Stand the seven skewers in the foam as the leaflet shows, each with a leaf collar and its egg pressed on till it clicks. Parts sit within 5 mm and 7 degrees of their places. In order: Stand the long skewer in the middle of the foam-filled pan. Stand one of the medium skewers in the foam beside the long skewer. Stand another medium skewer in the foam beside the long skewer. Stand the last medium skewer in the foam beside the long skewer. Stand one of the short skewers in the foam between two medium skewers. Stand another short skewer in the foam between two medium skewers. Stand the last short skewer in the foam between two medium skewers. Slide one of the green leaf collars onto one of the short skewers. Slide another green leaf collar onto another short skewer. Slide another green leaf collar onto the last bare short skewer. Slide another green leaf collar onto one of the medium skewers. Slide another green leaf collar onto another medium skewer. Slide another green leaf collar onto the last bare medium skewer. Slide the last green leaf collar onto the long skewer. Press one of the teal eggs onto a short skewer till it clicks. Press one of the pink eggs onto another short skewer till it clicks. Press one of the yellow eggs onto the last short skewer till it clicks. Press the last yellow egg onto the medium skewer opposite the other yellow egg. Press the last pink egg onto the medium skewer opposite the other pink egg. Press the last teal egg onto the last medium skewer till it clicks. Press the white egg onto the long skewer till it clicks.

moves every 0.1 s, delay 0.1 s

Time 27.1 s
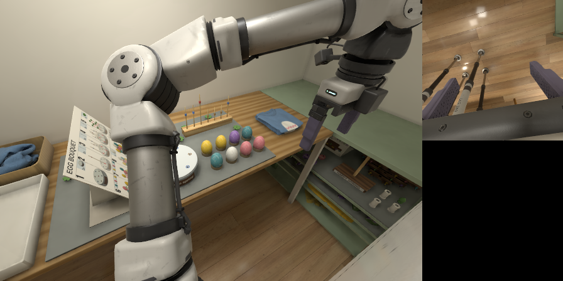C540 R561560322500600499589500546110e474526316 E473540

hold
R500497500
R500490500e500491500
R500483500e500482500
R500481500e499479501
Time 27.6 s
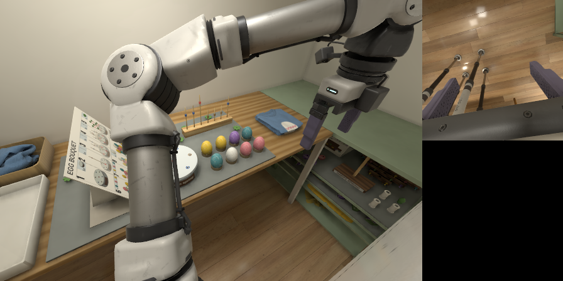C540 R561559322500600499589500546110e475527315 E473540

R500486500e499484501
R500493500
hold
hold
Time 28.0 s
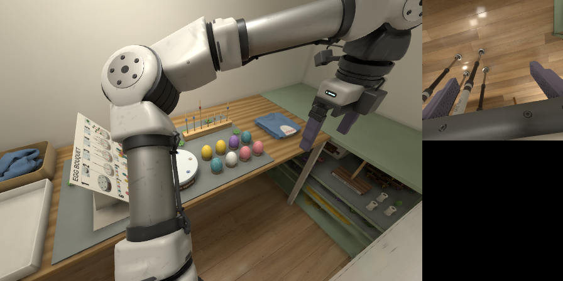C540 R561560322500600499589500546110e474526316 E473540

hold
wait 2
B502497500
B505492500
B509486500
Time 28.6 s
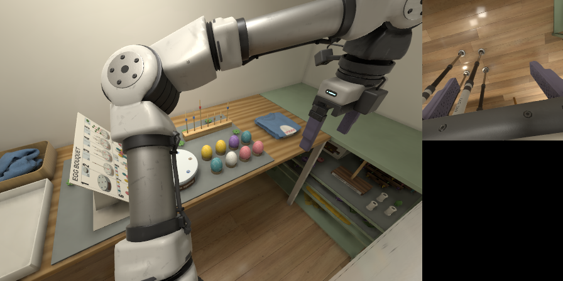C539 R561560322500600500589500546110e475526317 E473540

R501501502 B512480500
B516475500
B519471500
B522467499
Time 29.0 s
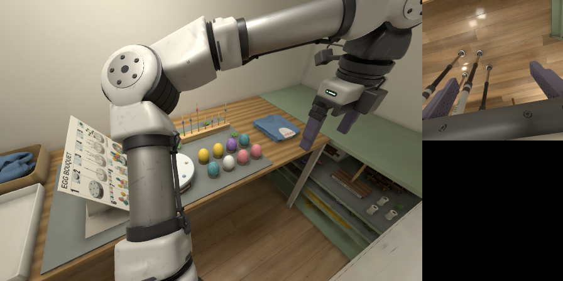C539 R561560322500600500589500546110e474526316 E473540

B524463499
B526459500
B527457500
B528456500
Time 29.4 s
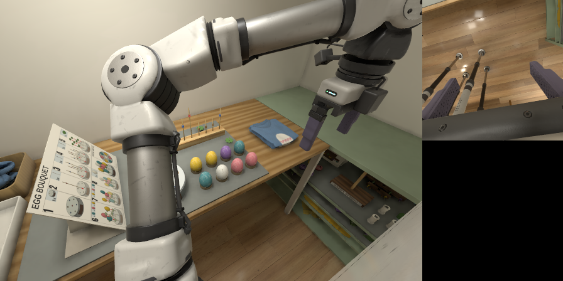C539 R561560322500600500589500546110e474526316 E473540

B528456499
B528456499
B527457499
B526459500
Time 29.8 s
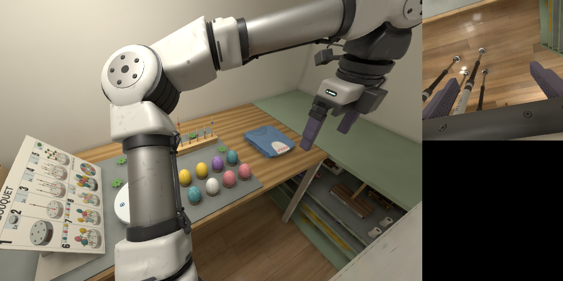C540 R561560322500600499589500546110e474526316 E473540

B525462500
B523465500
B520469500
B517474500
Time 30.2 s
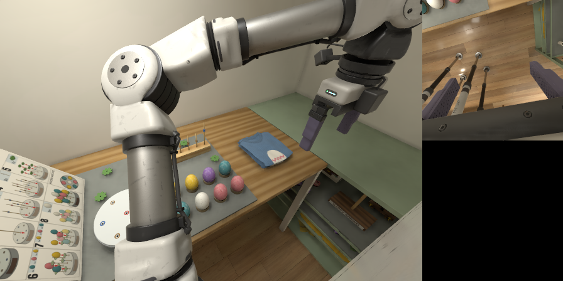C540 R561560322500600499589500546110e474526316 E473540

B514479500
B510484500
B506489500
hold
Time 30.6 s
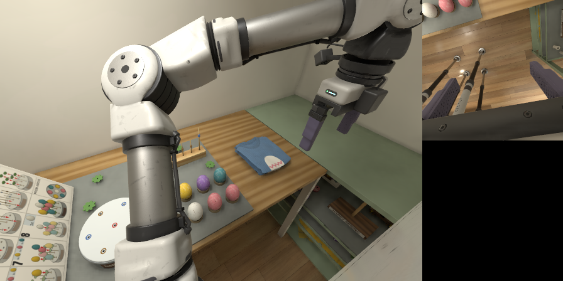C540 R561560322500600499589501546110e474526316 E473540

hold
hold
hold
hold
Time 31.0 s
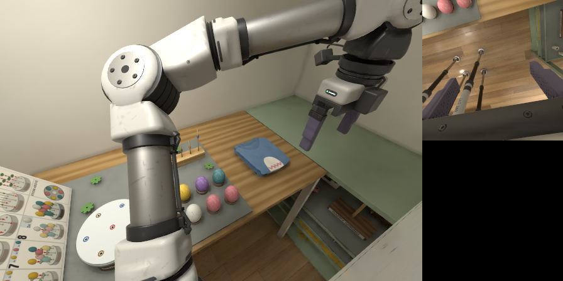C539 R561560322500600499589500546110e475527316 E473540

E501500
E516503
E544508
E579515
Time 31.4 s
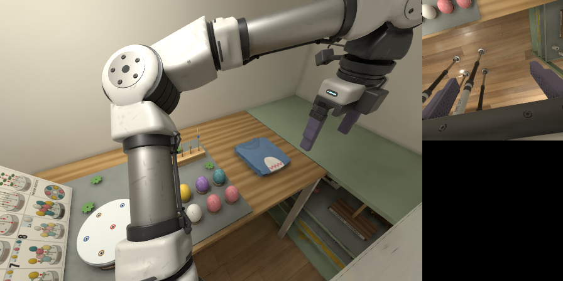C540 R562560322500600499590500545110e475526316 E473540

E608520
E622522
E617521
E594517
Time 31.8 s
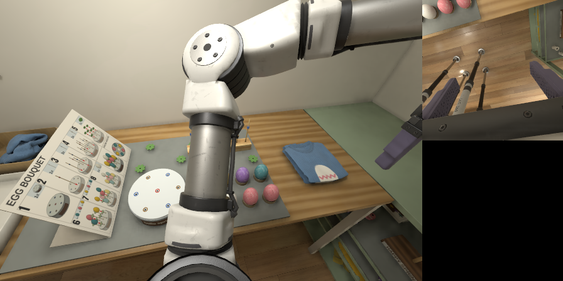C544 R592558293500600500600500509110e509525320 E495544

E558511
hold
hold
hold
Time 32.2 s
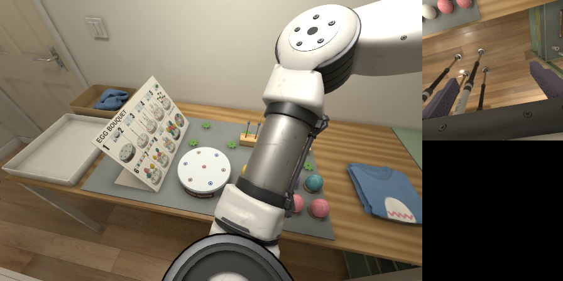C547 R607557262499600500597500477110e537524313 E513547

hold
hold
hold
R497503509500500500460e500510508
R494506520500500500460e497520516
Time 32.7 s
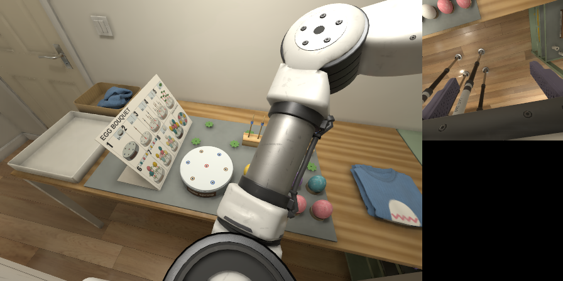C547 R607557261500600500597500476110e538524313 E514548

R489511535500500500460e486524523
R486513546
R483515553
R483515554500500501460e463514519
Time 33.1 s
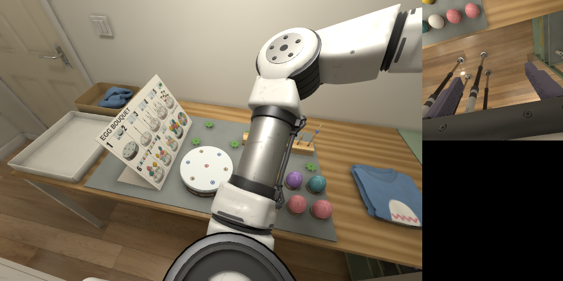C547 R603562276500600500597500476089e532532321 E514548

R483516554500500501460e463512516
R483516554501500500460
R483516554501500500473
R483516554
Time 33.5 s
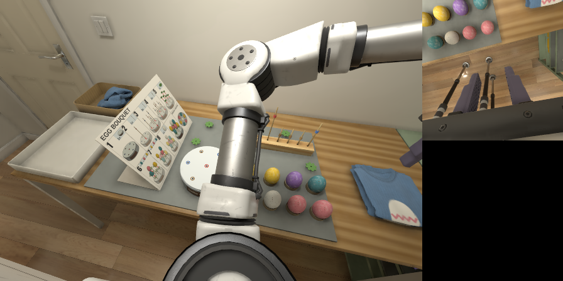C547 R596569299500600500597500475031e518539329 E514548

R483516554e470512507
R483516554e470507504
R483515554e470498499
R483515554e474500499
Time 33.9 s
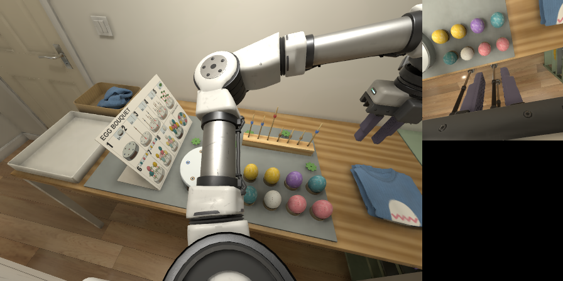C547 R589575321500600499597500475026e505545332 E514548

R483515554e480506501
R483516554
R483516554
R483517554
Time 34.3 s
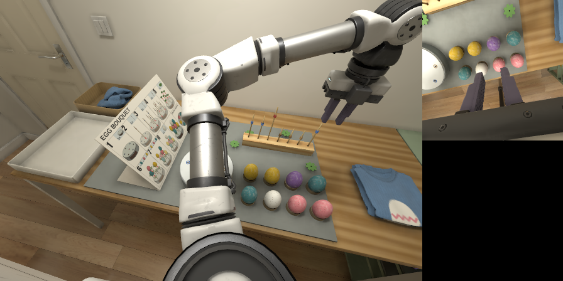C547 R582581344500600499597500475026e496547333 E514548

R483516554e492500499
R483516554e494497498
R483515553
R483516553
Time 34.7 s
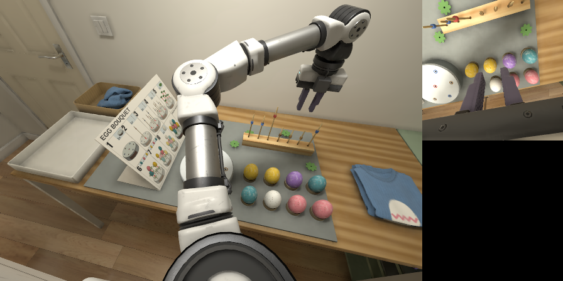C547 R575588366500600499597500475026e493549333 E514548

R484516553
R485515551
R489514539
R493513525
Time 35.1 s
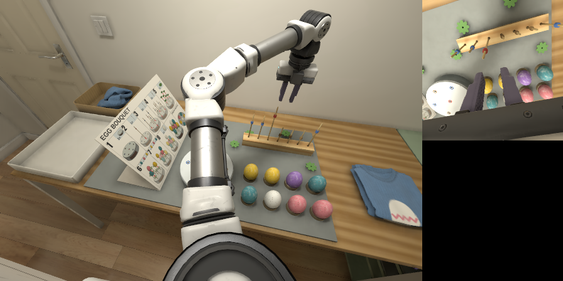C547 R568595388500600499597500476026e496553335 E514548

R497507512
hold
hold
hold
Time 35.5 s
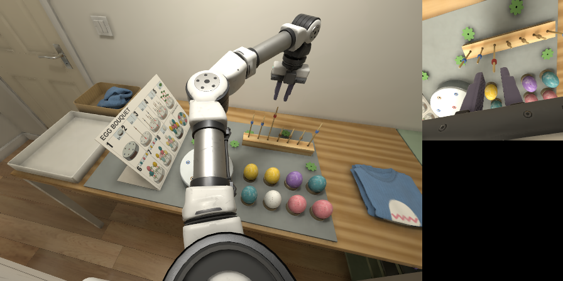C547 R567597392500600500597500475026e499555335 E514548

R501506498
R502512496
R502522495
R502528495
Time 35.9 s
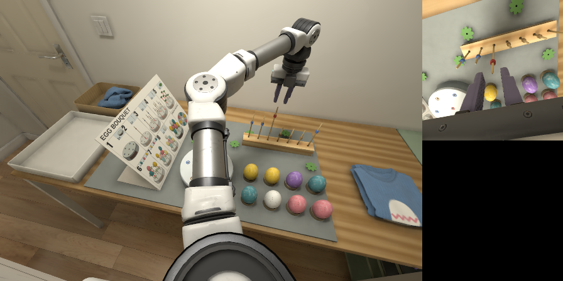C547 R567601391500600500597500476026e498556336 E514548

R501526496
R500518498
R500509500
hold
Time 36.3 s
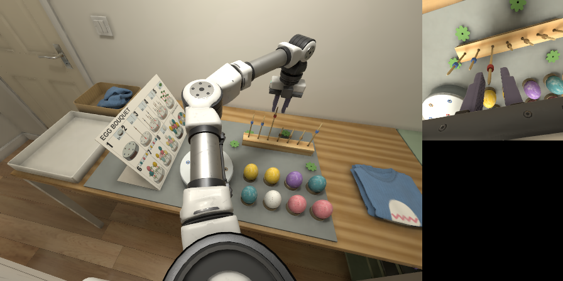C547 R568610390500600500597500475026e495561336 E514548

hold
hold
R500500500500500500474
hold
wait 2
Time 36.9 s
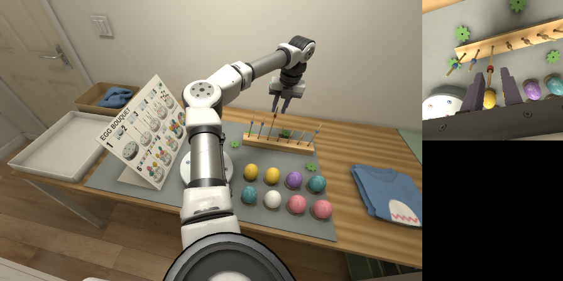C547 R568610390500600500597500475023e495562336 E514548

hold
hold
R499500500
hold
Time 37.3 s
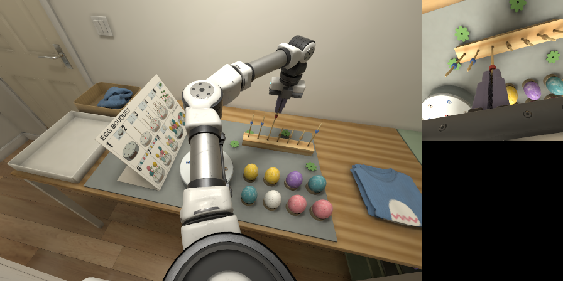C547 R568610390500600500597500475003e495562336 E514548

R500495500
R500487500
R499475499
R498464498
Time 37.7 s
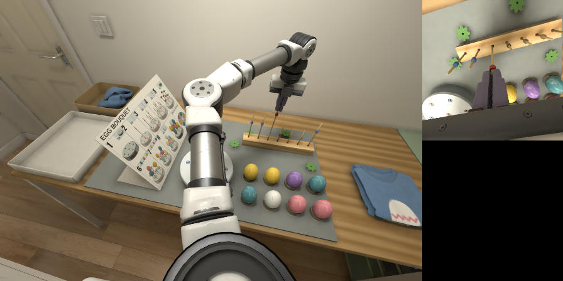C547 R568607390500600500597500476003e496560336 E514548

R489463492
R474471483
R460482476
R452489472
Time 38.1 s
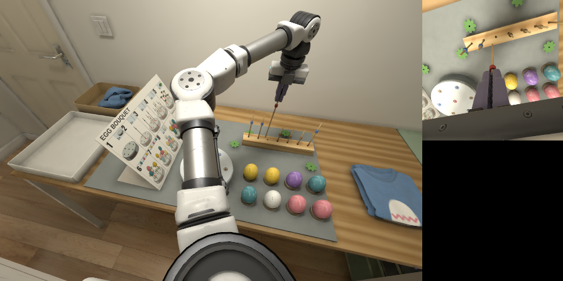C547 R561594385500600501597500476003e491554334 E514548

R449493471
R447495471
R447496471
R447496471
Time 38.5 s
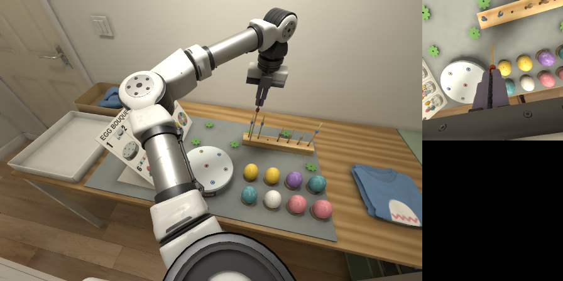C547 R540591374500600501597500475003e468552327 E514548

R447496471e451488463
R447497471e454486459
R447497471
R448497471
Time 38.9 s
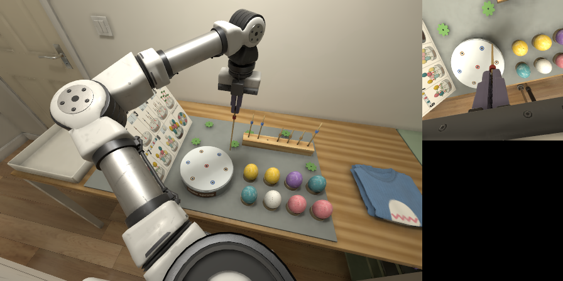C547 R518589362500600501597500476003e448548312 E514548

R453498475
R463500480
R475502487
R486503493
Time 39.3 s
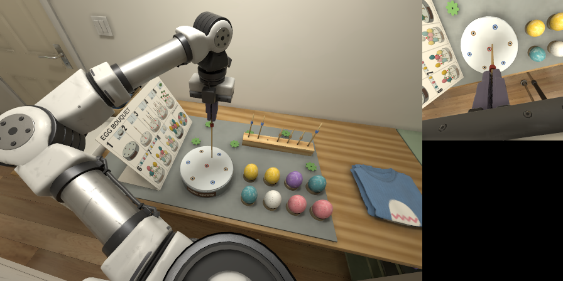C547 R500588352500600500597500476003e433551297 E514548

R494502497
hold
hold
hold
R498507499498500501500
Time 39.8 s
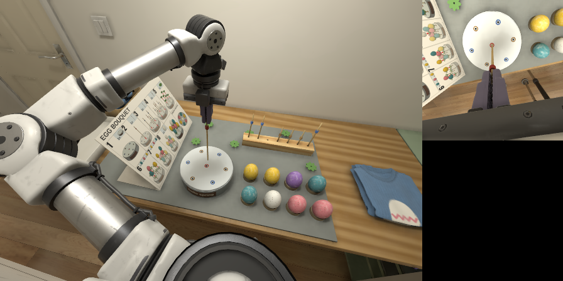C547 R498589351500600500597500476004e431552294 E514548

R497514498497500501500
R498517499
R499517500499500500500
R500521500
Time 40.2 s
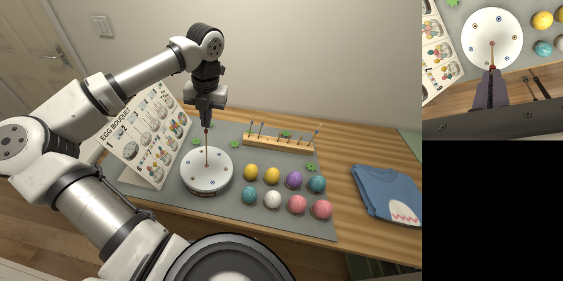C547 R497593351499600497597500475004e431554294 E514548

R500525500
R500528500
R499527500
R500518500
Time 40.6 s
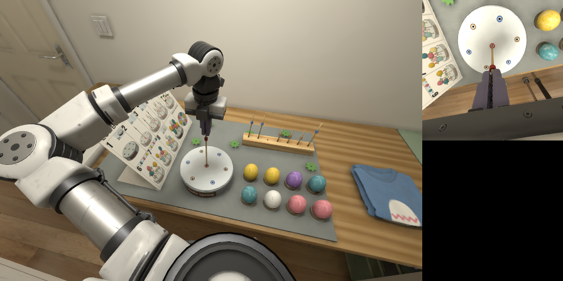C547 R497603351499600497597500475004e429559295 E514548

hold
hold
hold
R500502501500500500522
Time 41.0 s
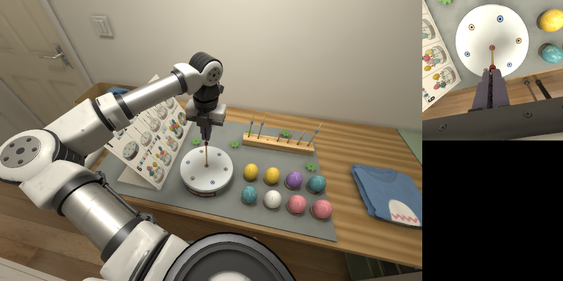C547 R497607351499600497597500475004e429561295 E514548

hold
hold
hold
hold
hold
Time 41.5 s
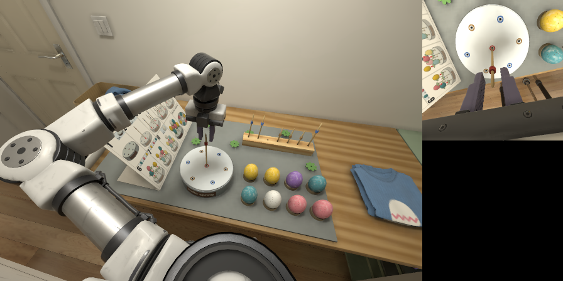C547 R497608351499600497597500475026e429561295 E514548

R500498500
R500490500
R501480500500499500500
R505473504500496500500
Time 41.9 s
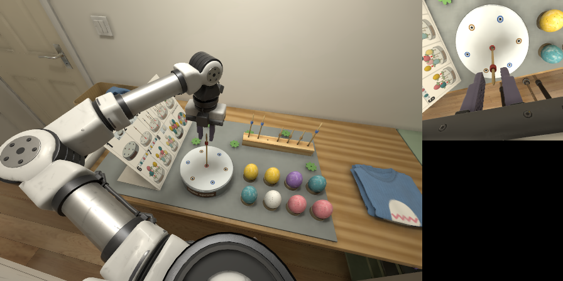C547 R497606351499600497597500475026e429560294 E514548

R511473510500492500500
R524486522501487500500
R535501532501483500500
R542511538501482500500e535493538
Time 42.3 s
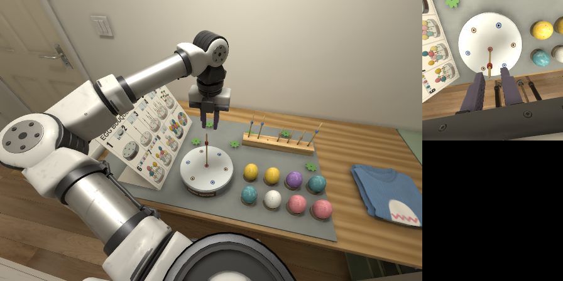C547 R502597355499600497599500486026e434554300 E514548

R544514540501482500500
R544515540502483500500
R543516539502483500500
R543516540502484499500
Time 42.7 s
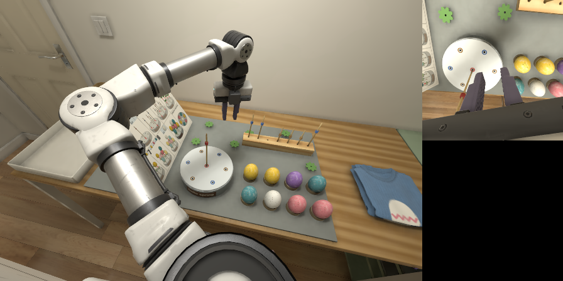C547 R520602371500600498599501512026e450553316 E514548

R543517540501484499500
R542518539501484500500
R540518537501485500500
R531516529502488500500
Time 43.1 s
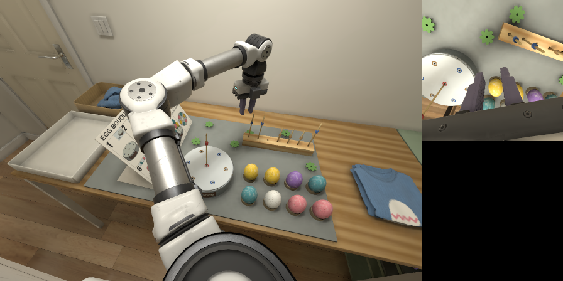C547 R537609387500600499594501535026e469556328 E514548

R520513519502492500500
R509508510
hold
R501500500500500500500
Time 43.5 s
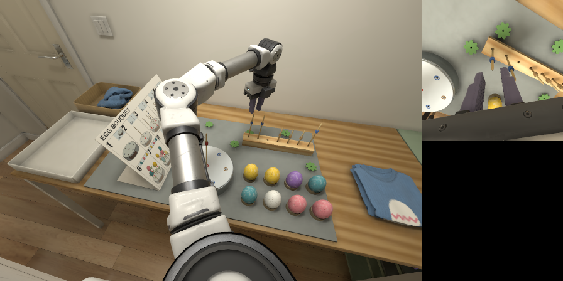C547 R547614396500600500589500546026e481559333 E514548

R500500500
R500500500
hold
hold
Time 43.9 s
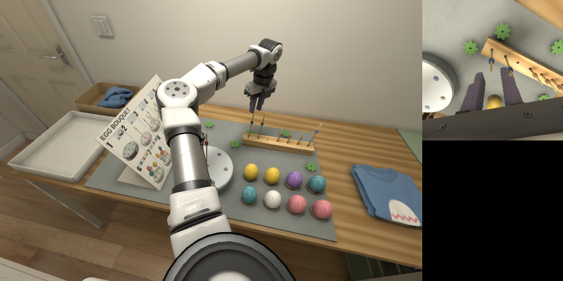C547 R547614396500600500589500546026e481559333 E514548

hold
R499500500
hold
hold
hold
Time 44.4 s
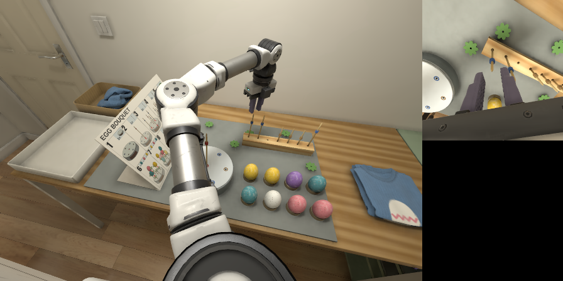C547 R547614396500600500589500546026e481559333 E514548

R500510500
R499519499
R498525499
R499523499
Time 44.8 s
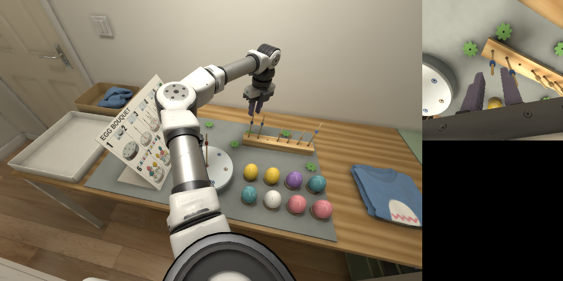C547 R546619396500600500589500546026e481561333 E514548

R500514500
R500505500
hold
hold
R500500500500500500475
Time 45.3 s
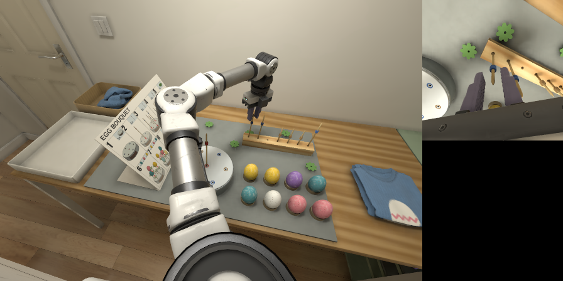C547 R546624396500600500589500546026e480564334 E514548

hold
hold
hold
hold
hold
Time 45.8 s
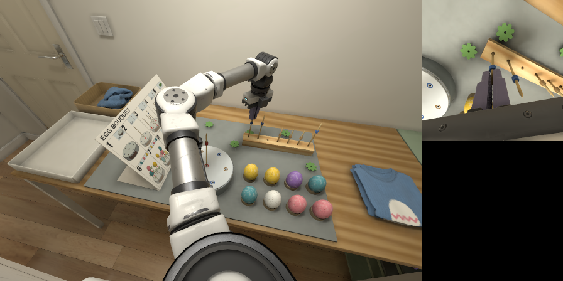C547 R546624396500600500589500546004e480564334 E514548

R500495500
R500487500
R499476500
R498466498
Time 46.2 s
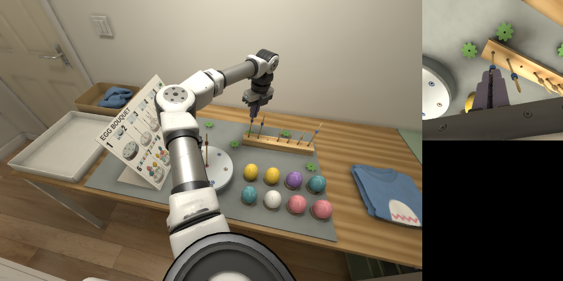C547 R546621396500600500589500546004e480563334 E514548

R489464493
R473471485
R459480478
R452488473
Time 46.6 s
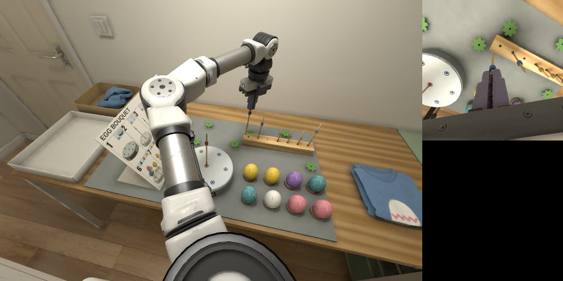C547 R539608392500600500589500546004e475556331 E514548

R449493471
R449495471
R448496471
R448496471
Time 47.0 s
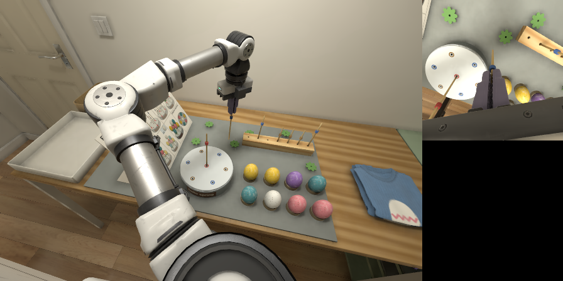C547 R518604380500600501589500546004e455553319 E514548

R448497471
R448496471
R448497470
R449497471
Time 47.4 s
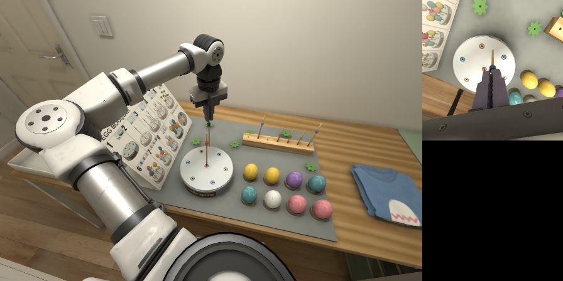C547 R497603368500600500589500546004e437552303 E514548

R455498474
R464500480
R476502487
R487503493
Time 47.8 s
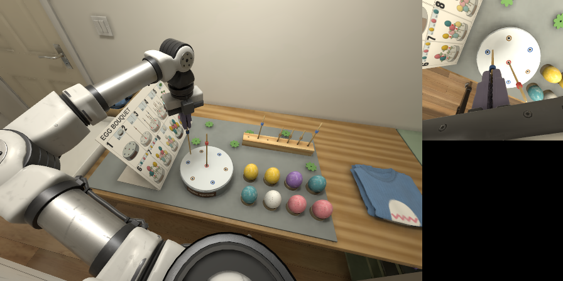C547 R480602358500600500589500546004e426554287 E514548

R495502498
hold
R500501500
hold
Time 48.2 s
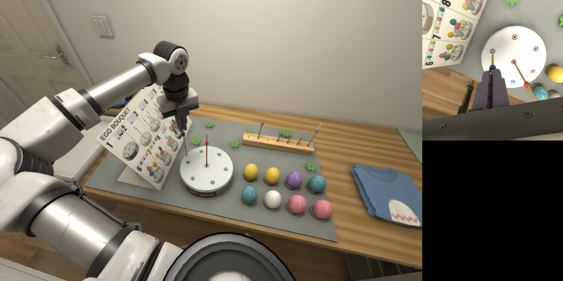C547 R477603357500600500589500546004e425554284 E514548

R500500500
R501503497
R502509493
R502515492
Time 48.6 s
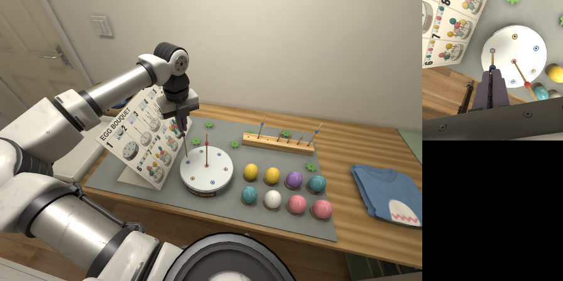C547 R478604356500600500589500546004e425554284 E514548

R501517495
R500519498
R499522500
R499526500
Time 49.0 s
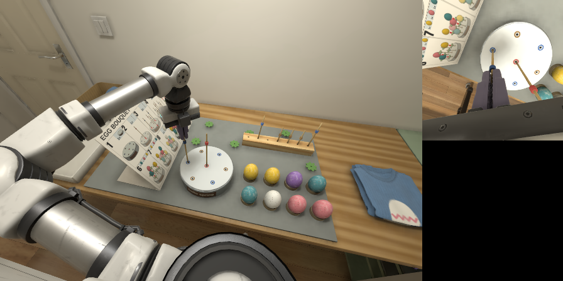C547 R478611355500600500589500546004e423558282 E514548

R500529501
R500524500
R500512500
hold
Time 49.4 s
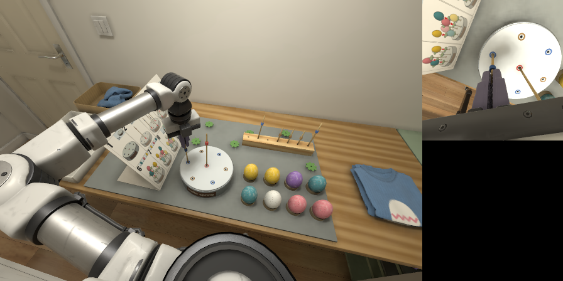C547 R478621355500600500589500546004e422563283 E514548

hold
R500501500500500500522
hold
hold
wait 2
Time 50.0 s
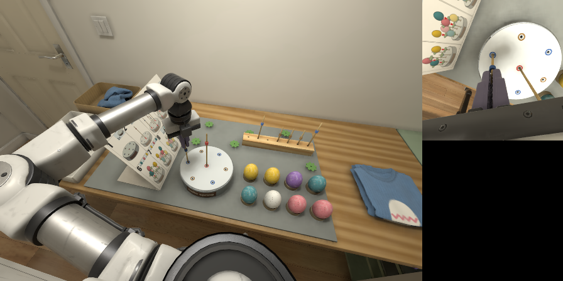C547 R478621355500600500589500546009e422563283 E514548

hold
R500498500
R500491500
R501481501
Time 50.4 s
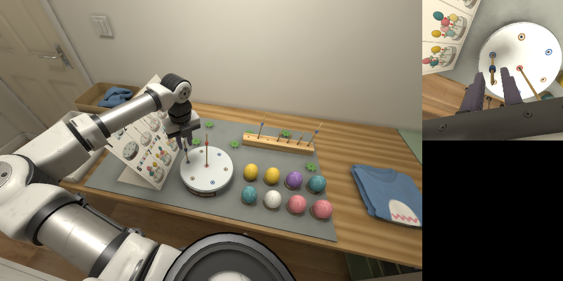C547 R478621355500600500589500546026e422563283 E514548

R505471503
R513467506
R527476513
R541490520
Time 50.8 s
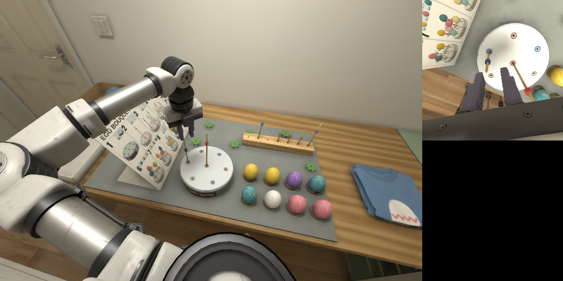C547 R481609357500600501589500546026e424558285 E514548

R549500524
R551502525
R551502525
R551502525
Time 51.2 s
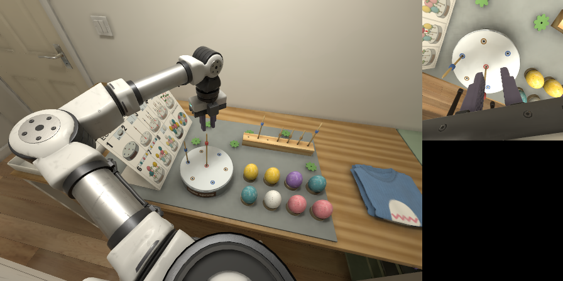C547 R501609366500600500589500546026e434555301 E514548

R551503525
R551503525
R551503525
R551503525
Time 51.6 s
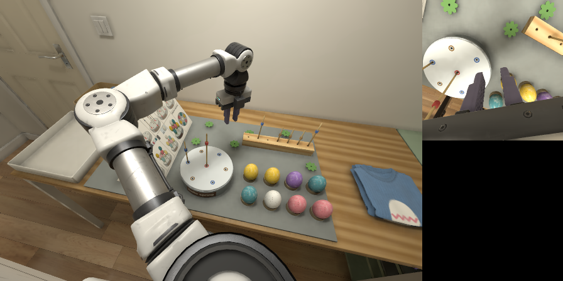C547 R522610376500600500589500546026e450555317 E514548

R551504524
R551504524
R550504525
R547505524
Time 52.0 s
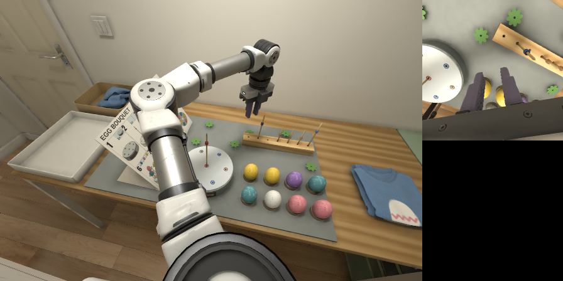C547 R546612388500600500589501546026e476557331 E514548

R536506518
R524507512
R511504506
hold
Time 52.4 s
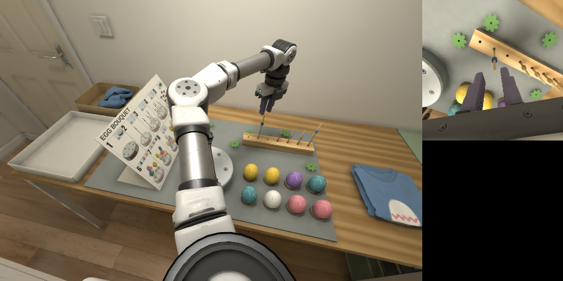C547 R557614393500600500589501546026e487559335 E514548

hold
hold
R499510500
R499520501
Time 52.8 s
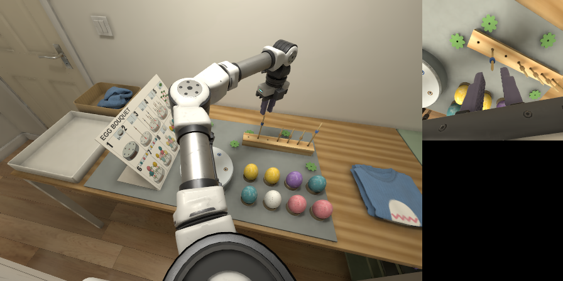C547 R557614393500600500589500546026e488559335 E514548

R499526501
R500523501
R500514500
hold
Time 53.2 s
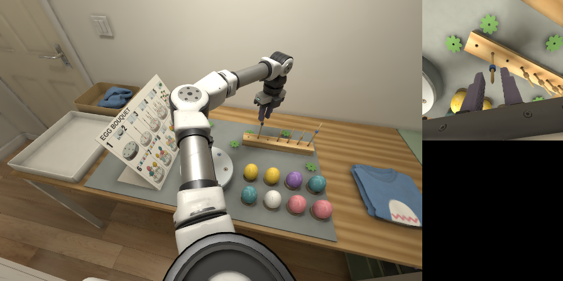C547 R557624393500600500589500546026e487564335 E514548

hold
R500500500
R500500500500500500475
hold
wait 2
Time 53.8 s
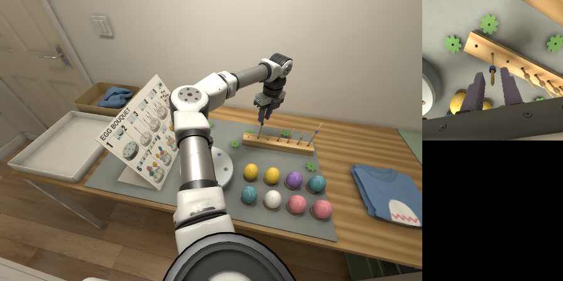C547 R557624393500600500589500546021e487564336 E514548

hold
hold
R500499500
R500491500
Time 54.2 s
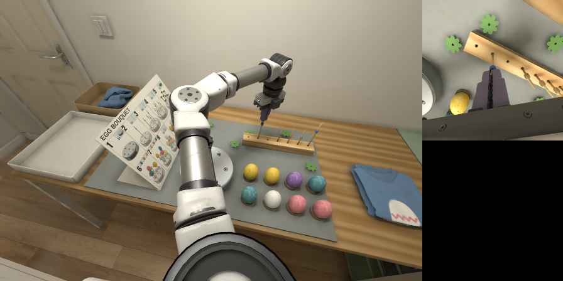C547 R557624393500600500589500546004e487564336 E514548

R500482500
R498470498
R495463494
R484466483
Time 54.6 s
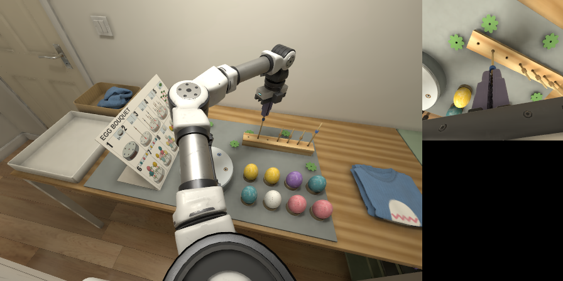C547 R557615393500600500589500546004e487561335 E514548

R473476471
R464486462
R461491458
R459495456
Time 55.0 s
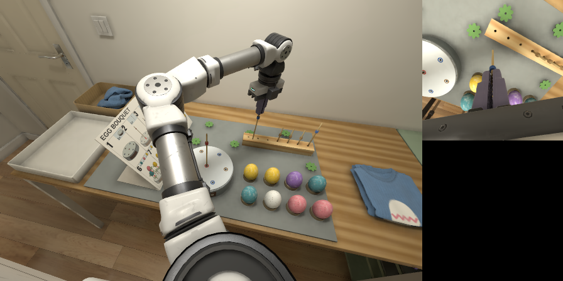C547 R545606381500600501589500546004e474554330 E514548

R459496455
R459496456
R459496456
R459497456
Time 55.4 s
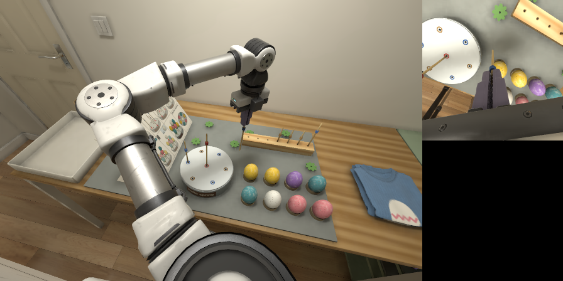C547 R528604363500600501589500546004e453551318 E514548

R459497455
R459497455
R460497457e464500452
R467500464e472501458
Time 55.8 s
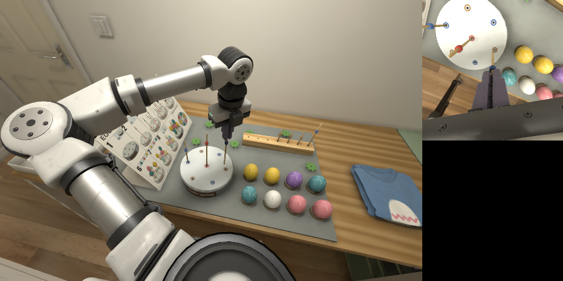C547 R512602345500600501589500546004e436551300 E514548

R475502473
R485503485
R492503493
hold
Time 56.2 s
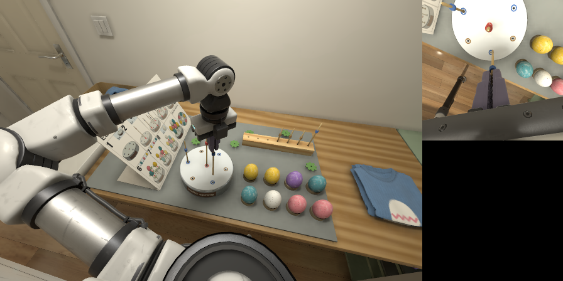C547 R503603335500600500589500546004e427552286 E514548

hold
R500500500
hold
R500501499
R501506494
R502512490
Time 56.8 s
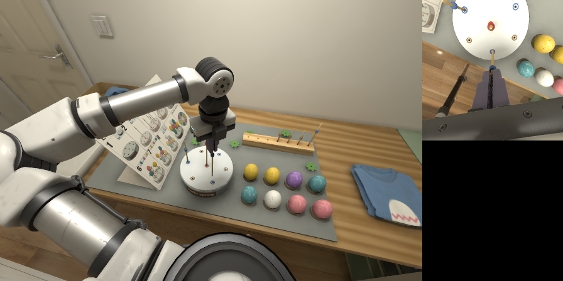C547 R502603334500600500589500546004e426552286 E514548

R501516492
R500518497
R500521500
R500524500
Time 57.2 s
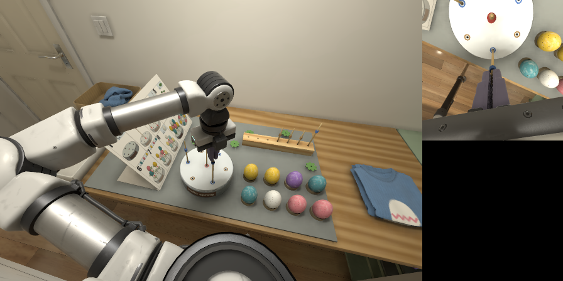C547 R503610332500600500589500546004e425555285 E514548

R500527500
R500527500
R500518500
R500507500
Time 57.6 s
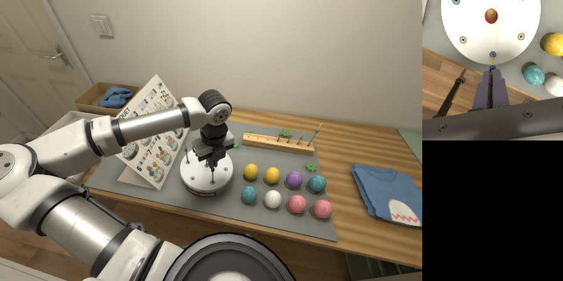C547 R503621332500600500589500546004e424560286 E514548

hold
hold
R500502500500500500522
hold
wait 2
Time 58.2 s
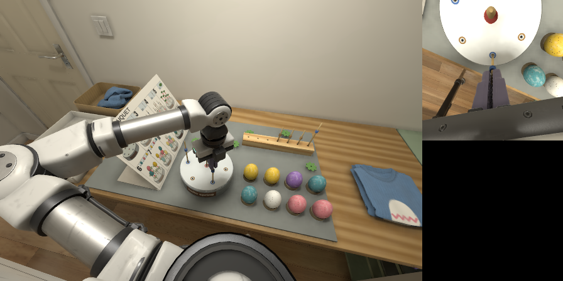C547 R503621332500600500589500546009e424561286 E514548

hold
hold
R500495501
R500487501
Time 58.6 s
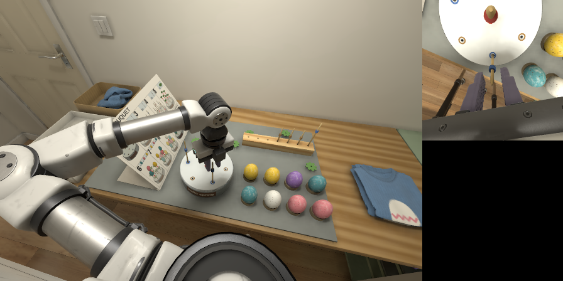C547 R503622332500600500589500546026e424561286 E514548

R502475501
R506464502
R517467507
R532480514
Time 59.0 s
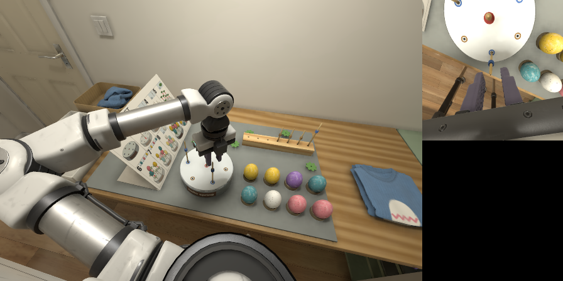C547 R504612332500600500589500546026e425556286 E514548

R544493520
R549501522
R551503523
R551502523
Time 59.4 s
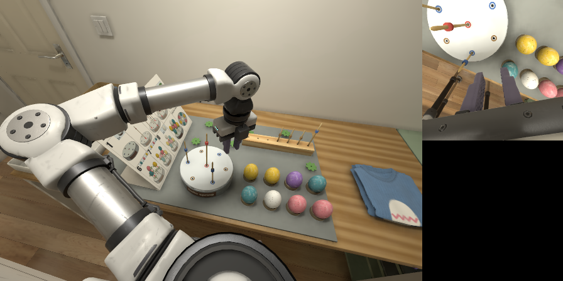C547 R519607339500600500589500546026e437551302 E514548

R551502523
R551502523
R551502523
R551502523
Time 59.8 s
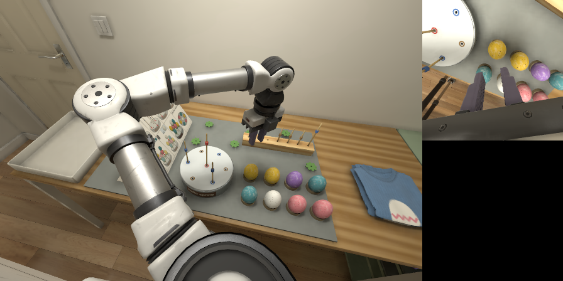C547 R541608349500600500589501546026e455550319 E514548

R550503523
R550503523
R550503523
R551504523
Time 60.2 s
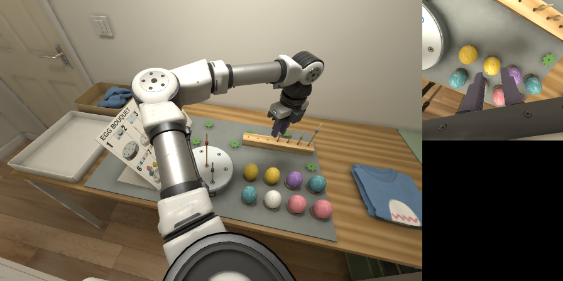C547 R562609358499600500589501546026e476551329 E514548

R550504523
R550503523
R550503523
R550503523
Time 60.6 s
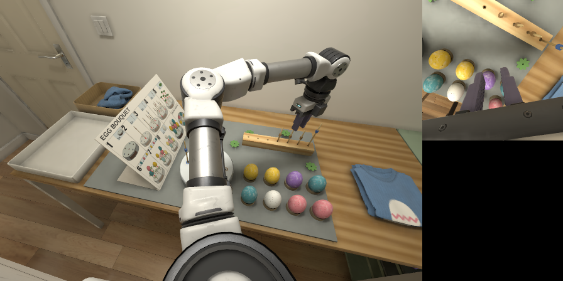C547 R583611367499600499589501546026e498554335 E514548

R550503523
R549503523
R542505520
R529507515
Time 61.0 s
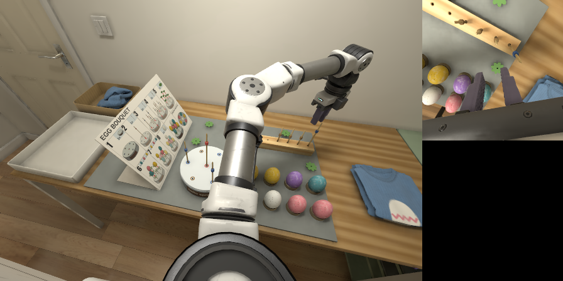C547 R604612377499600499589501546026e524558334 E514548

R515506509
R505503504
hold
hold
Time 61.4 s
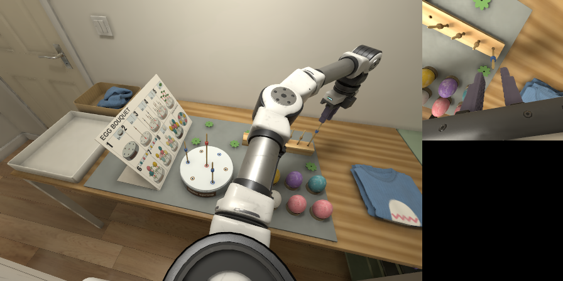C547 R612614380499600500589501546026e537561331 E514548

hold
hold
R500510501
R500520502
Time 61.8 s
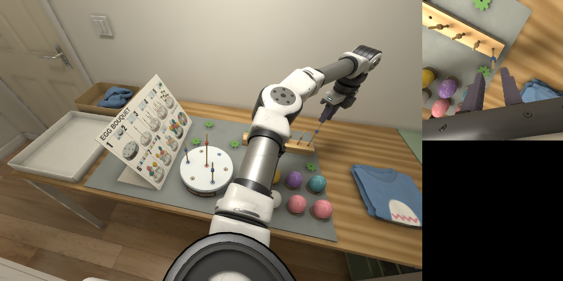C547 R612614381500600500589500546026e537561331 E514548

R500526502
R500523501
R500514500
R500505500500500499500
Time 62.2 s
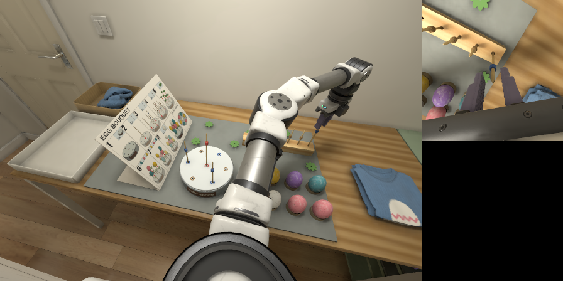C547 R612624381499600500589500546026e536565332 E514548

hold
hold
R501500500500500500475
hold
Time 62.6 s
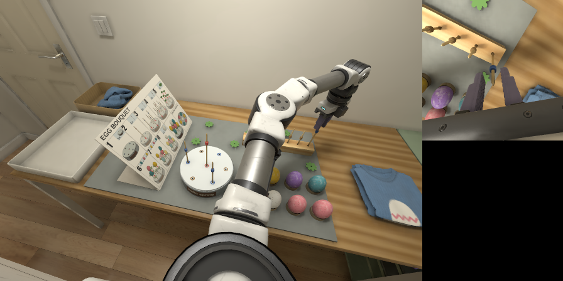C547 R612624381500600500589500546026e535566332 E514548

hold
hold
hold
hold
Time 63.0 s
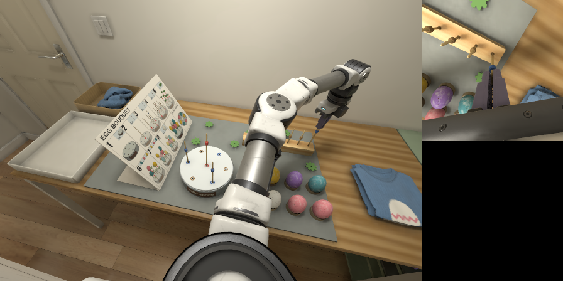C547 R612624381500600500589500546004e536566332 E514548

R500498500
R500491500
R499481499
R498469498
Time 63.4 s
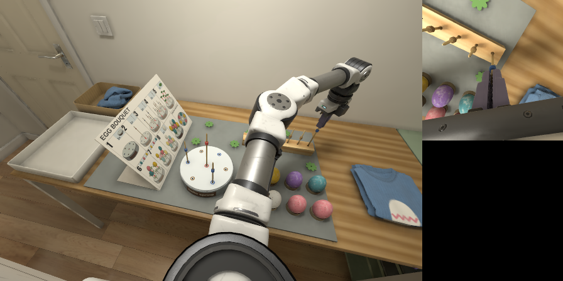C547 R612622381500600500589500546004e536565332 E514548

R495462497
R481466490
R465475483
R451484482
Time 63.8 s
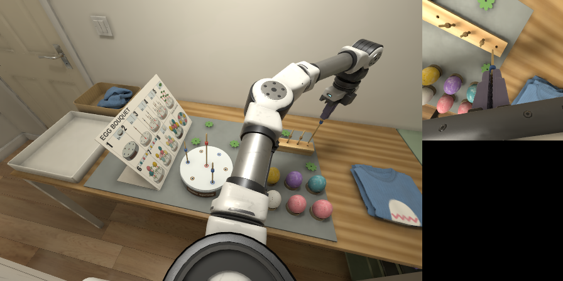C547 R607608378500600501589499546004e531558332 E514548

R444491485
R441495489
R440495492
R440495494
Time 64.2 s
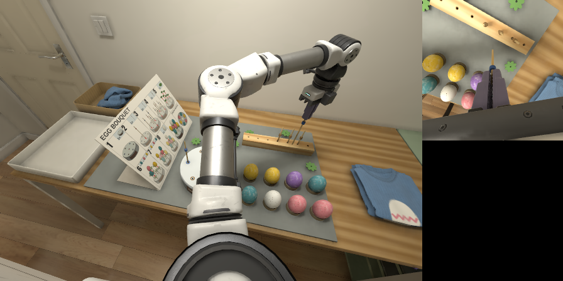C547 R584604373501600501589499546004e505553335 E514548

R440496495
R440498495
R440498495e448494483
R440498495
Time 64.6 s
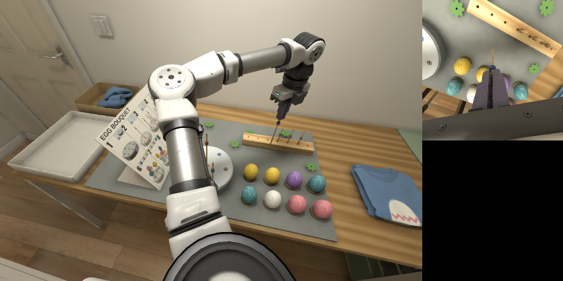C547 R560603370501600501589499546004e481550331 E514548

R440498495
R440499496499500501500
R440500497
R441500497
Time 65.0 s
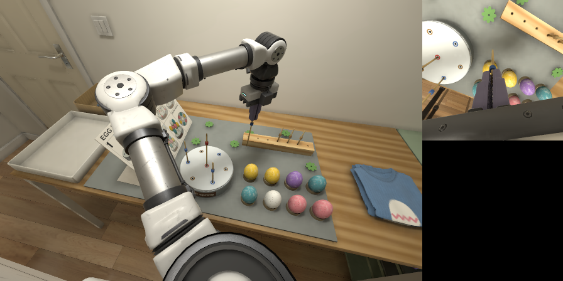C547 R535602369500600500589500546004e460549322 E514548

R443500497
R452501497
R465503498
R480503499
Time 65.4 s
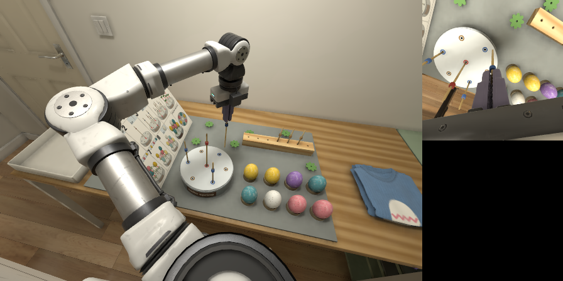C547 R514602368500600500589500546004e445551311 E514548

R490503500
R496502500
hold
hold
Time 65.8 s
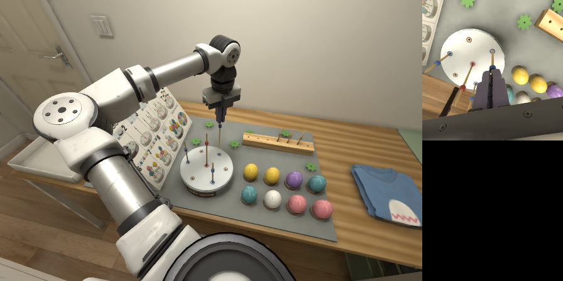C547 R509603367500600500589500546004e442552308 E514548

hold
R501506495
R501512491
R501516493
R500517497
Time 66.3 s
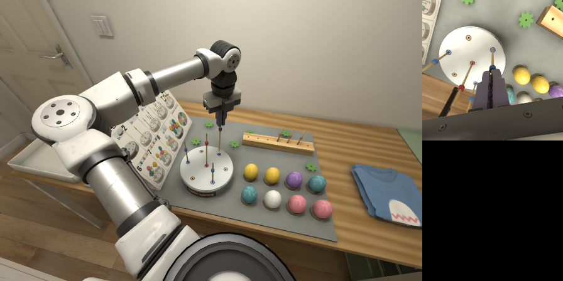C547 R510607365500600500589500546004e440553307 E514548

R500521499
R500525500
R500528501
R500528500
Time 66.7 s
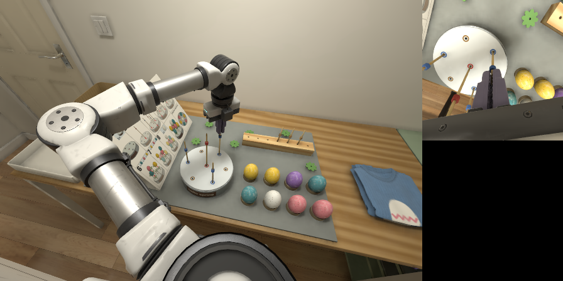C547 R510615365500600500589500546004e440557307 E514548

R500518500
hold
hold
R500501500500500500522
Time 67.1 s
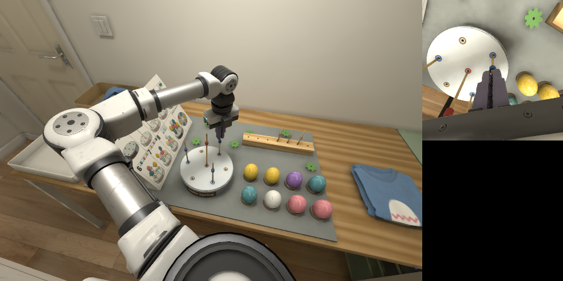C547 R510621365500600500589500546004e439560308 E514548

hold
hold
hold
hold
hold
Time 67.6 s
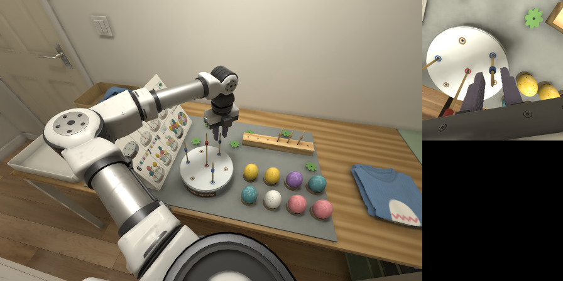C547 R510622365500600500589500546026e439560308 E514548

R500498500
R500491500
R500482500
R504473502
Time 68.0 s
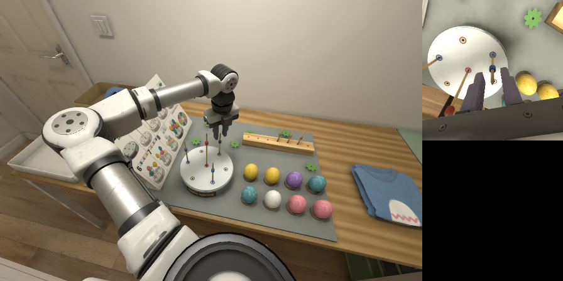C547 R510619365500600500589500546026e439560308 E514548

R512471504
R527482509
R540497514
R549507517
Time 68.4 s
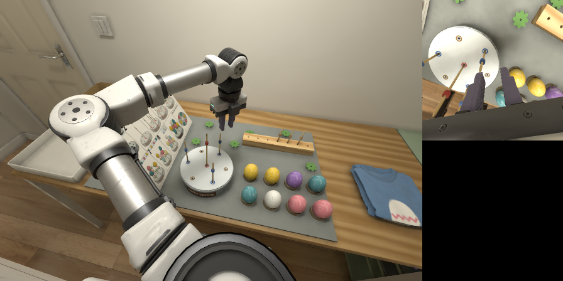C547 R517610368500600500589500546026e444555311 E514548

R552510518
R553511518
R552512518
R552513518
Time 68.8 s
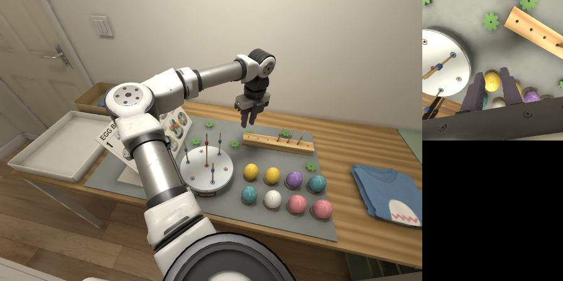C547 R538614375500600499589501546026e460556324 E514548

R552513518
R552513517
R551513517
R550514518
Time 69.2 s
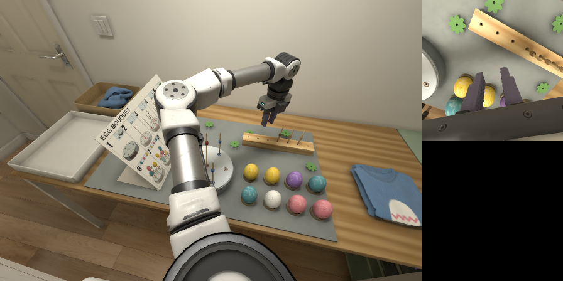C547 R560620382500600499589501546026e481560333 E514548

R548514517
R537513513
R524511508
R510506505
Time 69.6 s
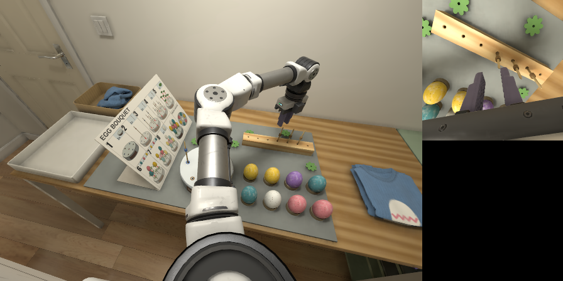C547 R577626388499600499589501546026e501564337 E514548

R503502502
hold
hold
R500510500
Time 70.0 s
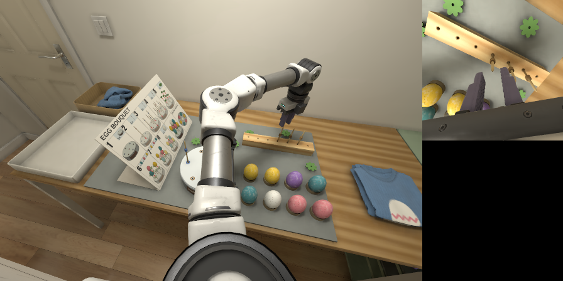C547 R579627389500600500589500546026e504566337 E514548

R500520500
R500526500
R500523500
R500515499
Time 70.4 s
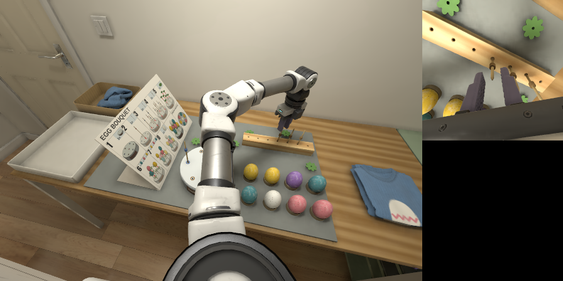C547 R579634389500600500589500546026e504569338 E514548

hold
hold
hold
R500500500500500500475
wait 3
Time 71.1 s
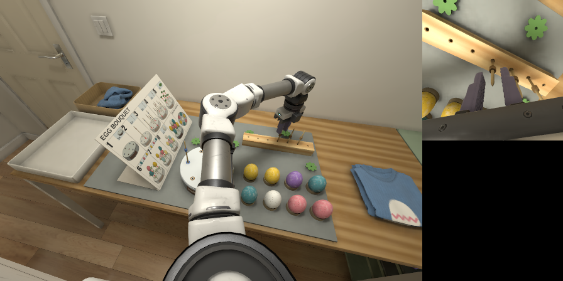C547 R579637388500600500589500546026e504571338 E514548

hold
hold
hold
hold
R500495500
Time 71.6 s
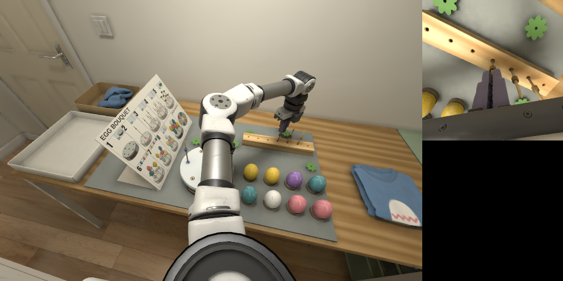C547 R579637388500600500589500546004e504571338 E514548

R500487500
R499477500
R498467499
R491465494500501500500
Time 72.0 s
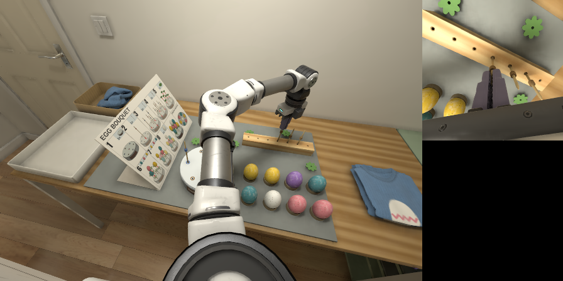C547 R579630388500600500589500546004e504568338 E514548

R479470486
R466481479500502500500
R457491473500502500500
R453496470499503500500
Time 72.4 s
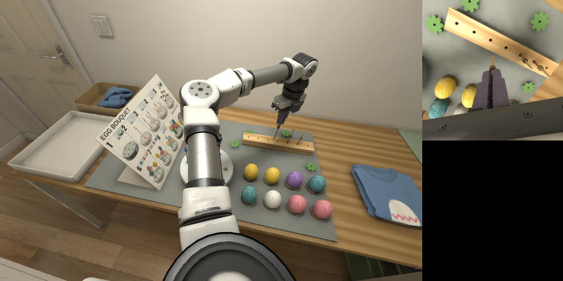C547 R569620382500600501590500544004e494561336 E514548

R452497469499503500500
R452497470499503500500
R451497470
R451497470499502501500
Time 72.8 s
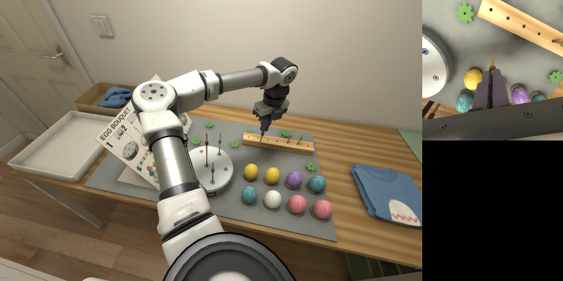C547 R549618370501600501591499540004e470558329 E514548

R451497470499503501500
R451497470499503500500
R451498470499502500500
R451498470499502500500
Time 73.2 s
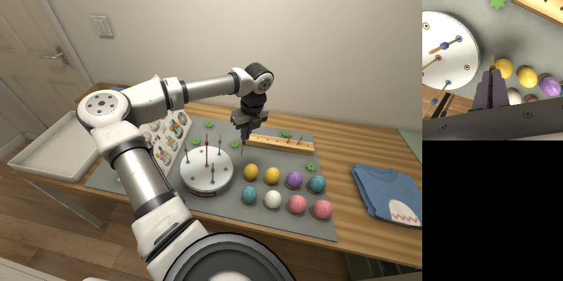C547 R529616357501600501593499537004e450556317 E514548

R451498470499503500500
R451497471499503500500
R450497473500503501500
R448498478500502501500
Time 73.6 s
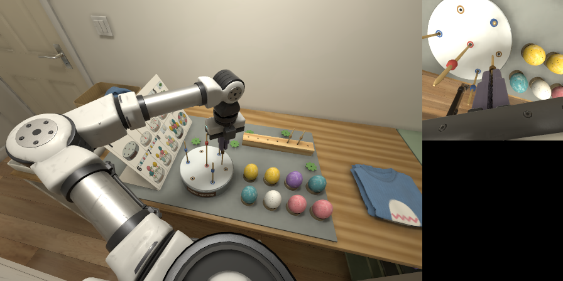C547 R506615344500600500594500533004e430557294 E514548

R447498483499502500500
R452500489499502500500
R462502494
R476504498500501501500
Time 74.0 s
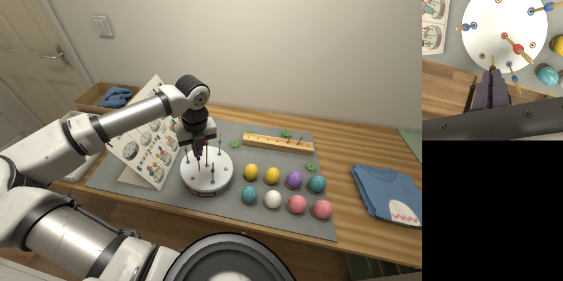C547 R489615339501600500595499531004e422559280 E514548

R487503500
R494502500
hold
hold
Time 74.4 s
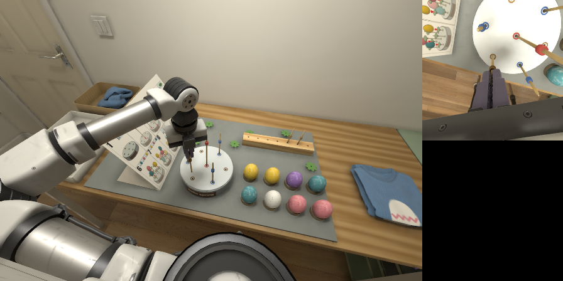C547 R483616339500600500595500530004e420560274 E514548

hold
R501507495
R501513490501500500500
R501516492
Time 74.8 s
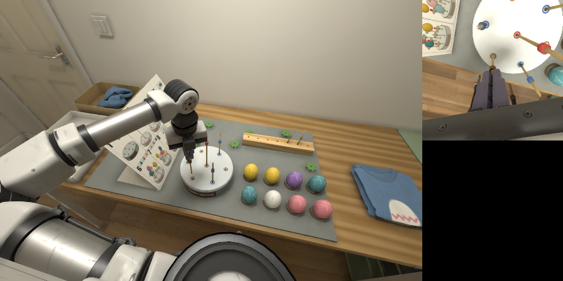C547 R483618337500600500595500530004e419561274 E514548

R500517497
R500521499
R500525500
R500528500
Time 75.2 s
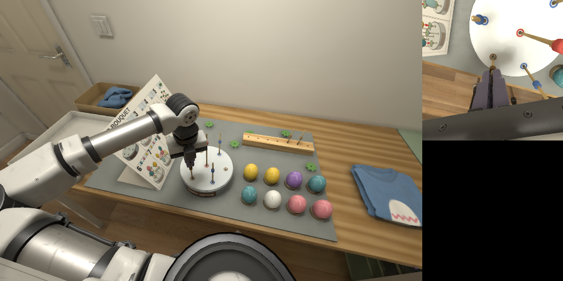C547 R484626336500600501595499530004e418564272 E514548

R499527500
R500518500
hold
hold
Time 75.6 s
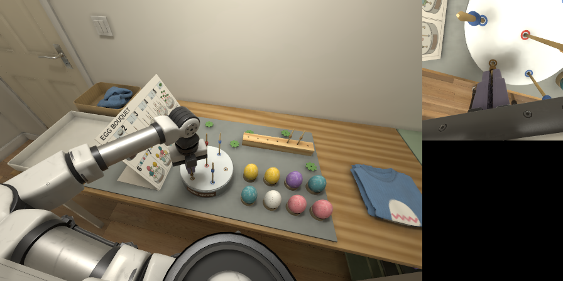C547 R484634336500600501595499530004e418569273 E514548

hold
R499502500499500500522
hold
hold
hold
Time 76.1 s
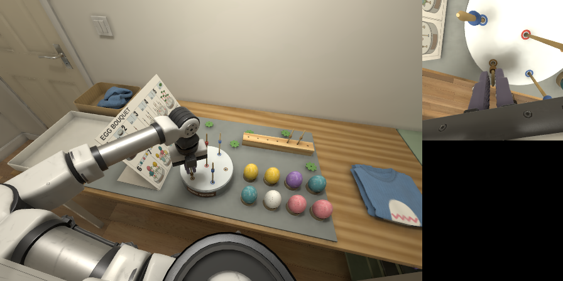C547 R484634336500600501595499530018e418569273 E514548

hold
hold
R500498500
R500490500
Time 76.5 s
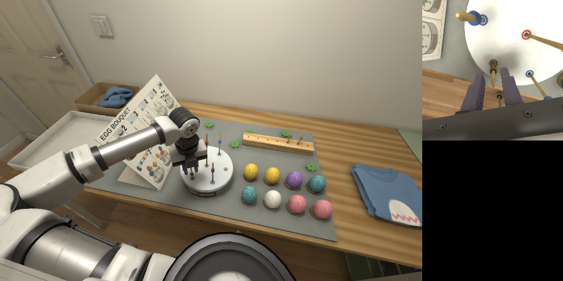C547 R484634336500600501595500530026e418569273 E514548

R501480500
R507467501
R515460504500499500500
R532468509500498500500
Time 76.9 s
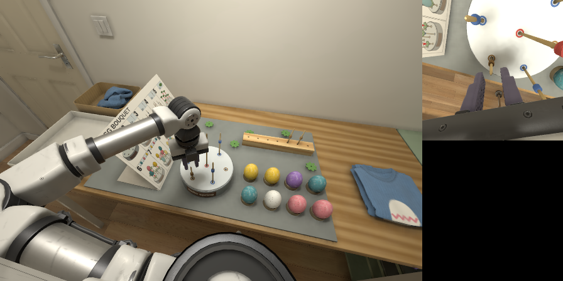C547 R485624336500600501595500530026e419565273 E514548

R547482514500498500500
R555493518500498500500
R556496521500498500500
R556498523500498499500
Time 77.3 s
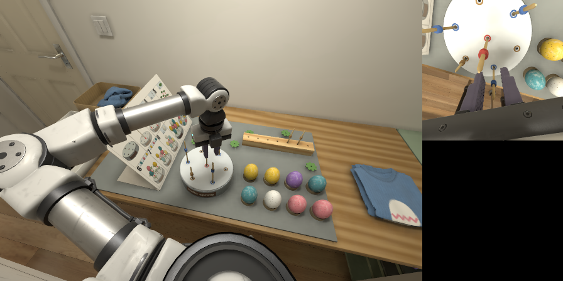C547 R504617342499600501594500533026e426558289 E514548

R555499525500498499500
R554500526500497499500
R553501527501497500500
R552503527501497500500
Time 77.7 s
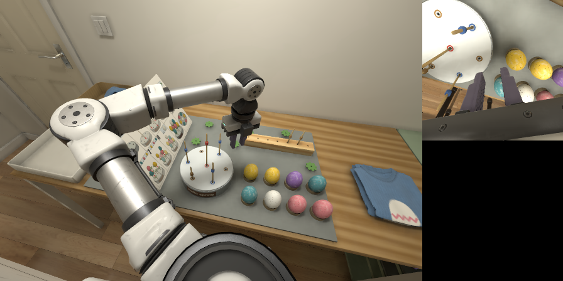C547 R527617352500600500593500537026e443557311 E514548

R552504528
R552506528500498499500
R552508528500497499500
R551510528500497500500
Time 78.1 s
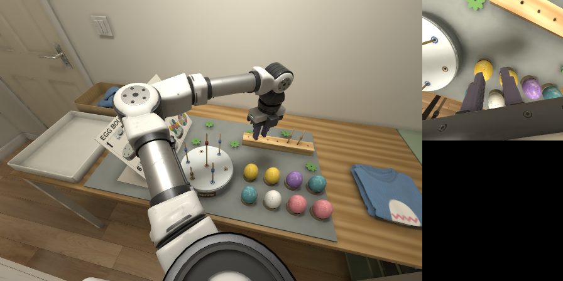C547 R548619364500600500592500540026e463557326 E514548

R551510528501497500500
R552509528
R552508528501498499500
R551508527500498499500
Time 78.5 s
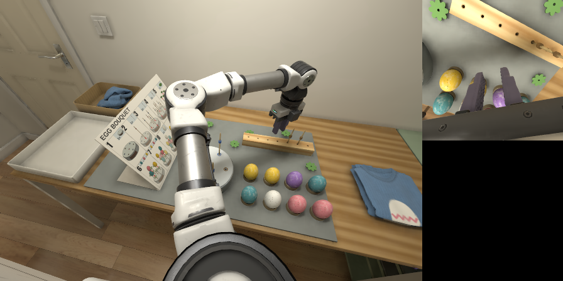C547 R570623375500600500590500543026e486561335 E514548

R548507526500498500500
R538507521
R526507514501499500500
R512505508
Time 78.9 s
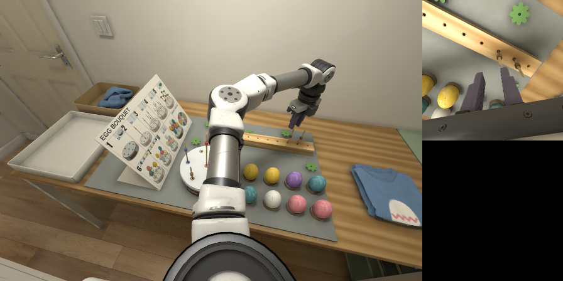C547 R588626384499600499589501545026e510565337 E514548

hold
hold
hold
R499510501
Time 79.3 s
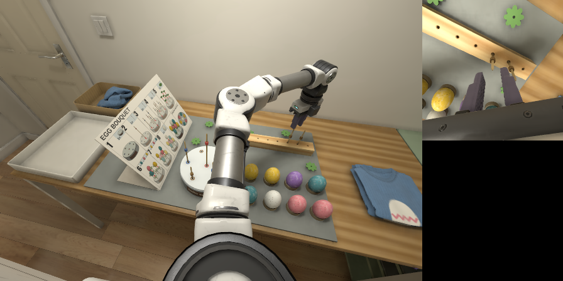C547 R590627386500600500589500546026e514566337 E514548

R499520501
R499526501
R500523501
R500515501
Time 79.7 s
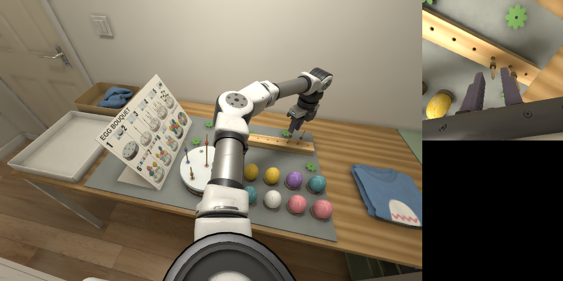C547 R590634386500600500589500546026e514569337 E514548

hold
R500500500
hold
R500500500500500499475
hold
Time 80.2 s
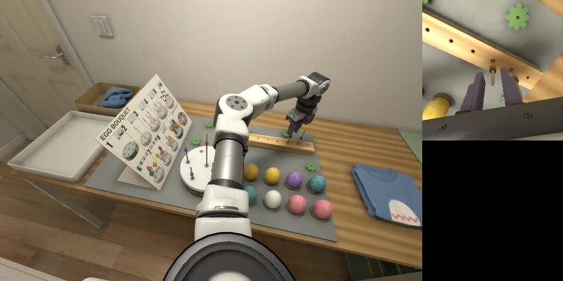C547 R590637386500600500589500546026e514571337 E514548

R500500500500500500500
hold
hold
hold
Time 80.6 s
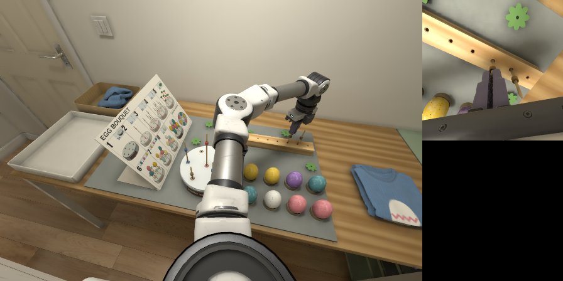C547 R590637386500600500589500546004e513571337 E514548

R500498500
R500492500
R500483500
R499471500
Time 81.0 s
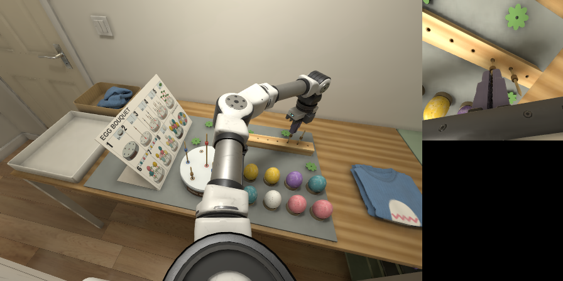C547 R590635386500600500589500546004e513571337 E514548

R495464499500501500500
R481467497500504500500
R465476494500507500500
R452485493500508500500
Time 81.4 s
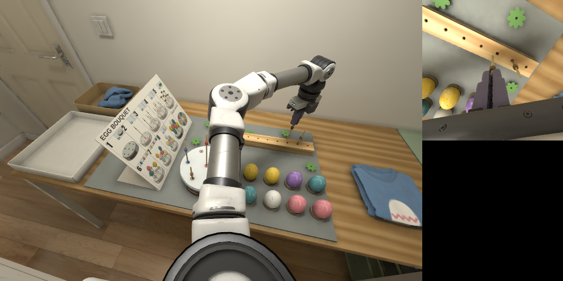C547 R585622385500600501590500543004e510564337 E514548

R445493492499508500500
R443496492499508501500
R443497492499508501500
R443497491499508500500
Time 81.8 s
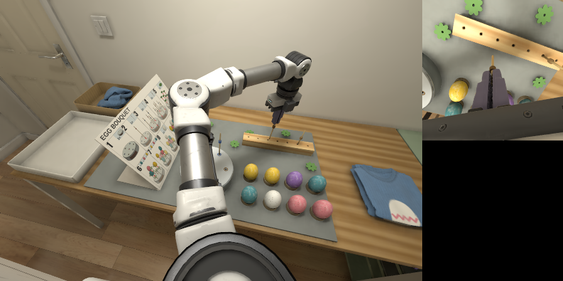C547 R563618382500600501595500532004e488560335 E514548

R443497491499508500500
R443497492500508501500
R443497492500508501500
R443497491499508500500
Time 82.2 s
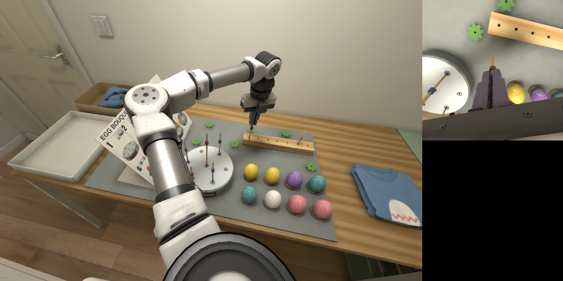C547 R539617379500600501598500520004e467559328 E514548

R443497491499508500500
R443498492500508501500
R443498492500508501500
R444498492500509500500
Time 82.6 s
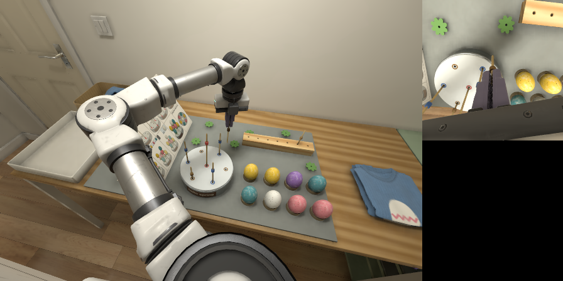C547 R516616375500600501600500509004e449559317 E514548

R446498492499509500500
R456500493499507500500
R468502495500505501500
R482503497500503501500
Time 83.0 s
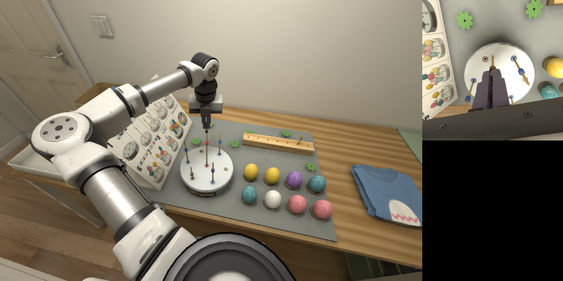C547 R496615372501600500600499498004e436560305 E514548

R491502499
R497501500
R499500500500500500500
hold
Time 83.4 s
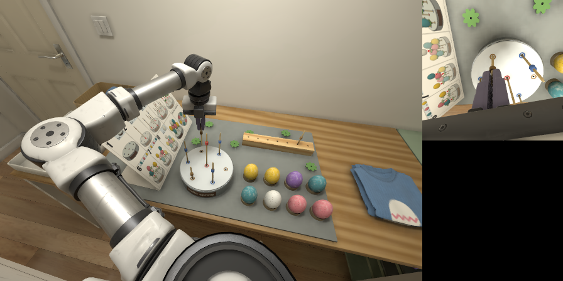C547 R492616372500600500600500496004e434561302 E514548

R500500500
R500501499
R499507495
R498512491
R498516493
R499518497
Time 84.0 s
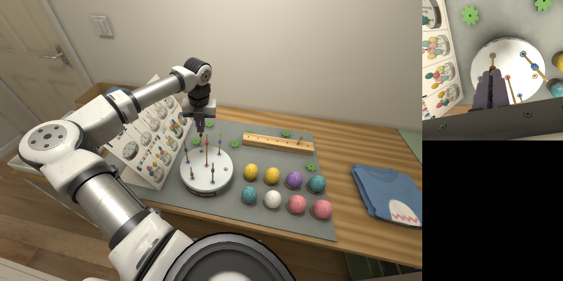C547 R491619370500600500600500496004e433562300 E514548

R500521500
R500524500
R500528500
R500528500
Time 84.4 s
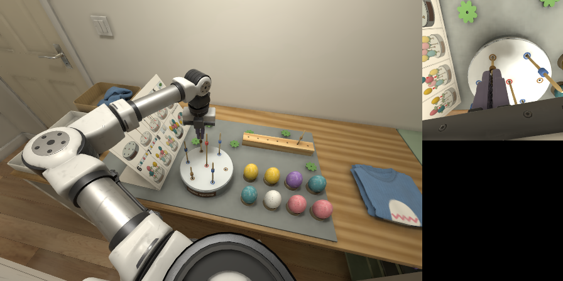C547 R491627369500600500600500496004e432566300 E514548

R500518501
hold
hold
R500502500500500500522
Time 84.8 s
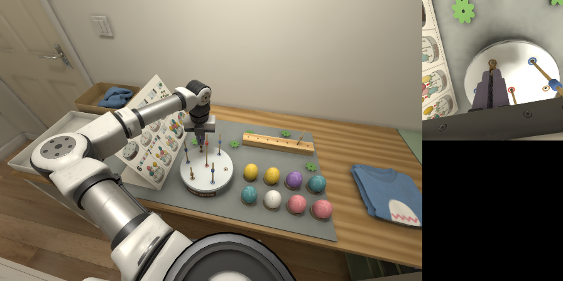C547 R491634369500600500600500496004e432569301 E514548

hold
hold
hold
hold
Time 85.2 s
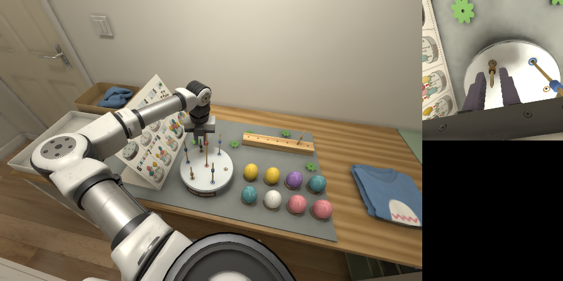C547 R491635369500600500600500496026e432569301 E514548

hold
R499495500
R500487500
R502475501
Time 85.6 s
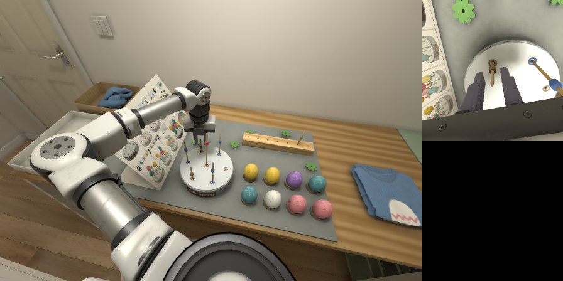C547 R491633369500600500600500496026e432569301 E514548

R507465503
R519468508
R535481513
R548494515
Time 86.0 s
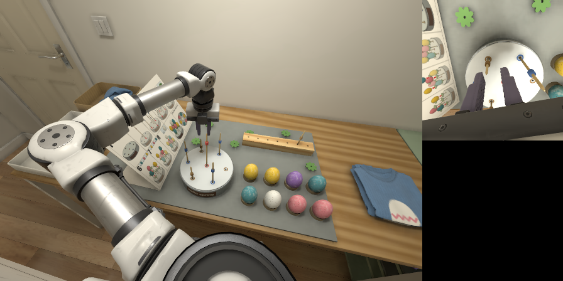C547 R496621371500600500600500495026e434563303 E514548

R554500514
R556503511
R556503508
R557503506
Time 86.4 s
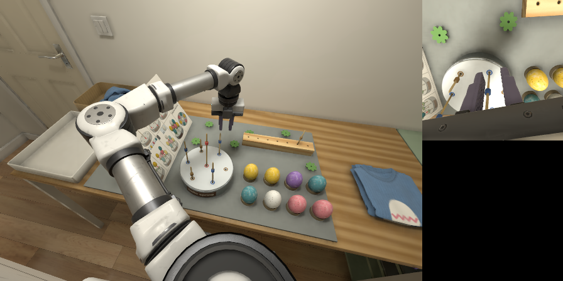C547 R518621376500600500600500495026e447562316 E514548

R557502506
R556502506501500499500
R556503506
R556503506
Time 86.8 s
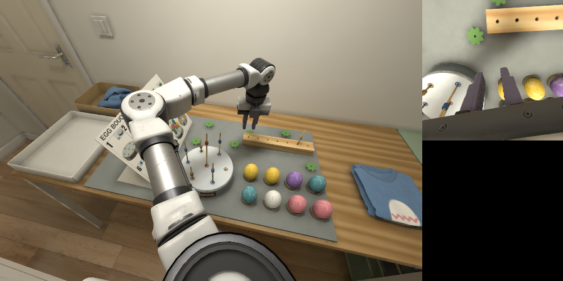C547 R542622379500600500600500496026e464563327 E514548

R557503506
R557502505
R557502504
R556502504
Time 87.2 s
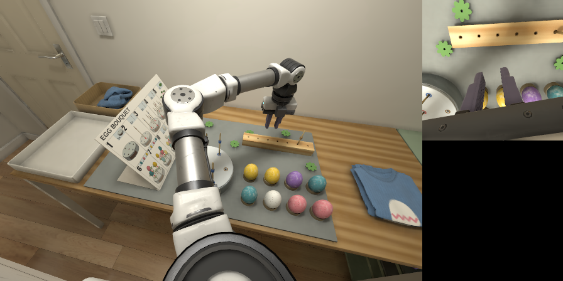C547 R565623381500600500600500496026e484564335 E514548

R556502504
R556502504
R555502504
R547504503
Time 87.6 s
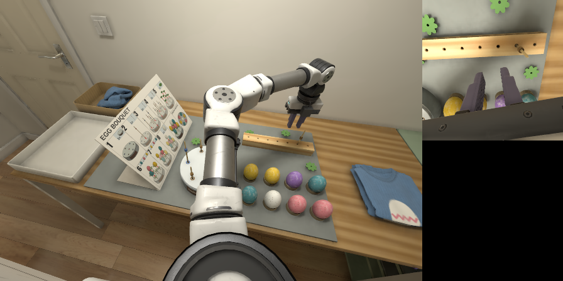C547 R589624383500600500600500496026e507565337 E514548

R534506502
R519506502
R507503501
hold
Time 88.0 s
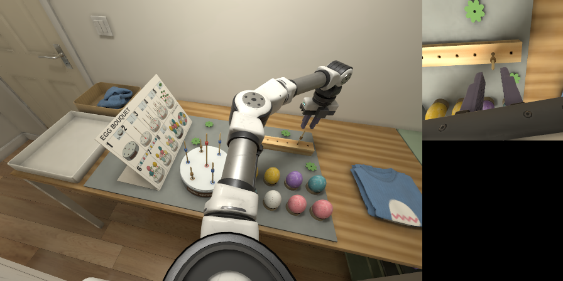C547 R601626383500600500600500496026e523568336 E514548

hold
hold
R500510501
R500520501
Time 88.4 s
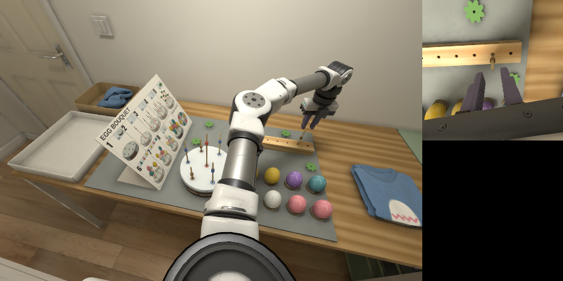C547 R601627383500600500600500496026e524568336 E514548

R500526500
R500523500
R500514500
hold
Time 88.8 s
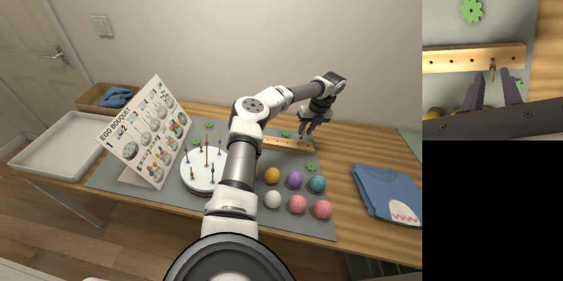C547 R601636383500600500600500496026e524572336 E514548

hold
hold
R499500500500500500475
hold
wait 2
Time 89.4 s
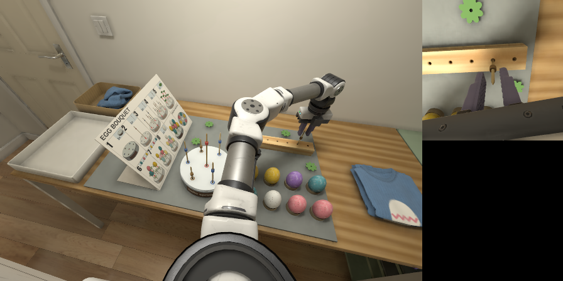C547 R601637383500600500600500496016e523573336 E514548

hold
hold
R500495500
R500487500
R500476500
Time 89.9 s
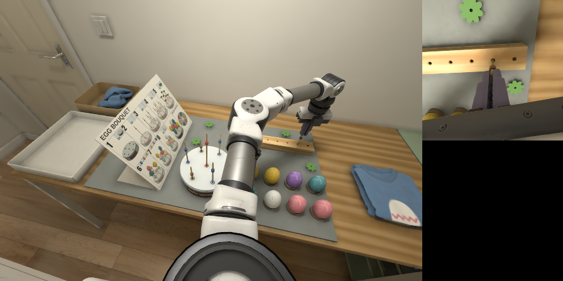C547 R601636383500600500600500496004e523572336 E514548

R498466499
R488464495500501500500
R472471488499502500500
R458482483499503500500
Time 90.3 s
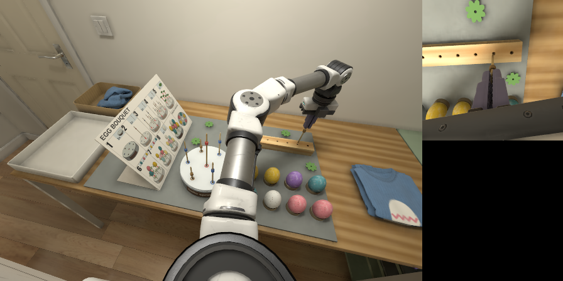C547 R599624383500600501600500495004e521566336 E514548

R450490479499503500500
R447494477499503501500
R446496477499503501500
R445496477500504500500
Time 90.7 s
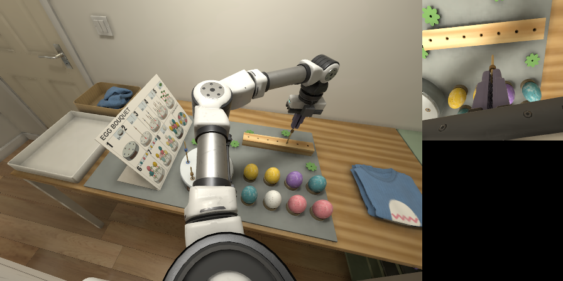C547 R577618373500600500600500490004e491561336 E514548

R445497477500504500500
R445497477499503500500
R445498477499503501500
R445498477499503500500
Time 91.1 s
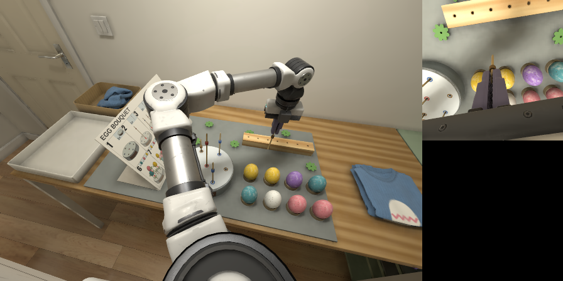C547 R558616365500600501599500486004e473559331 E514548

R445498476499503500500
R445498477499503500500
R446497477499503501500
R452499479499503501500
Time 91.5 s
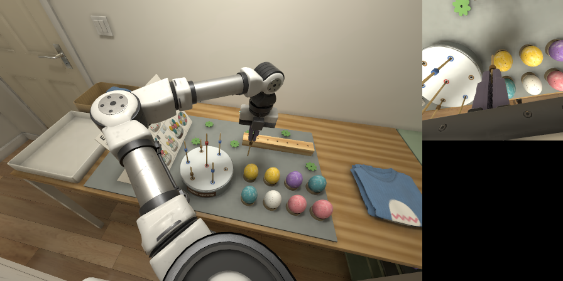C547 R535615356501600501598499482004e452559319 E514548

R462501484499503500500
R475503490
R487503494
R495502498
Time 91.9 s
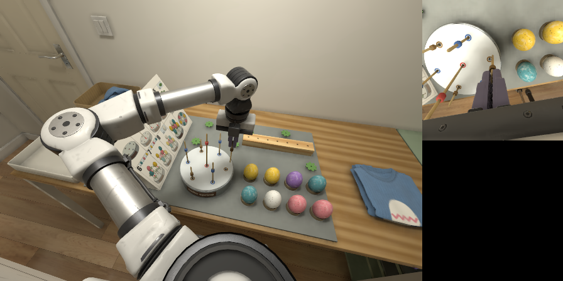C547 R519615349501600500598499478004e438560307 E514548

R498501499
hold
R500500500
hold
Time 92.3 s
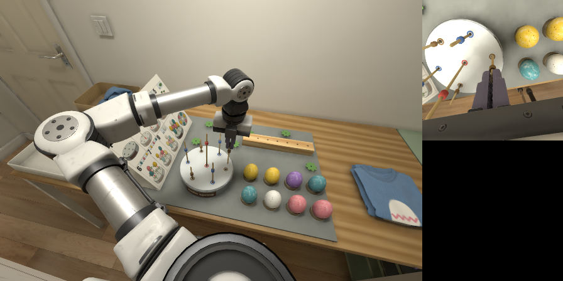C547 R517616349500600500598500478004e437560306 E514548

hold
R497506496
R495513492501500500500
R496517493
R499518497
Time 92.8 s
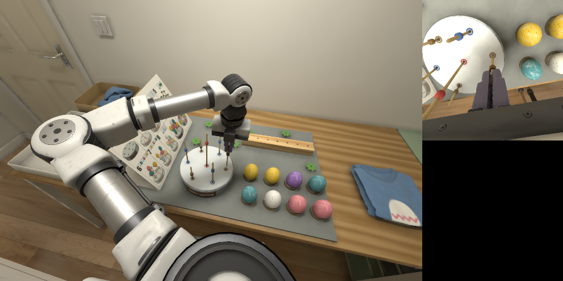C547 R516619347500600501598500478004e436561304 E514548

R500521500
R500525500
R500527500
R500527500
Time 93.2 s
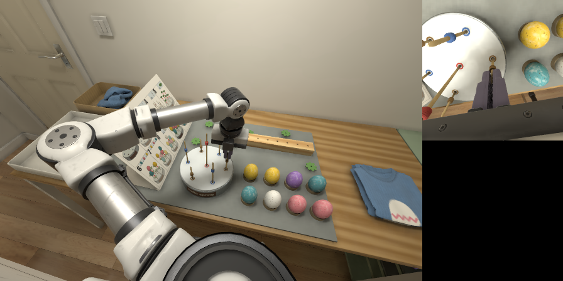C547 R516628346500600500598500478004e435565304 E514548

R500518500
hold
hold
hold
R500503500499500500540
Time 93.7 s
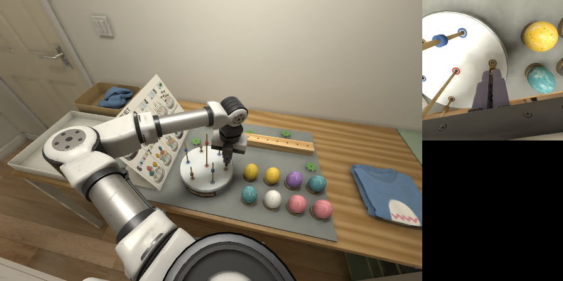C547 R516634346500600501598500478004e435569305 E514548

R500503500500500500540
R500503500500500500540
R500502500500500500540
R500499500500500500540
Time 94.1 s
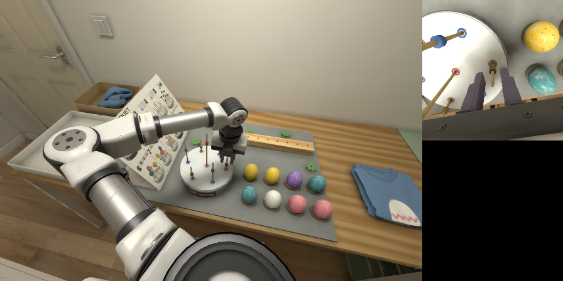C547 R516635346500600501598500478032e435569305 E514548

R500499500500500500527
hold
hold
hold
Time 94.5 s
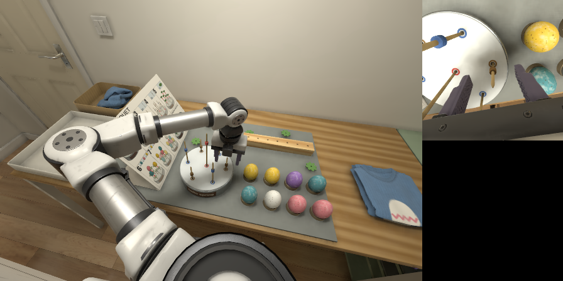C547 R516634346500600501598500478066e435569305 E514548

hold
R500496500
R500488500e499498499
R505480504500499500500
R513477512500498500500
R523483523500497500500
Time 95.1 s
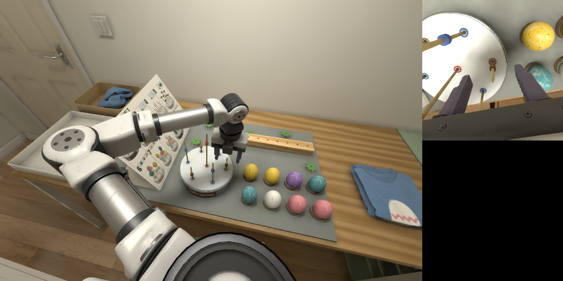C547 R517630347500600501598500479066e435568305 E514548

R530495532500496500500
R533506538500495500500
R532513542500495500500
R528516544500495500500
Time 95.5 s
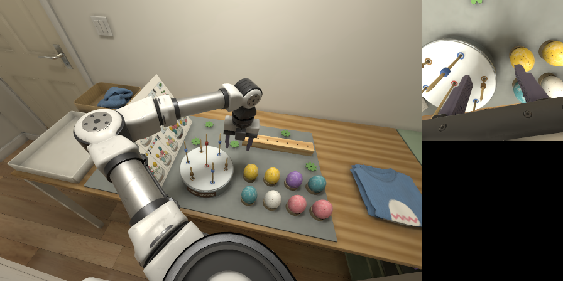C547 R528627359500600500599500484066e447566317 E514548

R524517546500495500500
R521518547501495500500
R520519547501495500500
R519520547501495500500
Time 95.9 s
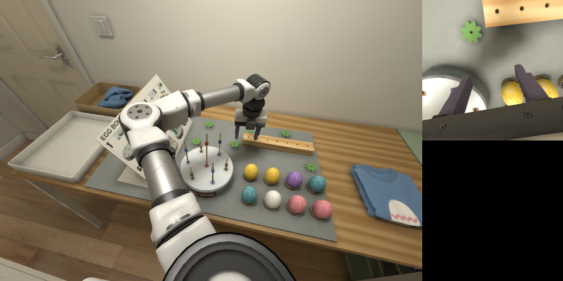C547 R538634377500600499600500491066e463570328 E514548

R519520548501495500500
R518520547501496500500
R517521546501496500500
R514520539501497500500
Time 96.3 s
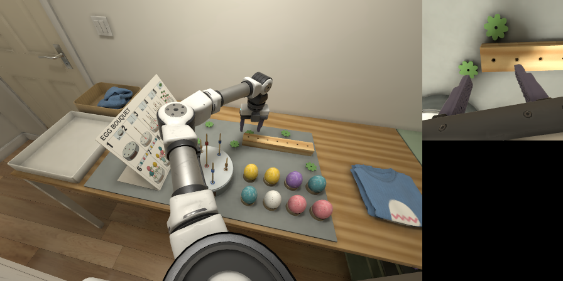C547 R547642397500600499600500498066e481576335 E514548

R510516527501497500500
R505511515
R501505507
hold
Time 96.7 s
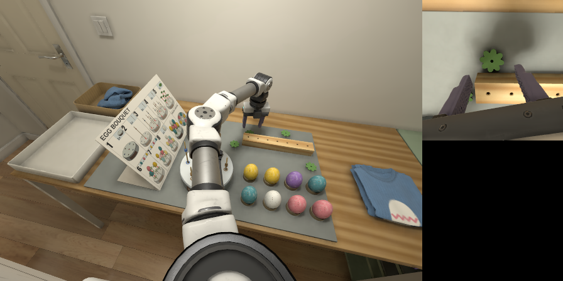C547 R551648408500600499600500502066e496580338 E514548

hold
hold
hold
Re501488501
R501500500
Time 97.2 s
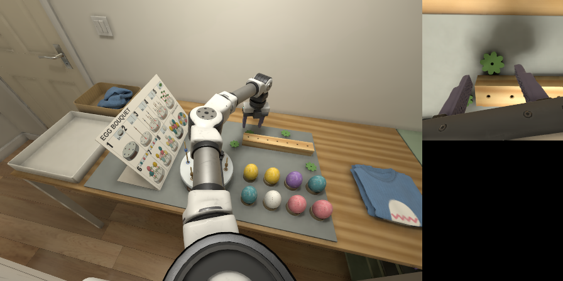C547 R551649409500600500600500502066e496580338 E514548

R501498501
Re508473499
Re511466499
Re511471498
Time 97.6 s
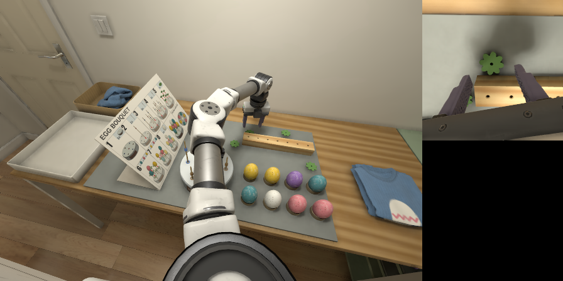C547 R552649409500600500600500502066e498573338 E514548

Re510482498
R500499501e509485498
hold
hold
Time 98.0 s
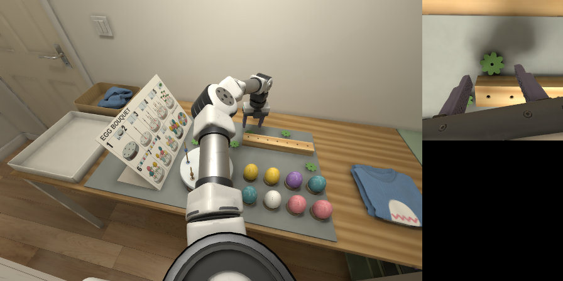C547 R551649409500600500600500502066e502564337 E514548

hold
R500506500
R500513500
R500522501500501500500
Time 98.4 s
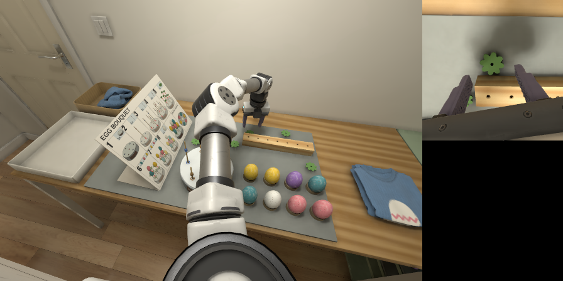C547 R551649409500600500600500503066e503564337 E514548

R499528501
R499525501
R500518500
R500508500
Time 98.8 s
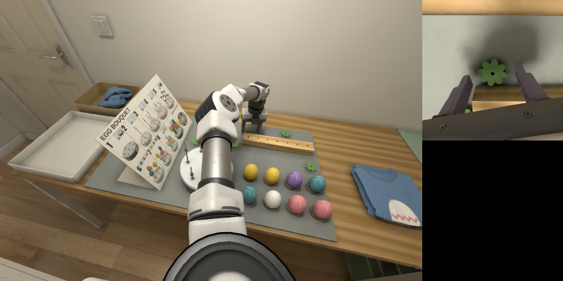C547 R551659409500600500600500502066e504571338 E514548

hold
hold
hold
R500500500500500500474
hold
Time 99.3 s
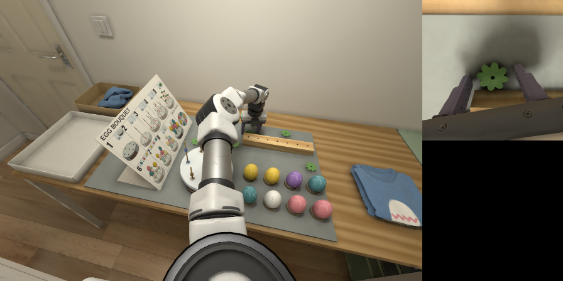C547 R551661409500600500600500502066e504572338 E514548

hold
hold
hold
hold
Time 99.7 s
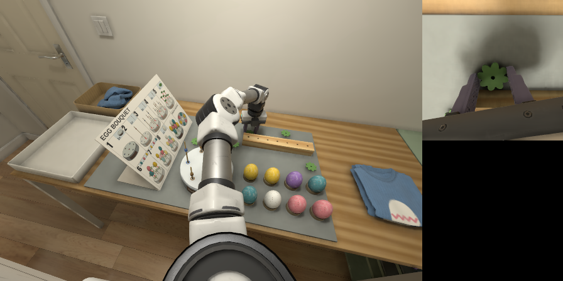C547 R551661409500600500600500502043e504572338 E514548

R500498500
R500491500500500500497
R500481500500500500497
R498466496500500500497
R496455490500500500497
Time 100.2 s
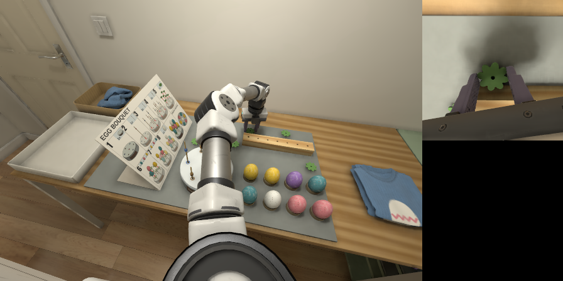C547 R551656409500600500600500502043e504570338 E514548

R489455478500500500497
R482463465e456461487
R477471458e448468483
R476475455e446479481
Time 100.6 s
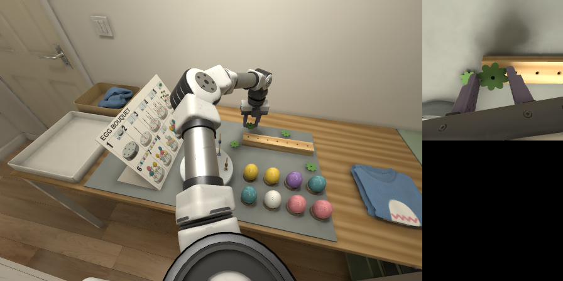C547 R545639399500600500600500502043e491554334 E514548

R476478454e445491480
R475478454e447498479
R475478454e449501477
R474478454e452501474
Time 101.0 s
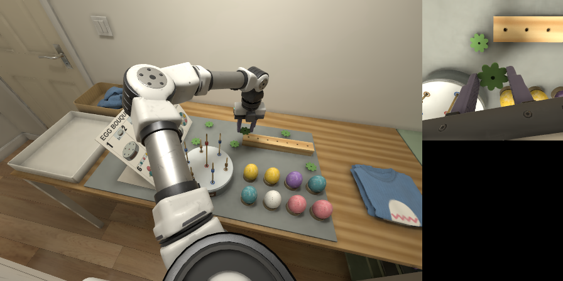C547 R535629380500600501600500501043e469548326 E514548

R474479454e454505473
R473480454e458501470
R471480455e460502468
R469480456e461504465
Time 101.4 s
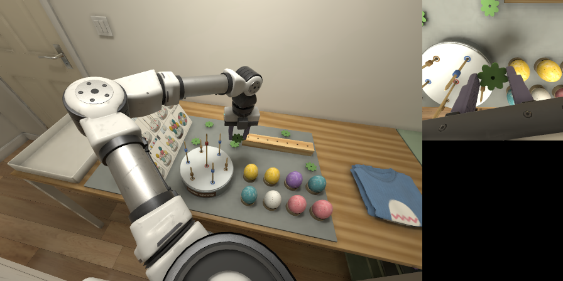C547 R524620361500600501600500501043e450548314 E514548

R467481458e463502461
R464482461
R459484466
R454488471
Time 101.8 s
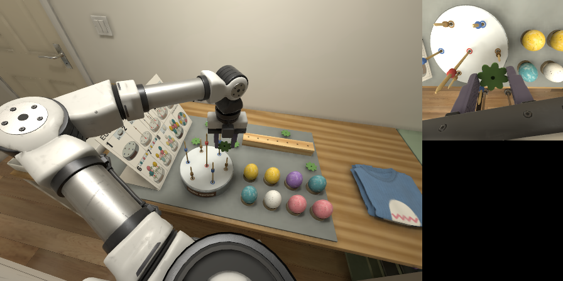C547 R510612344500600501600500501043e435548298 E514548

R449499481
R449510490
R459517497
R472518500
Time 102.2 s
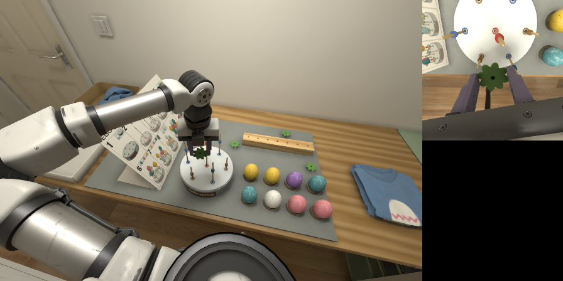C547 R490612338500600501600500501043e424550278 E514548

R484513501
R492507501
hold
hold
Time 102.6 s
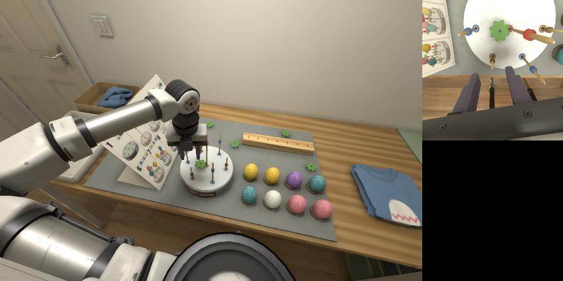C547 R484617338500600500600500501040e421554273 E514548

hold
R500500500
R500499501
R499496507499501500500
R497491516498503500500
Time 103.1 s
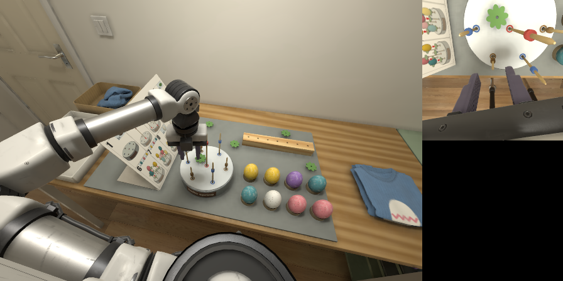C547 R484617338500600500600500501040e421554273 E514548

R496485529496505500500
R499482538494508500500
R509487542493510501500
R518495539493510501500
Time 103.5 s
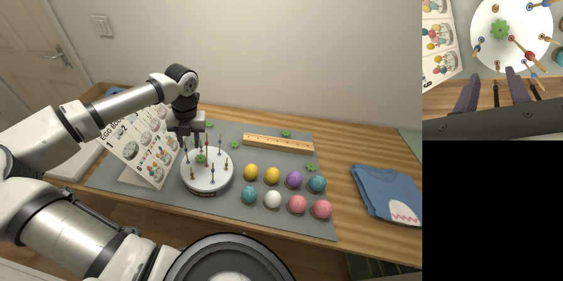C547 R483611349500600495600500494040e425553283 E514548

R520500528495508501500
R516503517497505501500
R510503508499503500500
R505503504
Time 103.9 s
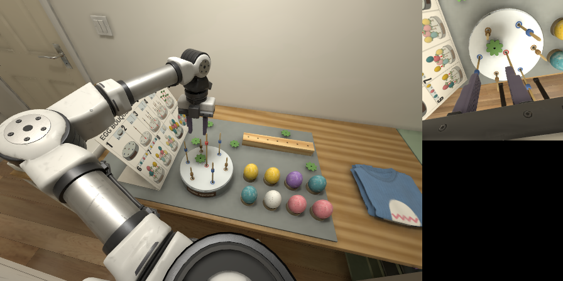C547 R490611361498599487598500483040e434553299 E514548

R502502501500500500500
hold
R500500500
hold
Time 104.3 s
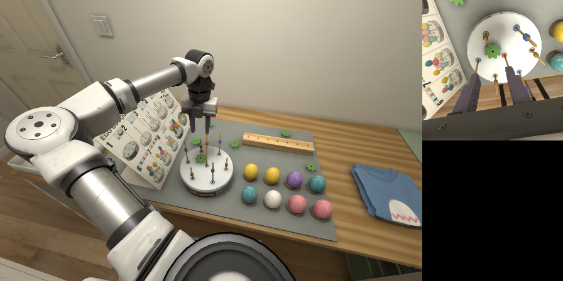C547 R492611362497599486598500482040e435554300 E514548

R500502500500501500517
R500508499500503501500
R501514499499505501500
R502518499498508502500
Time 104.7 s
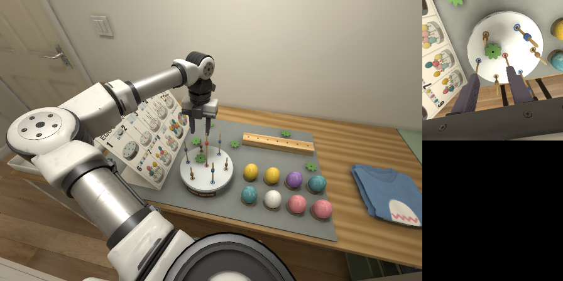C547 R491613362496599486598501479050e435554301 E514548

R503519500498511503500
R504519499499512503500
R504520499499512503500
R501526498499509503500
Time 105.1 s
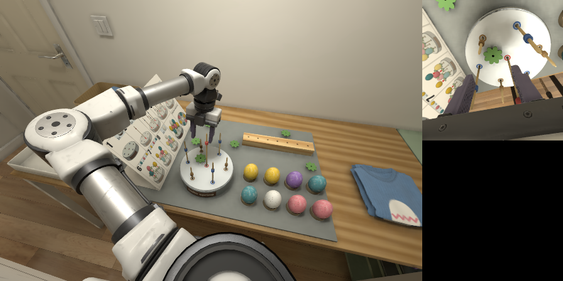C547 R493621361491598485593503464057e436557304 E514548

R498532497499506502500
R496536495
R496536495
R496530495
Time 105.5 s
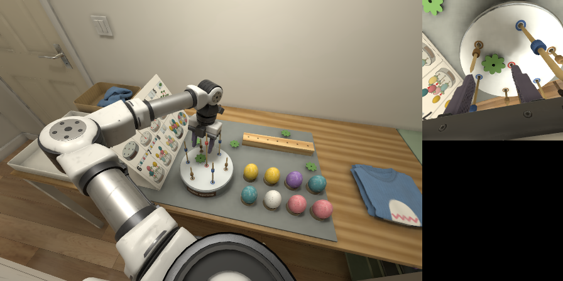C547 R492635360487598485590505457057e436563305 E514548

R497524496
R497517497
R498512498
hold
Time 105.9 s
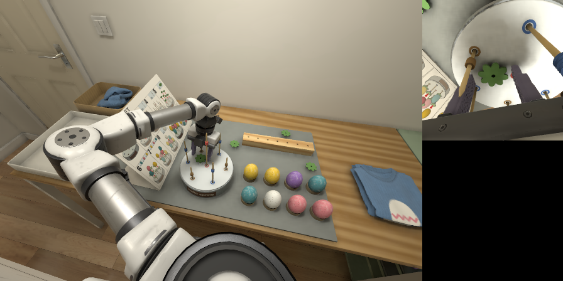C547 R491644358487598485590505457057e435568305 E514548

R500502500
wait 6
R500500500500500500483
R500500499
hold
hold
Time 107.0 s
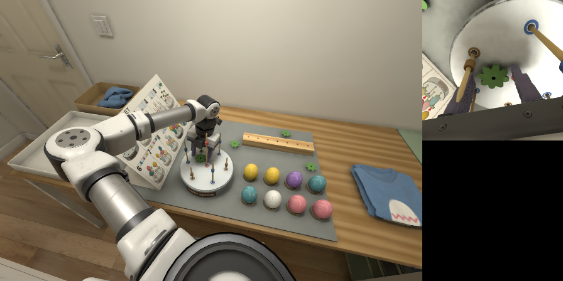C547 R491645358487598485590505458057e435569305 E514548

hold
hold
hold
R500499500500500500496
R501493501
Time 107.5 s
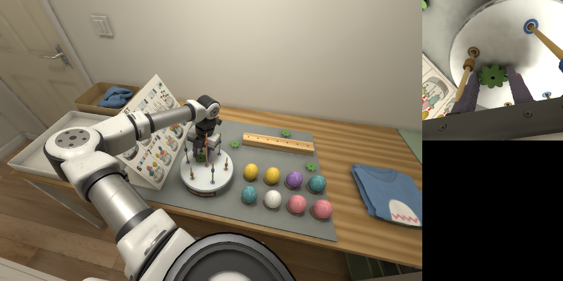C547 R491645358487598485590505458043e435569305 E514548

R502485502
R503476504
R504470505
R505463506
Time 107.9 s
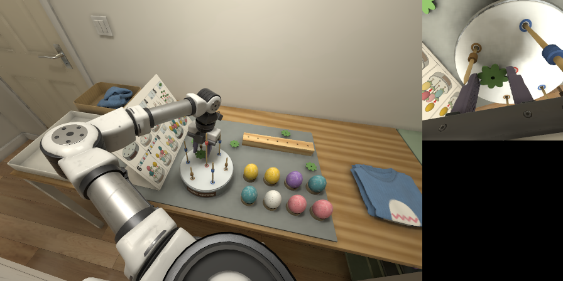C547 R492638359487598485590505458043e435566305 E514548

R505460506500498500500
R505465506500493500500
R504474506500489500500
R502482507500486500500
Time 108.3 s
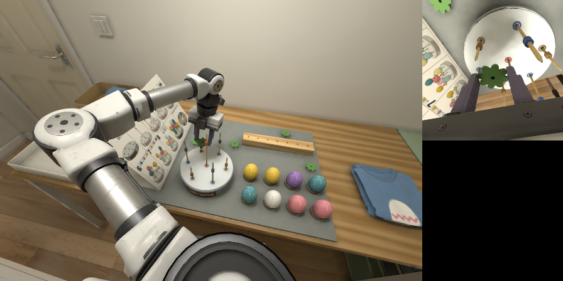C547 R494623362488598484593505463043e437558306 E514548

R500487509500485500500
R498489512500485500500
R497490515500485500500
R497493518500488500500
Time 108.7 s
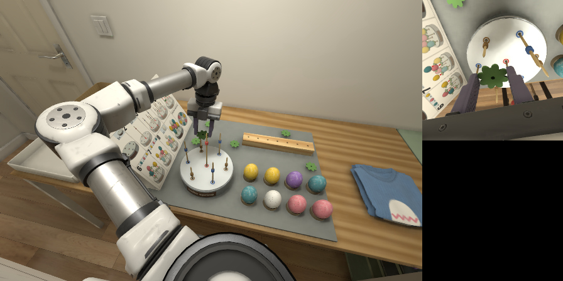C547 R493617366492598482599505484043e439556307 E514548

R497496518500491500500
R498499514500495500500
R499500508
hold
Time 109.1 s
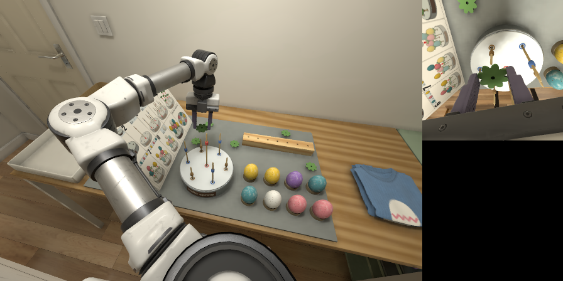C547 R493616372494598481600505495043e442556310 E514548

hold
hold
R497512495
R496523491
R496524492
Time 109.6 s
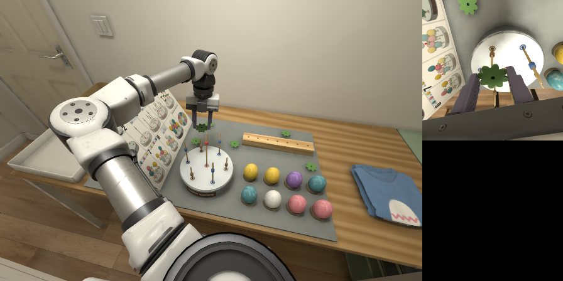C547 R492617372494598481600505495043e442556310 E514548

R499516497
R500512499
R500512500
R500517500
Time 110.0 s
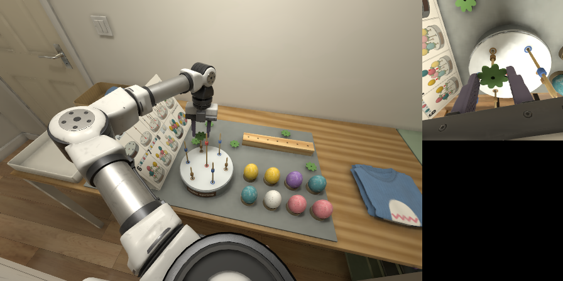C547 R491625370494598481600505495043e440560309 E514548

R500521500
R500523500
R500520500
R500513500
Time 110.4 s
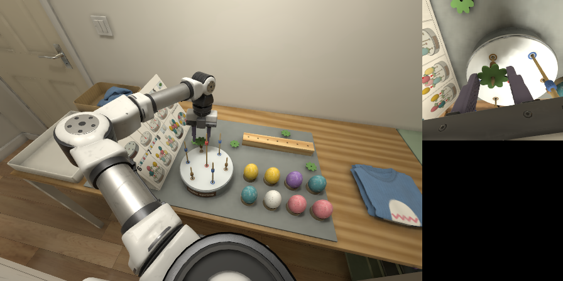C547 R491633370494598481600505495043e440564310 E514548

hold
hold
R500502500500500500523
hold
hold
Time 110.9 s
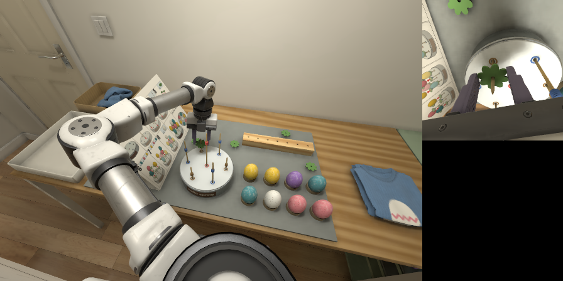C547 R491636370494598481600505495043e440566310 E514548

hold
hold
R500499500
R500495500
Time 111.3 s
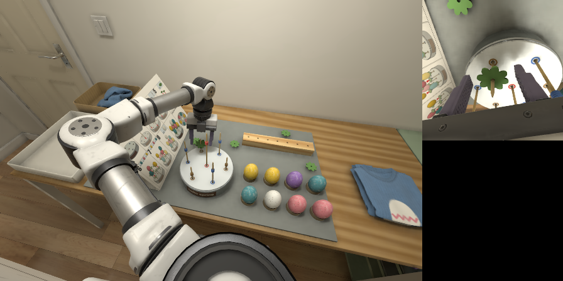C547 R491636370494598481600505495066e440566310 E514548

R500487501501499499500
R502482505501494499500
R506482513502488500500
R511489520502483500500
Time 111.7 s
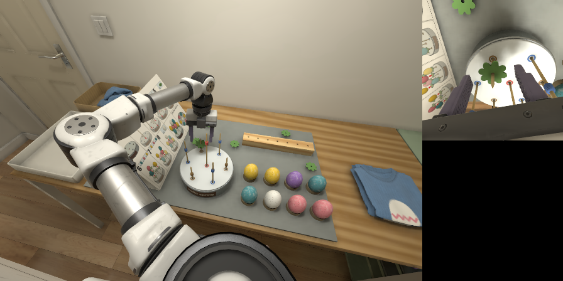C547 R492631371496598482600505501066e440564310 E514548

R514497523503481499500
R517503522503480499500
R519506519503480500500
R521509516503481501500
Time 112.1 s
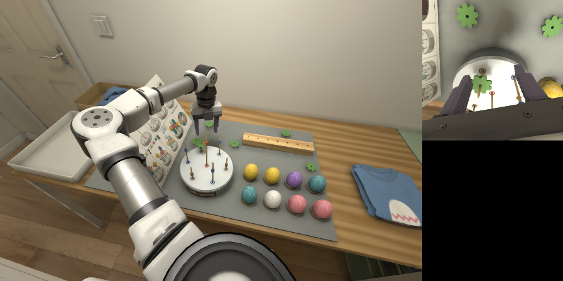C547 R498630380501599485596503528066e445564314 E514548

R522511514504481501500
R522511511504481500500
R522512509503480500500
R522514508503480501500
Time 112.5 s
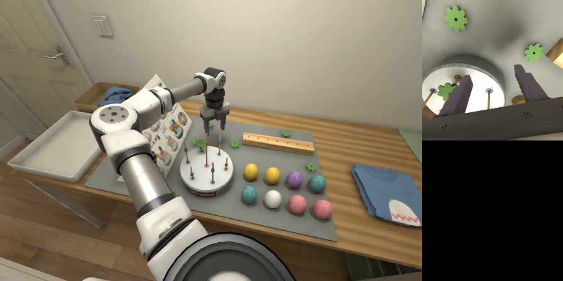C547 R507634386503599490585503553066e450565319 E514548

R522515506503481501500
R522516505503481501500
R522516505503480501500
R523517505503480502500
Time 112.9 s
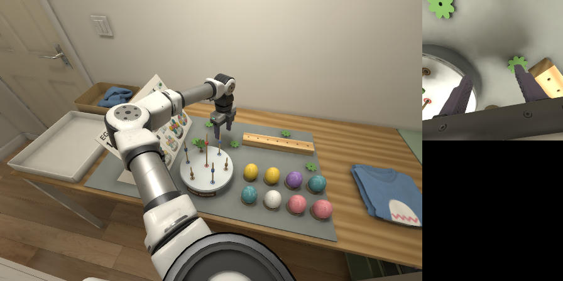C547 R516641388504600494566502575066e455568323 E514548

R523517505502481502500e517501510
R523518505502481502500e519503511
R522518505502481502500
R519518504502483502500
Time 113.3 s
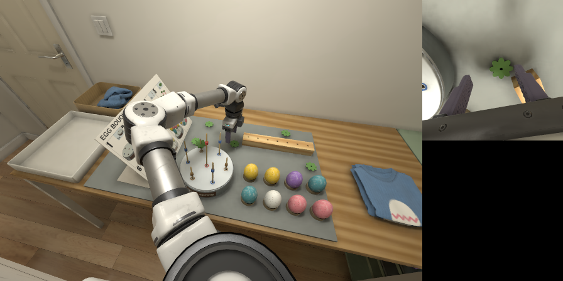C547 R526648390502600498543501590066e462569327 E514548

R514514503502488501500
R508510502501493501500
R503504501
R501501500500499500500
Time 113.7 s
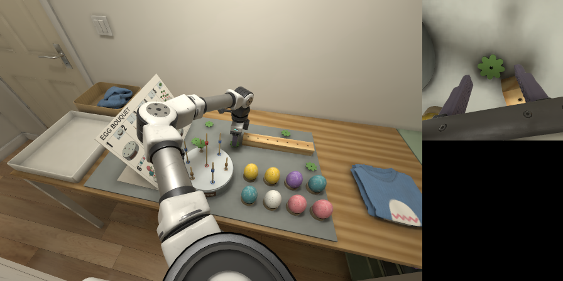C547 R531653391500600500528500596066e467571330 E514548

hold
hold
R500507500
R499514499
R498518499
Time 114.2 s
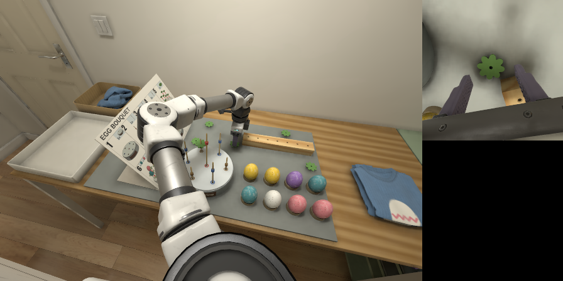C547 R531654391500600500528500596066e468572330 E514548

R498516499
R499511499
hold
hold
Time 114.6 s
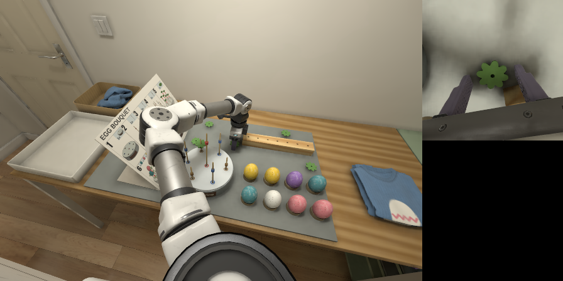C547 R530661390500600500528500596066e468575330 E514548

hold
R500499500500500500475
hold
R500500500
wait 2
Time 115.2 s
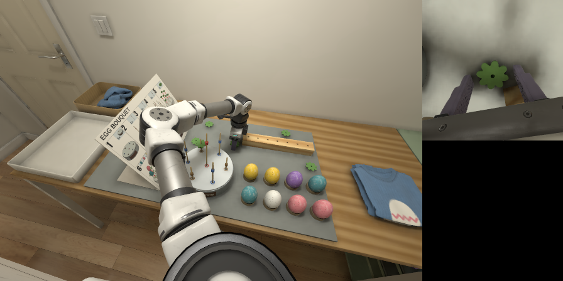C547 R530661390500600500528500596056e468575330 E514548

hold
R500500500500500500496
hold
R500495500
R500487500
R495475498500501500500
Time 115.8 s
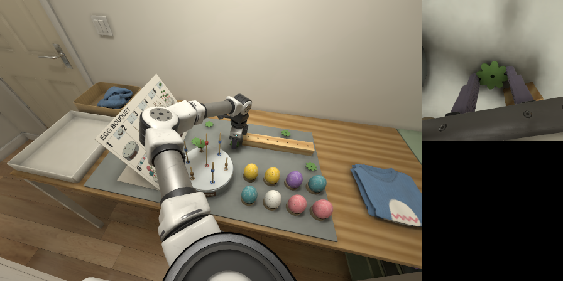C547 R530660390500600500528500596043e468575330 E514548

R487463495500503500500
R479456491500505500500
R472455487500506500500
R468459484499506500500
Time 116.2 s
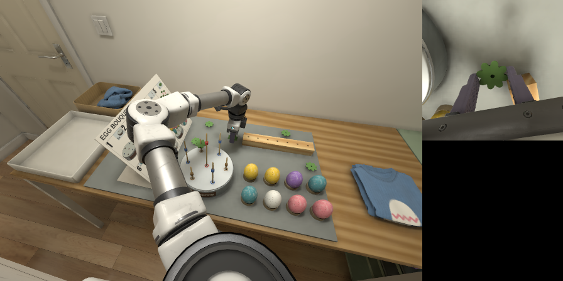C547 R526646389500600500532500595043e462567327 E514548

R465462482499506500500
R465464480499507500500
R464465477500508500500
R464467474500508500500
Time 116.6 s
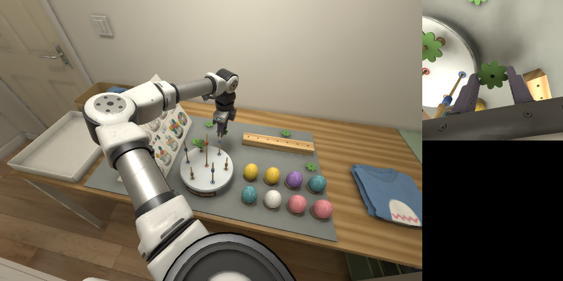C547 R512630381500600500540500592043e449557316 E514548

R464470471499508500500
R465472469499509500500
R467474466499510500500
R469477462499509501500
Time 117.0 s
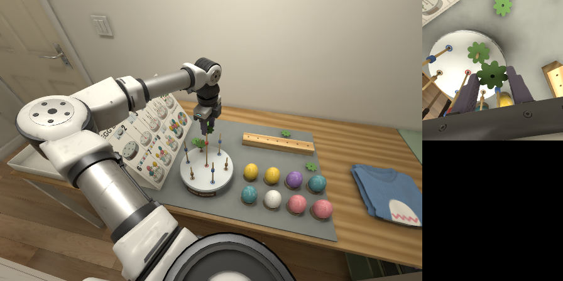C547 R497617370501600501551499586043e437550301 E514548

R472482457499509501500
R478492454499509500500
R486505451500508500500
R492515457500506500500
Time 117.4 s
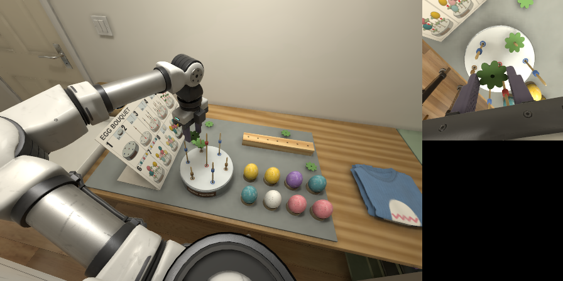C547 R485609353500600500562500578043e427546283 E514548

R496518468499504500500
R499515481
R500510491499501500500
R500505497500501500500
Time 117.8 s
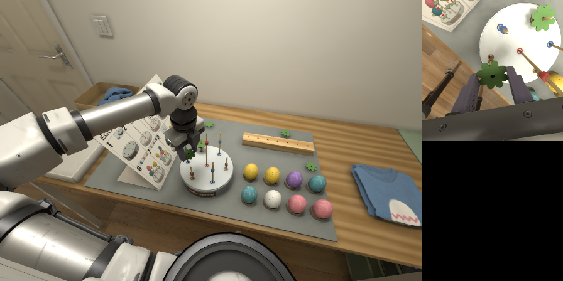C547 R483615339500600500567500574043e422548272 E514548

R499502499
hold
hold
hold
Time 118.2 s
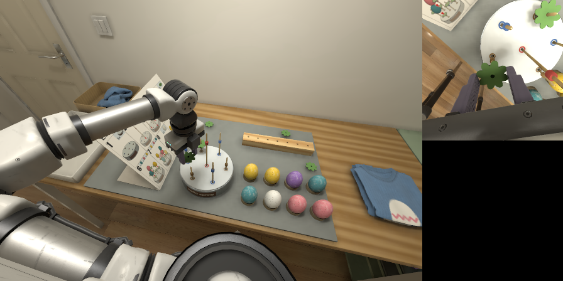C547 R483617338500600500568500573043e422549271 E514548

R502510496
R504520493
R503520494
R501515498
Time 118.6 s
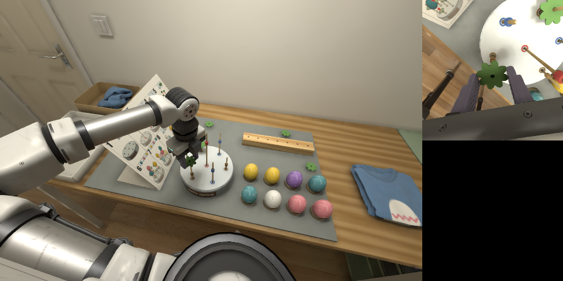C547 R484622336500600500568500573043e421551271 E514548

R500512500
R500513500
R500516500
R500521501
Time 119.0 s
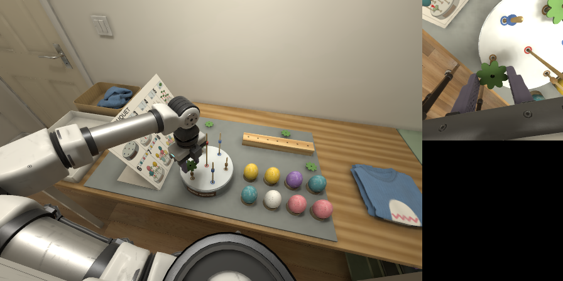C547 R484627336500600500568500574043e421553272 E514548

R500522501
R500520501
R500513500
hold
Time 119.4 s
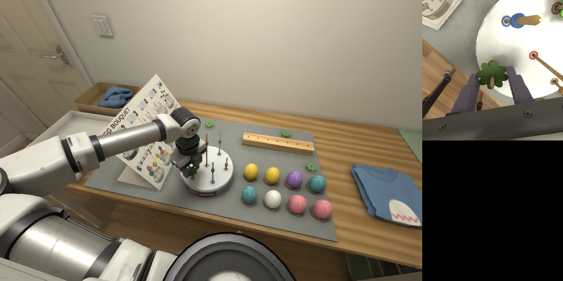C547 R484636336500600500568500573043e420557274 E514548

hold
hold
R499503500500500500523
hold
hold
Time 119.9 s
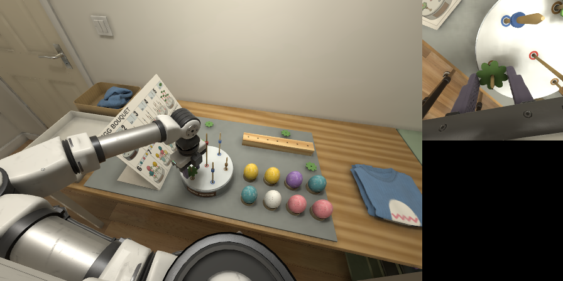C547 R484636336500600500568499573043e420558274 E514548

hold
R500501500
hold
R500494500
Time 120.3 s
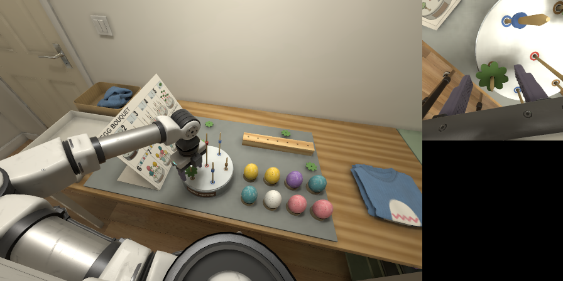C547 R484636336500600500568500573066e420558274 E514548

R500485500
R498471503500501501500
R496456507500504501500
R492454519501506501500
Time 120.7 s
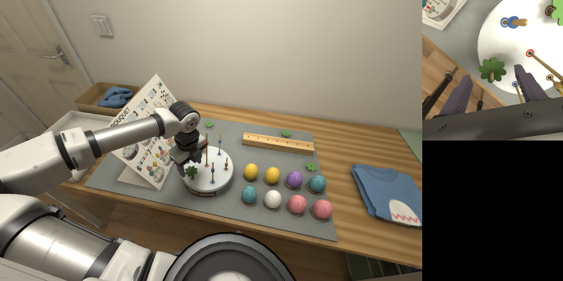C547 R483628337499600501569500573066e421555273 E514548

R488464534501507501500
R487480548501507501500
R488495556502506502500
R492507558502506502500
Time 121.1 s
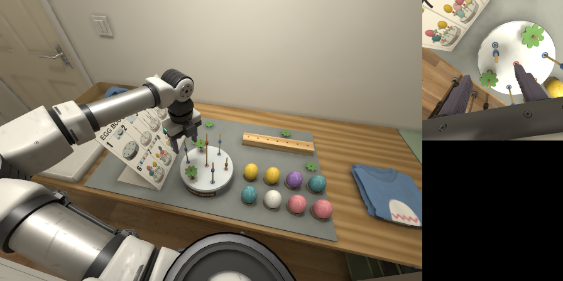C547 R479615352498600502575500566066e423550277 E514548

R497514558502507502500
R503519557502507501500
R510523555502507501500
R515526553503507502500
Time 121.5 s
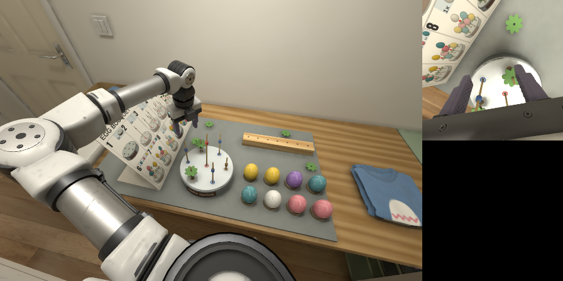C547 R478621376497600504581500558066e430555294 E514548

R519528551503507502500
R521530549503507502500
R522531548503507501500
R522530548503507501500
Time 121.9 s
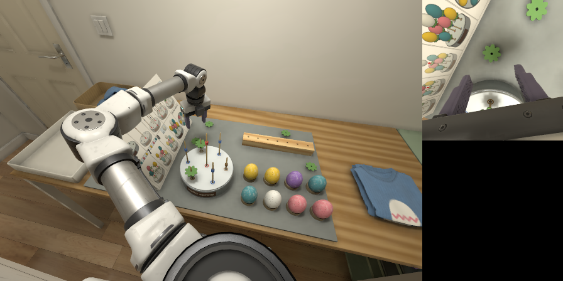C547 R486632396495600507587500550066e442563312 E514548

R522531548503507501500
R522531548503507501500
R521532547502506501500
R518530540502505501500
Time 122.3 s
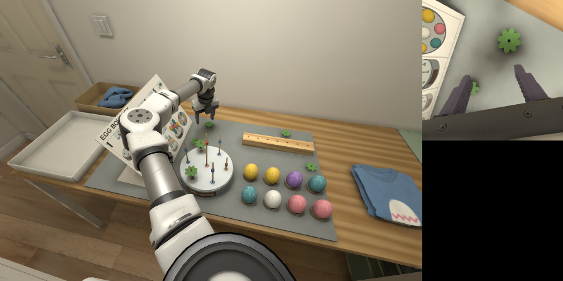C547 R495644416496599511591500541066e459573326 E514548

R512525528502504501500
R505516516502503501500
R501508507
hold
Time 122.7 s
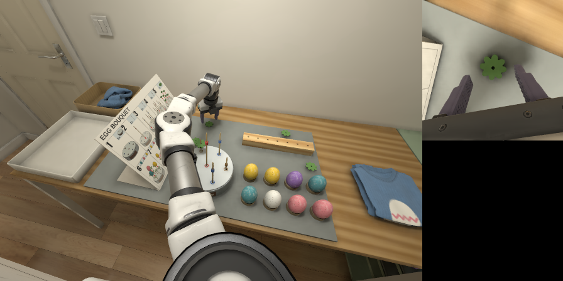C547 R499653426495599512593500536066e475580333 E514548

R500501500
hold
R500504500
R499511501500499500500
R499517501
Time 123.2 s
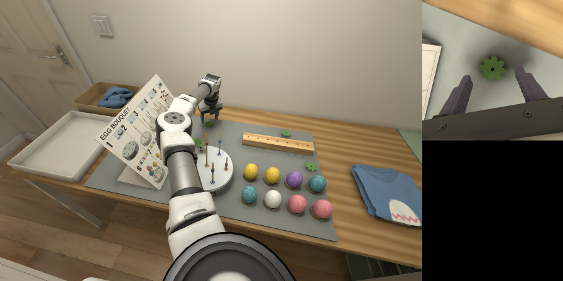C547 R499654426495599513593500536066e476581333 E514548

R500518501
R500513500
R500507500
hold
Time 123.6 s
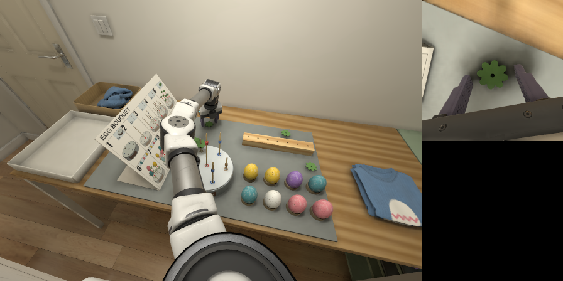C547 R499661426495599513593500537066e478585333 E514548

hold
hold
R500499500500499500475
hold
R500500500
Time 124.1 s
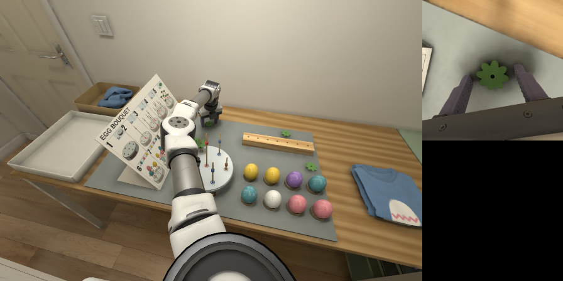C547 R499661427495599513593500538066e478585334 E514548

hold
hold
hold
R500500500500500500496
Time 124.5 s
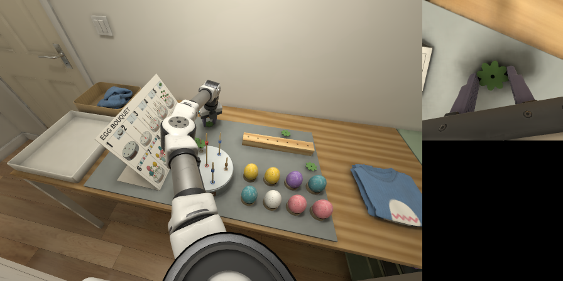C547 R499661427495599513592500538043e478585334 E514548

hold
R500495500
R500486499500501500500
R502474494500502500500
R505463484500503500500
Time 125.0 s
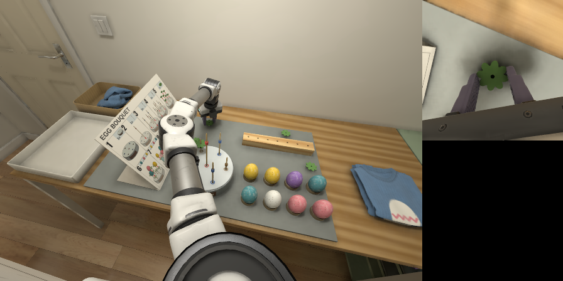C547 R499657426495599513593500537043e477584333 E514548

R507457473500504500500
R509458464500505500500
R511462459499506500500
R513464457499507500500
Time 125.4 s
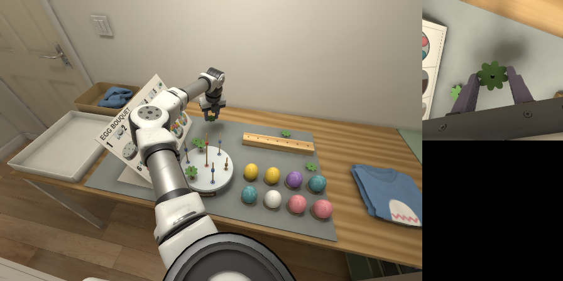C547 R503640415495599514595500531043e464572328 E514548

R513464457499507500500
R513465456499507499500
R514466456499507499500
R515467456499508500500
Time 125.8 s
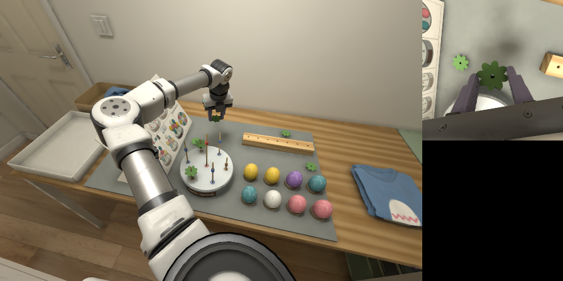C547 R508626396497599514598500522043e452561320 E514548

R516468455499508500500
R517470453499509500500
R516474451499509500500
R514481449499509500500
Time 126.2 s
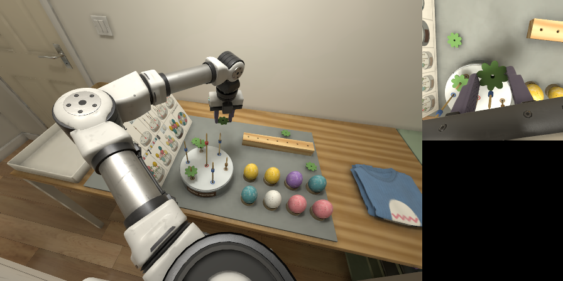C547 R514613378498599515600500510043e446552312 E514548

R510493447499508499500
R504506447499507499500
R500515453499506500500
R499518464499504500500
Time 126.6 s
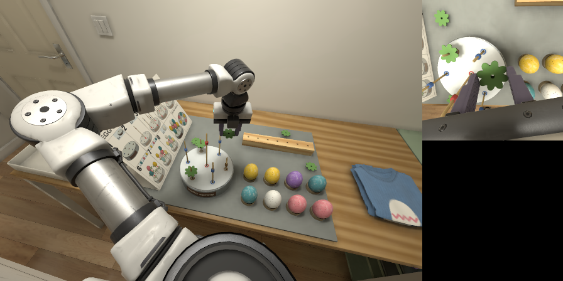C547 R517611356500599514600500499043e439548303 E514548

R500515477
R500510488500501500500
R500505495500501500500
hold
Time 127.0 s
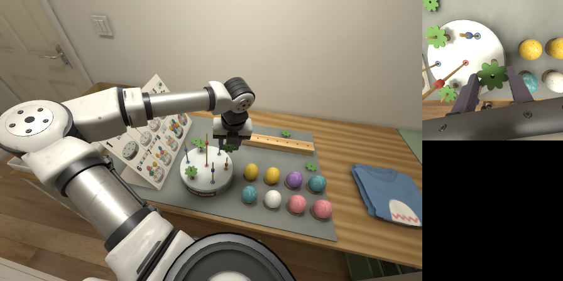C547 R516617347500599514600500496043e435550299 E514548

hold
hold
R499511497
R498520495
R499520497
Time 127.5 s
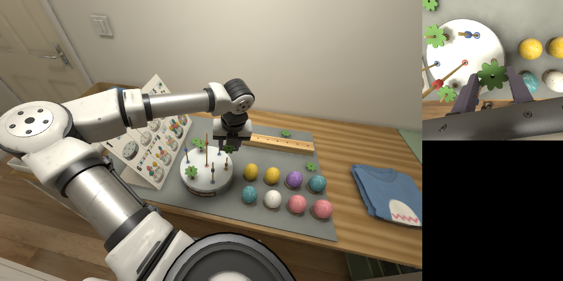C547 R516618347500599514600500496043e435551299 E514548

R499514499
R500512500
R500513500
R501516500
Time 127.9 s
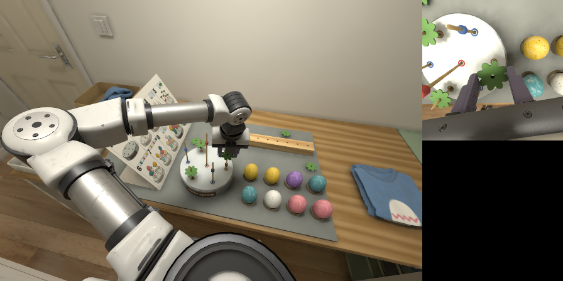C547 R516625346501599514600500496043e434554300 E514548

R500521500
R500522501
R500520501
R500513500
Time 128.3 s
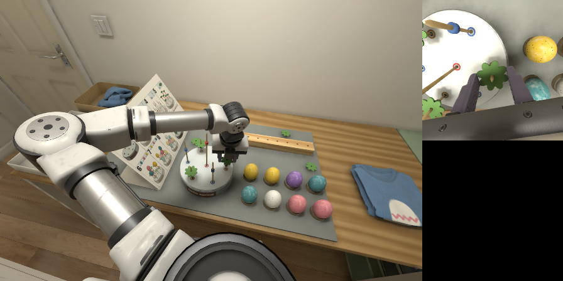C547 R516633346501599514600500496043e434557301 E514548

hold
hold
hold
R500502500499500500523
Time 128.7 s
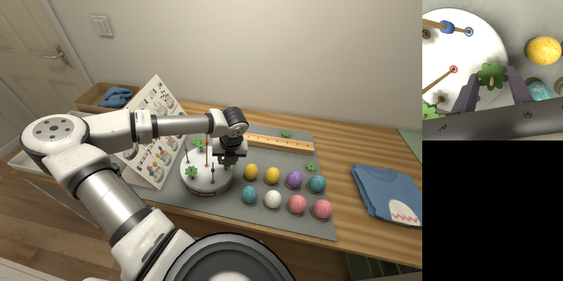C547 R516636346501599514600500496043e434559302 E514548

hold
hold
hold
hold
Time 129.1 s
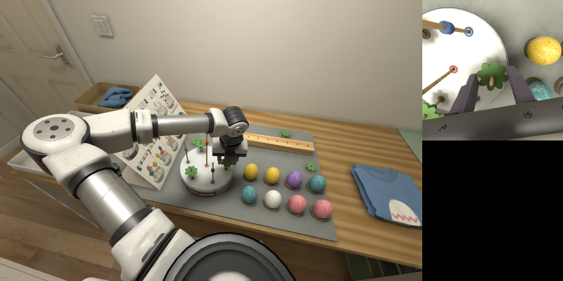C547 R516636346501599513600500496053e435559302 E514548

hold
R500498500
R500491500
R501482502
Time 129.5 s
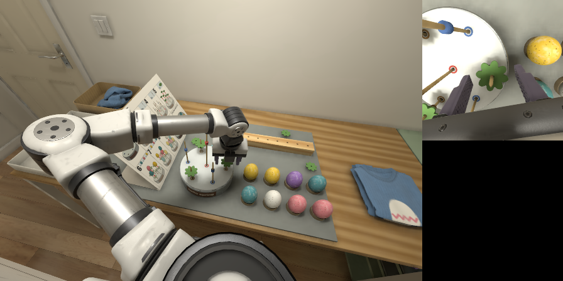C547 R516636346501599513600500496066e435559302 E514548

R506474510501501500500
R515473519501502500500
R527485530502503500500
R536501536502503500500
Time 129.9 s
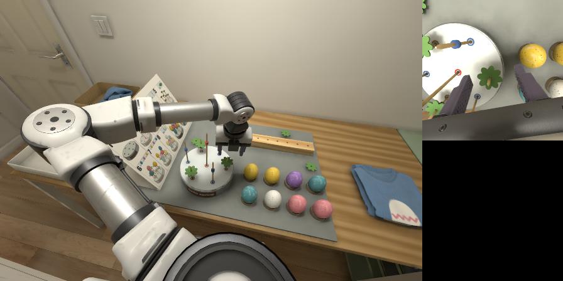C547 R520626351501599514600500494066e437555304 E514548

R543512536502503499500
R545515534502502500500
R546516532502502500500
R546517532502503500500
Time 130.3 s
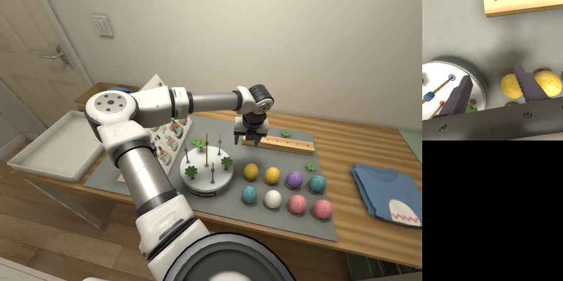C547 R538630366501599517600500490066e452558319 E514548

R545518532502503499500
R545517533503503499500
R545516533
R546515533502503500500
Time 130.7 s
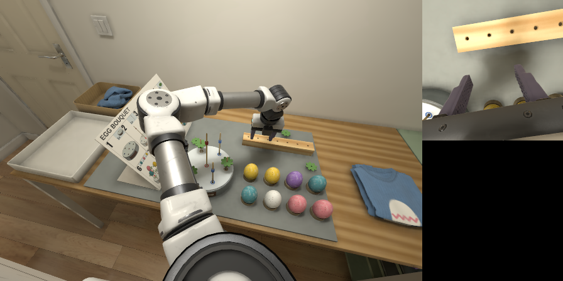C547 R556637379503598519599500486066e471564330 E514548

R545516533502503500500
R545516533503503499500
R545515533503502499500
R546515532502503499500
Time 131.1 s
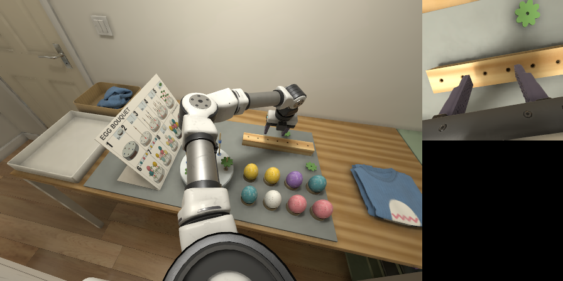C547 R575644392504598521598500482066e492570337 E514548

R545516532502503500500
R543517530502502500500
R533516523502502500500
R521513515
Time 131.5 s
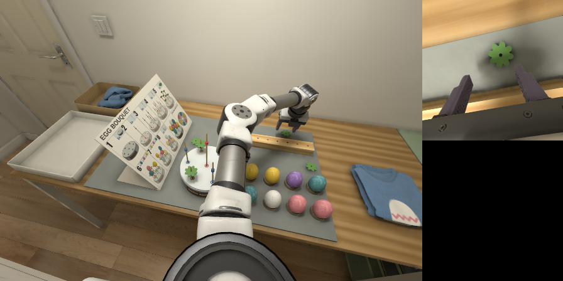C547 R595651406505597522598500478066e522580336 E514548

R508508508
hold
R500501501501500499500
R500500501
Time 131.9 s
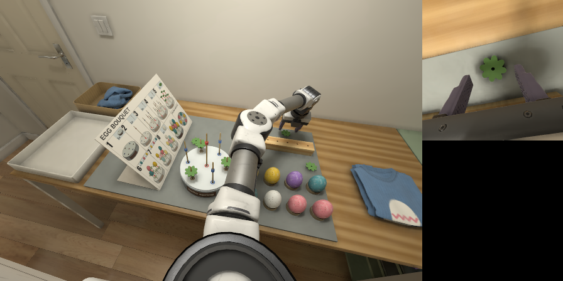C547 R597653408505597523598500478066e527582335 E514548

hold
hold
hold
R500507501500498500500
R500514502500497500500
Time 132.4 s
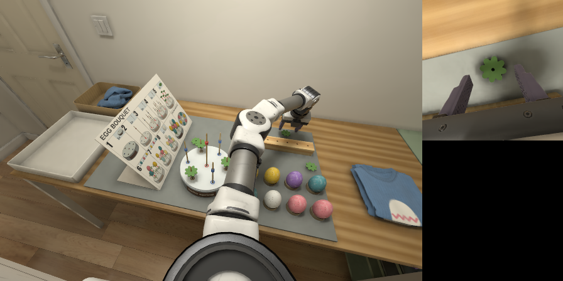C547 R597653408506597524598500478066e526582335 E514548

R501519502500497500500
R500517503500497500500
R500511501
hold
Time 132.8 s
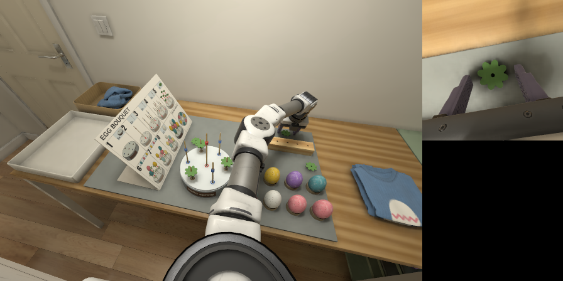C547 R597660409504597524598500483066e529585334 E514548

hold
R500500500500499500474
hold
hold
hold
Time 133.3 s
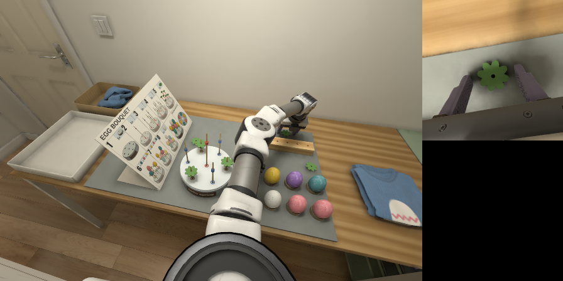C547 R597661409504597524599500484057e530586334 E514548

hold
hold
R500498500
R500490500
R497479499
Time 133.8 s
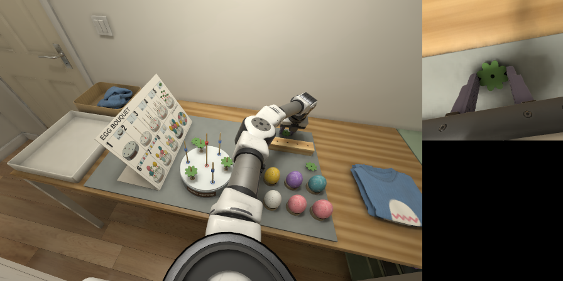C547 R597660409504597524599500484043e530586334 E514548

R486467495
R472462490
R459465485
R452472481
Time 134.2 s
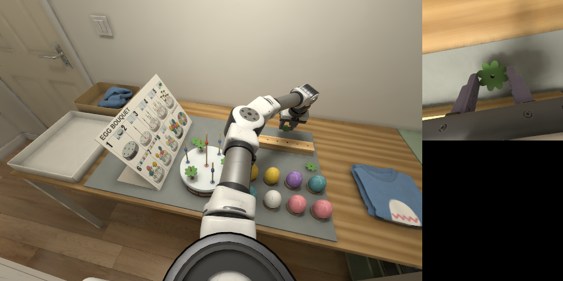C547 R592649407504597524599500484043e519578337 E514548

R449476479
R448477479e438482494
R448477479e441485490
R449477480e445483486
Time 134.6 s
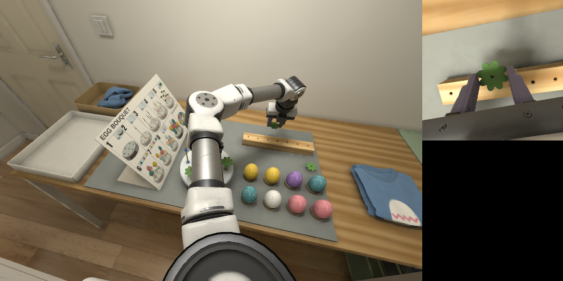C547 R572638399505597524599499484043e492568337 E514548

R449475480e449481483
R449474480
R449474480
R449474480
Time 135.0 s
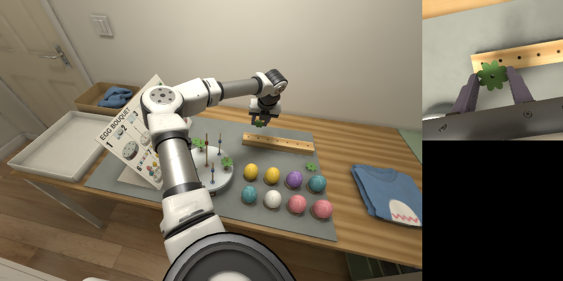C547 R548626390505597524599499484043e465559327 E514548

R449475480
R449476479
R449477478
R449478477500500501500
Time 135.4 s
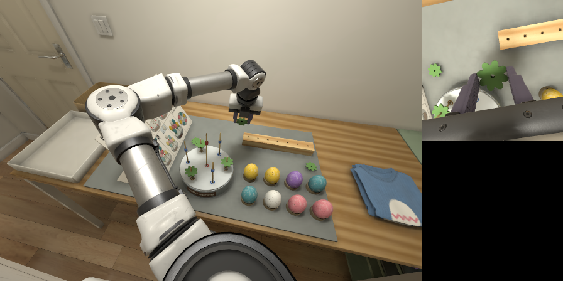C547 R530617382505597524599499484043e452554318 E514548

R448481475
R448483474
R448485473499500500500
R449487473
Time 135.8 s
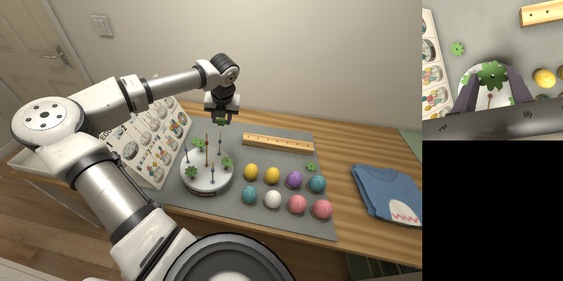C547 R508609372504597525599500483043e436550300 E514548

R449489471
R451491471
R459495475
R469500481
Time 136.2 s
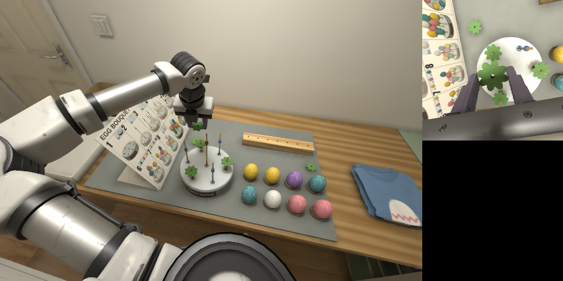C547 R487604361504597524599500483043e424551279 E514548

R481502489
R490502494
hold
hold
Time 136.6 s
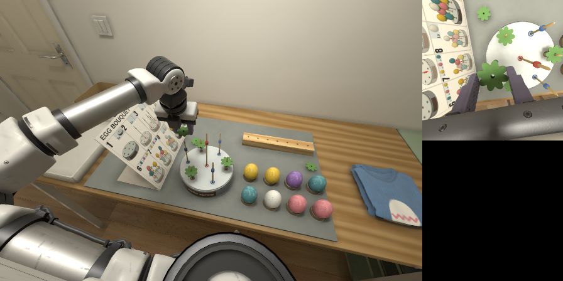C547 R478604355504597524599500483043e420552270 E514548

hold
R500511500
R499520499
R500521499
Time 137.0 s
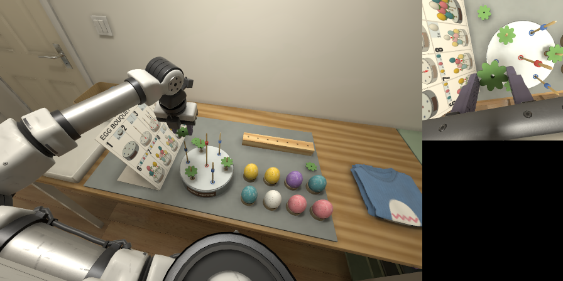C547 R478605355504597524599500483043e420553270 E514548

R500515499
R500511500
R500512500
R500517501
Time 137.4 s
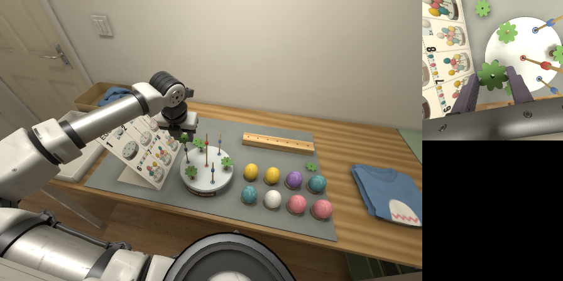C547 R478612355504597524599500483043e419556269 E514548

R500521501
R500523500
R500520500
R500512500
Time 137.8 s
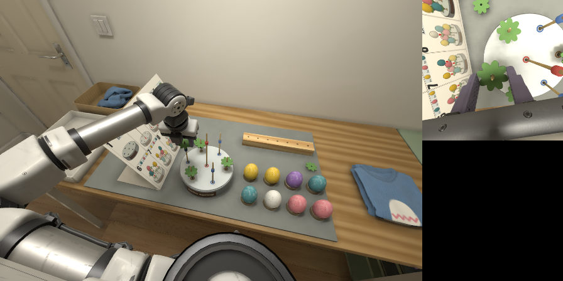C547 R478620355504597524599500483043e419560270 E514548

R500505500
hold
hold
R500502500499500500523
hold
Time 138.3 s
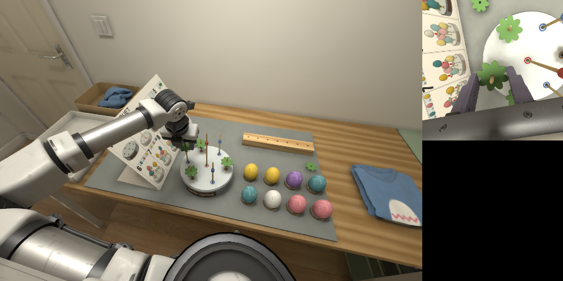C547 R478623355504597524599500483043e418561271 E514548

hold
hold
hold
hold
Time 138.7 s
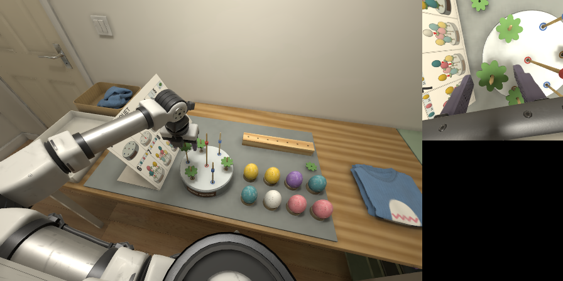C547 R478624355504597524599500483066e418561271 E514548

R500494500
R500486501
R498482506499500500500
R497487516496500500500
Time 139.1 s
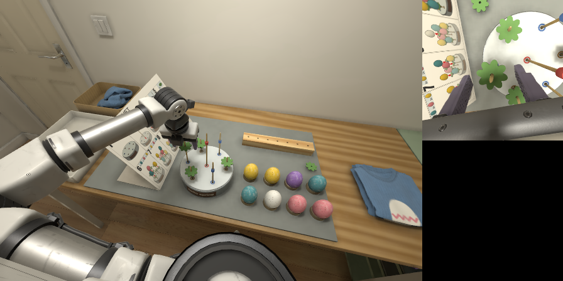C547 R478621355504597524599500483066e419560270 E514548

R496498529494500501500
R495513542493500501500
R496524548493500501500
R499531548493500501500
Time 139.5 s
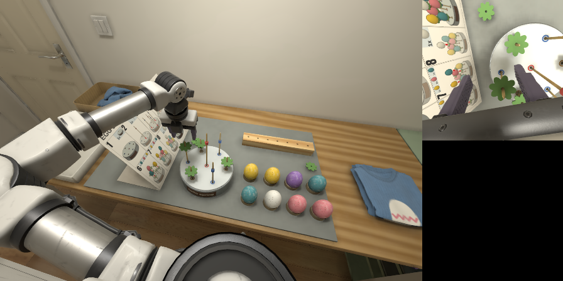C547 R476620366503599516599499483066e423559282 E514548

R504537544494500502500
R509542539495500502500
R513545535495500502500
R514547531495500501500
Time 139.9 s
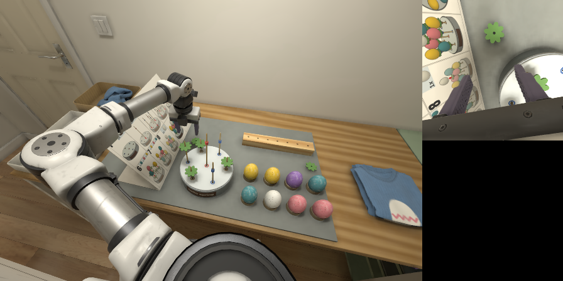C547 R478634384502600507599500483066e433567301 E514548

R513543525496500501500
R509533517498500501500
R505520510
R502508504500500500500
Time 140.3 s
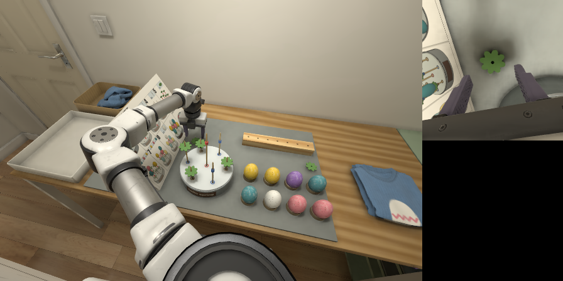C547 R483651395500600500599500483066e443576314 E514548

hold
hold
hold
R500507500500501500500
R499514500500503500500
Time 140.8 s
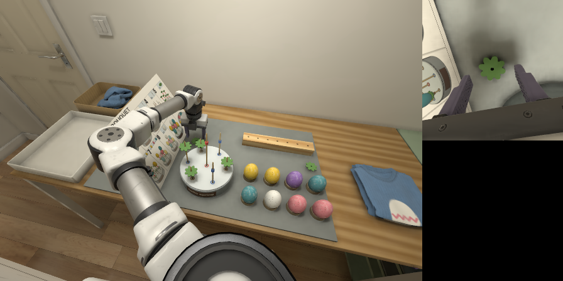C547 R483653396500600500599500483066e445578315 E514548

R499519499500504500500
R499517499500504500500
R500510500
hold
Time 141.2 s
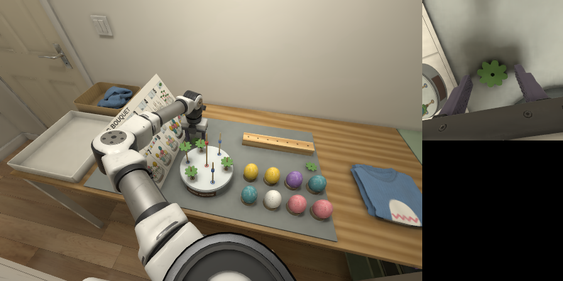C547 R483660395500600500598500479066e445581315 E514548

hold
hold
R500500499500500500474
hold
hold
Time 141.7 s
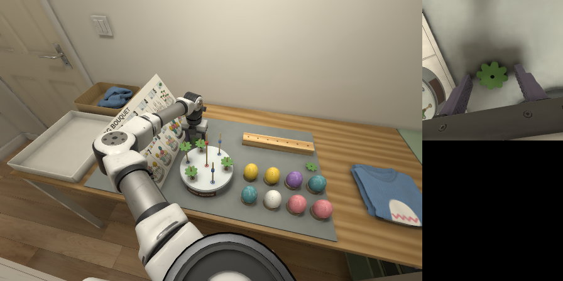C547 R483661395500600500598500478066e445581316 E514548

hold
hold
hold
hold
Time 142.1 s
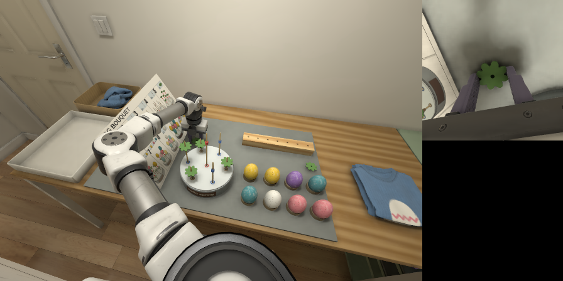C547 R483661395500600500598500478043e445581316 E514548

hold
R500495500500500500496
R500487500
R503473498
R508460493
R512451488
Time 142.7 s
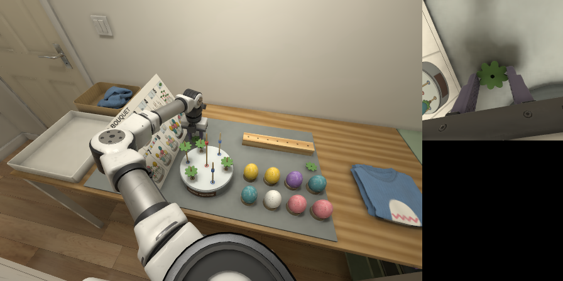C547 R484655395500600500598500478043e444578315 E514548

R516450483
R519451480
R521452478
R522453477
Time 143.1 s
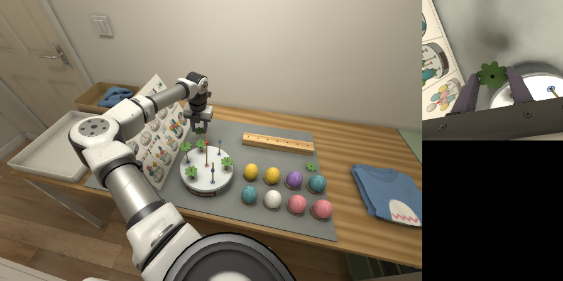C547 R491632387500600500598500478043e441564311 E514548

R523456475
R524459471
R525463467
R525469462
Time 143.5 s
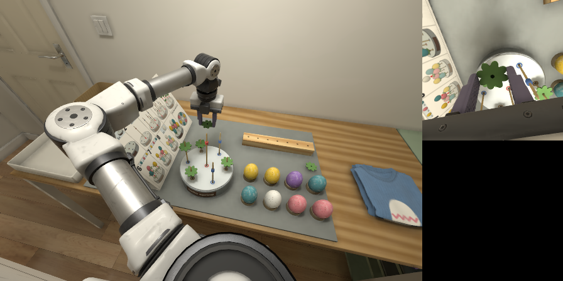C547 R499616378500600500598500478043e441556308 E514548

R525476457
R522483452
R517489448
R507494447
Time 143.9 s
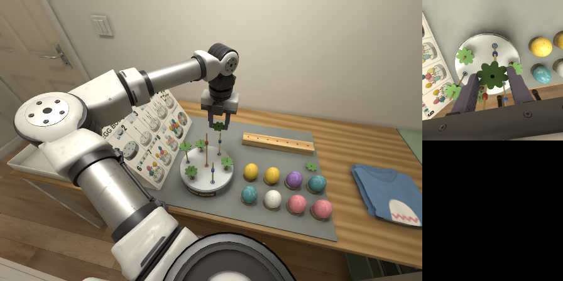C547 R509606360500600500598501478043e439549303 E514548

R494496448
R485498456
R483500467
R487502480
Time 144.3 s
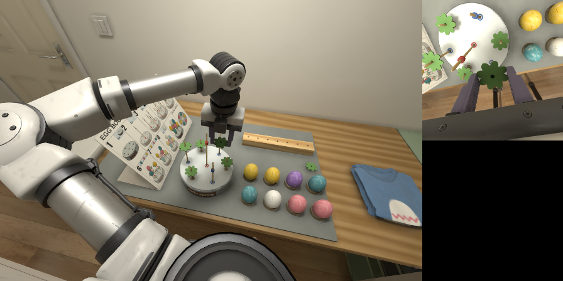C547 R508603340500600500598500478043e431546291 E514548

R492503489
hold
R499501499
hold
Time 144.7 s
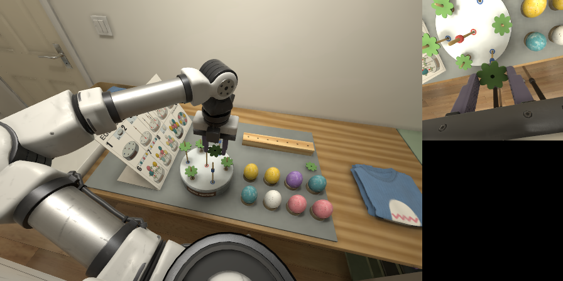C547 R504604334500600500598500478043e428548285 E514548

hold
R497511495
R495520492
R496520494
R499514498
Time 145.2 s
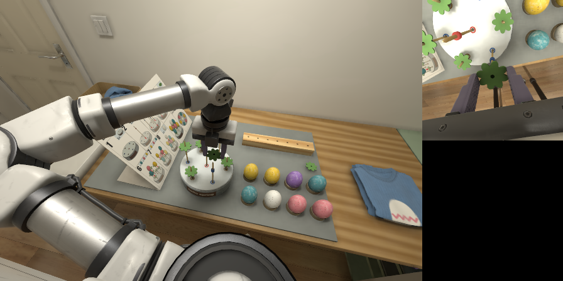C547 R503608332500600500598500478043e426550284 E514548

R500512500
R500513500
R500517500
R501521500
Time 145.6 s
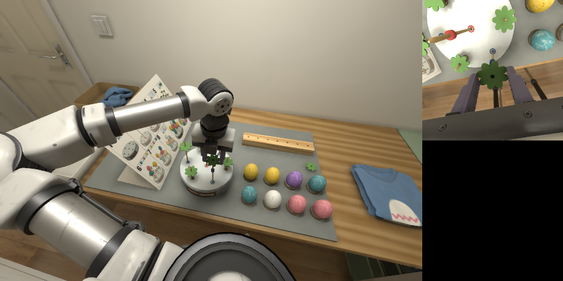C547 R503614332500600500598500478043e425552284 E514548

R501522500
R500520500
R500513500
hold
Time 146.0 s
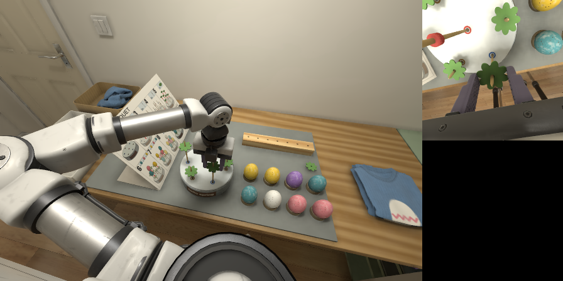C547 R503623331500600500598500478043e425556286 E514548

hold
R500502500500500500523
hold
hold
hold
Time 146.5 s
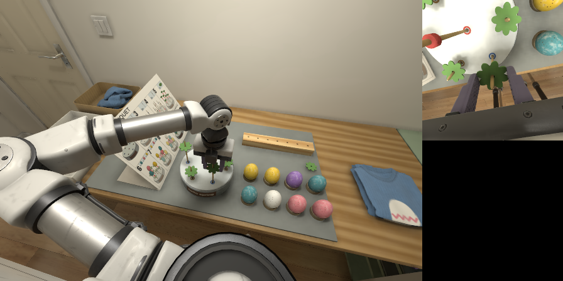C547 R503623332500600500598500478043e425557286 E514548

hold
hold
R500498500
R500490501
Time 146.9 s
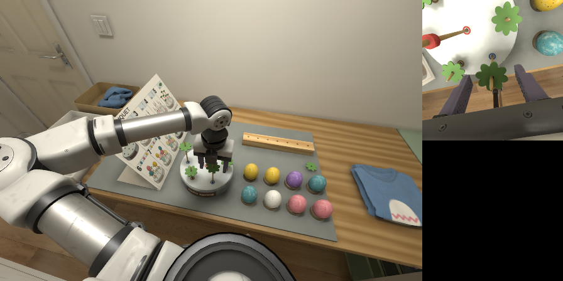C547 R503624331500600500598500478066e425557286 E514548

R501480502500499500500
R508474510500495500500
R518474519500491500500
R533488526500489500500
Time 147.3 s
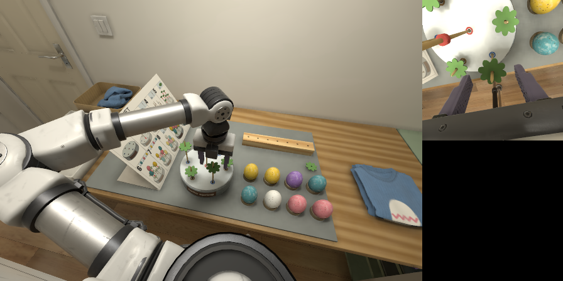C547 R504617333500600500598500481066e426554287 E514548

R544504526500488500500
R552514521500487500500
R555517514501487499500
R556518509501488499500
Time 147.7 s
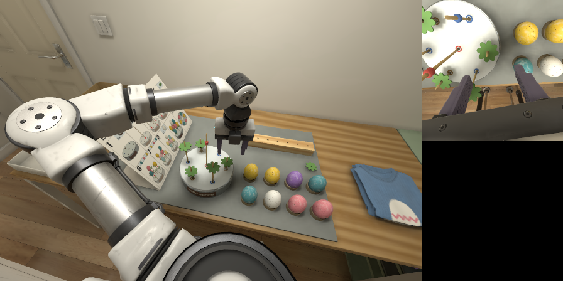C547 R520616343500600499600500498066e439550304 E514548

R556519508501488499500
R557519508500488500500
R557519509500488500500
R556519510501488499500
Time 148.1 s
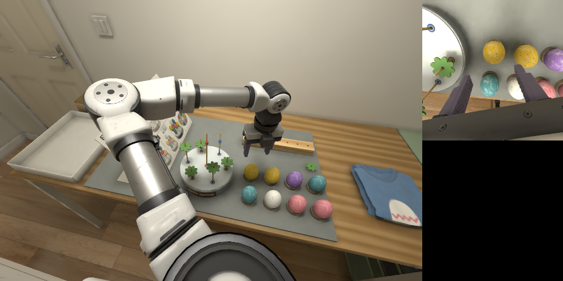C547 R544624346500600500599500515066e458552321 E514548

R555519511501488499500
R555519510501489499500
R555520511500489500500
R555521511500489500500
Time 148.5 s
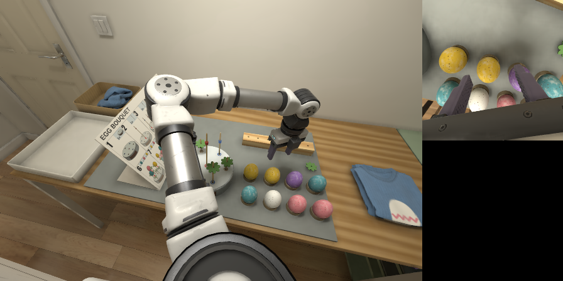C547 R567632350500600500595500532066e479556332 E514548

R554521510501488499500
R554522509501489499500
R554523509501489499500
R553525508500490499500
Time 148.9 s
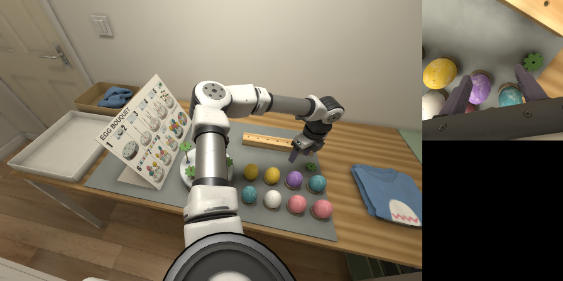C547 R589641354500600500588500547066e502563337 E514548

R549526506500490499500
R537523504501492500500
R524517503501495500500
R510509503
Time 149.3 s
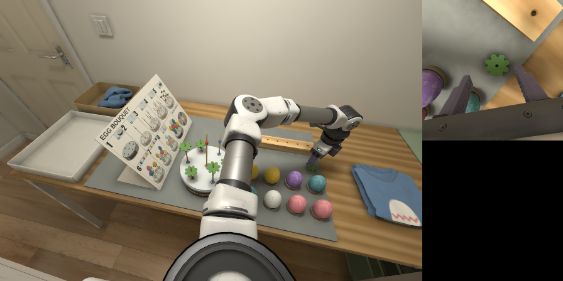C547 R609651357499600500581501559066e523572336 E514548

R503503501500499499500
hold
R500500500
R499502501
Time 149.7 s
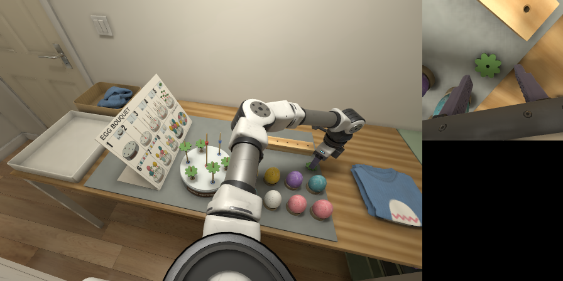C547 R612653357500600500579500561066e526574335 E514548

R497507501
R496514500
R495517499
R495517499
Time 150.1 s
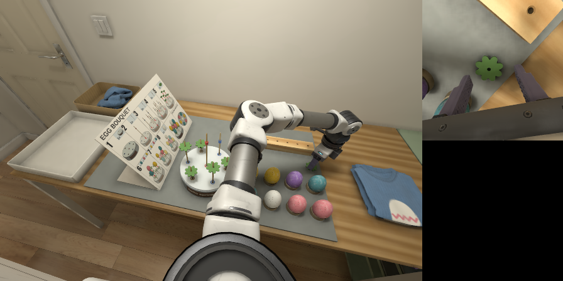C547 R611656357500600500579500561066e526575336 E514548

R497511499
hold
R500500500
hold
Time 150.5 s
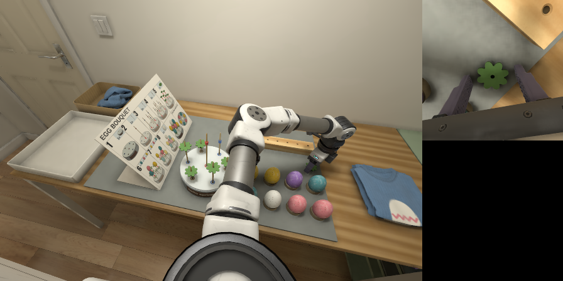C547 R610661357500600500579500561066e525577336 E514548

R500500500500500500476
hold
hold
hold
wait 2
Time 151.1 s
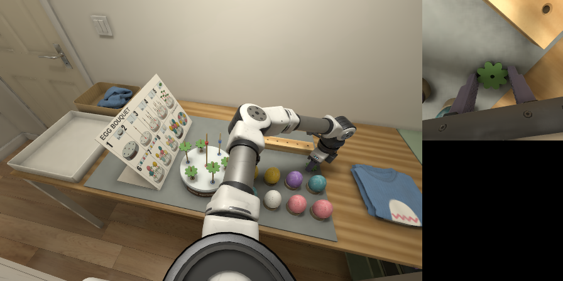C547 R610661357500600500579500561046e525577336 E514548

R500498500
R499490500500500500495
R497480501500501500500
R486469502500502500500
R473463502500503500500
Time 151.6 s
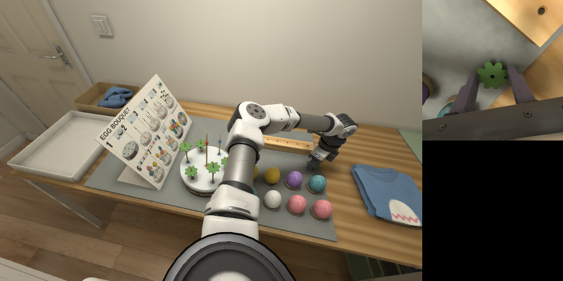C547 R609657357500600500580500560046e524575336 E514548

R459465504500504500500
R452471504500504500500
R448474505499504501500
R448475505499504501500
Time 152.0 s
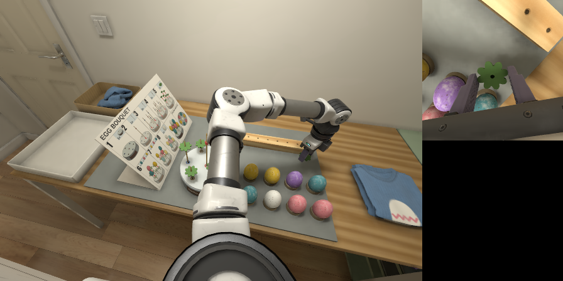C547 R595643359501600501583499556046e508566337 E514548

R448475505499505501500
R448476505500505500500
R448476505500505500500
R447476505500504501500
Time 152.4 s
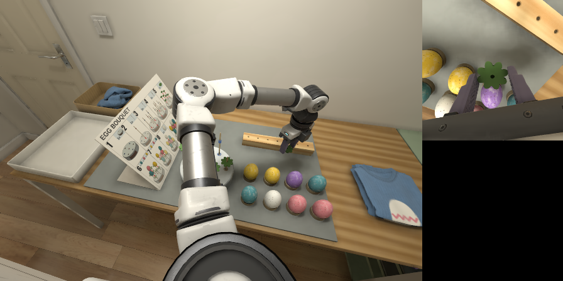C547 R573633361500600500586499550046e487558334 E514548

R448475504499505501500
R448476504499505500500
R447476505500505500500
R447477505500505501500
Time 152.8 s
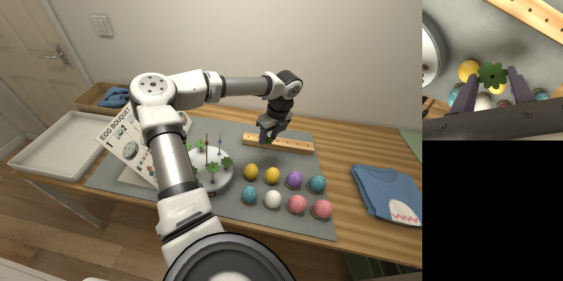C547 R551622363500600500590500544046e468553327 E514548

R448477505499505501500e466487475
R448476505499505501500
R448475505500505500500
R450477504500505500500
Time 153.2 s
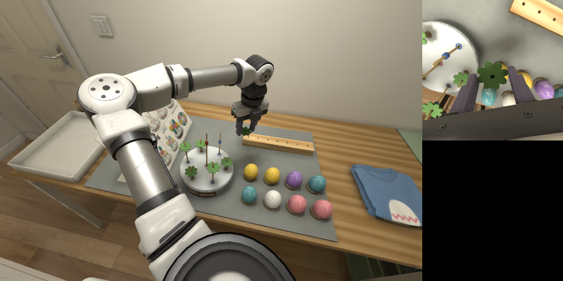C547 R527612365500600500593500537046e450547313 E514548

R460482504500505500500
R471488503500504501500
R483495502500503501500
R491498501
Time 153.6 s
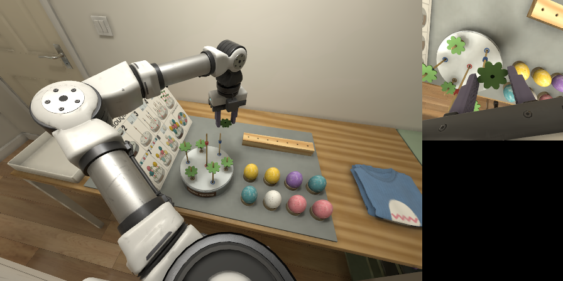C547 R513605367500600500595500531046e444546307 E514548

R497500500
hold
hold
hold
R499511496
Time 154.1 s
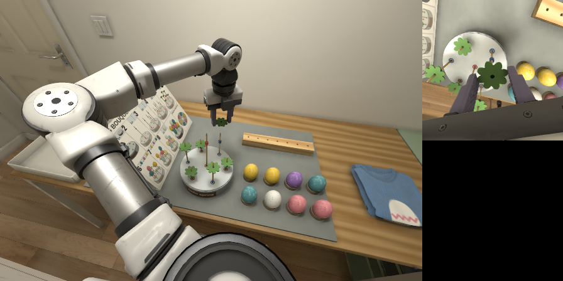C547 R510605367500600500595500530046e442546306 E514548

R499520492
R499521494
R500515498
R500512500
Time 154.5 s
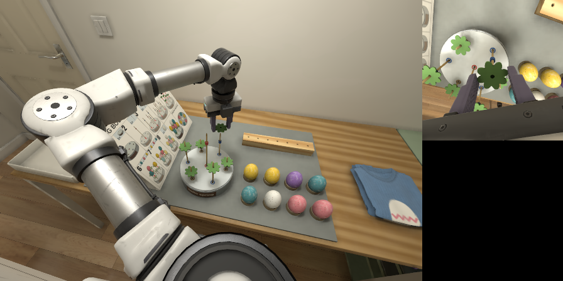C547 R510611365500600500595500530046e441549306 E514548

R500512500
R500517500
R501521500
R501523500
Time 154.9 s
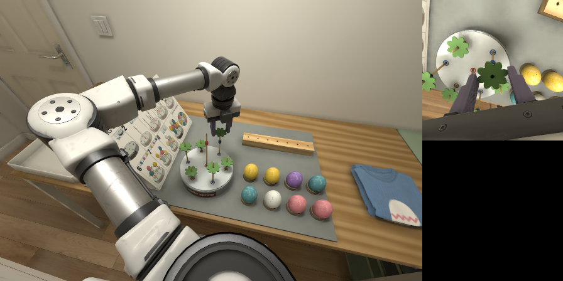C547 R510616365500600500595500530046e440552306 E514548

R500520500
R500512501
hold
R499502500
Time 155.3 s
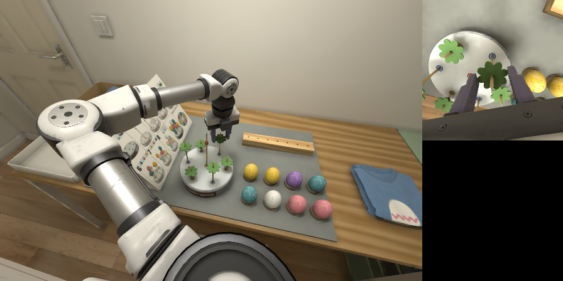C547 R510624365500600500595500530046e440555307 E514548

hold
R500502500499500500520
R500501500
hold
hold
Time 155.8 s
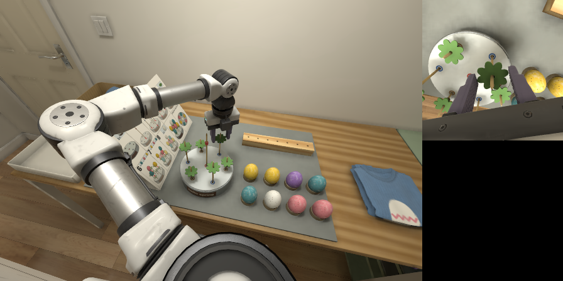C547 R510624365500600500596500530056e440555308 E514548

hold
R500492500
R499483500
R492470502
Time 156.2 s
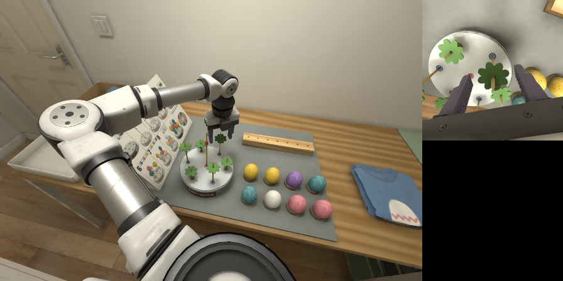C547 R510623365500600500595500530066e440555308 E514548

R483462505
R470463508
R460470509
R455475510
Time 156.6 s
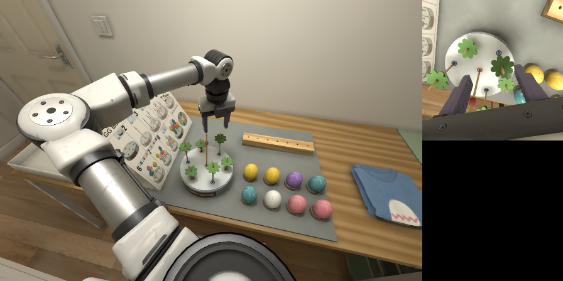C547 R503610367500600500595500530066e438549303 E514548

R454476511
R453477511
R453478511
R453477511
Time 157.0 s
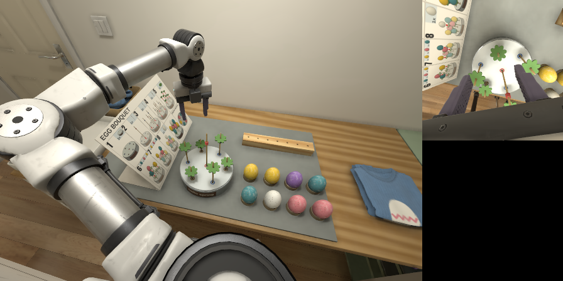C547 R484599371500600500595500530066e434547296 E514548

R453477510
R454478510
R457480509
R466486508
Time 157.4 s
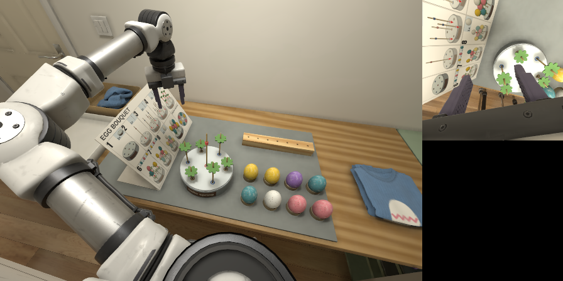C547 R465590376500600500595500530066e432546293 E514548

R477493505
R489498503
R496500501
hold
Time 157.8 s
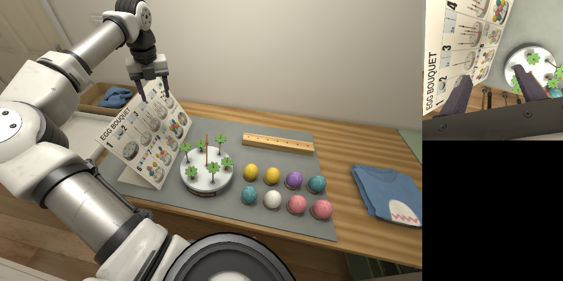C547 R455586378500600500595500530066e432545292 E514548

hold
B500502500
B500506500
B500513500
B500521500
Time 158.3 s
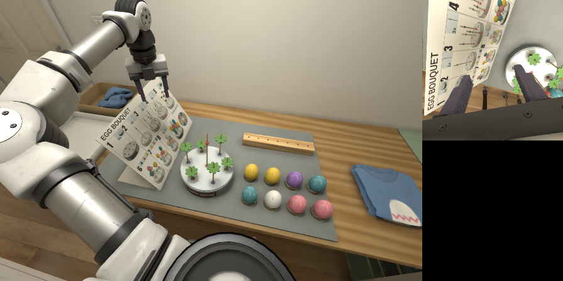C547 R454586378500600500595500530066e432545292 E514548

B499528500
B499534500
B499537500
B500540500
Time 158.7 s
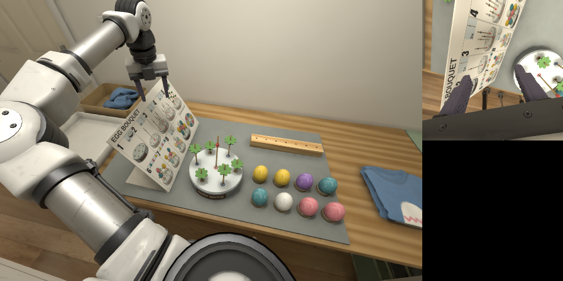C547 R454586378500600500595500530066e432545292 E514548

B500542500
B499542500
B499540500
B499538500
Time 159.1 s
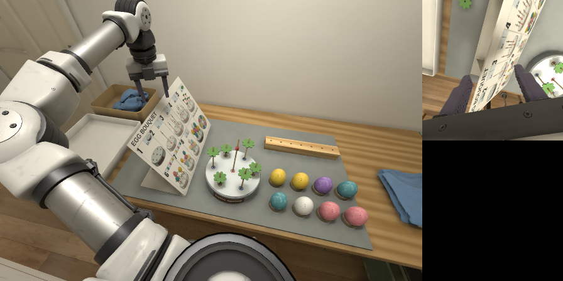C547 R454586378500600500595500530066e432545292 E514548

B500534500
B500529500
B500523500
B499516500
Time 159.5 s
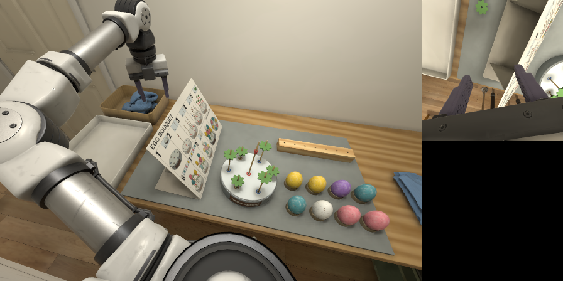C547 R454586378500600500595500530066e433545292 E514548

B499508500
hold
hold
hold
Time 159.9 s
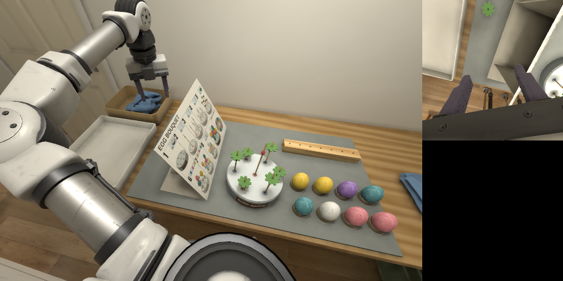C547 R454586378500600500595500530066e432545292 E514548

hold
hold
R499509503
R497521508501499500500
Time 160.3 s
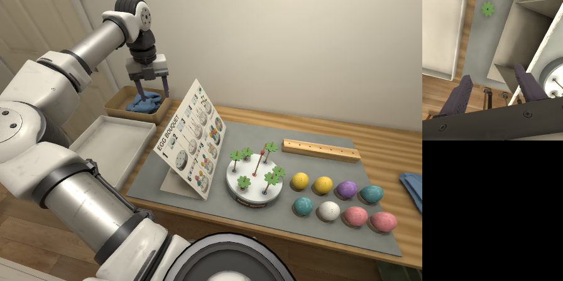C547 R454586378500600500595500530066e432545292 E514548

R494537514503498501500
R493548518504497502500
R492554520505496502500
R492556520505496502500
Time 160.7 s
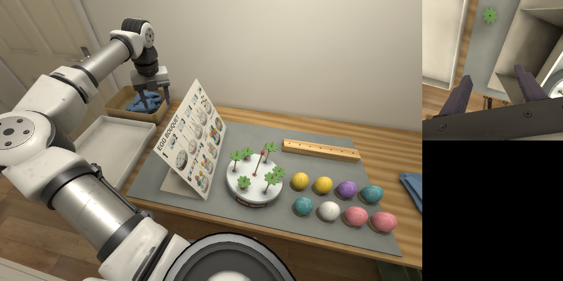C547 R452600383499600503595500532066e431552294 E514548

R491556520506496502500
R492556521507495503500
R491556521507495503500
R491555521507495503500
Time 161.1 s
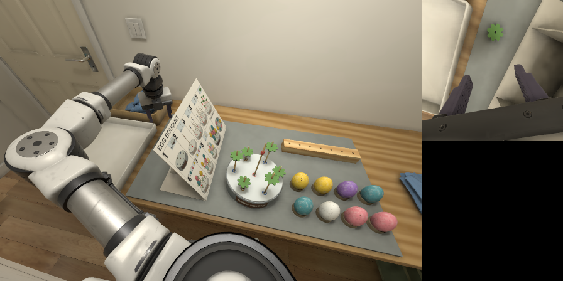C547 R449623392495599511592500538066e430563297 E514548

R491555520507495503500
R493552519506496503500
R494542514505497502500
R496529509503498501500
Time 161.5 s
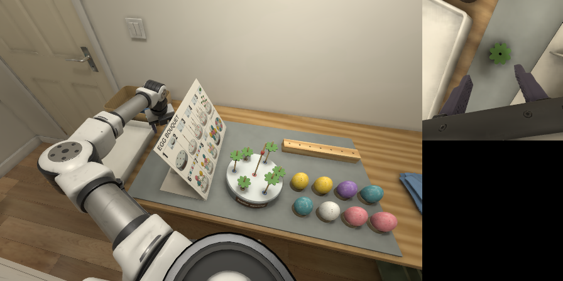C547 R446646400491598519590500544066e432575301 E514548

R497514504
hold
hold
hold
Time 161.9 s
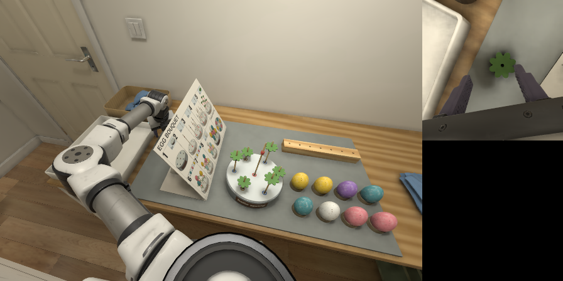C547 R445653402489597521589500546066e433579303 E514548

R500500500
hold
hold
R501500500
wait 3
R501501502499503500500
R503502504498507499500
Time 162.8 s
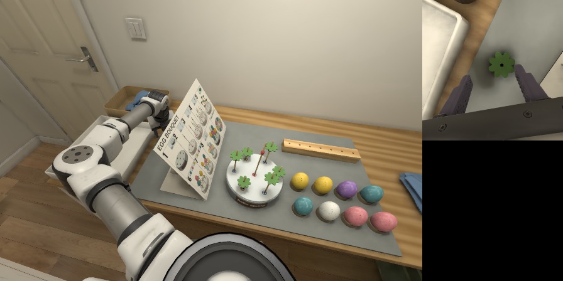C547 R445653402489597521589500546066e433579303 E514548

R506503506496512498500
R507503507495516498500
R506505507494516498500
R505509505495513499500
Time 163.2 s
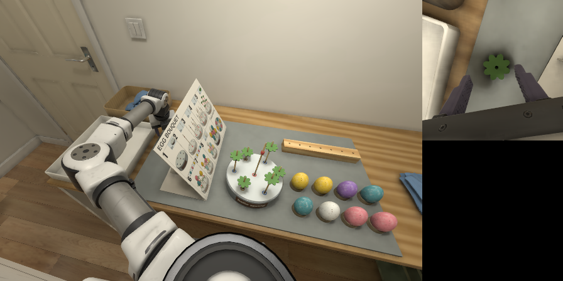C547 R447654405494598518595500531066e436581306 E514548

R502515502497507500500
R501518500499503500500
R499513500
hold
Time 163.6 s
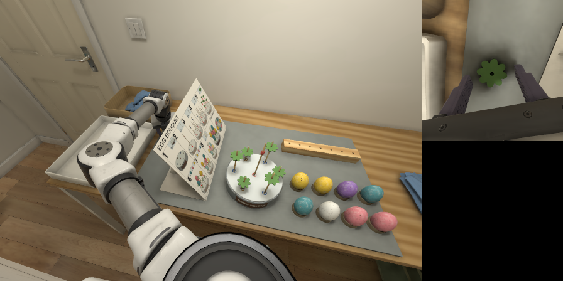C547 R448661406497599513598500519066e439585310 E514548

hold
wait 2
R500500500500500500474
hold
hold
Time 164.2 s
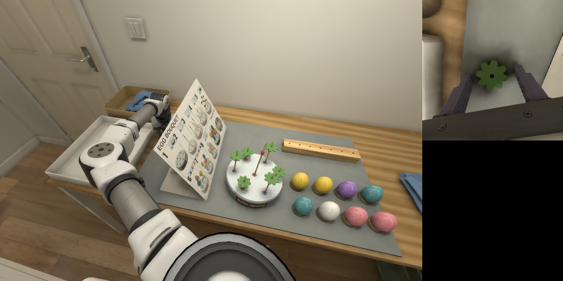C547 R448661406497599513598500519066e439585310 E514548

hold
hold
hold
R500498500
R500490500
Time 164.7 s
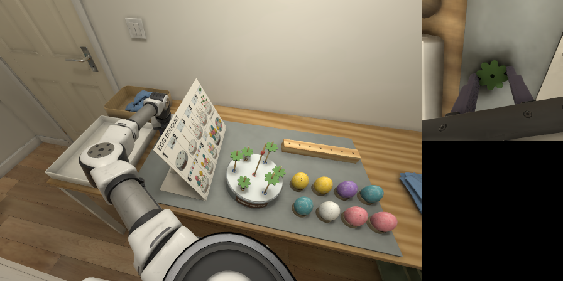C547 R448661406497599513598500519043e439585310 E514548

R501479499
R501463496
R501451492
R502444487
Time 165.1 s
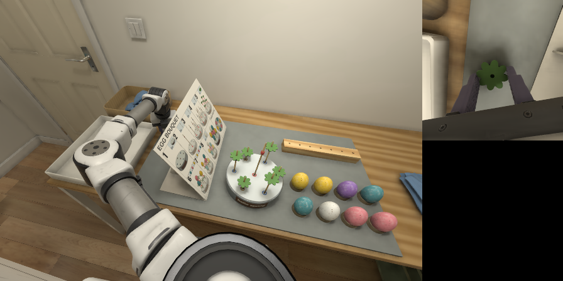C547 R449653405497599514598500519043e438580308 E514548

R505444485
R505444483
R506445483
R508445482
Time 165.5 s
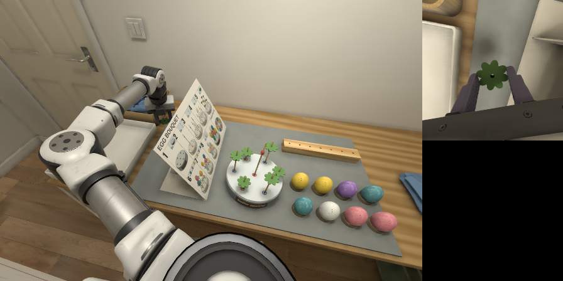C547 R450630399497599514598500519043e433567302 E514548

R510445482
R512446482
R515447481
R521451479
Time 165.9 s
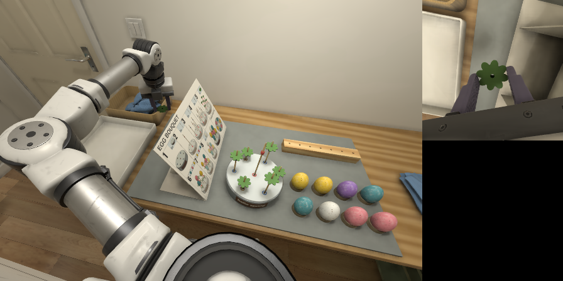C547 R454607392497599514598500519043e432555297 E514548

R529457477
R538468475
R544479474
R549491474500500499500
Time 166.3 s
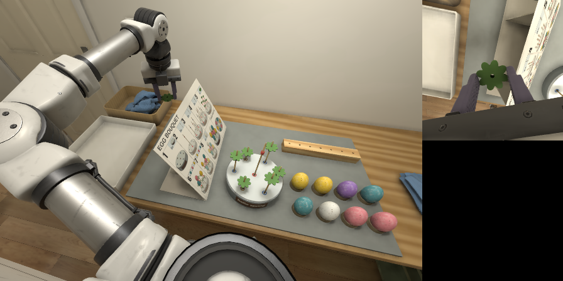C547 R465589382497599514598501519043e432545292 E514548

R552499474e501502503
R553503474e501511510
R553504474
R553504474
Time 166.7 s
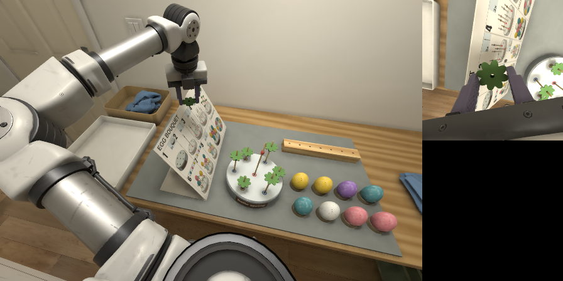C547 R486587371497599514598500519043e433544292 E514548

R553503474
R553502474e514499519
R552501473e516505524
R552501473e520501524
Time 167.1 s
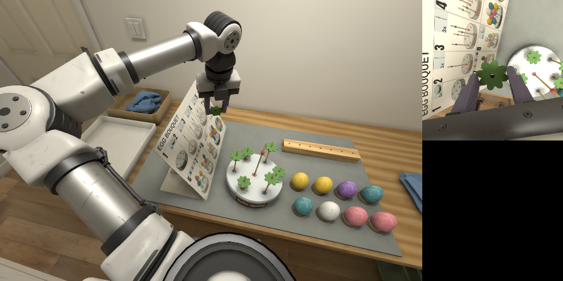C547 R508588360497599514598500519043e437542298 E514548

R552501473
R552502473
R550503474e529504529
R542505478e526509527
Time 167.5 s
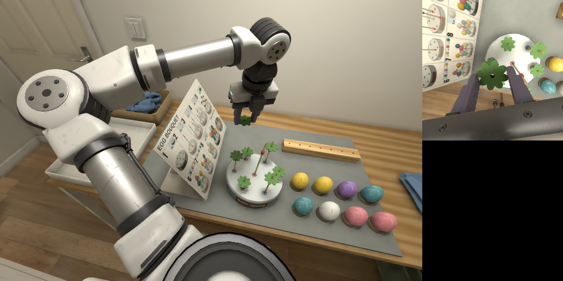C547 R529588349497599514598500519043e447540307 E514548

R531506484e520505519
R518505491
R509503495
R503502498
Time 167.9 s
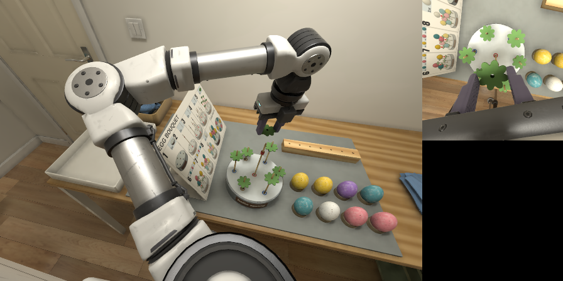C547 R542591342497599514598500519043e456542316 E514548

hold
hold
R501510498
R501520496
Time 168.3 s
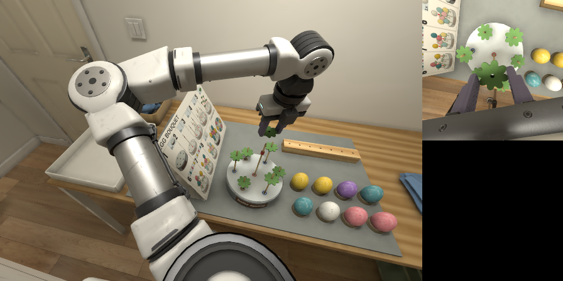C547 R543591341497599514598500519043e456542316 E514548

R501521496
R500514499
R500511500
R500512500
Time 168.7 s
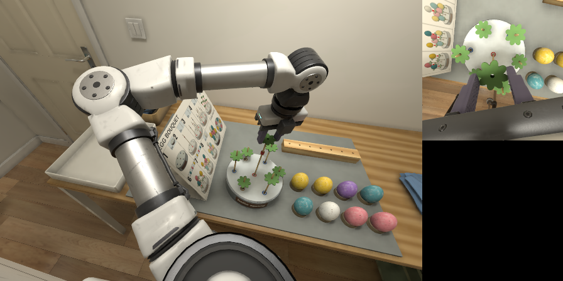C547 R543598340497599513598500519043e456545317 E514548

R500517500
R500521501
R500523500
R500521500
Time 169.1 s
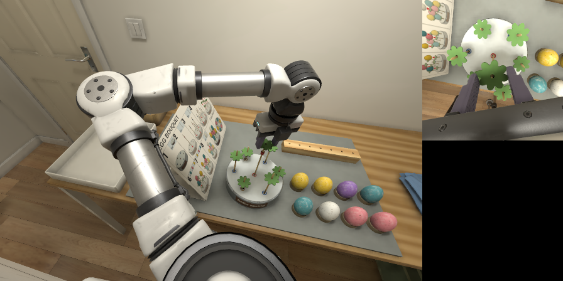C547 R544605340497599513598500519043e455548318 E514548

R499512500
R500504500
R500502500
hold
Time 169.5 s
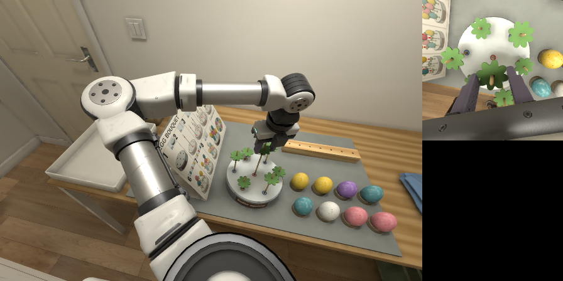C547 R544610340497599514598500519043e455550319 E514548

R500502500500500500535
hold
hold
hold
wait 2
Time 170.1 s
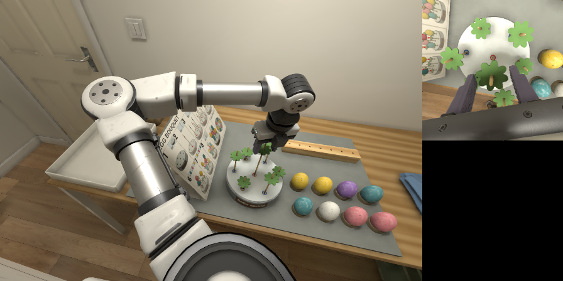C547 R544611340497599514598500519066e455550319 E514548

hold
hold
R500498501
R500492500
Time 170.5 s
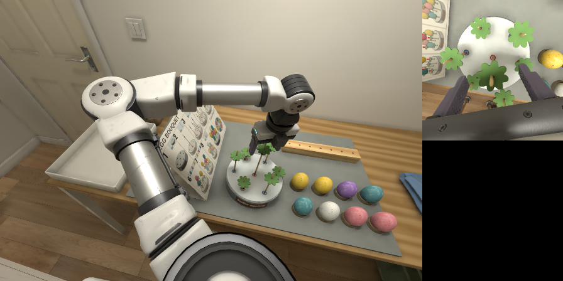C547 R544611340497599514598500519078e455551319 E514548

R501485499
R508482493499499500500
R517484486498498500500
R529494478497498500500
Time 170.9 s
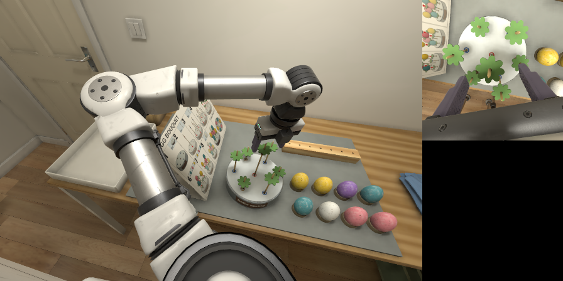C547 R546605338497599513598500520078e456548319 E514548

R538506473497498499500
R542517472497498499500
R541523474497497499500
R538530478496497499500
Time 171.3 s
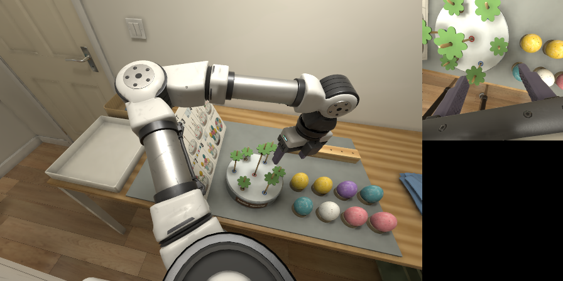C547 R561608327497600509597500523078e469546325 E514548

R534536481496497498500
R530541482497498498500
R527542482497498499500
R524543482497498499500
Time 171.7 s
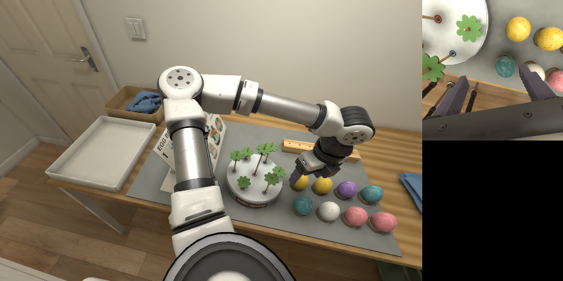C547 R574623319499600504596500527078e485552332 E514548

R521541483498498499500
R515533487499498499500
R510522492499499499500
R504510497
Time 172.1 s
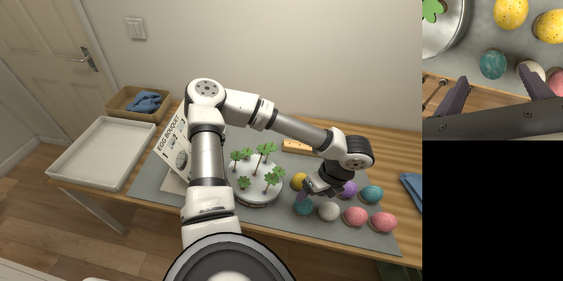C547 R582639313499600501595501530078e496560336 E514548

R501503499
R500500500
hold
R500501500
R500508500
R499518499
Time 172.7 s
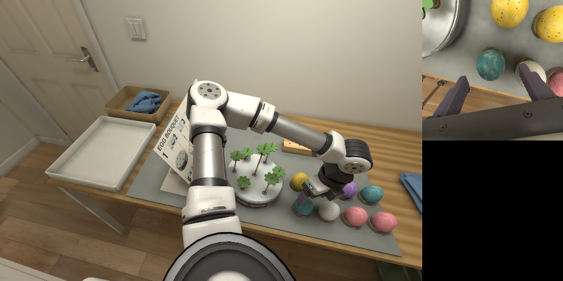C547 R583640312500600500595500530078e497562337 E514548

R498531499
R498539499
R498536499
R499526499
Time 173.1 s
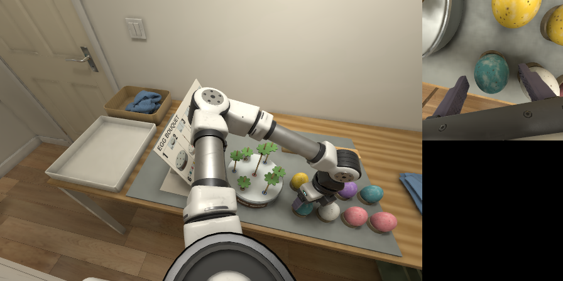C547 R582652312500600500595500530078e499568337 E514548

R499513500
R500505500
hold
hold
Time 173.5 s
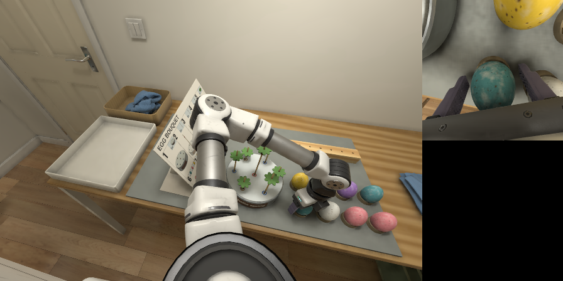C547 R582659312500600500595500530078e499572338 E514548

R500500500500500500468
hold
hold
hold
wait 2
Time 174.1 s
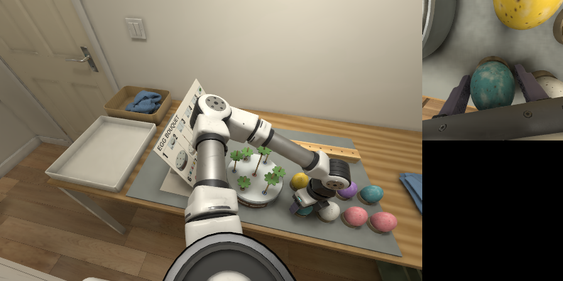C547 R582659312500600500595500530057e500572338 E514548

hold
hold
R500498500
R500490500
R499479499500501500500
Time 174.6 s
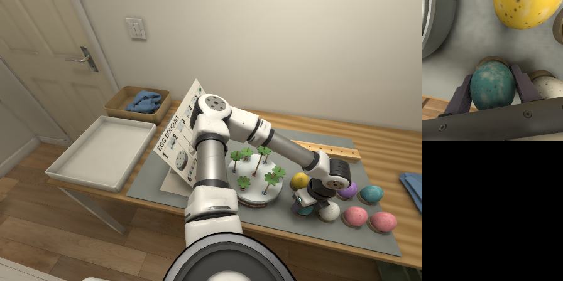C547 R582658311500600500595500530056e499572338 E514548

R492464497500506500500
R484454495500512500500
R474451493500516500500
R468454492500519501500
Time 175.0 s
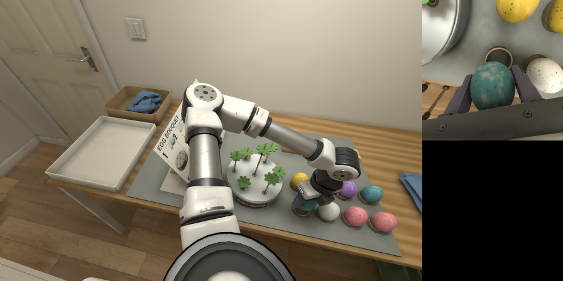C547 R577643310501600500598499519056e494563337 E514548

R465458491499520501500
R465462492499520501500
R467466495499520501500
R469470498500521501500
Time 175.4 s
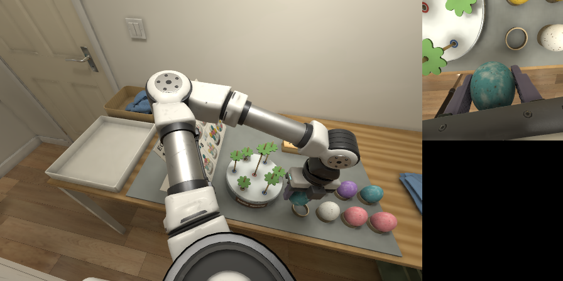C547 R563626307500600500600500490056e479553331 E514548

R469474501500521500500e463500483
R468477504500520500500e462505482
R466482510499520501500
R464486517499520501500
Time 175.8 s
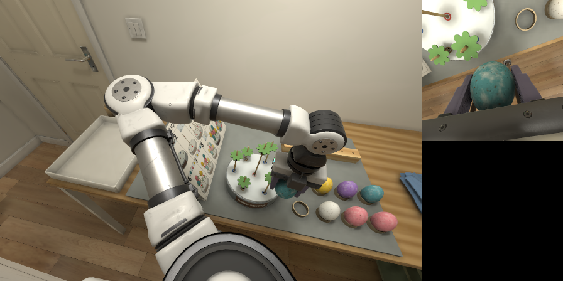C547 R550615308501600501592500462056e462552324 E514548

R464492528500519501500
R465497536500518500500
R472502535500515501500
R480505529500511501500
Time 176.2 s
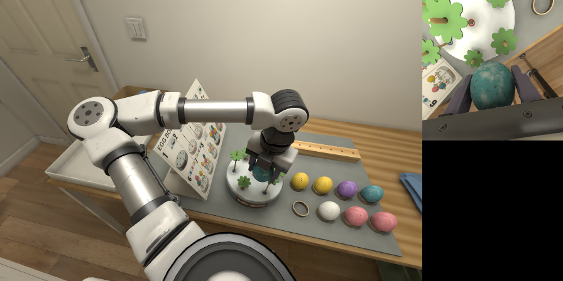C547 R536612320501600499579499439056e447559315 E514548

R489506518501506501500
R495504509501503500500
R498501504
hold
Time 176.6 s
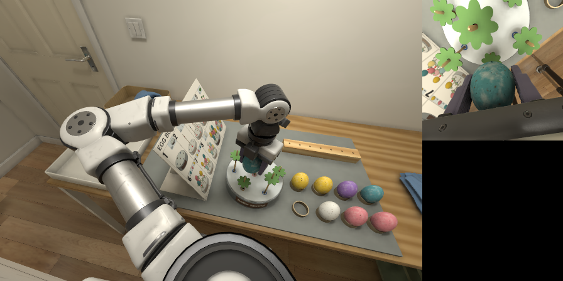C547 R532614327500600500574500432056e443562312 E514548

hold
hold
R496512497
R492522495
R493526496
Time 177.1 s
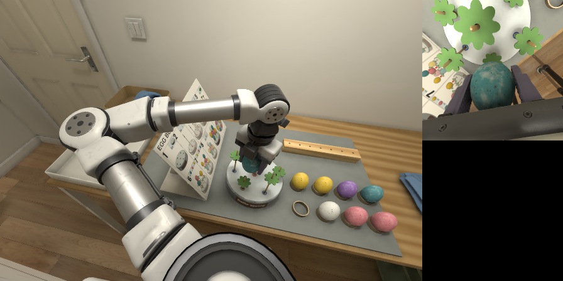C547 R531615327500600500574500432056e442563312 E514548

R497523499
R500523500
R501523501
R501523501
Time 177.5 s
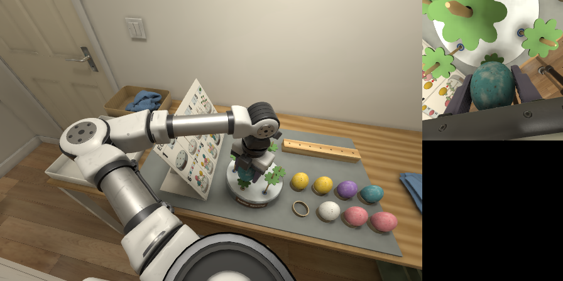C547 R529627326500600500574500432056e440570311 E514548

R500521500
R500516500
R499517500
R499518501
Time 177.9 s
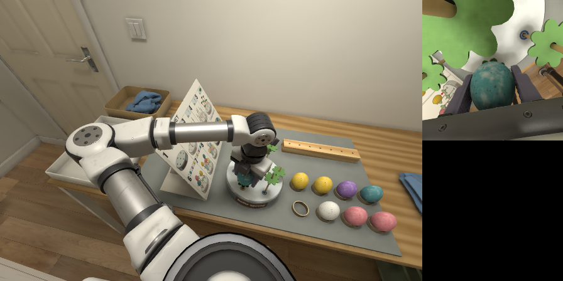C547 R530631326501600501574500432056e440572311 E514548

R499517501
R499504500
R500491500
R500489500
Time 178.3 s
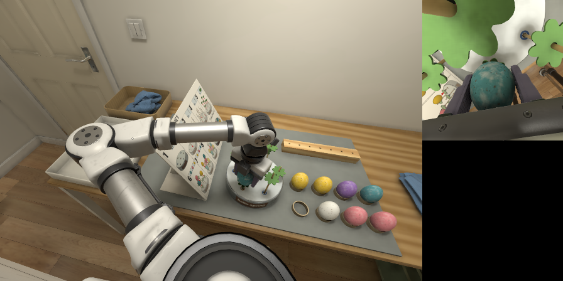C547 R530631326501600501574500432056e440572311 E514548

hold
hold
hold
R500506500
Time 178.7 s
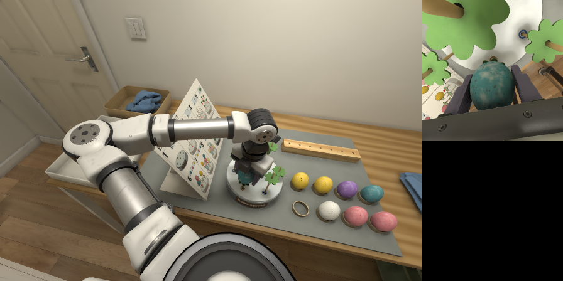C547 R530628326500600501574500432056e440570311 E514548

R499511500
R499509500
R500504500
R500502500
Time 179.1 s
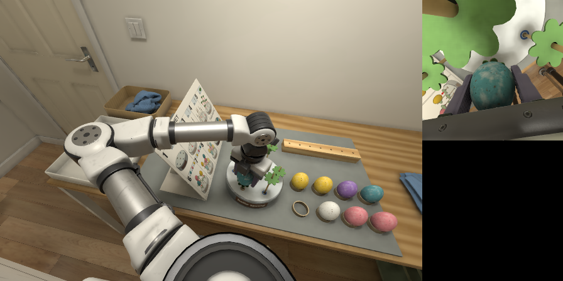C547 R530631326501600500574500432056e440571310 E514548

hold
R500502500500500501522
hold
hold
hold
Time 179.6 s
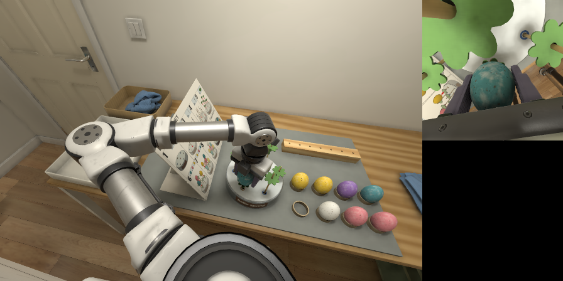C547 R530631326500600501574500432056e440571311 E514548

hold
hold
R500498500
R500491500
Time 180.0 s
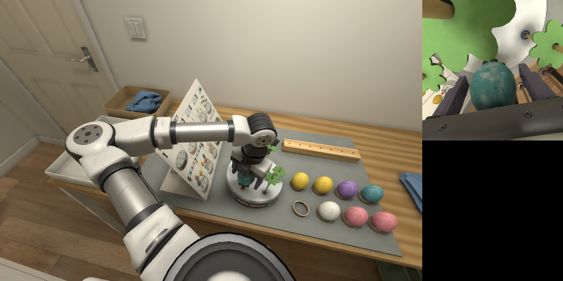C547 R530632326500600500574501432078e440571311 E514548

R500481500
R501467500
R505456498500501500500
R518455493
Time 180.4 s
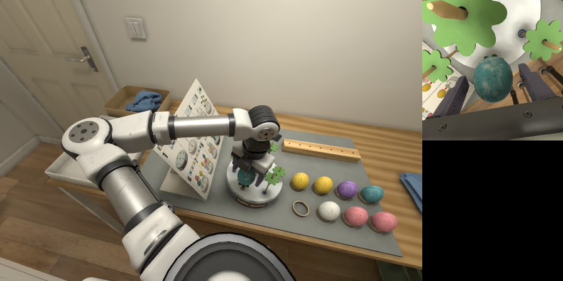C547 R530624326500600501574501432078e440567311 E514548

R531463488499502500500
R544477485499502500500
R550489486500502499500
R553499486500503499500
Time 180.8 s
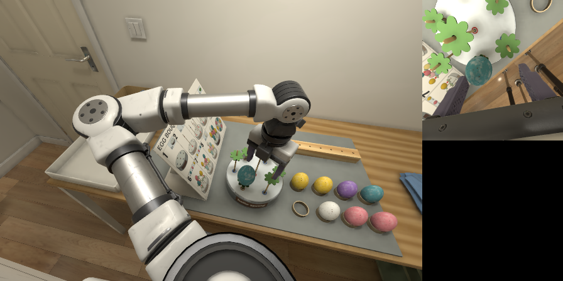C547 R541609322499600500572500431078e451558318 E514548

R553505487500503500500
R554510488500503500500
R553513489
R551517489500502499500
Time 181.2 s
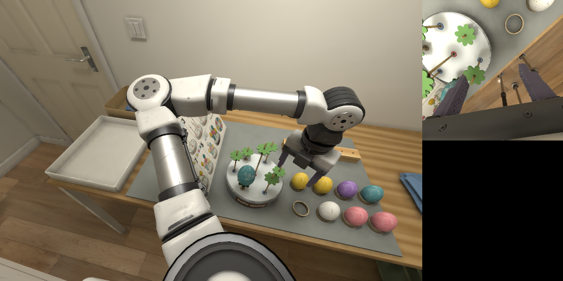C547 R563610316499600500569501428078e473554330 E514548

R550520490500503499500
R549523490500504499500
R549524490500503499500
R548524490500503500500
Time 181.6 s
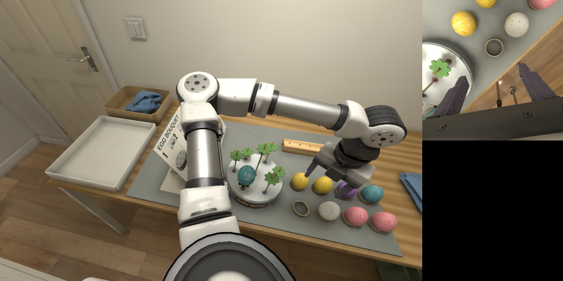C547 R584618312500600500566500425078e496557335 E514548

R548524490500503500500
R548525490500503499500
R548525490500502499500
R547524490501502499500
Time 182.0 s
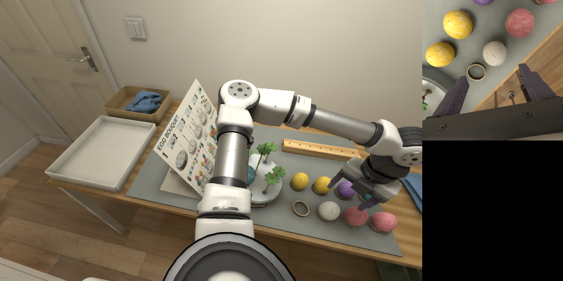C547 R604628307499600500563500422078e518562336 E514548

R544524491501502499500
R533521493
R521515496500501499500
R510508499
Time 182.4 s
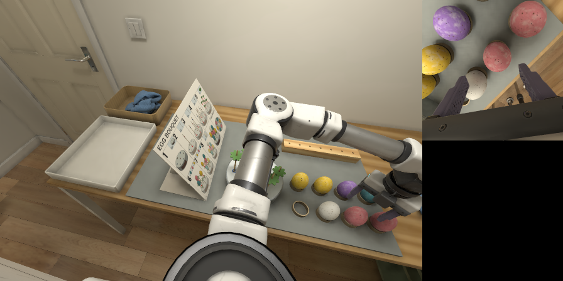C547 R621638303500600500561500421078e536568332 E514548

hold
R500500500500500500500
hold
R500501500
R500509500
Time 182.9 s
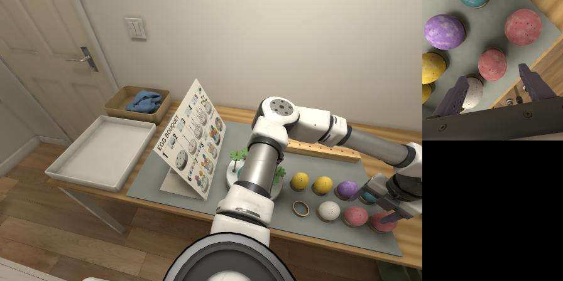C547 R624640303500600500561500421078e538569331 E514548

R499519500
R498531500
R498539499
R499536499
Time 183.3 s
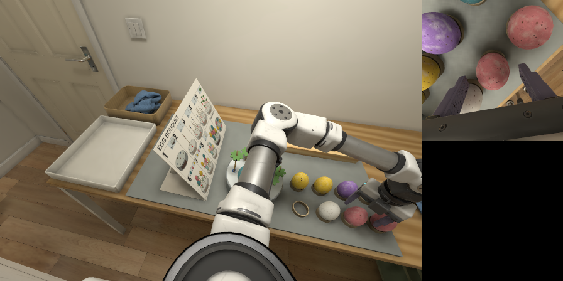C547 R623649303500600500561500421078e538573331 E514548

R499526500
R499513500
R500505500
hold
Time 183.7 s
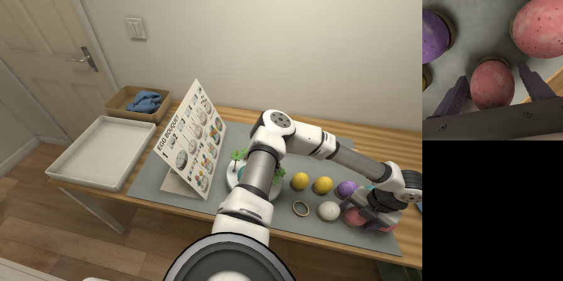C547 R623659302500600500561500421078e539579331 E514548

hold
R500500500500500500468
hold
hold
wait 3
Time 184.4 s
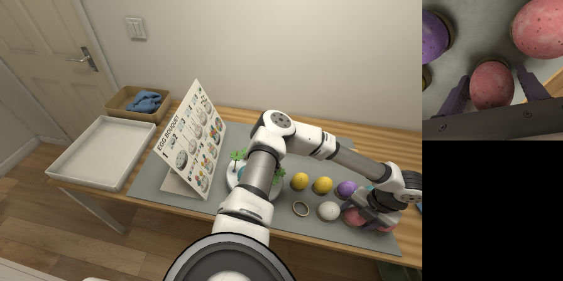C547 R623659302500600500561500421063e539579331 E514548

R500500500
hold
R500498500
R500491500
R499481501
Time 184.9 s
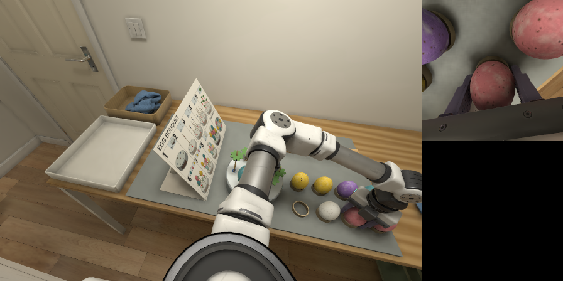C547 R623659302500600500561500421056e539579331 E514548

R495467505500499500500
R490457509500498500500
R480456517500497500500
R472461524500497500500
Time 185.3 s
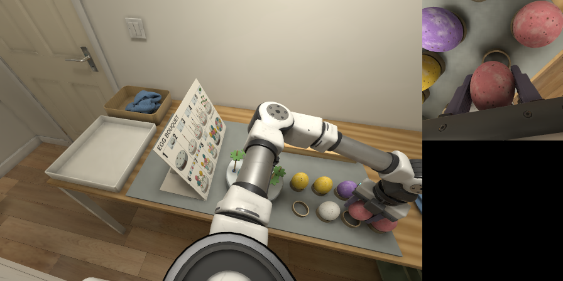C547 R621646304500600500562500421056e536572332 E514548

R466467529499496501500
R463471529499496501500
R461474529500495501500
R460475529500495500500
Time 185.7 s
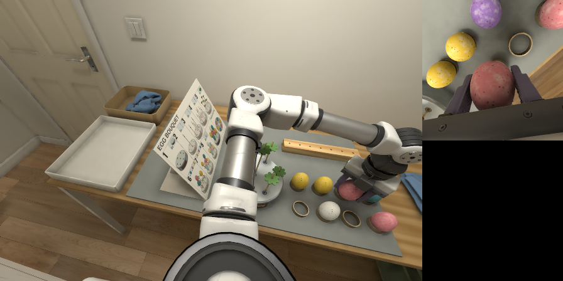C547 R608632315500600500566500425056e520564336 E514548

R459476529500495500500
R458476529500495500500
R458477529500495501500
R458478529500495501500
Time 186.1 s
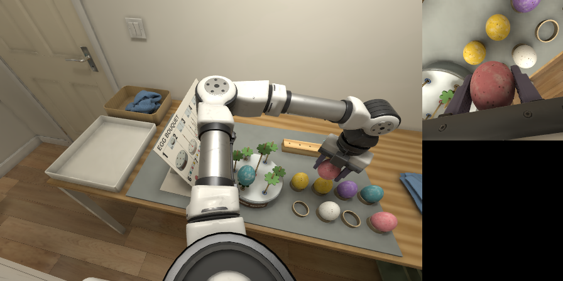C547 R591622327501600500571499430056e500558336 E514548

R459478529500495501500
R459477529500494500500
R459478530500494500500
R458480530500495500500
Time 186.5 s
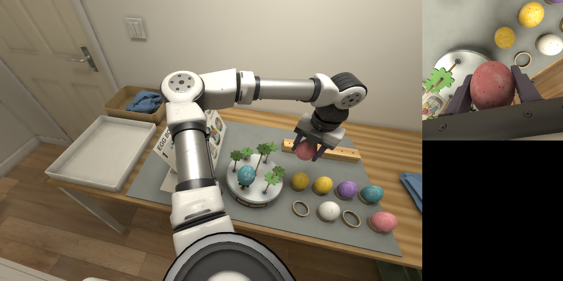C547 R574612340500600500576500435056e483554333 E514548

R456485530500495501500
R455492530500495501500
R454503527500495500500
R455512524500496500500
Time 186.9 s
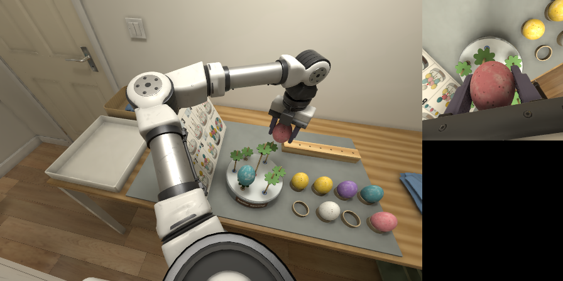C547 R556606352500600500581500441056e469553327 E514548

R463517517500497500500
R474517510500497501500
R485513504
R493507502
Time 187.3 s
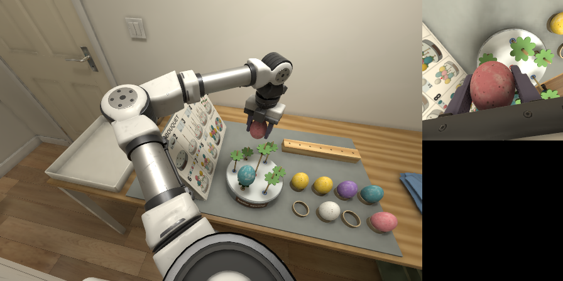C547 R541612360500600500584500446056e458557323 E514548

R497503501
hold
hold
hold
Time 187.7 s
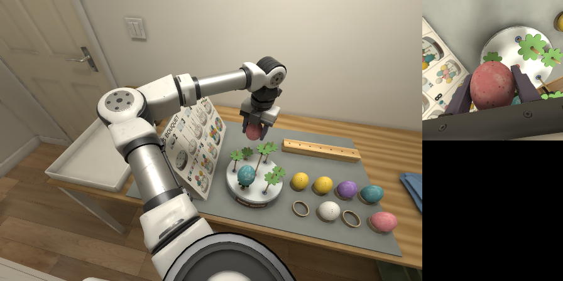C547 R539614360500600500584500446056e457558322 E514548

R496511496
R493522494
R494526495500500499500
R498523498
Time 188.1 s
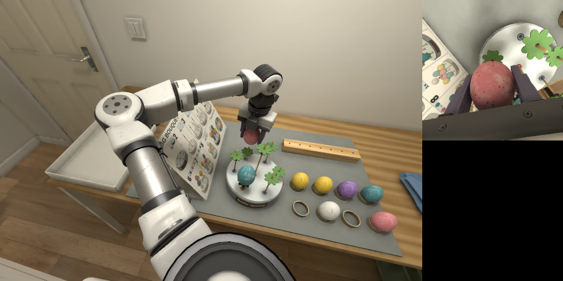C547 R537619359500600500584500446056e455560321 E514548

R500523500
R501523501
R500522501
R500520500
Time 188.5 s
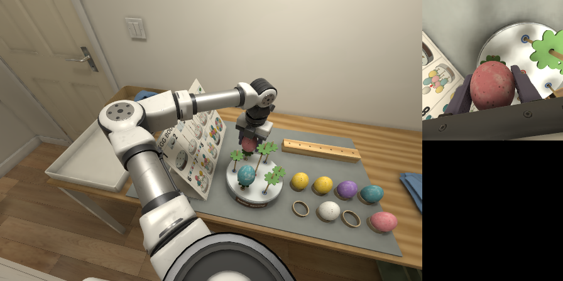C547 R537629358500600500584499446056e454565322 E514548

R500517500
R500516500
R500518500
R500516500
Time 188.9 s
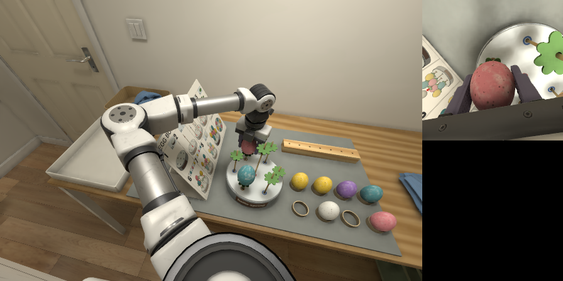C547 R537632359501600501584500446056e454567323 E514548

R499503500
R499490500
R500488500
hold
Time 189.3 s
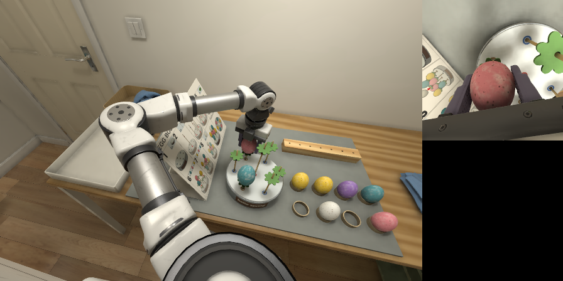C547 R537629358500600500584499446056e454566321 E514548

hold
hold
R500506500
R500511500
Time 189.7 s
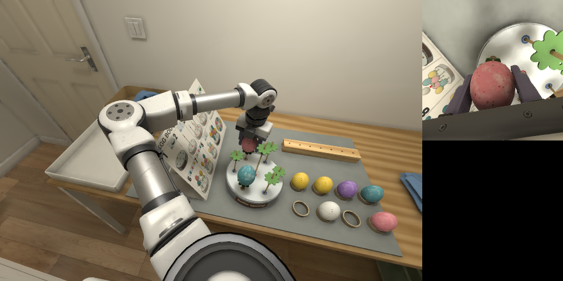C547 R537628358500600500584500446056e454565321 E514548

R500509500
hold
R500501500
hold
R500501500500500500522
hold
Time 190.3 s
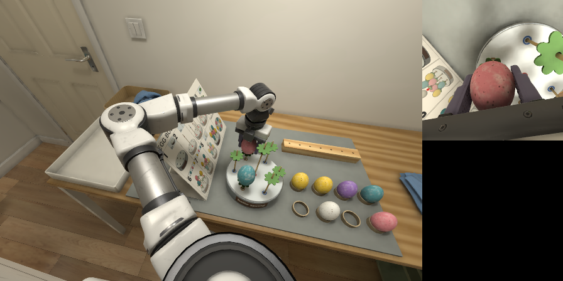C547 R537631358500600500584499446056e454567322 E514548

hold
hold
hold
hold
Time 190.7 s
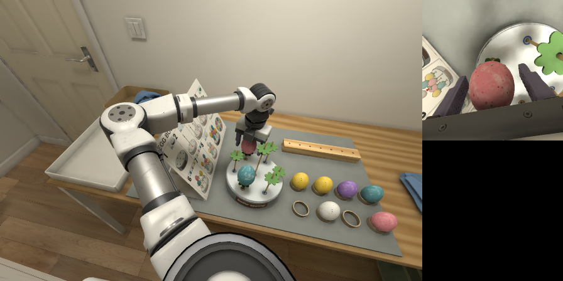C547 R537631358500600500584499446078e454567322 E514548

R500498500
R500491500
R500481500
R502465499500501500500
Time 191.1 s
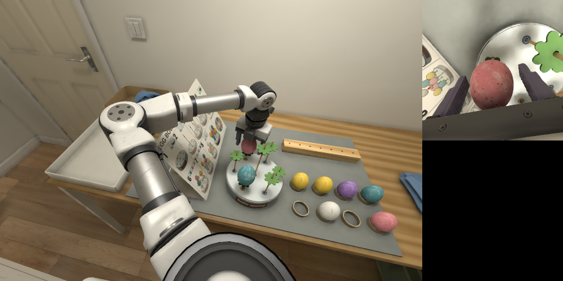C547 R537629358500600500584500446078e454566322 E514548

R506455497500502500500
R519455492500505500500
R532463486500507500500
R544477482500507500500
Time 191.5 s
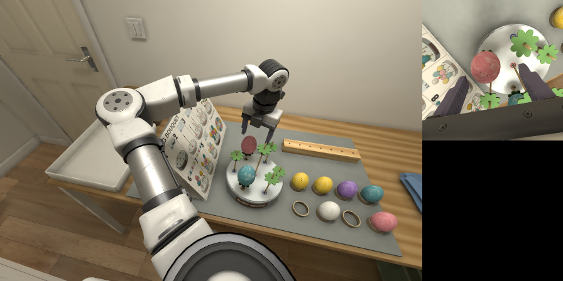C547 R542612356501600500581500442078e456558322 E514548

R549490480500507500500
R552501478500507500500
R551509478500507500500
R548518479500507500500
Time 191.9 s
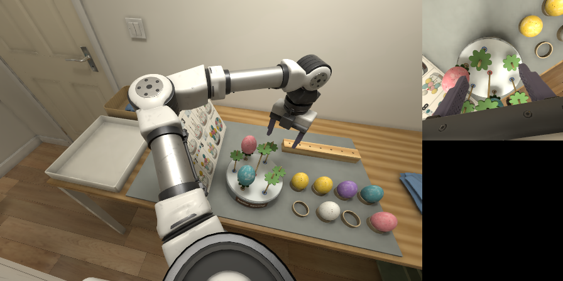C547 R562608348500600500575500434078e471554328 E514548

R544526481500507500500
R538535483500508500500
R532543486500508500500
R525548488500507499500
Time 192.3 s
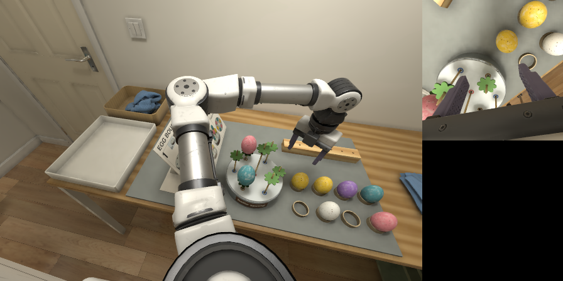C547 R579620340499600500568500426078e487558335 E514548

R519548490500507499500
R513538492500505500500
R508526495500503500500
R503513498
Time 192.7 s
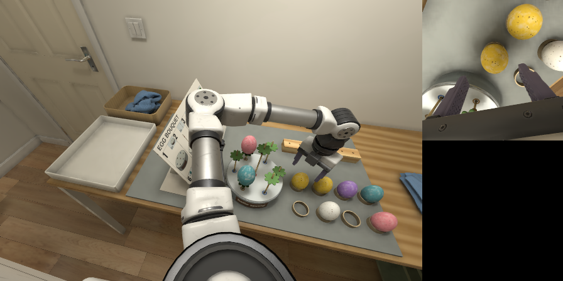C547 R586638336499600500561500421078e496568337 E514548

hold
hold
hold
R501508500
R501519500
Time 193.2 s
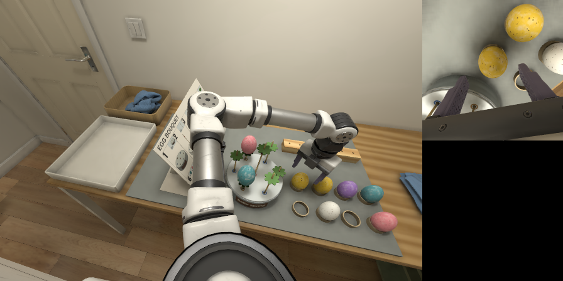C547 R587640336500600500561500421078e497569337 E514548

R501532501
R501539501
R501536500
R501526501
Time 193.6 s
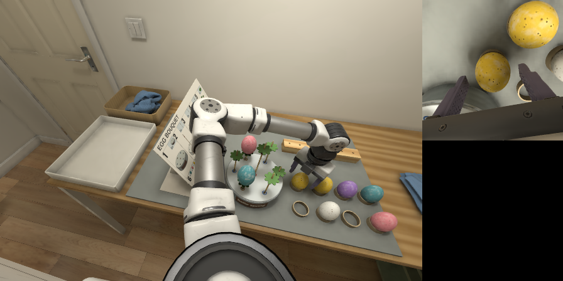C547 R587651336500600500561500421078e498575338 E514548

R500513501
hold
hold
hold
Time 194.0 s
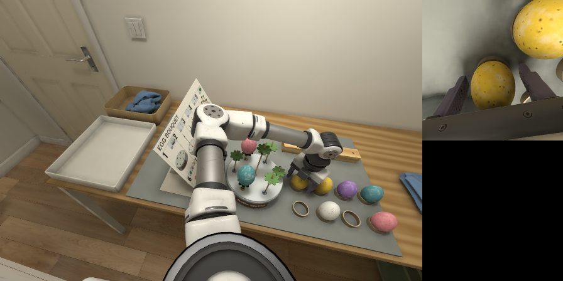C547 R588658336500600500561500421078e499579338 E514548

R500500500500500500468
hold
hold
hold
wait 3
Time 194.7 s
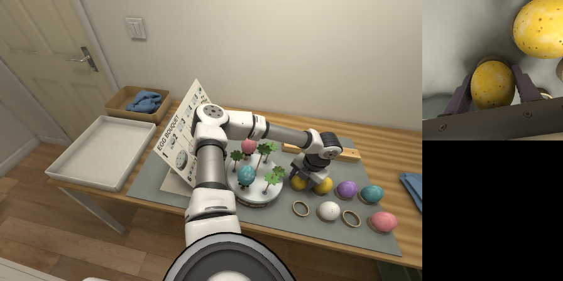C547 R588658336500600500561500421056e499579338 E514548

hold
R500495500
R500486500
R500478500500496500500
R499475500500490500500
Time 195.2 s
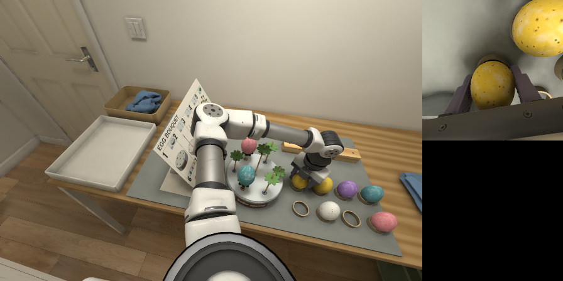C547 R587656336500600500561500421056e499577338 E514548

R498476500500484500500
R496478500500481500500
R496479500500480500500
R495481499500480500500
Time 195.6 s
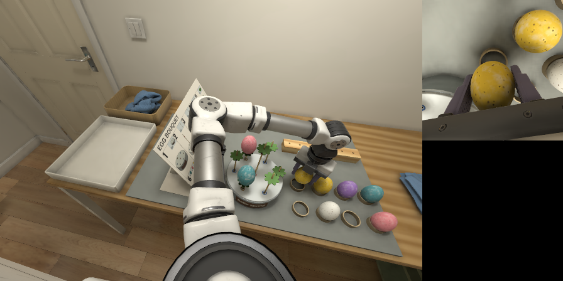C547 R587646336500600500575500434056e497572338 E514548

R495483499500479500500
R494484500500479500500
R494485500500480500500
R494486500500480500500e494496499
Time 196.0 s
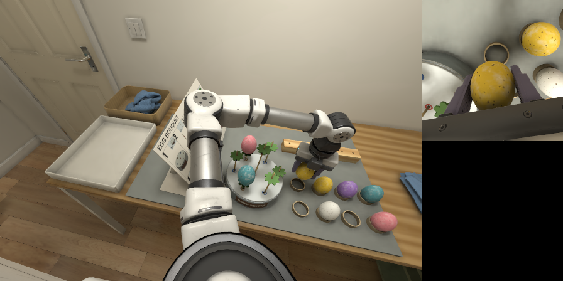C547 R584639336500600500591500459056e495568337 E514548

R494487500500480500500e494497499
R494487500500480499500e492493498
R493487500500480500500
R492487500500480500500
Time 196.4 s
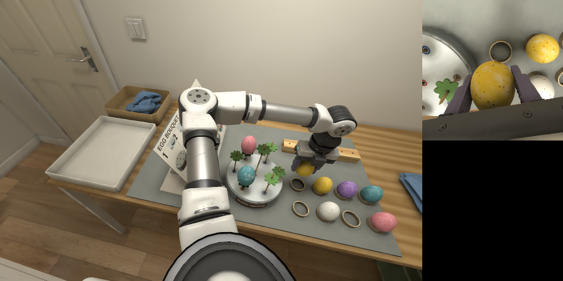C547 R582633336500600500600500491056e491564336 E514548

R492488500500480500500
R492489500500480500500
R492489500500480500500
R491489500500480500500
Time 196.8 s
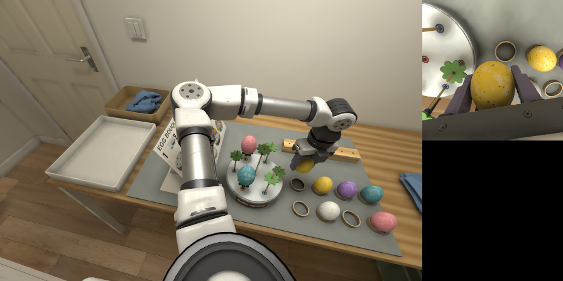C547 R579628336500600500599500516056e488561335 E514548

R490489500500480500500
R490490501500480500500
R490490501500480500500
R489490501500480499500
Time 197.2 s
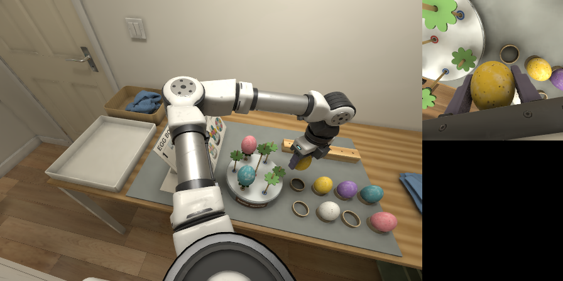C547 R575624336500600500590500544056e485558334 E514548

R489490500500480499500
R488490500500480500500
R488490500500480500500
R488491501500480500500
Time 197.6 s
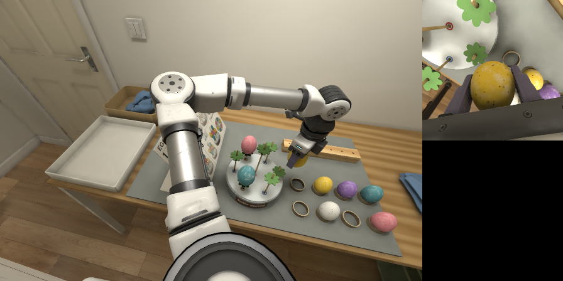C547 R570620336500600500573500568056e480554332 E514548

R488492501499481500500
R489493501499483500500
R491494500500485500500
R493495500500488500500
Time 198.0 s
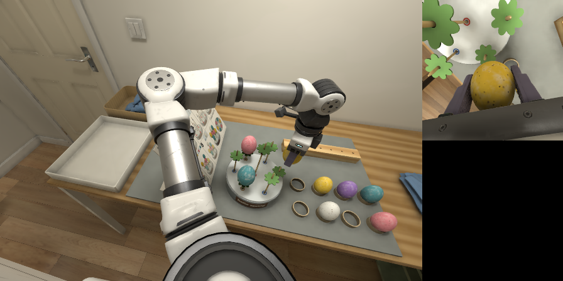C547 R565616337500600500552500585056e475551329 E514548

R494496501500490500500
R495497501500491500500
R496498500500492500500
R497498500500494500500
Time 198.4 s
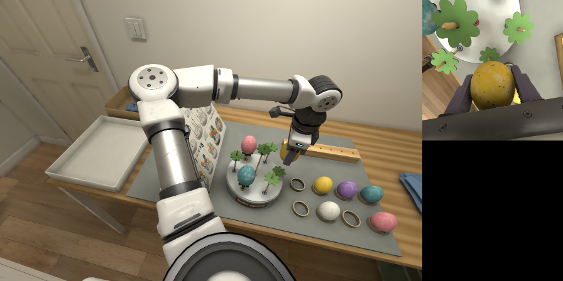C547 R563614337500600500538500593056e473549327 E514548

R498498500500495500500
R498499500500496500500
R498499500500496500500
R498500500500497500500
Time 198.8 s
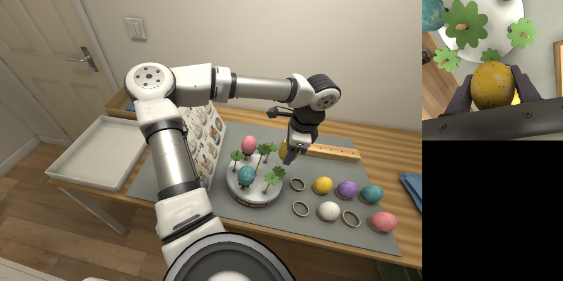C547 R562614337500600500530500595056e472548327 E514548

R499500500500497500500
R499500500500497500500
hold
R499500500500498500500
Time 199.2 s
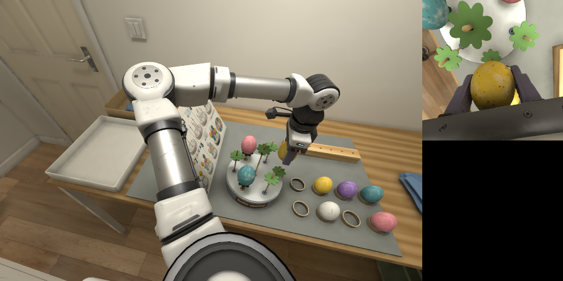C547 R561614337500600500526500597056e471547326 E514548

R499500500500498500500
hold
R500500500500499500500
hold
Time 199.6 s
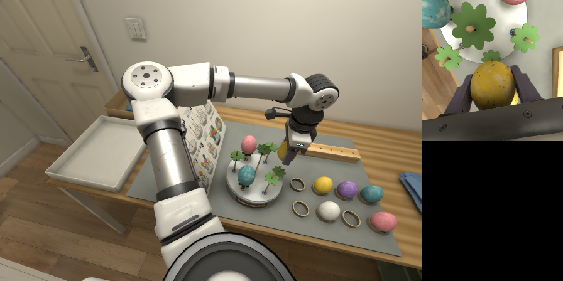C547 R561614337500600500524500597056e471547326 E514548

R499500500500499500500
hold
hold
hold
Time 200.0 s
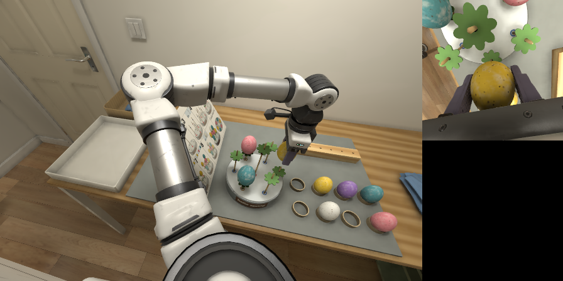C547 R560614337500600500522500597056e471547326 E514548

R502511498
R503521496501500500500
R503525497
R501523499
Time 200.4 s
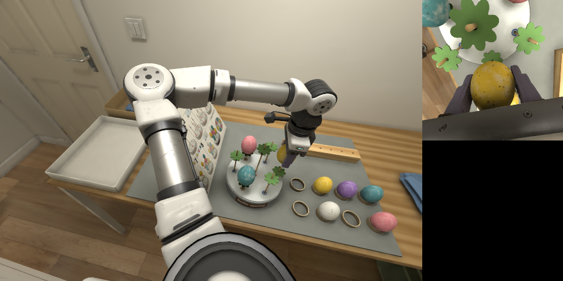C547 R561618336500600500522500597056e471548327 E514548

R501523500
R500523500
R500523500
R500521500
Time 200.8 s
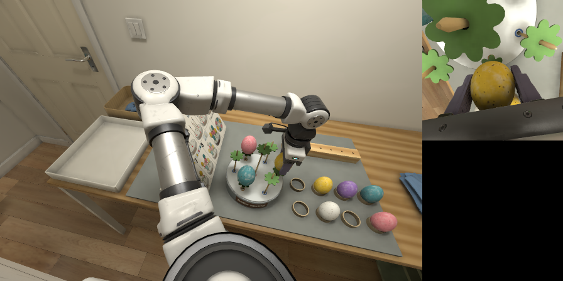C547 R561627336500600501522499597056e472553329 E514548

R500516501
R500516501
R500517502
R500515502
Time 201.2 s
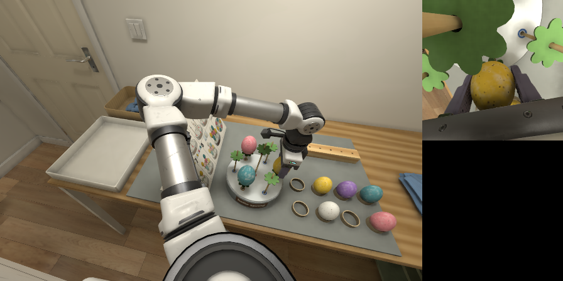C547 R562632336500600500523500597056e473555330 E514548

R499503502
R499490501
R500488501
R500490500
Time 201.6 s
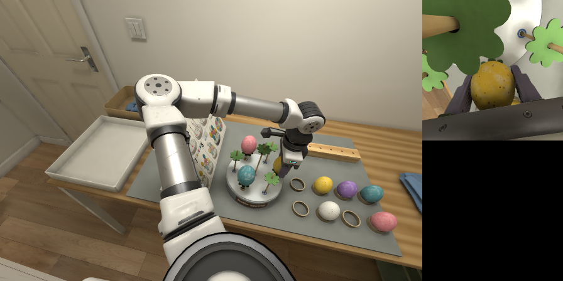C547 R561630335500600500522500597056e472554329 E514548

hold
hold
hold
hold
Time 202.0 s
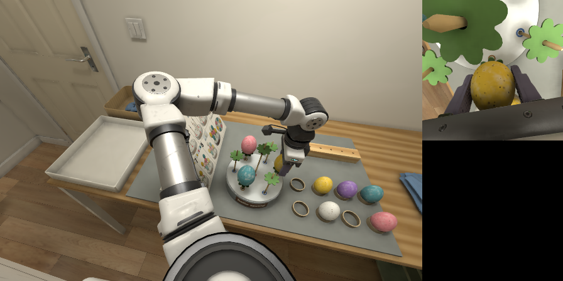C547 R562628335500600500522500597056e472553329 E514548

R500506501
R500512501
R500510501
hold
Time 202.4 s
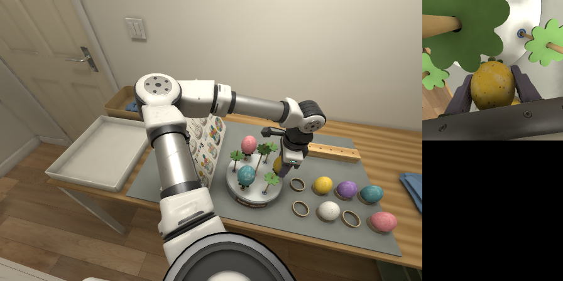C547 R562631336500600500522500597056e473554329 E514548

hold
R500501501501500500522
hold
hold
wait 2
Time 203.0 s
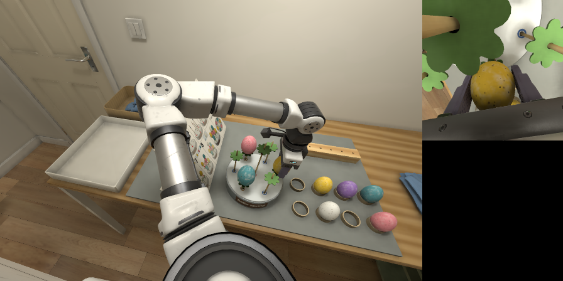C547 R562631336500600500522500597064e473554329 E514548

hold
hold
hold
R500495500
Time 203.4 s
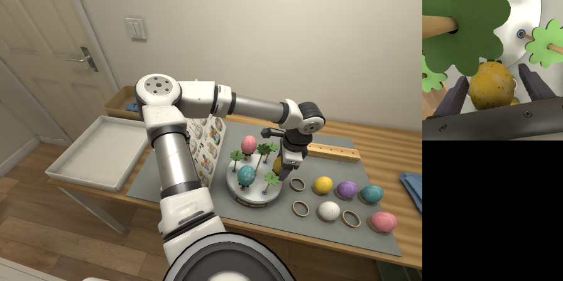C547 R562631336500600501523499597078e473554329 E514548

R500485500
R501474499
R503466499
R513474498
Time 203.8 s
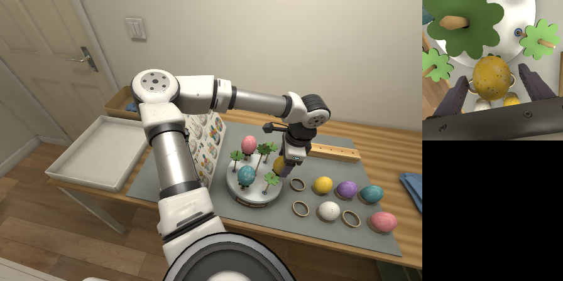C547 R562624336500600501522499597078e472552328 E514548

R527493497
R541511496499500500500
R550520496
R553524496
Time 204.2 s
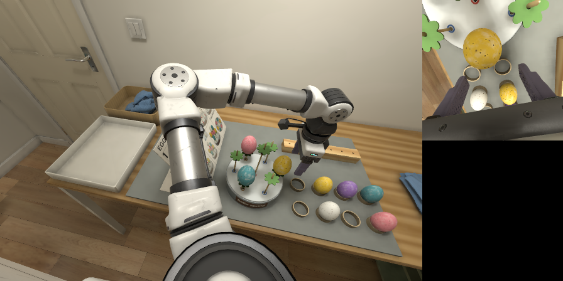C547 R574622334500600500522500597078e482550331 E514548

R554525495
R553526495
R552527496
R544525497
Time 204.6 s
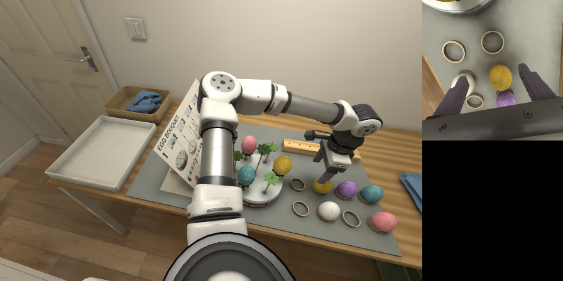C547 R596633332500600500522500597078e504556336 E514548

R532520498
R518513499
R508506499
hold
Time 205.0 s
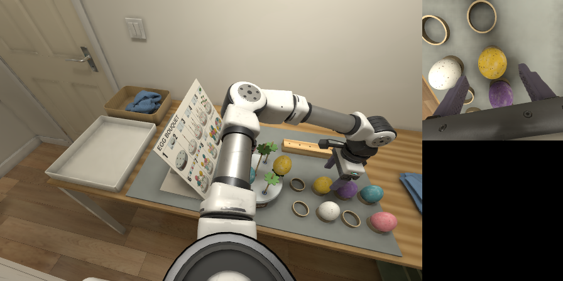C547 R608640332500600500522500597078e519562336 E514548

hold
hold
R499509500
R499519500
R499532500
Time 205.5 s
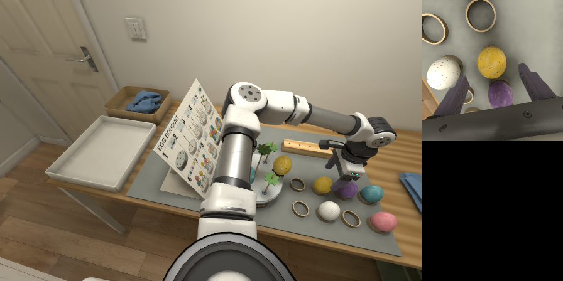C547 R608641332500600500522500597078e519563336 E514548

R500539500
R500536499
R500526500
R500513500
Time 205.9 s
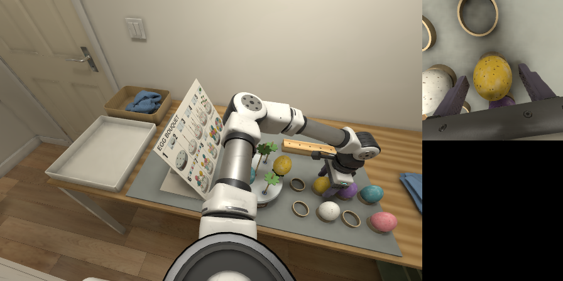C547 R608655331500600500522500597078e521570336 E514548

R500505500
R500500500
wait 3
R500500500500500500468
hold
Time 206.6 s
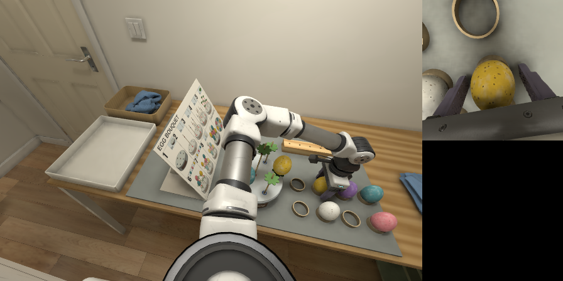C547 R608659331500600500522500597078e521572336 E514548

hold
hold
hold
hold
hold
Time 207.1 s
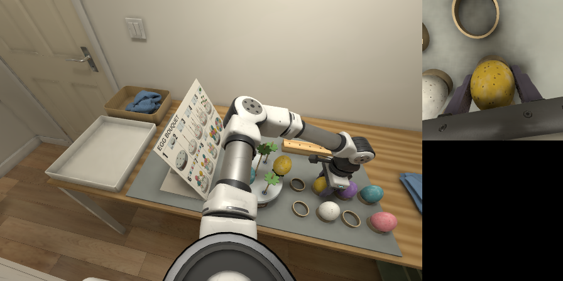C547 R608659331500600500522500597057e521572336 E514548

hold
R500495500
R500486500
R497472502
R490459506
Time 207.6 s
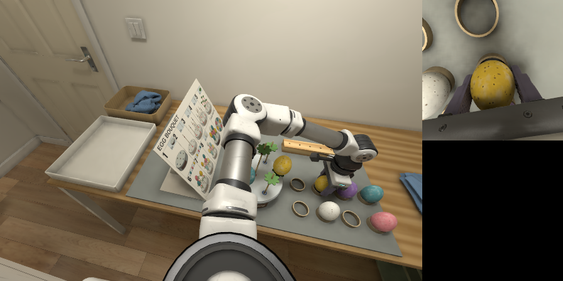C547 R608655331500600500522500597057e521571336 E514548

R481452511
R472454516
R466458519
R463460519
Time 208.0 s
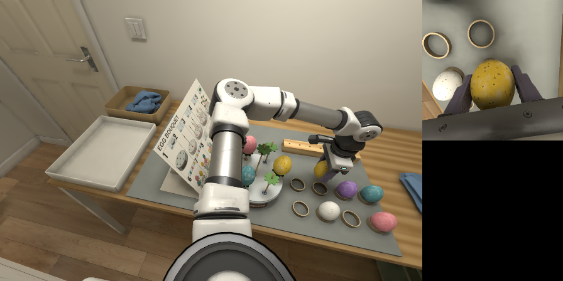C547 R599636337500600500522500597057e512561336 E514548

R462462518
R460463518
R458464519
R456466518
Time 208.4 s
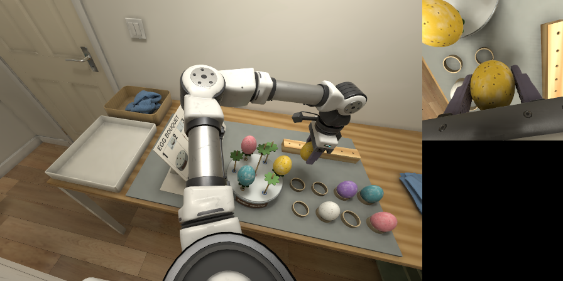C547 R583620344500600500522500597056e495552334 E514548

R455468517
R454470516
R451473514
R449476511
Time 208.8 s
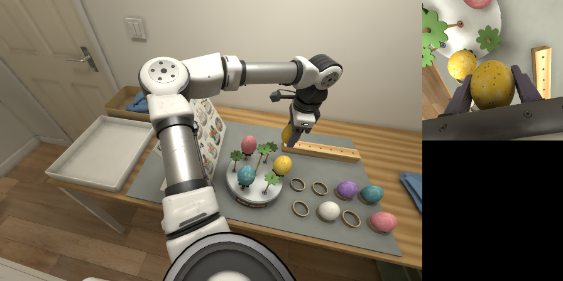C547 R564607351501600500522499597056e478546328 E514548

R447479507
R445483502
R445490494
R446496485
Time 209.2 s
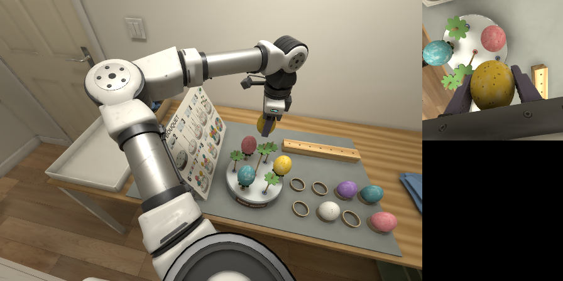C547 R542599354501600501522499597056e460543319 E514548

R453502481
R465506482
R478507487
R489506492
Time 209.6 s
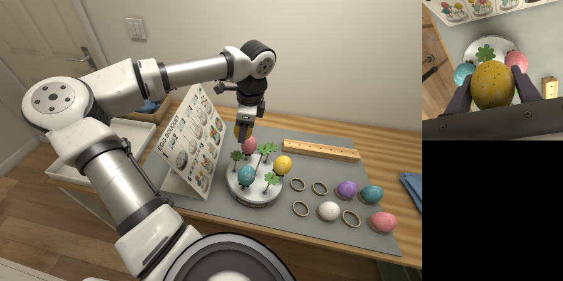C547 R524600347501600501522499597056e444544307 E514548

R495503497
hold
hold
hold
R502511497
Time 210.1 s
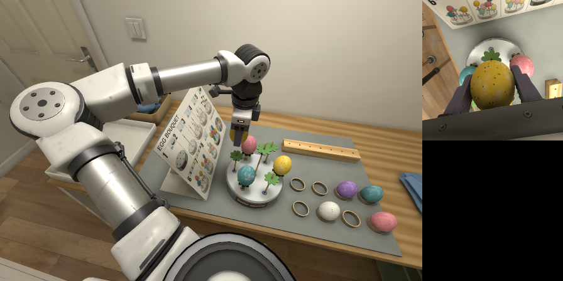C547 R522601345500600500522500597056e441545304 E514548

R503522495
R503526497
R502523499
R501522500
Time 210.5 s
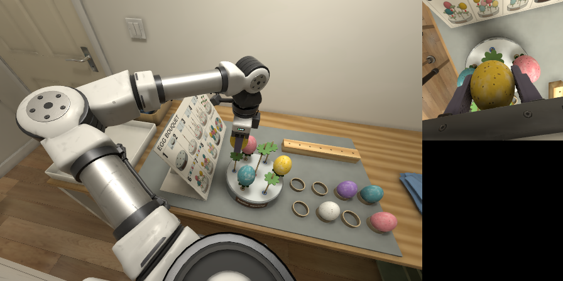C547 R523608344500600500522500597056e441548305 E514548

R500523500
R500523501
R501521501
R500516500500500501500
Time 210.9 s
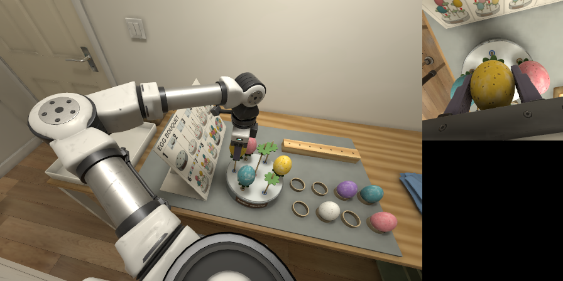C547 R524617344500600500522500597056e441552307 E514548

R499516500
R499517501
R499516501
R499503501
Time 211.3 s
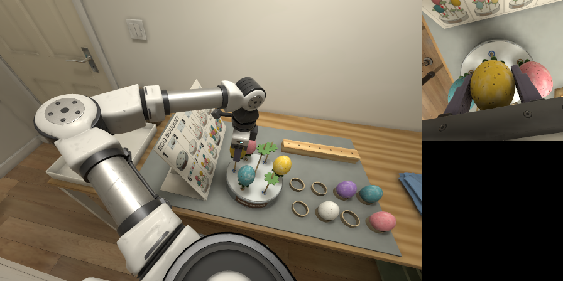C547 R524619345500600501522499597056e441553309 E514548

R499491500
R499488500
hold
hold
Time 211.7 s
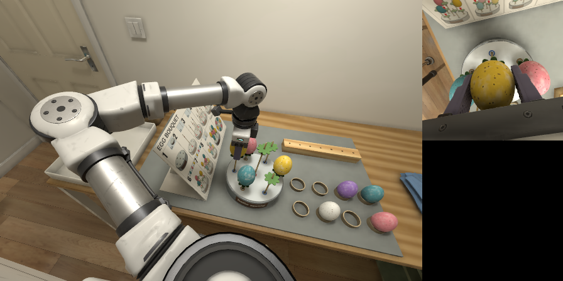C547 R524616344500600500522500597056e441551307 E514548

R500500501500500500500
R500501501
R500506500
R500511500
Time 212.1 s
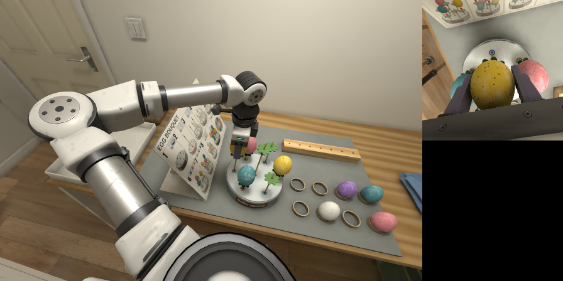C547 R524615344500600500522500597056e441551307 E514548

R500509500
hold
hold
R499501501500500500522
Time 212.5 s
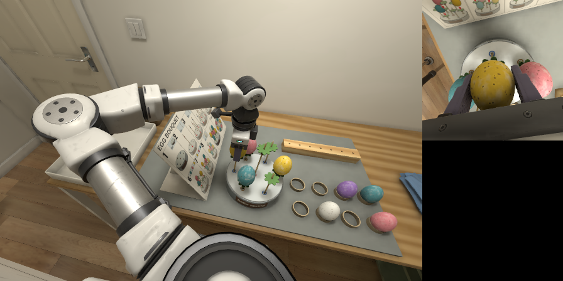C547 R524618344500600500522500597056e441552307 E514548

hold
hold
R500501500
hold
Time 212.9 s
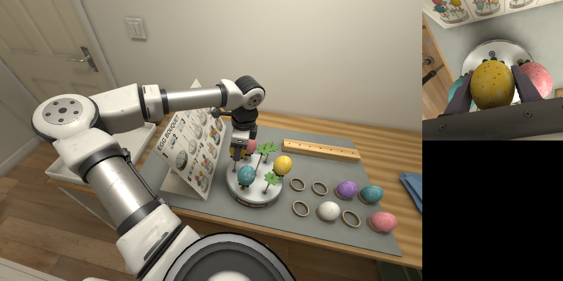C547 R524618344500600500522500597062e441552307 E514548

hold
hold
hold
R500495500
R500486500
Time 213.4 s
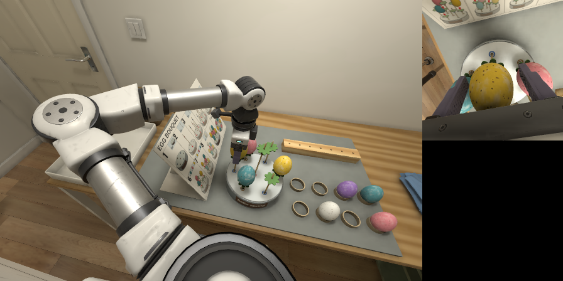C547 R524618344500600500522500597078e441552307 E514548

R502474500
R505462499
R517462496
R534475492e523489517
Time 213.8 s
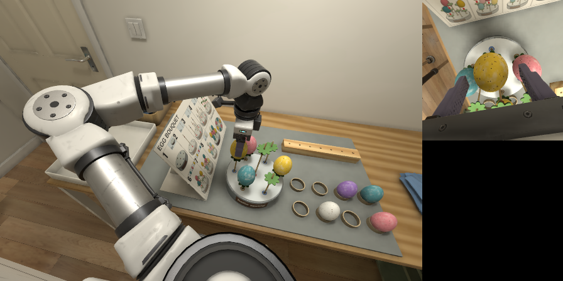C547 R525606344500600500522500597078e442548306 E514548

R547491488e531507531
R553503485e536512535
R554510484
R553513481
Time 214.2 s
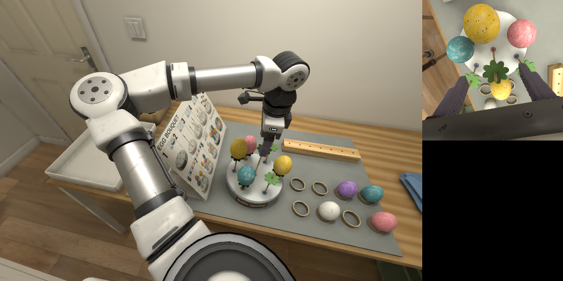C547 R544603339500600500522500597078e454547316 E514548

R552514480
R552514479
R551515479
R551516478
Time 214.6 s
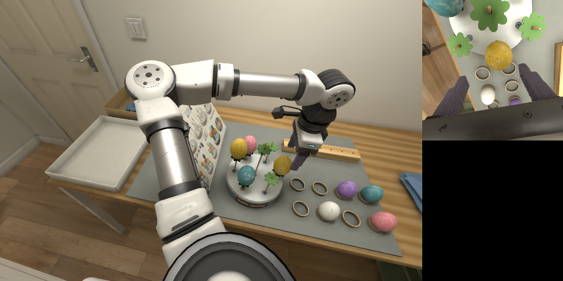C547 R565609330499600500522500597078e473547327 E514548

R550517478
R550518479
R550518479
R551518479500500499500
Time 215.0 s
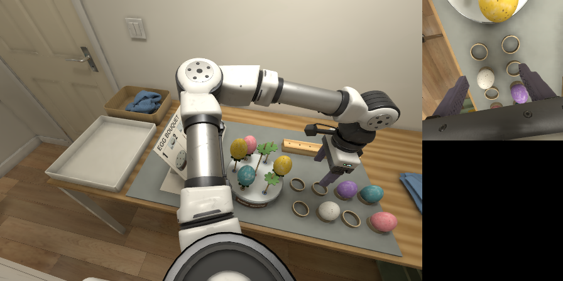C547 R586616321499600500522500597078e494548333 E514548

R551518479
R550518480
R550518480
R551518480
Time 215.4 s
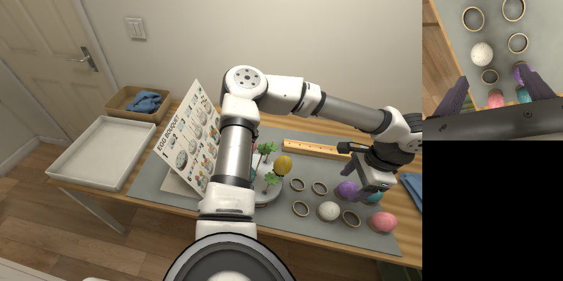C547 R607624313499600500522500598078e517552334 E514548

R551518480
R550518480
R549519480
R548520481
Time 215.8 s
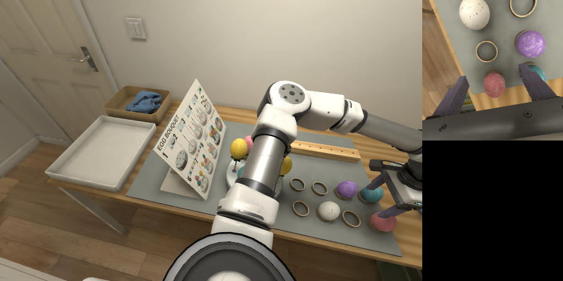C547 R628632304499600500522500598078e539558329 E514548

R541520484
R529517489
R516511495
R506505498
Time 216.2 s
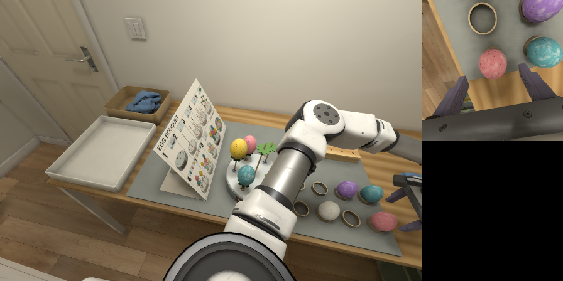C547 R643639298499600500522500597078e556565321 E514548

hold
hold
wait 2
R500509501
R500519501
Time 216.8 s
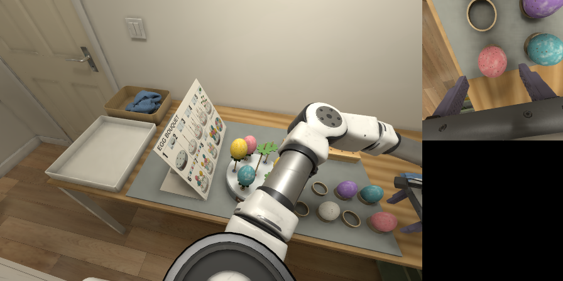C547 R644640298500600500522500597078e557566320 E514548

R499533501
R498540501
R498536500
R499526500
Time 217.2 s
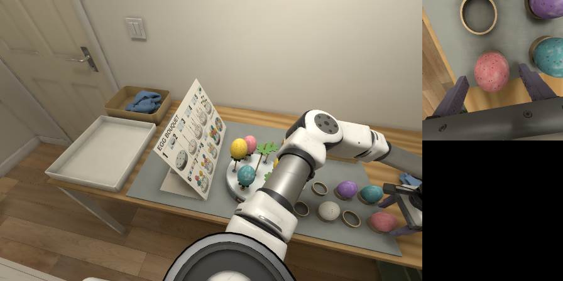C547 R643652298500600500522500597078e558572321 E514548

R499513500
R500505500
hold
hold
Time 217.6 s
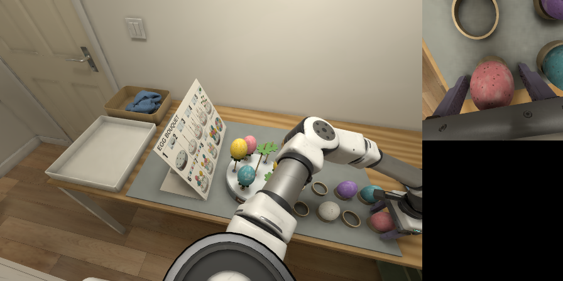C547 R643659298500600500522500597078e558576320 E514548

R500499500500500500468
hold
hold
hold
hold
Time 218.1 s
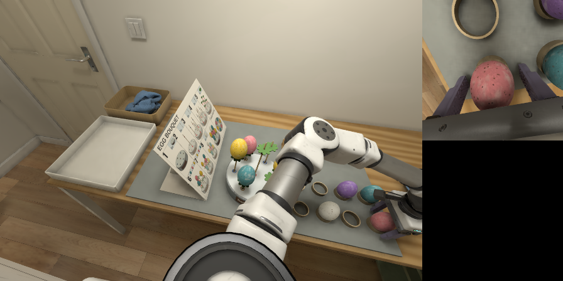C547 R643659298500600500522500597071e558575320 E514548

hold
R500499501
R500491500
R498480501501501500500
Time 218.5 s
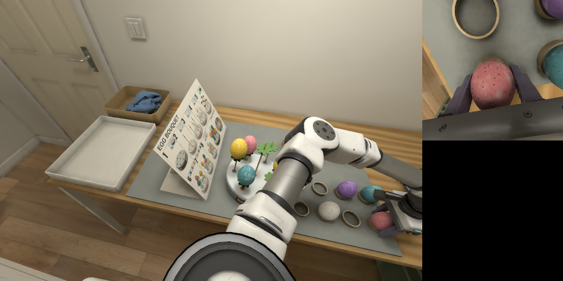C547 R643658298500600500522500597056e558575320 E514548

R489466502500504500500
R478458506500508500500
R464460510500511500500
R454468512500513500500
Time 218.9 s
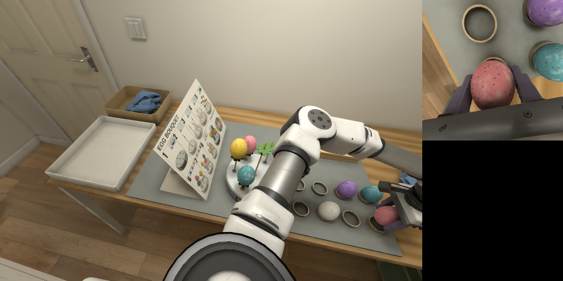C547 R638646299500600500528500596056e553568324 E514548

R449473513499514501500
R448474514499515501500
R448475514500515501500
R447475514500515501500
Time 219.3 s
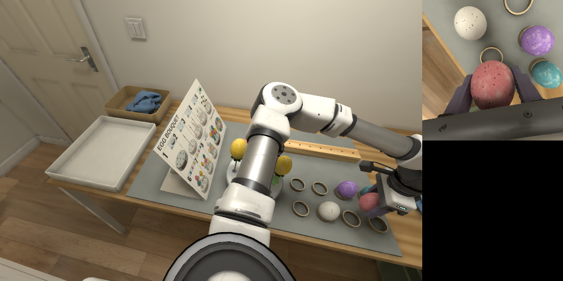C547 R619634305501600500546500589056e533559332 E514548

R447475514500515501500
R448475514500515501500
R447475514500515501500
R447476514499515501500
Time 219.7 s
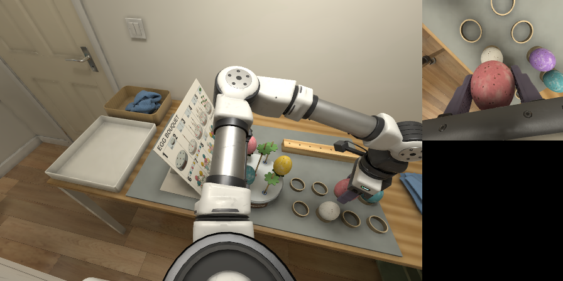C547 R597623310501600501564499577056e510552334 E514548

R447476514499516501500
R447476514500516501500
R447475514500516501500
R448475514499517501500
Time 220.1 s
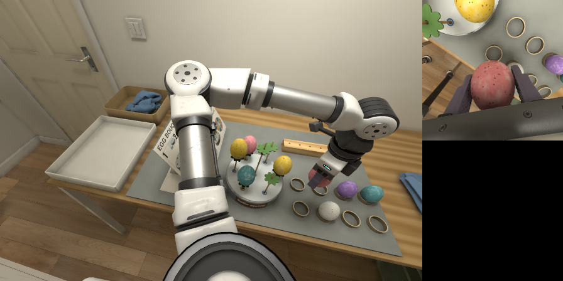C547 R576613316501600501579499561056e486549332 E514548

R450476514499517501500
R454479512500517501500
R466485509500513500500
R480492506500509500500
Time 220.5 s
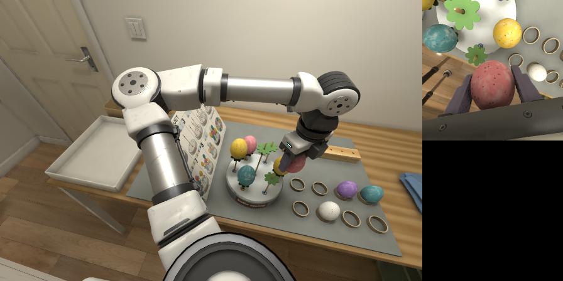C547 R555603322500600500592500540056e465549324 E514548

R490497503500506501500
R495499502500504501500
R498500501
R499500501
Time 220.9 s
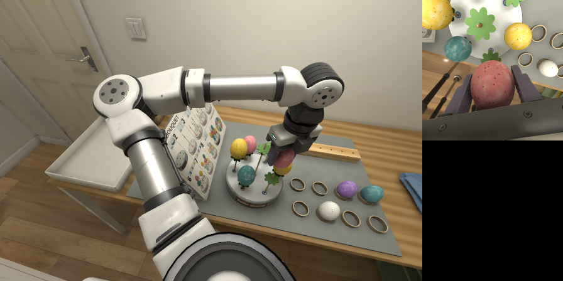C547 R549601323500600500595500531056e459551321 E514548

hold
hold
hold
R499511496
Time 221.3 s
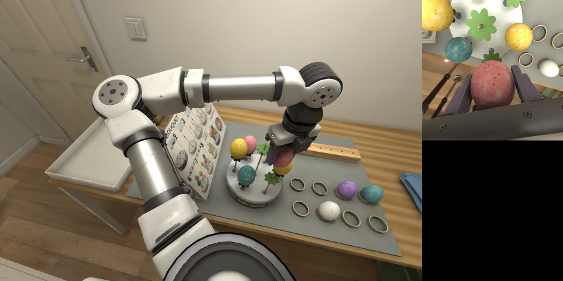C547 R549601324500600500595500530056e459551321 E514548

R498521493
R498524494
R500523498
R501523500
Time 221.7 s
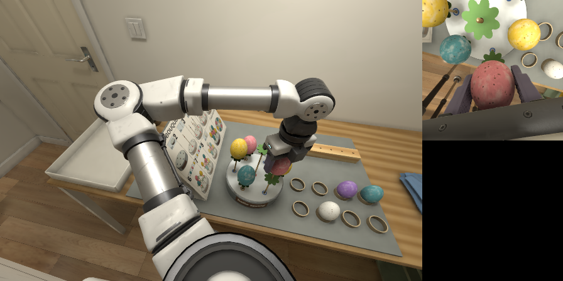C547 R548609321500600500595500530056e458554322 E514548

R501523500
R500522500
R500521500
R500516500
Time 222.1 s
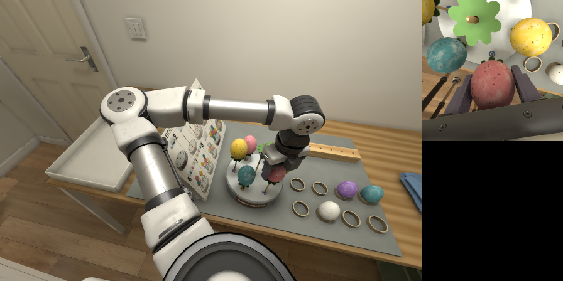C547 R549618321500600500595500530056e458558323 E514548

R500516500
R500518501
R500517501
R499504501
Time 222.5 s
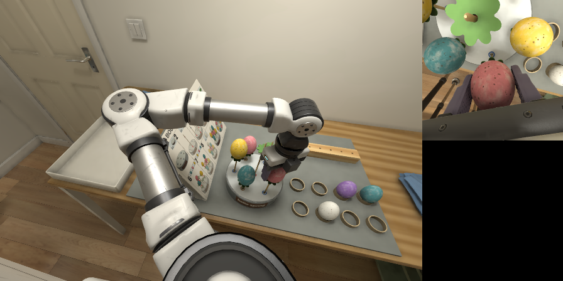C547 R549619322500600501595499530057e459559324 E514548

R499491500
R500489501
R500491500
hold
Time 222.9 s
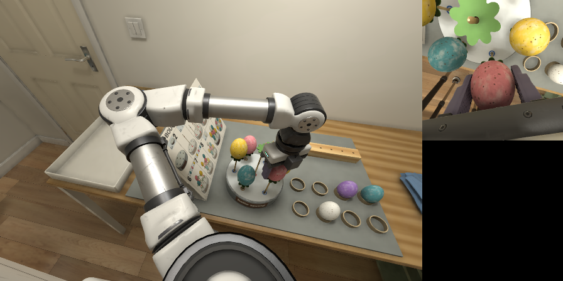C547 R549615321500600500595500530056e458558323 E514548

hold
R500506500
R499511500
R500510500
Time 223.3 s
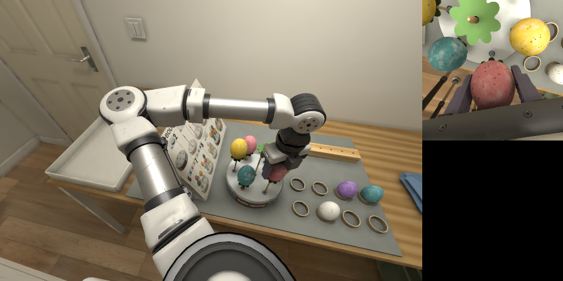C547 R549617321500600500595500530056e458558323 E514548

hold
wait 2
R500501500500500500522
hold
hold
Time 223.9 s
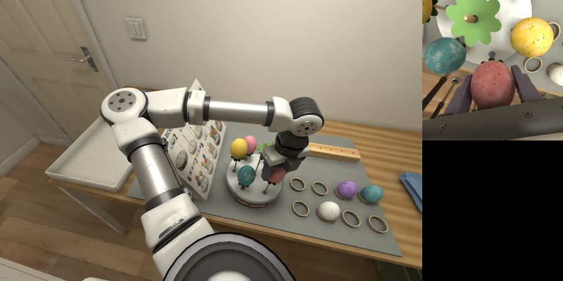C547 R549618321500600500595500530056e458559323 E514548

hold
hold
R500500500
R500495500
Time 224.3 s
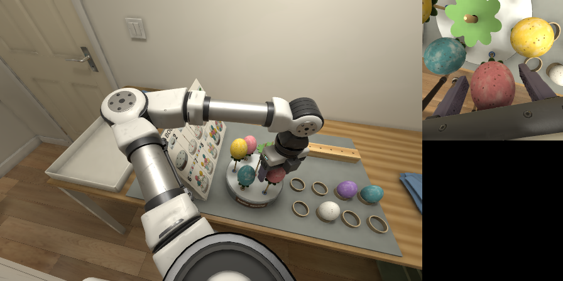C547 R549618321500600500595500530078e458559323 E514548

R500486500
R501472500
R503458500
R514454499500499500500
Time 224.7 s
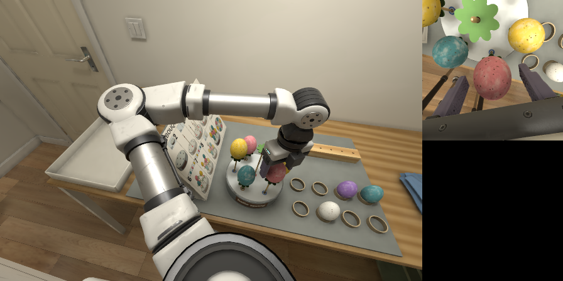C547 R549610321500600500595500530078e458556322 E514548

R531460498500498500500
R545477498500498500500
R553495499500497500500
R555509500500497500500
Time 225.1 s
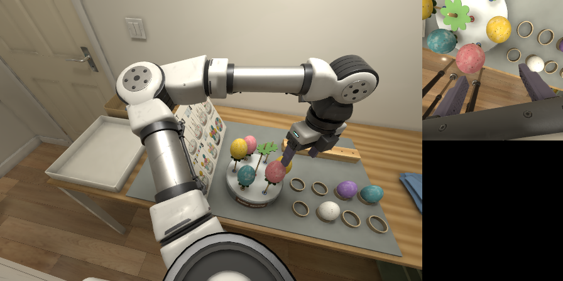C547 R562597321500600500594500533078e470547326 E514548

R555517501500497500500
R554522501
R553525501500498499500
R553525501500497499500
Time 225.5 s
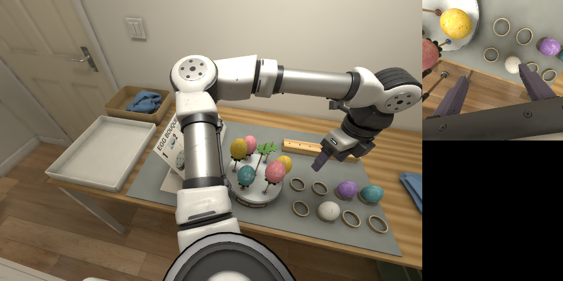C547 R585604321499600500593501536078e493546332 E514548

R552525502500497499500
R552526502501497499500
R552527501501497499500
R552527501
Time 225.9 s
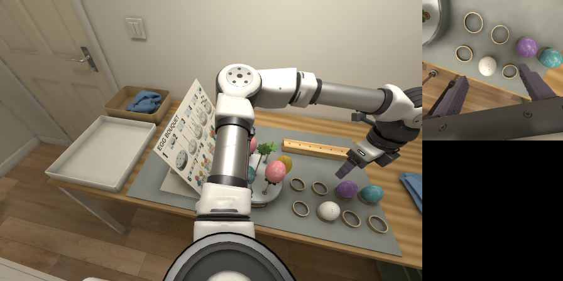C547 R607614321500600500592500540078e514551334 E514548

R551528502500498500500
R550529502500497500500
R550530502
R549531502500498499500
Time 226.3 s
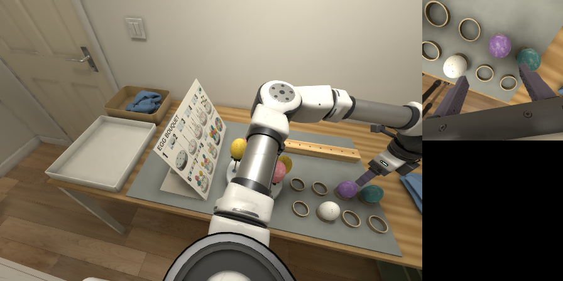C547 R628625322499600500590501543078e535559331 E514548

R548532502500498499500
R540529502501498499500
R528524501
R515515502
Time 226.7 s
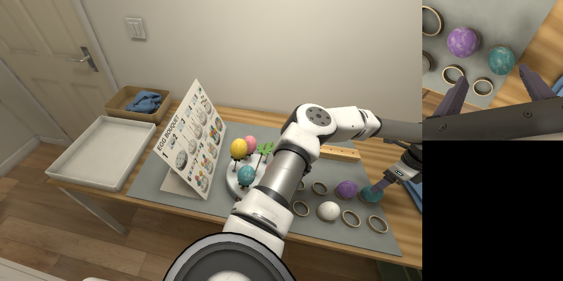C547 R646637322499600500589501546078e554568323 E514548

R506507502
R501502501
hold
hold
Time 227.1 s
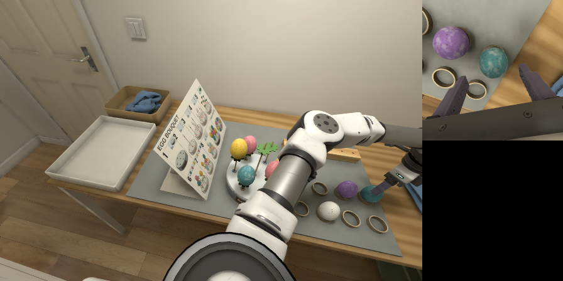C547 R648640322500600500589500546078e558571320 E514548

R500509500
R501520501
R501533501
R501540500
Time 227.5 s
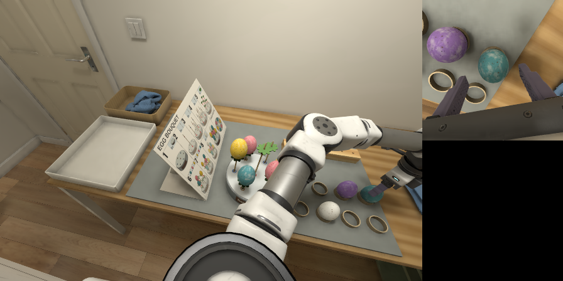C547 R649645322500600500589500546078e558573320 E514548

R501537500
R501527501
R500513501
hold
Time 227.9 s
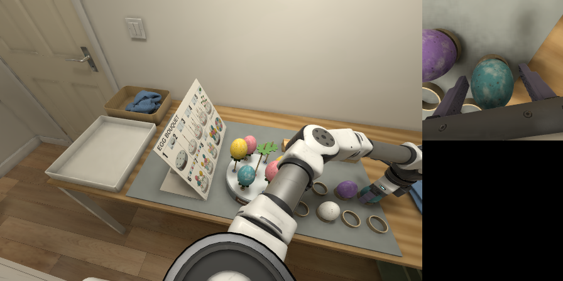C547 R649659322500600500589500546078e560580319 E514548

R500500500
hold
R500500500500500500468
hold
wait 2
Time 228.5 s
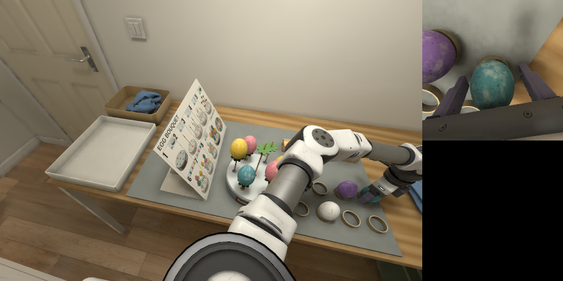C547 R649659322500600500589500546077e560581319 E514548

hold
hold
R500499500
R500491500
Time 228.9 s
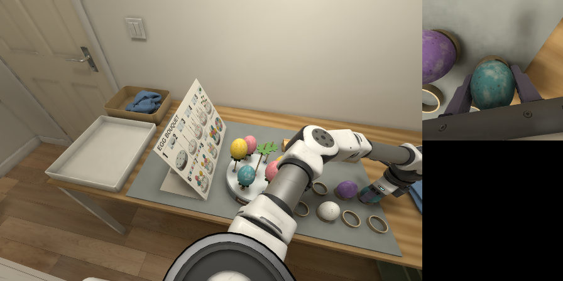C547 R649659322500600500589500546056e560581319 E514548

R499479500
R495463502
R488452505500501500500
R477450510500502500500
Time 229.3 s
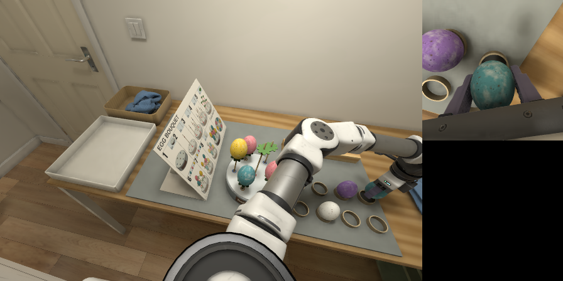C547 R647648323500600501589499546056e558576320 E514548

R466456514
R457464517499502500500
R452471517499503501500
R449476518
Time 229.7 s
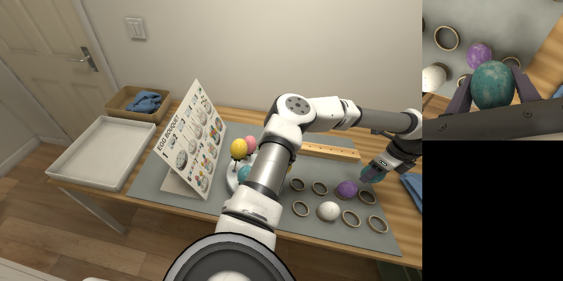C547 R633631329501600500590499543056e544565328 E514548

R447480518500502501500
R446481518500503500500
R447481518499503500500
R447480518499502501500
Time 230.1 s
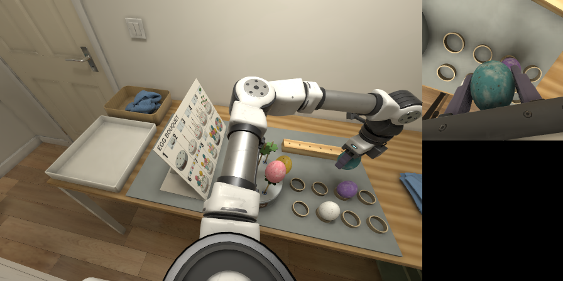C547 R611622336501600501592499539056e523558334 E514548

R447481519500502501500
R447480519500503501500
R447480519499503501500
R447481519499503500500
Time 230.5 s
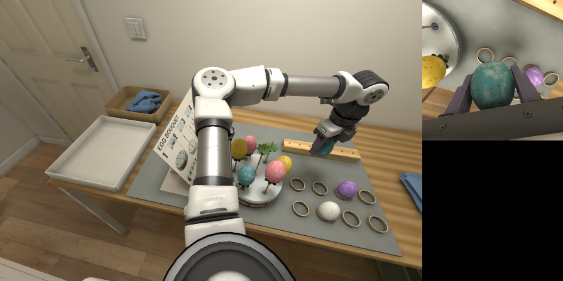C547 R589614344500600500593500536056e501554335 E514548

R448481519500503500500
R448480519500503501500
R451479518500502501500
R460483515500502500500
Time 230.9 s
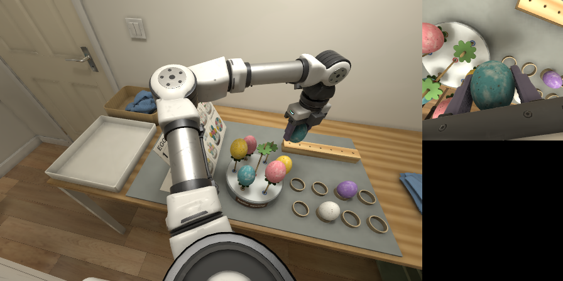C547 R568605352500600500595500532056e482550331 E514548

R470488510500502500500
R482494506
R491498504
R497500502
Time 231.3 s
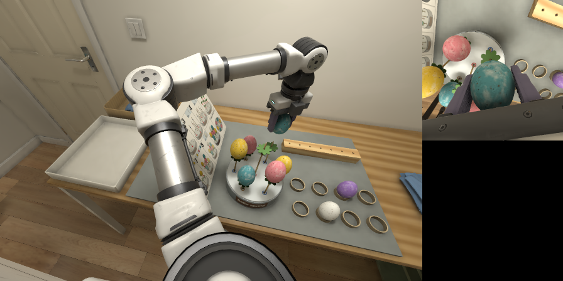C547 R557601356501600500595499530056e471549327 E514548

hold
hold
hold
R500511496
R499522492
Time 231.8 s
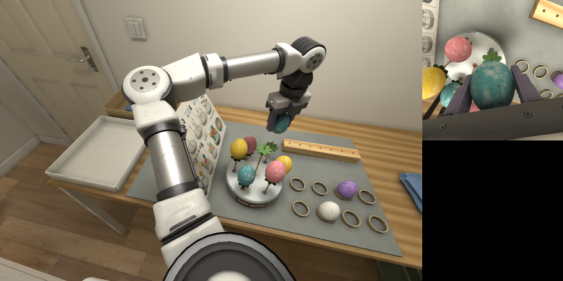C547 R556601356500600500595500530056e470549327 E514548

R499526494
R499523498
R500522500
R501524500
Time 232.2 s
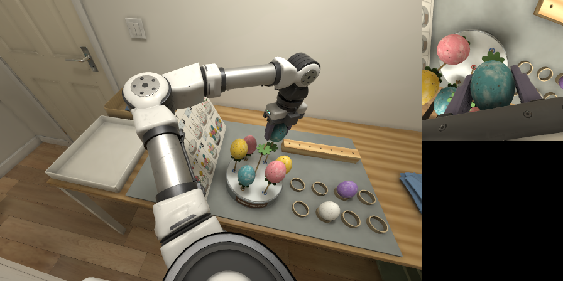C547 R556610354501600500595499530056e469553327 E514548

R501523500
R500521500
R500516500
R500516500
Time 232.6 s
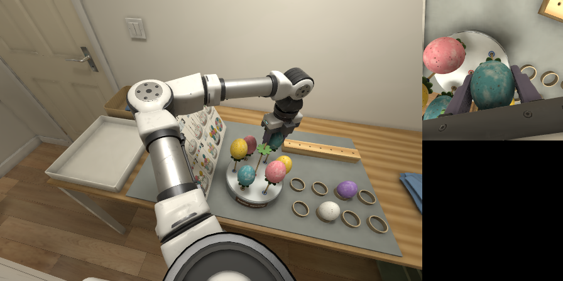C547 R556618354501600500595499530056e469557329 E514548

R500517501
R500516501
R500503501
R500491501
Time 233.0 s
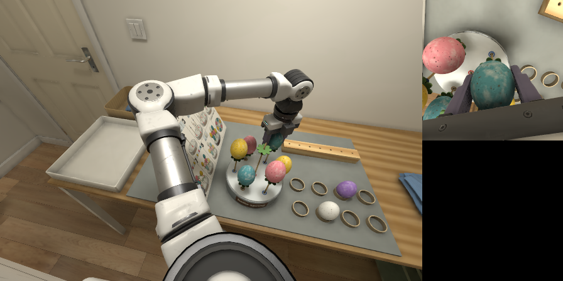C547 R557619355500600501595499530056e469558329 E514548

R500488500
R500490499
hold
R501500501500500500500
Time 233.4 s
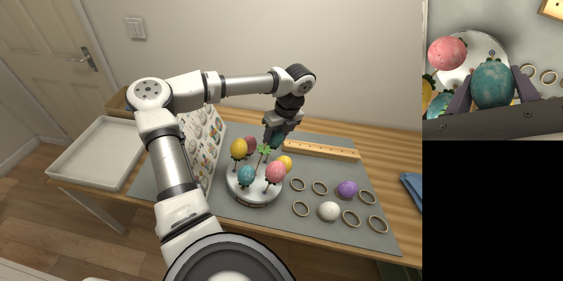C547 R556615354500600500595500530056e469556328 E514548

R500501501
R500506500
R500511500
R500509500
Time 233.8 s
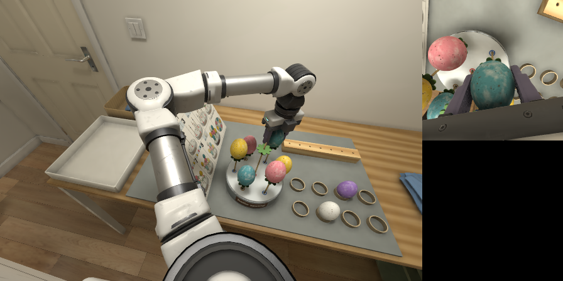C547 R556616354500600500595500530056e469556328 E514548

R500504500
hold
hold
R501501500500500500522
hold
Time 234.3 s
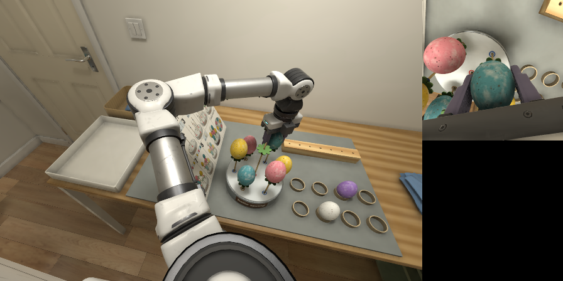C547 R556618354500600500595500530056e469557329 E514548

hold
hold
hold
hold
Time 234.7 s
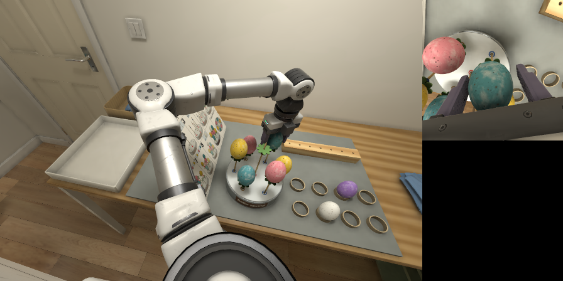C547 R556619354500600500595500530078e469557329 E514548

R499495500
R500485500
R501474499
R503464496
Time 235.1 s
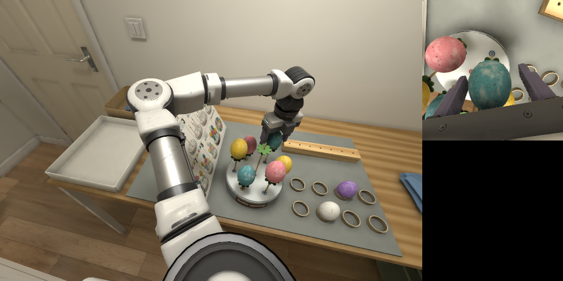C547 R556616354500600500595500530078e469556328 E514548

R510467486
R521482471
R531498461
R536509457
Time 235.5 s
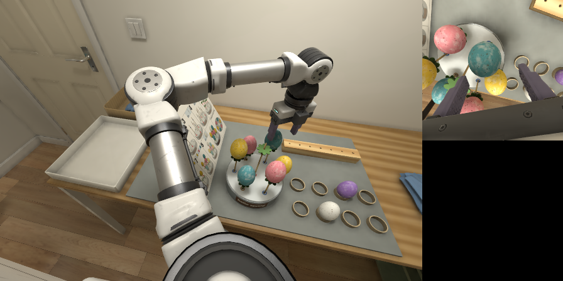C547 R560604348500600500595500530078e472550328 E514548

R537516459
R537522461
R538528464
R537533467
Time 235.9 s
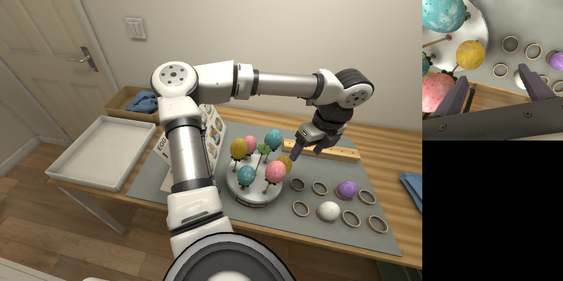C547 R575610331500600500595500530078e485549332 E514548

R535536470500500499500
R534537470
R534537471
R534538472
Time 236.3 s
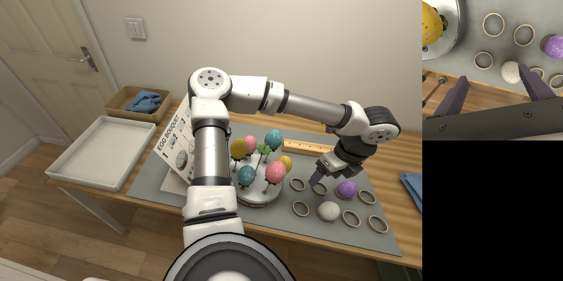C547 R590625318500600500595500530078e501554335 E514548

R528534476
R519526483
R511515491
R505507496
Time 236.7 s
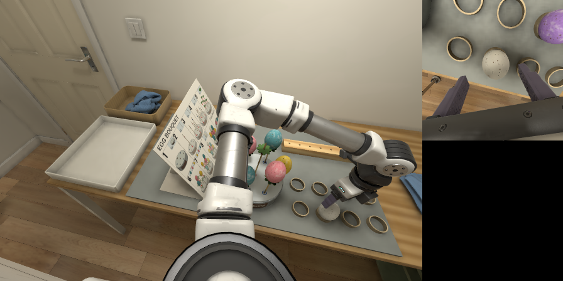C547 R601638308500600500595500530078e516561336 E514548

hold
hold
hold
hold
R499508500
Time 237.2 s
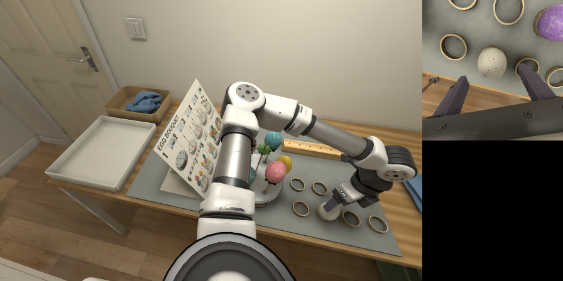C547 R602640307500600500595500530078e518562336 E514548

R499519500
R499532500
R500539501
R500536500
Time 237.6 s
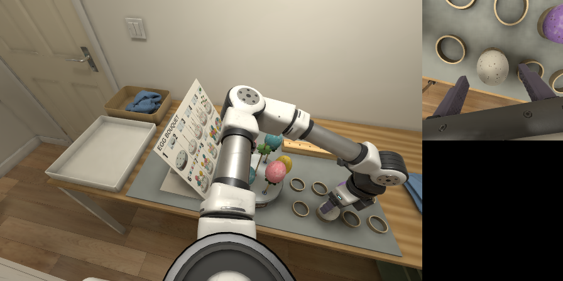C547 R602647307500600500595500530078e519566336 E514548

R500526500
R500513500
hold
hold
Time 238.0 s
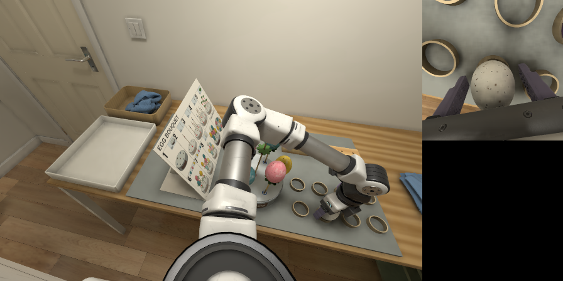C547 R602658307500600500595500530078e521572337 E514548

hold
hold
R500500500500500500468
hold
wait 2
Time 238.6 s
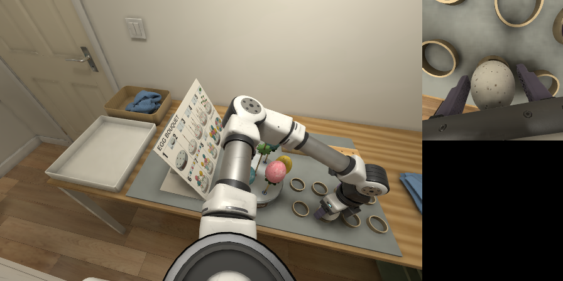C547 R602659307500600500595500530065e521572337 E514548

hold
hold
R500499500
R500491500
R499481501
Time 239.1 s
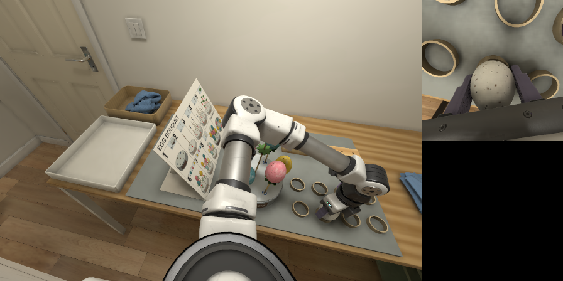C547 R602658307500600500595500530056e521572336 E514548

R494467503
R488456506
R480452511
R474454515
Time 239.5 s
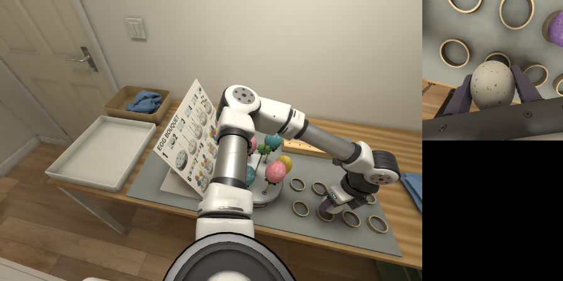C547 R599643309500600500595499530056e516565337 E514548

R470457518
R468458519
R467459520
R467460520
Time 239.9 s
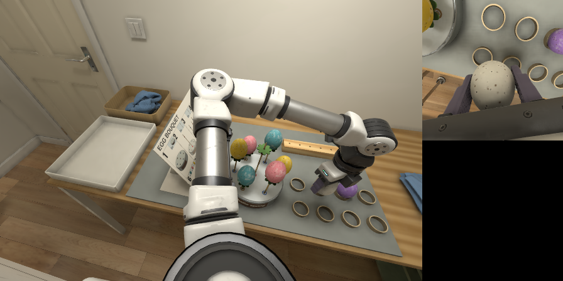C547 R586625316501600500595499530056e500555335 E514548

R467460521
R467461521
R465463522
R464465523
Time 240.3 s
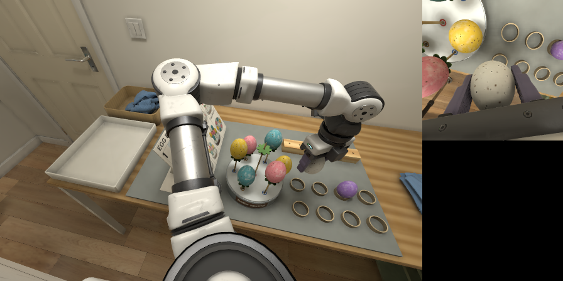C547 R573609325501600500595499530056e484547331 E514548

R461467523
R460469523
R458471522
R460473521
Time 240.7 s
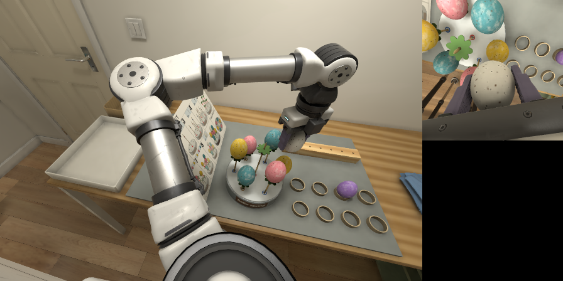C547 R557595335501600500595499530056e468544324 E514548

R467479517
R477487512499501501500
R487494508
R493498505
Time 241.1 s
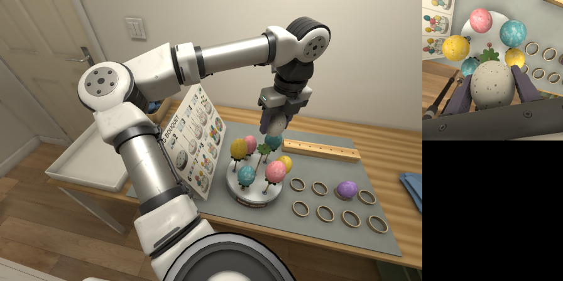C547 R544588341500600500596500529056e458544318 E514548

hold
R499500500
hold
hold
R501511496
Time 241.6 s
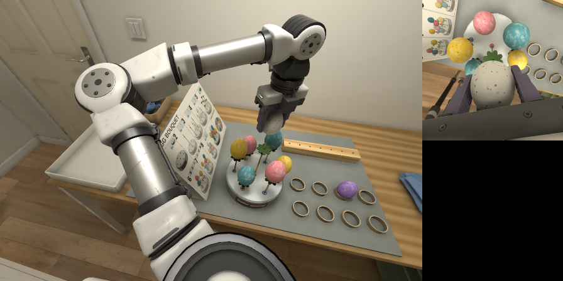C547 R543587342500600500596500529056e457544317 E514548

R501521493
R500525495
R500523498
R500523500
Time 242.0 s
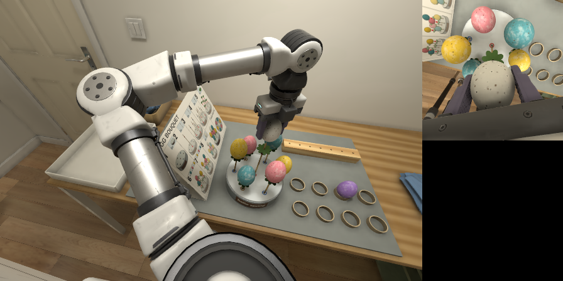C547 R543594340500600500596500529056e456546318 E514548

R500524500
R500523500
R500521500
R500516500
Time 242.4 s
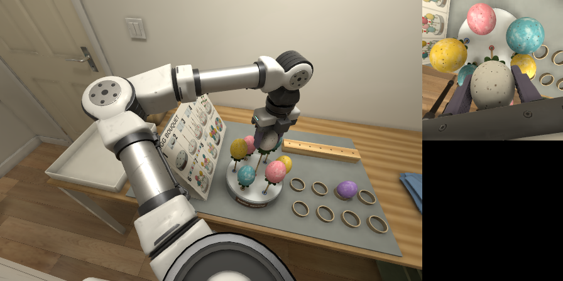C547 R543604340500600499596500529056e455551319 E514548

R500516500500500500500
R500517501
R500516501
R499504501
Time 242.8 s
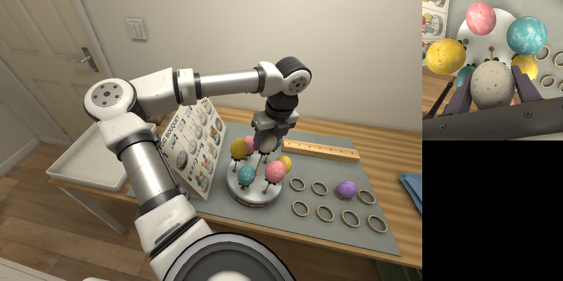C547 R544605341500600501596500529056e456552320 E514548

R499491501
R500488501
hold
hold
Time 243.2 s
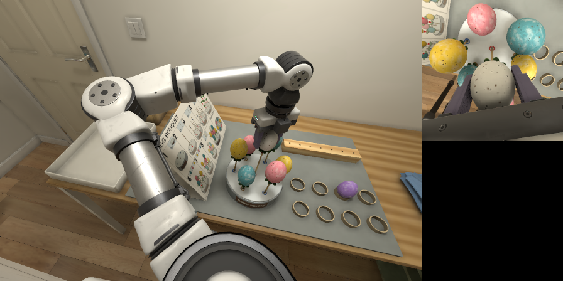C547 R543602340500600499596501529056e455550319 E514548

hold
R500506501
R500511500
R500510500
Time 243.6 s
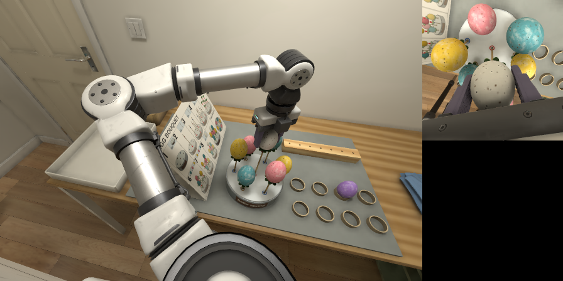C547 R543602340500600500596501529056e456550319 E514548

hold
hold
R501501500500500499522
hold
hold
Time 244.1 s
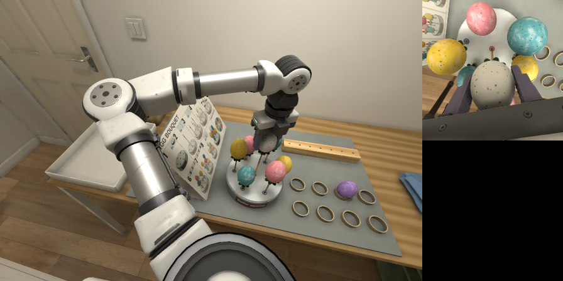C547 R543605340500600500596500529056e455552319 E514548

hold
hold
hold
R500496500
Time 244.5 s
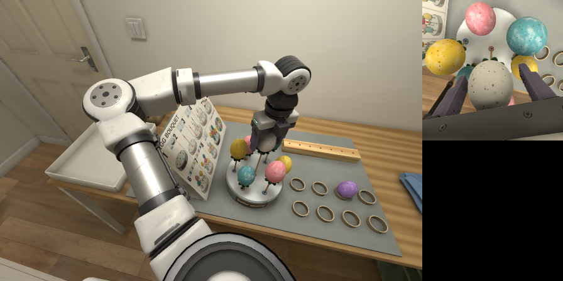C547 R543605340500600500596500529078e455552319 E514548

R500489500
R500477500
R501464499
R508457497
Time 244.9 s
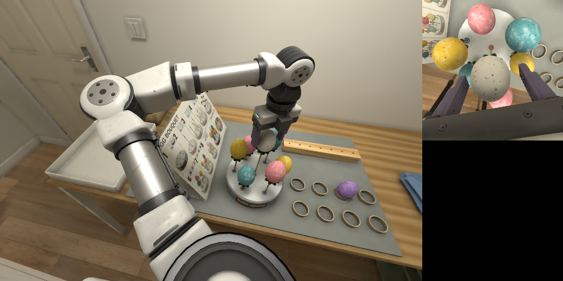C547 R543598340501600500596500529078e455550319 E514548

R520458495
R532466495
R542476497
R547485500
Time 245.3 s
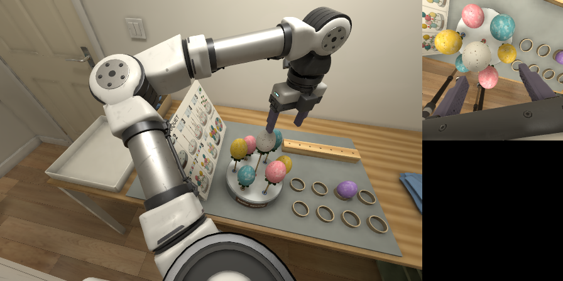C547 R553582338500600500596500529078e463541320 E514548

R548491500
R541495500
R529499500
R516501500
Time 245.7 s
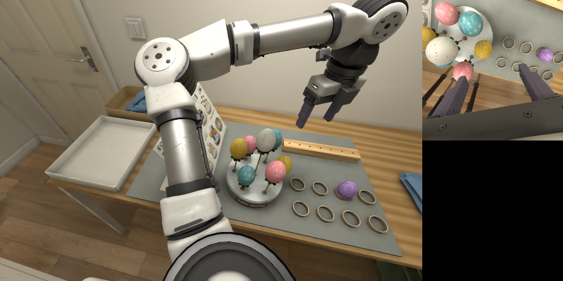C547 R571579338500600500596500529078e481537325 E514548

R507501500
hold
hold
hold
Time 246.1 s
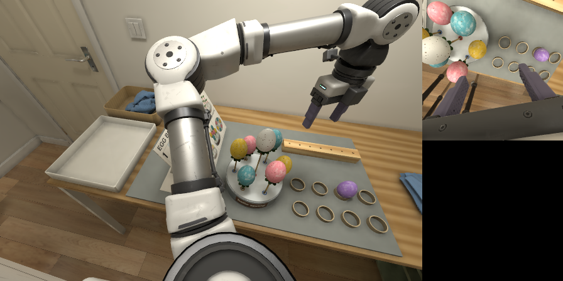C547 R574579338500600500596500529078e485537326 E514548

hold
hold
hold
hold
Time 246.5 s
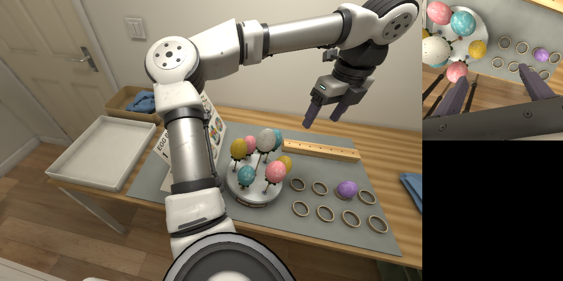C547 R574579338500600500596500529078e485537326 E514548

hold
hold
hold
hold
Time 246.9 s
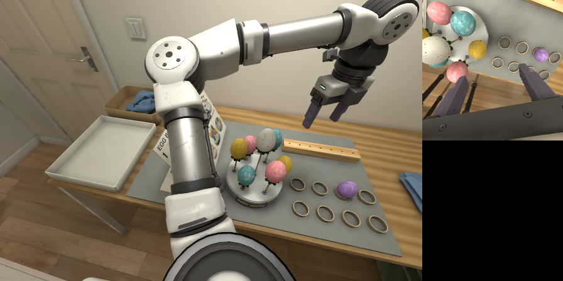C547 R574579338500600500596500529078e485537326 E514548

done
